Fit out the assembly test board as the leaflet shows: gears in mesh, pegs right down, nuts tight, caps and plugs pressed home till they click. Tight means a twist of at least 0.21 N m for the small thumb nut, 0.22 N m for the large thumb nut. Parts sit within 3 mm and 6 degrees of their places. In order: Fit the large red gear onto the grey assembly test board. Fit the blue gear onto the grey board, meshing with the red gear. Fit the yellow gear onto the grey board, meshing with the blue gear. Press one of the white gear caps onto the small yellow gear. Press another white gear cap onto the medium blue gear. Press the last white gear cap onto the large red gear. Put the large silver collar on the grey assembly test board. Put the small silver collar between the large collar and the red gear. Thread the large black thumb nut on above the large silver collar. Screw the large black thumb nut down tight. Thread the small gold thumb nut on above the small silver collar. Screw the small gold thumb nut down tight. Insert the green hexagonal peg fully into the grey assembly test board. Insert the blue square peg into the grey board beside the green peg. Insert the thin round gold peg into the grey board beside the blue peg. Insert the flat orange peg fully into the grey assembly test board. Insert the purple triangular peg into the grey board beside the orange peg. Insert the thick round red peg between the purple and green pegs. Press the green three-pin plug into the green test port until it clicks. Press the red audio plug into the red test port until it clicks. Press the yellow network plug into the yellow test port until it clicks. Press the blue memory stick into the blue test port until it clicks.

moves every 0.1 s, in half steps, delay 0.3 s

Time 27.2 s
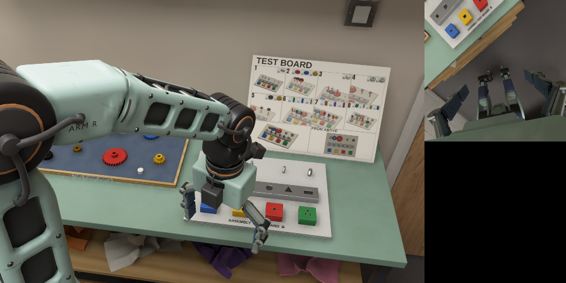C541 R504661372501600500586500448138e451547317

hold
B503501505
B510503517
B519506532
B529510547
B535513559
B539514566
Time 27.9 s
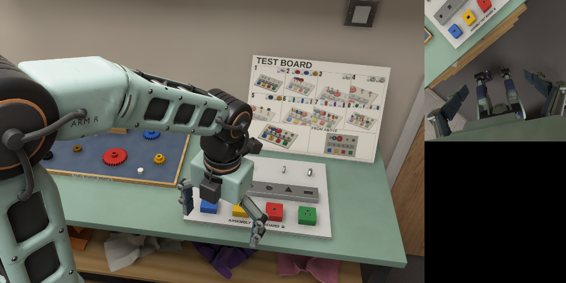C541 R503661377501600501587500451138e452547319

B540514568
B539514567
B536513561
B530511550
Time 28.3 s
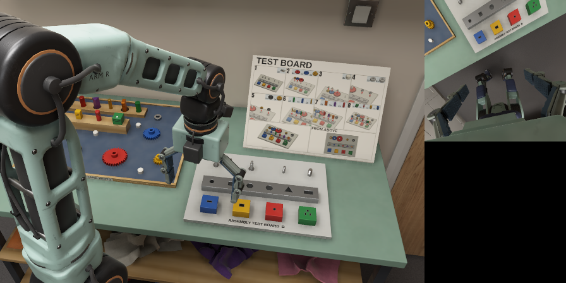C541 R490661406501600500596500471138e452547340

B522508537
B512504522
hold
hold
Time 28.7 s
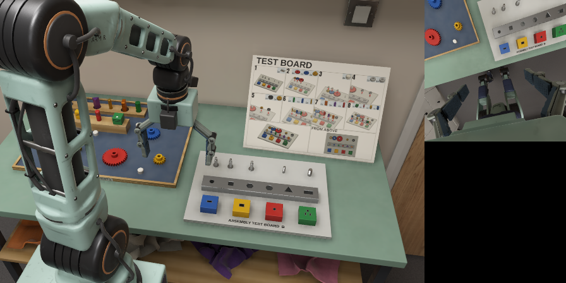C541 R476661427501600500599499486138e449547355

hold
hold
hold
R493496507500500500460
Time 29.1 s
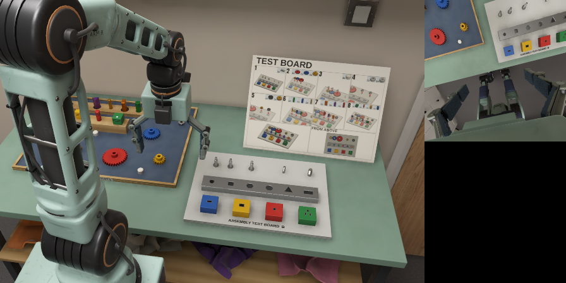C541 R475661428500600501599500487138e449547356

R485494516500502500460
R471504531500504500460
R459516544500504500460
R446534561500504500460
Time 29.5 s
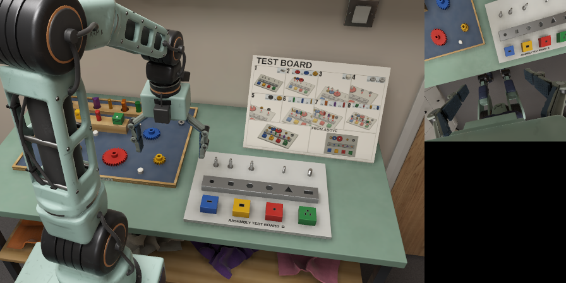C541 R473660429500600501599500487132e449547357

R435548573500506500460
R428560578500508500460
R427568579501508501460
R427572579501506501470
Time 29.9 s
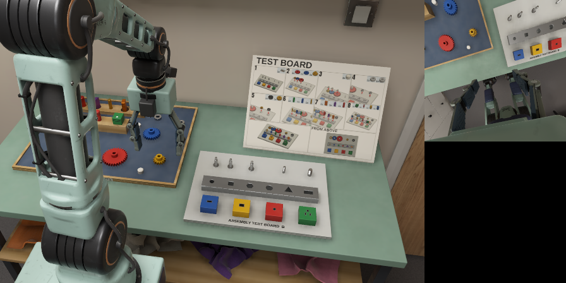C541 R462667442501600500598499483077e450549370

R427572579503506500500
R427572582503508500500
R425572583501508501500
R428572581501506501500
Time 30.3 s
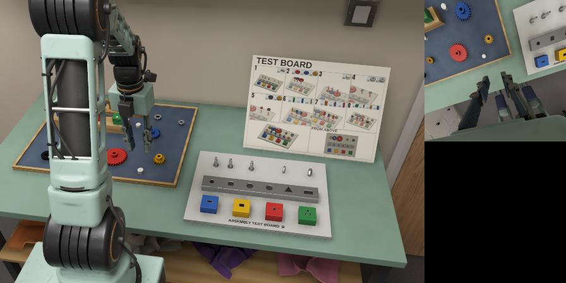C541 R446682460501600499597499477033e449557393

R431570575503506500500
R442562563503506500500
R454554553504506501500
R472536536
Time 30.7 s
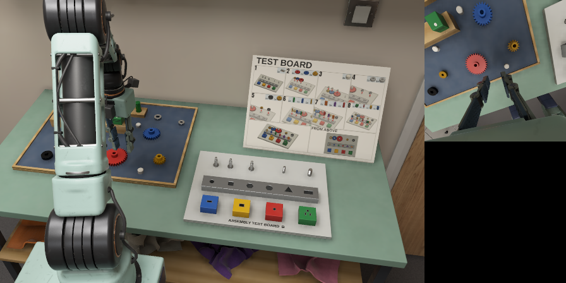C541 R429698477501600499596499472033e441571413

R482520522
R492508512
R497502503
R501500499500500500500
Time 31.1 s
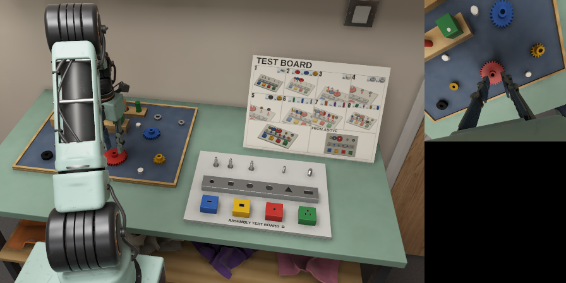C541 R422707486500600500595500469033e437581421

hold
hold
hold
hold
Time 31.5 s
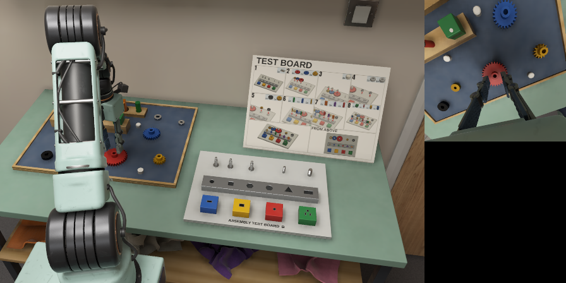C541 R422707486500600500595500469033e437581421

R499506501
R496514502
R497522500
R500524500
R500520500
R500512500
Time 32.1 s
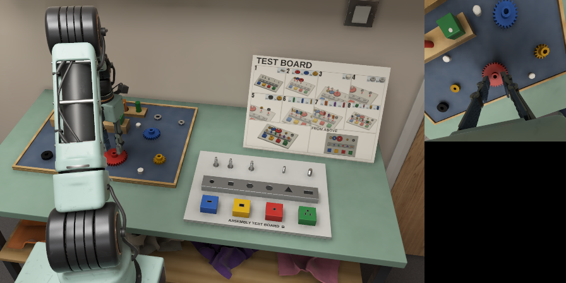C541 R421709486500600500595500469033e436582422

R500506500
hold
hold
hold
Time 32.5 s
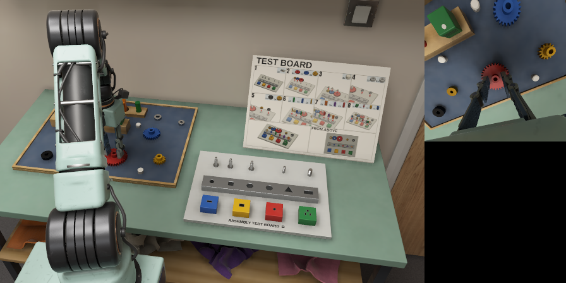C541 R421713486500600500595500469033e436584423

R500498500501500501467
hold
R500500500500500500500
hold
hold
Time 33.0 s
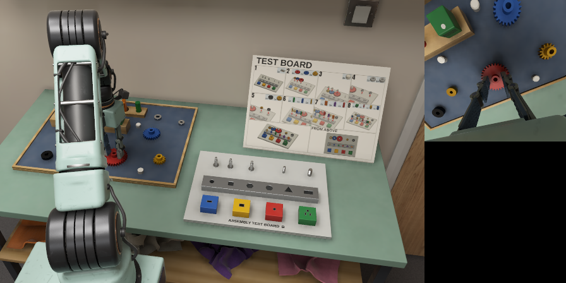C541 R421713487500600501595501469030e436584423

hold
hold
hold
R500490500
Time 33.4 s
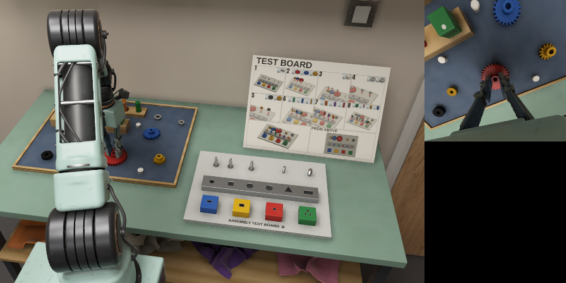C541 R421713487500600501595501469020e436584423

R503476500
R511456500
R524442498
R549444494500498500500
R575456493
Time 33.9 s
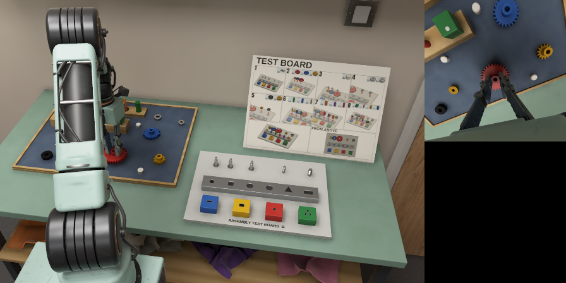C541 R422708486500600501595500469020e437581421

R599474491497498500500
R614488489497496500500
R625498485
R628500485500498500500
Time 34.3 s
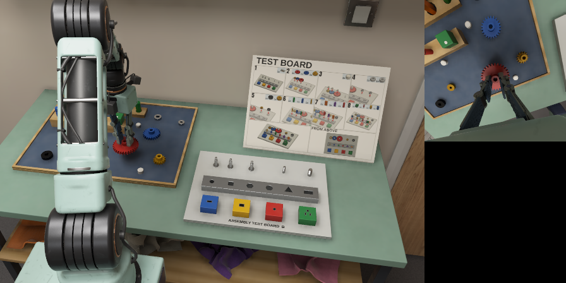C541 R438698485500600501596500471020e445574416

R627500487501496499500
R627500487
R630500487499498499500
R628500485499496499500
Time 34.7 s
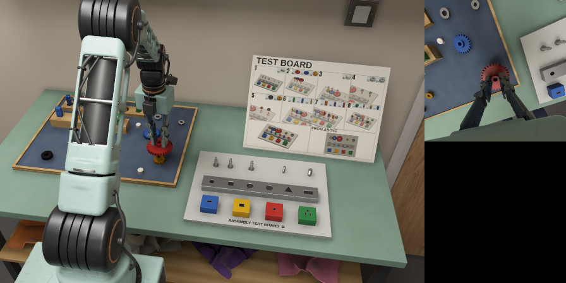C541 R466698482500600500596501473020e459573413

R630500487
R627500487500498500500
R627502487500496500500
R621502487
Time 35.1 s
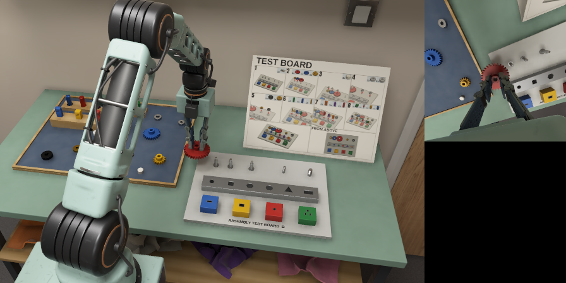C541 R494698478500600500597500476020e472575412

R604508488501498499500
R585516491501498499500
R558520494
R535516497
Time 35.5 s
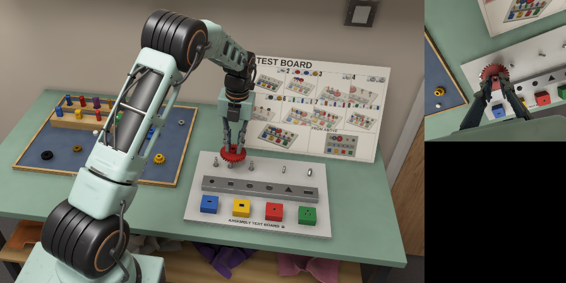C541 R521698475499600500598501478020e485581411

R514508499
hold
hold
R500498500
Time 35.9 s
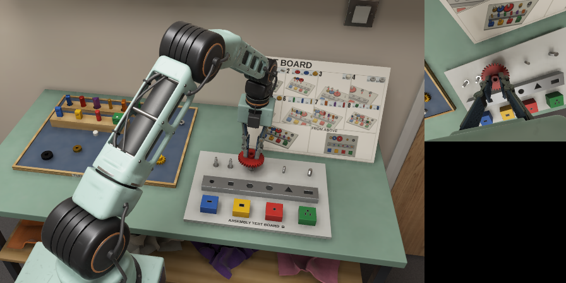C541 R529702475500600500598500478020e490585411

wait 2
R500502500
R501504499
R503506497
R500506497
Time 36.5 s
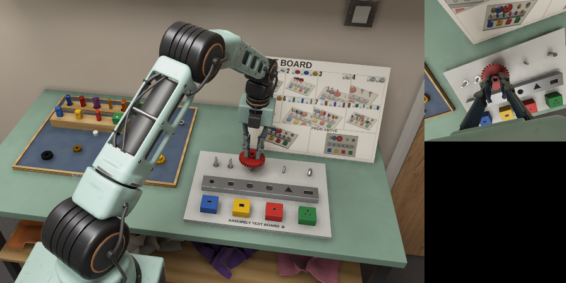C541 R530702475500600500598500478020e490585411

R499506499500498500500
R500506500
R500508500
R500508500
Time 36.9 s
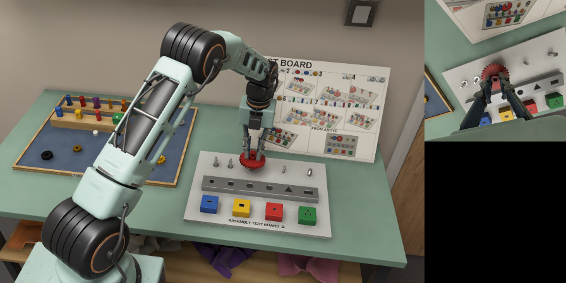C541 R530703474500600500598500478020e490586412

R500510500
R500510500
R500510500
R500510500
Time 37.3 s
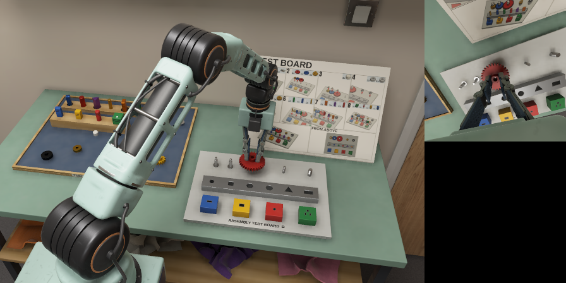C541 R530705474500600500598500479020e491587412

R500512500
R500512500
R500510500
R500510500
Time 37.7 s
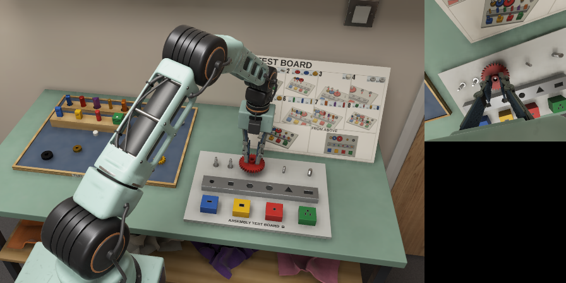C541 R530707474500600500598500479020e491588413

R500510500
R500510500
R500508500
hold
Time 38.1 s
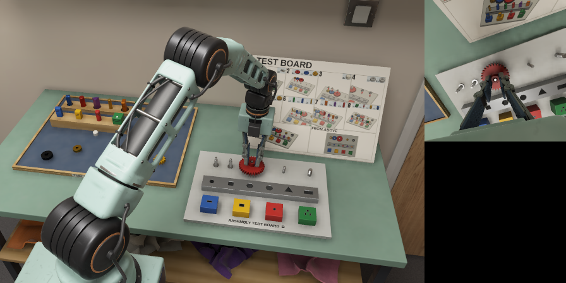C541 R530710474500600500598500479020e492590414

hold
R500502500500500500513
hold
hold
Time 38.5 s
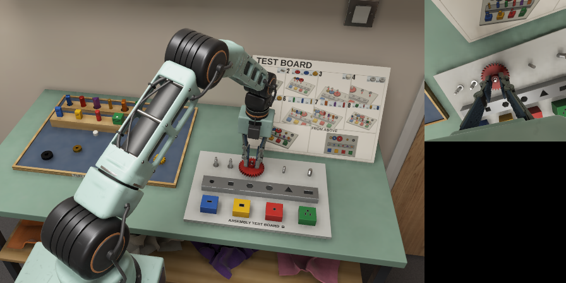C541 R530711474500600500598500479020e492590414

hold
hold
hold
R500490500
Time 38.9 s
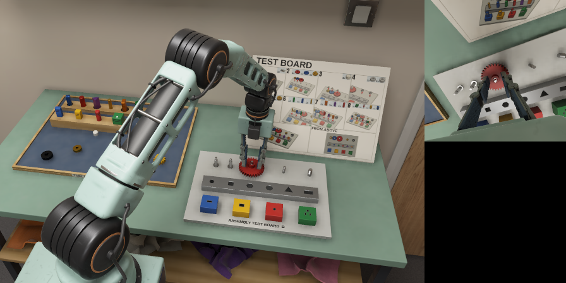C541 R530711474500600500598500479033e492590414

R499476501
R492460503
R481452509
R460460520
R438474532
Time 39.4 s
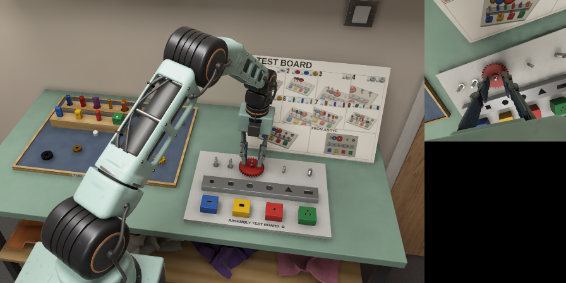C541 R529706475500600500598500479033e491587413

R414488543500498500500
R399496551500496500500
R390500554
R388502557500496500500
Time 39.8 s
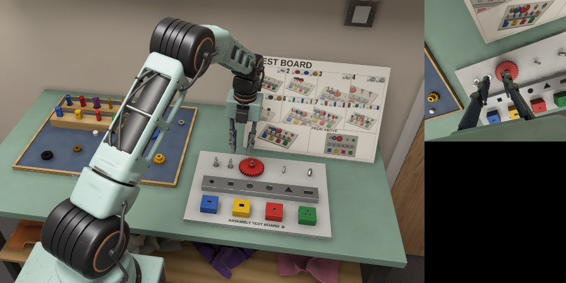C541 R516700481500600501598500480033e483583414

R388500557500496500500
R385500557
R388500557500498500500
R386502555500496500500
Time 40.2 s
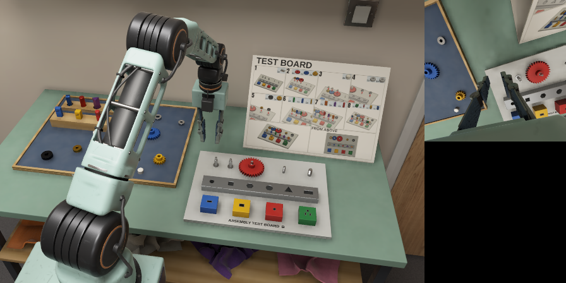C541 R491700493500600500598500482033e471585421

R388506557501496501500
R393512554501496501500
R408522546
R425530537
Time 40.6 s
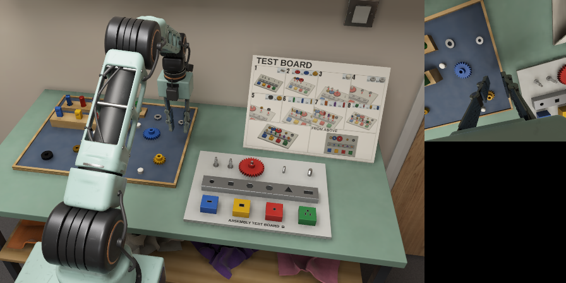C541 R469700504501600500599499484033e462589426

R451526523501498501500
R471516514
R488508508
hold
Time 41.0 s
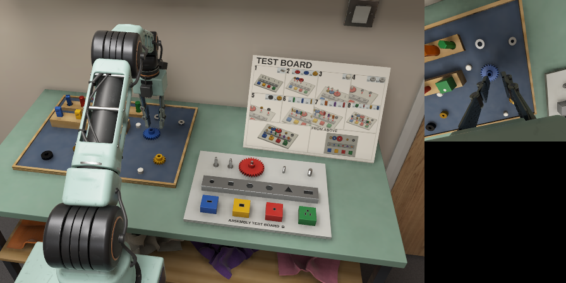C541 R449706514500600500599500486033e450601434

hold
hold
hold
R500506500
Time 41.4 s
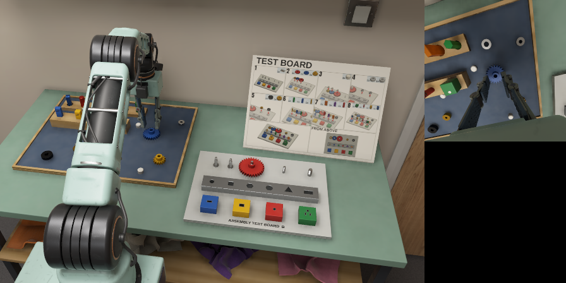C541 R447707515500600500599500486033e450602434

R500514500
R500522500
R500524500
R500520500
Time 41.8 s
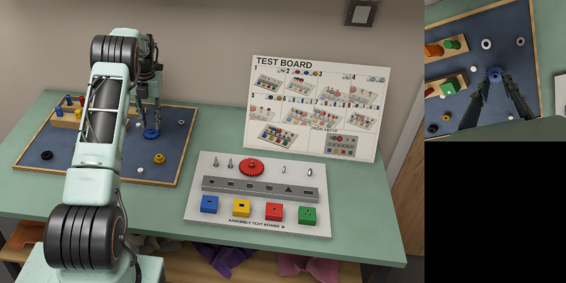C541 R447708515500600500599500486033e450603435

R500512500
R500506500
hold
hold
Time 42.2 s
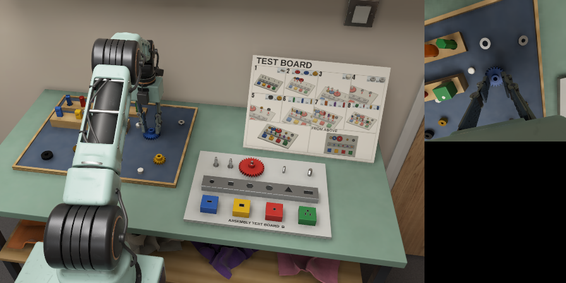C541 R447712515500600500599500486033e450605436

hold
R500500500500500500467
hold
hold
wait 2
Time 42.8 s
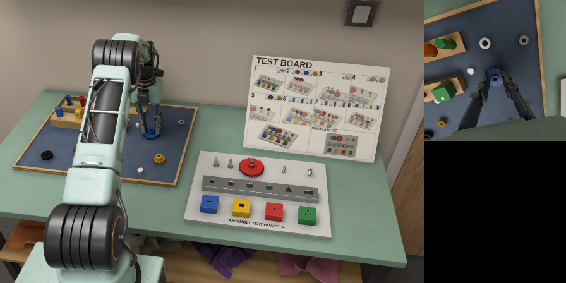C541 R447713515500600500599500486033e450605436

hold
hold
hold
R500488500
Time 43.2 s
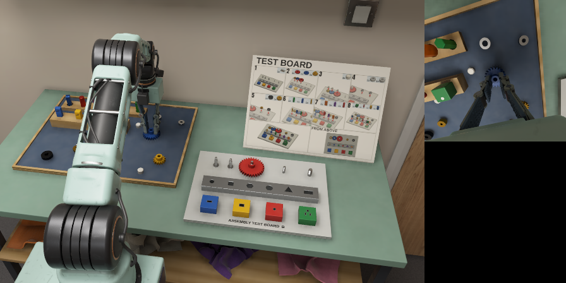C541 R447713515500600500599500486020e450605436

R501476499
R510456495
R522444488500498500500
R540444477
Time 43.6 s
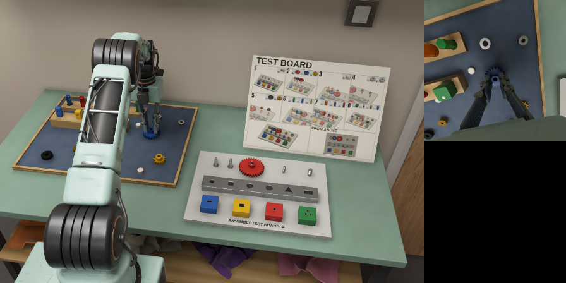C541 R448710515500600500599500486020e450604435

R560454465500496500500
R582472453
R596488444497494500500e557458465
R605496439497492500500
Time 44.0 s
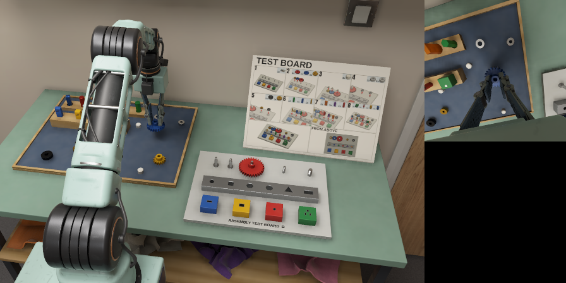C541 R456699510500600501599500488020e454593429

R609498438500494500500
R605500437500494500500
R605500437499494499500
R607500438499494499500
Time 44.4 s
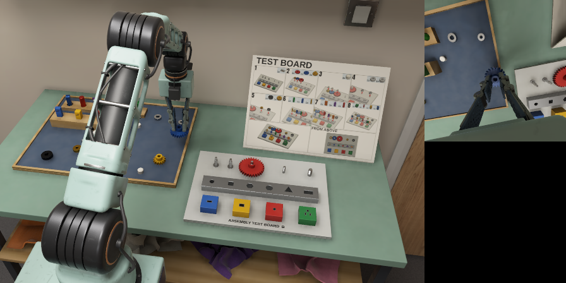C541 R479697497500600501600500493020e467584421

R600502442497494500500
R587510450497494500500
R568516462499496499500
R546518474
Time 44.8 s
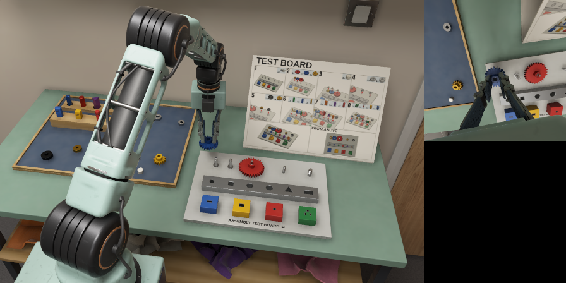C541 R502698483500600500600500498020e478580414

R528514482
R512508492500498500500
hold
hold
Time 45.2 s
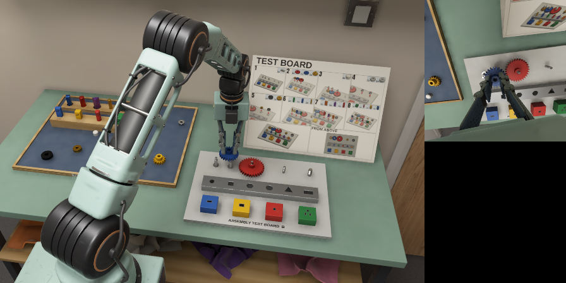C541 R513701477500600500600500500020e484581411

hold
R500502500
R500506500
R500508500500502500500
R500508500
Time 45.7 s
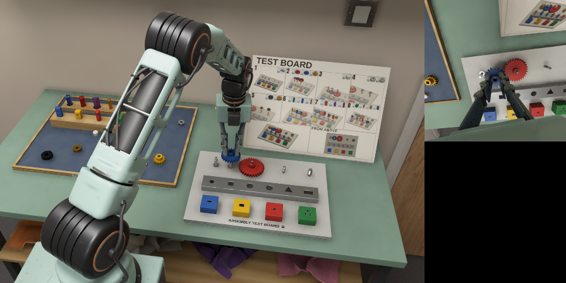C541 R514702477500600500600500501020e484581411

R499506499
R499504499
R500506500
R500510500
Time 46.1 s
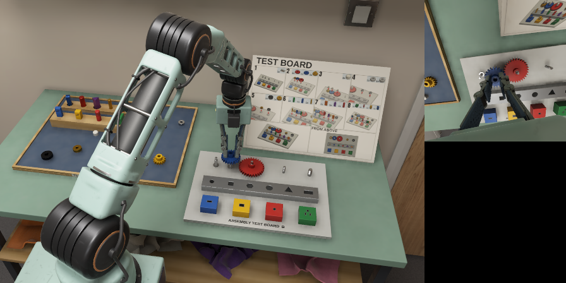C541 R513703476500600500600500500020e484582412

R500510500
R500510500
R500510500
R500512500
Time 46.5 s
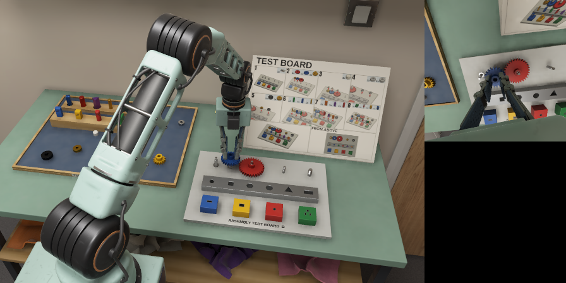C541 R513705476500600500600500500020e485583413

R500512500
R500512500
R500510500
R500510500
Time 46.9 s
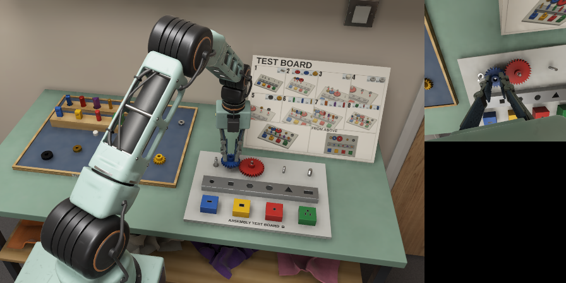C541 R513708476500600500600500500020e485584413

R500510500
R500510500
R500508500
hold
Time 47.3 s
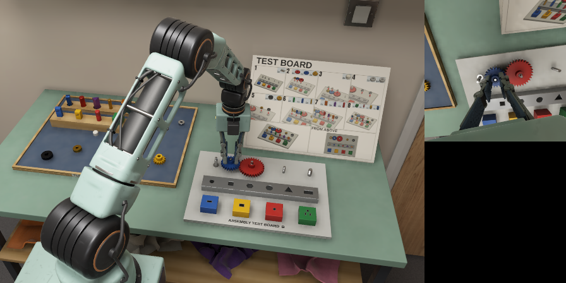C541 R513710476500600500600500500020e485585414

R500502500
hold
R500500500
R500498500500500500510
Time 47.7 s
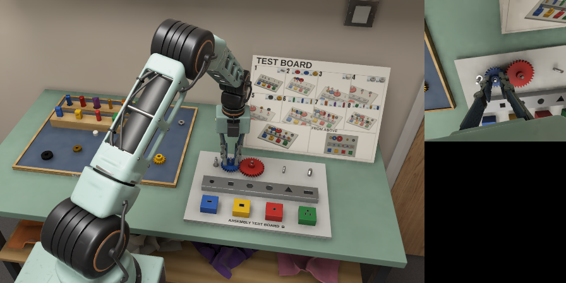C541 R513711476500600500600500500020e486586415

R500500500500500500508
R500500500
hold
hold
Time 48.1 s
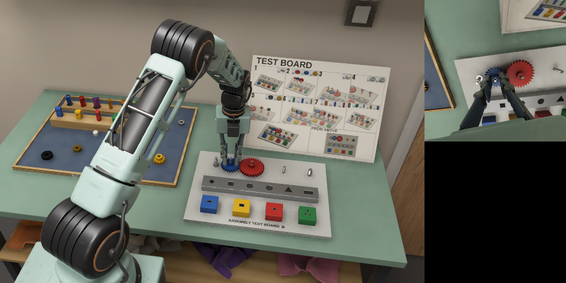C541 R513711476500600500600500500028e486586415

hold
R500490500
R497476500
R489460500
R475450504500504500500
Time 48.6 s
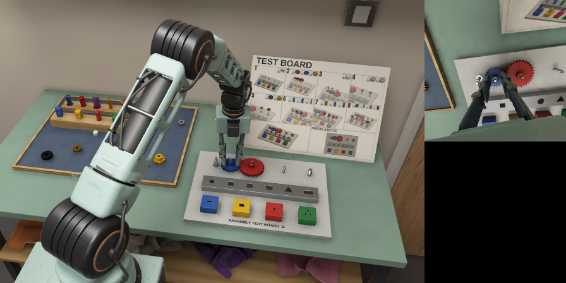C541 R513711476500600500600500500028e486586415

R448458506500508500500
R423476510500512500500
R396490512500518500500
R375498515500520500500
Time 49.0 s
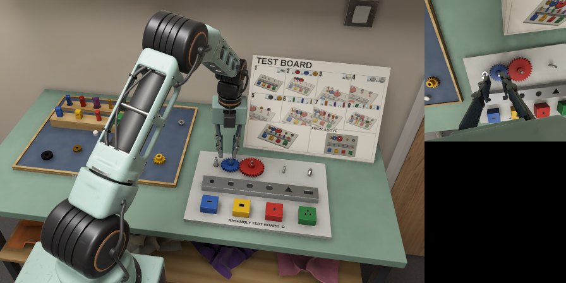C541 R507701477500600500600500497028e481579412

R365504516500522500500
R368508516500522500500
R382520513499518501500
R403530511499514501500
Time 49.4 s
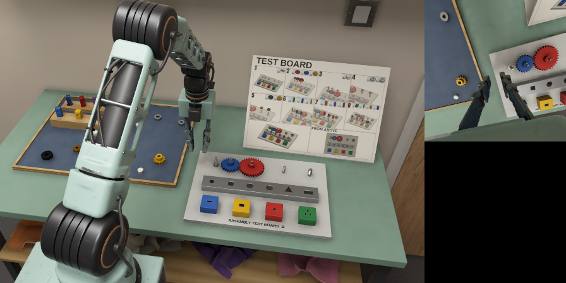C541 R481700480500600501598500482028e466575414

R437528507500510500500
R462518506501506501500
R482510502
hold
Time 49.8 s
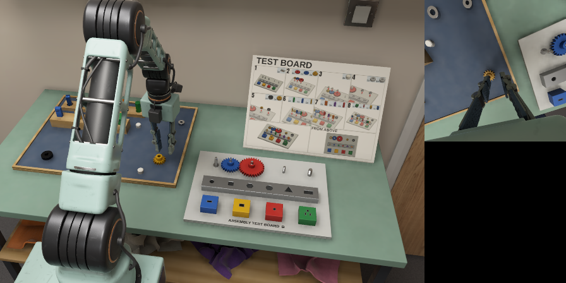C541 R460706483501600500596499471028e455577418

R500500500500500500500
hold
R500500500500500500505
R500506500
R500514500
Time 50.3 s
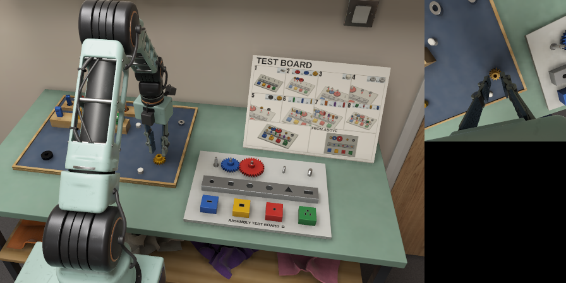C541 R457707483500600501595500470028e454577419

R501522501
R500524500
R500520500
R500514500
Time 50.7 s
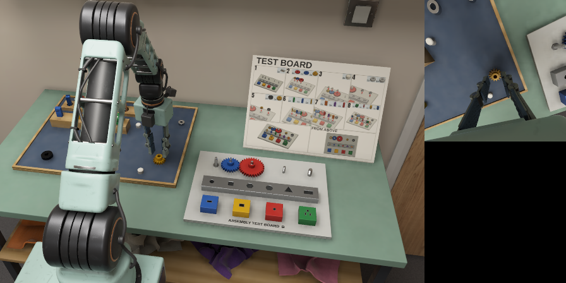C541 R457710483500600501595500470033e454579420

hold
hold
hold
R500500500500500500467
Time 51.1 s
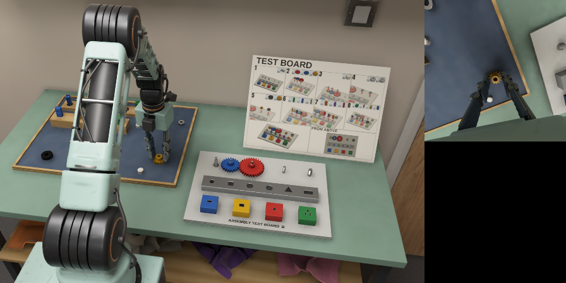C541 R457713483500600501595500470033e454581421

hold
hold
hold
hold
hold
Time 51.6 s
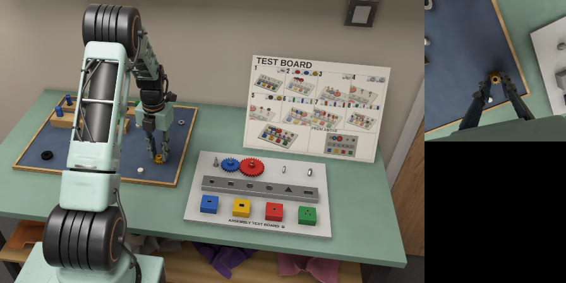C541 R457713483500600501595500470021e454581421

hold
hold
R500490500
R501476499500502500500
R510458498500506500500
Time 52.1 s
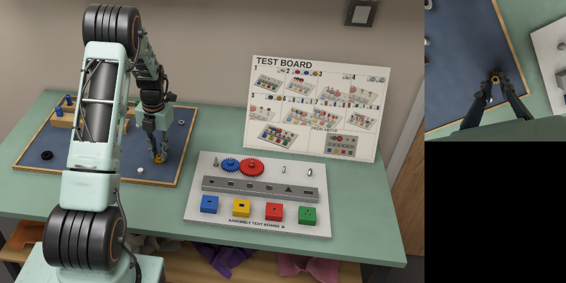C541 R457713483500600501595500470020e454581421

R521446498500512500500
R542448496500524500500
R565458492499538501500
R587474491499552501500
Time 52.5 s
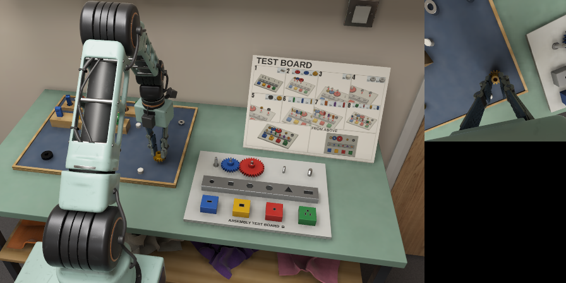C541 R459706483500600501594500467020e454576417

R604488490500560500500
R611496489500564500500
R609500489500564500500
R593508488499554499500
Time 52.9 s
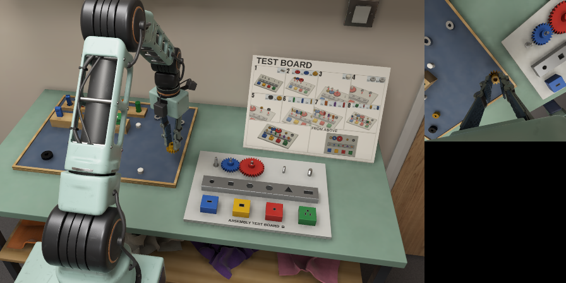C541 R475698481500600501579501438020e460574414

R573514492500542497500
R548514495501528499500
R530512497501518499500
R513506498
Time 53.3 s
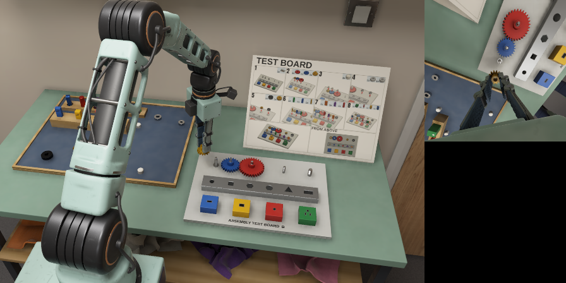C541 R497699479500600500545500411020e466577416

R504502498
hold
R500500500
R500502500500502500500
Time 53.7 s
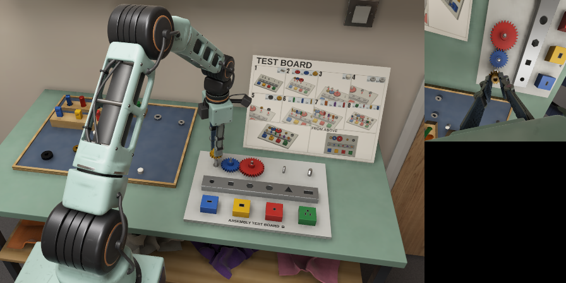C541 R502701478500600501534501406020e468579417

R500504500500512500500
R500508500500520500500
R500508500500514500500
R500508500
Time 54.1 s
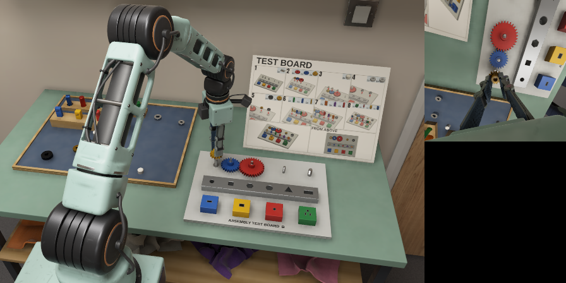C541 R502701478500600501534501406020e468579417

R500506500
R500506500
R500508500
R500510500
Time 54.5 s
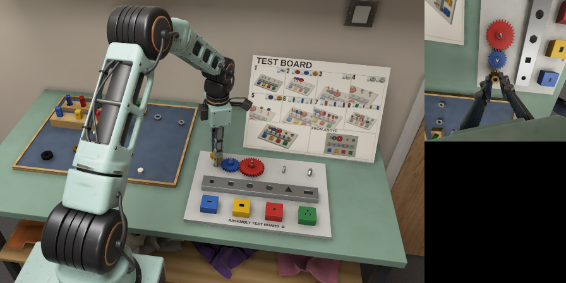C541 R503703478500600501524501403020e467580418

R500510500
R499510499
R499512499
R500514500
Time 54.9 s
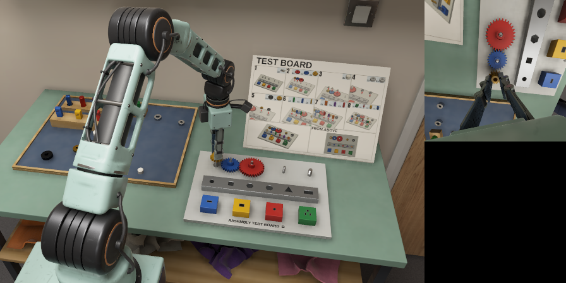C541 R503705478500600501524501403020e467581419

R500518500
R500522500
R500514500
R500510500
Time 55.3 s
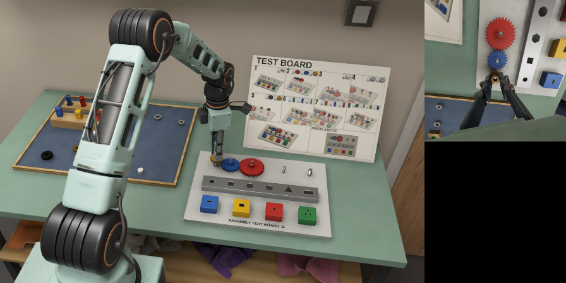C541 R503707478500600501524501403020e468582420

R500512500
R500514500499500501500
R500512500
hold
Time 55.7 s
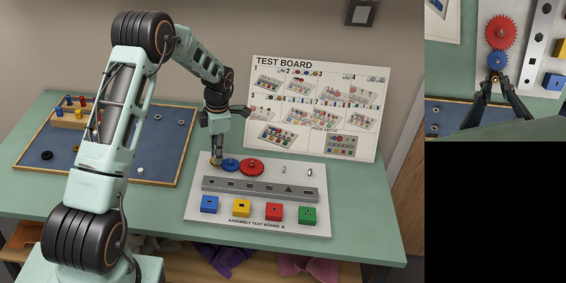C541 R502710478501600501524501403020e468583420

hold
R501500499500500500511
hold
R501500501
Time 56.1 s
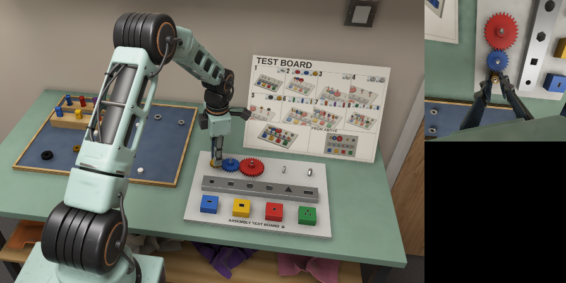C541 R502711478500600500524500403020e468584421

hold
hold
R500500500
hold
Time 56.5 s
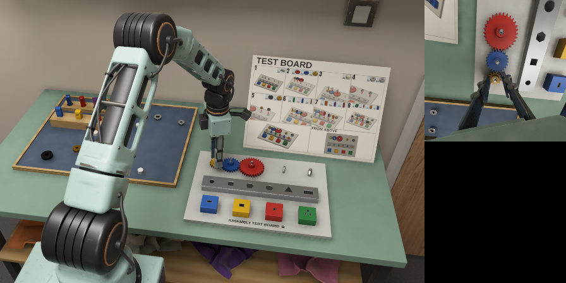C541 R503711478500600500524500403031e469584421

hold
R500490500
R499476501
R489460503500496500500
R476454508500492500500
R455462516501486499500
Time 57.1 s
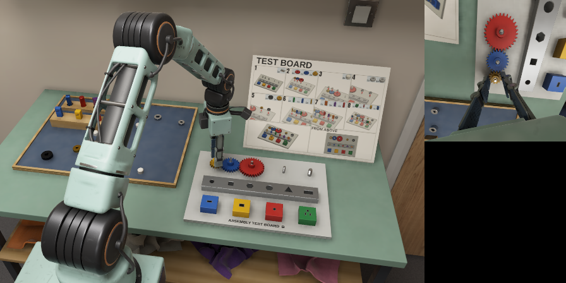C541 R502709478500600501524501403031e468583420

R433478522500478497500
R406490530500468497500
R390498537500464497500
R380500541501460499500
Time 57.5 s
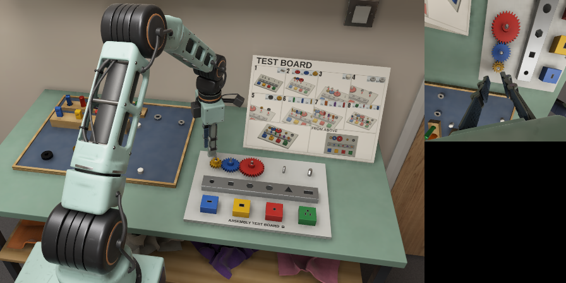C541 R493701481501600501535501406031e462578418

R378500543501460499500
R377500541501460499500
R377500541501460499500
R376502543501458499500
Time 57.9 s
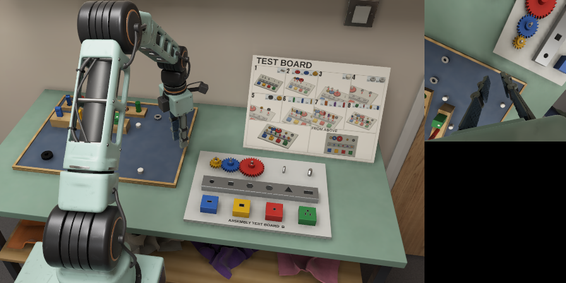C541 R467700490502600502561500421031e451578420

R377502544504458498500
R380502541504460498500
R377500541503460500500
R380500541503460500500
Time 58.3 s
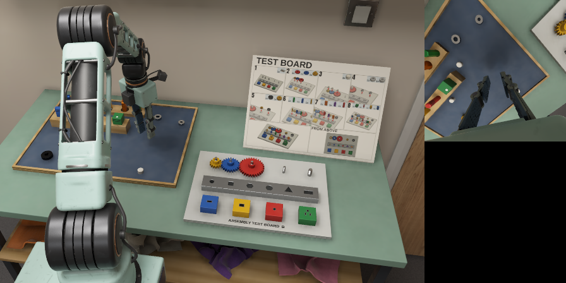C541 R440701500503600504583500444031e440583423

R387502540504462501500
R399510532504468501500
R420520527503474500500
R444520519503482500500
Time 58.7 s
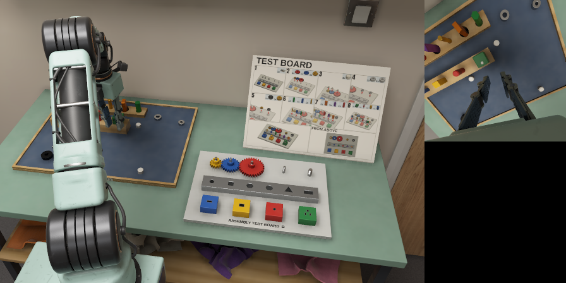C541 R416700508503600507595500468031e432589426

R468516511503488500500
R486506506
R497502503
hold
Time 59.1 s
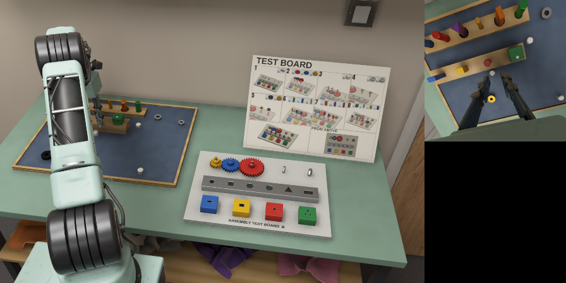C541 R400704513502600509599499486031e424600430

hold
hold
hold
R500512500
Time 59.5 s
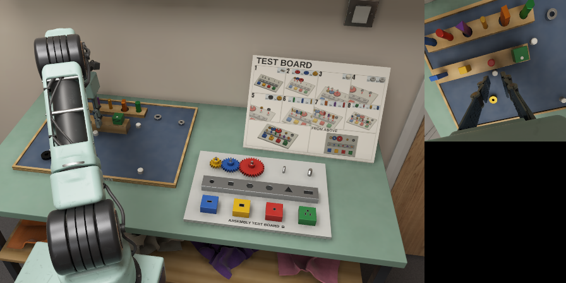C541 R400705513501600509599500486031e423600430

R499524499
R499538499
R500542500
R501536501
R500522500
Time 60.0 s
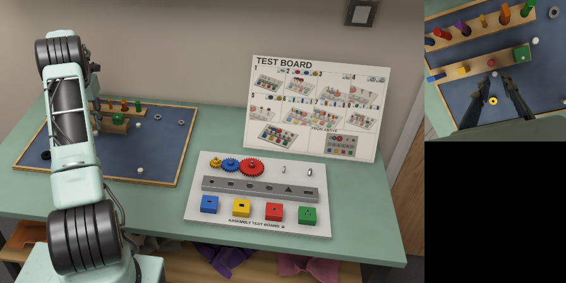C541 R399708513501600509599500486031e423603431

R500508500
hold
R500502500
hold
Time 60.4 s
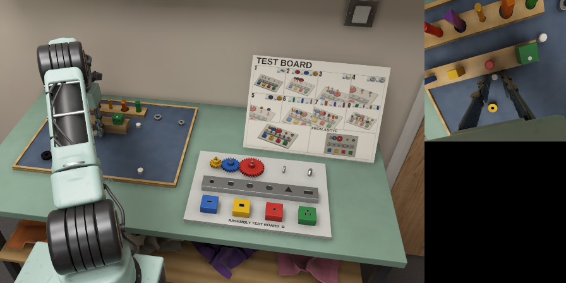C541 R400715513501600509599500486031e423605432

R500500500499500501469
hold
hold
hold
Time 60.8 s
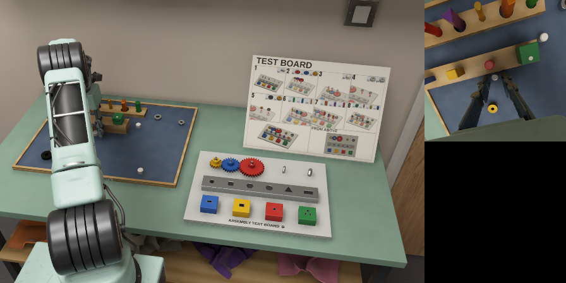C541 R399715513501600509599500486031e423606433

hold
hold
hold
hold
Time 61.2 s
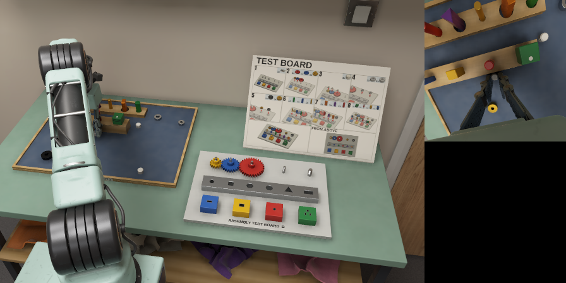C541 R400715513501600509599500486017e423606433

R500490500
R501476499
R511456497
R524444492
R547448481500500500500
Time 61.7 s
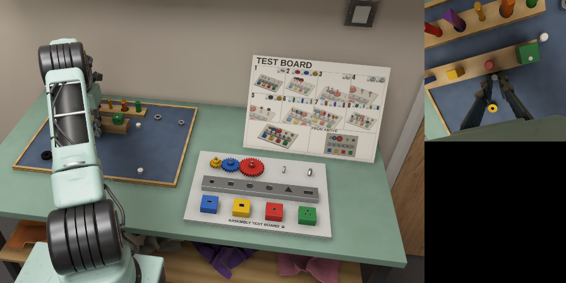C541 R400714513501600509599501486017e423604432

R570460475e547440478
R594476467
R610492460
R619498457
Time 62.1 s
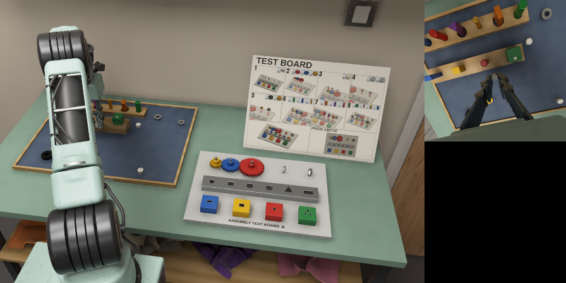C541 R407703510501600510599501486017e430592428

R620498456
R620500456
R619500457
R619500457
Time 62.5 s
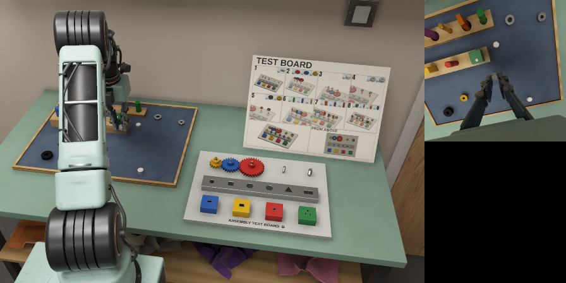C541 R432701502501600510599501486017e444581422

R623500456
R620500456
R622500457
R619500457
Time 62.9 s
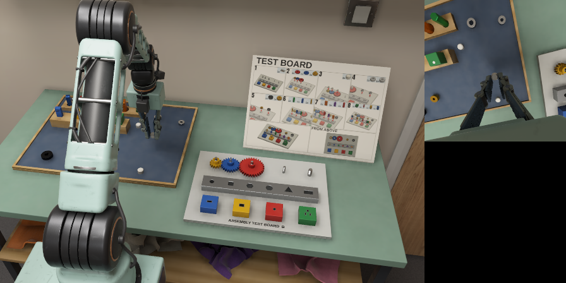C541 R459701492501600510599501487017e458576416

R614502459
R598506465
R578510472
R553514481
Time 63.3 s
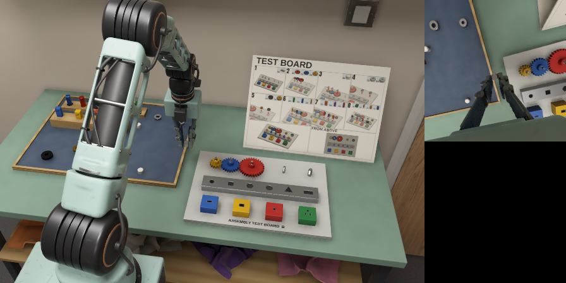C541 R482701483501600509599501487017e468574412

R532514489
R515508495
hold
hold
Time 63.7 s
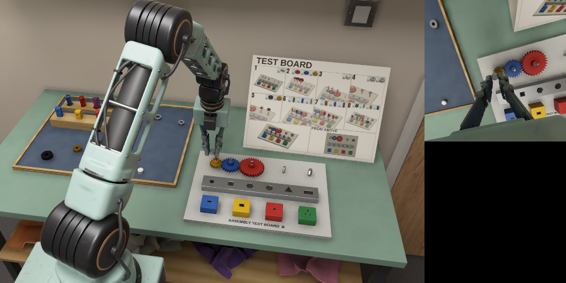C541 R501703477501600509599501487017e478575409

hold
hold
R500504500
R499508499
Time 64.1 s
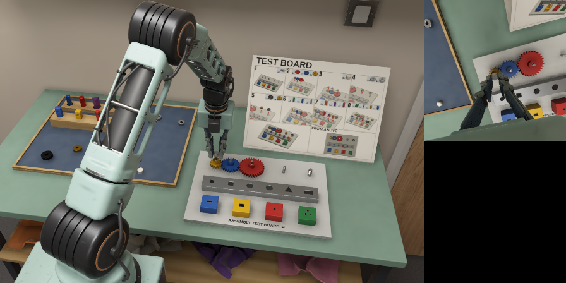C541 R502704476501600509599500486017e478575409

R499508499501500499500
R500506500
R500506500
R500506500
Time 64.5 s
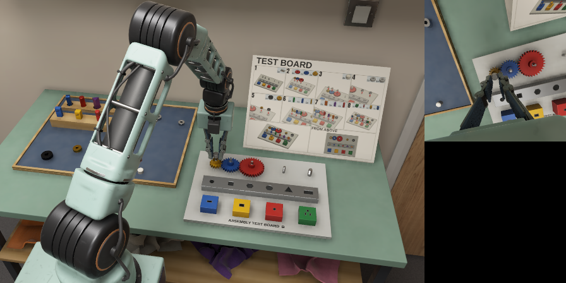C541 R502705476502600509599500486017e478576410

R500506500
R500508500
R500512500
R500510500
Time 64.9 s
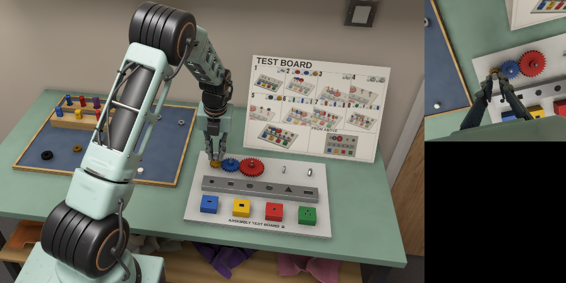C541 R502706476502600510599499486017e478576410

R500510500
R500512500
R500512500
hold
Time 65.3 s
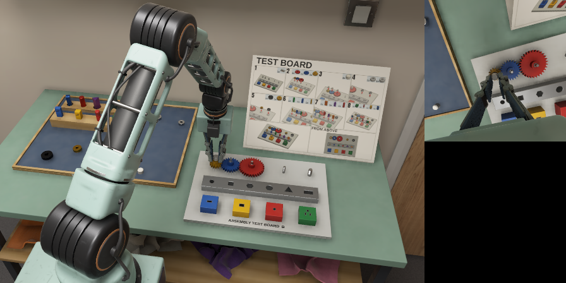C541 R502708476502599510599499486017e478577411

hold
R500504500
R500498500
R500496500
hold
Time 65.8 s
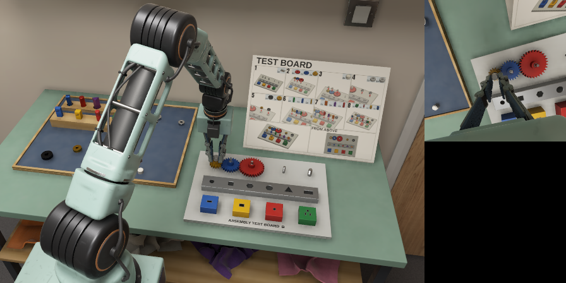C541 R502708476502599510599499486017e478577411

hold
R500500500
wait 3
R500500500500500500513
hold
hold
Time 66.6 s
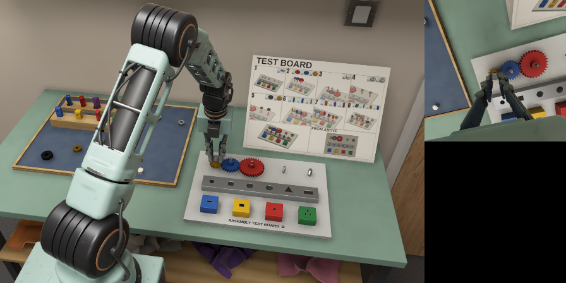C541 R502708476502600510599500486017e479577411

hold
hold
hold
R500488500
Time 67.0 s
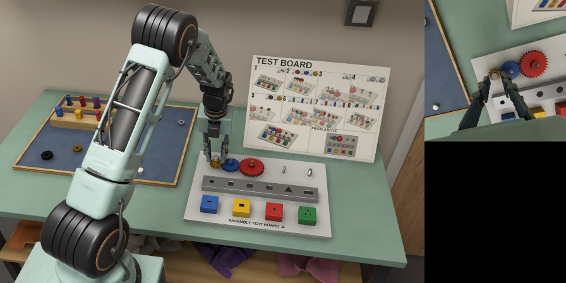C541 R502708476501600510599500486030e479577411

R497474500
R489462506500504500500
R477460516500508500500
R459472533501516499500
R437486548503524500500
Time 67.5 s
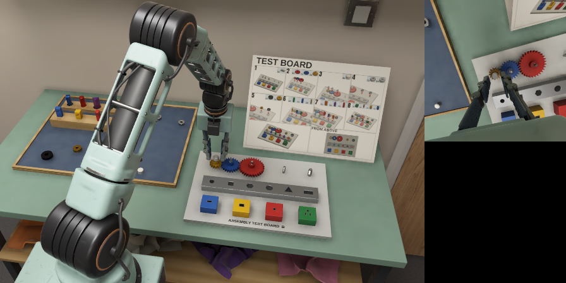C541 R501704476502600510599500486030e477575409

R415494563503532500500
R402498573501536499500
R395502578503538497500
R394502579504540498500
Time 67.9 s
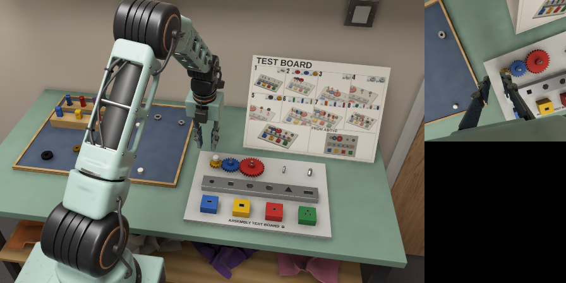C541 R490699485503599511596500472030e467574413

R394500576504540498500
R393502578506540497500
R393510578506540497500
R397518576503538497500
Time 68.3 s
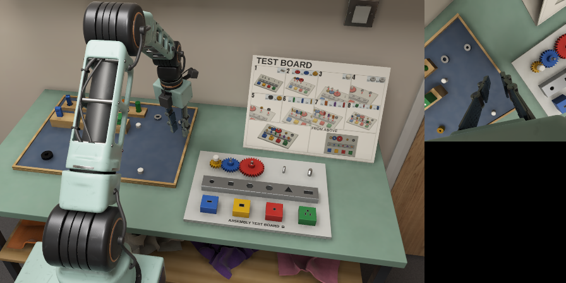C541 R467699502507599511583500445030e449582423

R412528566503532497500
R428536554504526498500
R453530536504518498500
R471520522503512500500
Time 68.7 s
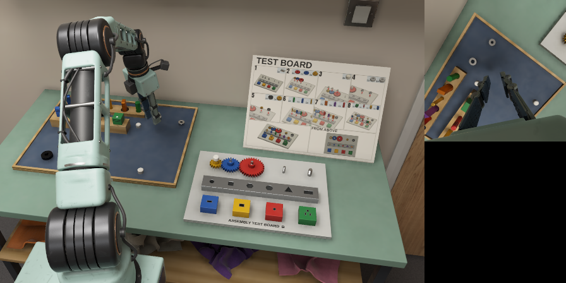C541 R444701518513599510564499423030e434599432

R488508510
R499502504
hold
hold
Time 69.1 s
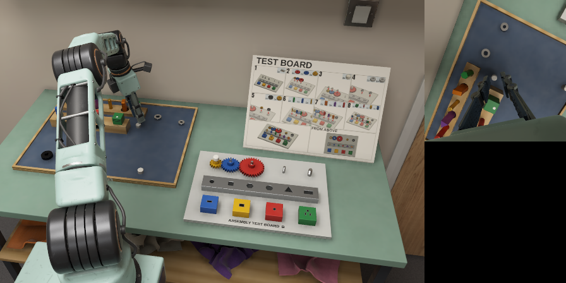C541 R435707525515598509553500415030e430610436

R500508500
R501518501
R501530501
R500534500
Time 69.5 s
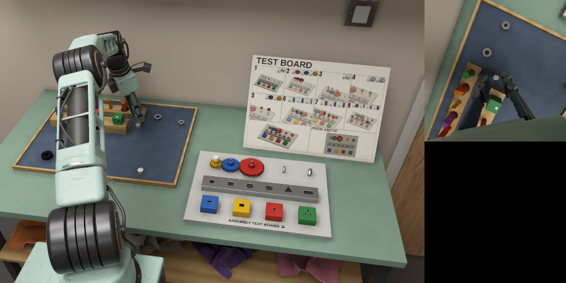C541 R435707525515598510553500415030e430610436

R500528500
R500518500
R500508500
hold
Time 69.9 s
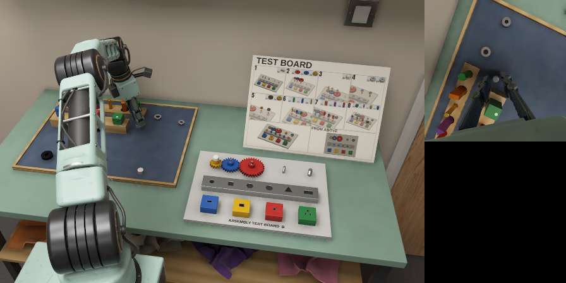C541 R435713526515598510553500415030e430614437

hold
R500500500500500500470
R500500500
hold
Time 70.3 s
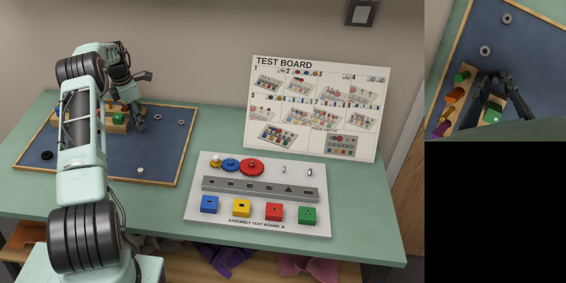C541 R435715526514598510553501415030e430614437

hold
hold
hold
hold
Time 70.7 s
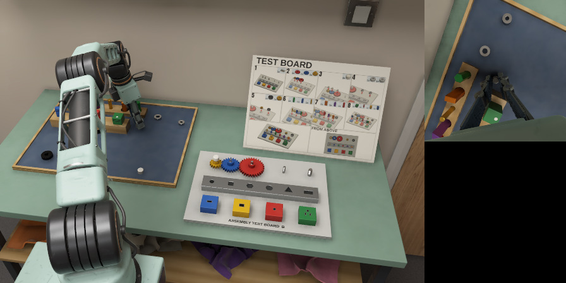C541 R435715525514598510553500415017e430615437

hold
R500490500
R501476499
R510456495
R521442486500502500500
R543440474500504500500
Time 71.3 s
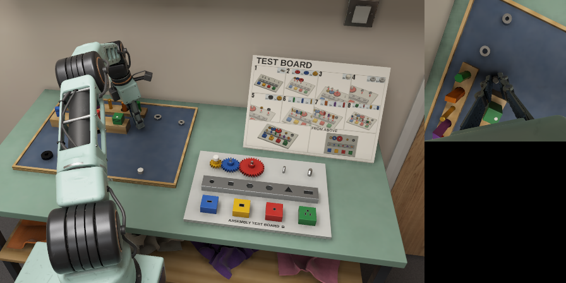C541 R435713526514598510553501415017e430613437

R564450461500504500500
R583468449499506501500
R595486438497506500500
R605496434499506499500
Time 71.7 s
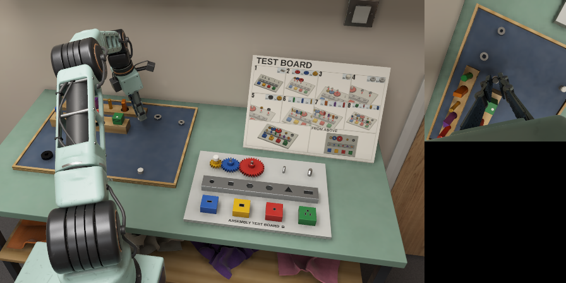C541 R442702521515598510552501415017e433598432

R608498434499508499500
R608498434499508499500
R608500434499508499500
R606500432499506501500
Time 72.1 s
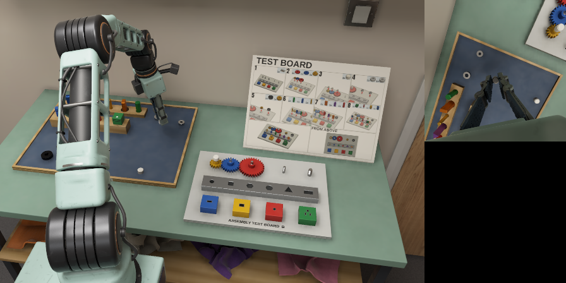C541 R463699508515598510548501412017e442585425

R609500432499506501500
R608502434499508499500
R600506437499508499500
R587514444500506500500
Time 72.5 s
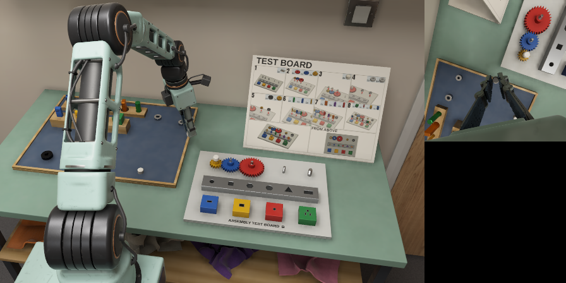C541 R487699493515599508544501410017e454578419

R572522455500504500500
R547522470
R526516483499502499500
R512508492
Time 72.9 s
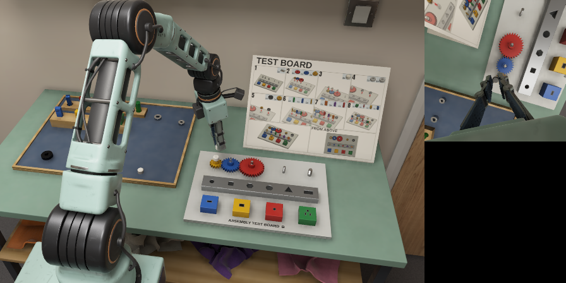C541 R508701480515599508539501408017e464577416

hold
hold
hold
R500500500501500499500
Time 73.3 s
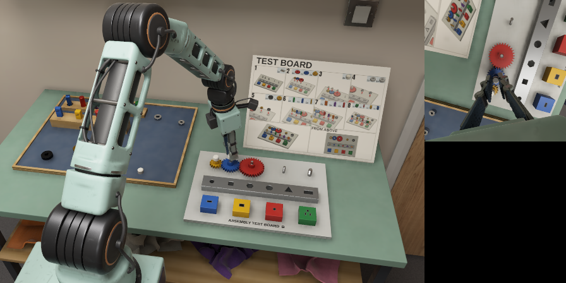C541 R514704476516598507538500407017e466578416

R500500500503500497500
R499502501503500497500
R499504501
R500506500
R500506500
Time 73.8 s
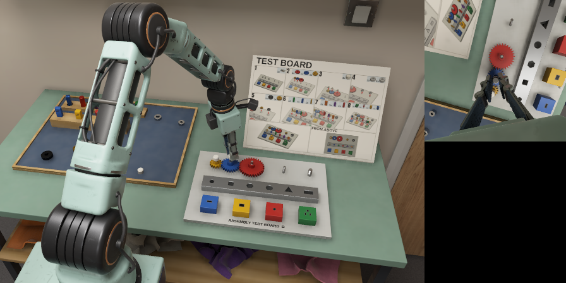C541 R514704476517598508538501407017e465577416

R500508500
R500508500
R500510500
R500512500
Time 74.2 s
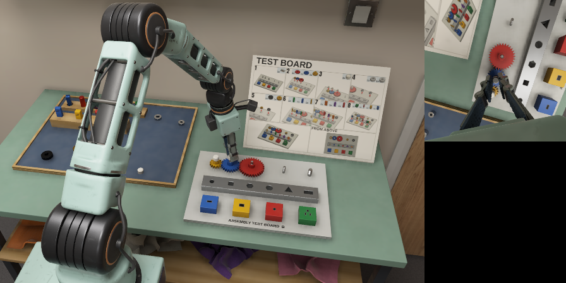C541 R514705476518598508538501407017e465578417

R500510500
R500510500
R500512500
hold
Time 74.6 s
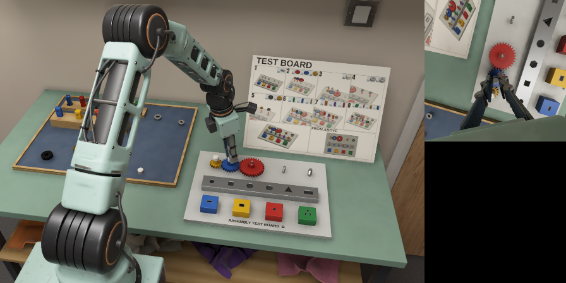C541 R514707476518598508538501407017e465579418

hold
R500504500
R500498500
R500496500
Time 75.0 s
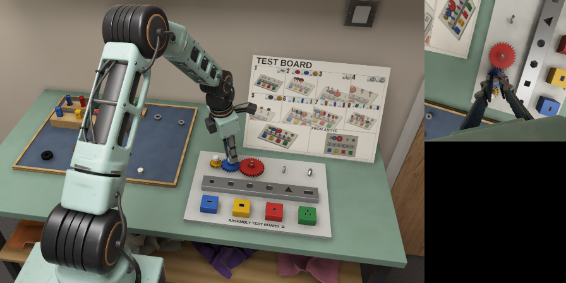C541 R514707476518598508538501407017e465579418

hold
hold
R500500500
hold
hold
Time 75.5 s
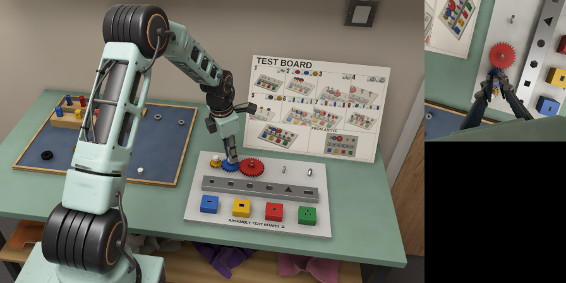C541 R514707476518598508538501407017e465579418

hold
R500500500500500500513
hold
hold
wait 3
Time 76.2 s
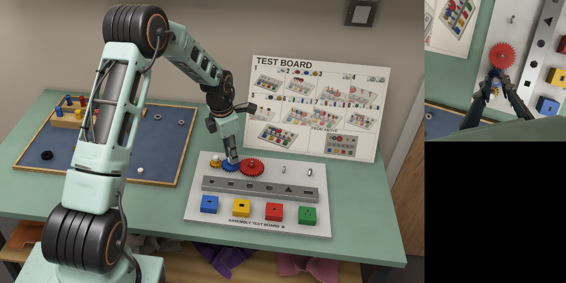C541 R514707476518598508538501407030e465579418

R500488500
R499474499
R487464499500496500500
R472460498499492501500
R445472495497484503500
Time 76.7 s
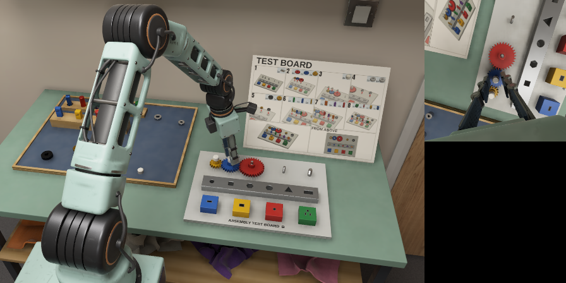C541 R514705476518598508538501407030e465577416

R421488495497476506500
R395498493496470507500
R378500490493466507500
R369502488492462509500
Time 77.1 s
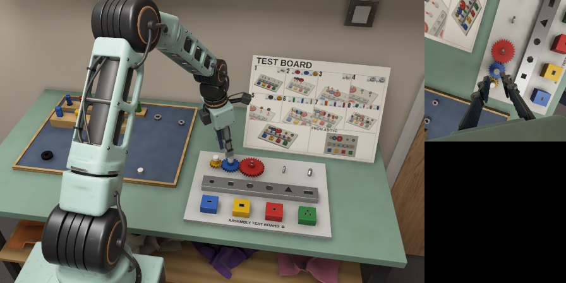C541 R504699476515598509546501411030e461571411

R367506488490462510500
R371518489492462509500
R372530491492464509500
R386538490492468506500
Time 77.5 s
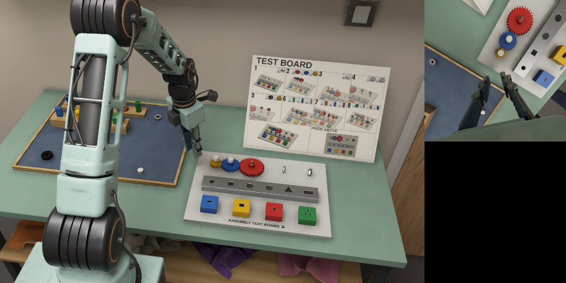C541 R477699473507599507569500427030e453568408

R409540492493474505500
R439532495496482504500
R465520497497490503500
R483508498499494501500
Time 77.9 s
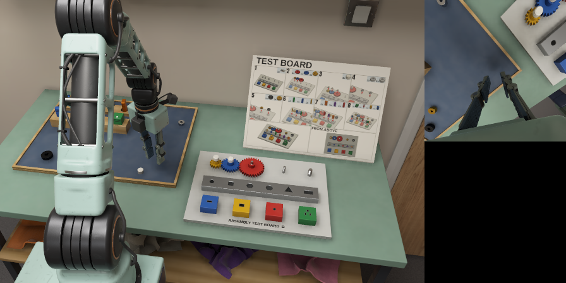C541 R451706471502600502585500447030e446571412

hold
hold
hold
hold
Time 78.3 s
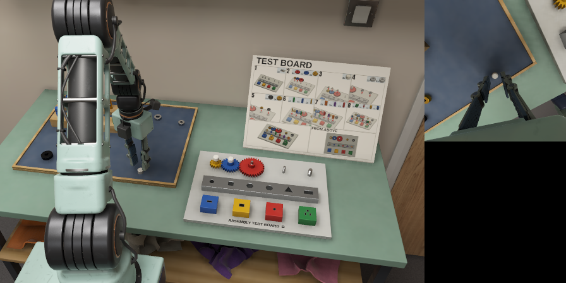C541 R444709471500600501589500453030e445572414

R501508501
R500514503
R499522501
R500524500
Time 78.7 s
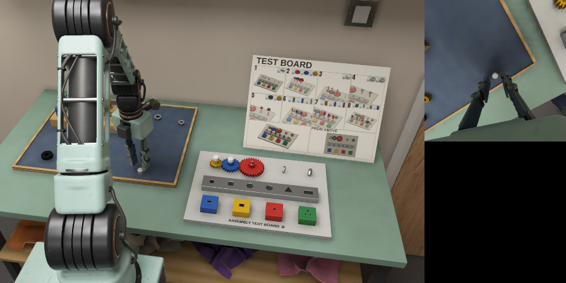C541 R444709471500600501589500454030e445573414

R500520500
R500514500
R500506500
hold
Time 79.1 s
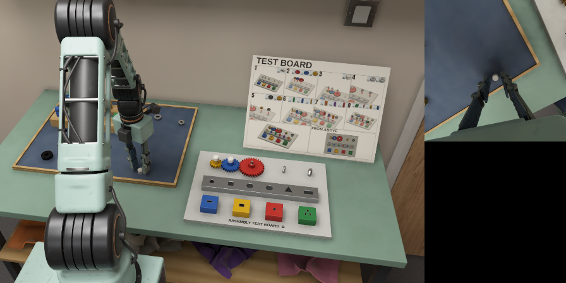C541 R444714471500600501589500454030e445575417

hold
R500500500500500500470
hold
hold
hold
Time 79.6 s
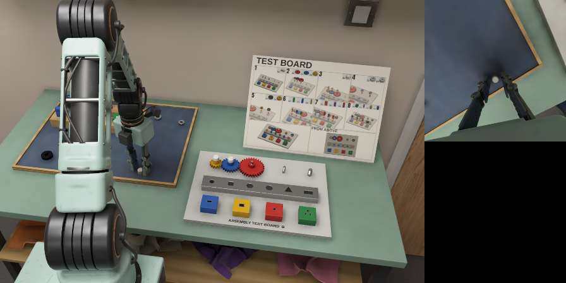C541 R444715471500600501589500454030e445576417

hold
hold
hold
hold
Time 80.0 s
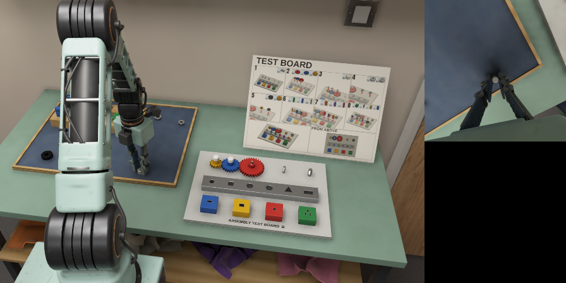C541 R444715471500600501589500454017e445576417

R500490500
R503476500
R514454499
R530440500
R554440504
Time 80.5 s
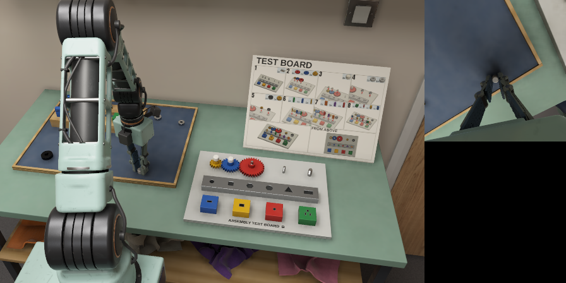C541 R444714471500600501589500454017e445574416

R578450504
R606470506
R626488505
R635500505
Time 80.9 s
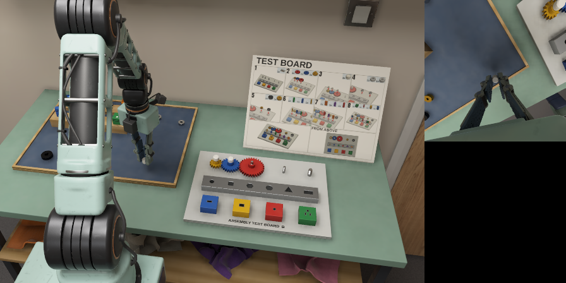C541 R453702471500600501589500454017e451568409

R635502505
R633500506
R635500505
R635502505
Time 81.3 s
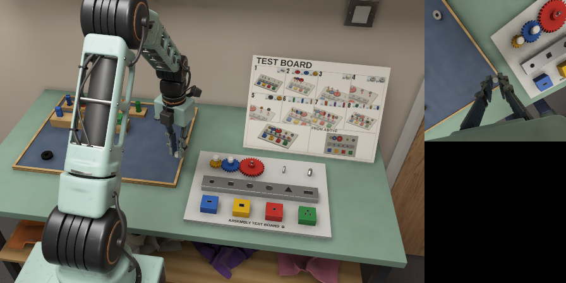C541 R481699472500600500589500454017e465571410

R629504505
R611514504
R592524504
R562524503
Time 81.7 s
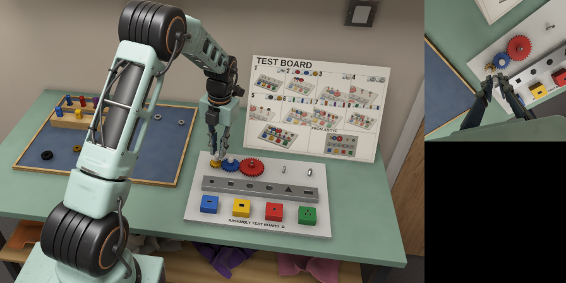C541 R507699473500600500589500454017e476576411

R538516503
R517508502
hold
hold
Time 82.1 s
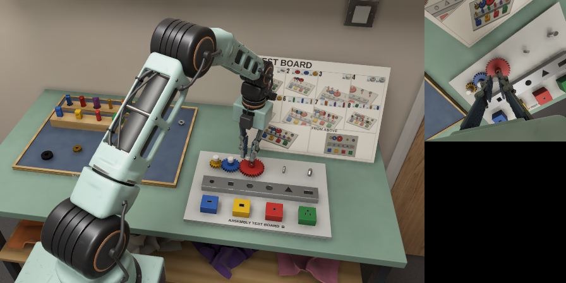C541 R529704474500600500589500454017e488586413

hold
hold
hold
R500504500
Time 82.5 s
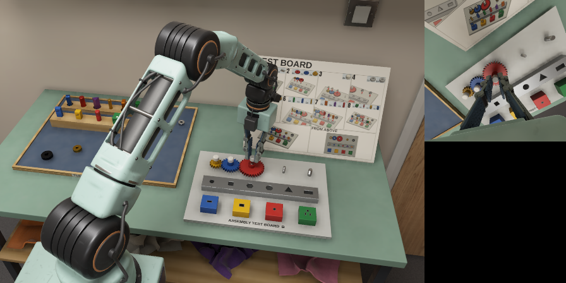C541 R530704474501600501589500454017e488586414

R500506500
R500508500
R499506499
R499506499
R500506500
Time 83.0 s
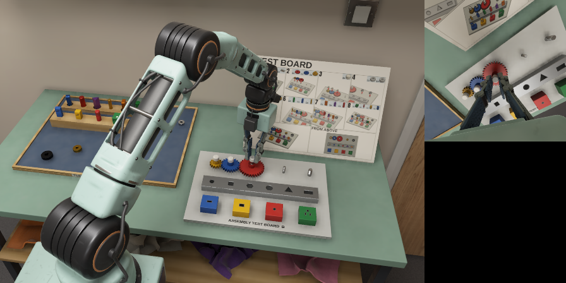C541 R530705474501600500589500454017e488587414

R500508500
R500510500
R500510500
R500510500
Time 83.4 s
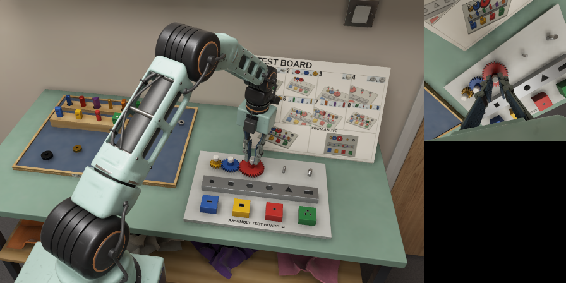C541 R530706474501600501589500454017e488587414

R500510500
R500514500
hold
hold
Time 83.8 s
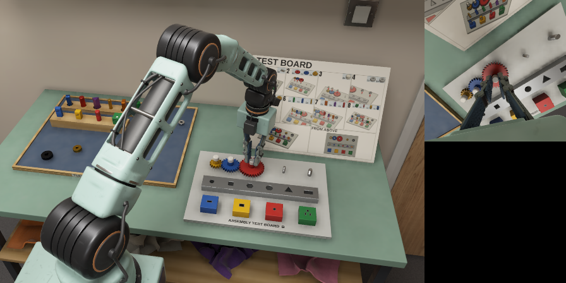C541 R530708474501600501589500454017e488588415

R500504500
R500498500
R500496500
hold
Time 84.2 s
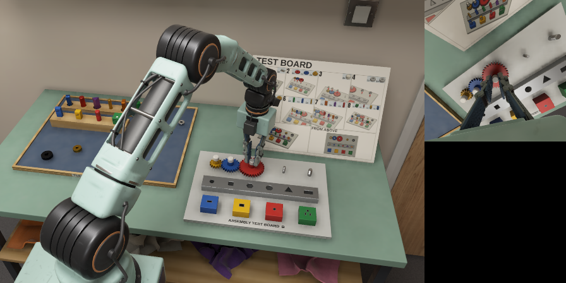C541 R530708474501600501589500454017e488588415

hold
R500500500
hold
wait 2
R500500500500500500521
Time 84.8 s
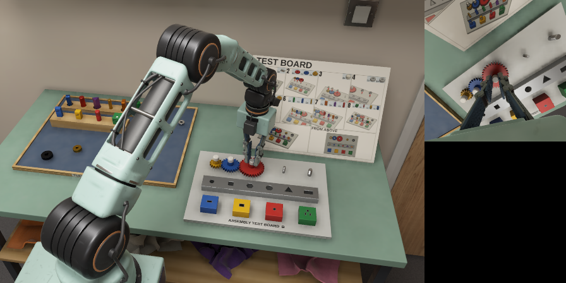C541 R530708474501600500589500454017e488588415

hold
hold
hold
hold
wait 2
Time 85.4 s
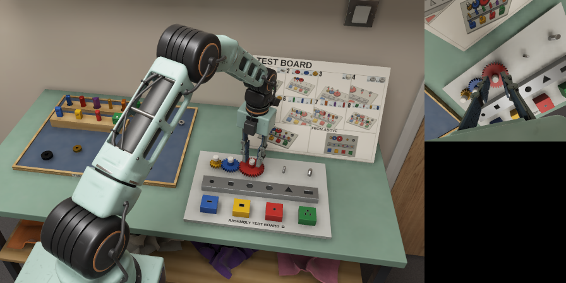C541 R530708474501600501589500454038e488588415

hold
R497488500
R492476506503500500500
R478464518
R460458531504498498500
R440468548506496497500
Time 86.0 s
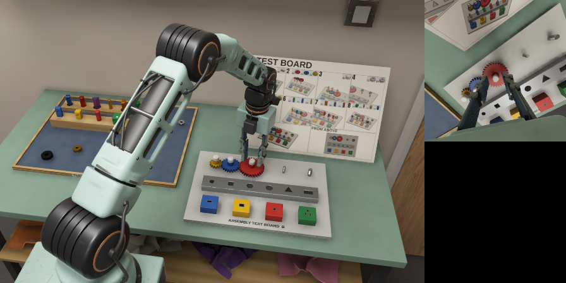C541 R529705475501600501589500454038e488586414

R422484561506494497500
R409496574506494497500
R402500579507494495500
R398500580510494495500
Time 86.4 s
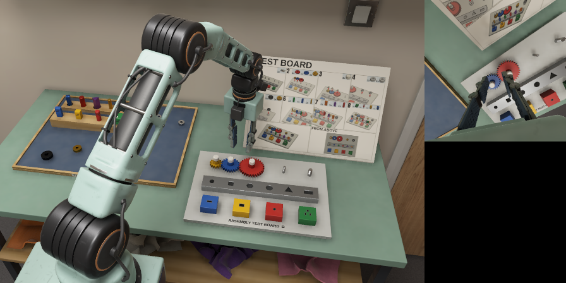C541 R516699484502600505590500456038e480583415

R400500579510494495500
R401500580508494497500
R401500577508494497500
R400502579511494497500
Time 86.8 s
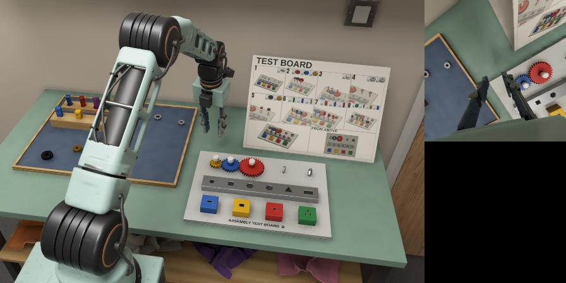C541 R494699502505599511592500460038e468585422

R400506579511492497500
R401516580510492498500
R408526576510494498500
R419536564508496497500
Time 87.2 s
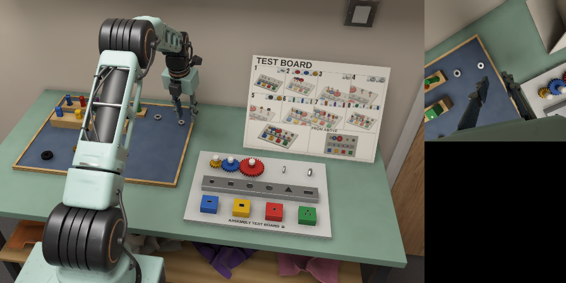C541 R472699520507598518594500465038e456592429

R434538551507496498500
R456530536506496500500
R477518522506498500500
R490508510
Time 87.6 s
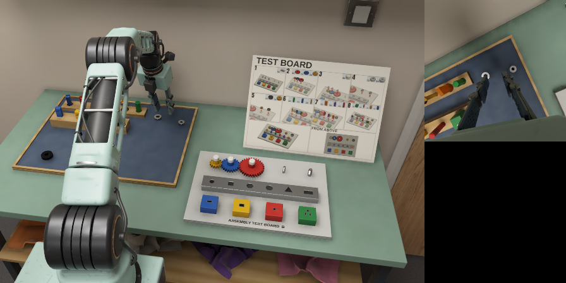C541 R454706534508597523595500468038e446606436

hold
hold
hold
R500506500
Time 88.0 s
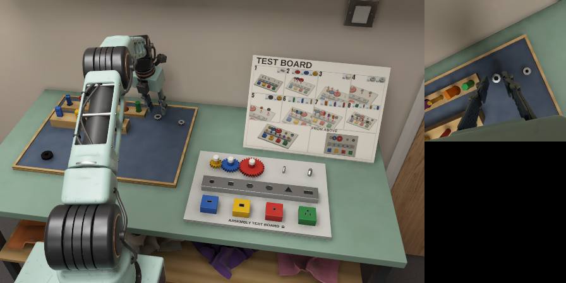C541 R450709537508596525595500469038e444610437

R501514499
R501522499
R501526499
R500522500
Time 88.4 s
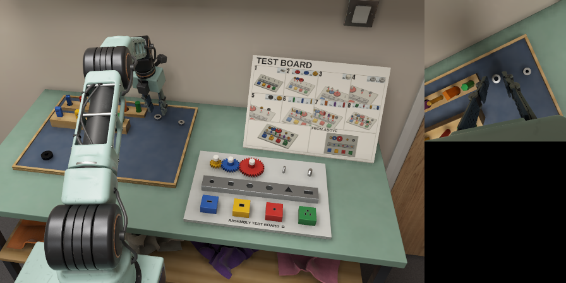C541 R450709537508596525595500469038e444610437

R500512500
R500504500
R500502500
hold
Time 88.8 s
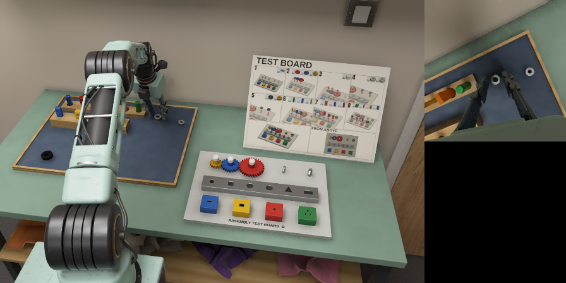C541 R450714537508596525595500469038e444613438

hold
R500500500500500500462
hold
hold
hold
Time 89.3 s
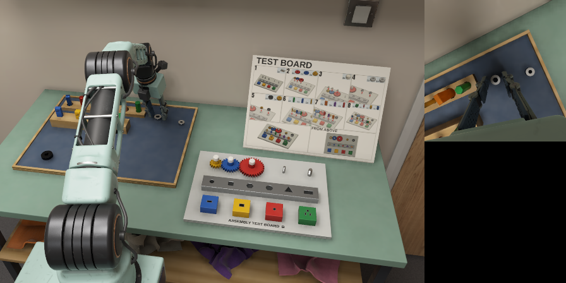C541 R450715537508596525595500469038e444613438

hold
hold
hold
hold
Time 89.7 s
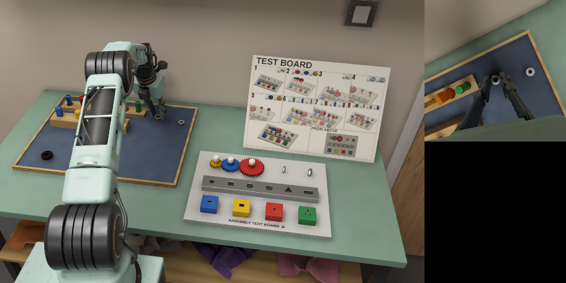C541 R450715537508596525595500469025e444613438

R500490500
R501476499
R511456494
R525444488
R547450476
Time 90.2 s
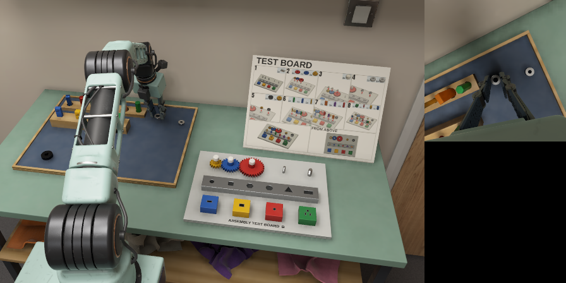C541 R451712537508596526595500469025e444611438

R565464462
R587482450
R604494441
R614500436
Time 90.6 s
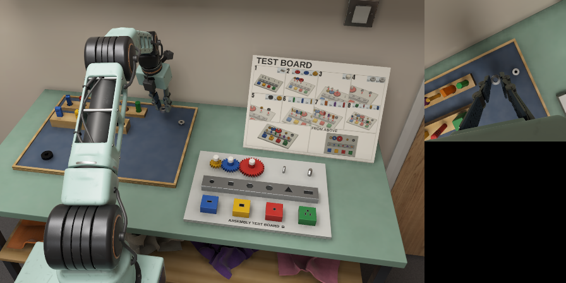C541 R458703533508596526595500469025e447603435

R618500435
R614500436
R612500435
R616500433
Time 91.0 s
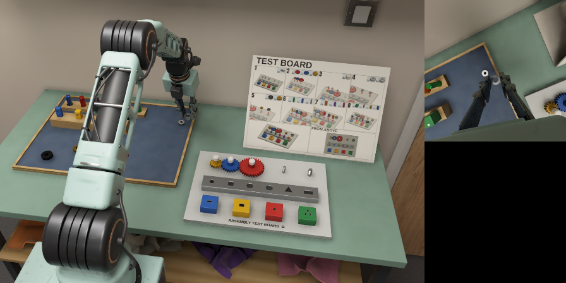C541 R485701518508596526595500469025e463589426

R614500436
R615500435
R614500436
R614498436
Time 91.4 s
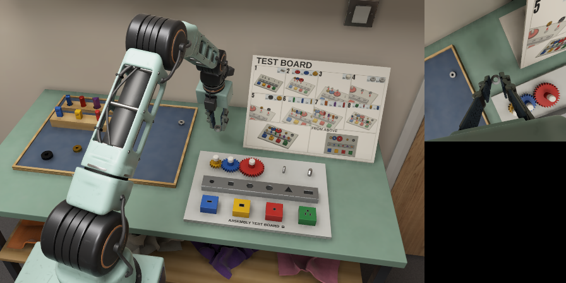C541 R510701503508596526595500469025e477585418

R616500436
R614500436
R615500435
R614502436
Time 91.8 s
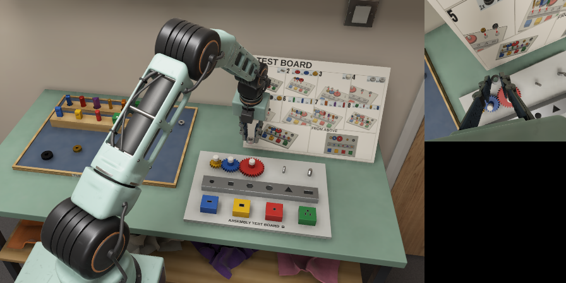C541 R535701489508596525595500469025e492585409

R608504439
R596510447
R575516458
R551518471
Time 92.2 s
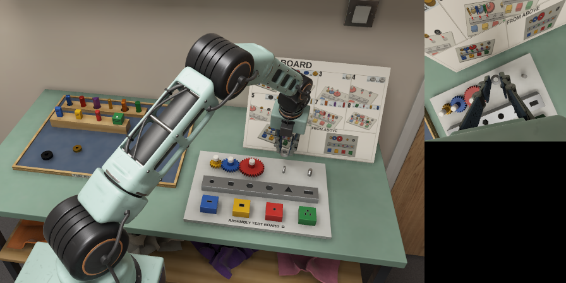C541 R561701475508596525595500469025e505589401

R532514483
R515508492
hold
hold
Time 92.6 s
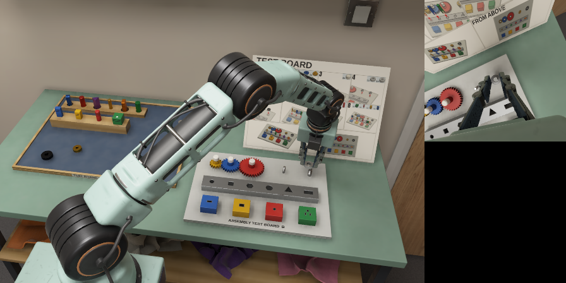C541 R573705468508596525595500469025e512595397

hold
hold
R499502499507500498500
R497504497513500495500
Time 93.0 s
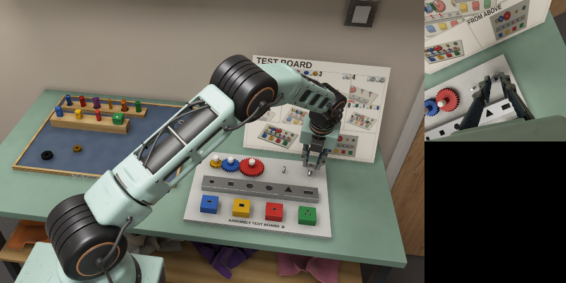C541 R574705467509596525595500469025e512595397

R497504497
R499504499
R500506500
R500506500
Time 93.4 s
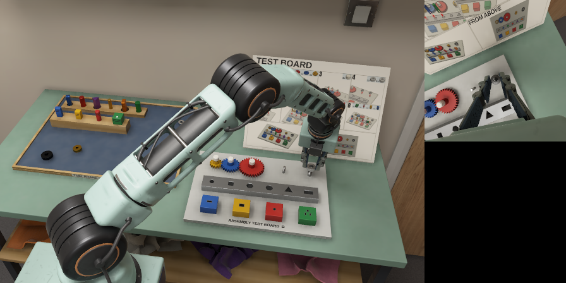C541 R573706467511595531595499469025e513593394

R500508500
R500512500
R500512500
R500510500
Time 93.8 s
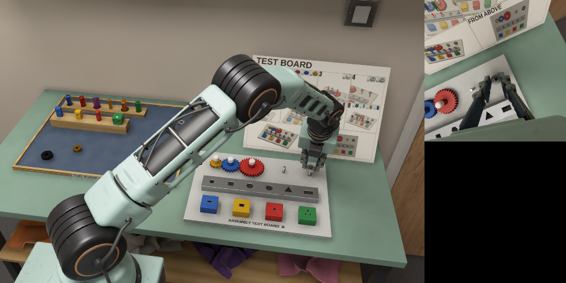C541 R573707467511595531595499469025e513593394

R500510500
R500512500
R500512500
R499512499
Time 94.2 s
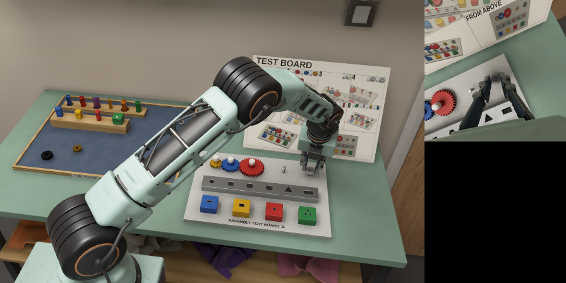C541 R573710467511595531595499469025e514595395

R500510500
R500510500
hold
R500502500
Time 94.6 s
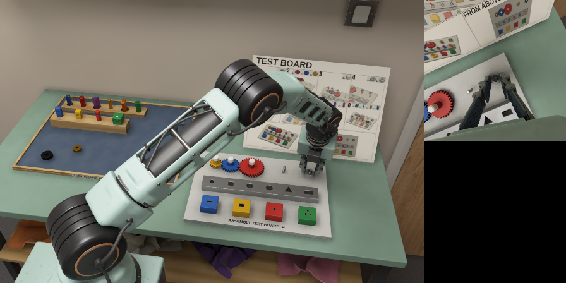C541 R573712467511595530595499469025e514596395

hold
hold
R500502500500500500511
hold
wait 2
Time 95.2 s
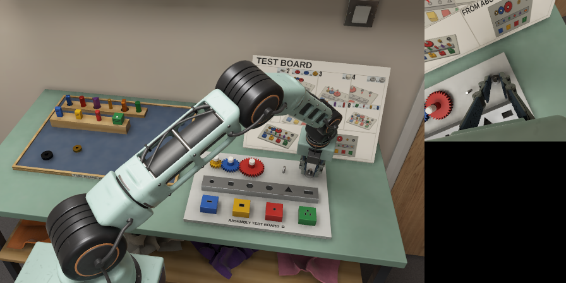C541 R573713467511595531595499469025e515597395

hold
hold
R500488500
R496474502
R485454508
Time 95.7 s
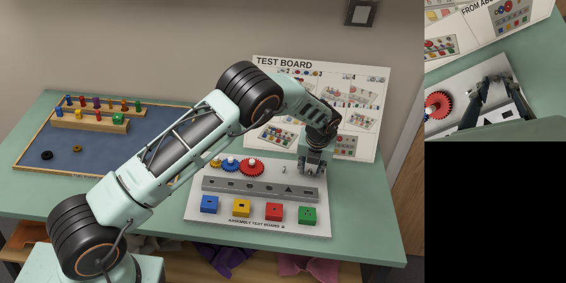C541 R573713467511595530595499469036e515597396

R471438517500498500500
R449436534497498500500
R425448548496496502500
R403468560496494502500
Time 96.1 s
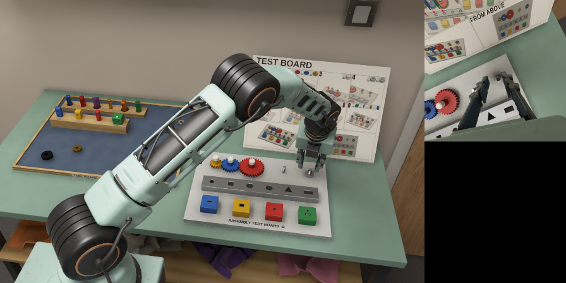C541 R570704469511595531595499470036e511590395

R389486566494494503500
R384496572494494503500
R382500574496494502500
R382500571496494502500
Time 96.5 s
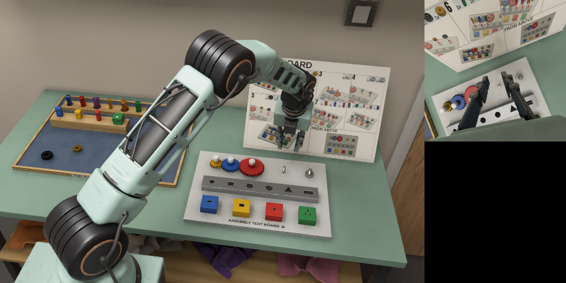C541 R550696481509596528596499473036e499584402

R384500572494494503500
R382500574494494503500
R385502571494494500500
R382504571494494500500
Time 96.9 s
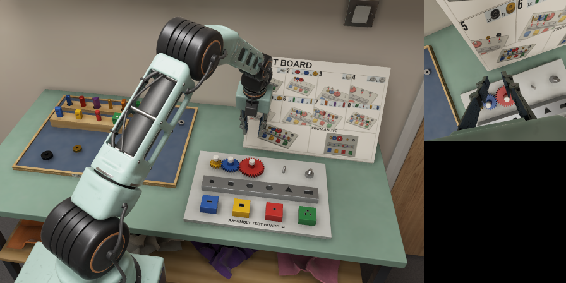C541 R524696498506597525597500478036e486584413

R381512572496494502500
R384524572496494502500
R391536568497494500500
R402546562499494501500
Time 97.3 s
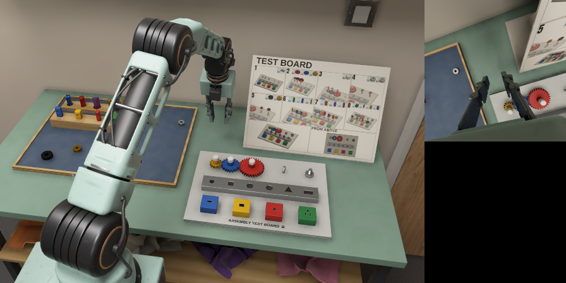C541 R498697514504598521598500482036e473590424

R418546550499496501500
R447534533
R467522521500498500500
R486508509
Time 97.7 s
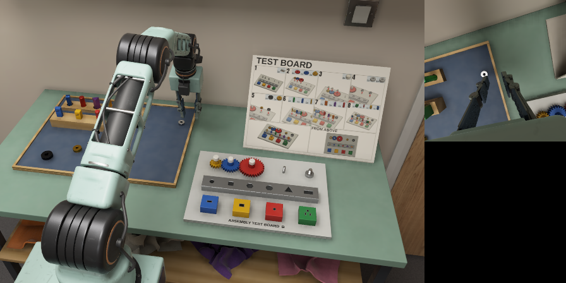C541 R476706527503598518599500485036e462604434

R494502503
hold
hold
R501506501501500501493
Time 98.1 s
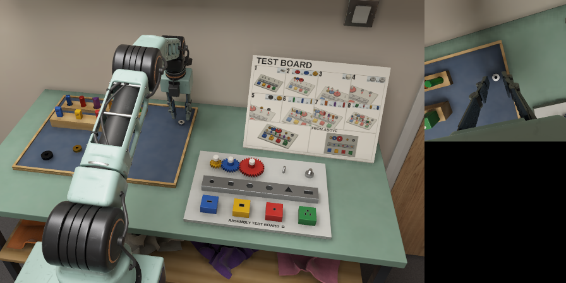C541 R472709530503598517599499486036e460609436

R501514501
R503522500
R500524500
R500520500
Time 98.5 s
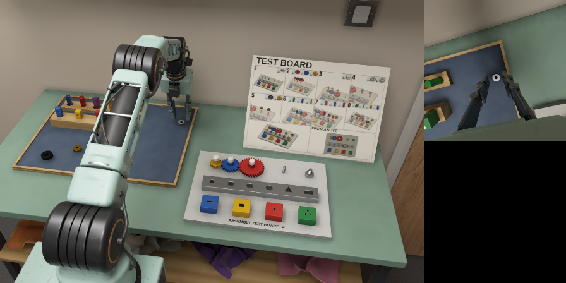C541 R472710530502598518599500486030e460609436

R500514500
hold
R500502500
hold
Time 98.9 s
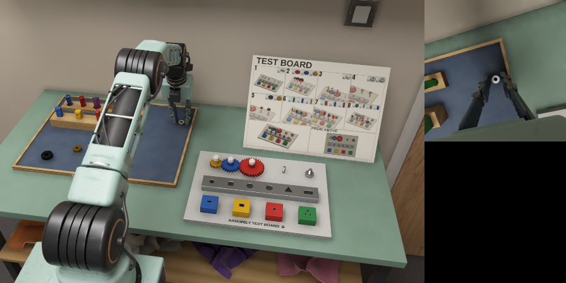C541 R472715530502598518599500486029e461612437

hold
R500500500500500500471
hold
hold
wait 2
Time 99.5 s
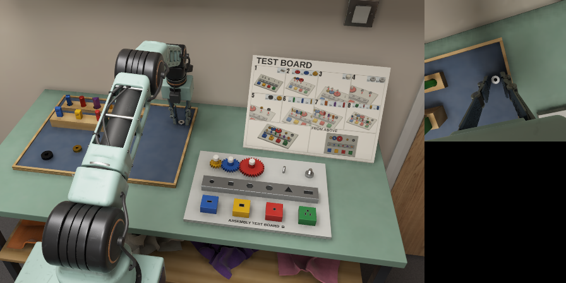C541 R472715530502598518599500486023e461612437

hold
hold
hold
R500488500
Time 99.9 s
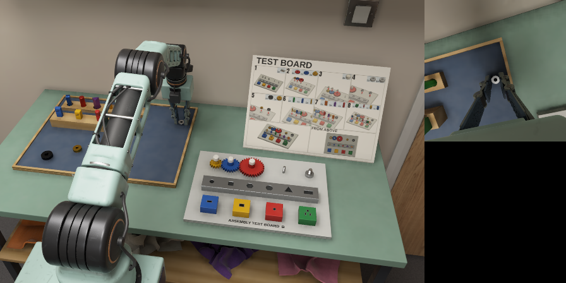C541 R472715530502598518599500486021e461612437

R501474499
R510454493
R523440484
R546440469499504501500
R567450451
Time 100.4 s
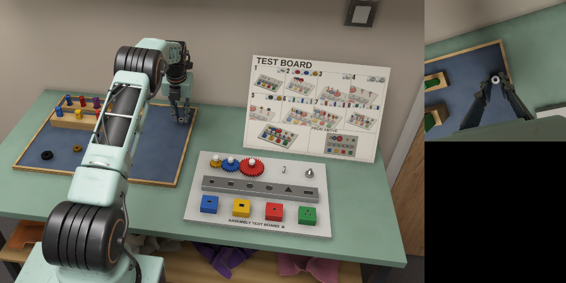C541 R473709529502598519599500486021e461608435

R590472436497506500500
R603488427499506499500
R609498421500506500500
R610498419499508501500
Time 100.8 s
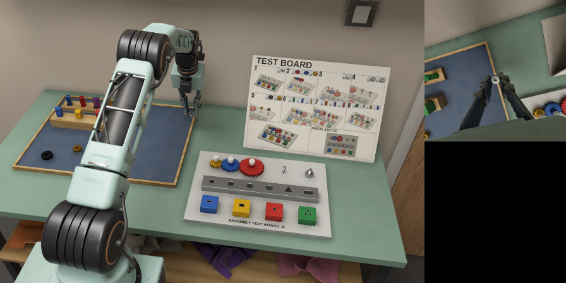C541 R487699519503598518599500483021e468595428

R610498419497508500500
R612500421499506499500
R612500421499506499500
R609502421500508500500
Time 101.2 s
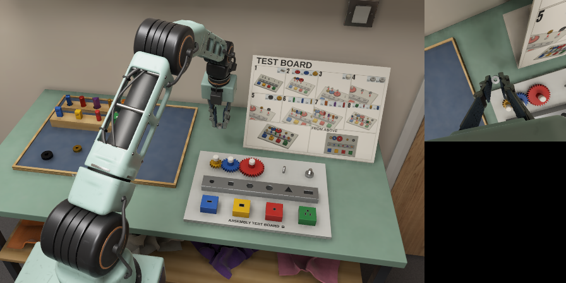C541 R511698502504598518598501478021e480586418

R607506422500508500500
R605510425499506499500
R592522433499506499500
R576530445
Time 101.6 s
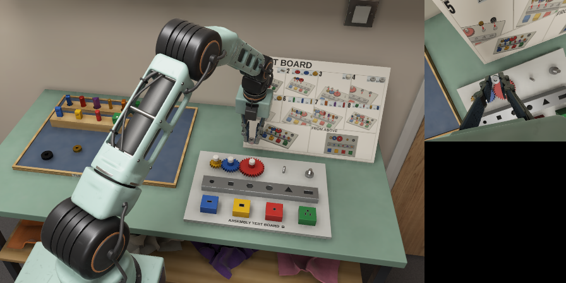C541 R536699484505598518596500473021e492584409

R552528461500502500500
R530518479500502500500
R514508491
hold
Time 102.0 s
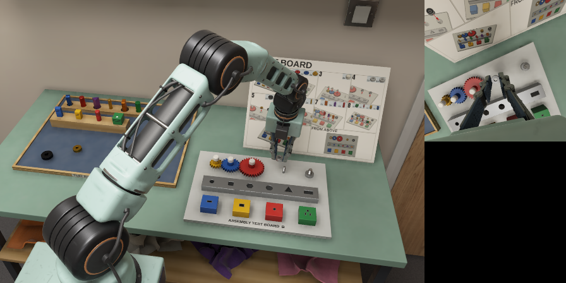C541 R553704471505598517595500470021e501588404

hold
hold
hold
R500504500
R499508501
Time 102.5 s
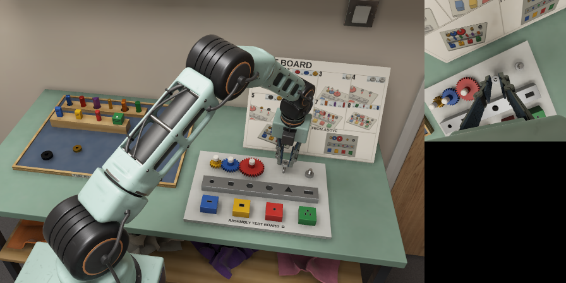C541 R554705470505598517595500470021e502588404

R499510501
R500506500
R501506499
R500506500
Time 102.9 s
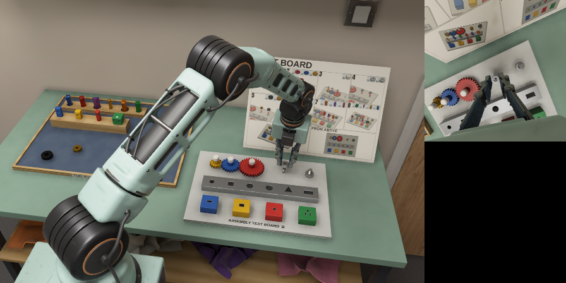C541 R554707470505598517595500470021e502589404

R500508500
R500510500
R500512500
R500512500
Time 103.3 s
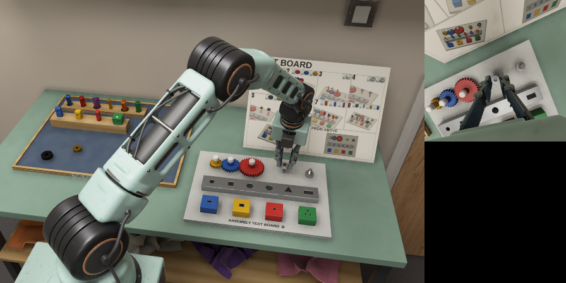C541 R554708470505598517595500470021e503590404

R500510500
R500510500
R500510500
R500512500
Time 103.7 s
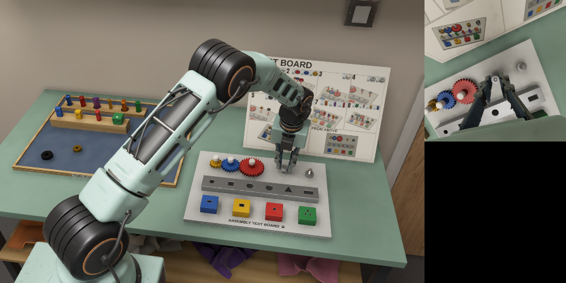C541 R554711470505598517595500470021e503591405

R500510500
R500510500
hold
R500504500
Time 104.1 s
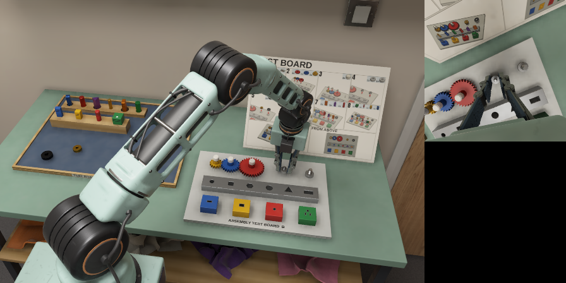C541 R554713470505598517595500470021e504592405

hold
hold
R500500500500500500527
hold
hold
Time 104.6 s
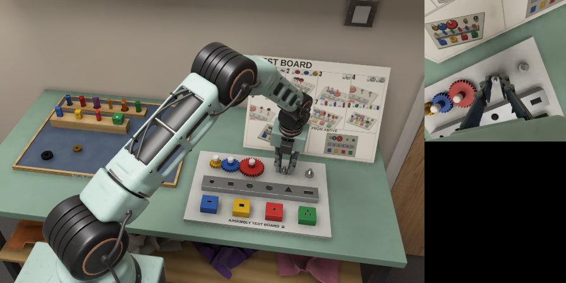C541 R554714470506598517595500470021e504593406

hold
hold
hold
hold
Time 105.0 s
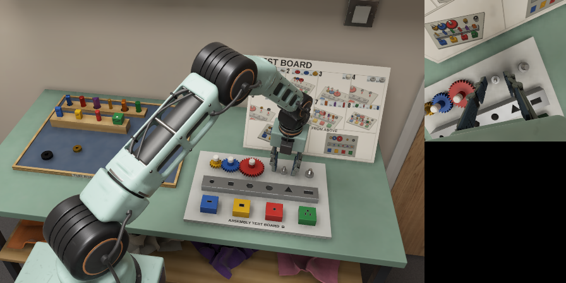C541 R554714470506598517595500470048e504593406

hold
R497490500
R494476500
R479456502499498501500
R461442504497496500500
R431442507497492500500e460446487
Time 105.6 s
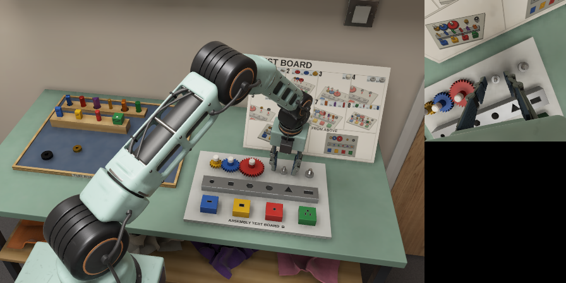C541 R554712470506598517595500470048e503591405

R407454506497490500500
R389472508496488502500
R374488512496486502500
R369498512496486502500
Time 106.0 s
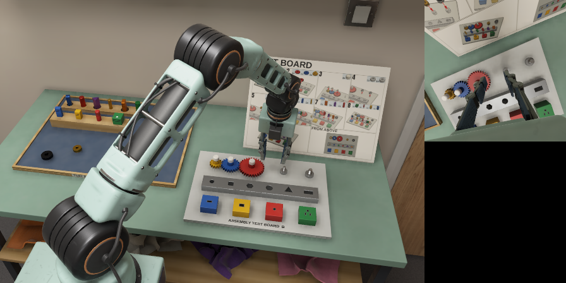C541 R540700471505599516597499475048e494580403

R372500509496486502500
R369500509496486502500
R370500511496486502500
R372500512496486502500
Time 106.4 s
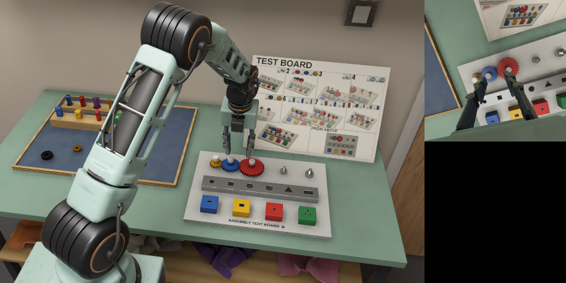C541 R511699474503599514599499485048e481572404

R369500512496486502500
R372500512496486502500
R373500510496486502500
R370500511496486502500
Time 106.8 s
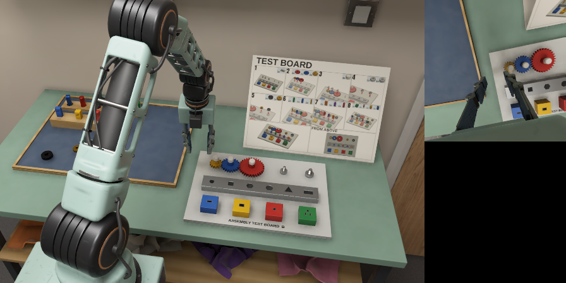C541 R482698477501599511600499496048e468569406

R370500511496486502500
R370500511496486502500
R373502510497486500500
R369500512497486500500
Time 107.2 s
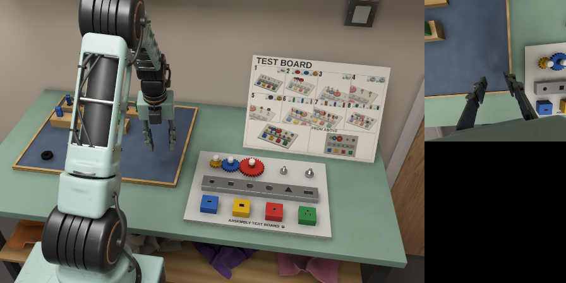C541 R453698479500600508600500506048e455569409

R370500511497486500500
R370500511497486500500
R369500512497486500500
R370502511497486500500
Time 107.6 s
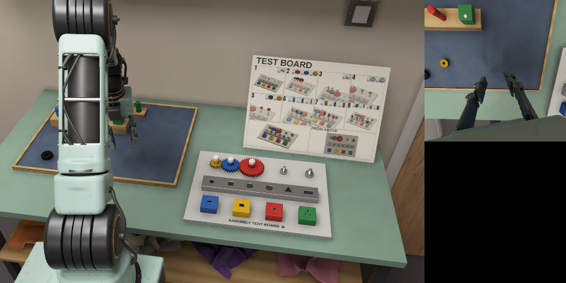C541 R428698481499600506599500516048e445571412

R372506512497486500500
R373518510497486500500
R376528510497486500500
R393536510499488501500
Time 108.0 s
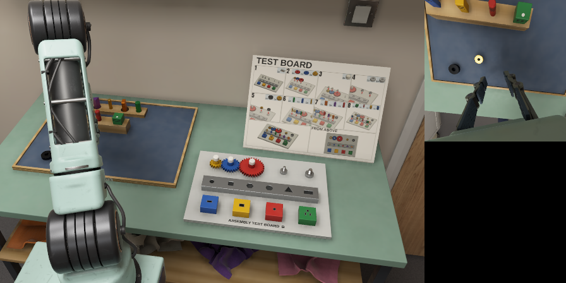C541 R396699484500600503596500527048e428579418

R414538508499490501500
R442532506
R466520504501496501500
R486508501
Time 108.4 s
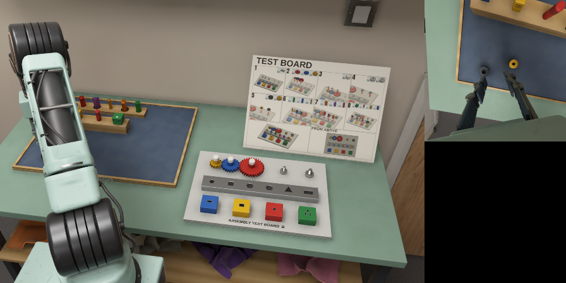C541 R372706486500600500593500536048e415593423

hold
hold
hold
hold
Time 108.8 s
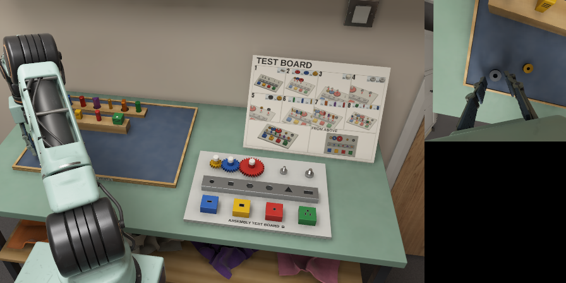C541 R367709486500600500593500538048e412596424

R500506503
R500514503
R500522503
R500524500
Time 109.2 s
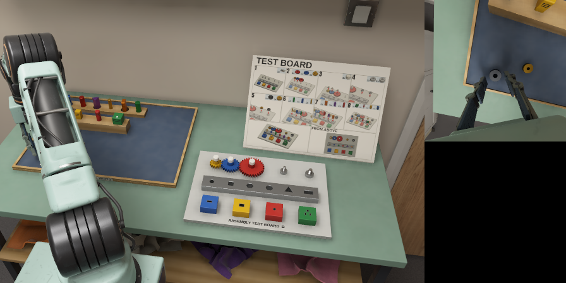C541 R367709486499600501593500538048e412596424

R500520500
R500514500
hold
hold
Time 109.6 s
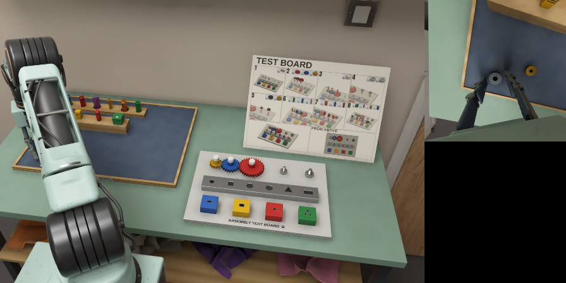C541 R367714487499600500593500538048e411599425

hold
R500500500500500500460
R500500500500500500460
R500500500500500500460
R500500500500500500461
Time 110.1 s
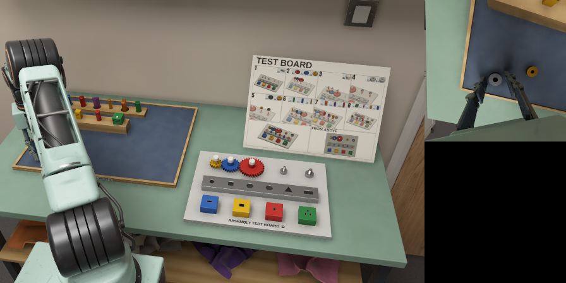C541 R367715487499600501593500538048e411600425

hold
hold
hold
hold
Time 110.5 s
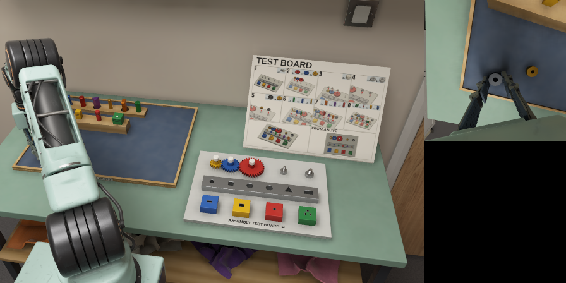C541 R367715487499600501593500538034e411600425

R500490500
R503476500
R513452498
R528436496500498500500
R555438494500494500500
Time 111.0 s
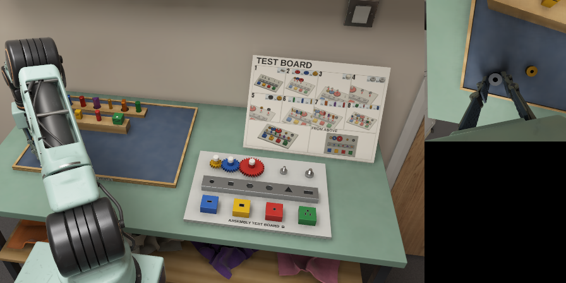C541 R367712487499600501593500538034e412598425

R582450494499492499500
R607470490497490500500
R626486488497488500500
R637496488499488499500e582462488
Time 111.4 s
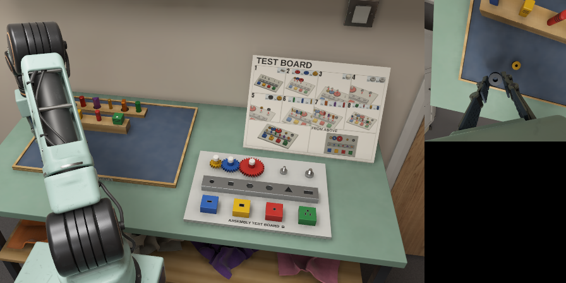C541 R379700486499600501591500541034e420586421

R634498488499488499500
R634500488499486499500
R634498488499486499500
R634498488500488500500
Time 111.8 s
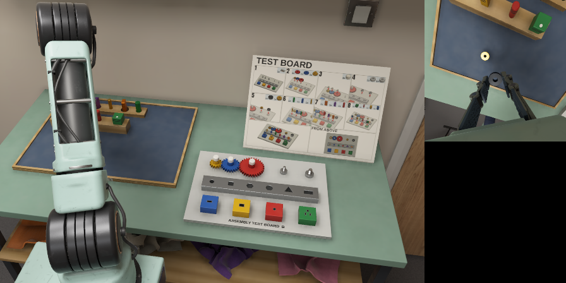C541 R408698483499600501587500550034e438577418

R635500486500488500500
R634500488499486499500
R634500488499486499500
R637500488499488499500
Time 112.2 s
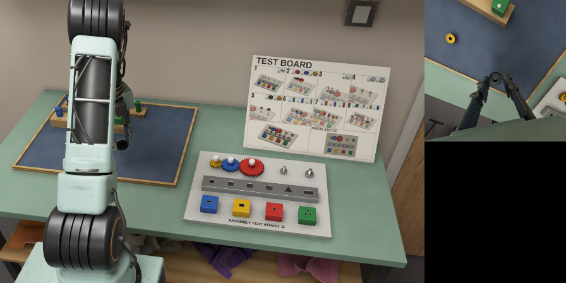C541 R438698480499600501581500558034e453572414

R634500488500488500500
R635500489501486499500
R634500488501486499500
R635500486499488499500
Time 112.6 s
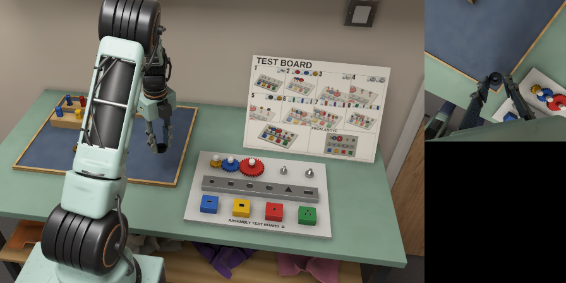C541 R468698477499600500575500566034e468572410

R637500488499488499500
R633500489501488499500
R634500488501486499500
R637500488501486499500
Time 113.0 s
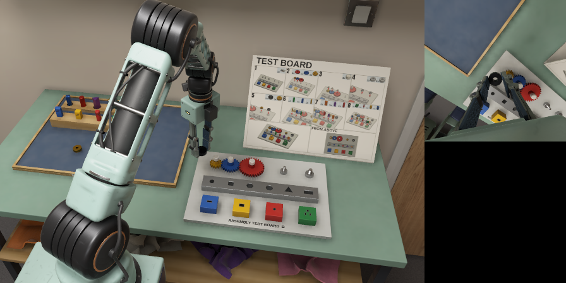C541 R498698474499600500568501574034e483576406

R635500489501488499500
R633500489501488499500
R635500489500486497500
R633506489500486497500
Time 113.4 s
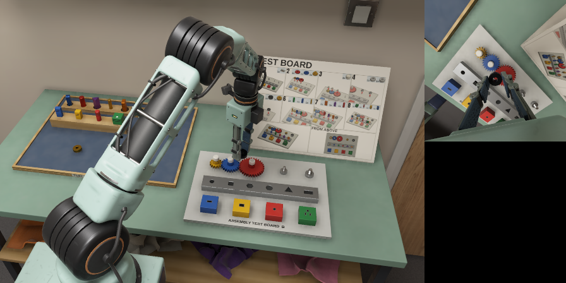C541 R528698472499600500560500580034e497583403

R630512489501488499500
R614524491501490499500
R592532492500492497500
R564528496500494497500
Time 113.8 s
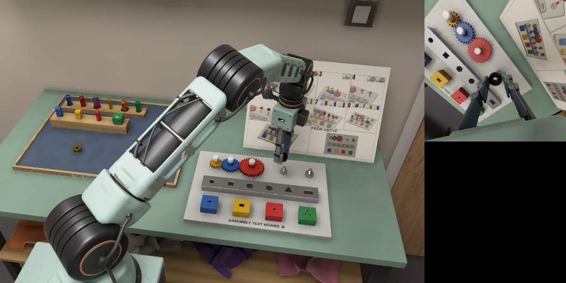C541 R558699469499600500551500586034e510598403

R540518499501496499500
R518508501
hold
hold
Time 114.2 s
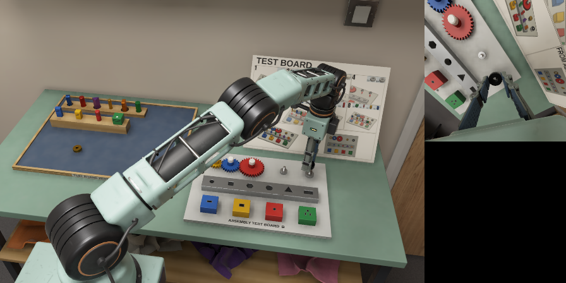C541 R573705467500600500547500588034e516613405

hold
hold
R497504500
R497506500
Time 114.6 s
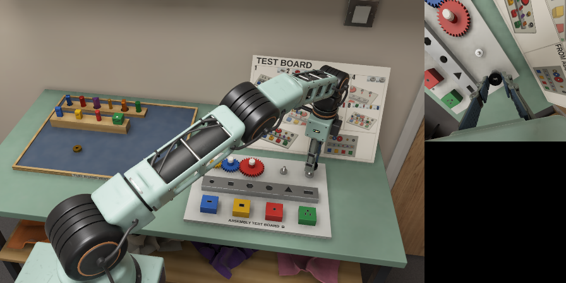C541 R574705467500600500547500588034e516614405

R500508500
R500508500
R500506500
R500504500
R500506500
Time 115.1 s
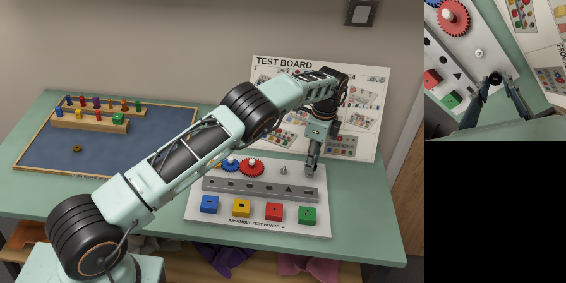C541 R573707467500600500547500588034e516614405

R500510500
R500510500
R500508500
hold
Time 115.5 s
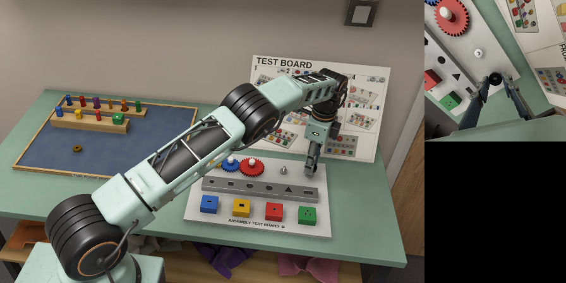C541 R573708467500600500547500588034e516615405

hold
R497502500500548500500
R500502500500596500500
R500502500500614500500
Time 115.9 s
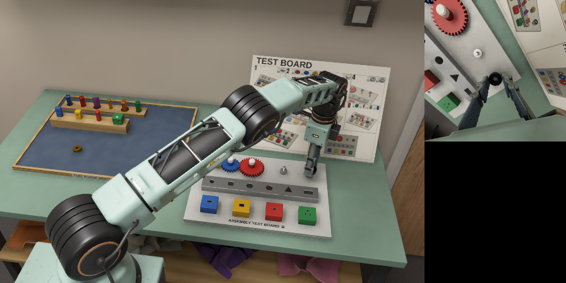C541 R574709468500600500547499588034e516616405

R499502499499614499500
R499502499499614499500
R499502499500614500500
R499502499500614500500
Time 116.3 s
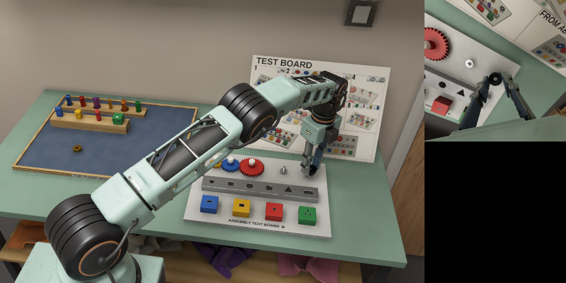C541 R574710468500600501592499539034e514615407

R499502499500614500500
R499502499500616500500
R499502499499614501500
R499502499499614501500
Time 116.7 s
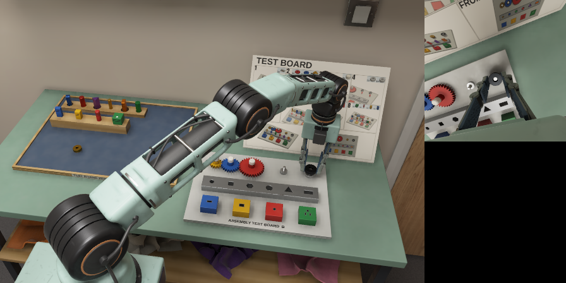C541 R574710468501600501589500455034e512614410

R499500499500612500500
R499500499500614500500
R499500499500616500500
R499500499500614500500
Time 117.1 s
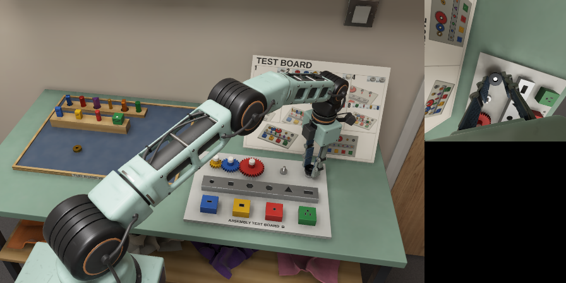C541 R574710468500600501523501403034e510615412

R499500499500612500500
R497500500500614500500
R497500500500614500500
R497500500500612500500
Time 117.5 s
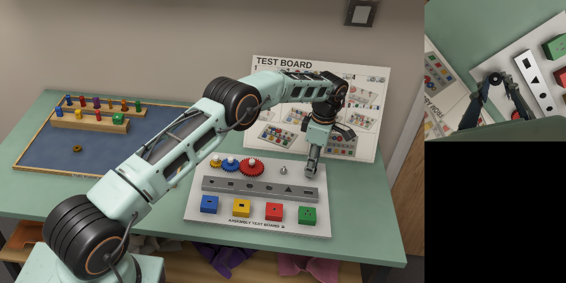C541 R574710467501600501440501420034e507615415

R497500500500614500500
R499500501500614500500
R500500500500606500500
R500500500500564500500
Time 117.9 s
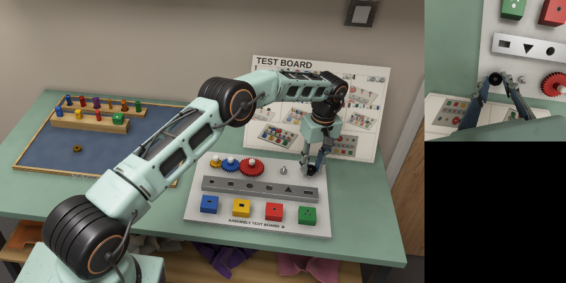C541 R574710467501600501400501494034e505616417

R500500500500522500500
hold
hold
R500500500500500500510
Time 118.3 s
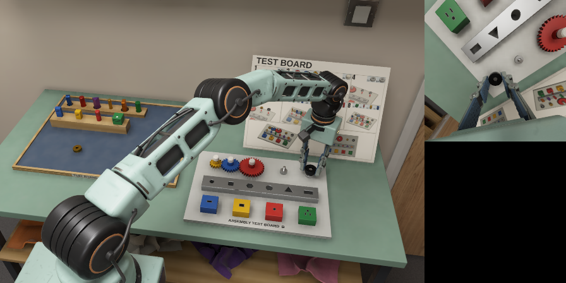C541 R573710467500600500415500553034e504617418

hold
hold
hold
R500500500500492500500
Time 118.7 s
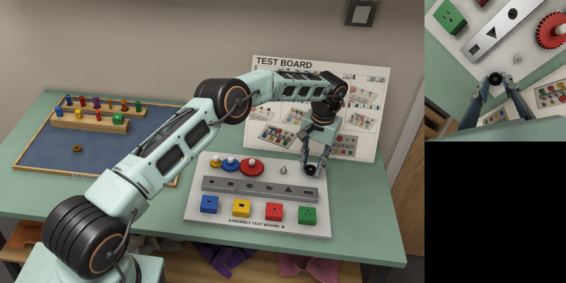C541 R573710467500600500416500554040e504617418

R500500500500450500500
R500500500500406500500
R501500499500388500500
R500500500500386500500
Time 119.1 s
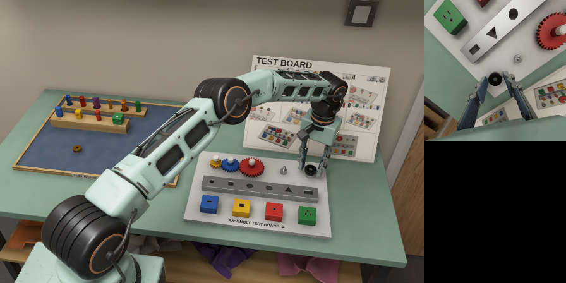C541 R573710467500600500412500547044e504616418

R500500500500384500500
R500500500500384500500
R501500501500384500500
R501500501500384500500e521500484
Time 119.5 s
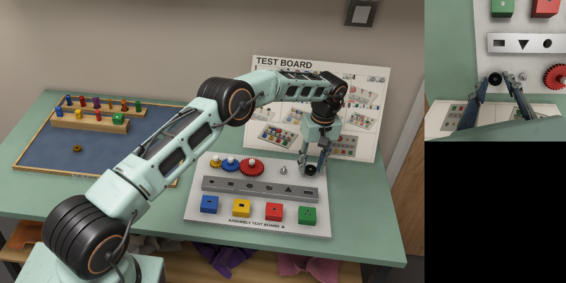C541 R573710467501600500406501465044e506615416

R500500500500386500500
R501500499500386500500
R499500501499386501500
R499500501499384501500
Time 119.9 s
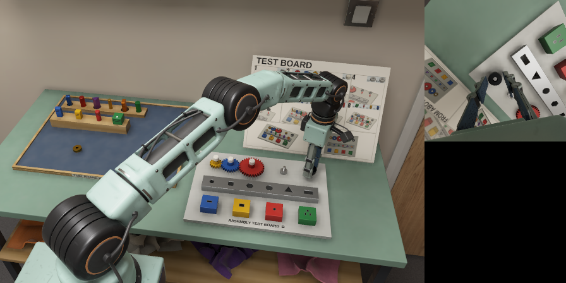C541 R574710468501600501469501405044e510614412

R500500500500384500500
R500500500500384500500
R499500501500384500500
R500502500500386500500
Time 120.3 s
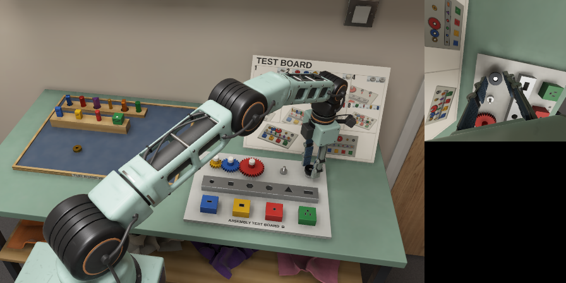C541 R574710467500600500553500415044e512615410

R500500500500386500500
R497500500500384500500
R497500500500384500500
R500500500500384500500
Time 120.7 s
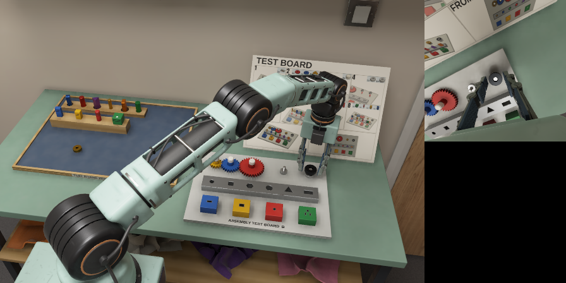C541 R574710468501600500599499487044e514615408

R500500500499384501500
R500500500500386500500
R499500499500384500500
R500500497500384500500
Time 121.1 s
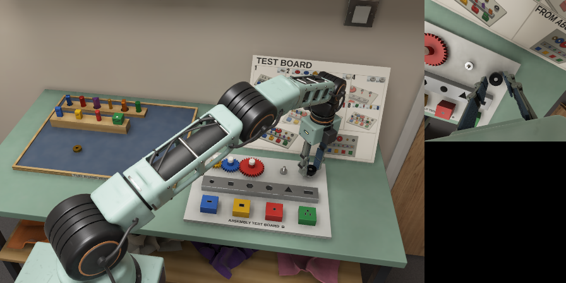C541 R573710467501600500573499569044e516615405

R500500500500384500500
R500502500500392500500
R500500500500434500500
R500500500500478500500
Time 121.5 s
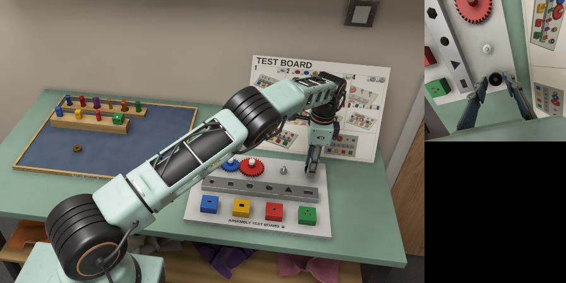C541 R573710467501600501492500600044e518616403

hold
hold
R500500500500500500460
R500500500500500500460
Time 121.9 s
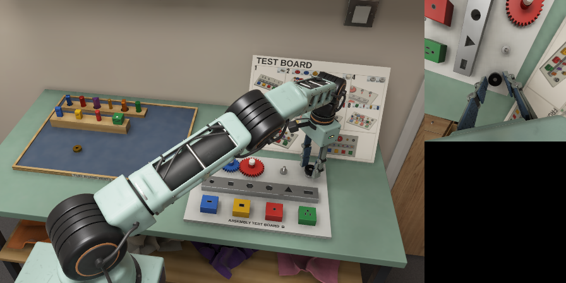C541 R573710467501600500453500588044e519616402

R500500500500500500460
R500500500500500500464
hold
hold
R500500503500528500500
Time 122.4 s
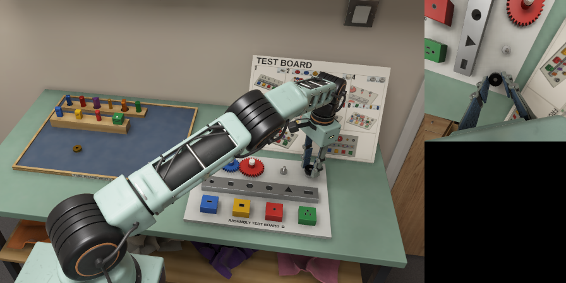C541 R573710467501600500453500588034e519616402

R500500503500574500500
R500500503500606500500
R500500503500616500500
R500500500500616500500
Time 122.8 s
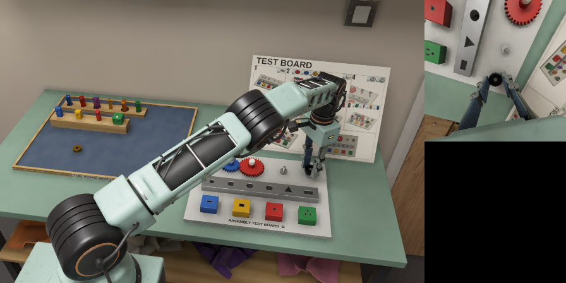C541 R573710467501600500468500595034e518616403

R500500500500614500500
R500500500500618500500
R501500499500616500500
R500500497500616500500
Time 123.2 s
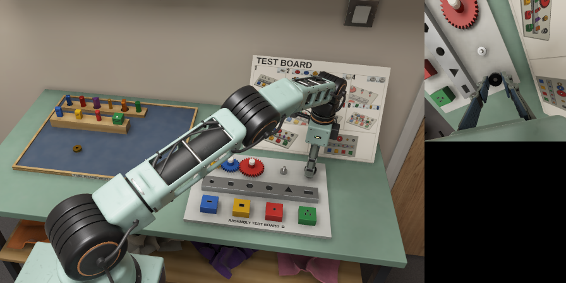C541 R573710468500600500551500586034e516616406

R500500497499616499500
R500500497499614499500
R500500497500614500500
R498500496500616500500
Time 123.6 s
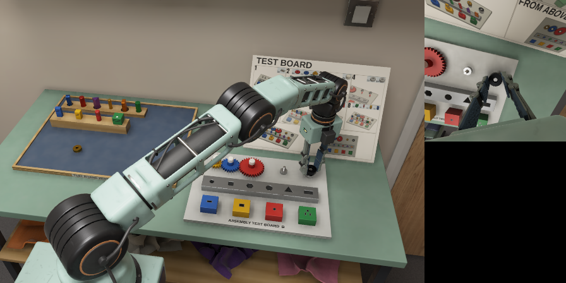C541 R574710468500600501599500513034e514615408

R497500497499618499500
R497500497499616501500
R497500497499614501500
R497500497499616501500
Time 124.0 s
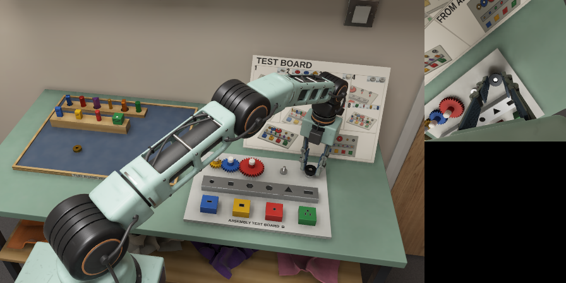C541 R574710468501600501573500432034e511614411

R496500499500616500500
R496500499500616500500
R496500499500614500500
R497500500500616500500
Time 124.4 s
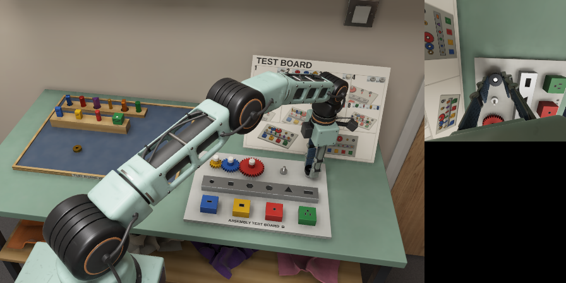C541 R574710467501600501493501400034e509615413

R497500500500616500500e495502506
R496500502500616500500
R497500503501614501500
R499498501500616500500
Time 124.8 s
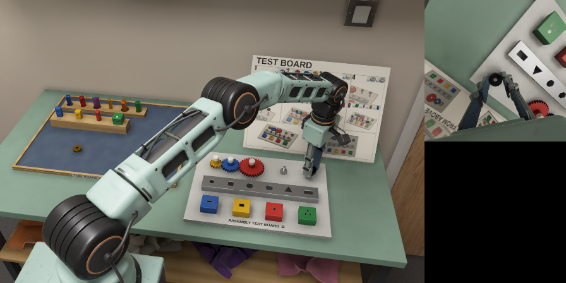C541 R574710467501600500418501442034e507615415

R499498501501614499500
R499498501501590499500
R500498503500542500500
R500498503500510500500
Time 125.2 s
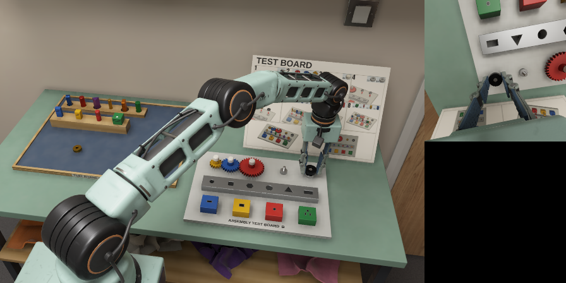C541 R573711467500600500403500526034e505616417

hold
hold
R501498501501498499510
hold
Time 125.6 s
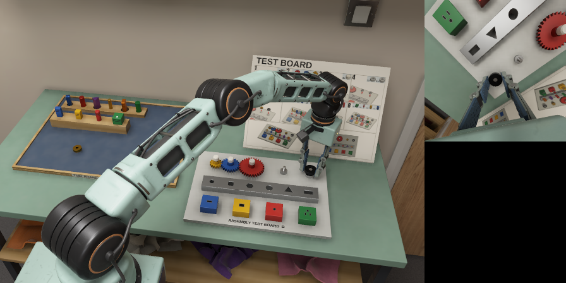C541 R573711467500600500416500554034e505617418

R500498500500500500500
R500502500
R500502500500474500500
R500502500500426500500
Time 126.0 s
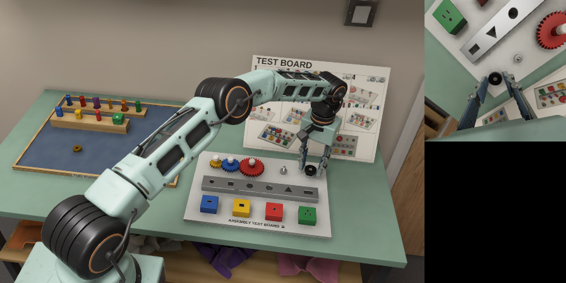C541 R573710467501600501415500553044e504616418

R501500499500396500500
R501500499500388500500
R500500500500386500500
R500500500500388500500
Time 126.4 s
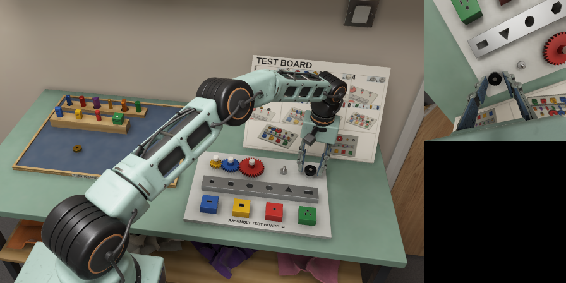C541 R574710467501600501400501509044e506616417

R501500499500388500500
R500500500499386501500
R499498501499386501500
R500500500500386500500
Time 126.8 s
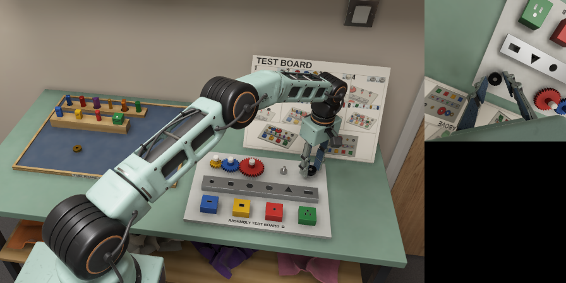C541 R574711467501600501429501430044e508615414

R500500500500386500500
R500500500500386500500
R500500500500386500500
R499500501500386500500
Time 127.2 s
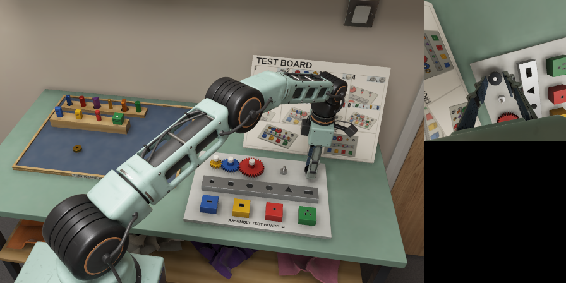C541 R574710467501600500508500400044e510615412

R499500501499386501500
R500502500499386501500
R500502500500386500500
R500500500500386500500
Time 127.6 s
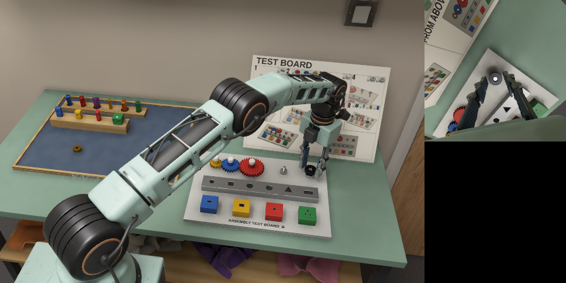C541 R573710468501600500581500442044e512615410

R499498501500386500500
R500500500500386500500
R500500500500386500500
R499500499500388500500
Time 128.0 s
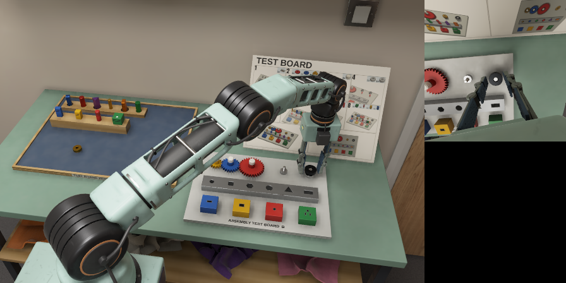C541 R573710468501600500597499525044e514615407

R499500499500386500500
R500500500500386500500
R500500500499412501500
R500500500500460500500
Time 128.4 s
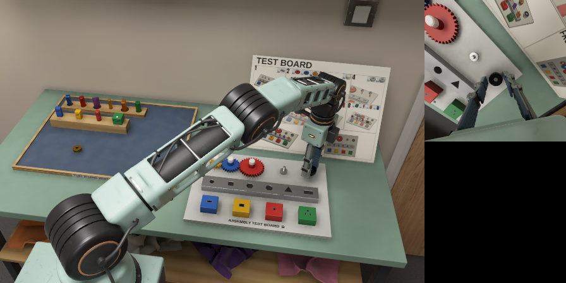C541 R573710467501600501542499591044e516615405

R500502500500490500500
R500500500
hold
R500500500500502500460
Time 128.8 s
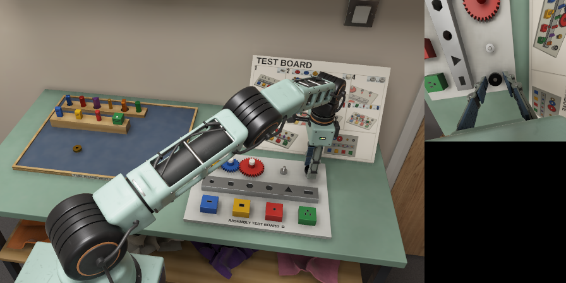C541 R573710467501600500503500600044e517616404

R500500500500500500460
R500500500500500500460
R500500500500500500465
hold
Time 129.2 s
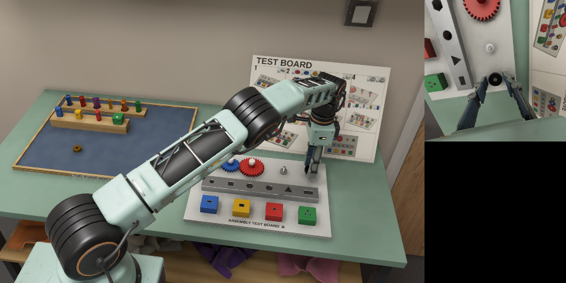C541 R573710467501600500504500600040e517616404

hold
R500500500500526500500
R500500500500572500500
R500500500500604500500
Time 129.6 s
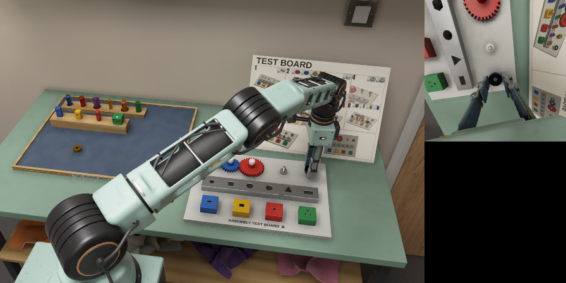C541 R573710467501600500504500600034e517616404

R500500500500612500500
R500500500500614500500
R500500500500616500500
R499500499500614500500
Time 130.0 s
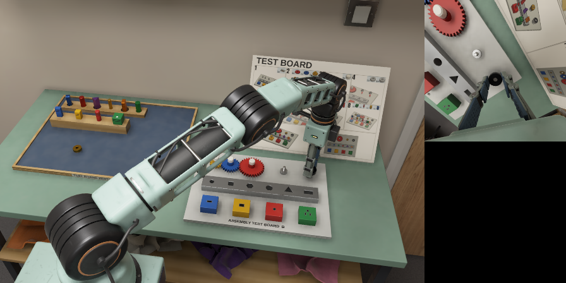C541 R574710468500600500566499575034e516616406

R499500499500614500500
R499500499500612500500
R499500499500614500500
R499500499499614499500
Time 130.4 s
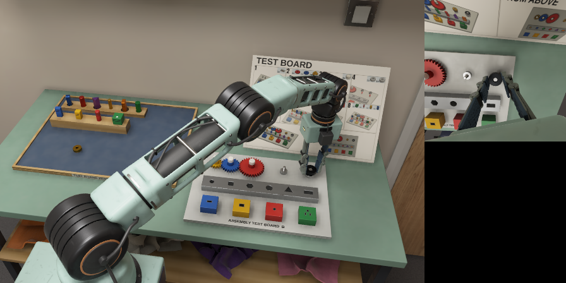C541 R574710468500600501600500508034e514615408

R499500499499614499500
R497500497500616500500
R497500497500616500500
R497500497499612501500e493502505
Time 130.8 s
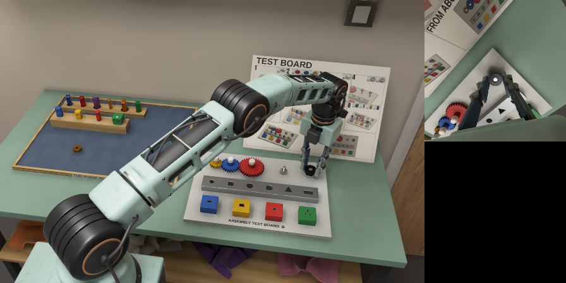C541 R574711468501600501563500422034e511615411

R499500499499614501500
R497500500500614500500
R497500500500614500500
R497500500500614500500
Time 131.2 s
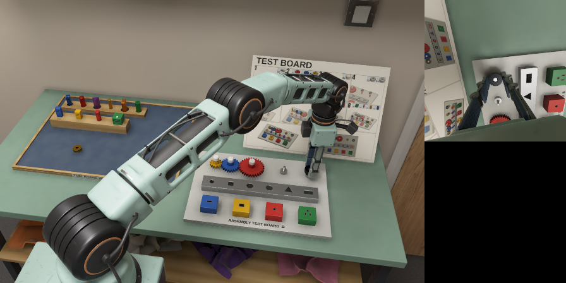C541 R574711467501600501480501402034e510615413

R497500500500614500500
R497500500500614500500
R497500500500614500500
R499500501500612500500
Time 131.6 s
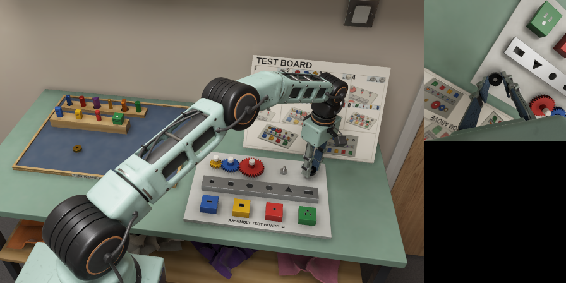C541 R574711467501600500412501452034e507616415

R499500501500614500500
R499500501500590500500
R500500500500542500500
hold
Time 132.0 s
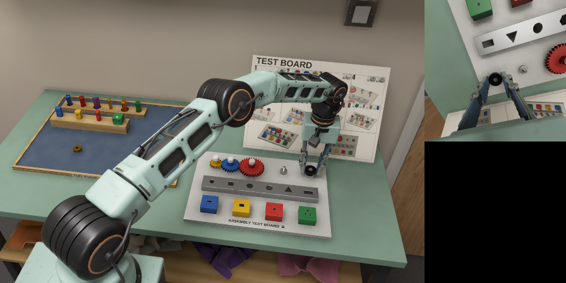C541 R573711467500600500407500537034e505617417

hold
R500500500500500500510
hold
hold
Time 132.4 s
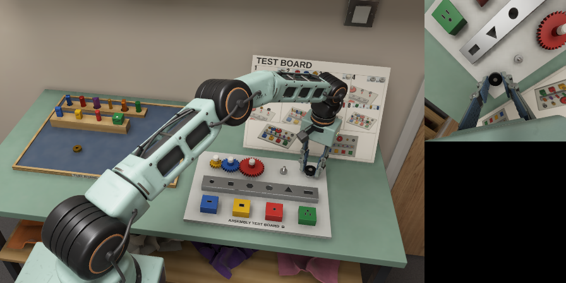C541 R573711467500600500415500553034e505617418

hold
R500500500500492500500
R500500500500452500500
R501500499500408500500
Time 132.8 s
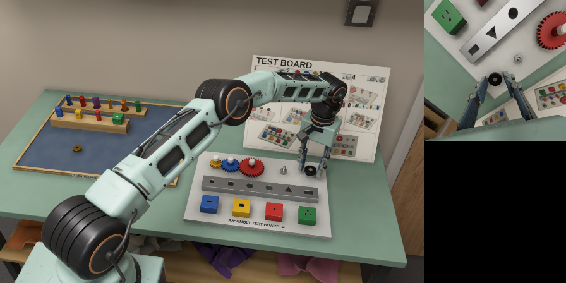C541 R573711467500600500415500553044e505617418

R500500500500388500500
R500500500500386500500
R500500500500386500500
R501500501500388500500
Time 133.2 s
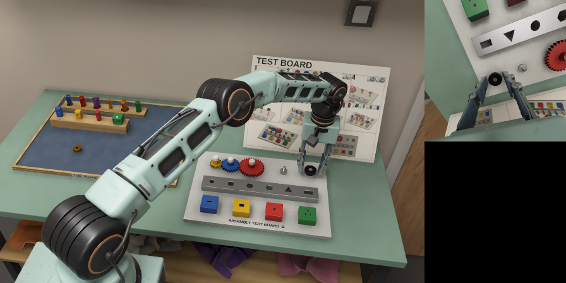C541 R573711467501600500400501498044e506616416

R501500501500386500500
R500500500500386500500
R500500500500386500500
R500500500499388501500
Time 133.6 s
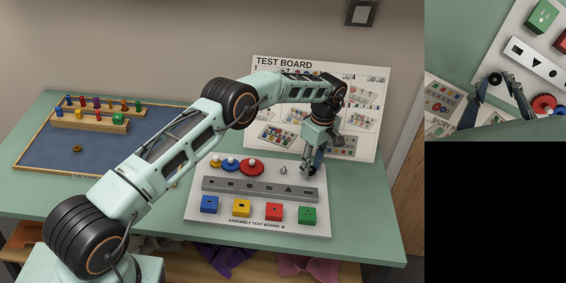C541 R574711467501600500429501430044e507615415

R500500500499386501500
R500500500500386500500
R499498501500386500500
R499500501500386500500
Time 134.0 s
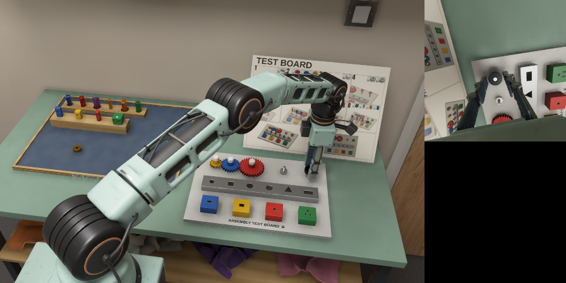C541 R574711467500600500508500400044e510615412

R500502500500386500500
R500500500500386500500
R500500500499388501500
R497500500499386501500
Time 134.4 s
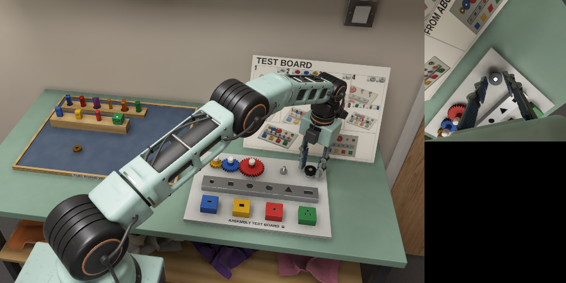C541 R574711468501600501588499452044e512615409

R499500501500386500500
R500498500500384500500
R500500500500386500500
R500502500500388500500
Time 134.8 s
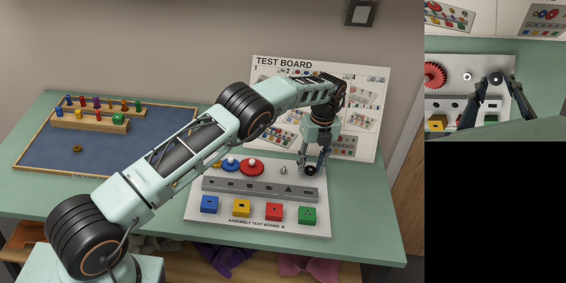C541 R573711468501600500593499536044e514615407

R499502499500386500500
R499502499500394500500
R501500499500434500500
hold
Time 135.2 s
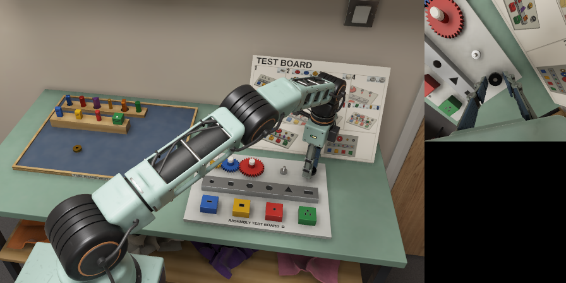C541 R573711468501600500532500595044e516616405

hold
hold
R500500500500500500460
R500500500500500500460
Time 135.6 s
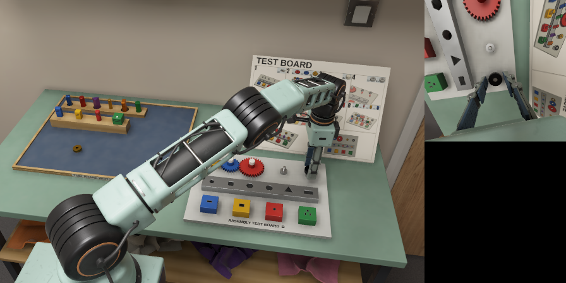C541 R573711467501600500504500600044e517616404

R500500500500500500460
R500500500500500500464
hold
hold
R500500500500526500500
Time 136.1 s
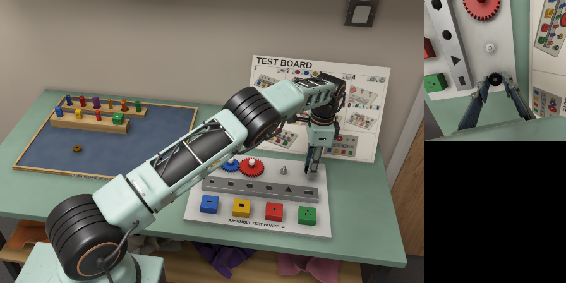C541 R573711467501600500504500600034e517616404

R500500500500572500500
R500500500500604500500
R500500500500614500500
R500500500500614500500
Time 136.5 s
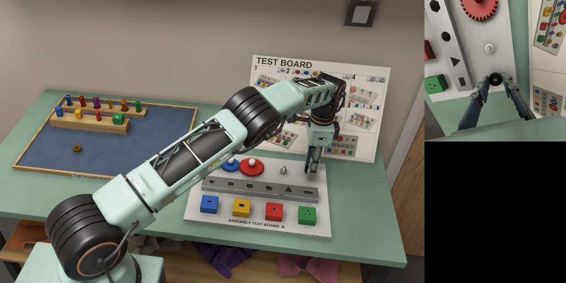C541 R573711467501600500512500599034e517616404

R500500500500614500500
R499500499500614500500e496496502
R499500499500616500500
R500500497500614500500
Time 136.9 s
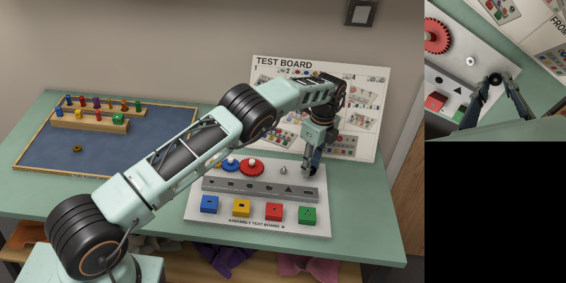C541 R574711468501600500587499550034e514616407

R499500499500614500500
R499500499500616500500
R497500497500612500500
R497500497500612500500
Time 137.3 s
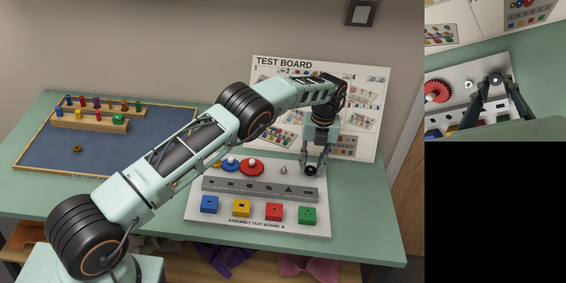C541 R574711468500600501597500476034e514616408

R497500497500614500500
R497500497499614501500
R497500497499614501500
R496500499500612500500
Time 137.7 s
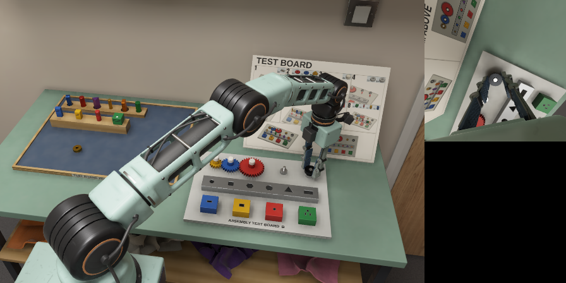C541 R574711468501600501544500410034e511615411

R497500500500614500500
R497500500500614500500
R497500500500614500500
R497500500500614500500
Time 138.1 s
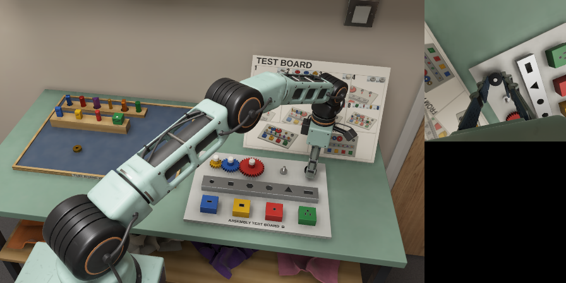C541 R574711467501600501459501409034e509615413

R497500500500614500500
R499500501500614500500
R499500501500612500500
R499500501500588500500
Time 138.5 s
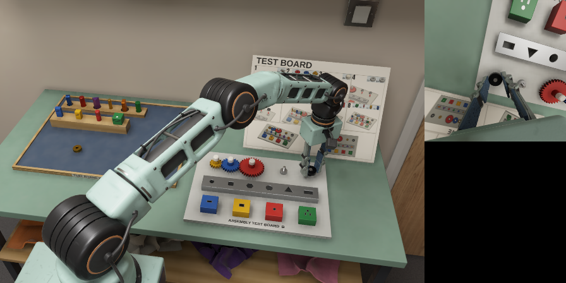C541 R574711467501600500401501484034e506616416

R500500500500542500500
R500498500500510500500
hold
hold
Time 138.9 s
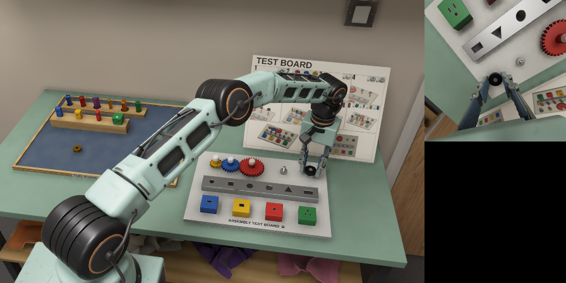C541 R573711467500600500415500552034e505617418

R500498500500500500500
R500498500500500500510
hold
R500500500
hold
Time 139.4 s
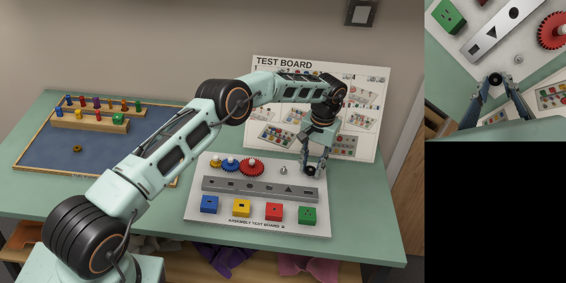C541 R573711467500600500415500553035e504617418

R500502500500492500500
R500500500500452500500
R501500499500410500500
R501500499500390500500
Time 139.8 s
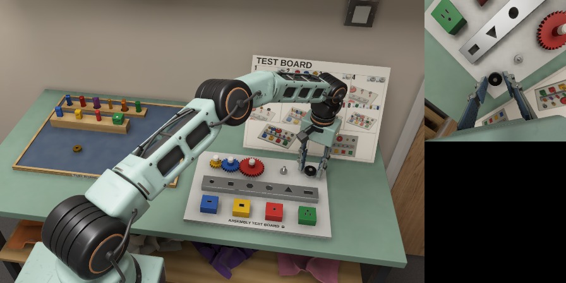C541 R573711467500600500414500551044e505617418

R500500500500386500500
R500500500500386500500
R500500500500384500500
R500500500500386500500
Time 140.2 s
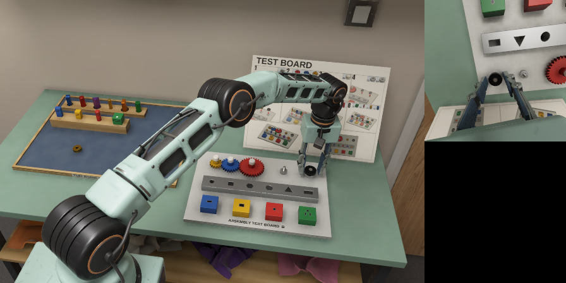C541 R574711467501600500403501477044e506616416

R501500501500386500500
R501500501499388501500
R500500500499386501500
R499500501500386500500
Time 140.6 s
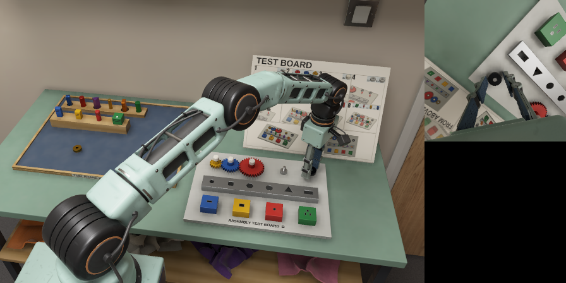C541 R574711467501600501456501410044e509615414

R500500500500386500500
R499500501500386500500
R500500500500386500500
R500500500500384500500
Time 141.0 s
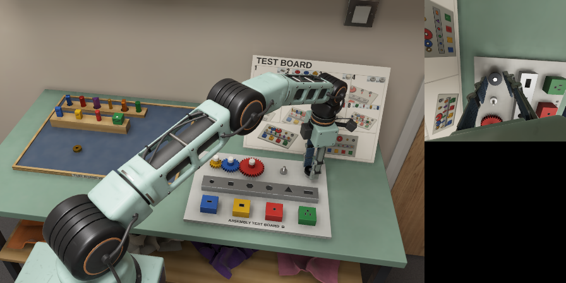C541 R574711467501600500530500404044e510615412

R497500500499384501500
R497500500499386501500
R500500500500386500500
R500500500500386500500
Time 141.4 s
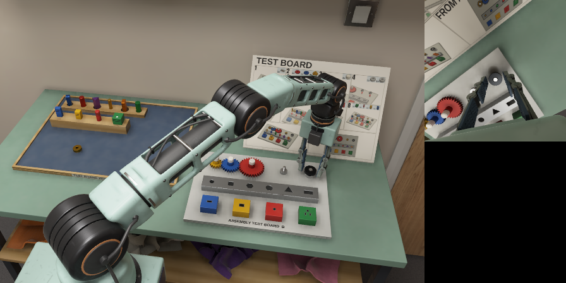C541 R574711468501600500596499472044e513615409

R500500500500386500500
R500502500500386500500
R500502500500386500500
R499500499500386500500
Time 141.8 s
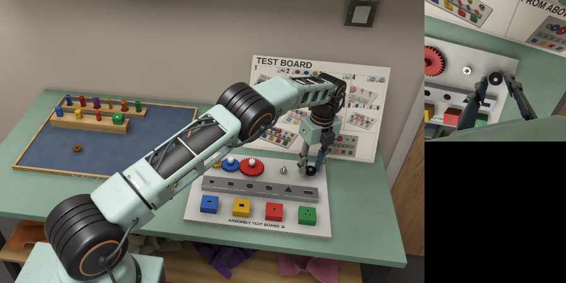C541 R573711468501600500583499555044e515615407

R499500499500394500500
R500500500500434500500
hold
R500500500500498500500
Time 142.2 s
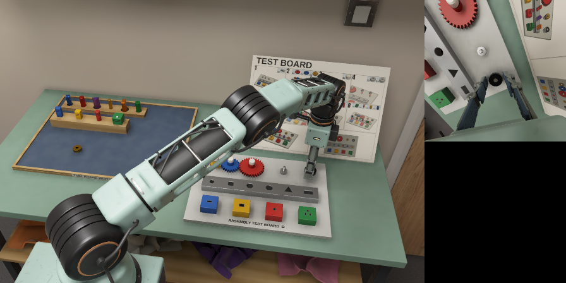C541 R573711467501600500513499599044e517616404

hold
R500500500500500500460
R500500500500500500460
R500500500500500500460
R501500501500500500465
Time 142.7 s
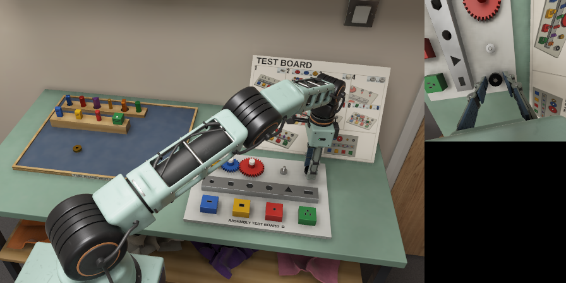C541 R573711467501600500504500600044e517616404

hold
hold
R500500500500508500500
R500500500500546500500
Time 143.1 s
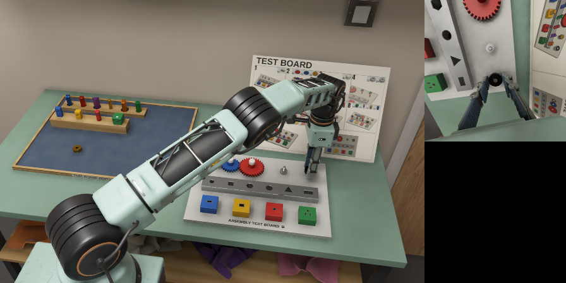C541 R573711467501600500503500600034e517616404

R501500501500586500500
R501500499500604500500
R501500499500606500500
R501500499500608500500
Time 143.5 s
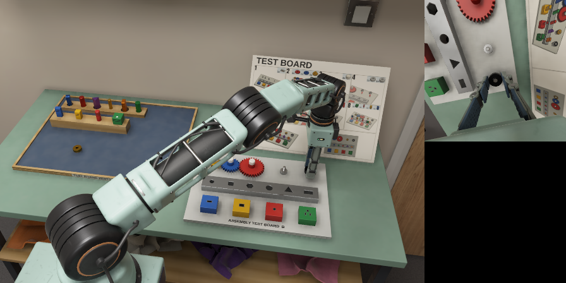C541 R573711468501600500527499596034e516616405

R501500499500608500500
R500500497500608500500e497498506
R500500497499608499500
R498500496500608500500
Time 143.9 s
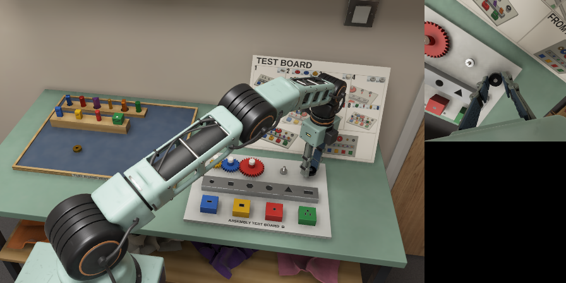C541 R574711468500600501589499546034e514616407

R498500496500608500500
R498500496499606501500
R498500496499608501500
R497500497499606501500
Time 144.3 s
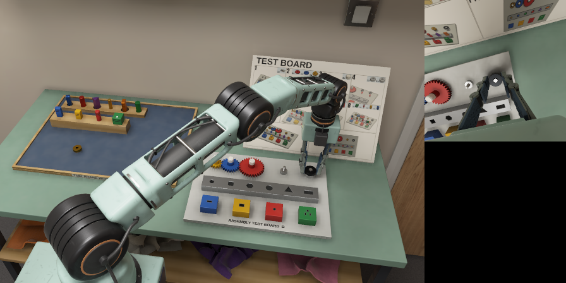C541 R574711468501600501594500466034e513615409

R496500496499608501500
R496500496499606501500
R496500499499606501500
R496500499499596501500
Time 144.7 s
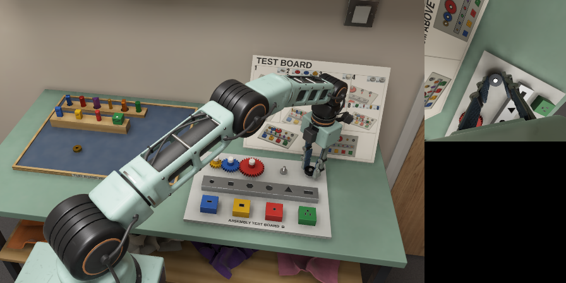C541 R574711468501600501540501408034e511615411

R496500499500586500500
R496500499500570500500
R496500502500558500500
R496498502500548500500
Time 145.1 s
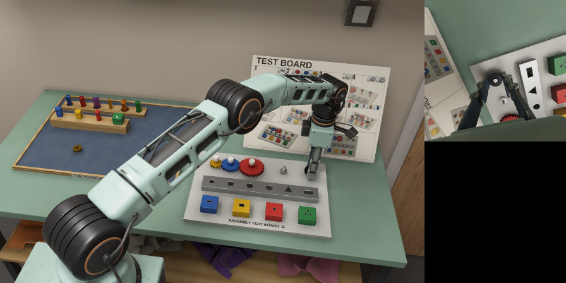C541 R574712467501600501465501406034e509616413

R496498502500540500500
R496498502500532500500
R496498502500528500500
R496498502501524501500
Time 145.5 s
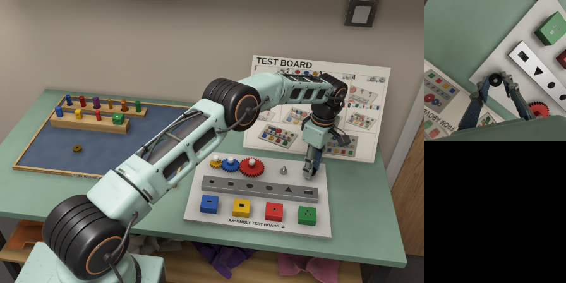C541 R574712467501600500429501429034e508616415

R496498502501522501500
R497498503500522500500
R497498503500522500500
R497498503500522500500
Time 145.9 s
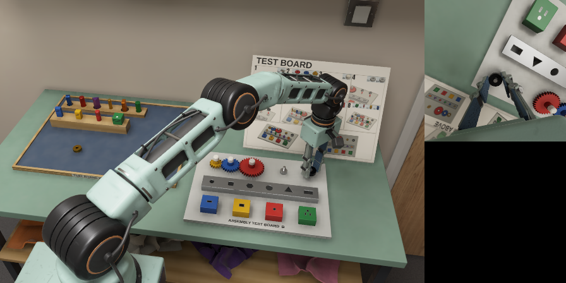C541 R574712467501600500417501444034e507616415

R497498503501522501500
R497498503501518501500
R499498501500512500500
R500500500500500500500
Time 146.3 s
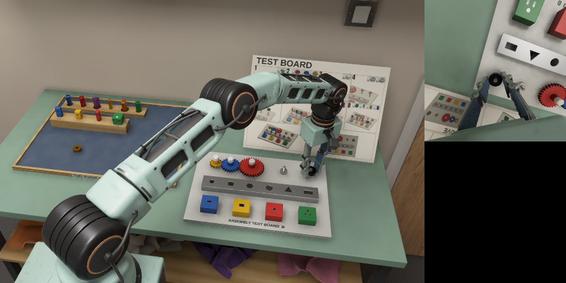C541 R574712467501600500408501460034e507616416

hold
hold
hold
hold
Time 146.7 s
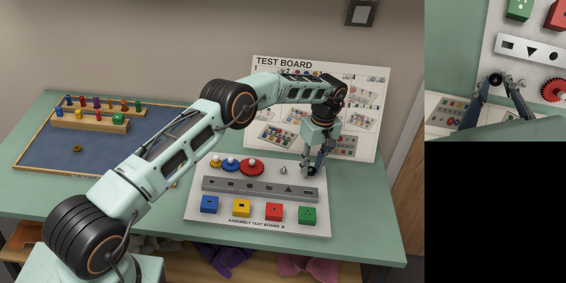C541 R574712467501600500406501465034e507616416

hold
R500500500500502500500
R500500500500504500500
hold
R500500500500504500500
hold
hold
R500500500500502500512
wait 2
R500500500500502500500
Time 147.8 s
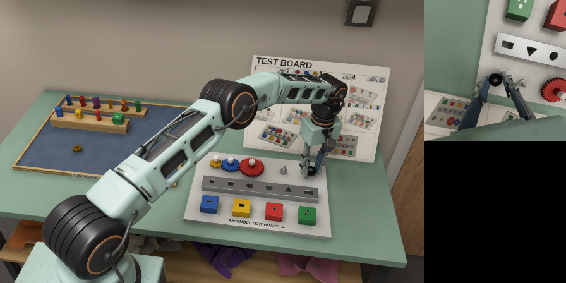C541 R574712467501600500406501466034e507616416

hold
hold
R500490500
R499476499
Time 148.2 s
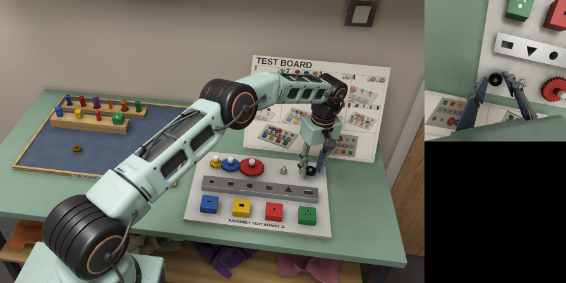C541 R574712467501600500406501467046e507616416

R489454500500496500500
R475442504500488500500
R449442508500478500500
R425456510500468500500
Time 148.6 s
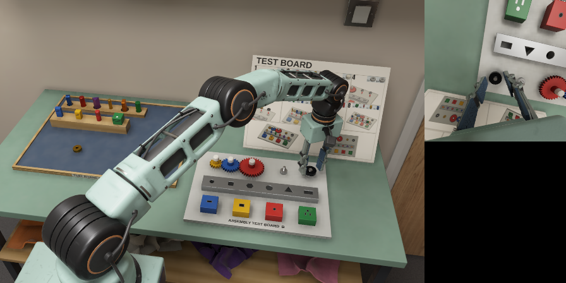C541 R573706467501600500406501466046e506612415

R399474515500456500500
R379490516499446501500
R370498516497442500500
R368500519499442501500
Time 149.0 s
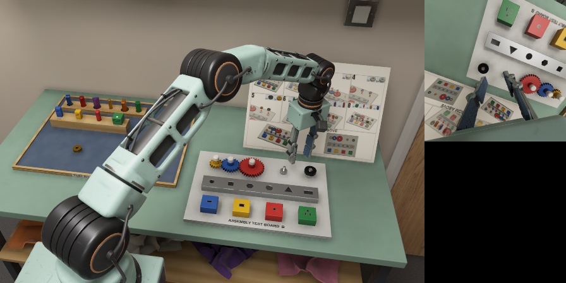C541 R557697470501600501417502444046e494595415

R369498518499442501500
R369500518499442501500
R369500518499442501500
R366500518499442501500
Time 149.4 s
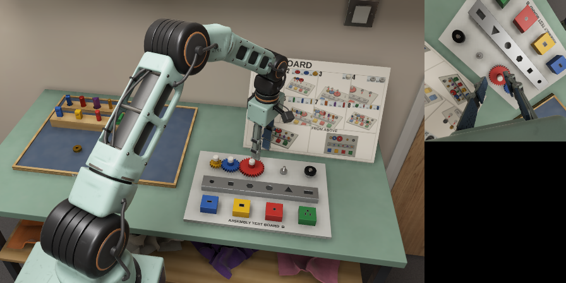C541 R528697473501600501450501414046e480582414

R366498518499442501500
R368498519499442501500
R371500519499442501500e463486496
R369500518499442501500
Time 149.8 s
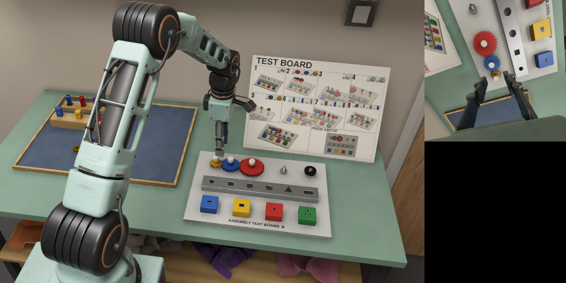C541 R498697478501600501493501400046e468575413

R366500518500442503500
R368500519501442501500
R372500518500442500500
R369500518499442501500
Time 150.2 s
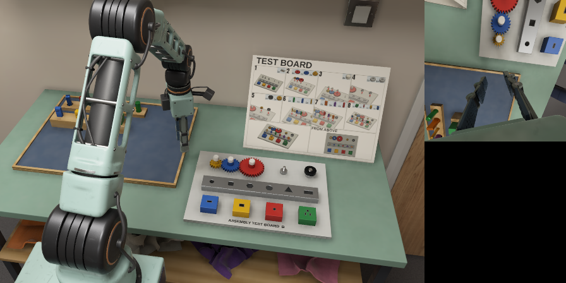C541 R469696482500600501537501407046e459573413

R369500518499442501500
R368502519501442501500
R368504519501442501500
R372510518500442500500
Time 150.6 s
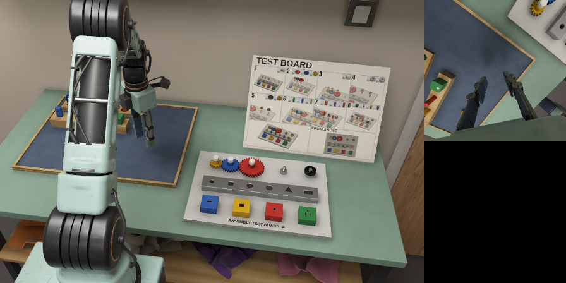C541 R440696486500600500574500433046e449574416

R368522519499442501500
R372536518500444503500
R390544515501452501500e460554534
R413542512501462501500
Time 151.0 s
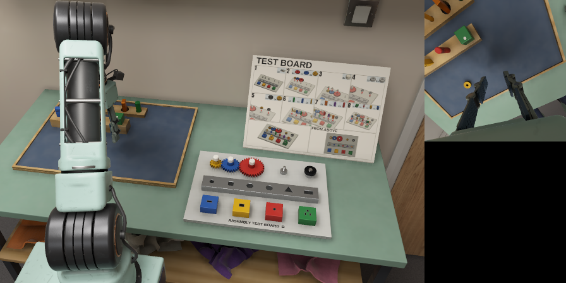C541 R411699490500600500596500472046e438581422

R442532509501474501500
R465520506501484501500
R485508502
R496502502501498501500
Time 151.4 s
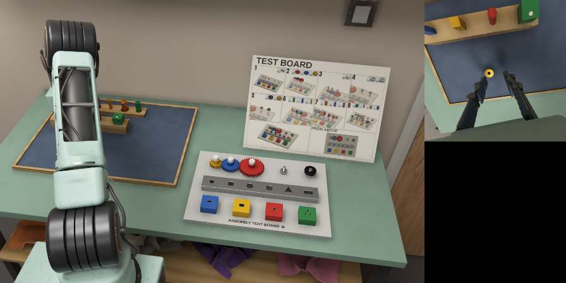C541 R392707493500600500600500500046e431591427

hold
hold
R503504506500502500494
R505508510
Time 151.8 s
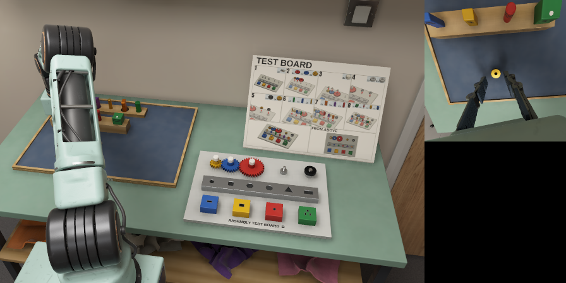C541 R389709493500600501600500505046e428594428

R503510508
R502508504
R501514501
R500524500
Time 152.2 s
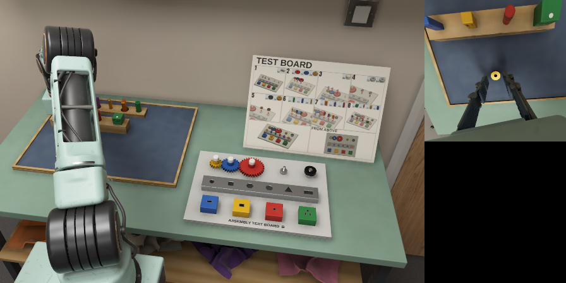C541 R389710494500600501600500504040e428595429

R500522500
R500514500
R500506500
hold
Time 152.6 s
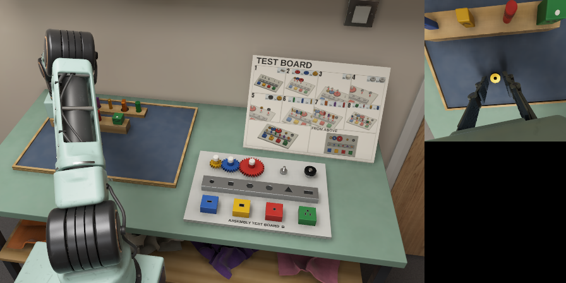C541 R389714495500600500600500504040e428598430

hold
hold
R500500500500500500460
hold
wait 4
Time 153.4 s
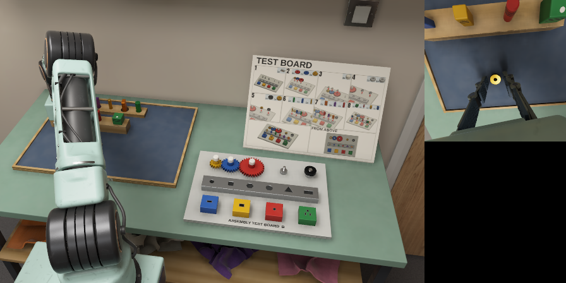C541 R389715495500600501600500504040e428598431

hold
hold
hold
hold
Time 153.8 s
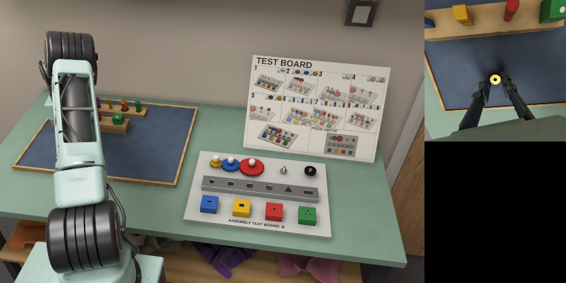C541 R389715495500600501600500504027e428598431

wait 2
R500488500
R503474500
R511454500
R525442496
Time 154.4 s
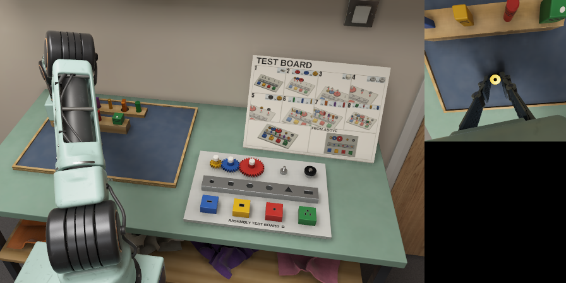C541 R389714495500600501600500504027e428598430

R551440492
R573448489
R597468486
R617484483
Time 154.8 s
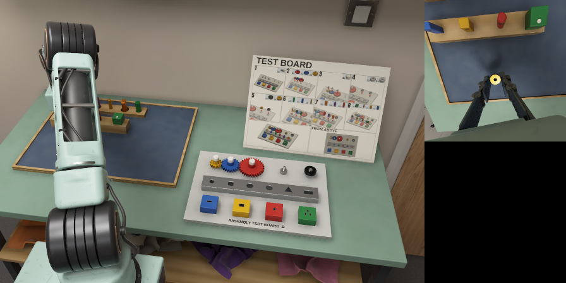C541 R393704494500600501600500504027e430592428

R624496481
R627498481
R628500482
R627500481
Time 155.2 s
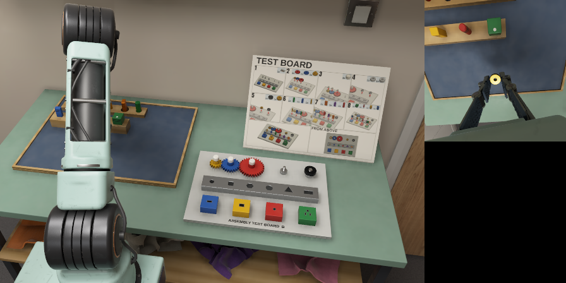C541 R420698490499600501600501504027e446580421

R627500481e567490478
R628500482
R628500482
R627500481
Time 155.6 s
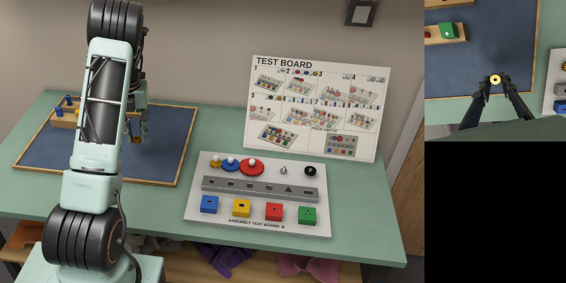C541 R445698487500600501600500504027e456576417

R629500481
R631500482
R628500482
R627500481
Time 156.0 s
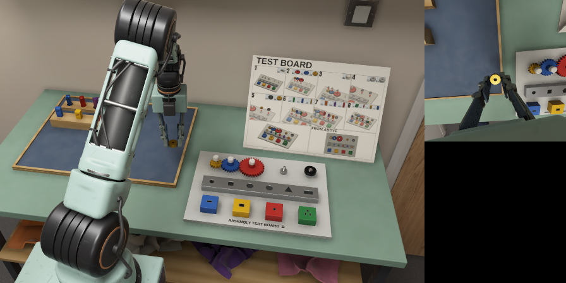C541 R477698482500600501600500504027e474576411

R624500481
R627500484
R628500482
R627502481e559532484
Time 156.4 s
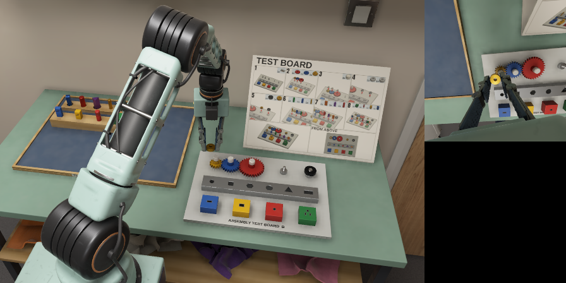C541 R505698478500600501600500504027e486579408

R628506482
R621514484
R603524486
R583532487
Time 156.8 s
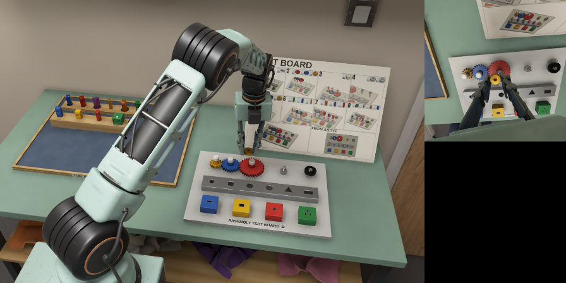C541 R534699474500600500600500504027e499587405

R558528491
R534518496
R514506499
R504502501
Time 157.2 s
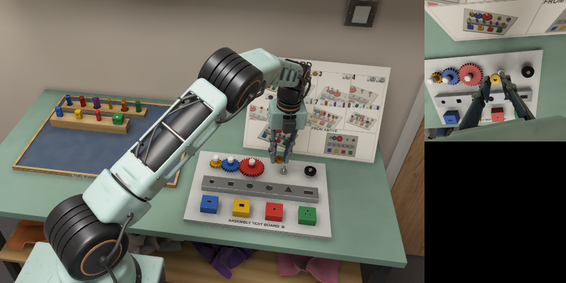C541 R551704471499600500600501504027e507596405

hold
hold
hold
R500504500
R500508500
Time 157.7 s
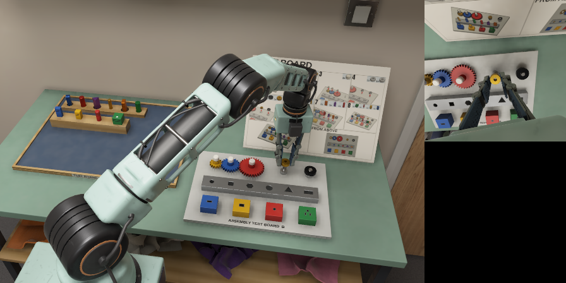C541 R554706471500600500600500504027e509599405

R500508500
R500506500
R499506499
R499508499
R500510500
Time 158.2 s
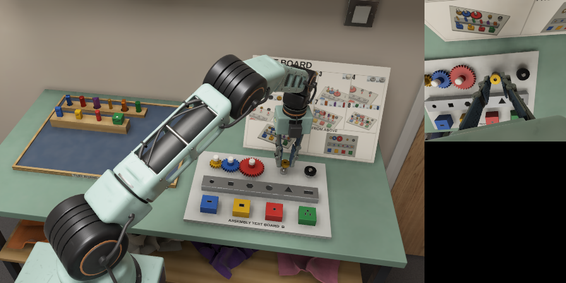C541 R554707471500600500600500504027e509600405

R500512500
R500510500
R500506500503500500500
R500504500
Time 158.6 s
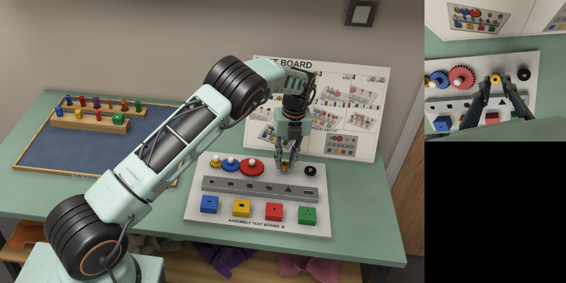C541 R554708470500600500600500504027e509600405

R500500500500500500500
hold
hold
R500500500500546500500
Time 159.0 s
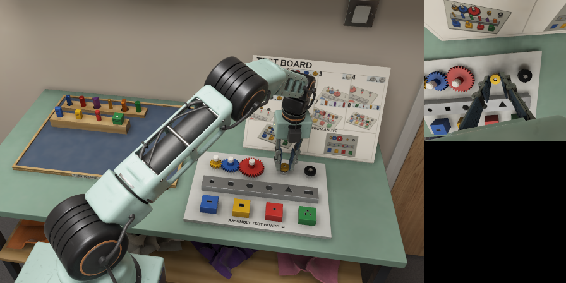C541 R554710470500600502600499504027e509601405

R500500500500590500500
R500500500499604501500
R500500500499606501500
R500500500500606500500
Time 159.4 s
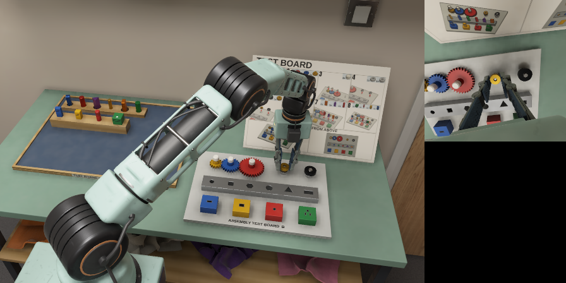C541 R554710470501600501598500480027e508600407

R500500500500606500500
R500500500500604500500e486498512
R500500500500606500500
R500500500500606500500
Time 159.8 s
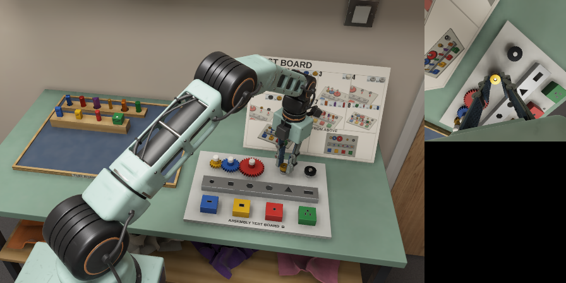C541 R554710470500600501554500416027e503600411

R500500500500606500500
R500500500500604500500
R500500500500606500500
R500500500500608500500
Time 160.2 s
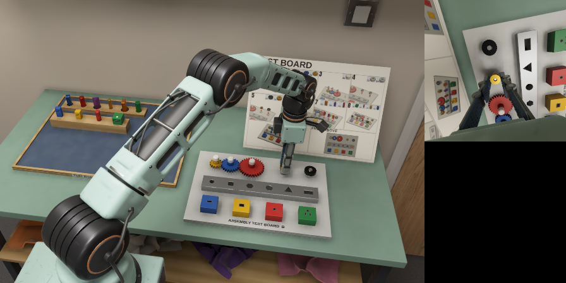C541 R554710470500600501476501403027e500600414

R500500503500606500500
R501500501500606500500
R501500501500606500500
R501500501500604500500
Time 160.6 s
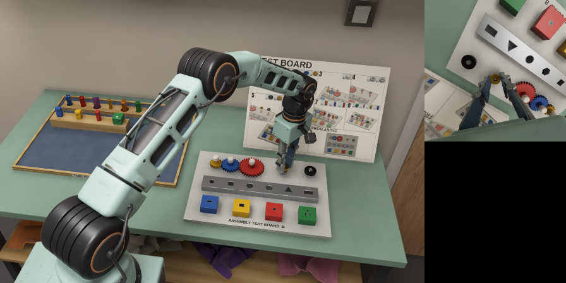C541 R554710470500600501413501451027e495601418

R501500501500598500500
R501500501500562500500
R501498501500522500500
hold
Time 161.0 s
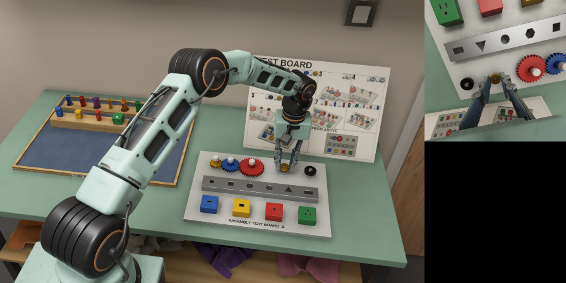C541 R554710470500600501402500519027e492602421

hold
R501500501500500500510
R501500501500500500509
hold
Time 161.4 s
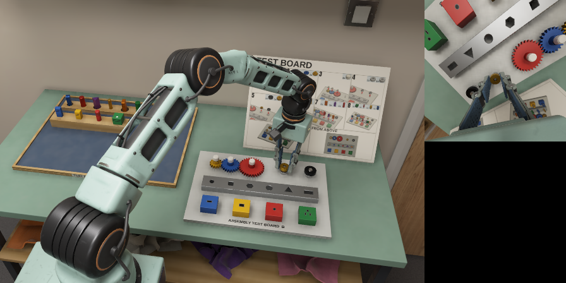C541 R554711470500600501411500546027e490602423

hold
R500500500500490500500
R500500500500450500500
R500500500500406500500
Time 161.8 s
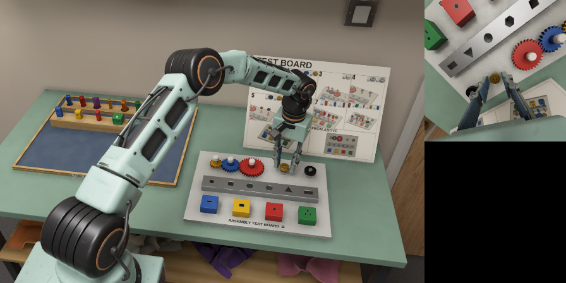C541 R554710470500600501411500546036e490603423

R501500499500386500500
R500500500500386500500
R500500500500386500500
R500498500500384500500e525492476
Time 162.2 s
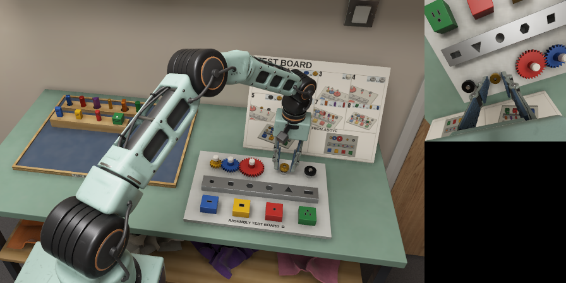C541 R554711470500600501400500499036e493601420

R500500500500384500500
R500500500500384500500
R499500501500384500500
R500500500500384500500
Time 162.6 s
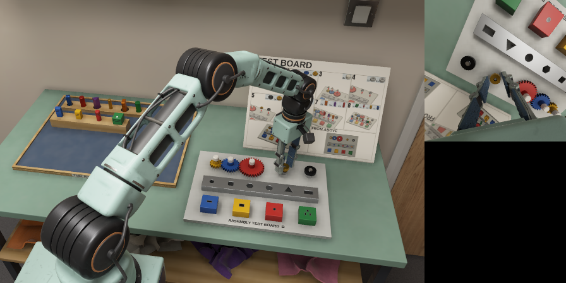C541 R554710470500600501437501422036e498600416

R500500500500384500500
R500500500500384500500
R500500500500384500500
R500502500500384500500
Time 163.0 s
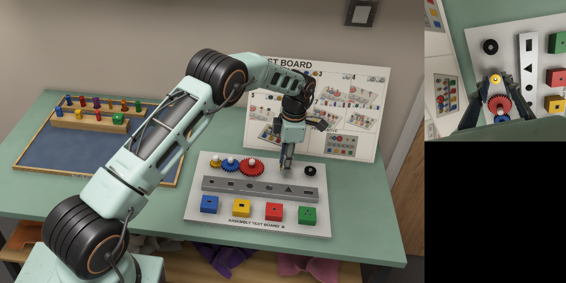C541 R554710470501600501521501402036e503600412

R500502500500384500500
R500500500500386500500
R500500500500384500500e526508475
R499500499500384500500
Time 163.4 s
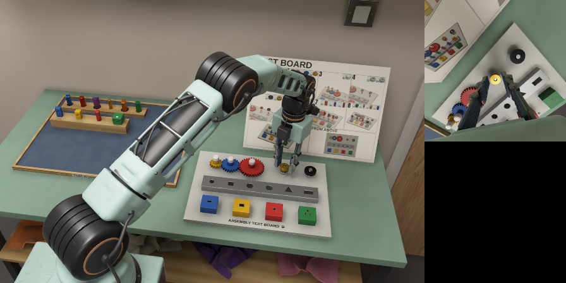C541 R554710471501600501584500445036e506600409

R500500500500384500500
R499500501500386500500
R499500501500384500500
R500500500500384500500
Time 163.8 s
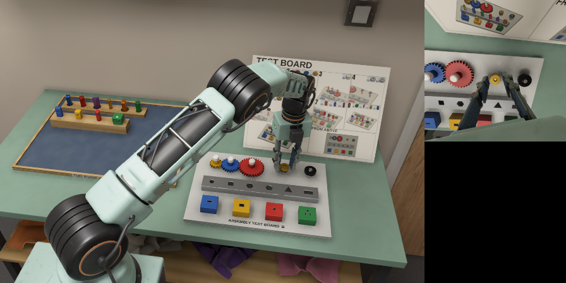C541 R554710470501600501592499540036e512602403

R501500499500384500500
R500500500500384500500
R500502500500386500500
R499500501500394500500
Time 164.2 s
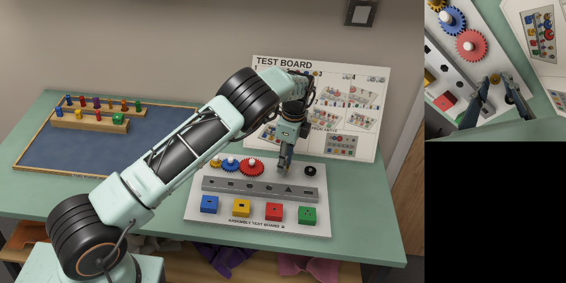C541 R554710471500600501527499596036e516605400

R500500500501434499500
R499500499501478501500
R500500500
hold
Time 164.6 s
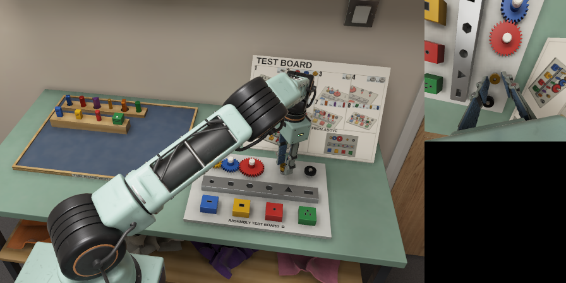C541 R554710471500600501454500589036e518607398

R500500500500500500464
hold
R500500500
hold
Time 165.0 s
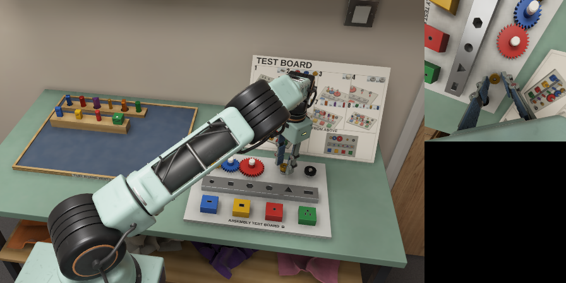C541 R554710471500600501445499584036e519607397

hold
hold
R499500501500508500500
R499500501500550500500e496496504
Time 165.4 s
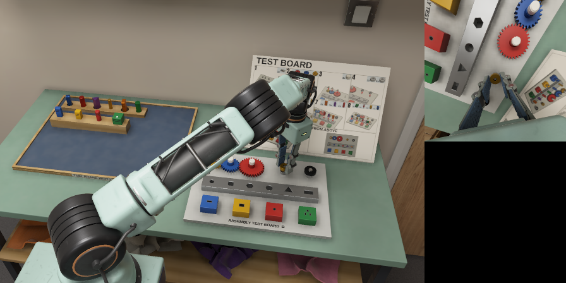C541 R555710470500600501445499584027e519607397

R499500501500594500500
R499500501500612500500
R499500501500616500500
R499500501500616500500
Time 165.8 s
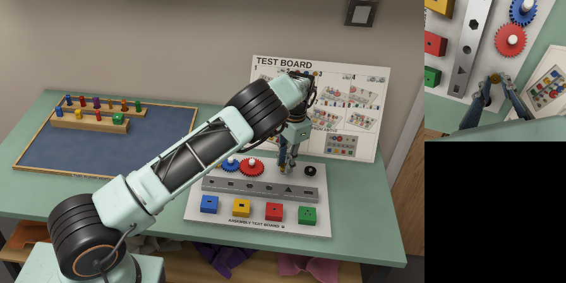C541 R555710470500600501469499595027e518606398

R499500501499614501500
R499500501499614501500e485494516
R499500501500616500500
R499500501500614500500
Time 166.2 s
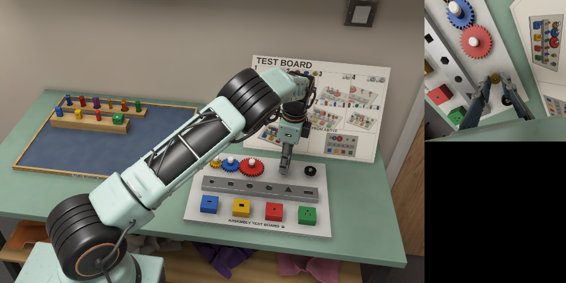C541 R555710470501600501553499585027e513603402

R499500501499616501500
R499500501499616501500
R499500501500614500500
R499500501500616500500
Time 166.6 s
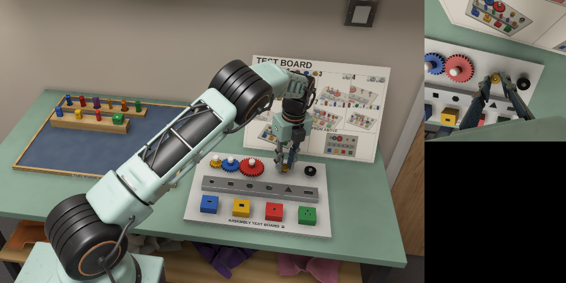C541 R554710470501600501599499512027e509601406

R500500500501616501500
R500500500501616501500
R500500500500616500500
R501500501500616500500e484502515
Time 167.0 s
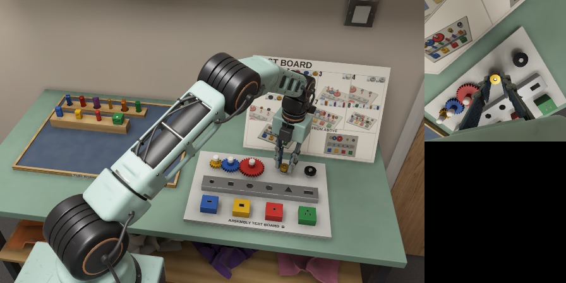C541 R554711470500600501572500431027e505600410

R501500501500614500500
R501500501500616500500
R500500500500614500500
R500500500500616500500
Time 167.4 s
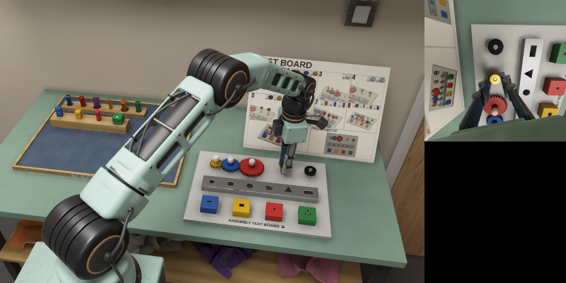C541 R554711470500600501492501400027e500600414

R501500501500618500500
R501500501500616500500
R501500501500616500500
R501500501500616500500
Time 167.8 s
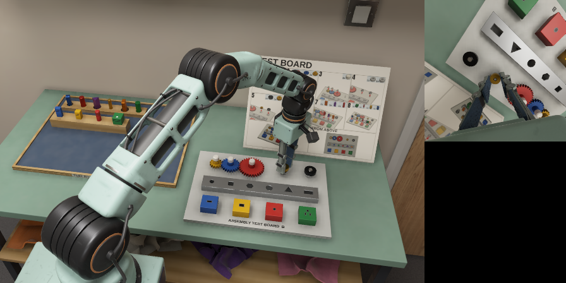C541 R554711470500600501418501443027e496601418

R501500501500608500500
R501498501500566500500
R501498501500524500500
hold
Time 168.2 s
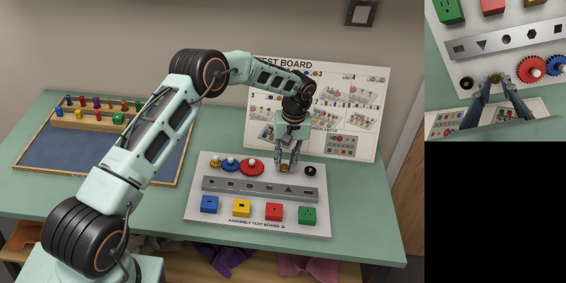C541 R554711470500600501404500527027e491602422

hold
R501498501500498500510
R501498501500498500509
hold
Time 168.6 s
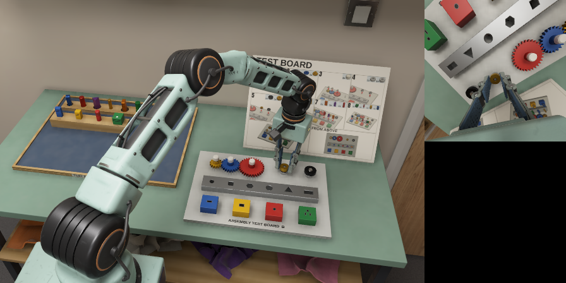C541 R554711470501600501411500546027e490603423

hold
R500502497500492500500
R500502497500450500500
R500500500500406500500
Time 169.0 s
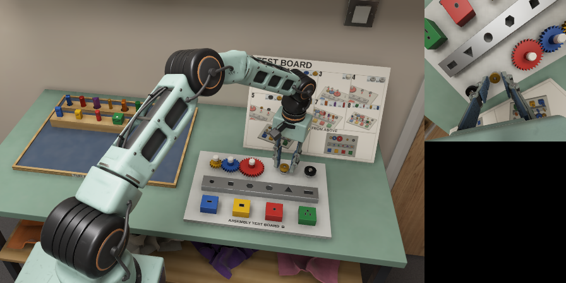C541 R554710471501600501411500545036e490603423

R500500500500390500500
R500500500500386500500
R500500500500384500500
R500500500500384500500e526494478
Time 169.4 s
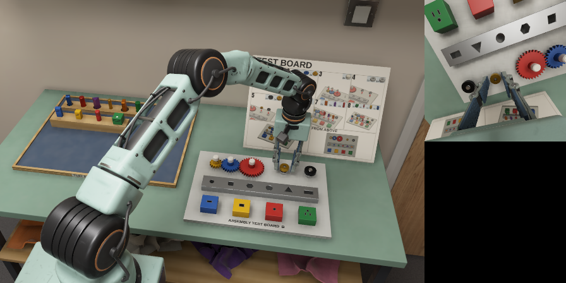C541 R554711471500600501400500499036e493602420

R500500500500386500500
R500500500500386500500
R500500500500384500500
R500500500500386500500
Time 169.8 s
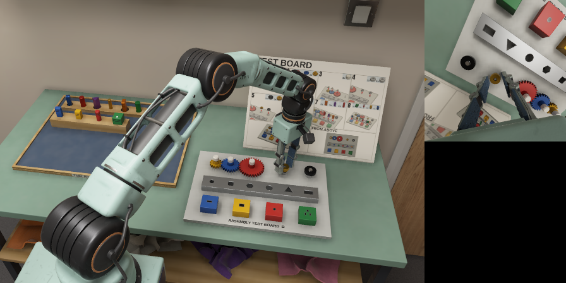C541 R554711470500600501437501422036e498600416

R500500500500384500500
R500500500500384500500
R500500500500384500500
R500502500500384500500
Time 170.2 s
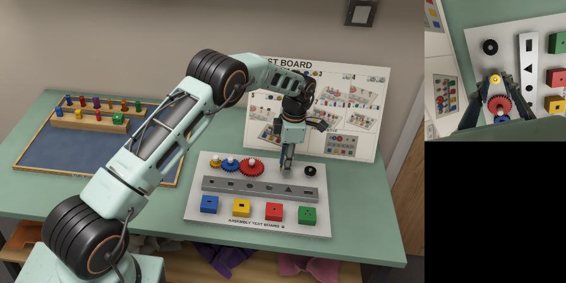C541 R554711470500600501521501402036e503600412

R500502500500384500500
R499500501500386500500
R499500501500386500500e523506475
R499500499500384500500
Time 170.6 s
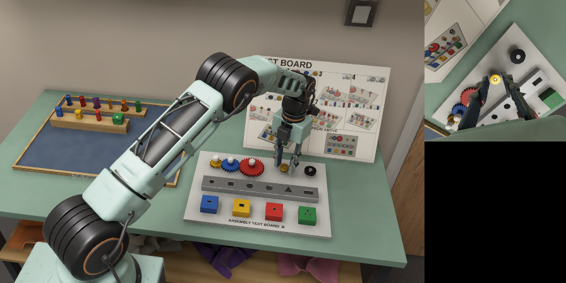C541 R554711471501600501589500455036e507601408

R501500499500384500500
R500500500500386500500
R499500501500384500500
R500500500500384500500
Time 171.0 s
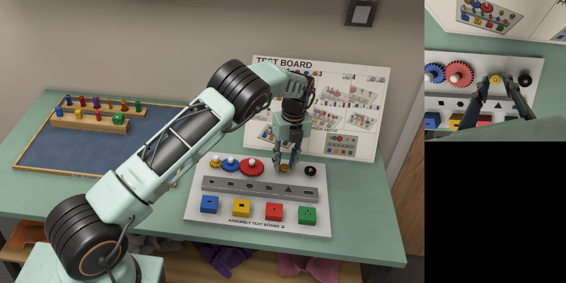C541 R554711470501600501592499540036e512602403

R500500500500384500500
R500500500500384500500
R500502500500386500500
R500500500501394501500
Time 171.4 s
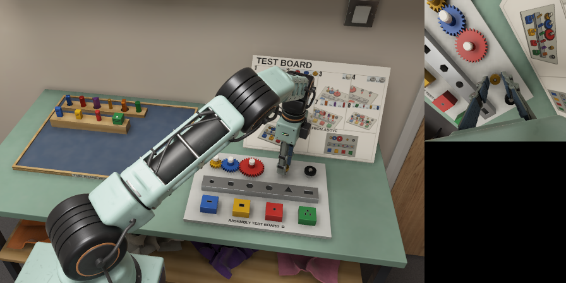C541 R554711470500600501526499597036e516605400

R500500500503434500500
R499500499501478499500
hold
hold
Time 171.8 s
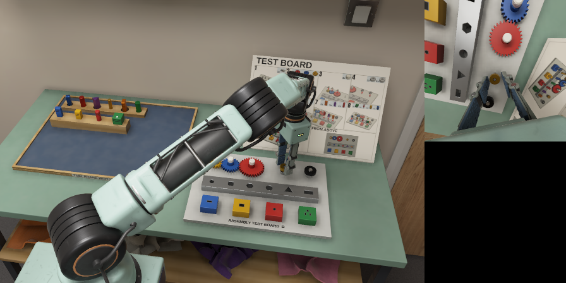C541 R555711471500600501449499586036e519607397

R501502501499500501464
hold
R499500501500500500500
hold
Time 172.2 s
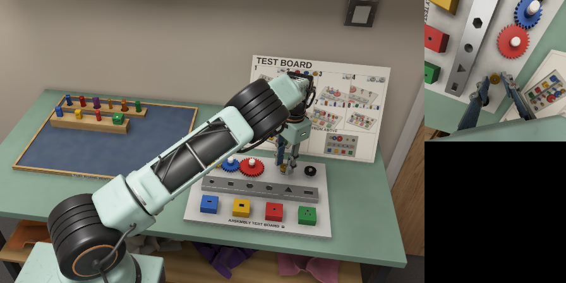C541 R554711470501600501445499584036e519607397

hold
hold
R497498500501508501500
R497498500501550501500e499496501
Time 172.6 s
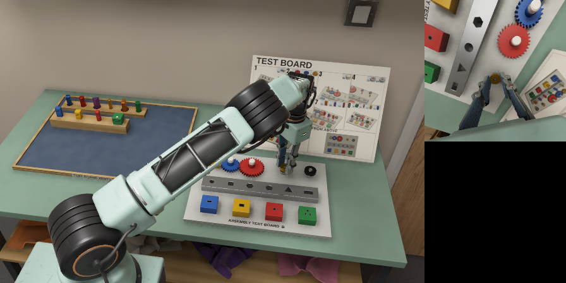C541 R555711470501600501445500584027e519607397

R497498500500594500500
R497498503500612500500
R497498503501618501500
R497498503501618501500
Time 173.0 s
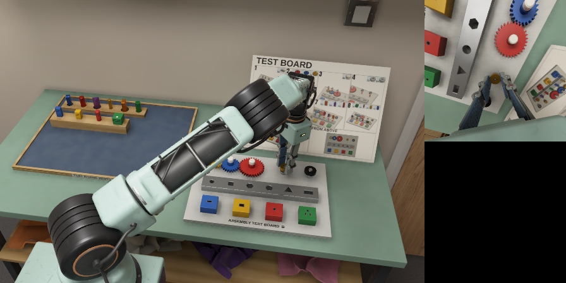C541 R555711470501600501459499591027e519607397

R497498503500618500500
R497498503500616500500e484490515
R499498501500616500500
R499498501501616501500
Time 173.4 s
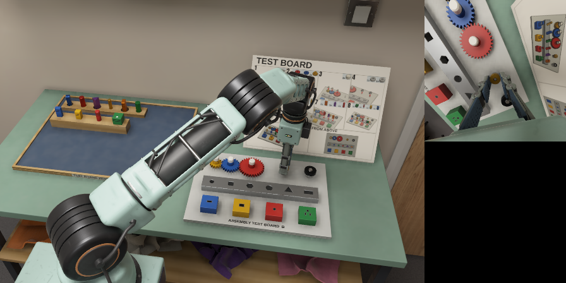C541 R555711470500600501553499585027e514603402

R499498501501618501500
R500498503499616501500
R500498503499616501500
R500498503500616500500
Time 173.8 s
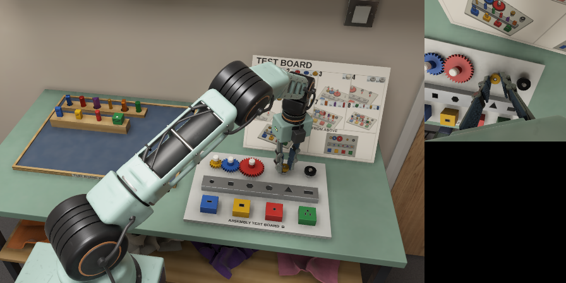C541 R554711470501600501599499512027e510601405

R500498503500614500500
R501498501500616500500
R501498501501614499500
R501498501501616499500
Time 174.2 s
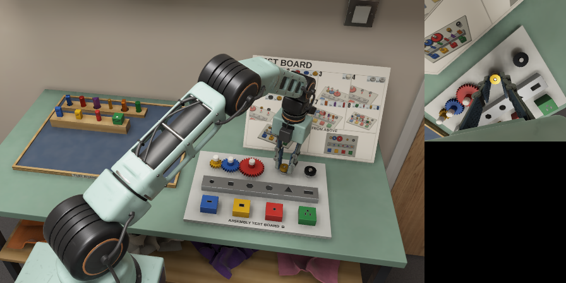C541 R554711470500600500572500430027e505601410

R501498501500616500500e485500513
R501498501500616500500
R501498501500614500500
R501498501500616500500
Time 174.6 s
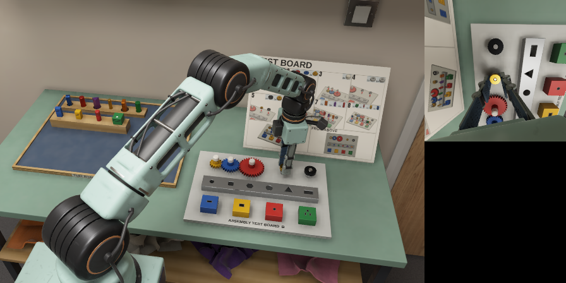C541 R554711470500600501492501400027e501600414

R501498501500616500500
R500498500499616499500
R500498500499614499500
R501498499500616500500
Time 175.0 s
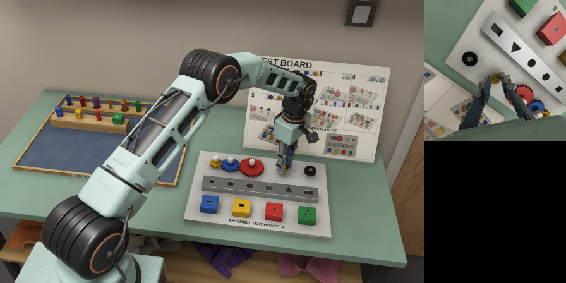C541 R554711470500600501425501434027e497601417

R501498499500608500500
R500496500500568500500
hold
R500496500500504500500
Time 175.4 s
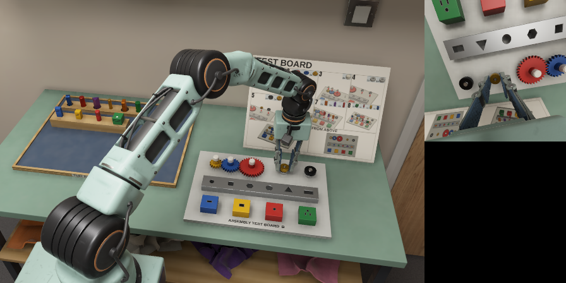C541 R554711470500600501404500526027e491603422

hold
hold
hold
hold
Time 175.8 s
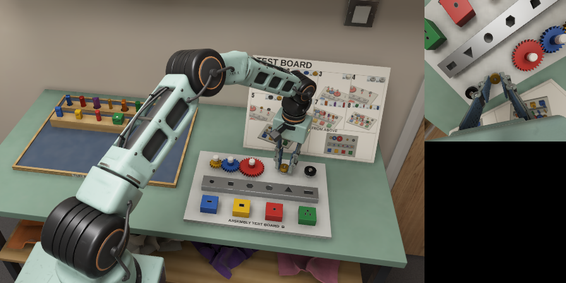C541 R554711470500600501411500545027e491603422

hold
R500494500
hold
hold
R500492500500500500510
R500492500500500500509
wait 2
R499504499500472500500
R499502499500426500500
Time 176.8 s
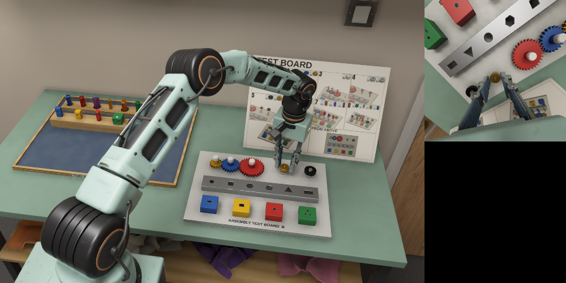C541 R554710471501600501411500545036e491602422

R501502499499394499500
R500502500499386499500
R500500500500386500500
R500498500500384500500
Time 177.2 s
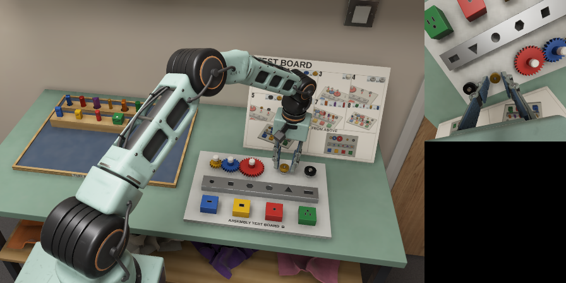C541 R554710470500600501400500510036e493601420

R500500500500384500500
R500500500500384500500
R500500500500386500500
R500500500500386500500e529500478
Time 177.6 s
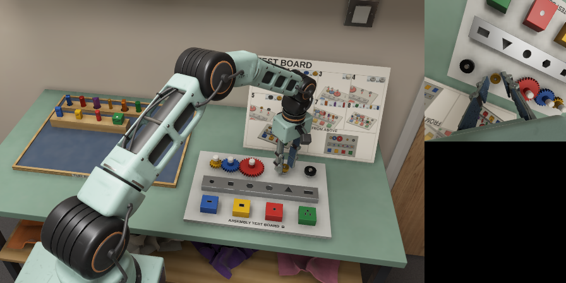C541 R554710470501600501430501429036e497600416

R500500500500384500500
R500500500500386500500
R499500501500384500500
R500500500500384500500
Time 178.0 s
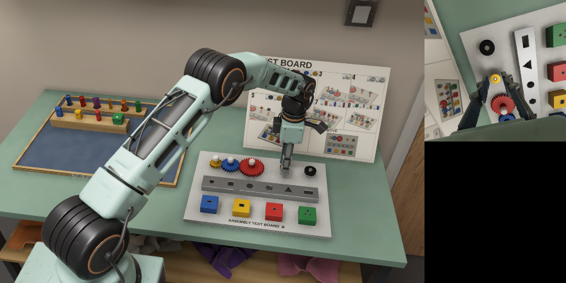C541 R554710470501600501510501400036e503600412

R500500500500384500500
R499502499500386500500
R500502500500384500500
R500500500500384500500
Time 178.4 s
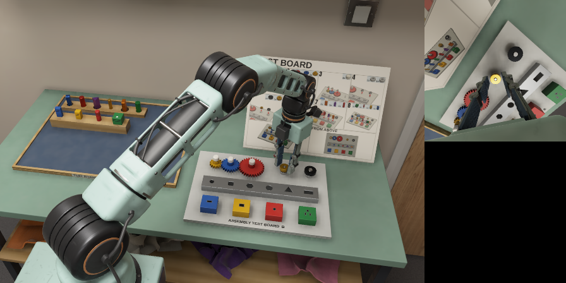C541 R554710470500600501583500445036e507600408

R499498501500384500500
R497500500500384500500
R500502500501386499500
R500502500501384499500e523512478
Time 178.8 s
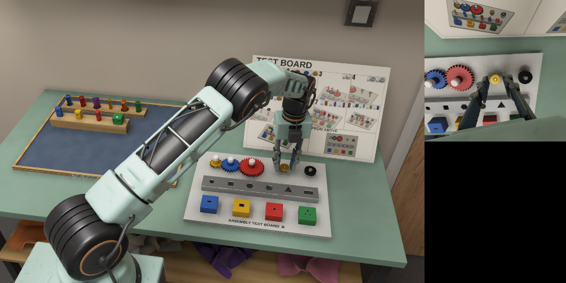C541 R554710471500600501595500530036e511602404

R500500500500384500500
R500500500500386500500
R500500500500384500500
R499500499500386500500
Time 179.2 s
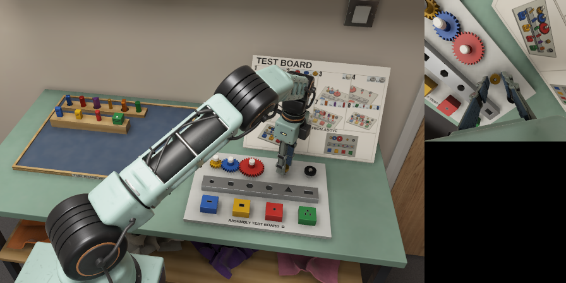C541 R554711470501600501538499593036e516604400

R500500500501412499500
R500500500500458500500
hold
hold
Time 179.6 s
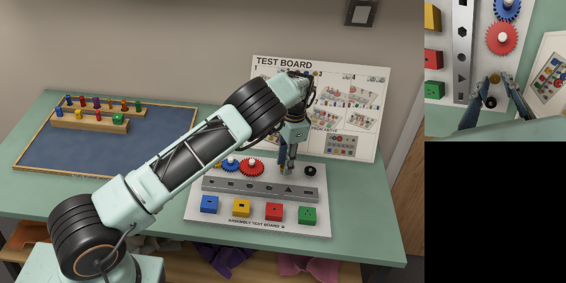C541 R554710470500600501454499589036e519607397

hold
hold
hold
R500504500
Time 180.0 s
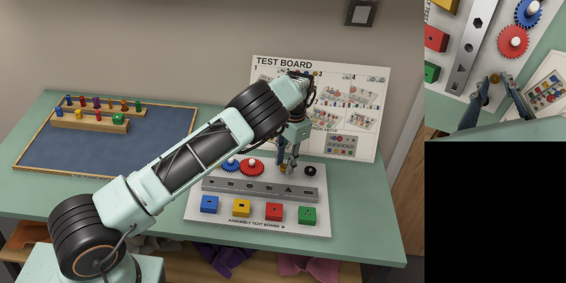C541 R554710470500600501445500584036e519607397

hold
hold
hold
R500500500500500500464
hold
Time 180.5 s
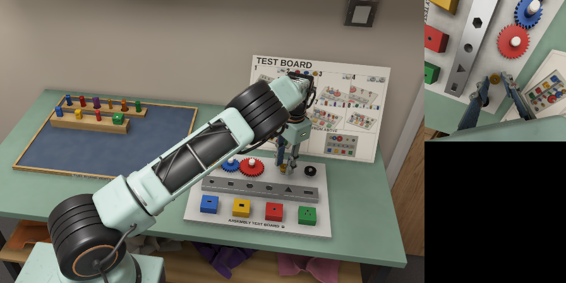C541 R554711470500600501445500584036e519608397

hold
hold
hold
hold
R499500501500508500500
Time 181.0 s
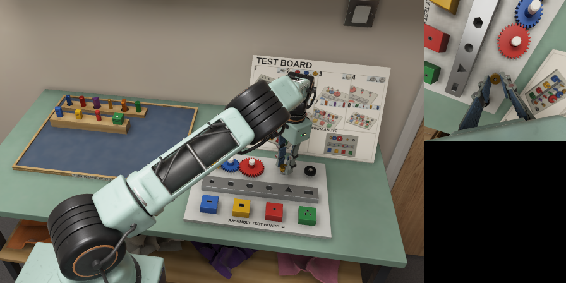C541 R555711470500600501445500584027e519608397

R499500501500548500500
R499500501500592500500
R499500501500612500500e488488510
R499500501500616500500
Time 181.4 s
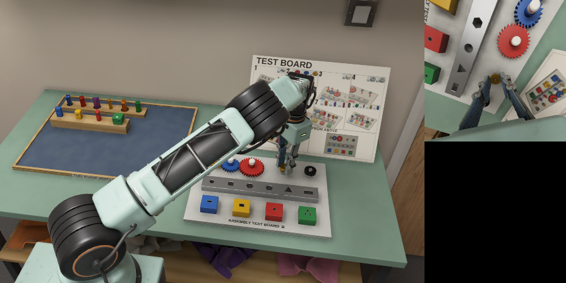C541 R554711470500600501452500588027e518607397

R499500501500616500500
R499500501500616500500
R499500501500614500500
R500500500500616500500
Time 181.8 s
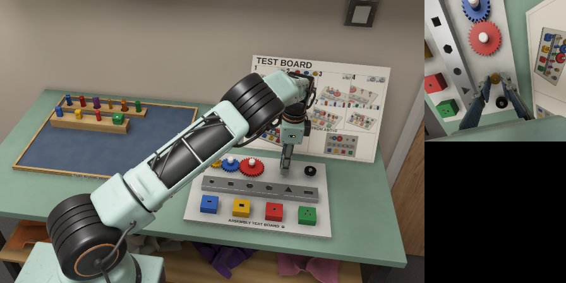C541 R554711470500600501534499594027e515604401

R500500500500618500500
R500500500500616500500
R500500500500614500500
R500500500499616501500
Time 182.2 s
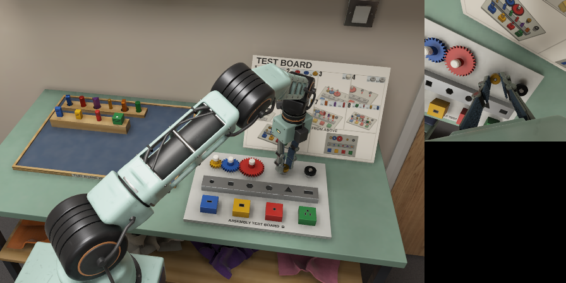C541 R554711470500600501590499544027e512602404

R500500500499616501500
R500500500500616500500e485496513
R500500500500614500500
R500500500500614500500
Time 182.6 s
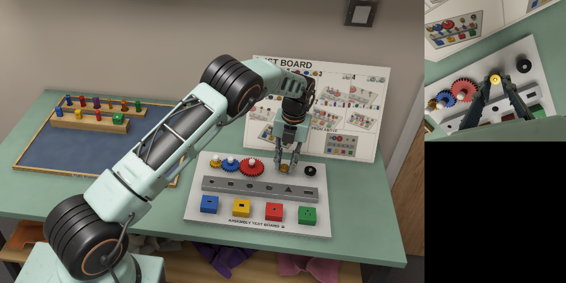C541 R554711470500600501585500448027e506601409

R500500500500618500500
R500500500500616500500
R500500500500614500500
R500498500500616500500
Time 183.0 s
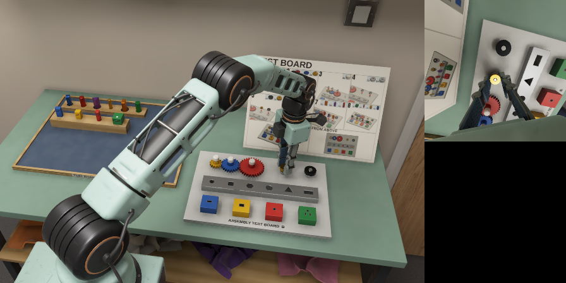C541 R554711470500600501525501403027e503600412

R500498500500614500500
R500498500500616500500
R500498500500616500500
R501498501500616500500
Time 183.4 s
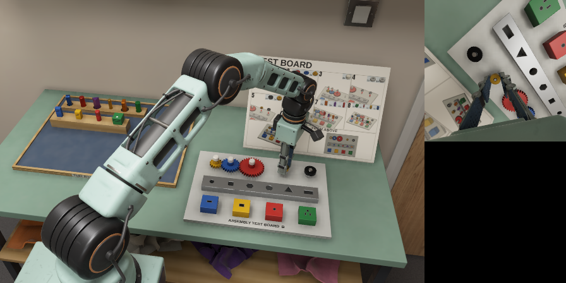C541 R554711470500600501432501426027e497601417

R501498501499614501500
R501498501499606501500
R501498501500566500500
hold
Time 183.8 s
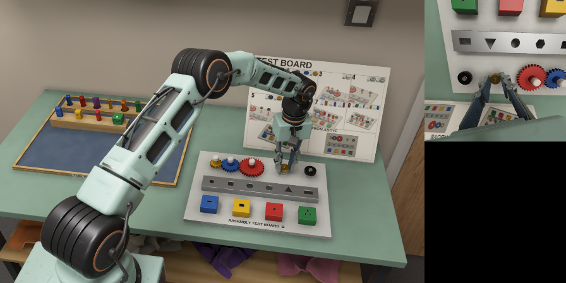C541 R554711470500600502400500495027e493601420

hold
hold
R501498501500500500510
R501498501500500500509
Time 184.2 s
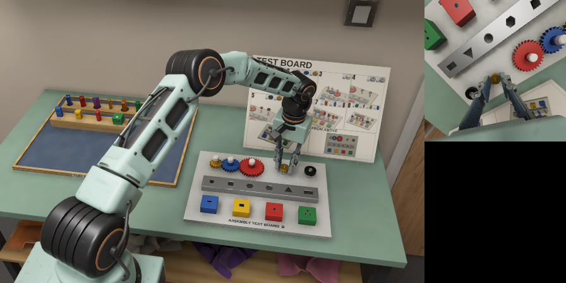C541 R554711470500600501411499545027e491603423

hold
hold
R500500497500474500500
R500500500500428500500
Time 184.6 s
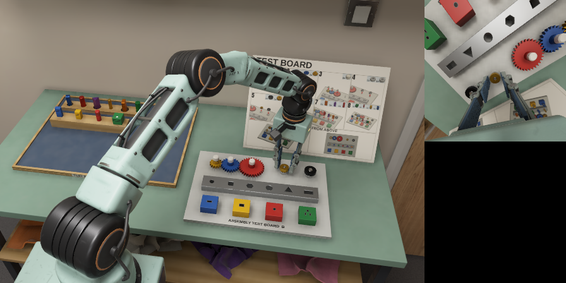C541 R554711471500600501411499545036e491603423

R500500500501396499500
R500502500501386499500
R499500499499386499500e526492478
R500500500499386499500
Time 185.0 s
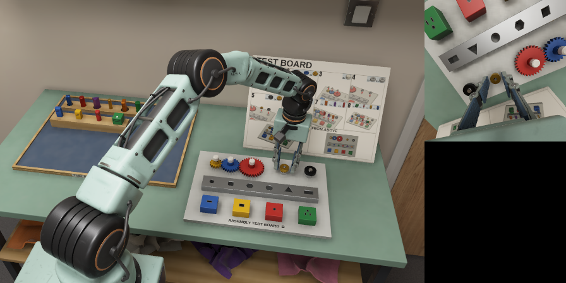C541 R554711470500600501402500521036e492603422

R501498501500384500500
R500500500500386500500
R500500500500386500500
R500502500500386500500
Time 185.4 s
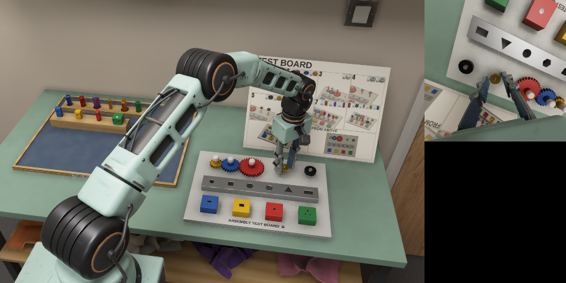C541 R554711470501600501428501431036e498600416

R500500500500386500500
R500500500500386500500
R500500500500386500500
R499502499500386500500
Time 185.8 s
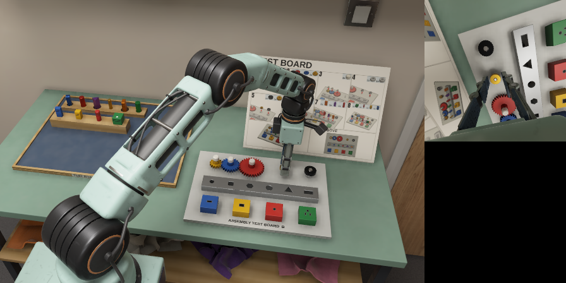C541 R554711471501600501507501400036e502600412

R497500500500388500500
R499500501500386500500
R500500500500386500500
R500502500500384500500
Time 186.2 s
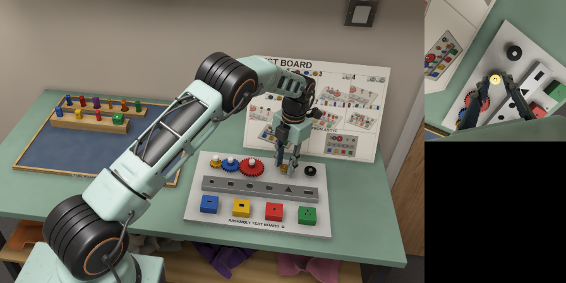C541 R554711470501600501581500441036e507600408

R500500500500386500500
R500500500500386500500
R500500500500386500500
R500500500501386499500e522510479
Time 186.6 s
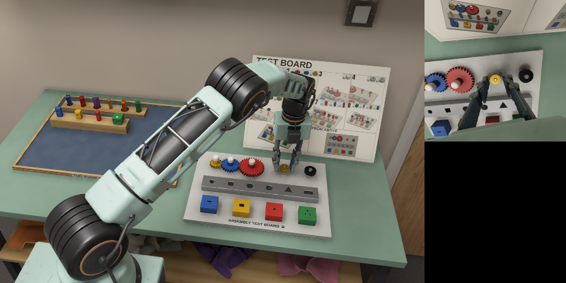C541 R554711470500600501597500524036e511602404

R500500500501386499500
R500500500500386500500
R499500501500412500500
R500500500500460500500
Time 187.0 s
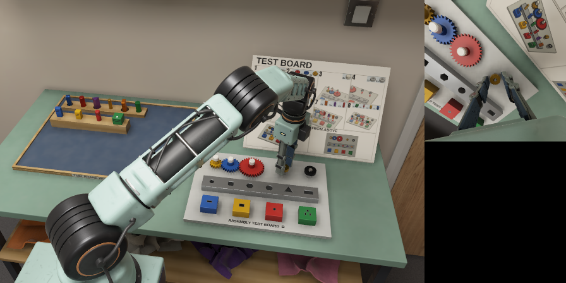C541 R554711470500600501544499590036e516604400

R500500500500490500500
hold
hold
R499500499500502500464
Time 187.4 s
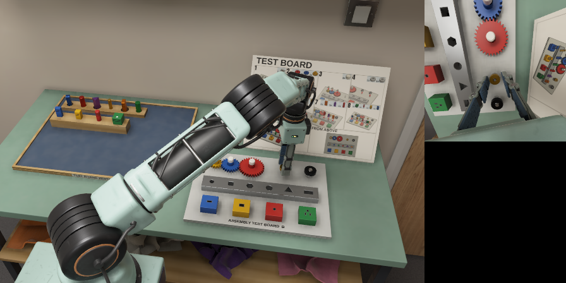C541 R554711470500600501494499600036e517606399

hold
hold
hold
hold
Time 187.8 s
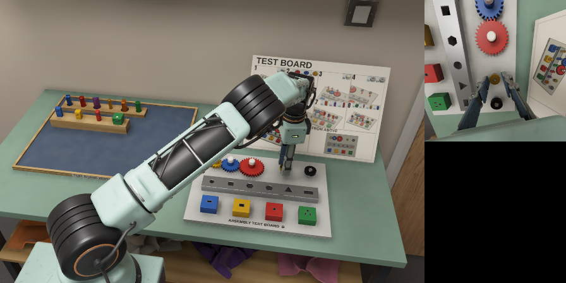C541 R554711470500600501494499600034e517606399

hold
R501500501500526500500
R501500501500570500500
R501500501500600500500
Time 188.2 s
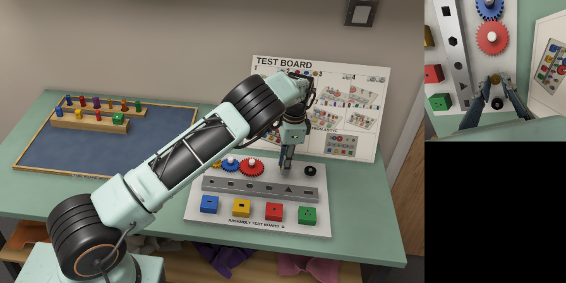C541 R554711470500600501494499600027e517606399

R501500501500608500500
R501500501500610500500e485490513
R501500499499610499500
R501500499500612500500
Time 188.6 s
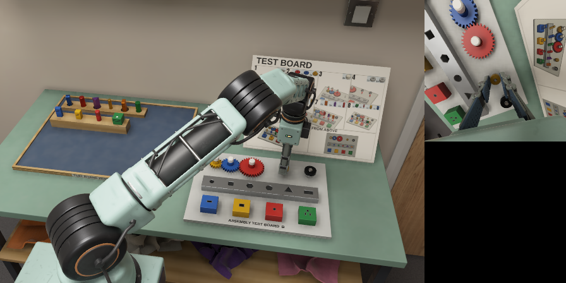C541 R554711470500600501548499588027e514604401

R501500499499610501500
R501500499499608501500
R500500497499610501500
R500500497499612501500
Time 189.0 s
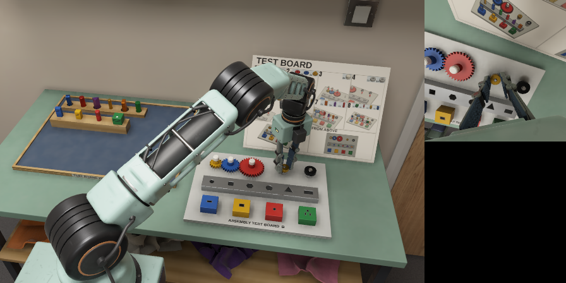C541 R554711471500600502595499532027e511602404

R499500499499610501500
R499500499499608501500e484500515
R499500499499610501500
R499500499499610501500
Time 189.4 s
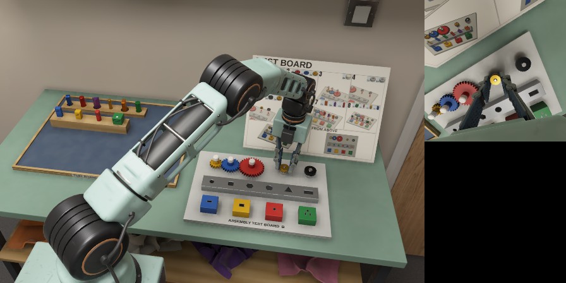C541 R555711471501600502581500442027e506600409

R497498500500608500500
R497498500500604500500
R497498500500592500500
R497498500500578500500
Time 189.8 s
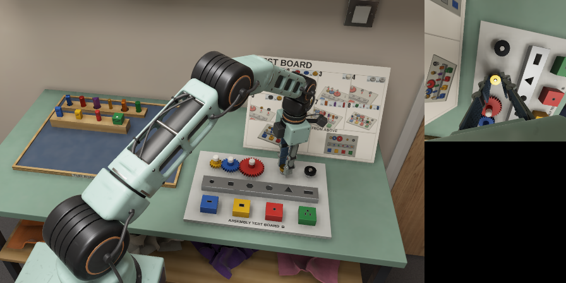C541 R555712470500600501521501402027e503600412

R499498501500564500500
R499498501500552500500
R499498501500544500500
R499498501501536501500
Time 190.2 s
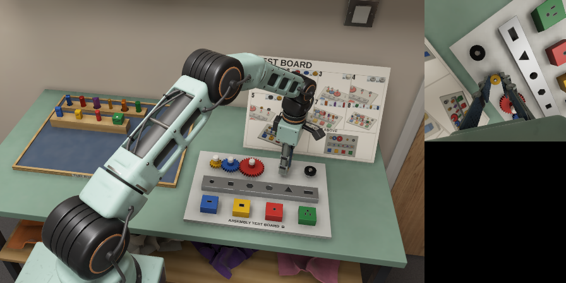C541 R555712470501600501453501412027e499600416

R499498501501530501500
R499498504500526500500
R499498504500524500500
R499498504500522500500
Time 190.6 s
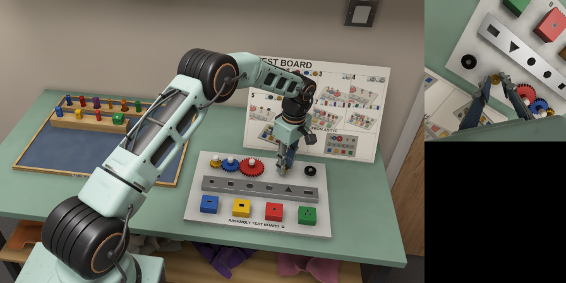C541 R555712470501600501425501434027e497601417

R500498503500522500500
R500498503500520500500
R500498503501514501500
R500498503501508501500
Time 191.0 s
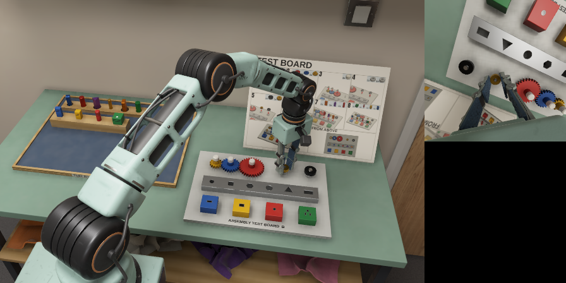C541 R554712470501600501413501450027e495601418

R500498503501508499500
R500498503501508499500
R500498503500508500500
R500498503500508500500
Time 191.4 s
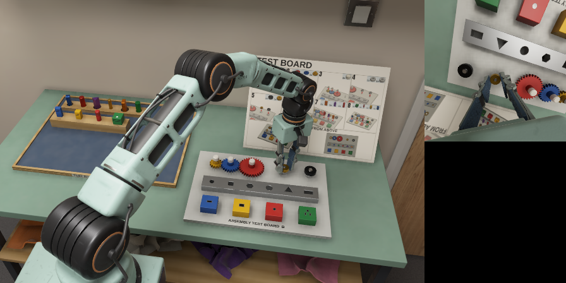C541 R554712470500600501409500459027e495601419

R501498501500506500500
R501498501500506500500
R501498501501508499500
R500498500501508499500
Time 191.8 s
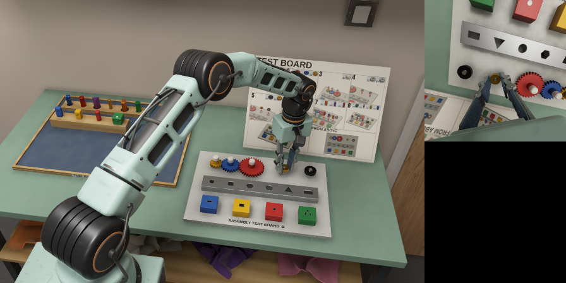C541 R554712470500600501407500464027e495602419

R500498500500508500500
R501498501500512500500
R501498499500518500500
R501498499500520500500
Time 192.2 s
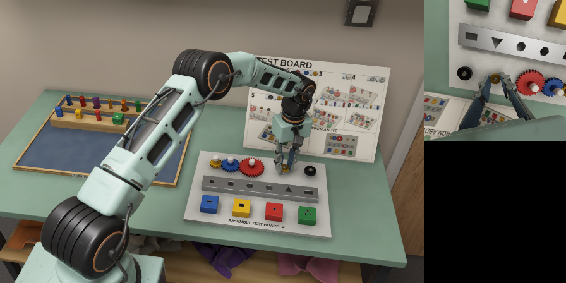C541 R554712470500600501405501470027e494602419

R501498499500522500500
R500498500500520500500
R500498500500516500500
R501498499500512500500
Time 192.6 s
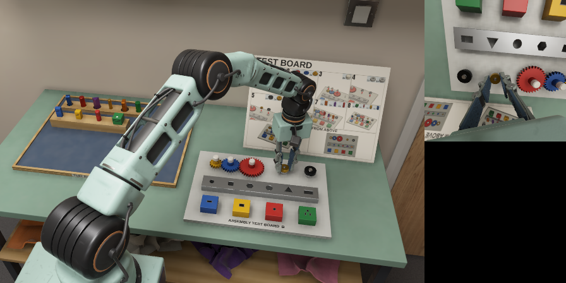C541 R554712470500600501402500482026e494602420

R501498499500510500500
R501498499500510500500
R500498500500508500500
R500498500500508500500
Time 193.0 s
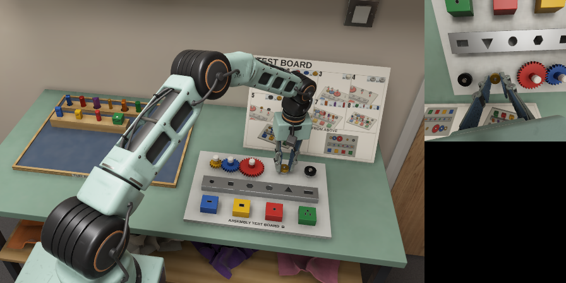C541 R554712470500600501400500492026e493602420

R500498500500510500500
R500498500500510500500
R500500500500498500500
hold
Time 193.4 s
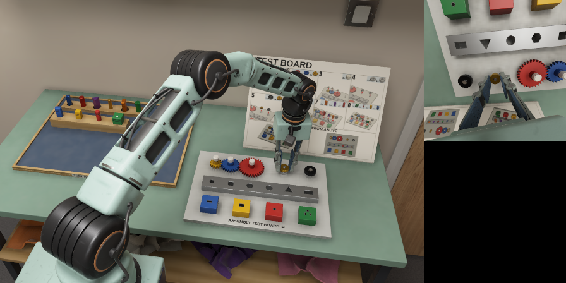C541 R554712470500600501400500497026e493602421

hold
hold
hold
R500500500500502500500
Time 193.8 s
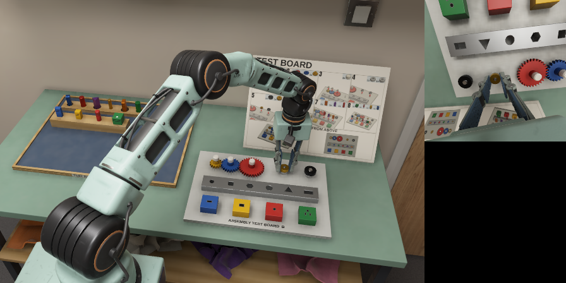C541 R554712470500600501400500498026e493602421

R500500500500504500500
R500500500500506500500
hold
hold
R500500500500502500512
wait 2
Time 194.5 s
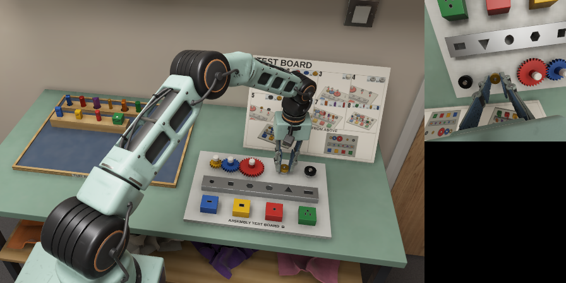C541 R554712470500600501400500499026e493603421

hold
hold
hold
R500490500
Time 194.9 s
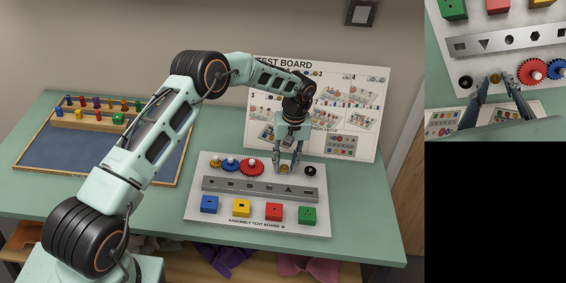C541 R554712470500600501400500500038e493603421

R499476499500498500500
R493456502500492500500
R485444508499482499500
R468448514497466500500
R454460520494450500500
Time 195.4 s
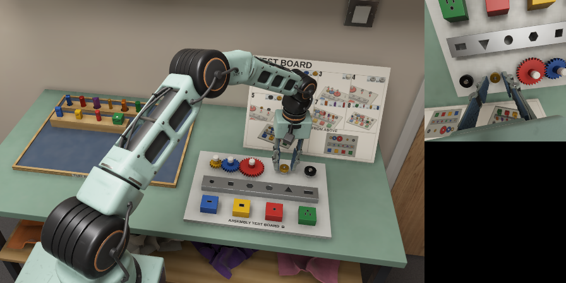C541 R554708470500600501400500499038e492599420

R442478528493434499500
R432492535494422497500
R427498541493418496500
R425500542494416495500
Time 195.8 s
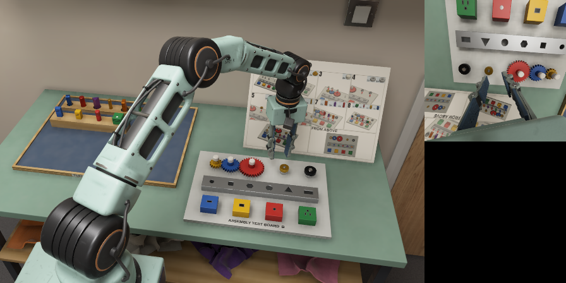C541 R548698473501600499403500475038e488594419

R425500548494414495500
R428500548497414494500
R427500555498414493500
R429500556498416493500
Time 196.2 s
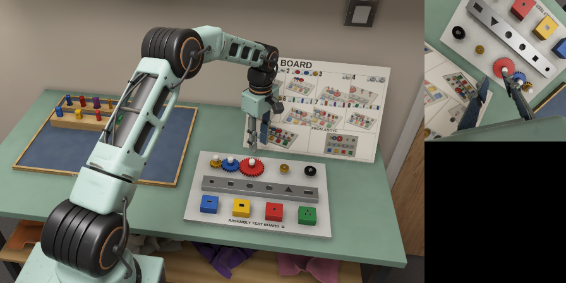C541 R530697483507600496443501418038e477590422

R427500561500416494500
R429500565503414494500
R429498568503414494500
R429500571503414494500
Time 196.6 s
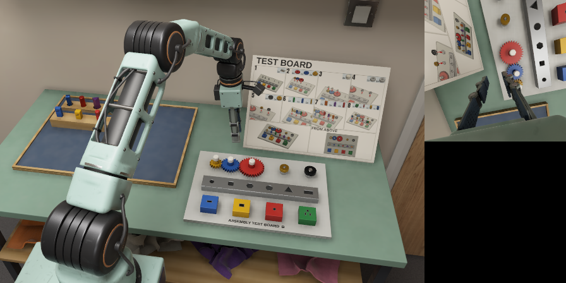C541 R514697495514599501506500400038e470589424

R429502573505414494500
R429500576507414495500
R428500578507416498500
R432500579507418498500
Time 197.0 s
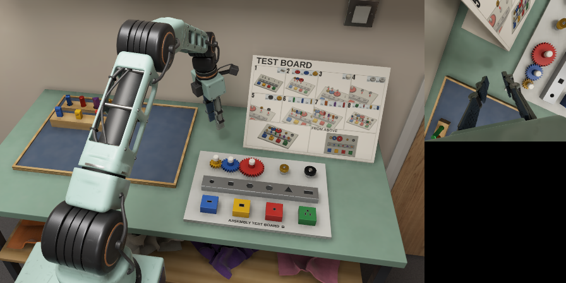C541 R498697511514598512566500425038e467591426

R445500569507430498500
R453500557506444500500
R469500539504462501500
R481500523504476501500
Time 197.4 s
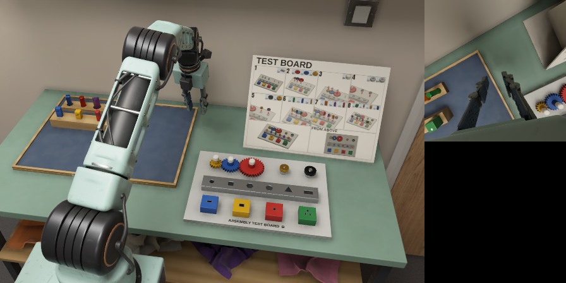C541 R483697528506597523598500479038e469600430

R492500512
R497500503501498501500
hold
hold
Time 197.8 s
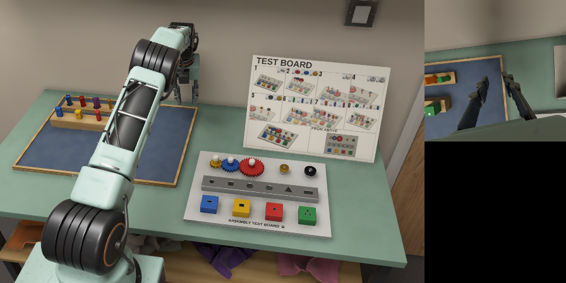C541 R477697535499596526600500504038e470606433

R500500500500500500500
B500503500
B500509500
B501515500
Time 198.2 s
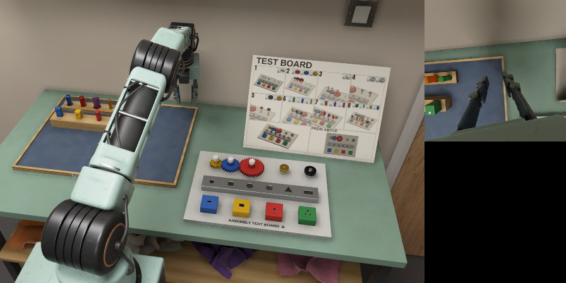C541 R476697536499596527600500505038e470606433

B501520500
B501525500
B501529500
B501532500
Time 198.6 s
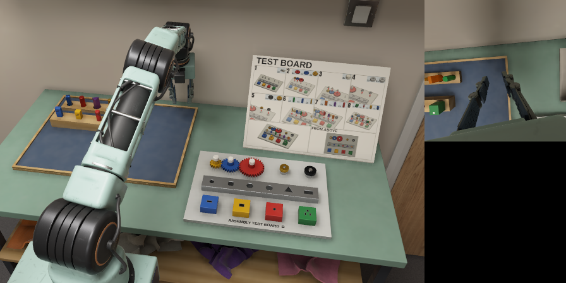C541 R472697536499596527600500505038e466606433

B501533500
B501535500
B501534500
B501533500
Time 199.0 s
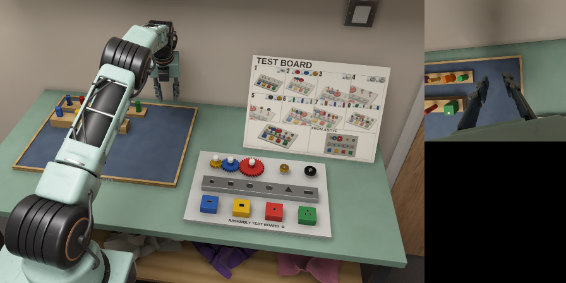C541 R457697539499596527600500505038e450606436

B501531500
B501528500
B501523500
B501518500
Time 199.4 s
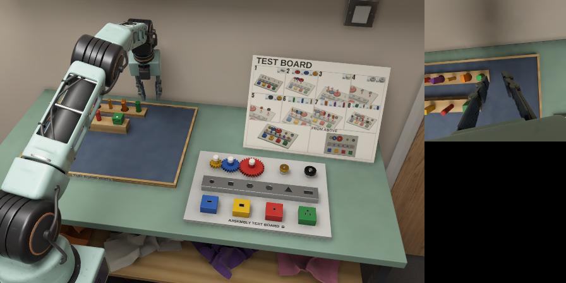C541 R442697541499596527600500505038e436606439

B501513500
B500507500
hold
hold
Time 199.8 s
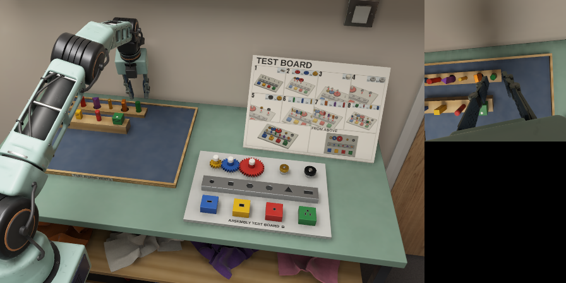C541 R434697543499596527600500505038e427606440

hold
hold
R497512503500500500491
R496526504500502500500
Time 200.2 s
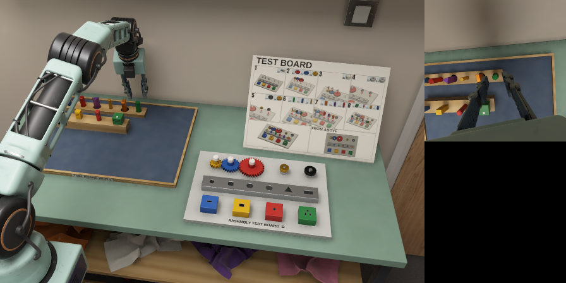C541 R434697543499596527600500505038e427606440

R497540503
R499546501
R500540500
R500524500
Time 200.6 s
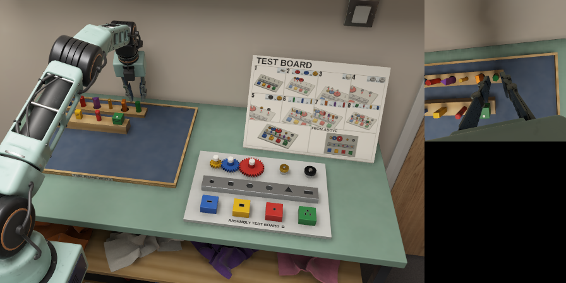C541 R433702544499596527600500504029e426609441

R500510500
R500504500
hold
hold
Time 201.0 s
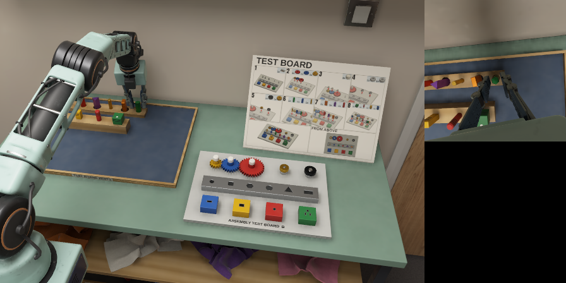C541 R433708544499596527600500504029e426612442

R501498499500500500471
hold
R500500500
hold
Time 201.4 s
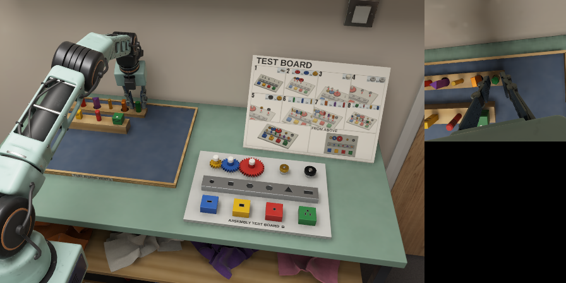C541 R433708544499596527600500504029e426612442

hold
hold
hold
hold
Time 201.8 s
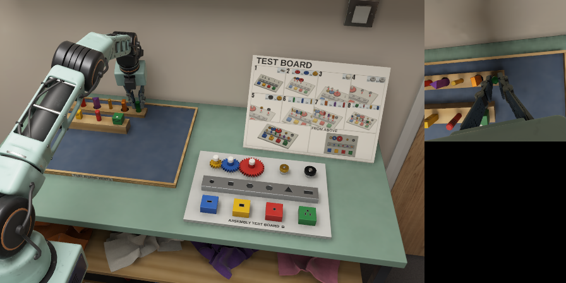C541 R433708543499596527600500504016e427612442

R500490500
R500476500
R500454500
R501438499
R510438493500504500500
R521450481500512500500
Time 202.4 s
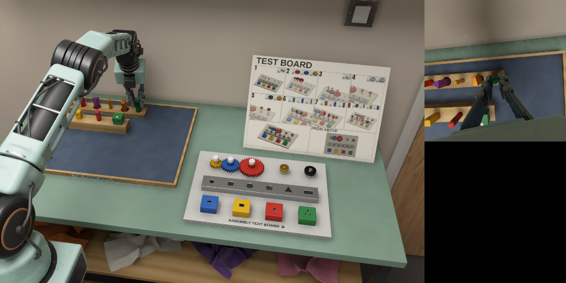C541 R433705543499596527600500504016e426609441

R540472463499522499500
R559488445497530500500
R578496425499540501500
R592498413500548500500
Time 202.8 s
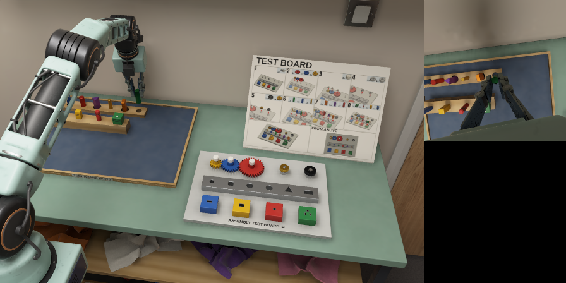C541 R436693540501596527600500497016e427599437

R597498407500552500500
R595500406497552500500
R600500404497552500500
R598500406499552499500
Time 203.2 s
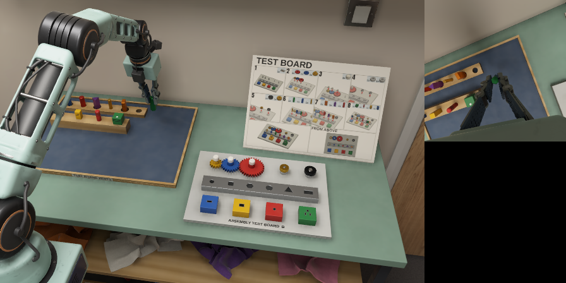C541 R454692523509596526594500466016e431585427

R597498404499552499500
R595498406499552499500
R597500407499552501500
R597502407499552501500
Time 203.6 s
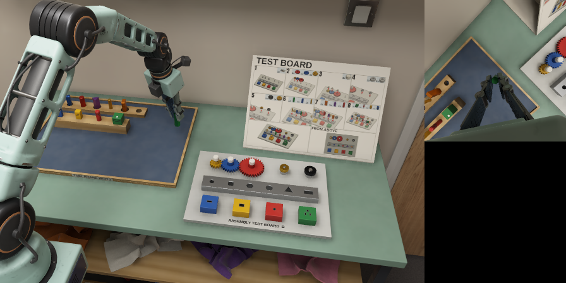C541 R476692502518596520573501432016e433578420

R600500404499552499500
R595500406499550499500e526500483
R597508404499552499500e533508487
R591518410499550499500
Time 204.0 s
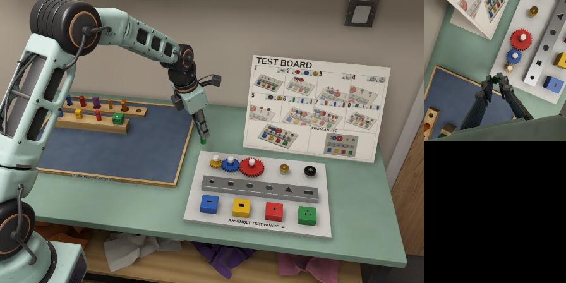C541 R497692481523597511540501409016e437575415

R581530422499544499500
R564536437500534500500
R546530456501524499500
R527518473500514497500
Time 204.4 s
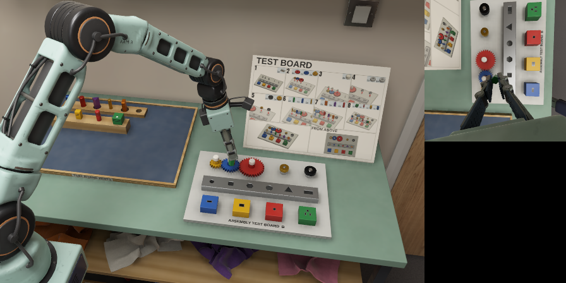C541 R518695461526597501503500400016e445579414

R511510488
hold
R500500500500500500500
hold
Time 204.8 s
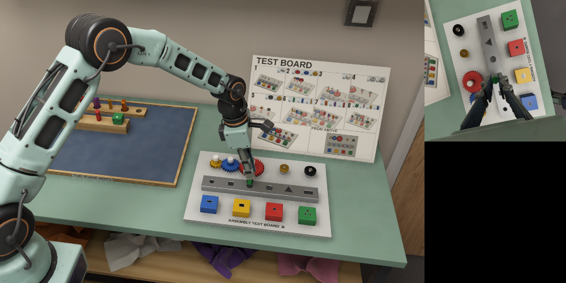C541 R527701452526596497487501401016e449583415

hold
R497500500
R496502502
R497504500
R499506499
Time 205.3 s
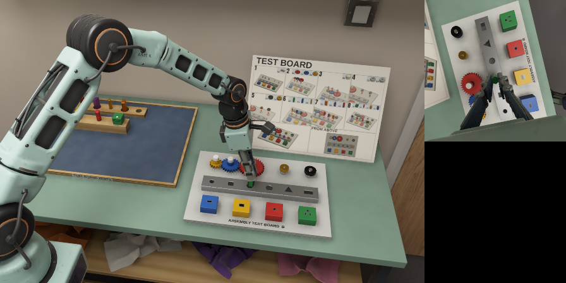C541 R527701452526596497487501401016e449583415

R500506500
R500506500
R500508500
R499512499
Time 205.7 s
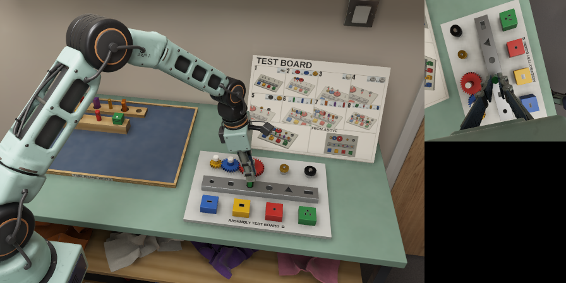C541 R526702452526596497487501401016e449583415

R500512500
R500510500
R500510500
R500510500
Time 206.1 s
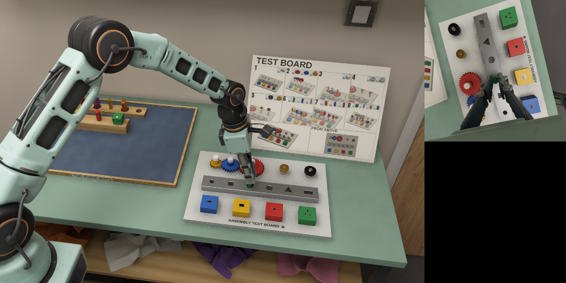C541 R526704452526596497487501401016e449584416

R500510500
R500508500
R500506500
hold
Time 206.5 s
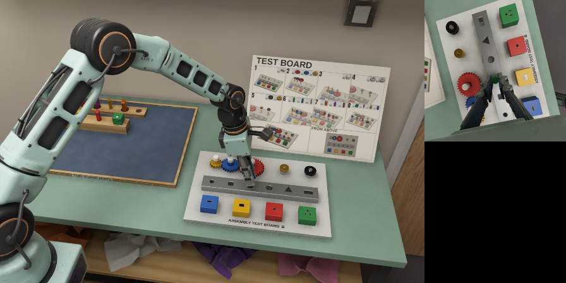C541 R526706452526596497487501401016e450585416

hold
R500500500500500500511
hold
hold
hold
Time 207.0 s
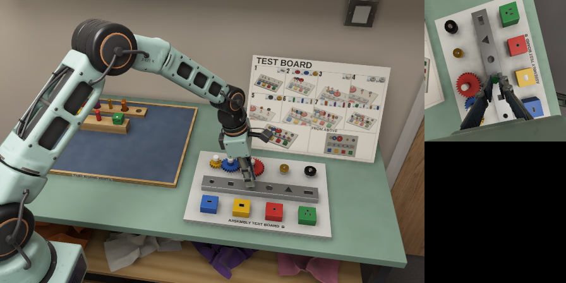C541 R526707452526596497487501401016e450586416

hold
hold
R500490500
R499476501
R496454502
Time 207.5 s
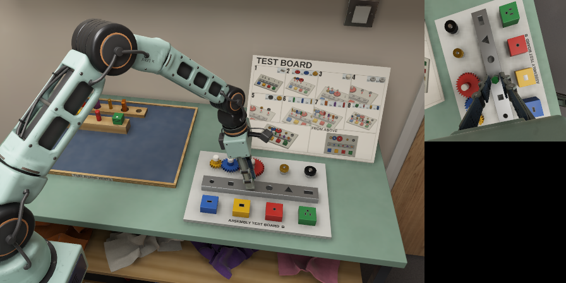C541 R526707452526596497487501401027e450586416

R492438506500496500500
R474440517500490500500
R452452532500484500500
R427472547499476499500
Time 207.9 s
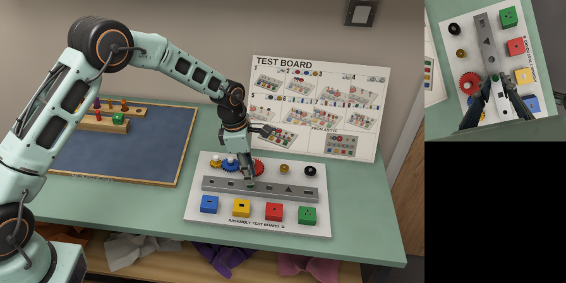C541 R526700453527596497487501401027e447581414

R407488559499468499500
R394496568499462499500
R385500574499460499500
R385500574500460500500
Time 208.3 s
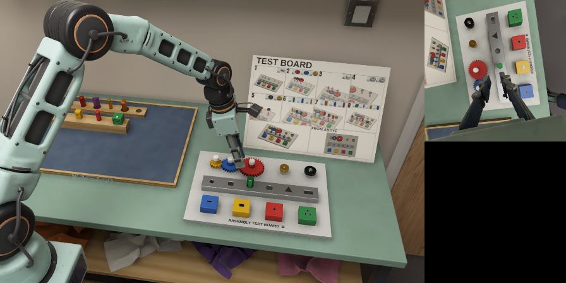C541 R516691459527596501499501400027e440575413

R384500575500460500500
R387500572501460499500
R382502574501458499500
R387500572501460499500
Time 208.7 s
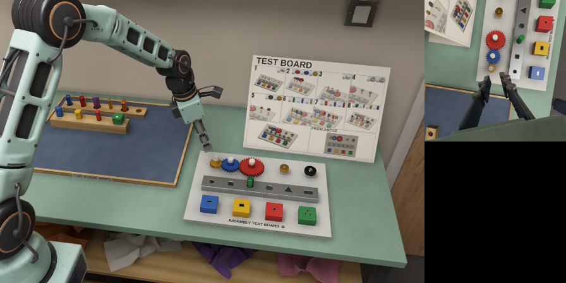C541 R488691477527596509532500405027e426570415

R384500575501460501500
R384500575501460501500e478508515
R385500574501460499500e478512518
R384500575501460499500
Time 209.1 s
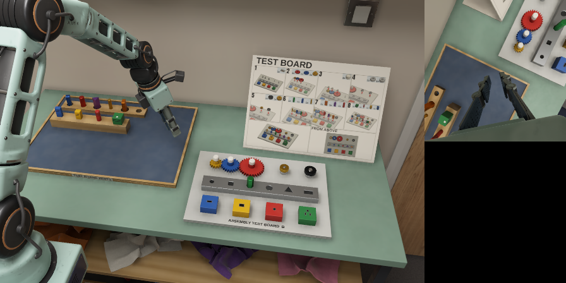C541 R462691493524595518560500420027e418570417

R385500574503460500500
R382500574503458500500
R385500571503460500500
R384502572503460500500
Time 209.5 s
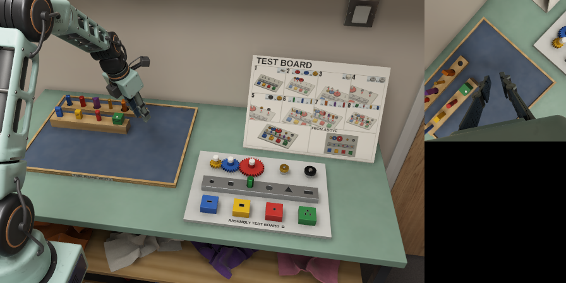C541 R436690510519595525582499442027e412574422

R385502574501460501500
R384500575503458503500
R385502574504460501500
R384508572504460501500
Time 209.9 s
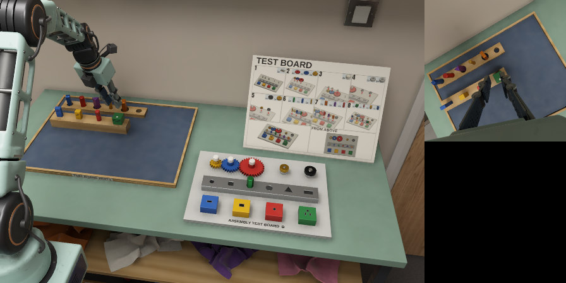C541 R414691524512595530594499466027e408579428

R385516571503460500500
R402528562503466500500
R421536550504472501500
R448530536504480501500
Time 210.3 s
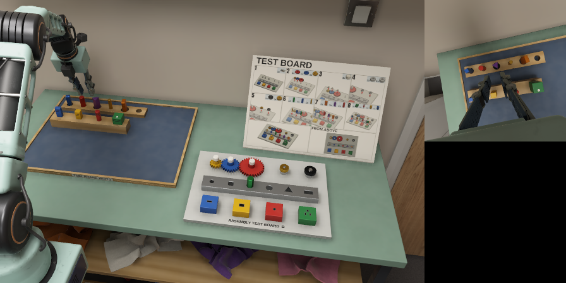C541 R385692542500594533600500501027e400598440

R468520522503488503500
R485508510
R494504503
hold
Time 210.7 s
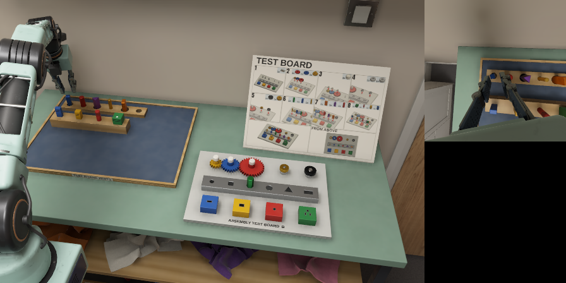C541 R370698552494594533598500519027e395614445

hold
hold
hold
R500510500
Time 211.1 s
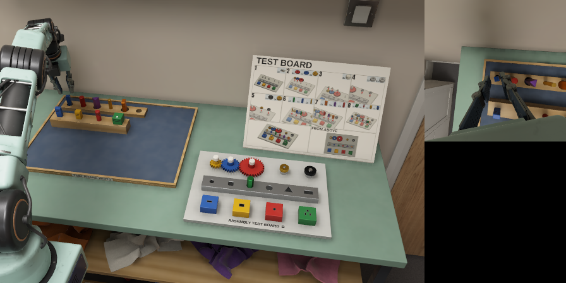C541 R368699553493594534598500520027e395615446

R501522499499498499500
R501534499
R500538500
R500532500
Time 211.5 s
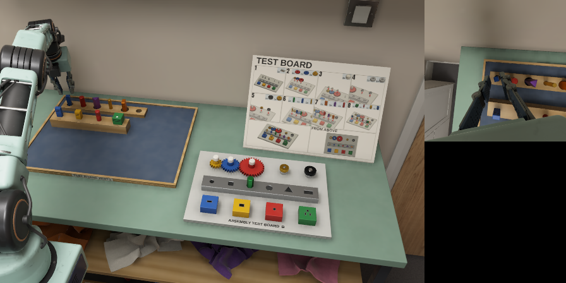C541 R369701552493594534598500521027e395616446

R500520503
R500510500
hold
hold
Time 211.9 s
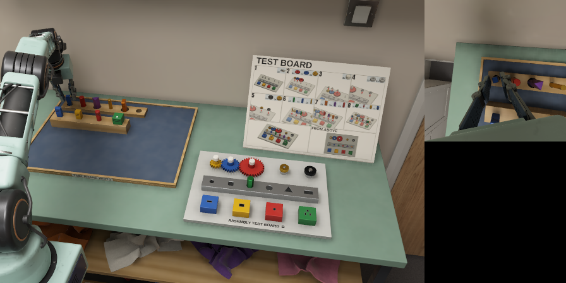C541 R369708553493594533598500521027e394620447

hold
R501500501500500500473
hold
hold
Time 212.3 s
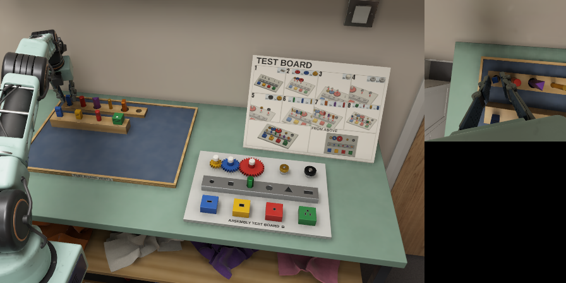C541 R369708552493594533598500521027e394620447

hold
hold
hold
hold
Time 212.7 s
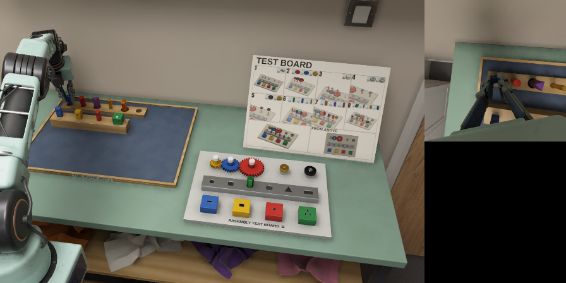C541 R369708553493594533598500521013e394620447

hold
R500490500
R500476500
R500452500
R501434499
R510422493500504500500
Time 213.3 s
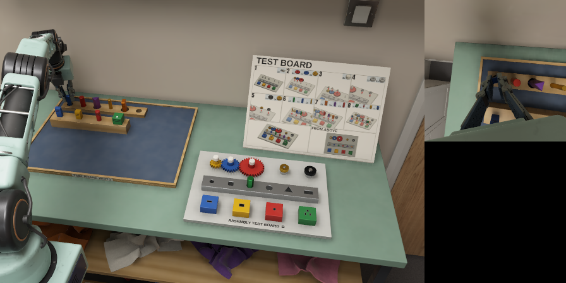C541 R369707553493594534598500521013e394619446

R523424484500510500500
R544436470500518500500
R568456456500524500500
R590478441499532501500
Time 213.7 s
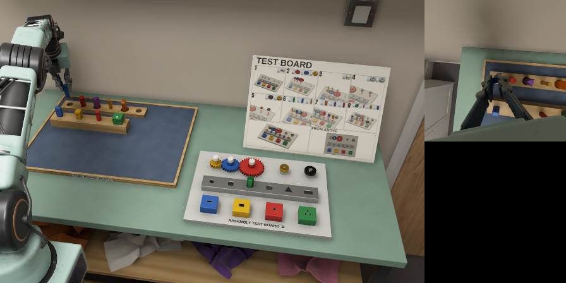C541 R370692552494594534598500519013e396607443

R602492431497540500500e535420453
R610500425497542500500
R612500424499542499500
R612500424499544499500
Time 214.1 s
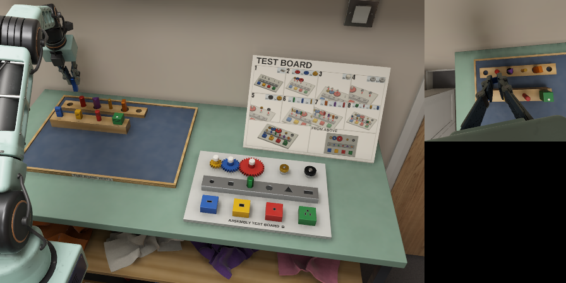C541 R386684541500594535600501498013e403587434

R612500424497544500500
R612500424497544500500
R610500425499542499500
R610500425499542499500
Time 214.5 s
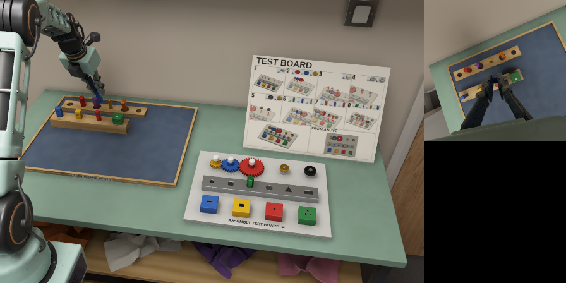C541 R408684526510593534595501470013e406577425

R612500424497544500500
R612500424497544500500
R610500425499542499500
R609500427499542499500
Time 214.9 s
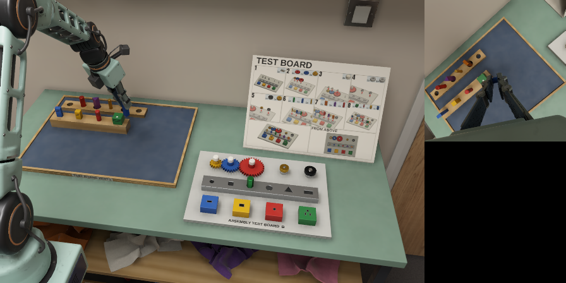C541 R436684507521594528578501437013e410568416

R610500425499542499500
R610502425499542499500
R609504424499542499500
R609512424499542499500
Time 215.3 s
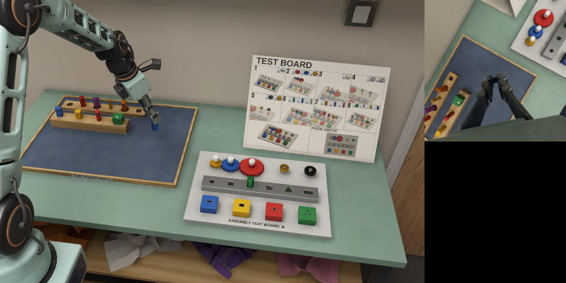C541 R457684492528594520557501418013e413566413

R612524424500544500500e543516507
R610538425500544500500e552526515
R606550427500540500500
R590550439500534497500
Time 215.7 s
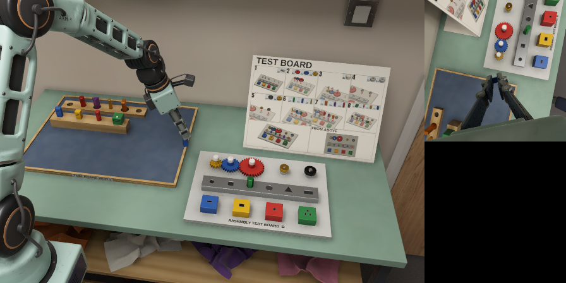C541 R485686473533594508523501403013e422567412

R574546449500528497500
R550532467501520499500
R530518479500512500500
R514506491
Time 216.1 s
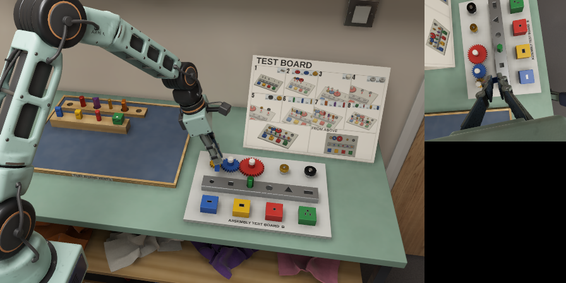C541 R506697458534594498494500400013e433575417

hold
hold
hold
hold
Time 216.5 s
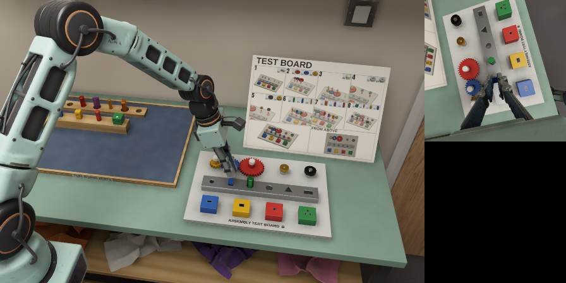C541 R513700454533594496486501401013e436577418

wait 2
R500502500
hold
R500504500
R500506500
R500508500
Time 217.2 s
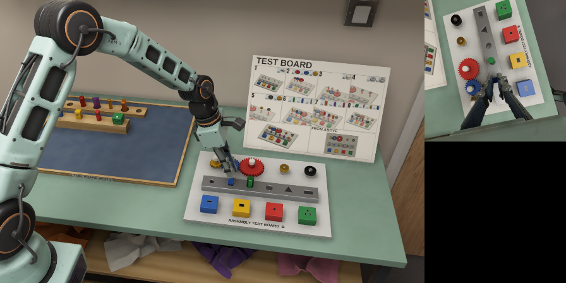C541 R512701454533594496487500401013e436577418

R500510500
R499510499
R499510499
R500512500
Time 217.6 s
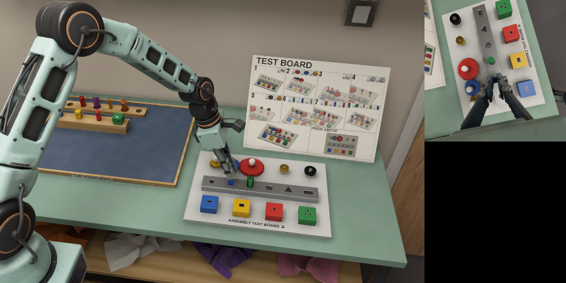C541 R512702454534594496487500401013e436578418

R499512501
R499510501
R500508500
R500506500
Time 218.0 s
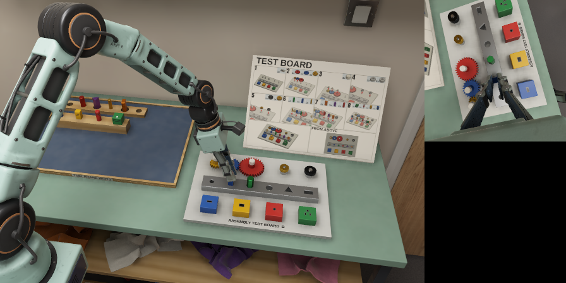C541 R512705454534594496487501401013e437579420

hold
hold
R500502500500500500511
hold
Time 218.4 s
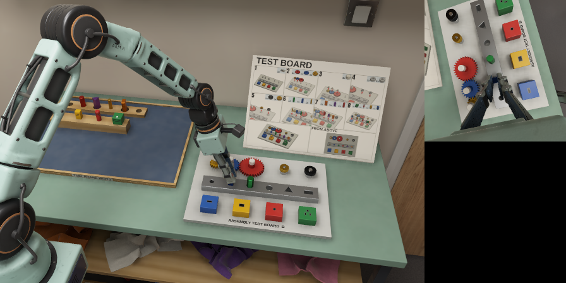C541 R512706454534594496487500401013e437580420

R500500500
hold
hold
hold
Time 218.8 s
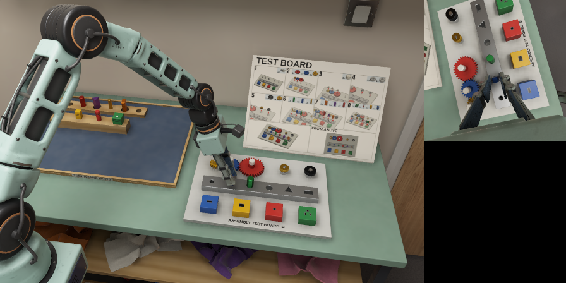C541 R512706454534594496487500401024e437580420

R500490500
R500476500
R497458503500498500500
R489448509500496500500
R473454524500492500500
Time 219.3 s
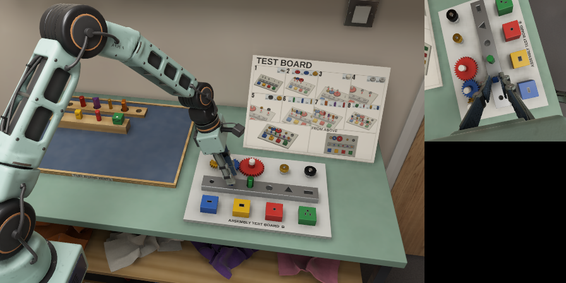C541 R512704454534594496487500401024e436579419

R455470540500486500500
R433486561500478500500
R417496575499472499500
R404500586499468499500
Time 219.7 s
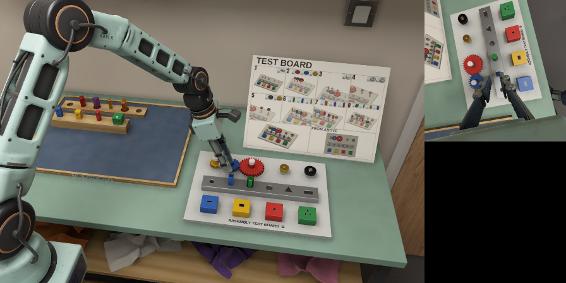C541 R508695458534594498492501400024e433574416

R400502587500466500500
R399502589500466500500
R397500590500466500500
R396500592501466501500
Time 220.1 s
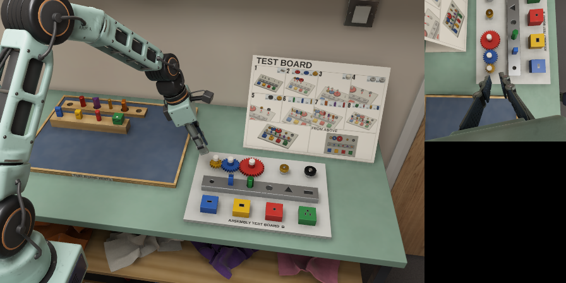C541 R486694477534594506517500401024e421573419

R399500589501466501500
R397500590500466500500e480518522
R400500590500466500500e481522523
R400500590501466501500
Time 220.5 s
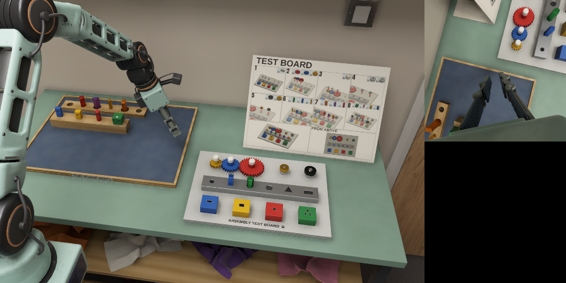C541 R463694497531594515542500409024e413575423

R396502589501466501500
R397500590501466501500
R401500589501466501500
R399502589501466501500
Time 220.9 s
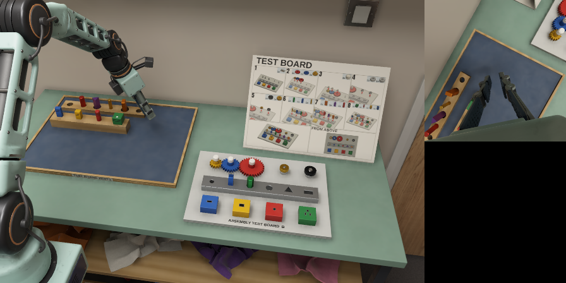C541 R440694517527594522564500423024e408581429

R400506587501466501500
R415514574501472499500
R433524561503478500500
R451524541501484501500
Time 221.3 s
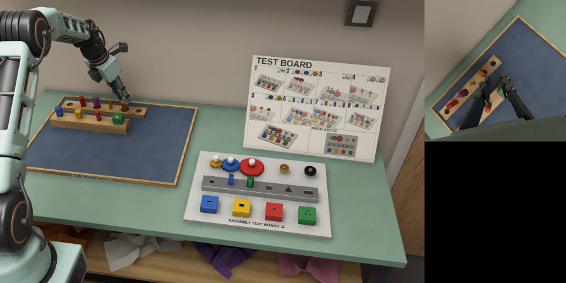C541 R421694535521594527579500439024e405590435

R474516525501490501500
R488508513503494500500
hold
hold
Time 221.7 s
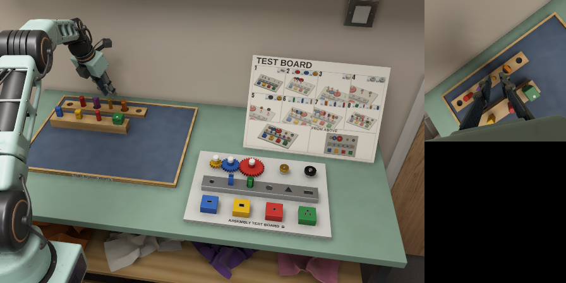C541 R407698546517594530588500452024e401603442

hold
hold
hold
R501510499
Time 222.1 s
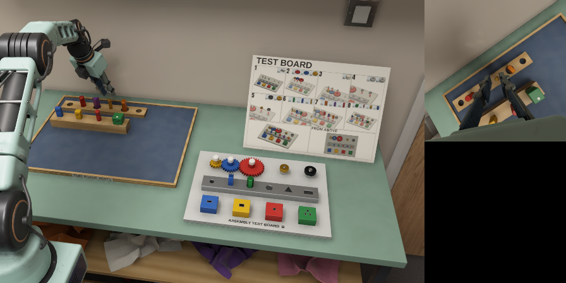C541 R407699547516594531588500453024e400605443

R501522499
R500534500
R500538500
R500532500
R500520500
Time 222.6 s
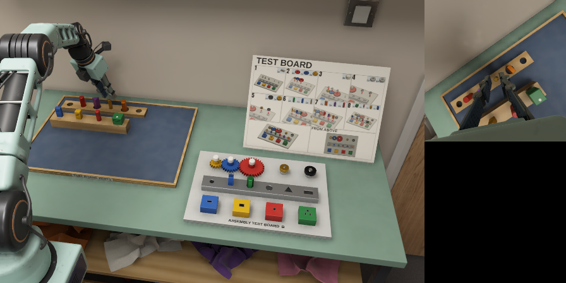C541 R407702547516594531588500453024e400606443

R500510500
hold
hold
R500500500500500500476
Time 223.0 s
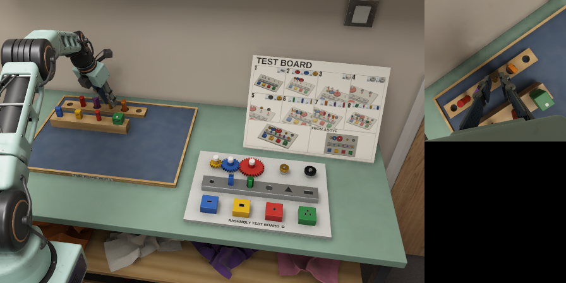C541 R407708547516594531588500453024e400610444

hold
hold
hold
hold
hold
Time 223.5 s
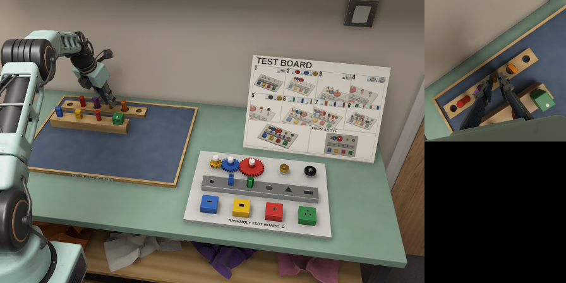C541 R407708547516594531588500453012e400610444

hold
hold
R500488500
R500474500
R500452500
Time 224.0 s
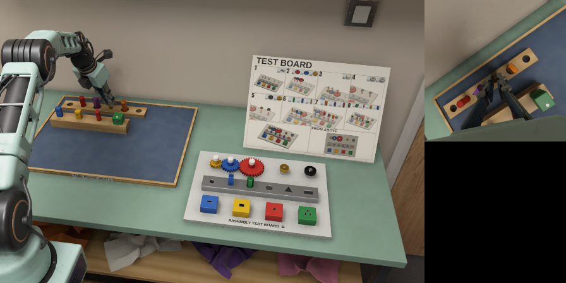C541 R407708547516594531588500453011e400610444

R501438499
R508428491499504501500
R519432479499510501500
R538452462500518500500
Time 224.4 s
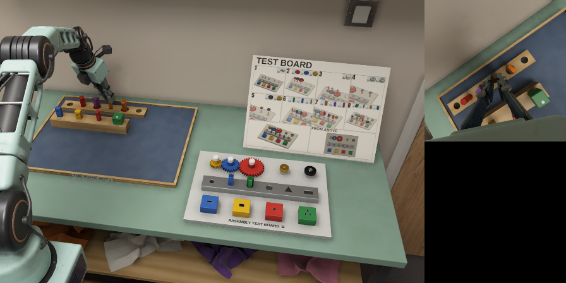C541 R407703547516594531588500453011e400606443

R557470444500524500500
R576486426500532500500
R589496416497538500500
R596500409497542500500e519450465
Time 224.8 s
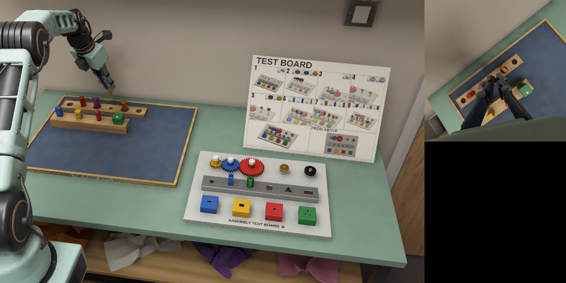C541 R413688541519594530583501445011e402591436

R597500404499544499500e519454465
R597500404499542499500e514462467
R594500407497542500500e514470470
R594500407497542500500
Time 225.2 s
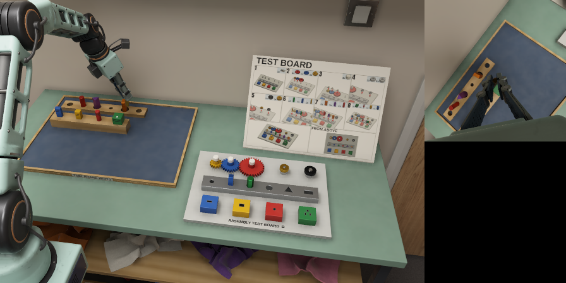C541 R433687522526594523564501423011e406579428

R597500404499542499500
R597500404499542499500
R594502407497542500500
R594506407497542500500
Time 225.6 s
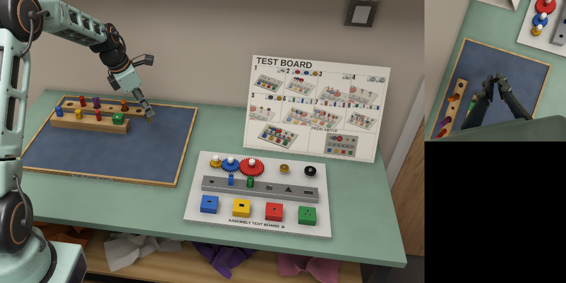C541 R451687504531594515540501408011e408574423

R594514404500542500500
R591526407500540500500
R590538412499540499500
R579546423499534499500
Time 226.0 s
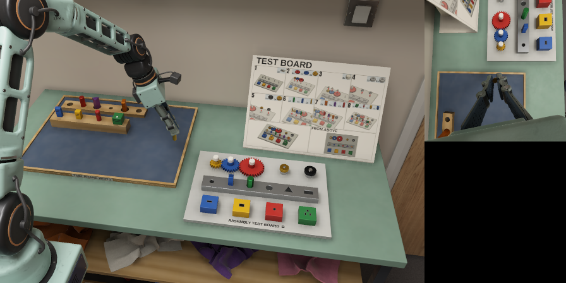C541 R475688480534594502505501400011e415570418

R565544435499528499500
R544532456501520499500
R523518475501512499500
R511508488
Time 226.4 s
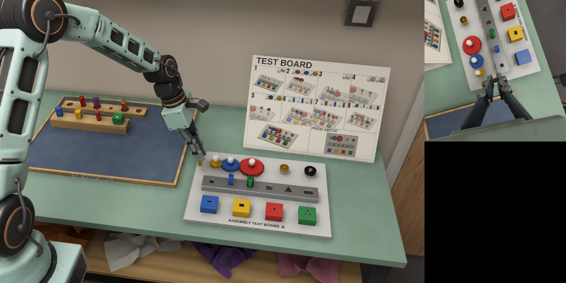C541 R493697461533594492477500403011e423575421

hold
R500500500
hold
hold
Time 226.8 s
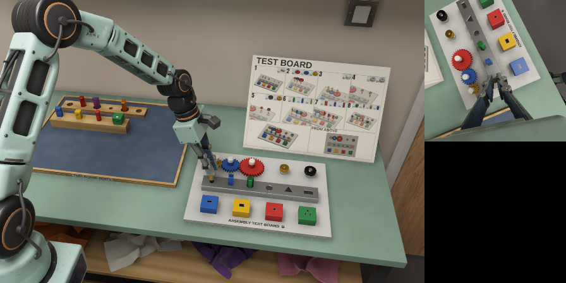C541 R499701456533594490469501405011e425576422

R500504500
R500508500499500501500
R500508500
R500508503
R500506503
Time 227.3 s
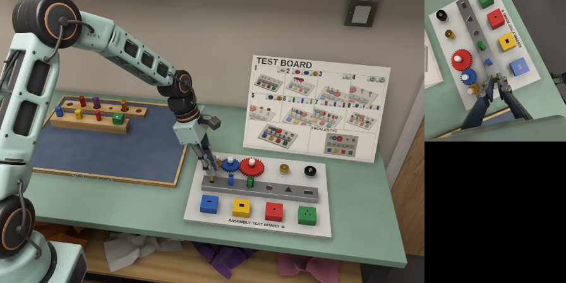C541 R498702456533594490469500405011e426577422

R500506500
R500506500
R500510500
R500514500
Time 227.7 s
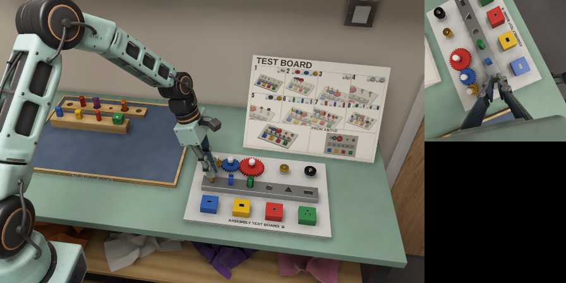C541 R498703457532594490469500405011e426578423

R500520500
R501502501
hold
hold
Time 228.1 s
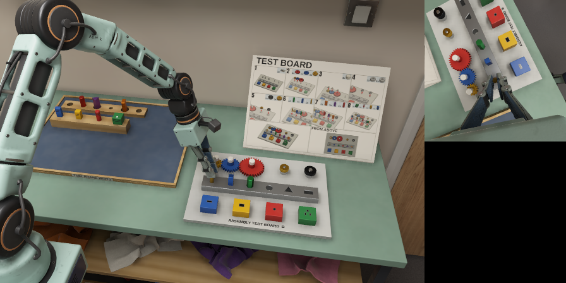C541 R499703456533594490469501405011e426578423

hold
hold
hold
hold
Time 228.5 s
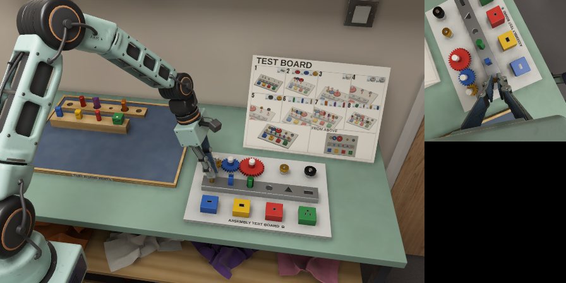C541 R499704457532594489469500405011e426578423

R500502500
R500506500
R500512500
R500512500
R500512500
R500510500
R500510500
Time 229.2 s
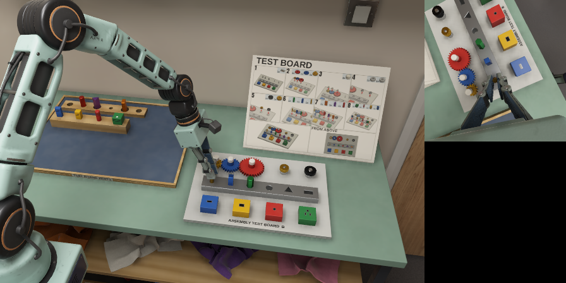C541 R499705456532594490469500405011e427579424

R500508500
hold
R500502500
hold
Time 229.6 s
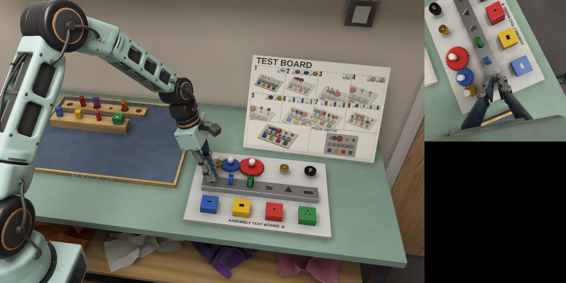C541 R499707456533594490469500405011e427580425

hold
R500500500500500500513
hold
hold
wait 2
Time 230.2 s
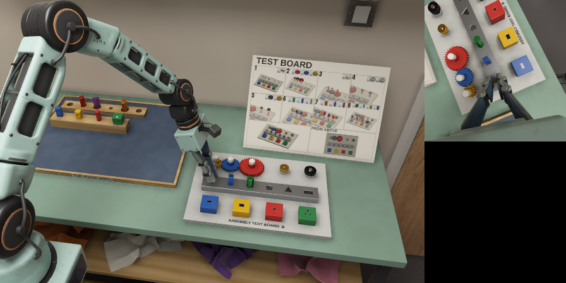C541 R499708457532594490469500405015e427581425

hold
R500490500
R500476500
R497458503
R493444507500496500500
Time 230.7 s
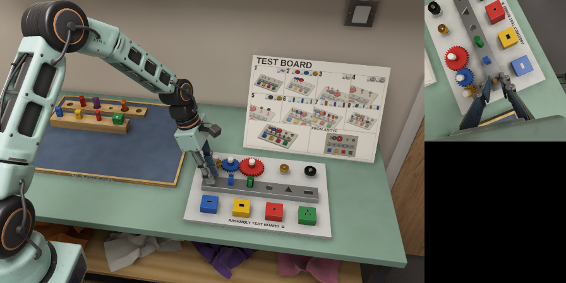C541 R499708456532594490469500405024e427580424

R481448521500486500500
R467462538500476500500
R447480560499464499500
R432492579499452499500
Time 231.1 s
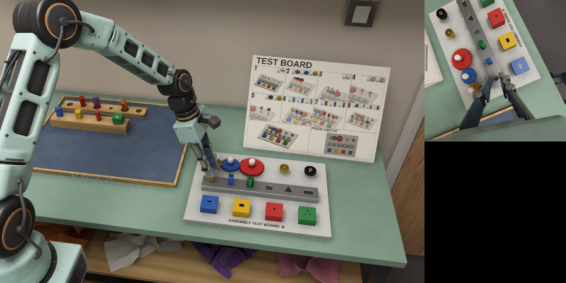C541 R497698458533594491472500404024e424574420

R421500591500444500500
R417502595501442501500
R413500600501440501500
R412500601500438500500
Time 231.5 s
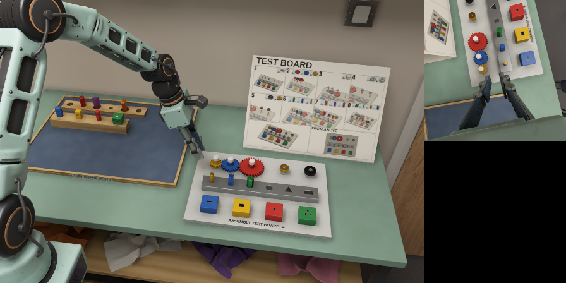C541 R485694472535594501503500400024e418572419

R412500598500438500500
R415500598501438501500
R415500598501438501500
R416500597501440501500
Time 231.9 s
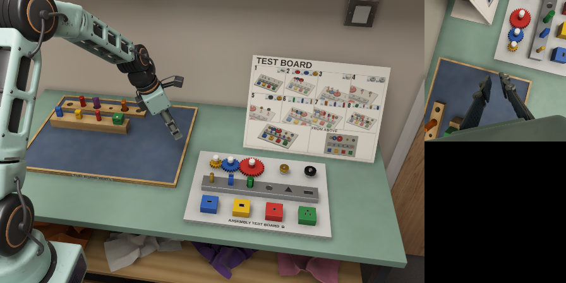C541 R466694494531594516547499412024e415574421

R413500597501440501500
R413500597501440501500
R413504597501438501500
R419508591501442501500
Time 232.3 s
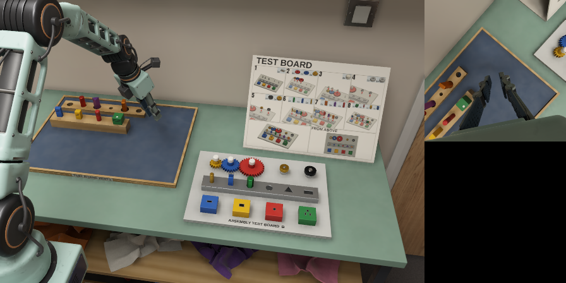C541 R446693516520594528582499443024e418579426

R429514579501450501500
R444522563501460501500
R462524544501472501500
R478518526501484501500
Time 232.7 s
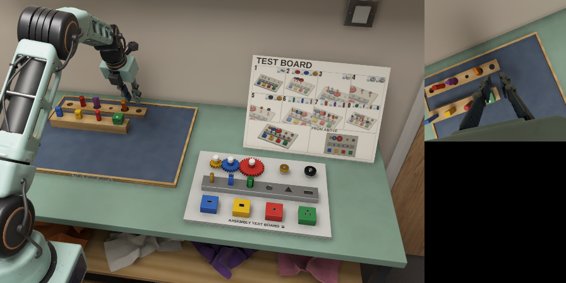C541 R428694537506594534599499484024e421593435

R489508512
hold
hold
hold
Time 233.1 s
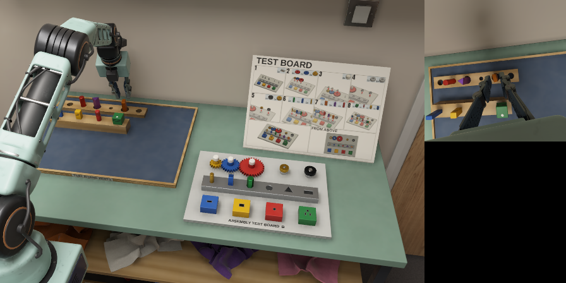C541 R420699545499594534600500503024e422601440

R501510499
R501522499500498500500
R500534500
R500538500
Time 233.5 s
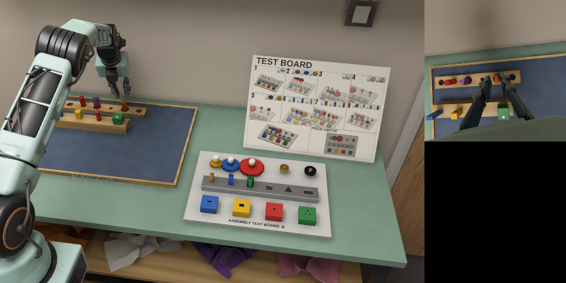C541 R420699545499594535600500503024e422601440

R500534500
R500520500
R500510500
hold
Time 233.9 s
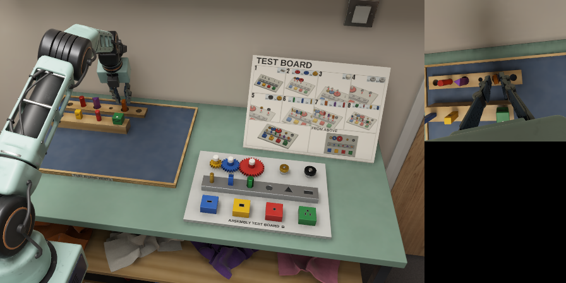C541 R420705545499594534600500504024e422604441

hold
hold
R500498500500500500476
hold
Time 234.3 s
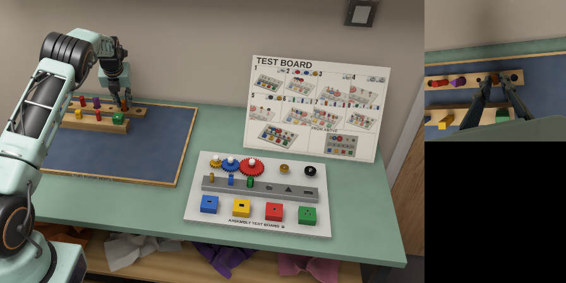C541 R420708545499594534600500504024e422606441

hold
hold
hold
hold
hold
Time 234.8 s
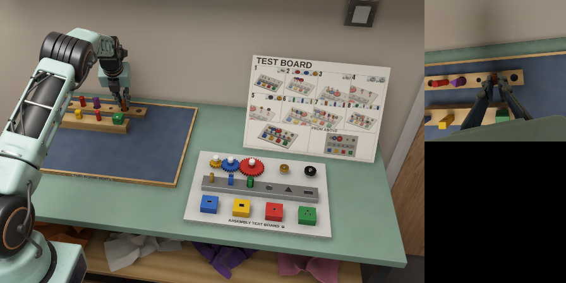C541 R420708545499594534600500504011e422606441

hold
R500490500
R500476500
R500454500
R501438499e508470486
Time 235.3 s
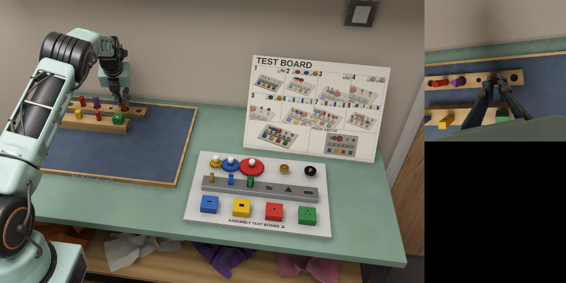C541 R420708545499594534600500504011e422605441

R510438493500504500500
R525450485500510500500
R547472470500516500500
R569488455500522500500
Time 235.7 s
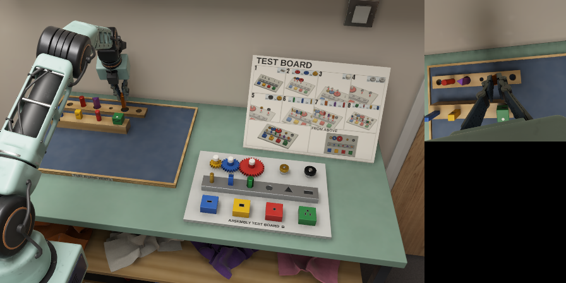C541 R420699545499594535600500504011e423601439

R592496438499530501500
R605498431499536501500
R613500425500538500500
R613500425499538499500
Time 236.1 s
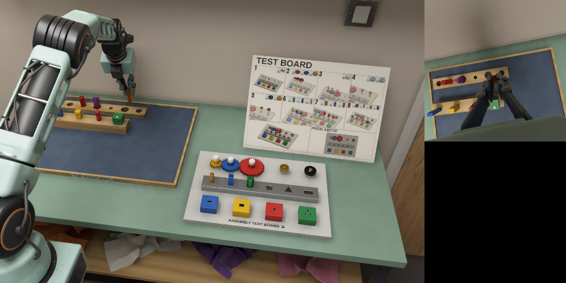C541 R430692539503594535600500492011e426592433

R616500422497540500500
R615500423497540500500
R613500425499538499500
R615500423499538499500
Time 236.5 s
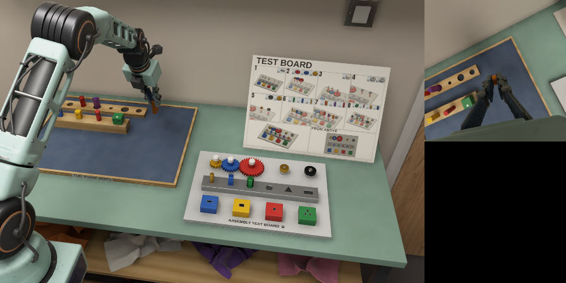C541 R457692520513594533592501461011e432581423

R610500425499538501500
R613500425500540500500
R613500425499538499500
R615500423499538499500
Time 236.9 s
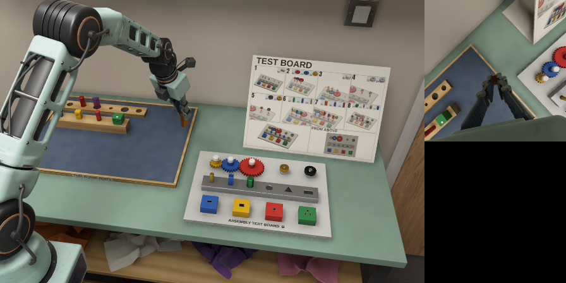C541 R479692505521594528579500439011e436578419

R615500423499538499500e538510483
R613498425500538500500
R612500424500538500500
R612500426499538499500
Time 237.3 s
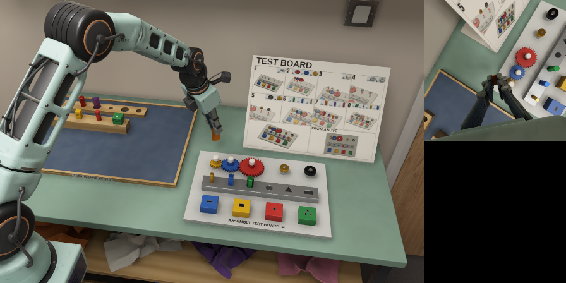C541 R505692489528594520557500418011e442578415

R612500426499540499500
R613502425500540497500
R610510425501538499500
R609518427501536499500
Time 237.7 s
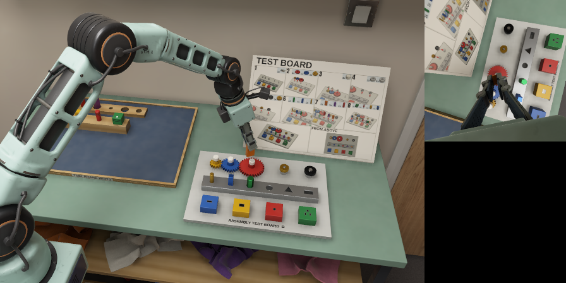C541 R533692470532594509527500404011e454585412

R595530436500530497500
R577536449499526499500
R551530466499518499500
R530520479500510497500
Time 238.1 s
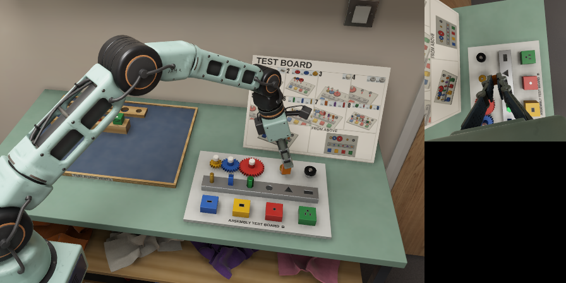C541 R558695453533594500498500400011e466597410

R514508491
hold
R500500500500500500500
hold
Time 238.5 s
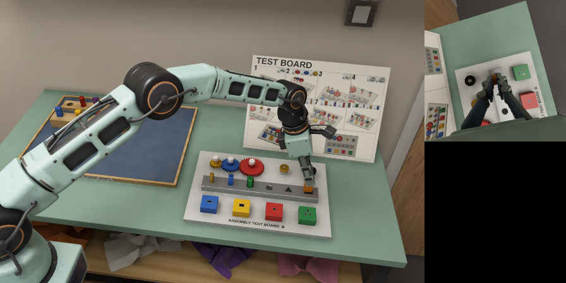C541 R568701446534594496487500401011e471605410

hold
R499500501
hold
R499502501
R499504501
R500506500
R500506500
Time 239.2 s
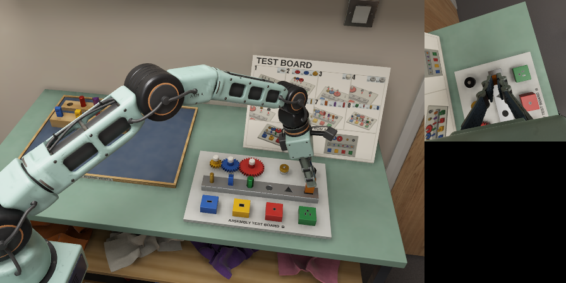C541 R568701446534594496486500401011e471605410

R500508500
R500510500
R500512500
R500510500
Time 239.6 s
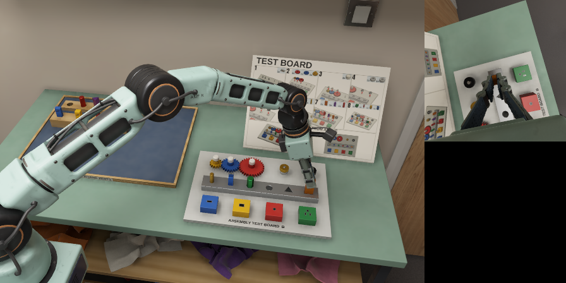C541 R568702446534594496487500401011e472606410

R500510500
R500510500
R500510500
R500508500
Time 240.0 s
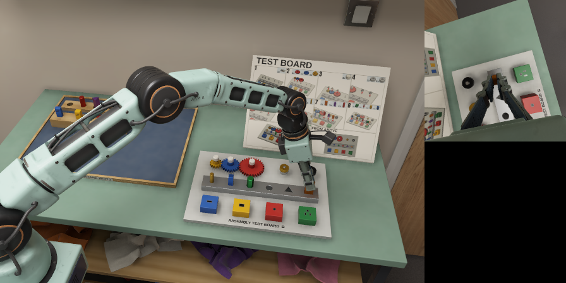C541 R568705446534594496487500401011e472607410

hold
R500502500
hold
hold
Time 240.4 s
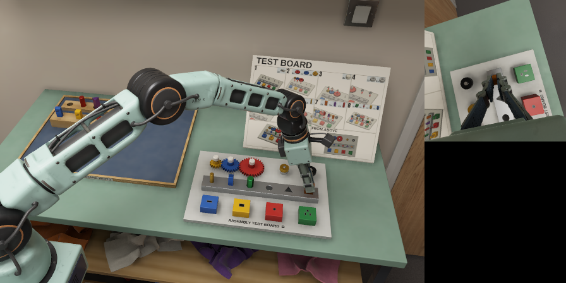C541 R568707446534594496487500401011e472608410

R500500500499502501521
hold
R500500500500500500500
R500500500
hold
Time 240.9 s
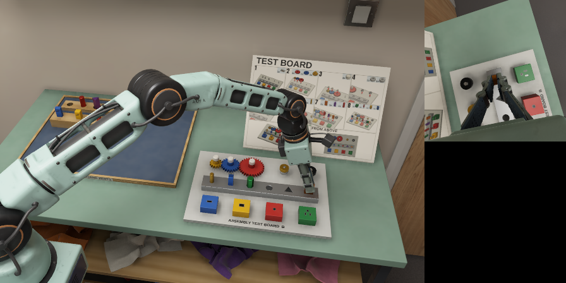C541 R568707446533594495486500401019e472609411

hold
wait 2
R500490500
R499476501
R494454503500498500500
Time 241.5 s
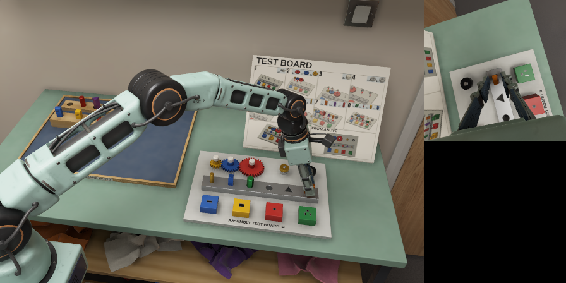C541 R568707446534594495486500401032e472609411

R485440508500496500500
R465438520500492500500
R443452535500488500500
R420472548500482500500
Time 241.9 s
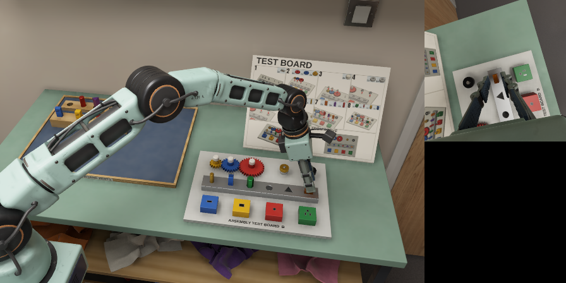C541 R567700447534594496487500401032e470603410

R400488558499478501500
R388496565499476501500
R385500568499474501500e442454512
R382500568500472500500e445460509
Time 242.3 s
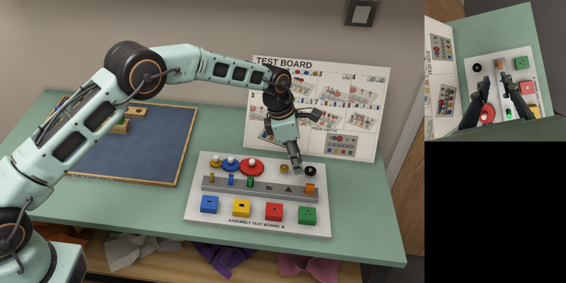C541 R552691455534594500498500400032e459589412

R381500570500472500500e445468512
R382500568499474501500
R384500570499474501500
R385500568500474500500
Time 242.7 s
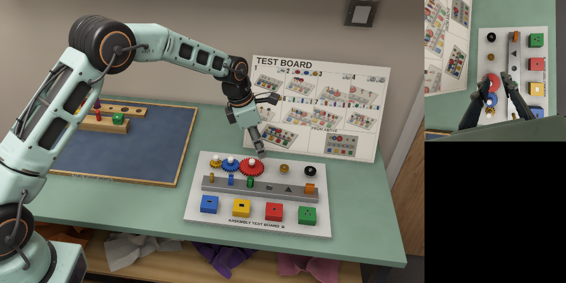C541 R527691470534594507519500402032e445580415

R385500568501474501500
R385500568500474503500
R384502570499474501500
R382500568500472500500
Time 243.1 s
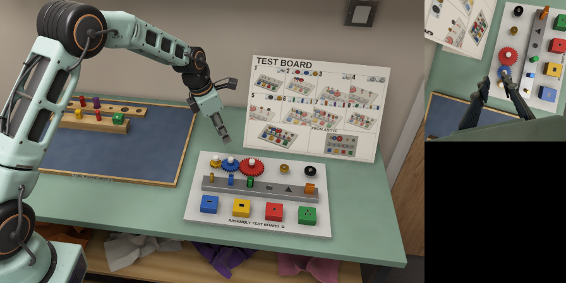C541 R500690486533594513539500408032e433576418

R384500567500474500500
R384500570501474501500
R384500570501472501500
R385500568500472500500
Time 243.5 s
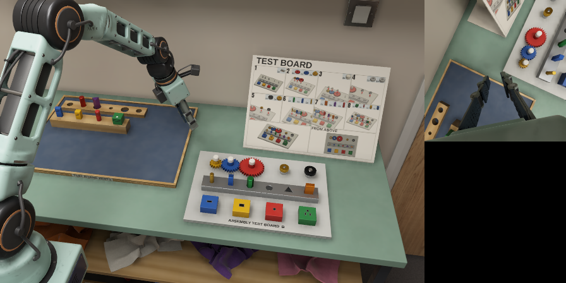C541 R478691499529594519555500416032e425576421

R385502568500474500500
R384502570501474501500
R382500568501472501500e474528525
R382500568500472500500
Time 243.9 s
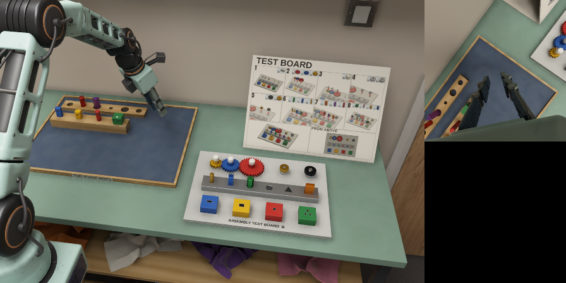C541 R449690517524594525572499431032e414580427

R384502570500474500500
R384508570501474501500
R386516567501474501500
R402528556501476501500
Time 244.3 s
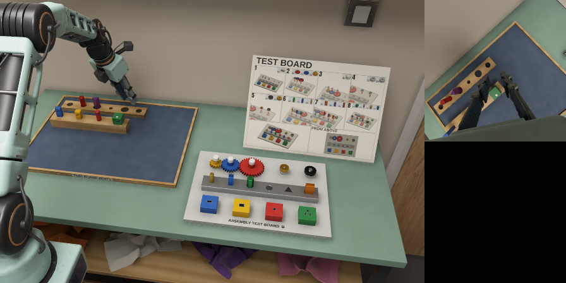C541 R423691532519594529585499447032e407588434

R418536547501480501500
R447530533501488501500
R468520520503492500500
R485508510
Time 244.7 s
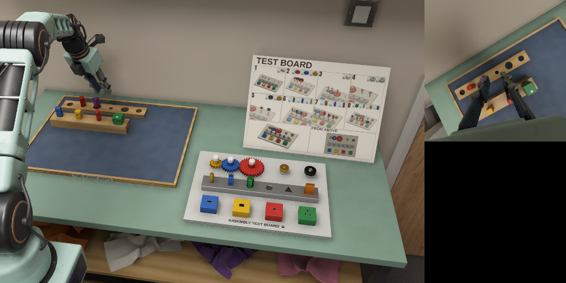C541 R399695545513594531593500464032e399602442

hold
R500500500
hold
R500500500
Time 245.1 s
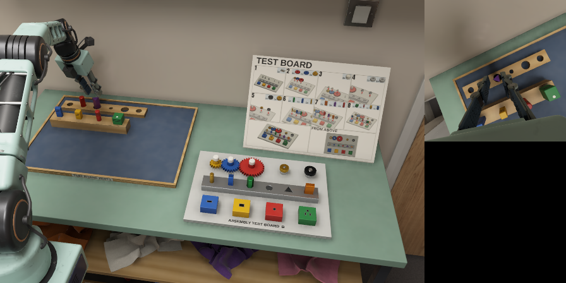C541 R393699549511594533595500468032e397607443

R501510499499498501500
R501522499
R501532499500498500500
R500538500
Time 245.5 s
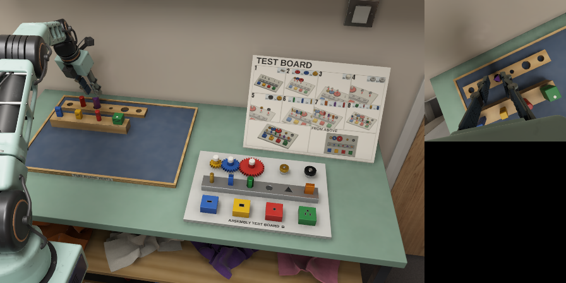C541 R393699549511594533595500469032e398607443

R500534500
R500520500
R500508500
hold
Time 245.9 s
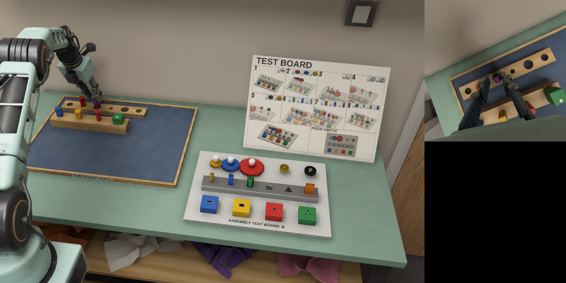C541 R393705549510594533595500470032e398610444

hold
hold
R500500500500500500468
hold
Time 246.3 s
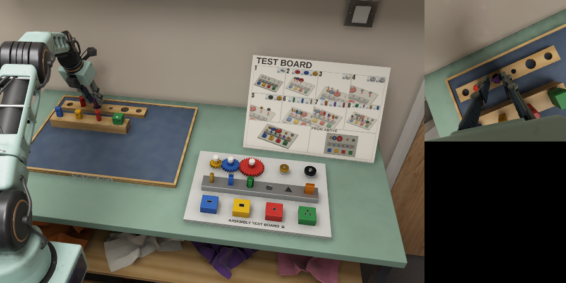C541 R393708549510594533595500470032e398611445

hold
hold
hold
hold
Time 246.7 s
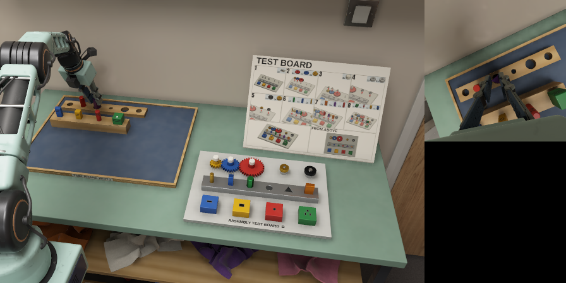C541 R393708549510594533595500470019e398611445

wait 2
R500490500
R500474500
R500452500
R501434499
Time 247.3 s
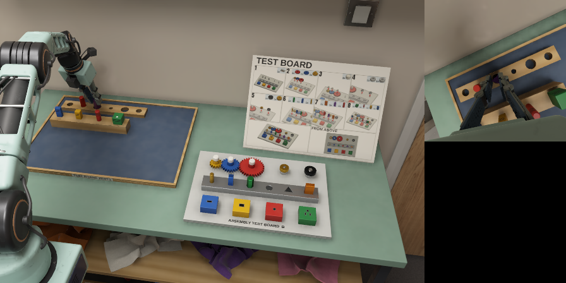C541 R393708549510594533595500470018e398611445

R511428494500502500500
R525432485500506500500
R547448473500512500500
R568468456499518501500
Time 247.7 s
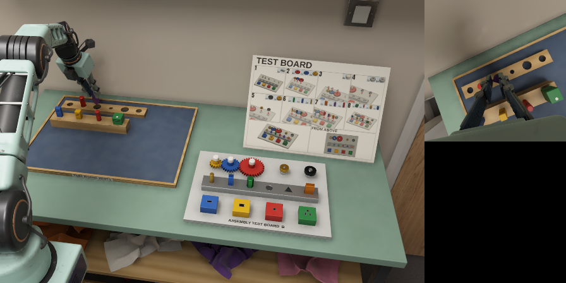C541 R393698549510594533595500470018e398606443

R590488444499522501500
R607496435499526499500
R613500431499528499500
R615500429497530500500e540456466
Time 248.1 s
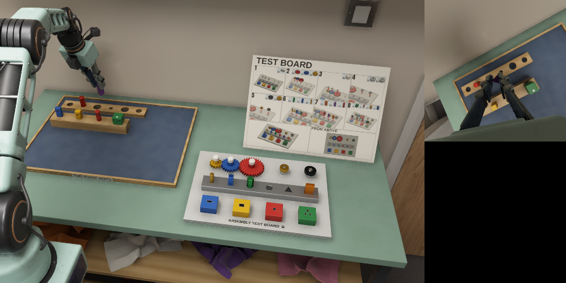C541 R405687541513594532592501460018e404590435

R616500428497530500500
R615500429499530499500
R613500431500528500500
R613500431500528500500
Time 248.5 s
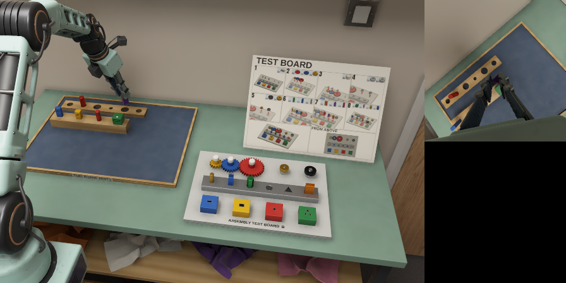C541 R431687526520594528581501441018e412580428

R615498429499528499500
R612498429499530499500
R612500429497530500500
R615500429499528499500
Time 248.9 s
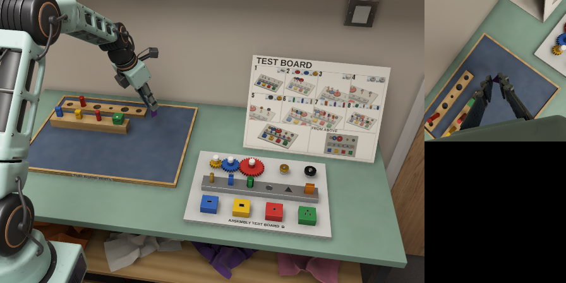C541 R453687512525594525568501427018e417575423

R613500431500528500500
R615500429500530500500
R615500429500528500500
R613500431499528499500
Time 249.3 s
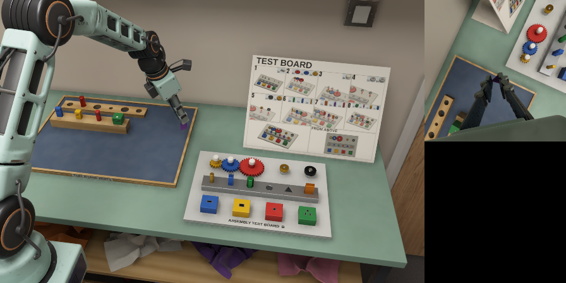C541 R481687494530594517548500412018e427573418

R616500428499530499500
R615502429500528500500e555516485
R615506429501528499500e557522485
R615512429500528497500
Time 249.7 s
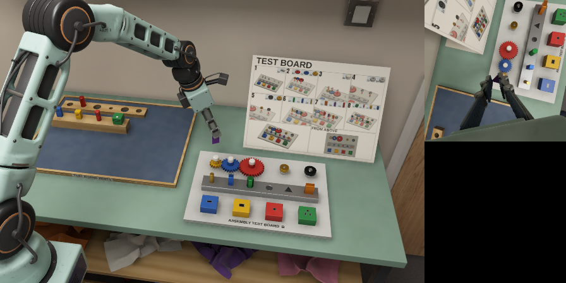C541 R507687479533594509527500404018e437575415

R612526429500528497500
R608538434501528499500
R595546441501524499500
R576544453500518500500
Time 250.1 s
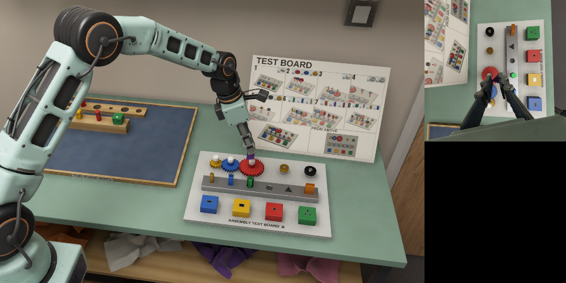C541 R532689463534594502506500400018e450582413

R551532468500512497500
R530518482500508497500
R512508492
R503502497
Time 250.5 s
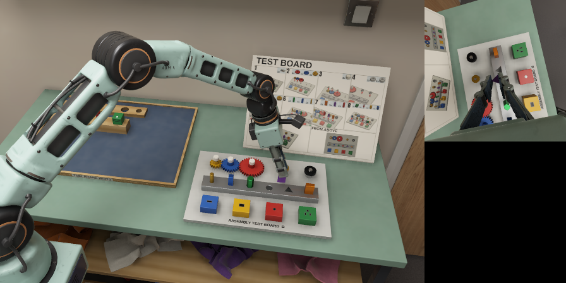C541 R552699451533594496489500401018e462594413

hold
hold
hold
R499504501
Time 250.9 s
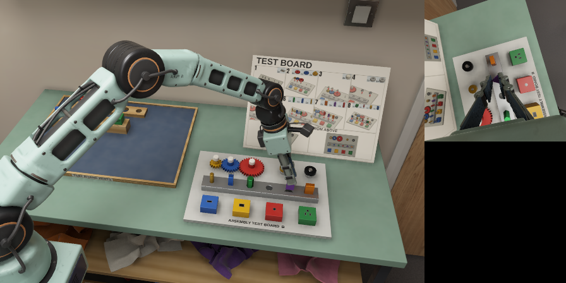C541 R554700449534594496486500401018e462595413

R499508501
R500508500
R500506500
R500506500
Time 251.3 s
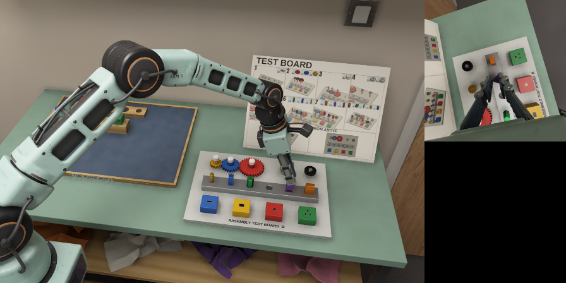C541 R554701449534594496486500401018e462595413

R500506500
R500508500
R500510500
R500512500
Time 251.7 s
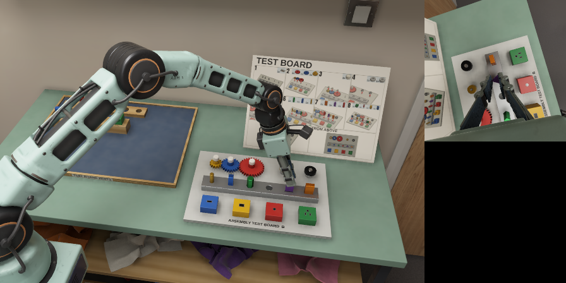C541 R554703449534594496486500401018e463596413

R500510500
R500510500
R500510500
R500510500
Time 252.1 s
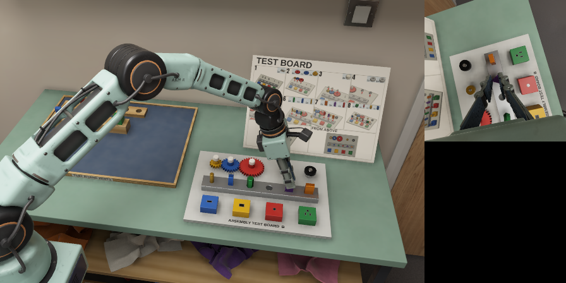C541 R554705449534594496486500401018e463597414

R500508500
R500506500
hold
hold
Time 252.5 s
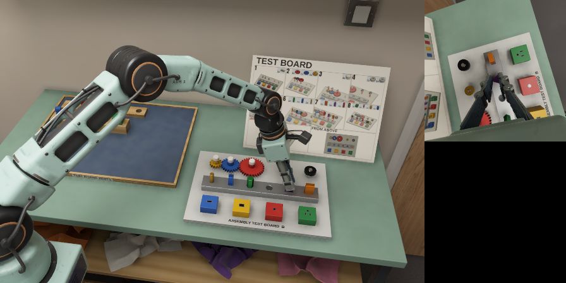C541 R554707449534594496486500401018e464598414

R500500500500500500512
hold
hold
hold
hold
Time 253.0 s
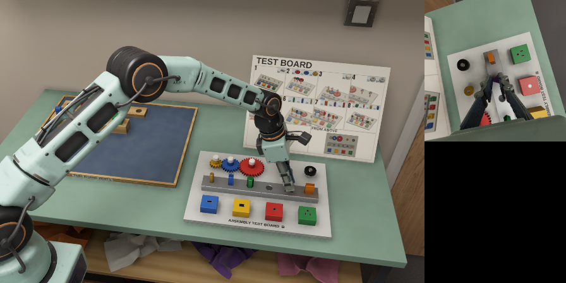C541 R554707449534594496486500401021e464599414

hold
R500490500
R500476500
R497454500
R490440505500498500500
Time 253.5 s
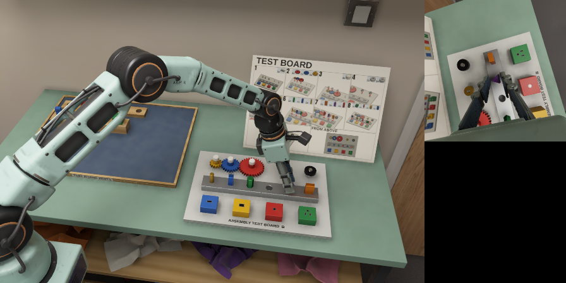C541 R554707449534594496486500401030e463598414

R474440517500492500500
R454454529499486501500
R428472542499478501500
R406488555500472500500
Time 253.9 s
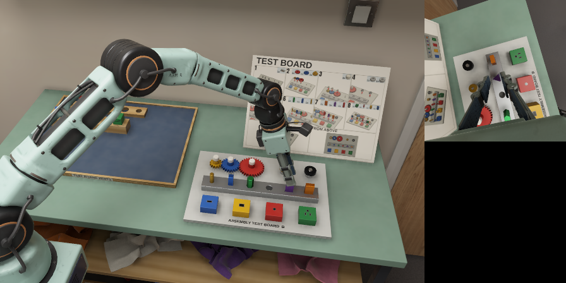C541 R552696450535594496488501401030e460591412

R392498564500470500500
R384500570499468501500
R382500571499466501500e451468503
R381500570499466501500
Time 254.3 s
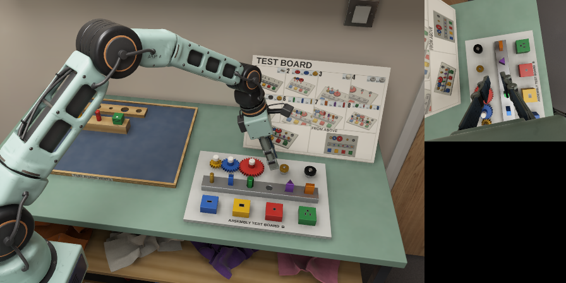C541 R535691460535594503506501400030e448581413

R385500568499466501500
R384500570501466501500
R384500570501466501500
R382500568499466501500
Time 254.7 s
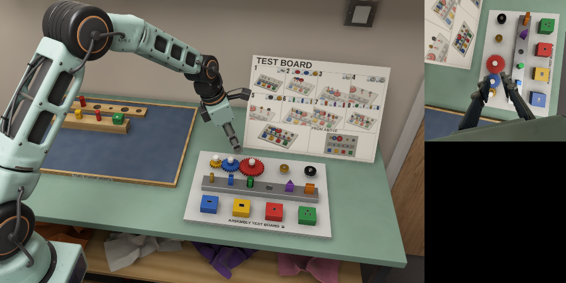C541 R509691476533594511531500405030e437575415

R382500568499466501500
R381500570501466501500
R381500570501466501500
R385500568500466500500
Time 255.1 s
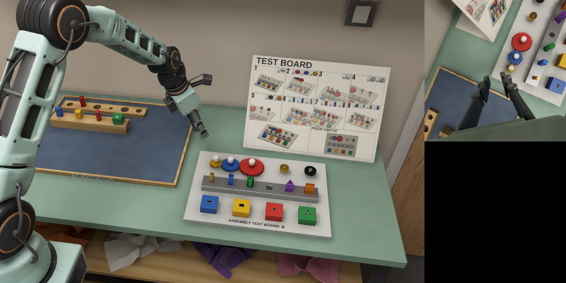C541 R483691491529594519555500417030e427573417

R384502570500466500500
R382502568500466500500
R381500570501466501500
R384500570501466501500e484524526
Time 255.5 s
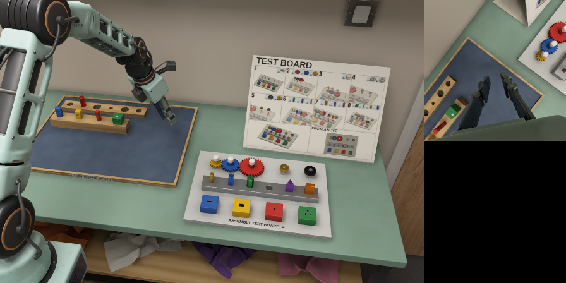C541 R457691506523594526575500434030e419574421

R385500568500466500500
R381500570501464501500
R381500570501466501500
R382502568501466501500
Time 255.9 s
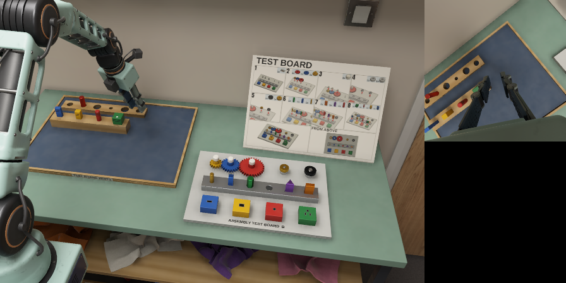C541 R434691520517594530588500452030e415578426

R384506567501466501500
R386512567501466501500
R400524558501470501500
R418532547501476501500
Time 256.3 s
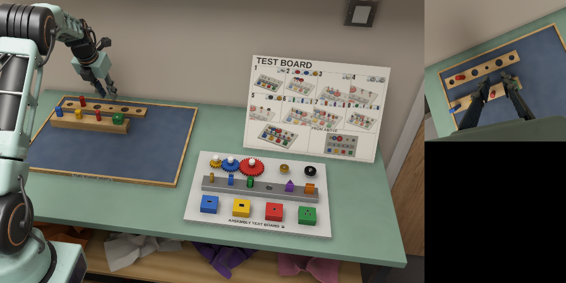C541 R408691535508594534597500477030e409587433

R445528533501484501500
R468520520503490500500
R486508509
hold
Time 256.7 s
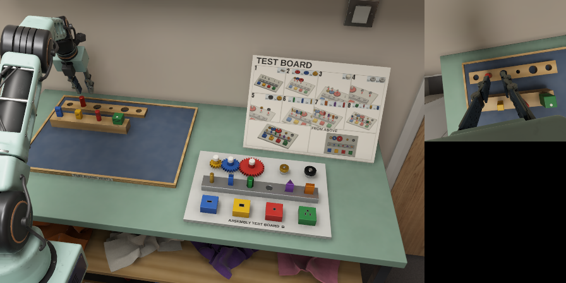C541 R386696548500594534600500499030e402603442

hold
hold
hold
R501512499
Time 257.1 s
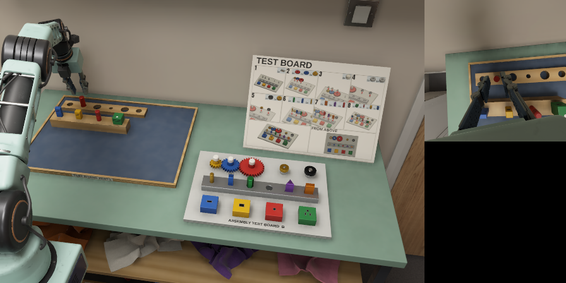C541 R381698551499594535600500504030e400608444

R501522499
R501534501
R500540500
R500532500
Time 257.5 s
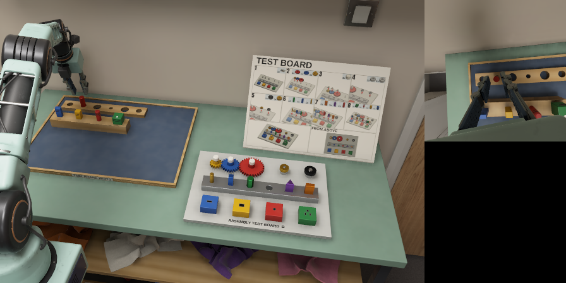C541 R381699551499594535600500504030e400608444

R500520500
R500508500
hold
R500500500
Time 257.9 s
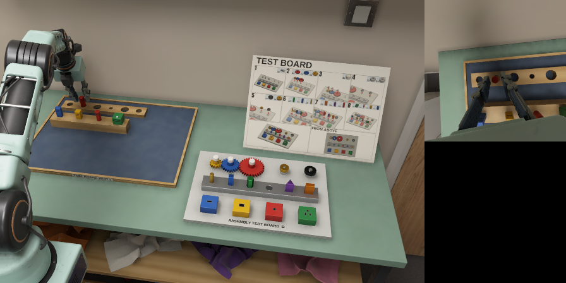C541 R381707551499594535600500504030e400612445

hold
R500500500500500500470
hold
hold
hold
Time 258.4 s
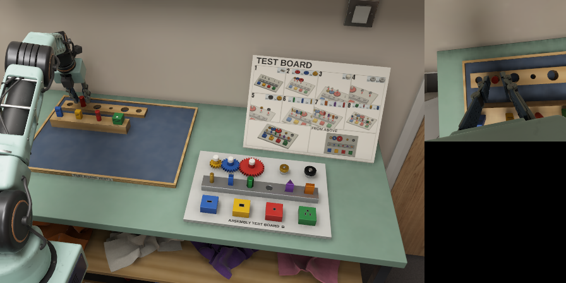C541 R381708551499594535600500504030e399613445

hold
hold
hold
hold
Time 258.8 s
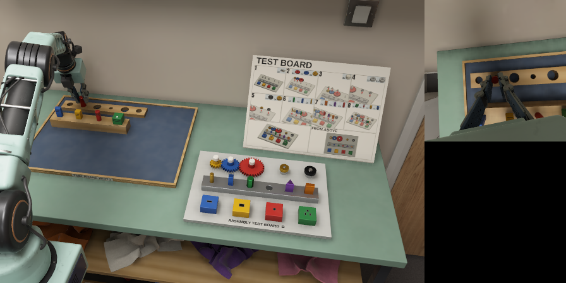C541 R381708551499594535600500504017e399613445

R500490500
R501476501
R501452501
R501434499
R510428493
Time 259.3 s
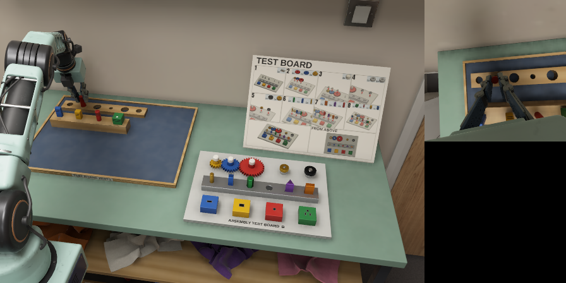C541 R381705551499594535600500504017e400611445

R522432485499502501500
R544450473499504501500
R566468458499504499500
R587486444499506499500
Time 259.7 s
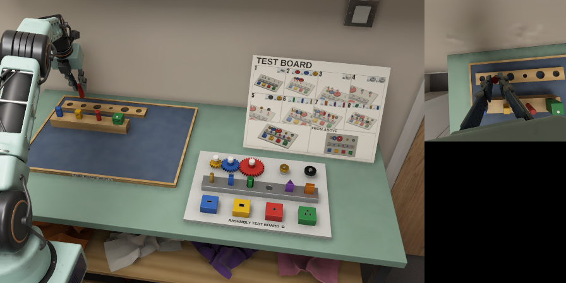C541 R384691549499594535600500503017e402602442

R601496435499506501500e563438455
R611500431499506501500e568444454
R612498429497506500500e560450452
R610498428497508500500e555456453
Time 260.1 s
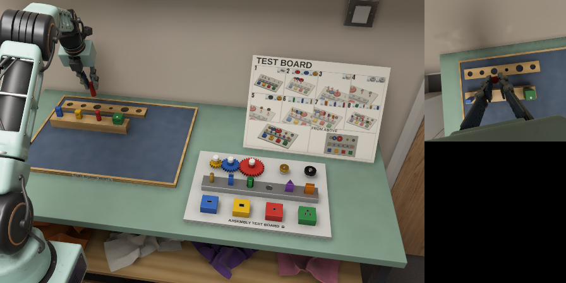C541 R402687538500593536600500499017e412587433

R609500429499508499500e552464453
R611500431499508499500e552470453
R611500431497508500500e552474453
R612500429499506501500e551478451
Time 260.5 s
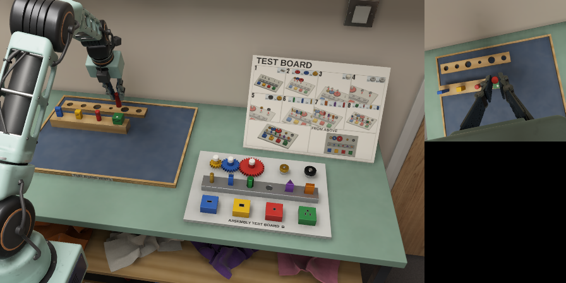C541 R427687522502594535600500494017e425576422

R611500431500506500500e551482451
R612500429499508499500
R611500431500508500500
R609502429499506501500
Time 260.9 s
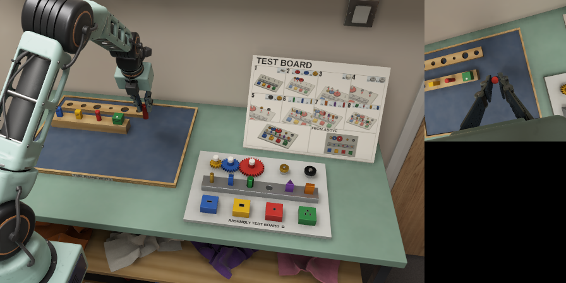C541 R452687506504594535599500488017e437571411

R610500428499506499500
R612500429499508499500
R612500429500508500500
R611500431500506500500
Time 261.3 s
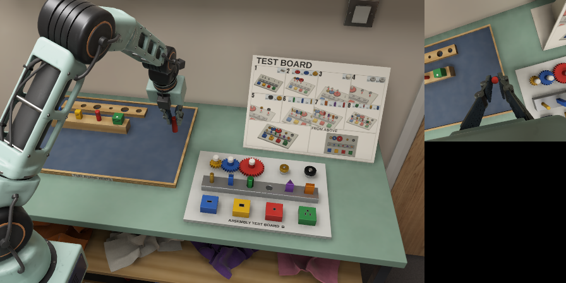C541 R473687492506594535599500484017e445570402

R611500431500508500500
R611500431500508500500
R611502431499508499500
R611508431499508499500
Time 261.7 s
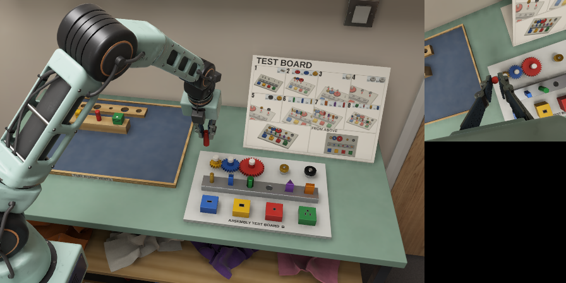C541 R501687474508594534597500478017e458571389

R609514432501506499500
R600528437501506499500
R582540447500506500500
R561546461499506499500
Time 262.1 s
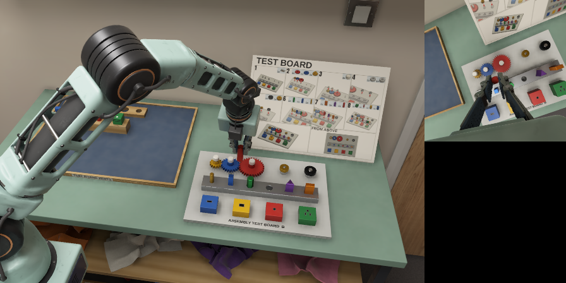C541 R523688461510594533596500473017e465575383

R540542474
R519530488
R507518495
R501508499
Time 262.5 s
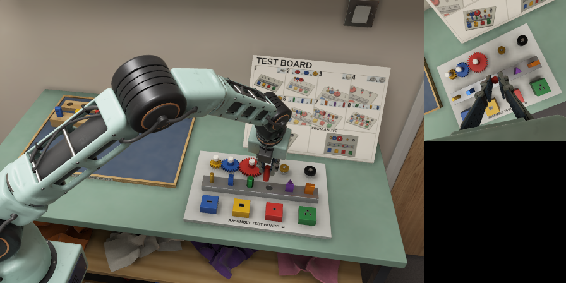C541 R540697450510594533595500469017e476586377

hold
hold
R499500501
hold
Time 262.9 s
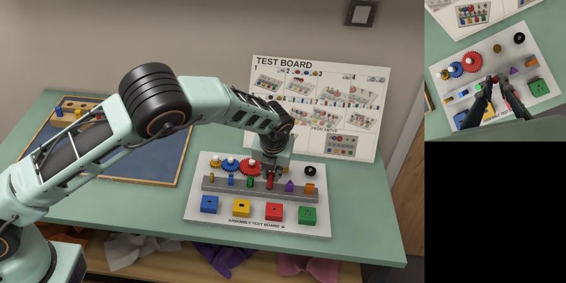C541 R541700449511594533595499469017e477588377

hold
R500502500
R500506500
R500508500
R500508500
R500506500
R500506500
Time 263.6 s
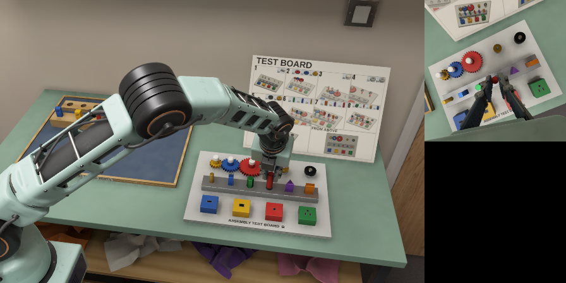C541 R541701449511594533595499469017e477588378

R500506500
R500508500
R500512500
R500512500
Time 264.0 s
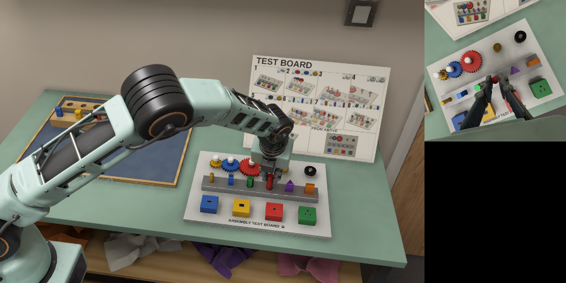C541 R541702449511594533595499469017e478589378

R500510500
R500512500
R500512500
R499508501
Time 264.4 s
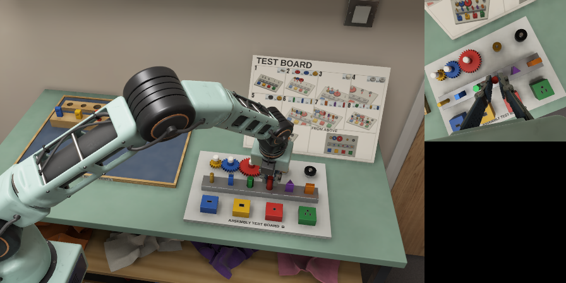C541 R541705449511594533595499469017e479590378

R499504501
hold
R500502500
hold
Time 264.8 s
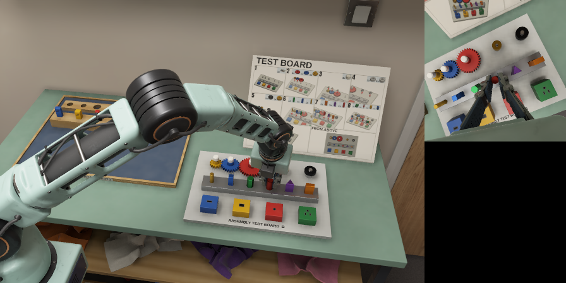C541 R541707449511594533595499469017e479591379

hold
R500502500500500500527
hold
hold
hold
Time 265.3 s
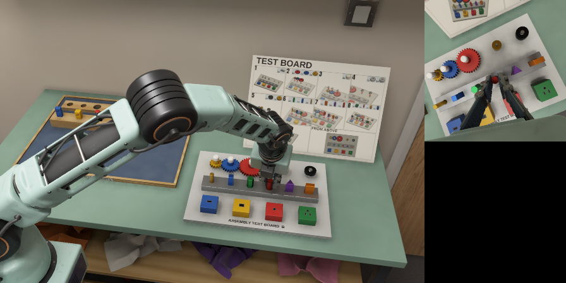C541 R541707449511594533595499469018e479591379

R500498500
hold
hold
hold
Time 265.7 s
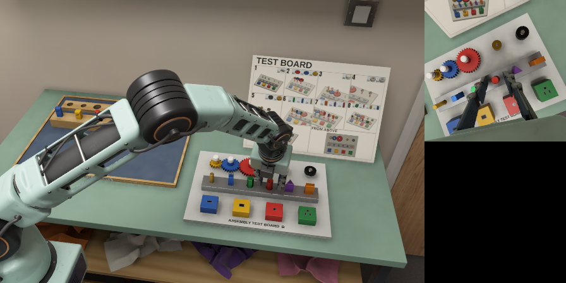C541 R541707449511594533595499469044e479591379

R500490500
R499476501
R489458506500496500500e488480489
R476448514499490501500
R457454526497482500500
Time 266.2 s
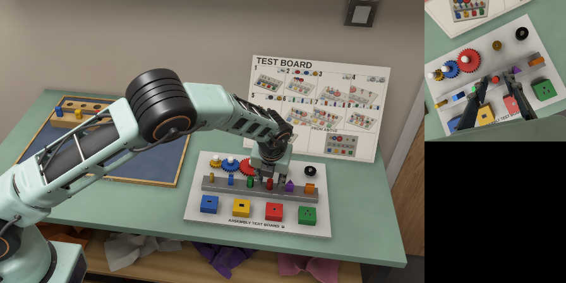C541 R541706449511594533595499469044e479591379

R434468539496474502500
R410484553493464502500
R396496562493456502500
R388502568493454502500
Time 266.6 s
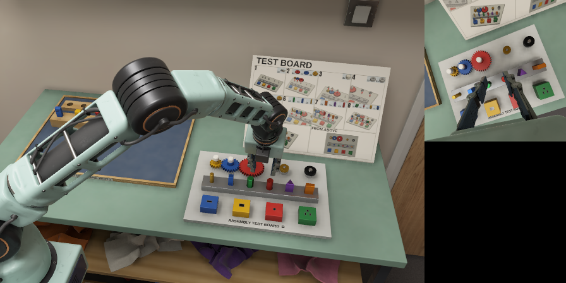C541 R531695455507594532598499482044e474584378

R386502567493454499500
R386500567493452499500
R389498566493454499500
R388500568493454499500
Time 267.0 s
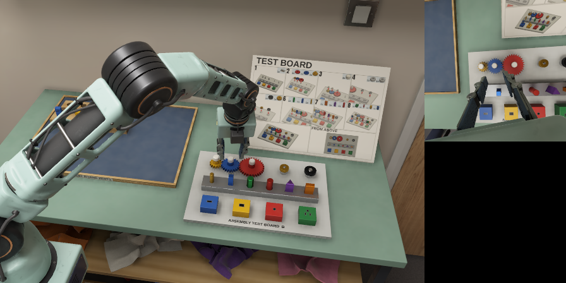C541 R507695469497596527599499516044e469582387

R385500568493454499500
R386500567494454497500
R386500567496452496500e475520559
R388500568496452496500
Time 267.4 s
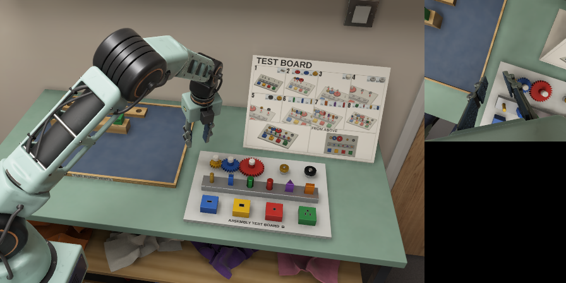C541 R482695484490598519587499550044e464583399

R388502568496454496500
R388502568496454496500
R386500567497454494500
R389500566498454493500
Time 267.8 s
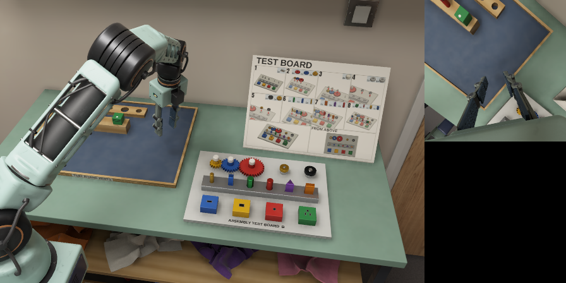C541 R457695499488599511563500577044e457588413

R395500563498456493500
R407504556498462496500
R425506545500470497500
R449510532503480497500
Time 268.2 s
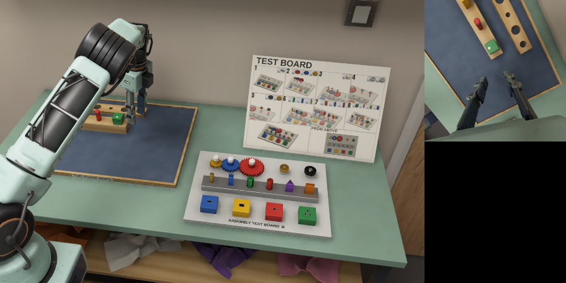C541 R433695514490599504532500595044e444597429

R468512520503488497500
R488508508501494499500
hold
hold
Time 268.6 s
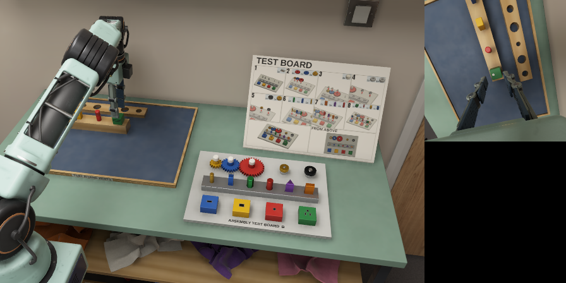C541 R420697521492600502516499599044e435603436

hold
hold
R500510500
R500520500
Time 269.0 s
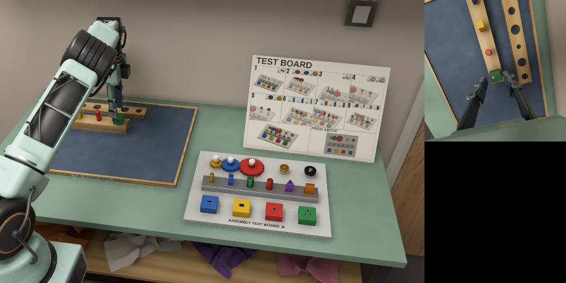C541 R420697522492600502515499599044e435604436

R500532500
R500538500
R500530500
R500518500
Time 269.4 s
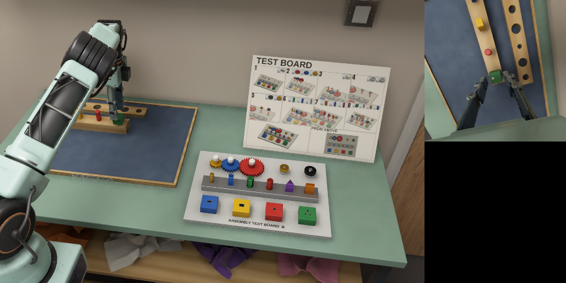C541 R420701522492600502515499599044e435605437

R500510500
hold
hold
hold
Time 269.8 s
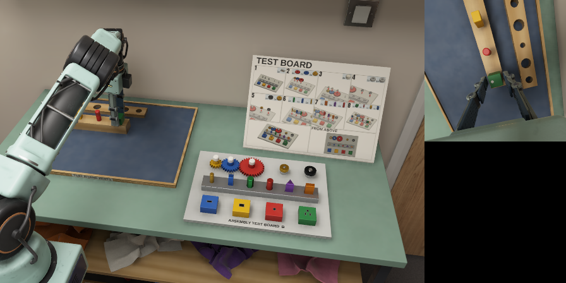C541 R420706522492600502515499599044e435608438

R500498500500498500460
R500500500499498501460
R500500500500500500460
R500500500500500500461
hold
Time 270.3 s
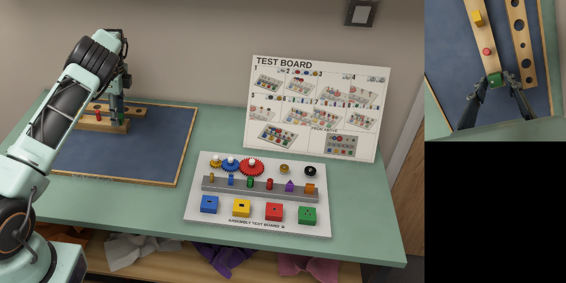C541 R420706522491600502514499599039e435608438

hold
hold
hold
R500490500
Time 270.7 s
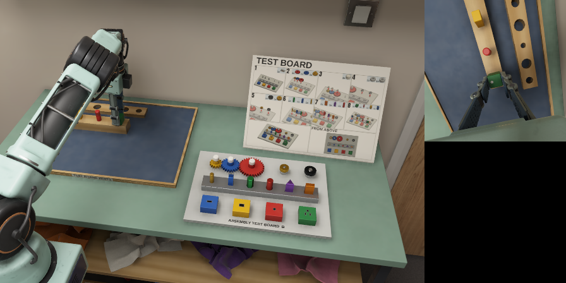C541 R420706522491600502514499599031e435608438

R500476500
R500454500
R503438500500502500500e502474489
R511438494500508500500e509470484
R522452485500514500500
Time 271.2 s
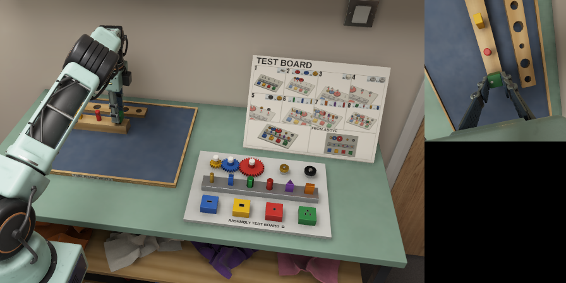C541 R420701522491600502514499599031e435605437

R543472471499526501500
R568488456499540501500
R590496441499554501500
R602496431500564500500
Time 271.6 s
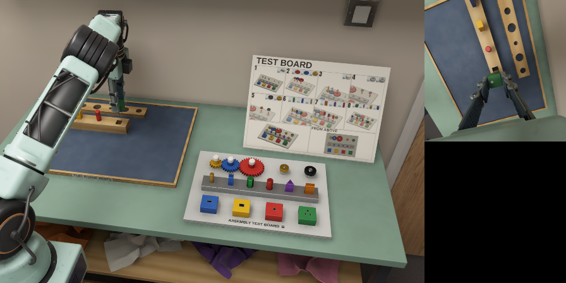C541 R425690518492600503526499597031e439597432

R610498428499568499500
R610500428497570500500
R612500426499570501500
R610500428500568500500e526472448
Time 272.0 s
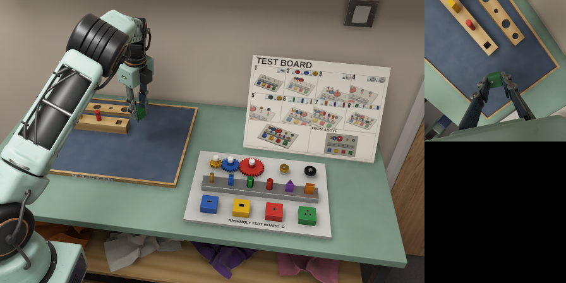C541 R447689504494600507566499575031e447586419

R610500428499568499500
R612500426497570500500
R613498425497570500500
R612500426500568500500
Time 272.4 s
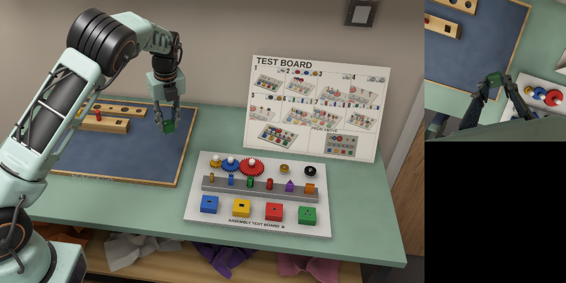C541 R471690488498600509595500530031e453579407

R612500429499570499500
R610500428499568499500
R612500426499568499500
R610500428499568499500
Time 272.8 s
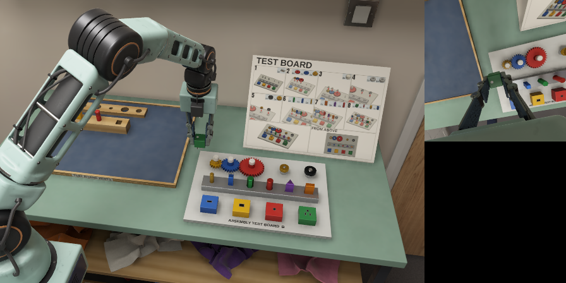C541 R496689471502600509597500477031e457577400

R612500426499570499500e530518482
R612500426500570497500
R612504426501568499500
R612506429501568499500
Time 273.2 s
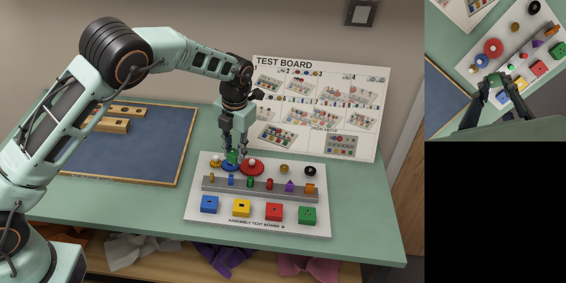C541 R518689457505600506576500435031e460578397

R612518426499570499500
R605530431499566499500
R591540440500558497500
R576542450500546497500
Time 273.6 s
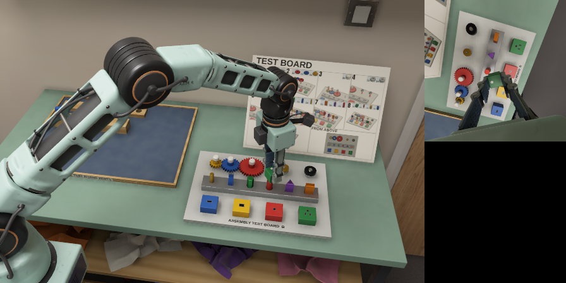C541 R546691438508600503526500403031e471589394

R551530468500530497500
R532520480500518497500
R514508491
R504502498500502500500
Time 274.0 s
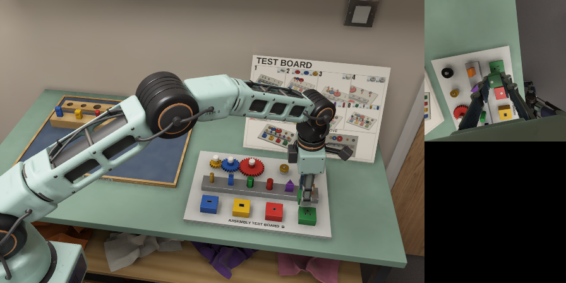C541 R563699427508600499490500401031e480604394

hold
R497500500500500500500
hold
hold
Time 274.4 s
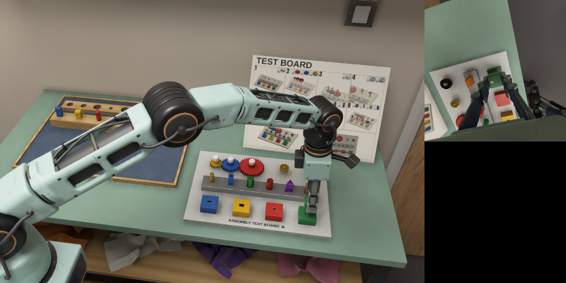C541 R565700426509600499486500401031e481606393

hold
R500504500
R500508500499500499500
R500508500
R499506501
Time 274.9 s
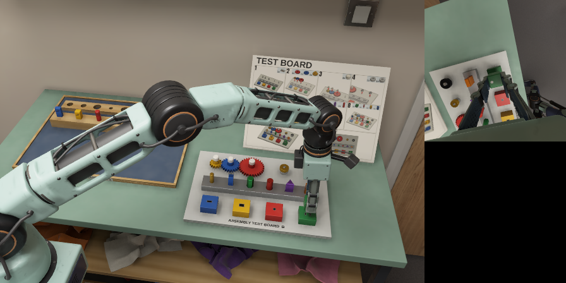C541 R565700426509600499486500401031e481606393

R500506500
R500506500
R500508500
R500510500
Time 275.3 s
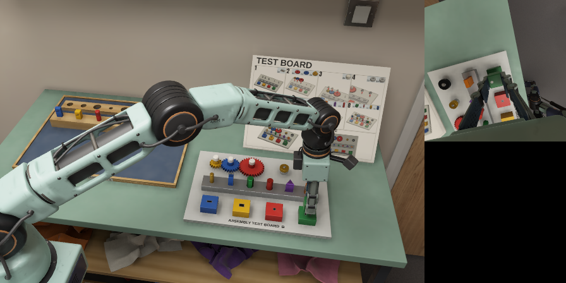C541 R564702426510600498486500401031e481606394

R500512500
R500512500
R500512500
R500516500
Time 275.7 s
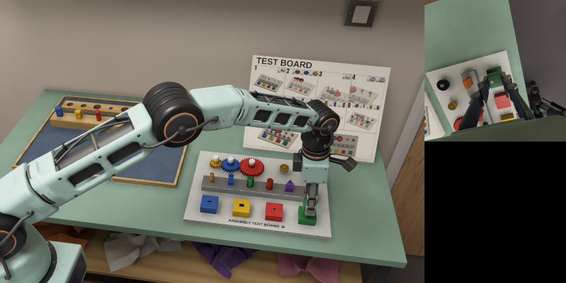C541 R564704426510600499486500401031e481607394

R500518500
R500518500
R500520500
R500524500
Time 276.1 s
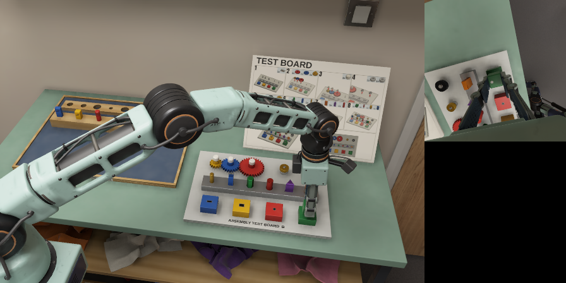C541 R564706426510600499486500401031e482608394

R500526500
R500526500
hold
hold
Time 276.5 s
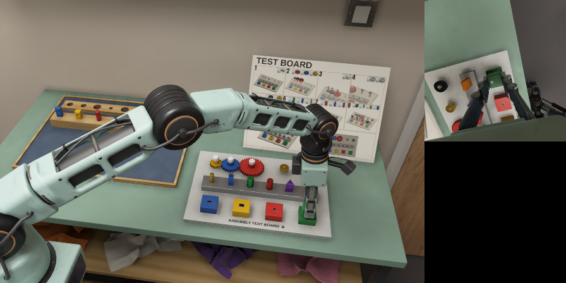C541 R564706426510599499486500401031e482609394

hold
R500508500
R500498500
R500496500
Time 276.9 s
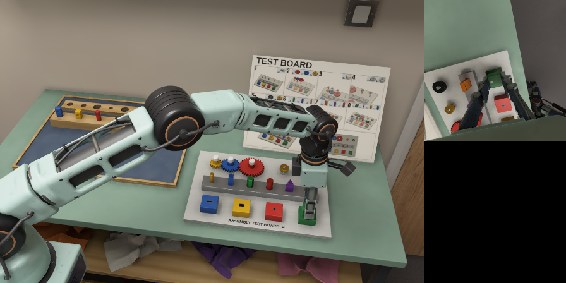C541 R564707426510599499486500401031e482609394

hold
hold
R500496500500500500511
hold
hold
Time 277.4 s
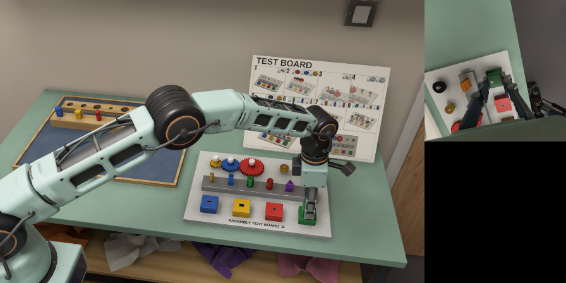C541 R564707426510600499486500401031e482608394

hold
hold
hold
R500490500
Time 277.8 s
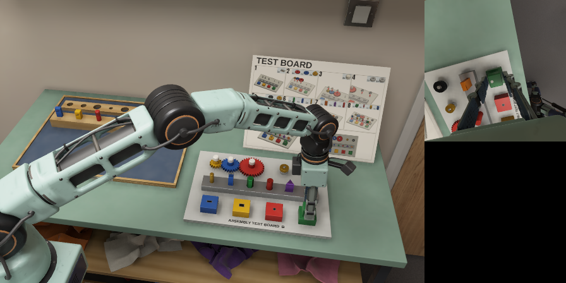C541 R564707426510600499486500401042e482608394

R500476500
R497456500
R490442505500498500500
R474442517500496500500
R454454529500492503500
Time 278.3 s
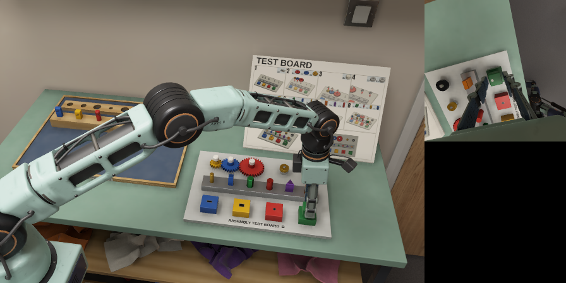C541 R564702426510600499486500401042e481605394

R431472542500486503500
R411488554500484503500
R398496560499482501500e451444515
R391500565499480501500
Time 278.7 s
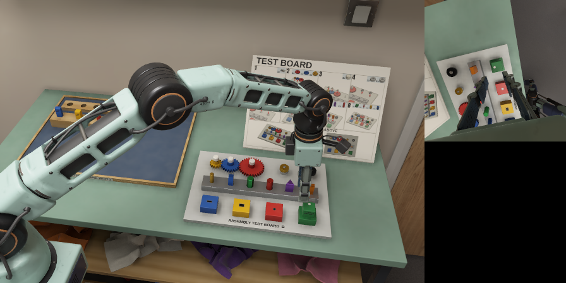C541 R557692431509600499491500400042e477597395

R391500565500480503500
R389500566499480504500
R389500566499480504500
R389500566500480503500
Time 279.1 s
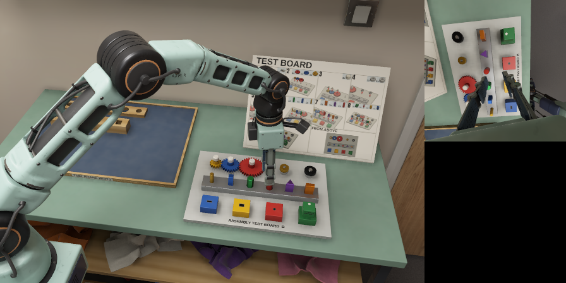C541 R534691445509600501506500400042e465584398

R389500566500478503500
R388500568500478503500
R389500566499480504500
R391498565499480504500
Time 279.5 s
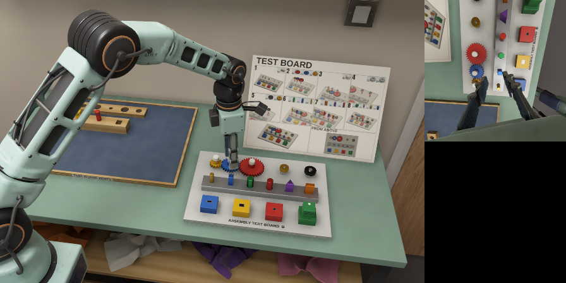C541 R506691462507600502524500403042e452576405

R388500568500480503500e466498525
R389502566500480503500
R389500566500480503500
R388500568500478503500
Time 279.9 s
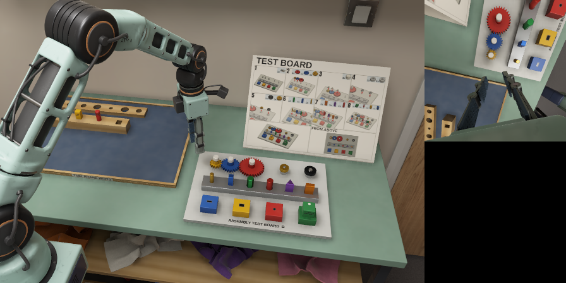C541 R482691477505600502538500408042e442574411

R389500566499478501500
R391500568499480501500
R391500568500480503500
R389502566500480503500
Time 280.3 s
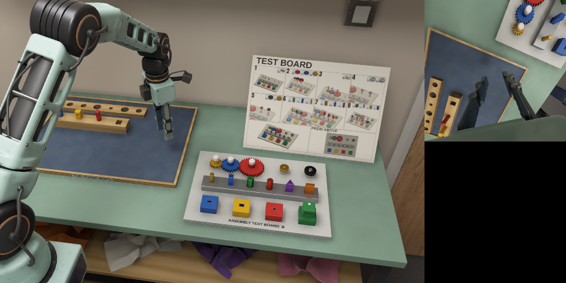C541 R457691491503600502553500415042e434576418

R389500566500480503500
R388500568500478503500
R392502566499480501500
R396502562500480500500e461550543
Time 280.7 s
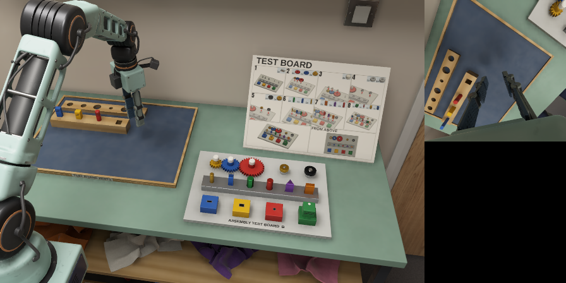C541 R433691506501600501565500424042e424582427

R409506554501482501500e463548537
R427512544501488501500e466546531
R450516530501492501500e475538524
R472514518501494501500
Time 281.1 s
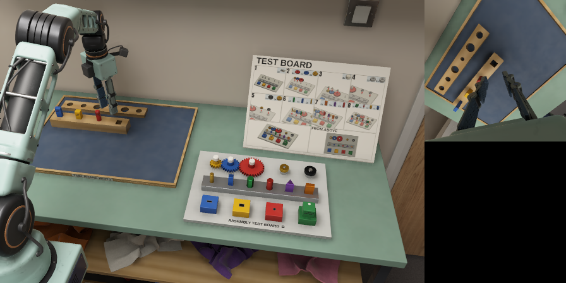C541 R412691519501600500575500434042e417591435

R489506509
hold
hold
R500500500
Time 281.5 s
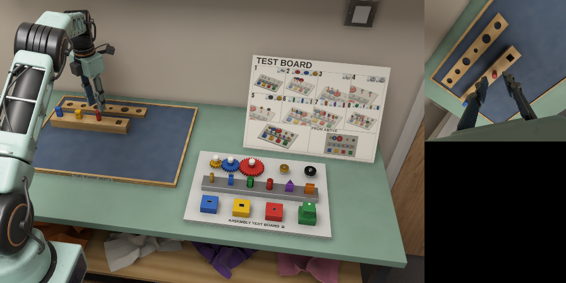C541 R403694525500600501579500438042e411600440

R500502500500500500486
R499510499
R499522499
R499532499
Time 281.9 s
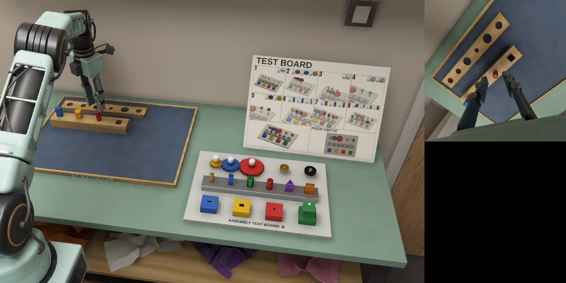C541 R402694525500600501579501438042e411600440

R500538500
R500532500
R500520500
hold
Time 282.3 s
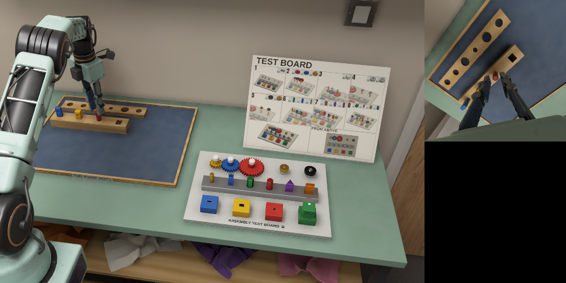C541 R402701524500600501579500438028e411602442

R500504500
R501500501
hold
hold
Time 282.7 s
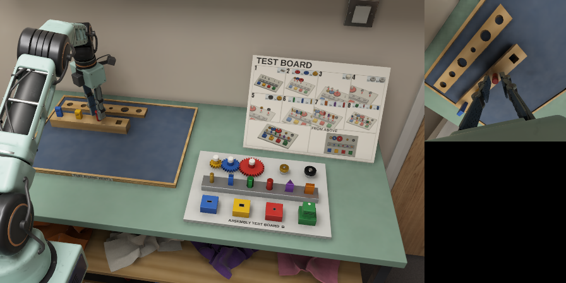C541 R402704524500600501579501438028e411603442

hold
R500500500500500500472
hold
hold
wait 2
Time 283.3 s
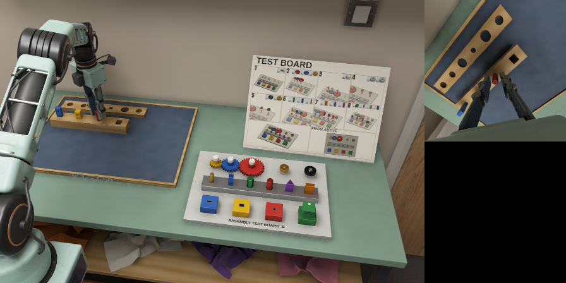C541 R402703525500600501579501438026e411603442

hold
hold
hold
R500490500
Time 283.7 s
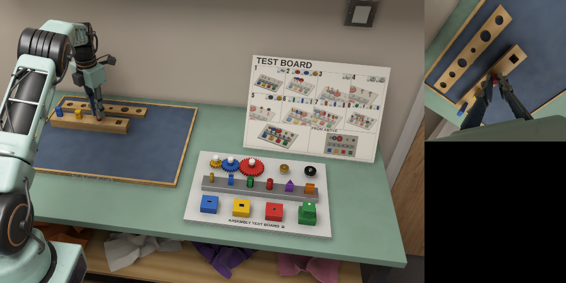C541 R402703524500600501579501438015e411603442

R500476500
R500452500
R501434499
R508432494
R521442486
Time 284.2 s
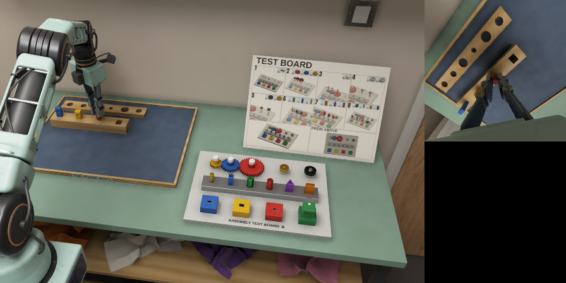C541 R402701525500600501579501438014e411602441

R543460471
R565478457
R587490442
R598498433499500501500
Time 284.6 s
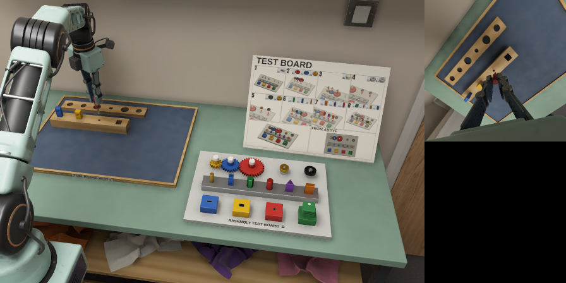C541 R405686522500600501579501439014e413592436

R605500428
R609500427e556462451
R609498427
R609500427
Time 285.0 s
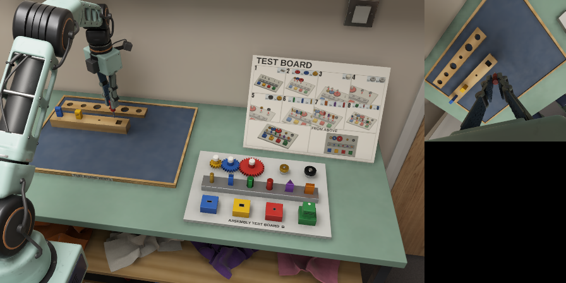C541 R425684509500600501579501439014e424580425

R609500427
R609500427
R609500427
R608500428
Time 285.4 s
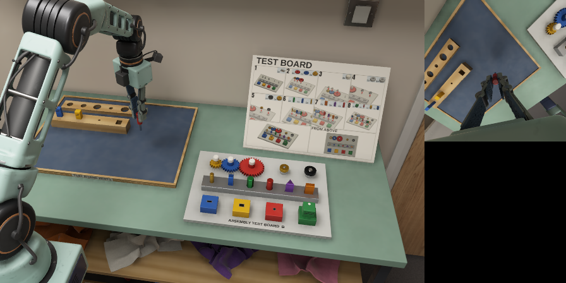C541 R449684493500600501579501439014e435573414

R608500428
R609500427
R609500427e545502460
R609500427
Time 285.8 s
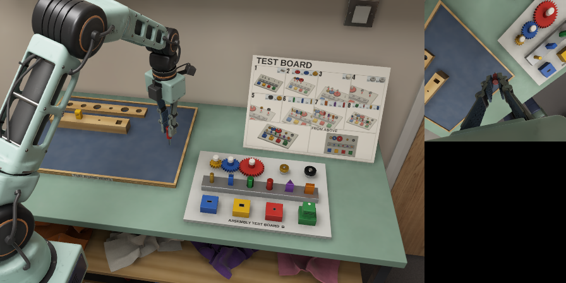C541 R473684476500600501579501439014e444571405

R609500427
R606500429
R609504427
R609508427
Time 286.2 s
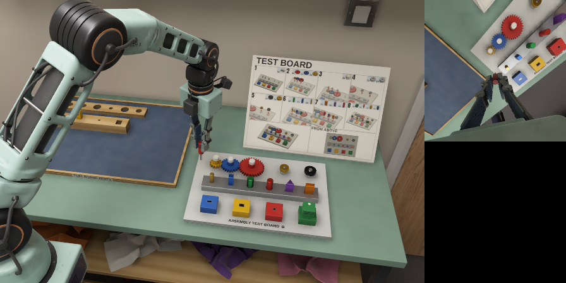C541 R498684460500600501579501439014e454572397

R606518429
R601530432500500497500
R588540440
R573540451
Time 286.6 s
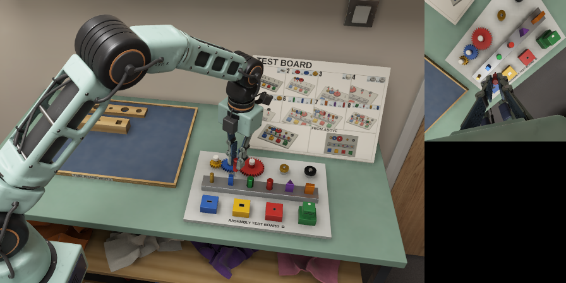C541 R522685444499600501579501439014e464578391

R550530467
R529520481
R512508492
hold
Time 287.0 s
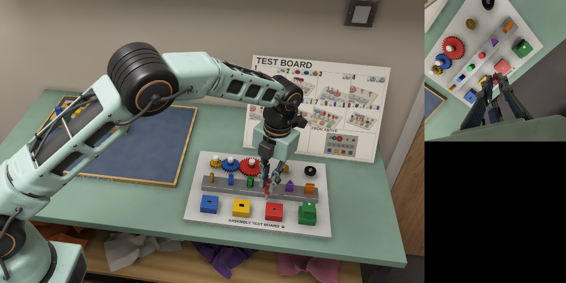C541 R538693432500600500579500439014e472586388

hold
hold
hold
R500504500
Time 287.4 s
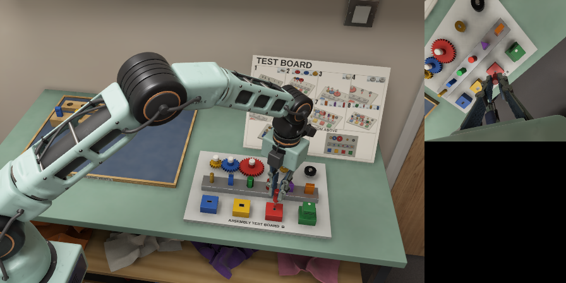C541 R542695430501600500579500439014e474588387

R500508500
R501510501
R501508501
R500506500
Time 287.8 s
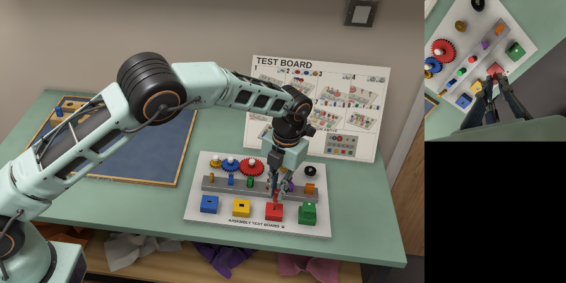C541 R542696430501600500579500439014e475589387

R500504500
R500506500
R500510500
R500512500
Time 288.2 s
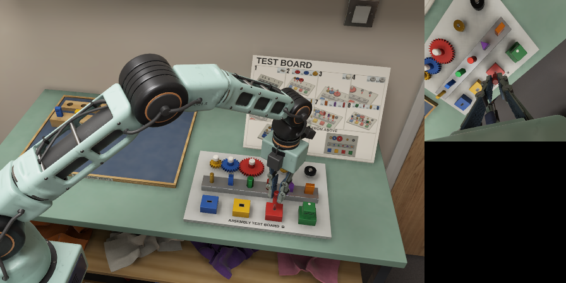C541 R542698430501600500579500439014e475590388

R500512500
R499512501e507508493
R499512501e507506493
R500516500e504506498
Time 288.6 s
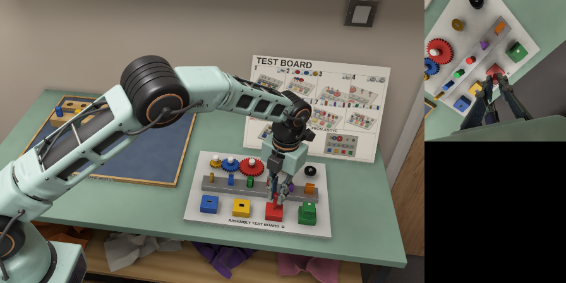C541 R543700430501600500579500439014e476591388

R500518500501500501500
R500516500
R499518501
R499520501
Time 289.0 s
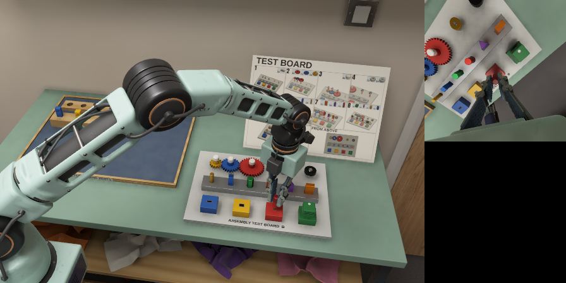C541 R543702430501600500579500439014e477592387

R499524501
R499528501
R499526501
R499520501
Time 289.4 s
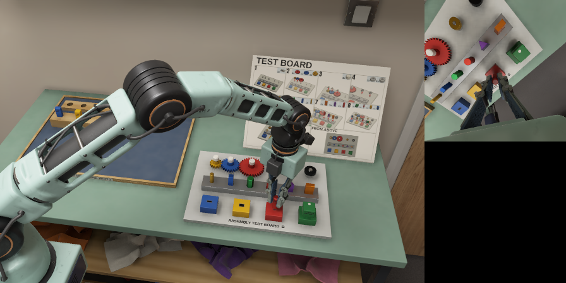C541 R543703430501600501579500439014e477592387

hold
hold
R499506501
R499498501
hold
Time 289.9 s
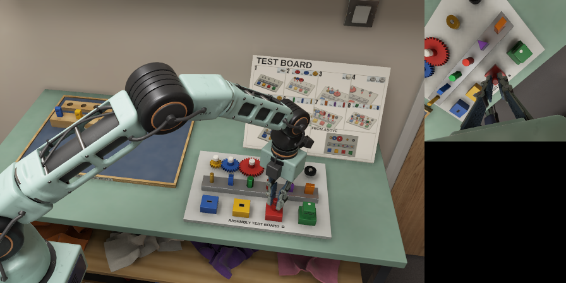C541 R543705430501600501579500439014e477593388

R499496501
hold
hold
R500500500500500500500
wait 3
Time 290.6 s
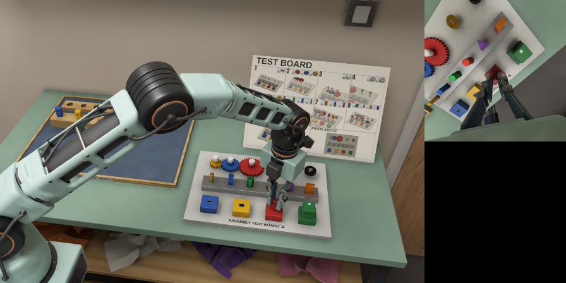C541 R543705430501600501579500439014e477593388

R500500500500500500514
hold
hold
hold
hold
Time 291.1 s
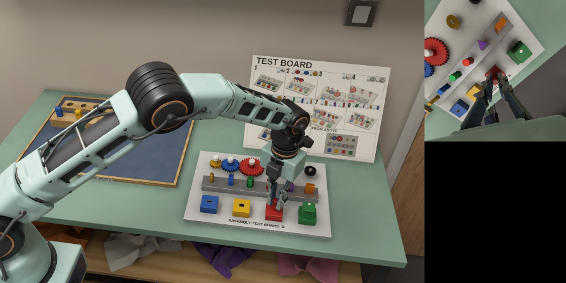C541 R543705430501600500579500439017e477593388

hold
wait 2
R500488500
R497472500
R494454503500498500500
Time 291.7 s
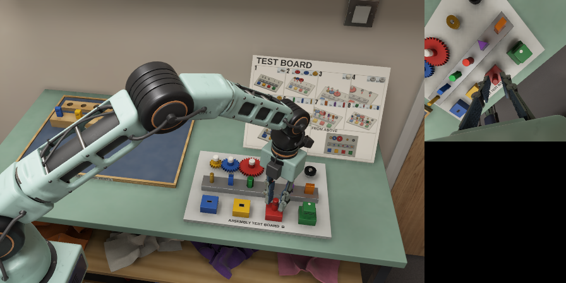C541 R543705430501600501579500439029e477593388

R490442507500496500500
R472446518500490500500
R450458530500482500500
R425476545499472501500
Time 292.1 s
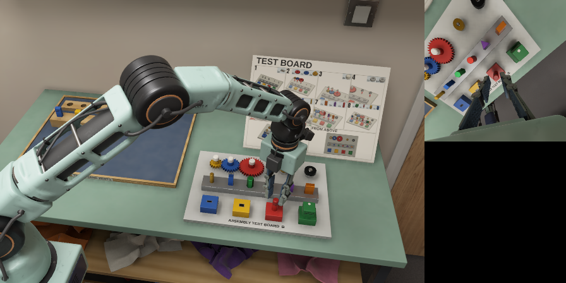C541 R541696430501600501580500440029e474588387

R407490559499464501500
R392498566499460501500
R387500569501458501500
R382500571501456501500
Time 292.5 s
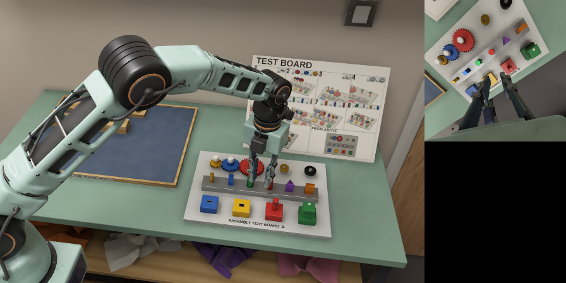C541 R529690438501600501589499454029e469581388

R387500569499456501500e467484521
R385500571499456501500
R385500571499456501500
R384498572500456500500
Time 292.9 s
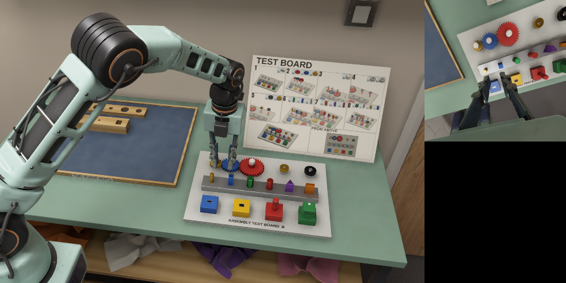C541 R501690456501600501599499489029e457574394

R382500571501458501500
R384500570501458501500
R387502569499456501500
R385500571499456501500
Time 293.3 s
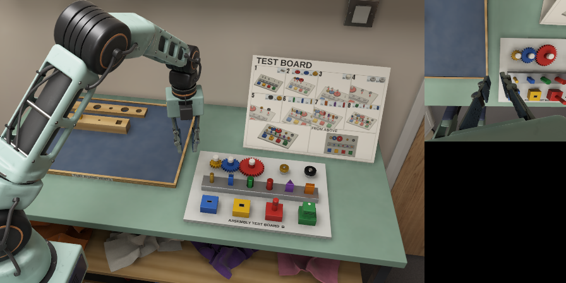C541 R475689472501600501597499522029e450573401

R385500571501458501500e475520545
R384500570501456501500e475524548
R387500572501456501500e468528552
R387502572501458501500e462534555
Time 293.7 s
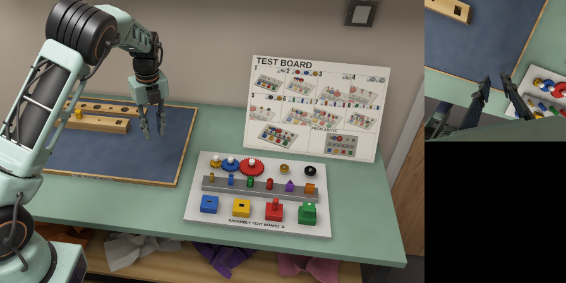C541 R452689485500600500587500550029e444575409

R382502571500456500500e458540557
R385500571501458499500
R385500571503458500500
R385504571501456501500
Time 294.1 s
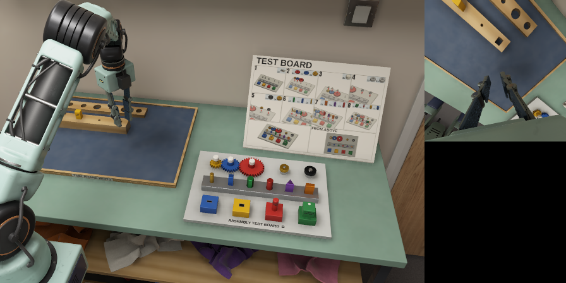C541 R427690501500600500565500576029e437581421

R388510568501458501500
R402522559501464501500
R423530548503470500500
R449528534503480500500
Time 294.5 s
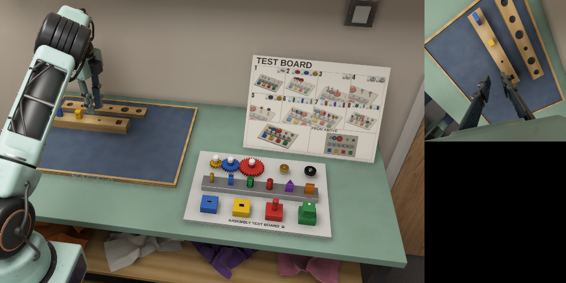C541 R398690519500600500533500594029e421597438

R467520521503488500500
R486508509
hold
R501500501
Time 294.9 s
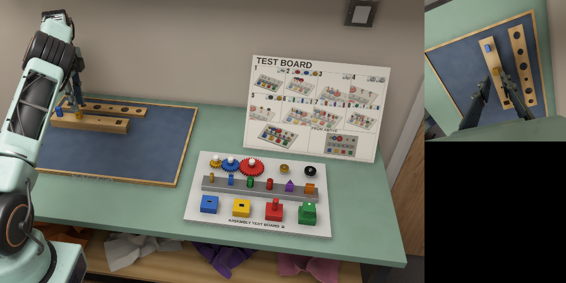C541 R385696526500600500517500599029e410609444

hold
hold
R500508500500496500500
R500518500500494500500
R500530500
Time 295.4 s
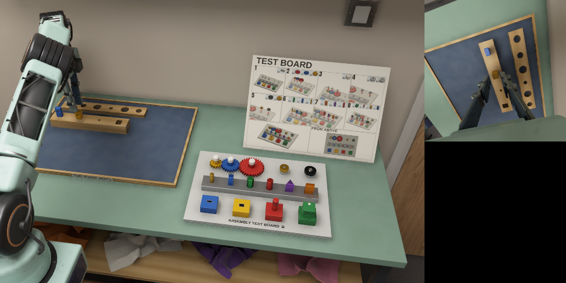C541 R385696527500600501517499599029e410609444

R500534500500498500500
R500528500
R500518500
hold
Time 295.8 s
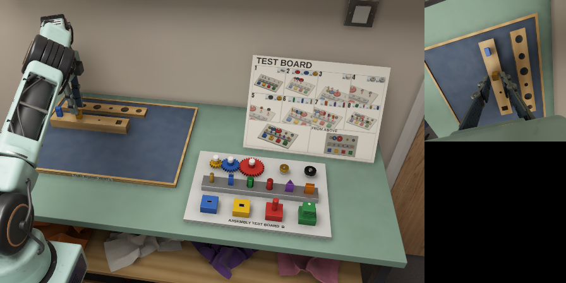C541 R385701527500600501514499599029e410612445

R500502500
hold
hold
R500500500500500500471
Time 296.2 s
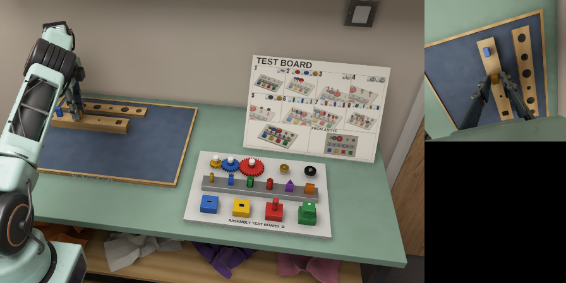C541 R385704527500600501514499599029e410613445

hold
hold
hold
hold
hold
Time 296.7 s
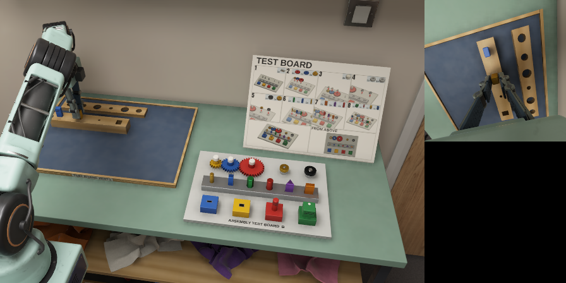C541 R385704527500600501514499599017e410613445

hold
hold
R500490500
R500476500
R500454500
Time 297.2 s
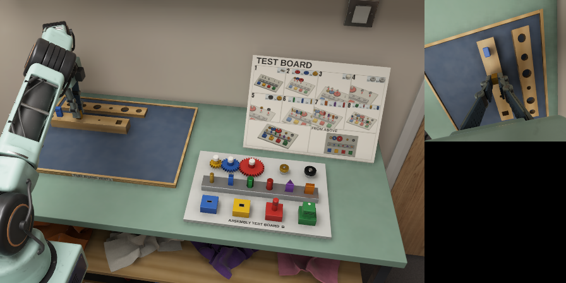C541 R385704527500600501514499599016e410613445

R503440500
R511444494499506501500
R521460486499514501500
R540478472500528500500e539456479
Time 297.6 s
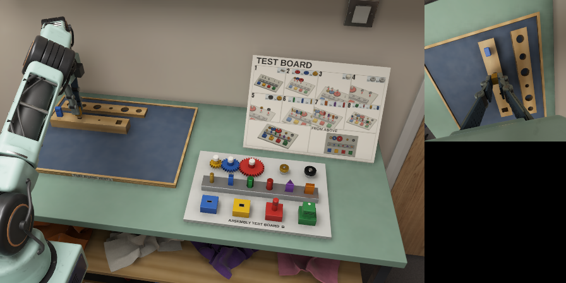C541 R385697527500600501514499599016e410608444

R559490457499540499500e555448467
R580496443499552501500
R597498434499564501500
R603498430499568501500
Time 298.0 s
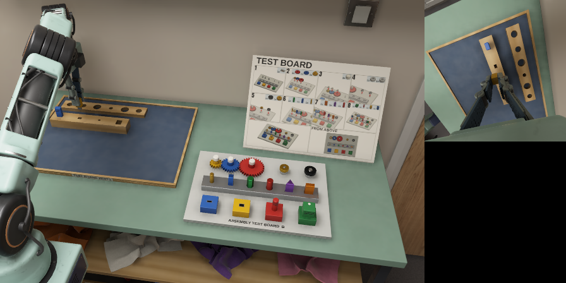C541 R390690524500600501525499597016e415601441

R605500428499570499500
R606500427499570499500
R606498427497570500500
R606498427497570500500
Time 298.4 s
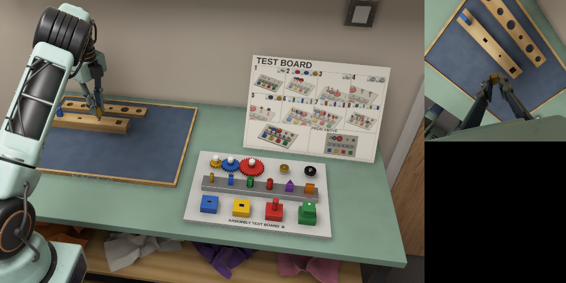C541 R410689510500600501565499576016e428587429

R605500428497570500500
R605500428499570499500
R605500428499570499500
R603500427499570499500
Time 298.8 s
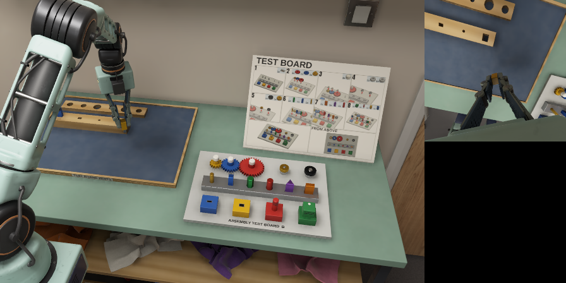C541 R436690491500600501597500524016e436574414

R606500427500570500500e525484458
R605500428500568500500e527490462
R605500428499568499500e523492469
R605500428499570499500
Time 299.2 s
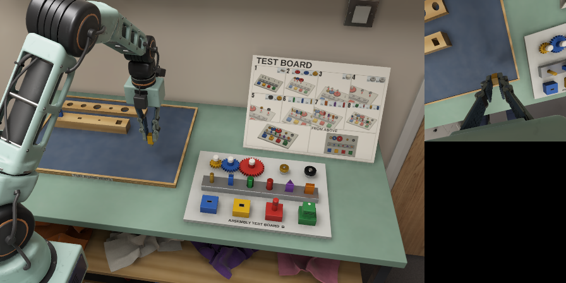C541 R459690475500600501595500470016e441569404

R606500427499570499500
R605502428500570500500
R605508428500570500500
R603520430499568499500
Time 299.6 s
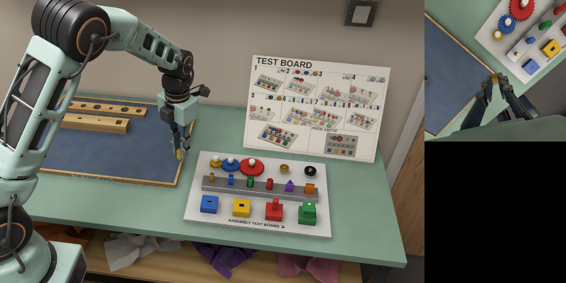C541 R483690459500600501567500426016e446568398

R598532433499566499500
R584538442500556497500
R569538452500544497500
R547530467500530497500
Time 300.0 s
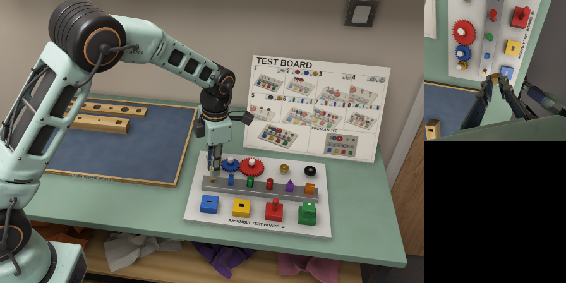C541 R503692445500600500525500403016e452571396

R529520481501520499500
R512506492
R503502497500502500500
hold
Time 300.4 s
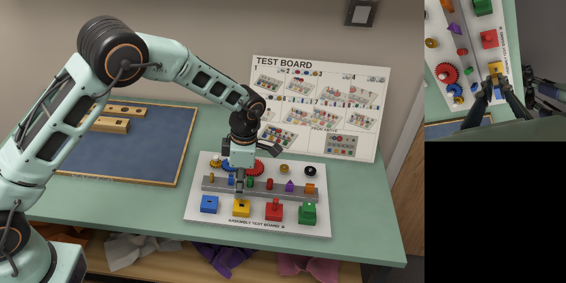C541 R519700434500600500489500401016e460578396

R499500501
hold
hold
R500502500
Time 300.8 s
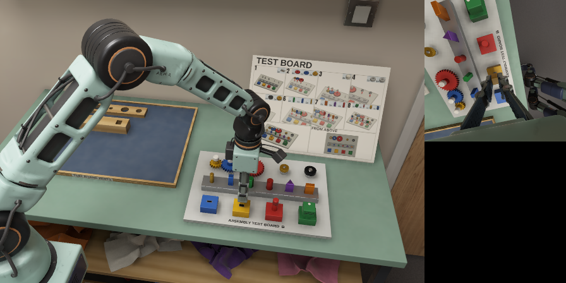C541 R520701433500600501486501401016e461578396

R500506500
R499508499
R499508499
R500506500
R500506500
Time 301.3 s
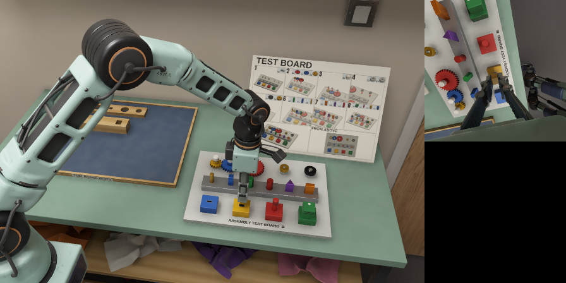C541 R520702433500600501486501401016e461578396

R500506500
R500510500
R500512500
R500514500
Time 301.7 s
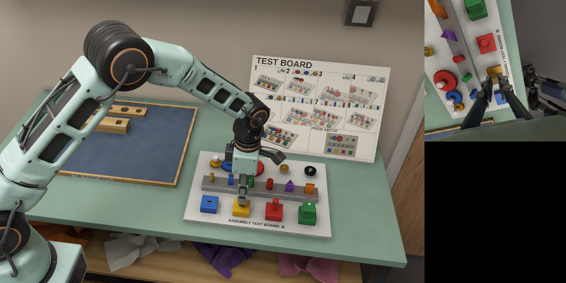C541 R520703433500600501486501401016e461579396

R500516500
R500516500
R500520500
R500522500
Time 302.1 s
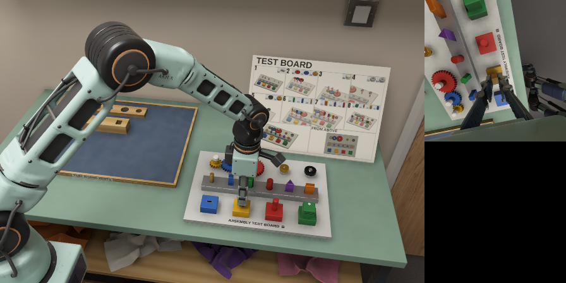C541 R520705433500600501486501401016e462580397

R500520500
hold
R500516500
hold
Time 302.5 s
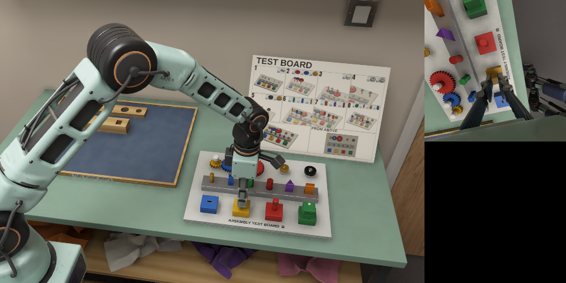C541 R520706433500600501486501401016e462580397

hold
R500510500
R500500500
R500496500
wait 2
R500500500
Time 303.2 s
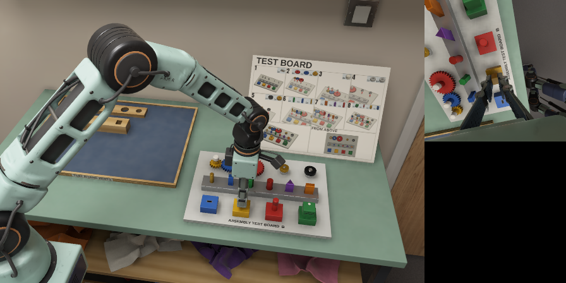C541 R520706433500600501486501401016e462580397

hold
hold
hold
R500500500500500500516
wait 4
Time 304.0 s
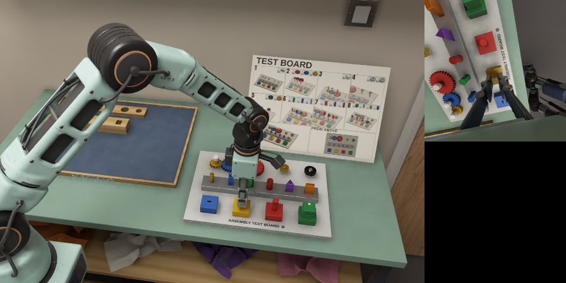C541 R520706433500600501486501401022e462580397

hold
R500488500
R499472501
R494454503
R488444508500496500500
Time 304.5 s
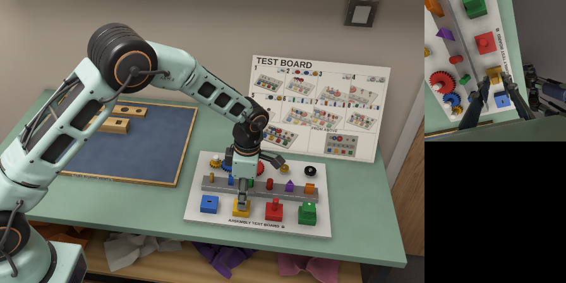C541 R520706433500600501486501401032e462580397

R471448519500490500500
R450460533500486500500
R423478548499480499500
R405492559499474499500
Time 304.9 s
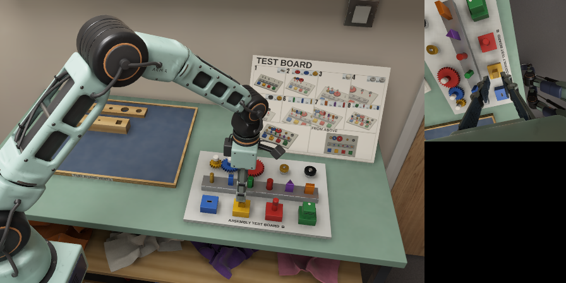C541 R519697434501600501488501401032e458575395

R395498566499470499500
R392500569500468500500
R388500571500466500500
R388500571500468500500
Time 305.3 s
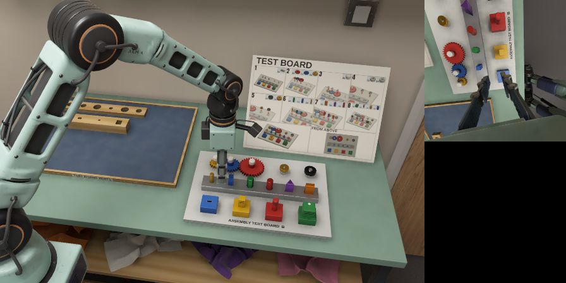C541 R500691446502600501506501400032e446568398

R389500569501468499500
R388500571501468499500e464498521
R387500569500468500500e467504524
R389500569500468500500e466508528
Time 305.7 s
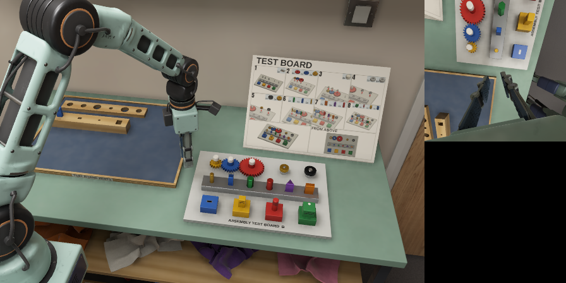C541 R475691461503600501530500405032e435566404

R388500571501468499500e464510532
R387500572503468500500
R388502571503468500500
R388500571503468500500
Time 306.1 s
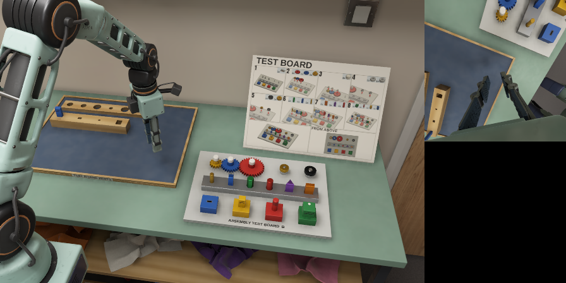C541 R454691475503600502550500413032e430567408

R389500569501468499500
R388500571501468499500
R388502571503468500500
R388500571503468500500
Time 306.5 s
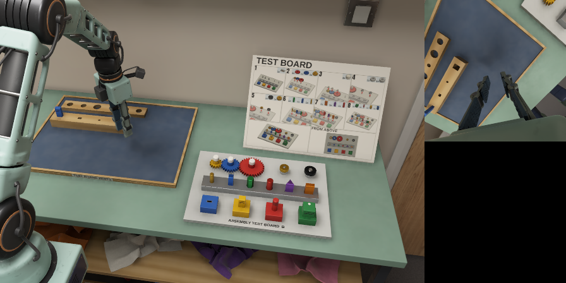C541 R426691492504600504572500430032e419572419

R387500572503468500500
R388502571503468500500
R391502568504468501500
R392502566504470501500
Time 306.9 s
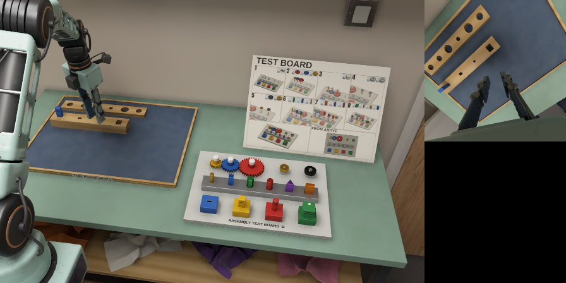C541 R401691508503600505587500450032e409582429

R407508559503474500500
R425516548503478500500
R449516534504484501500
R470514521504490501500
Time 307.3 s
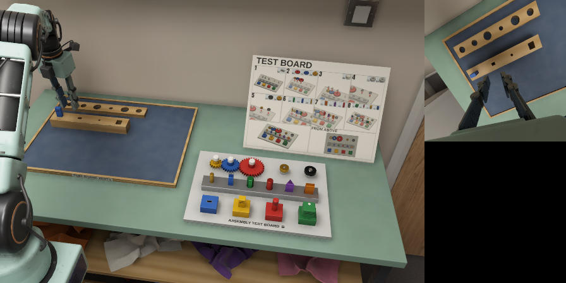C541 R379691521502600507595500469032e400592437

R488508510503496500500
hold
R500500500
hold
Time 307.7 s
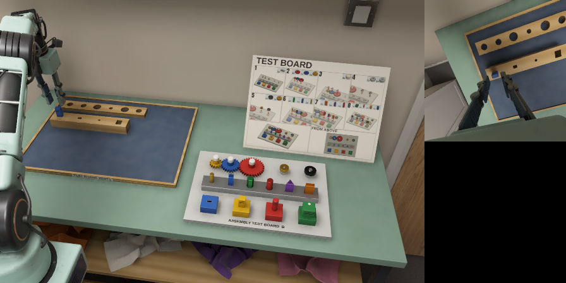C541 R367694529501600509598500482032e392605442

hold
R504510498500496500500
R506520497500492500500
R504532498
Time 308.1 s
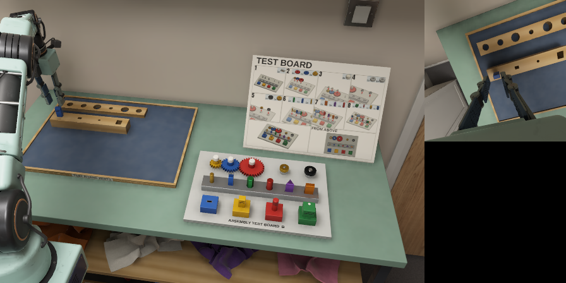C541 R367695530501600509598500482032e392605442

R501538501
R500534500
R500520500
hold
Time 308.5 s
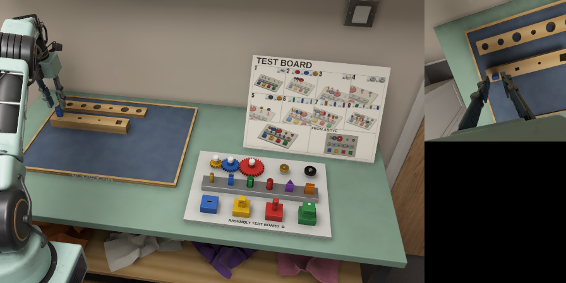C541 R368700529501600509599500486032e393607443

hold
R500500500
hold
R500500500500500500468
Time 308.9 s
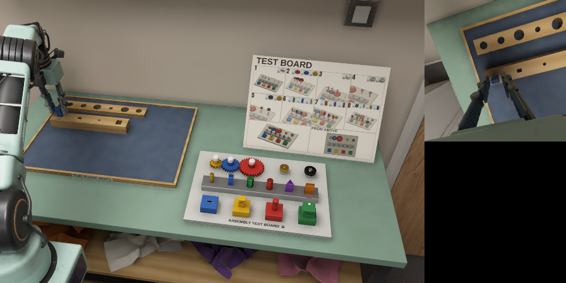C541 R368704529501600509599500486032e393608443

hold
hold
hold
hold
hold
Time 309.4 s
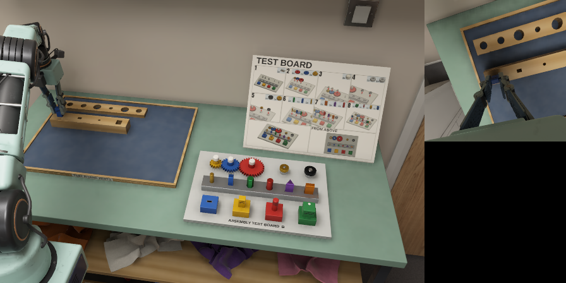C541 R368704529501600509599500486019e393608443

hold
hold
R500490500
R501476499
R510458493500506500500e515470490
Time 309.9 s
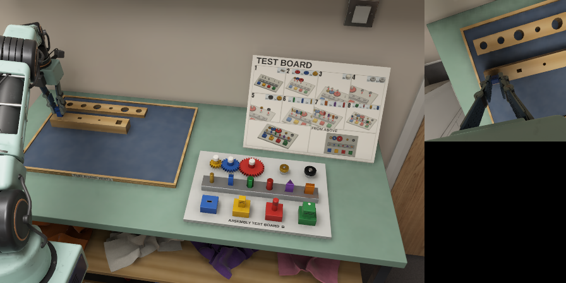C541 R368704529501600509599500486019e393608443

R522446485500516500500
R546452469499530501500
R565468454499544501500
R588484437500560500500
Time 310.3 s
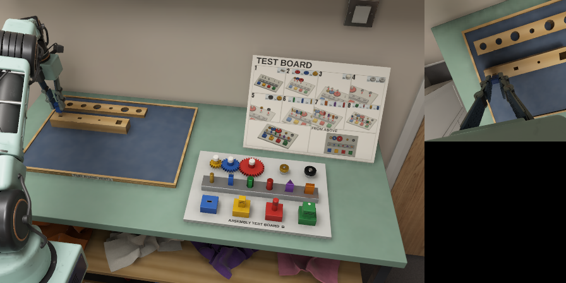C541 R370695528502600510598500480019e395601441

R603494427499570499500
R610498422497576500500
R610500422497576500500
R610500422497576500500
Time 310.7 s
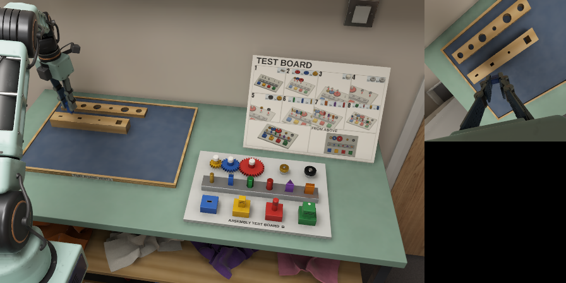C541 R388691515505599509580501441019e403584431

R609498421497576500500
R609500421497576500500
R612500421499576499500
R610500422499576499500e527476468
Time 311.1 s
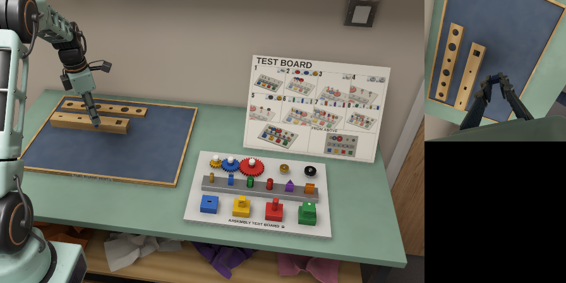C541 R409691499507600505541502409019e407575424

R609500421499576499500e530482471
R612500421499576499500
R610500422497576500500
R610500422497576500500
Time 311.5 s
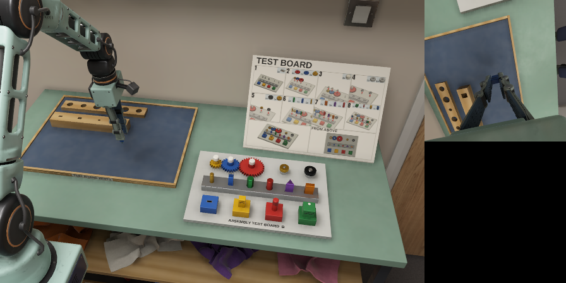C541 R437691480508600499476501403019e414567414

R607500422499574499500
R609500421499576499500
R607502422499574499500
R609514424499574499500
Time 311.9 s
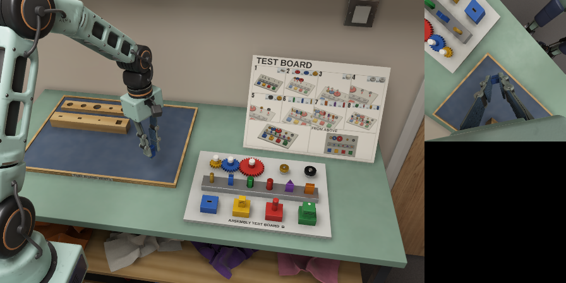C541 R461691462505600494426500433019e421565410

R605524425500572497500
R592534436500564497500
R573538448501550499500
R551532463500534500500e540522504
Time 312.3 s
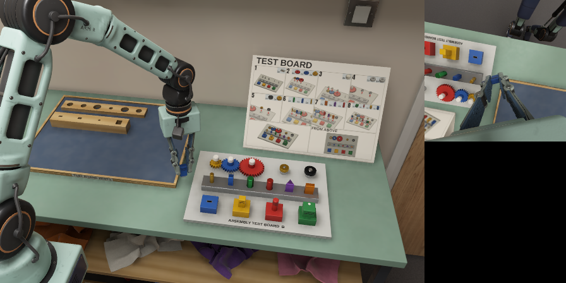C541 R485694445501600492401500484019e431568410

R532520478499522499500e526512502
R514508491500510497500e509504503
hold
hold
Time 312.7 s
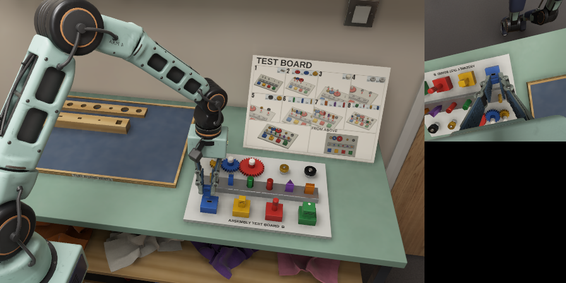C541 R497701436499600492401500513019e440574411

hold
hold
R500504500
R499508501
R499508501
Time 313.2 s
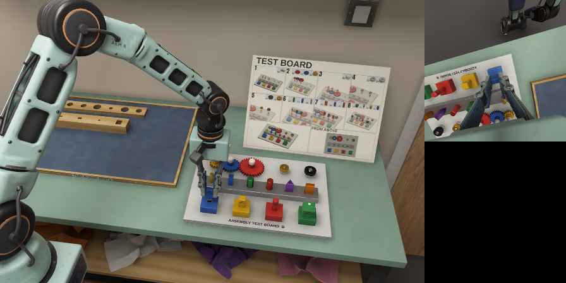C541 R498701436500600492401501514019e439574412

R500506500
R500506500
R500508500
R500508500
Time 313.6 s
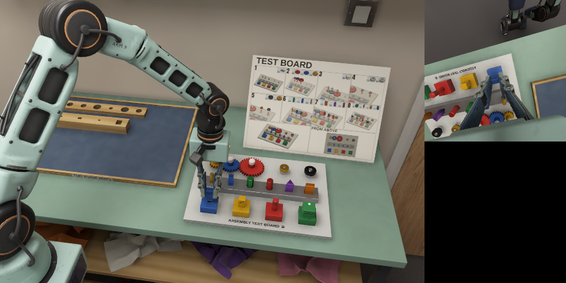C541 R498702436500600492401501513019e440574412

R500510500
R499514499
R500516500
R500518500
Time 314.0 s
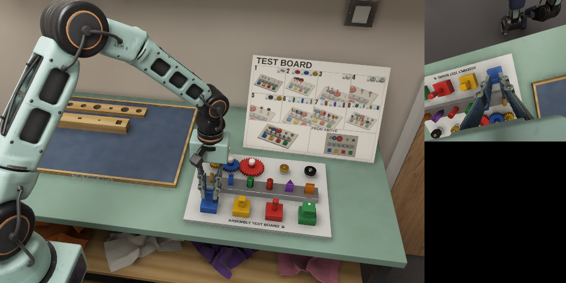C541 R498704436500600492401501514019e440575413

R500522500
R500520500
hold
hold
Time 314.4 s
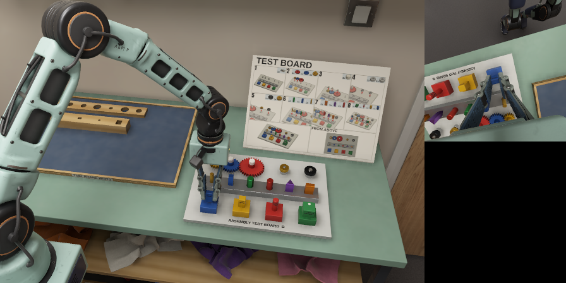C541 R498705436500600492401501514019e441576413

R500506500
R500498500
R500496500
hold
hold
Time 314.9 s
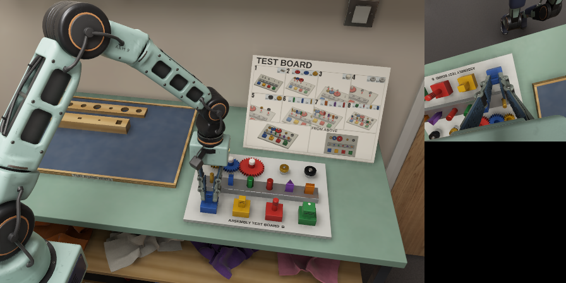C541 R498705436499600492401501514019e441576413

R500500500
hold
hold
hold
R500500500500500500511
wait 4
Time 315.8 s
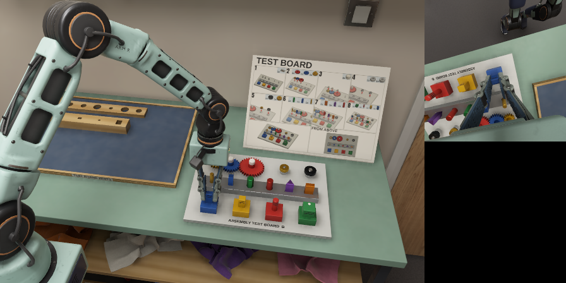C541 R498705436500600492401501513023e441576413

hold
R500488500
R499474499
R497454497
R494438495
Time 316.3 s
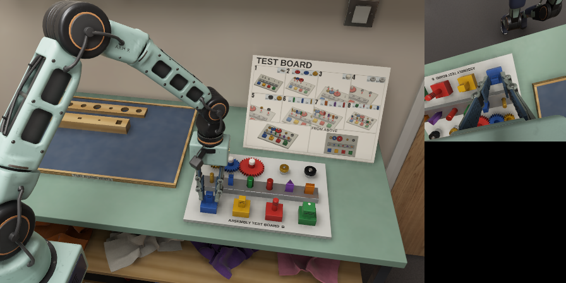C541 R498705436499600492401501513030e440575413

R483422487503502500500
R468416473506502500500
R452412458506500500500
R442414451506500500500
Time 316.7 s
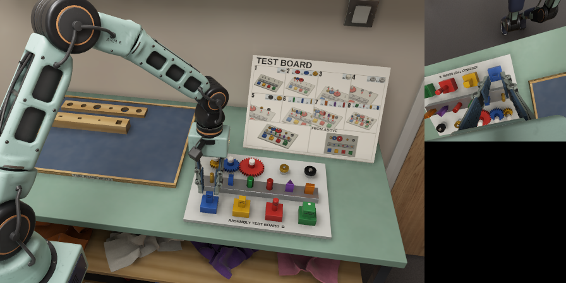C541 R497696436500600492401501513030e437571409

R440422453506500500500
R447436457504500501500
R463458469
R478476482500500503500
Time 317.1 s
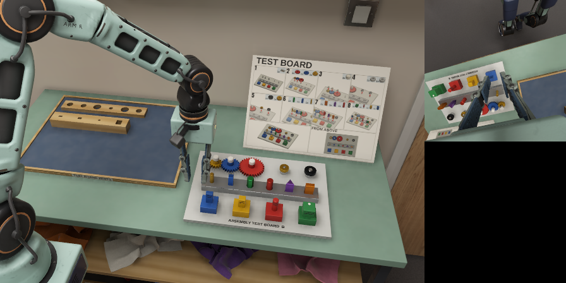C541 R487677427501600497401501514030e425557393

R490490493
hold
R501500501500500500500
hold
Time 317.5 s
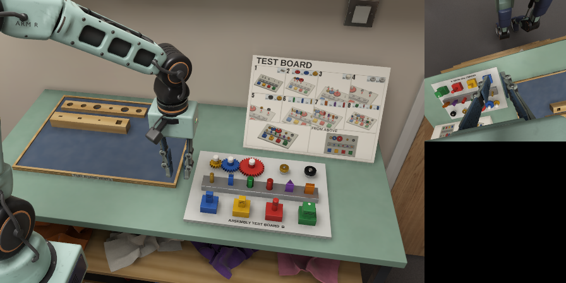C541 R479666420501600501401501514030e416550378

hold
hold
hold
hold
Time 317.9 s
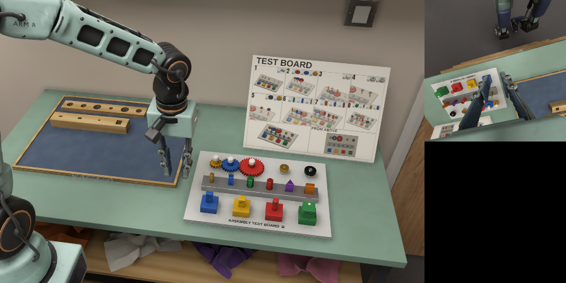C541 R478666420501600501401501514030e416550377

hold
hold
hold
hold
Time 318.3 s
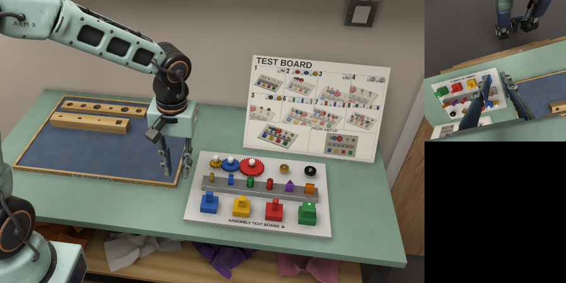C541 R478666420501600501401501514030e416550378

hold
hold
hold
hold
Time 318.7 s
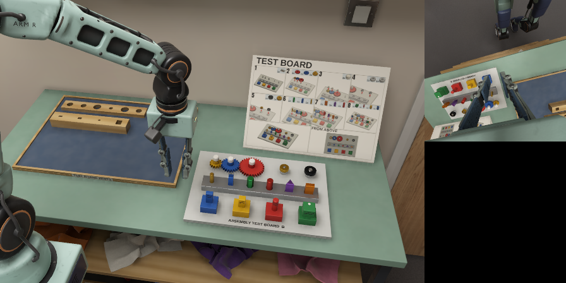C541 R478666420501600500401501514030e416550378

done
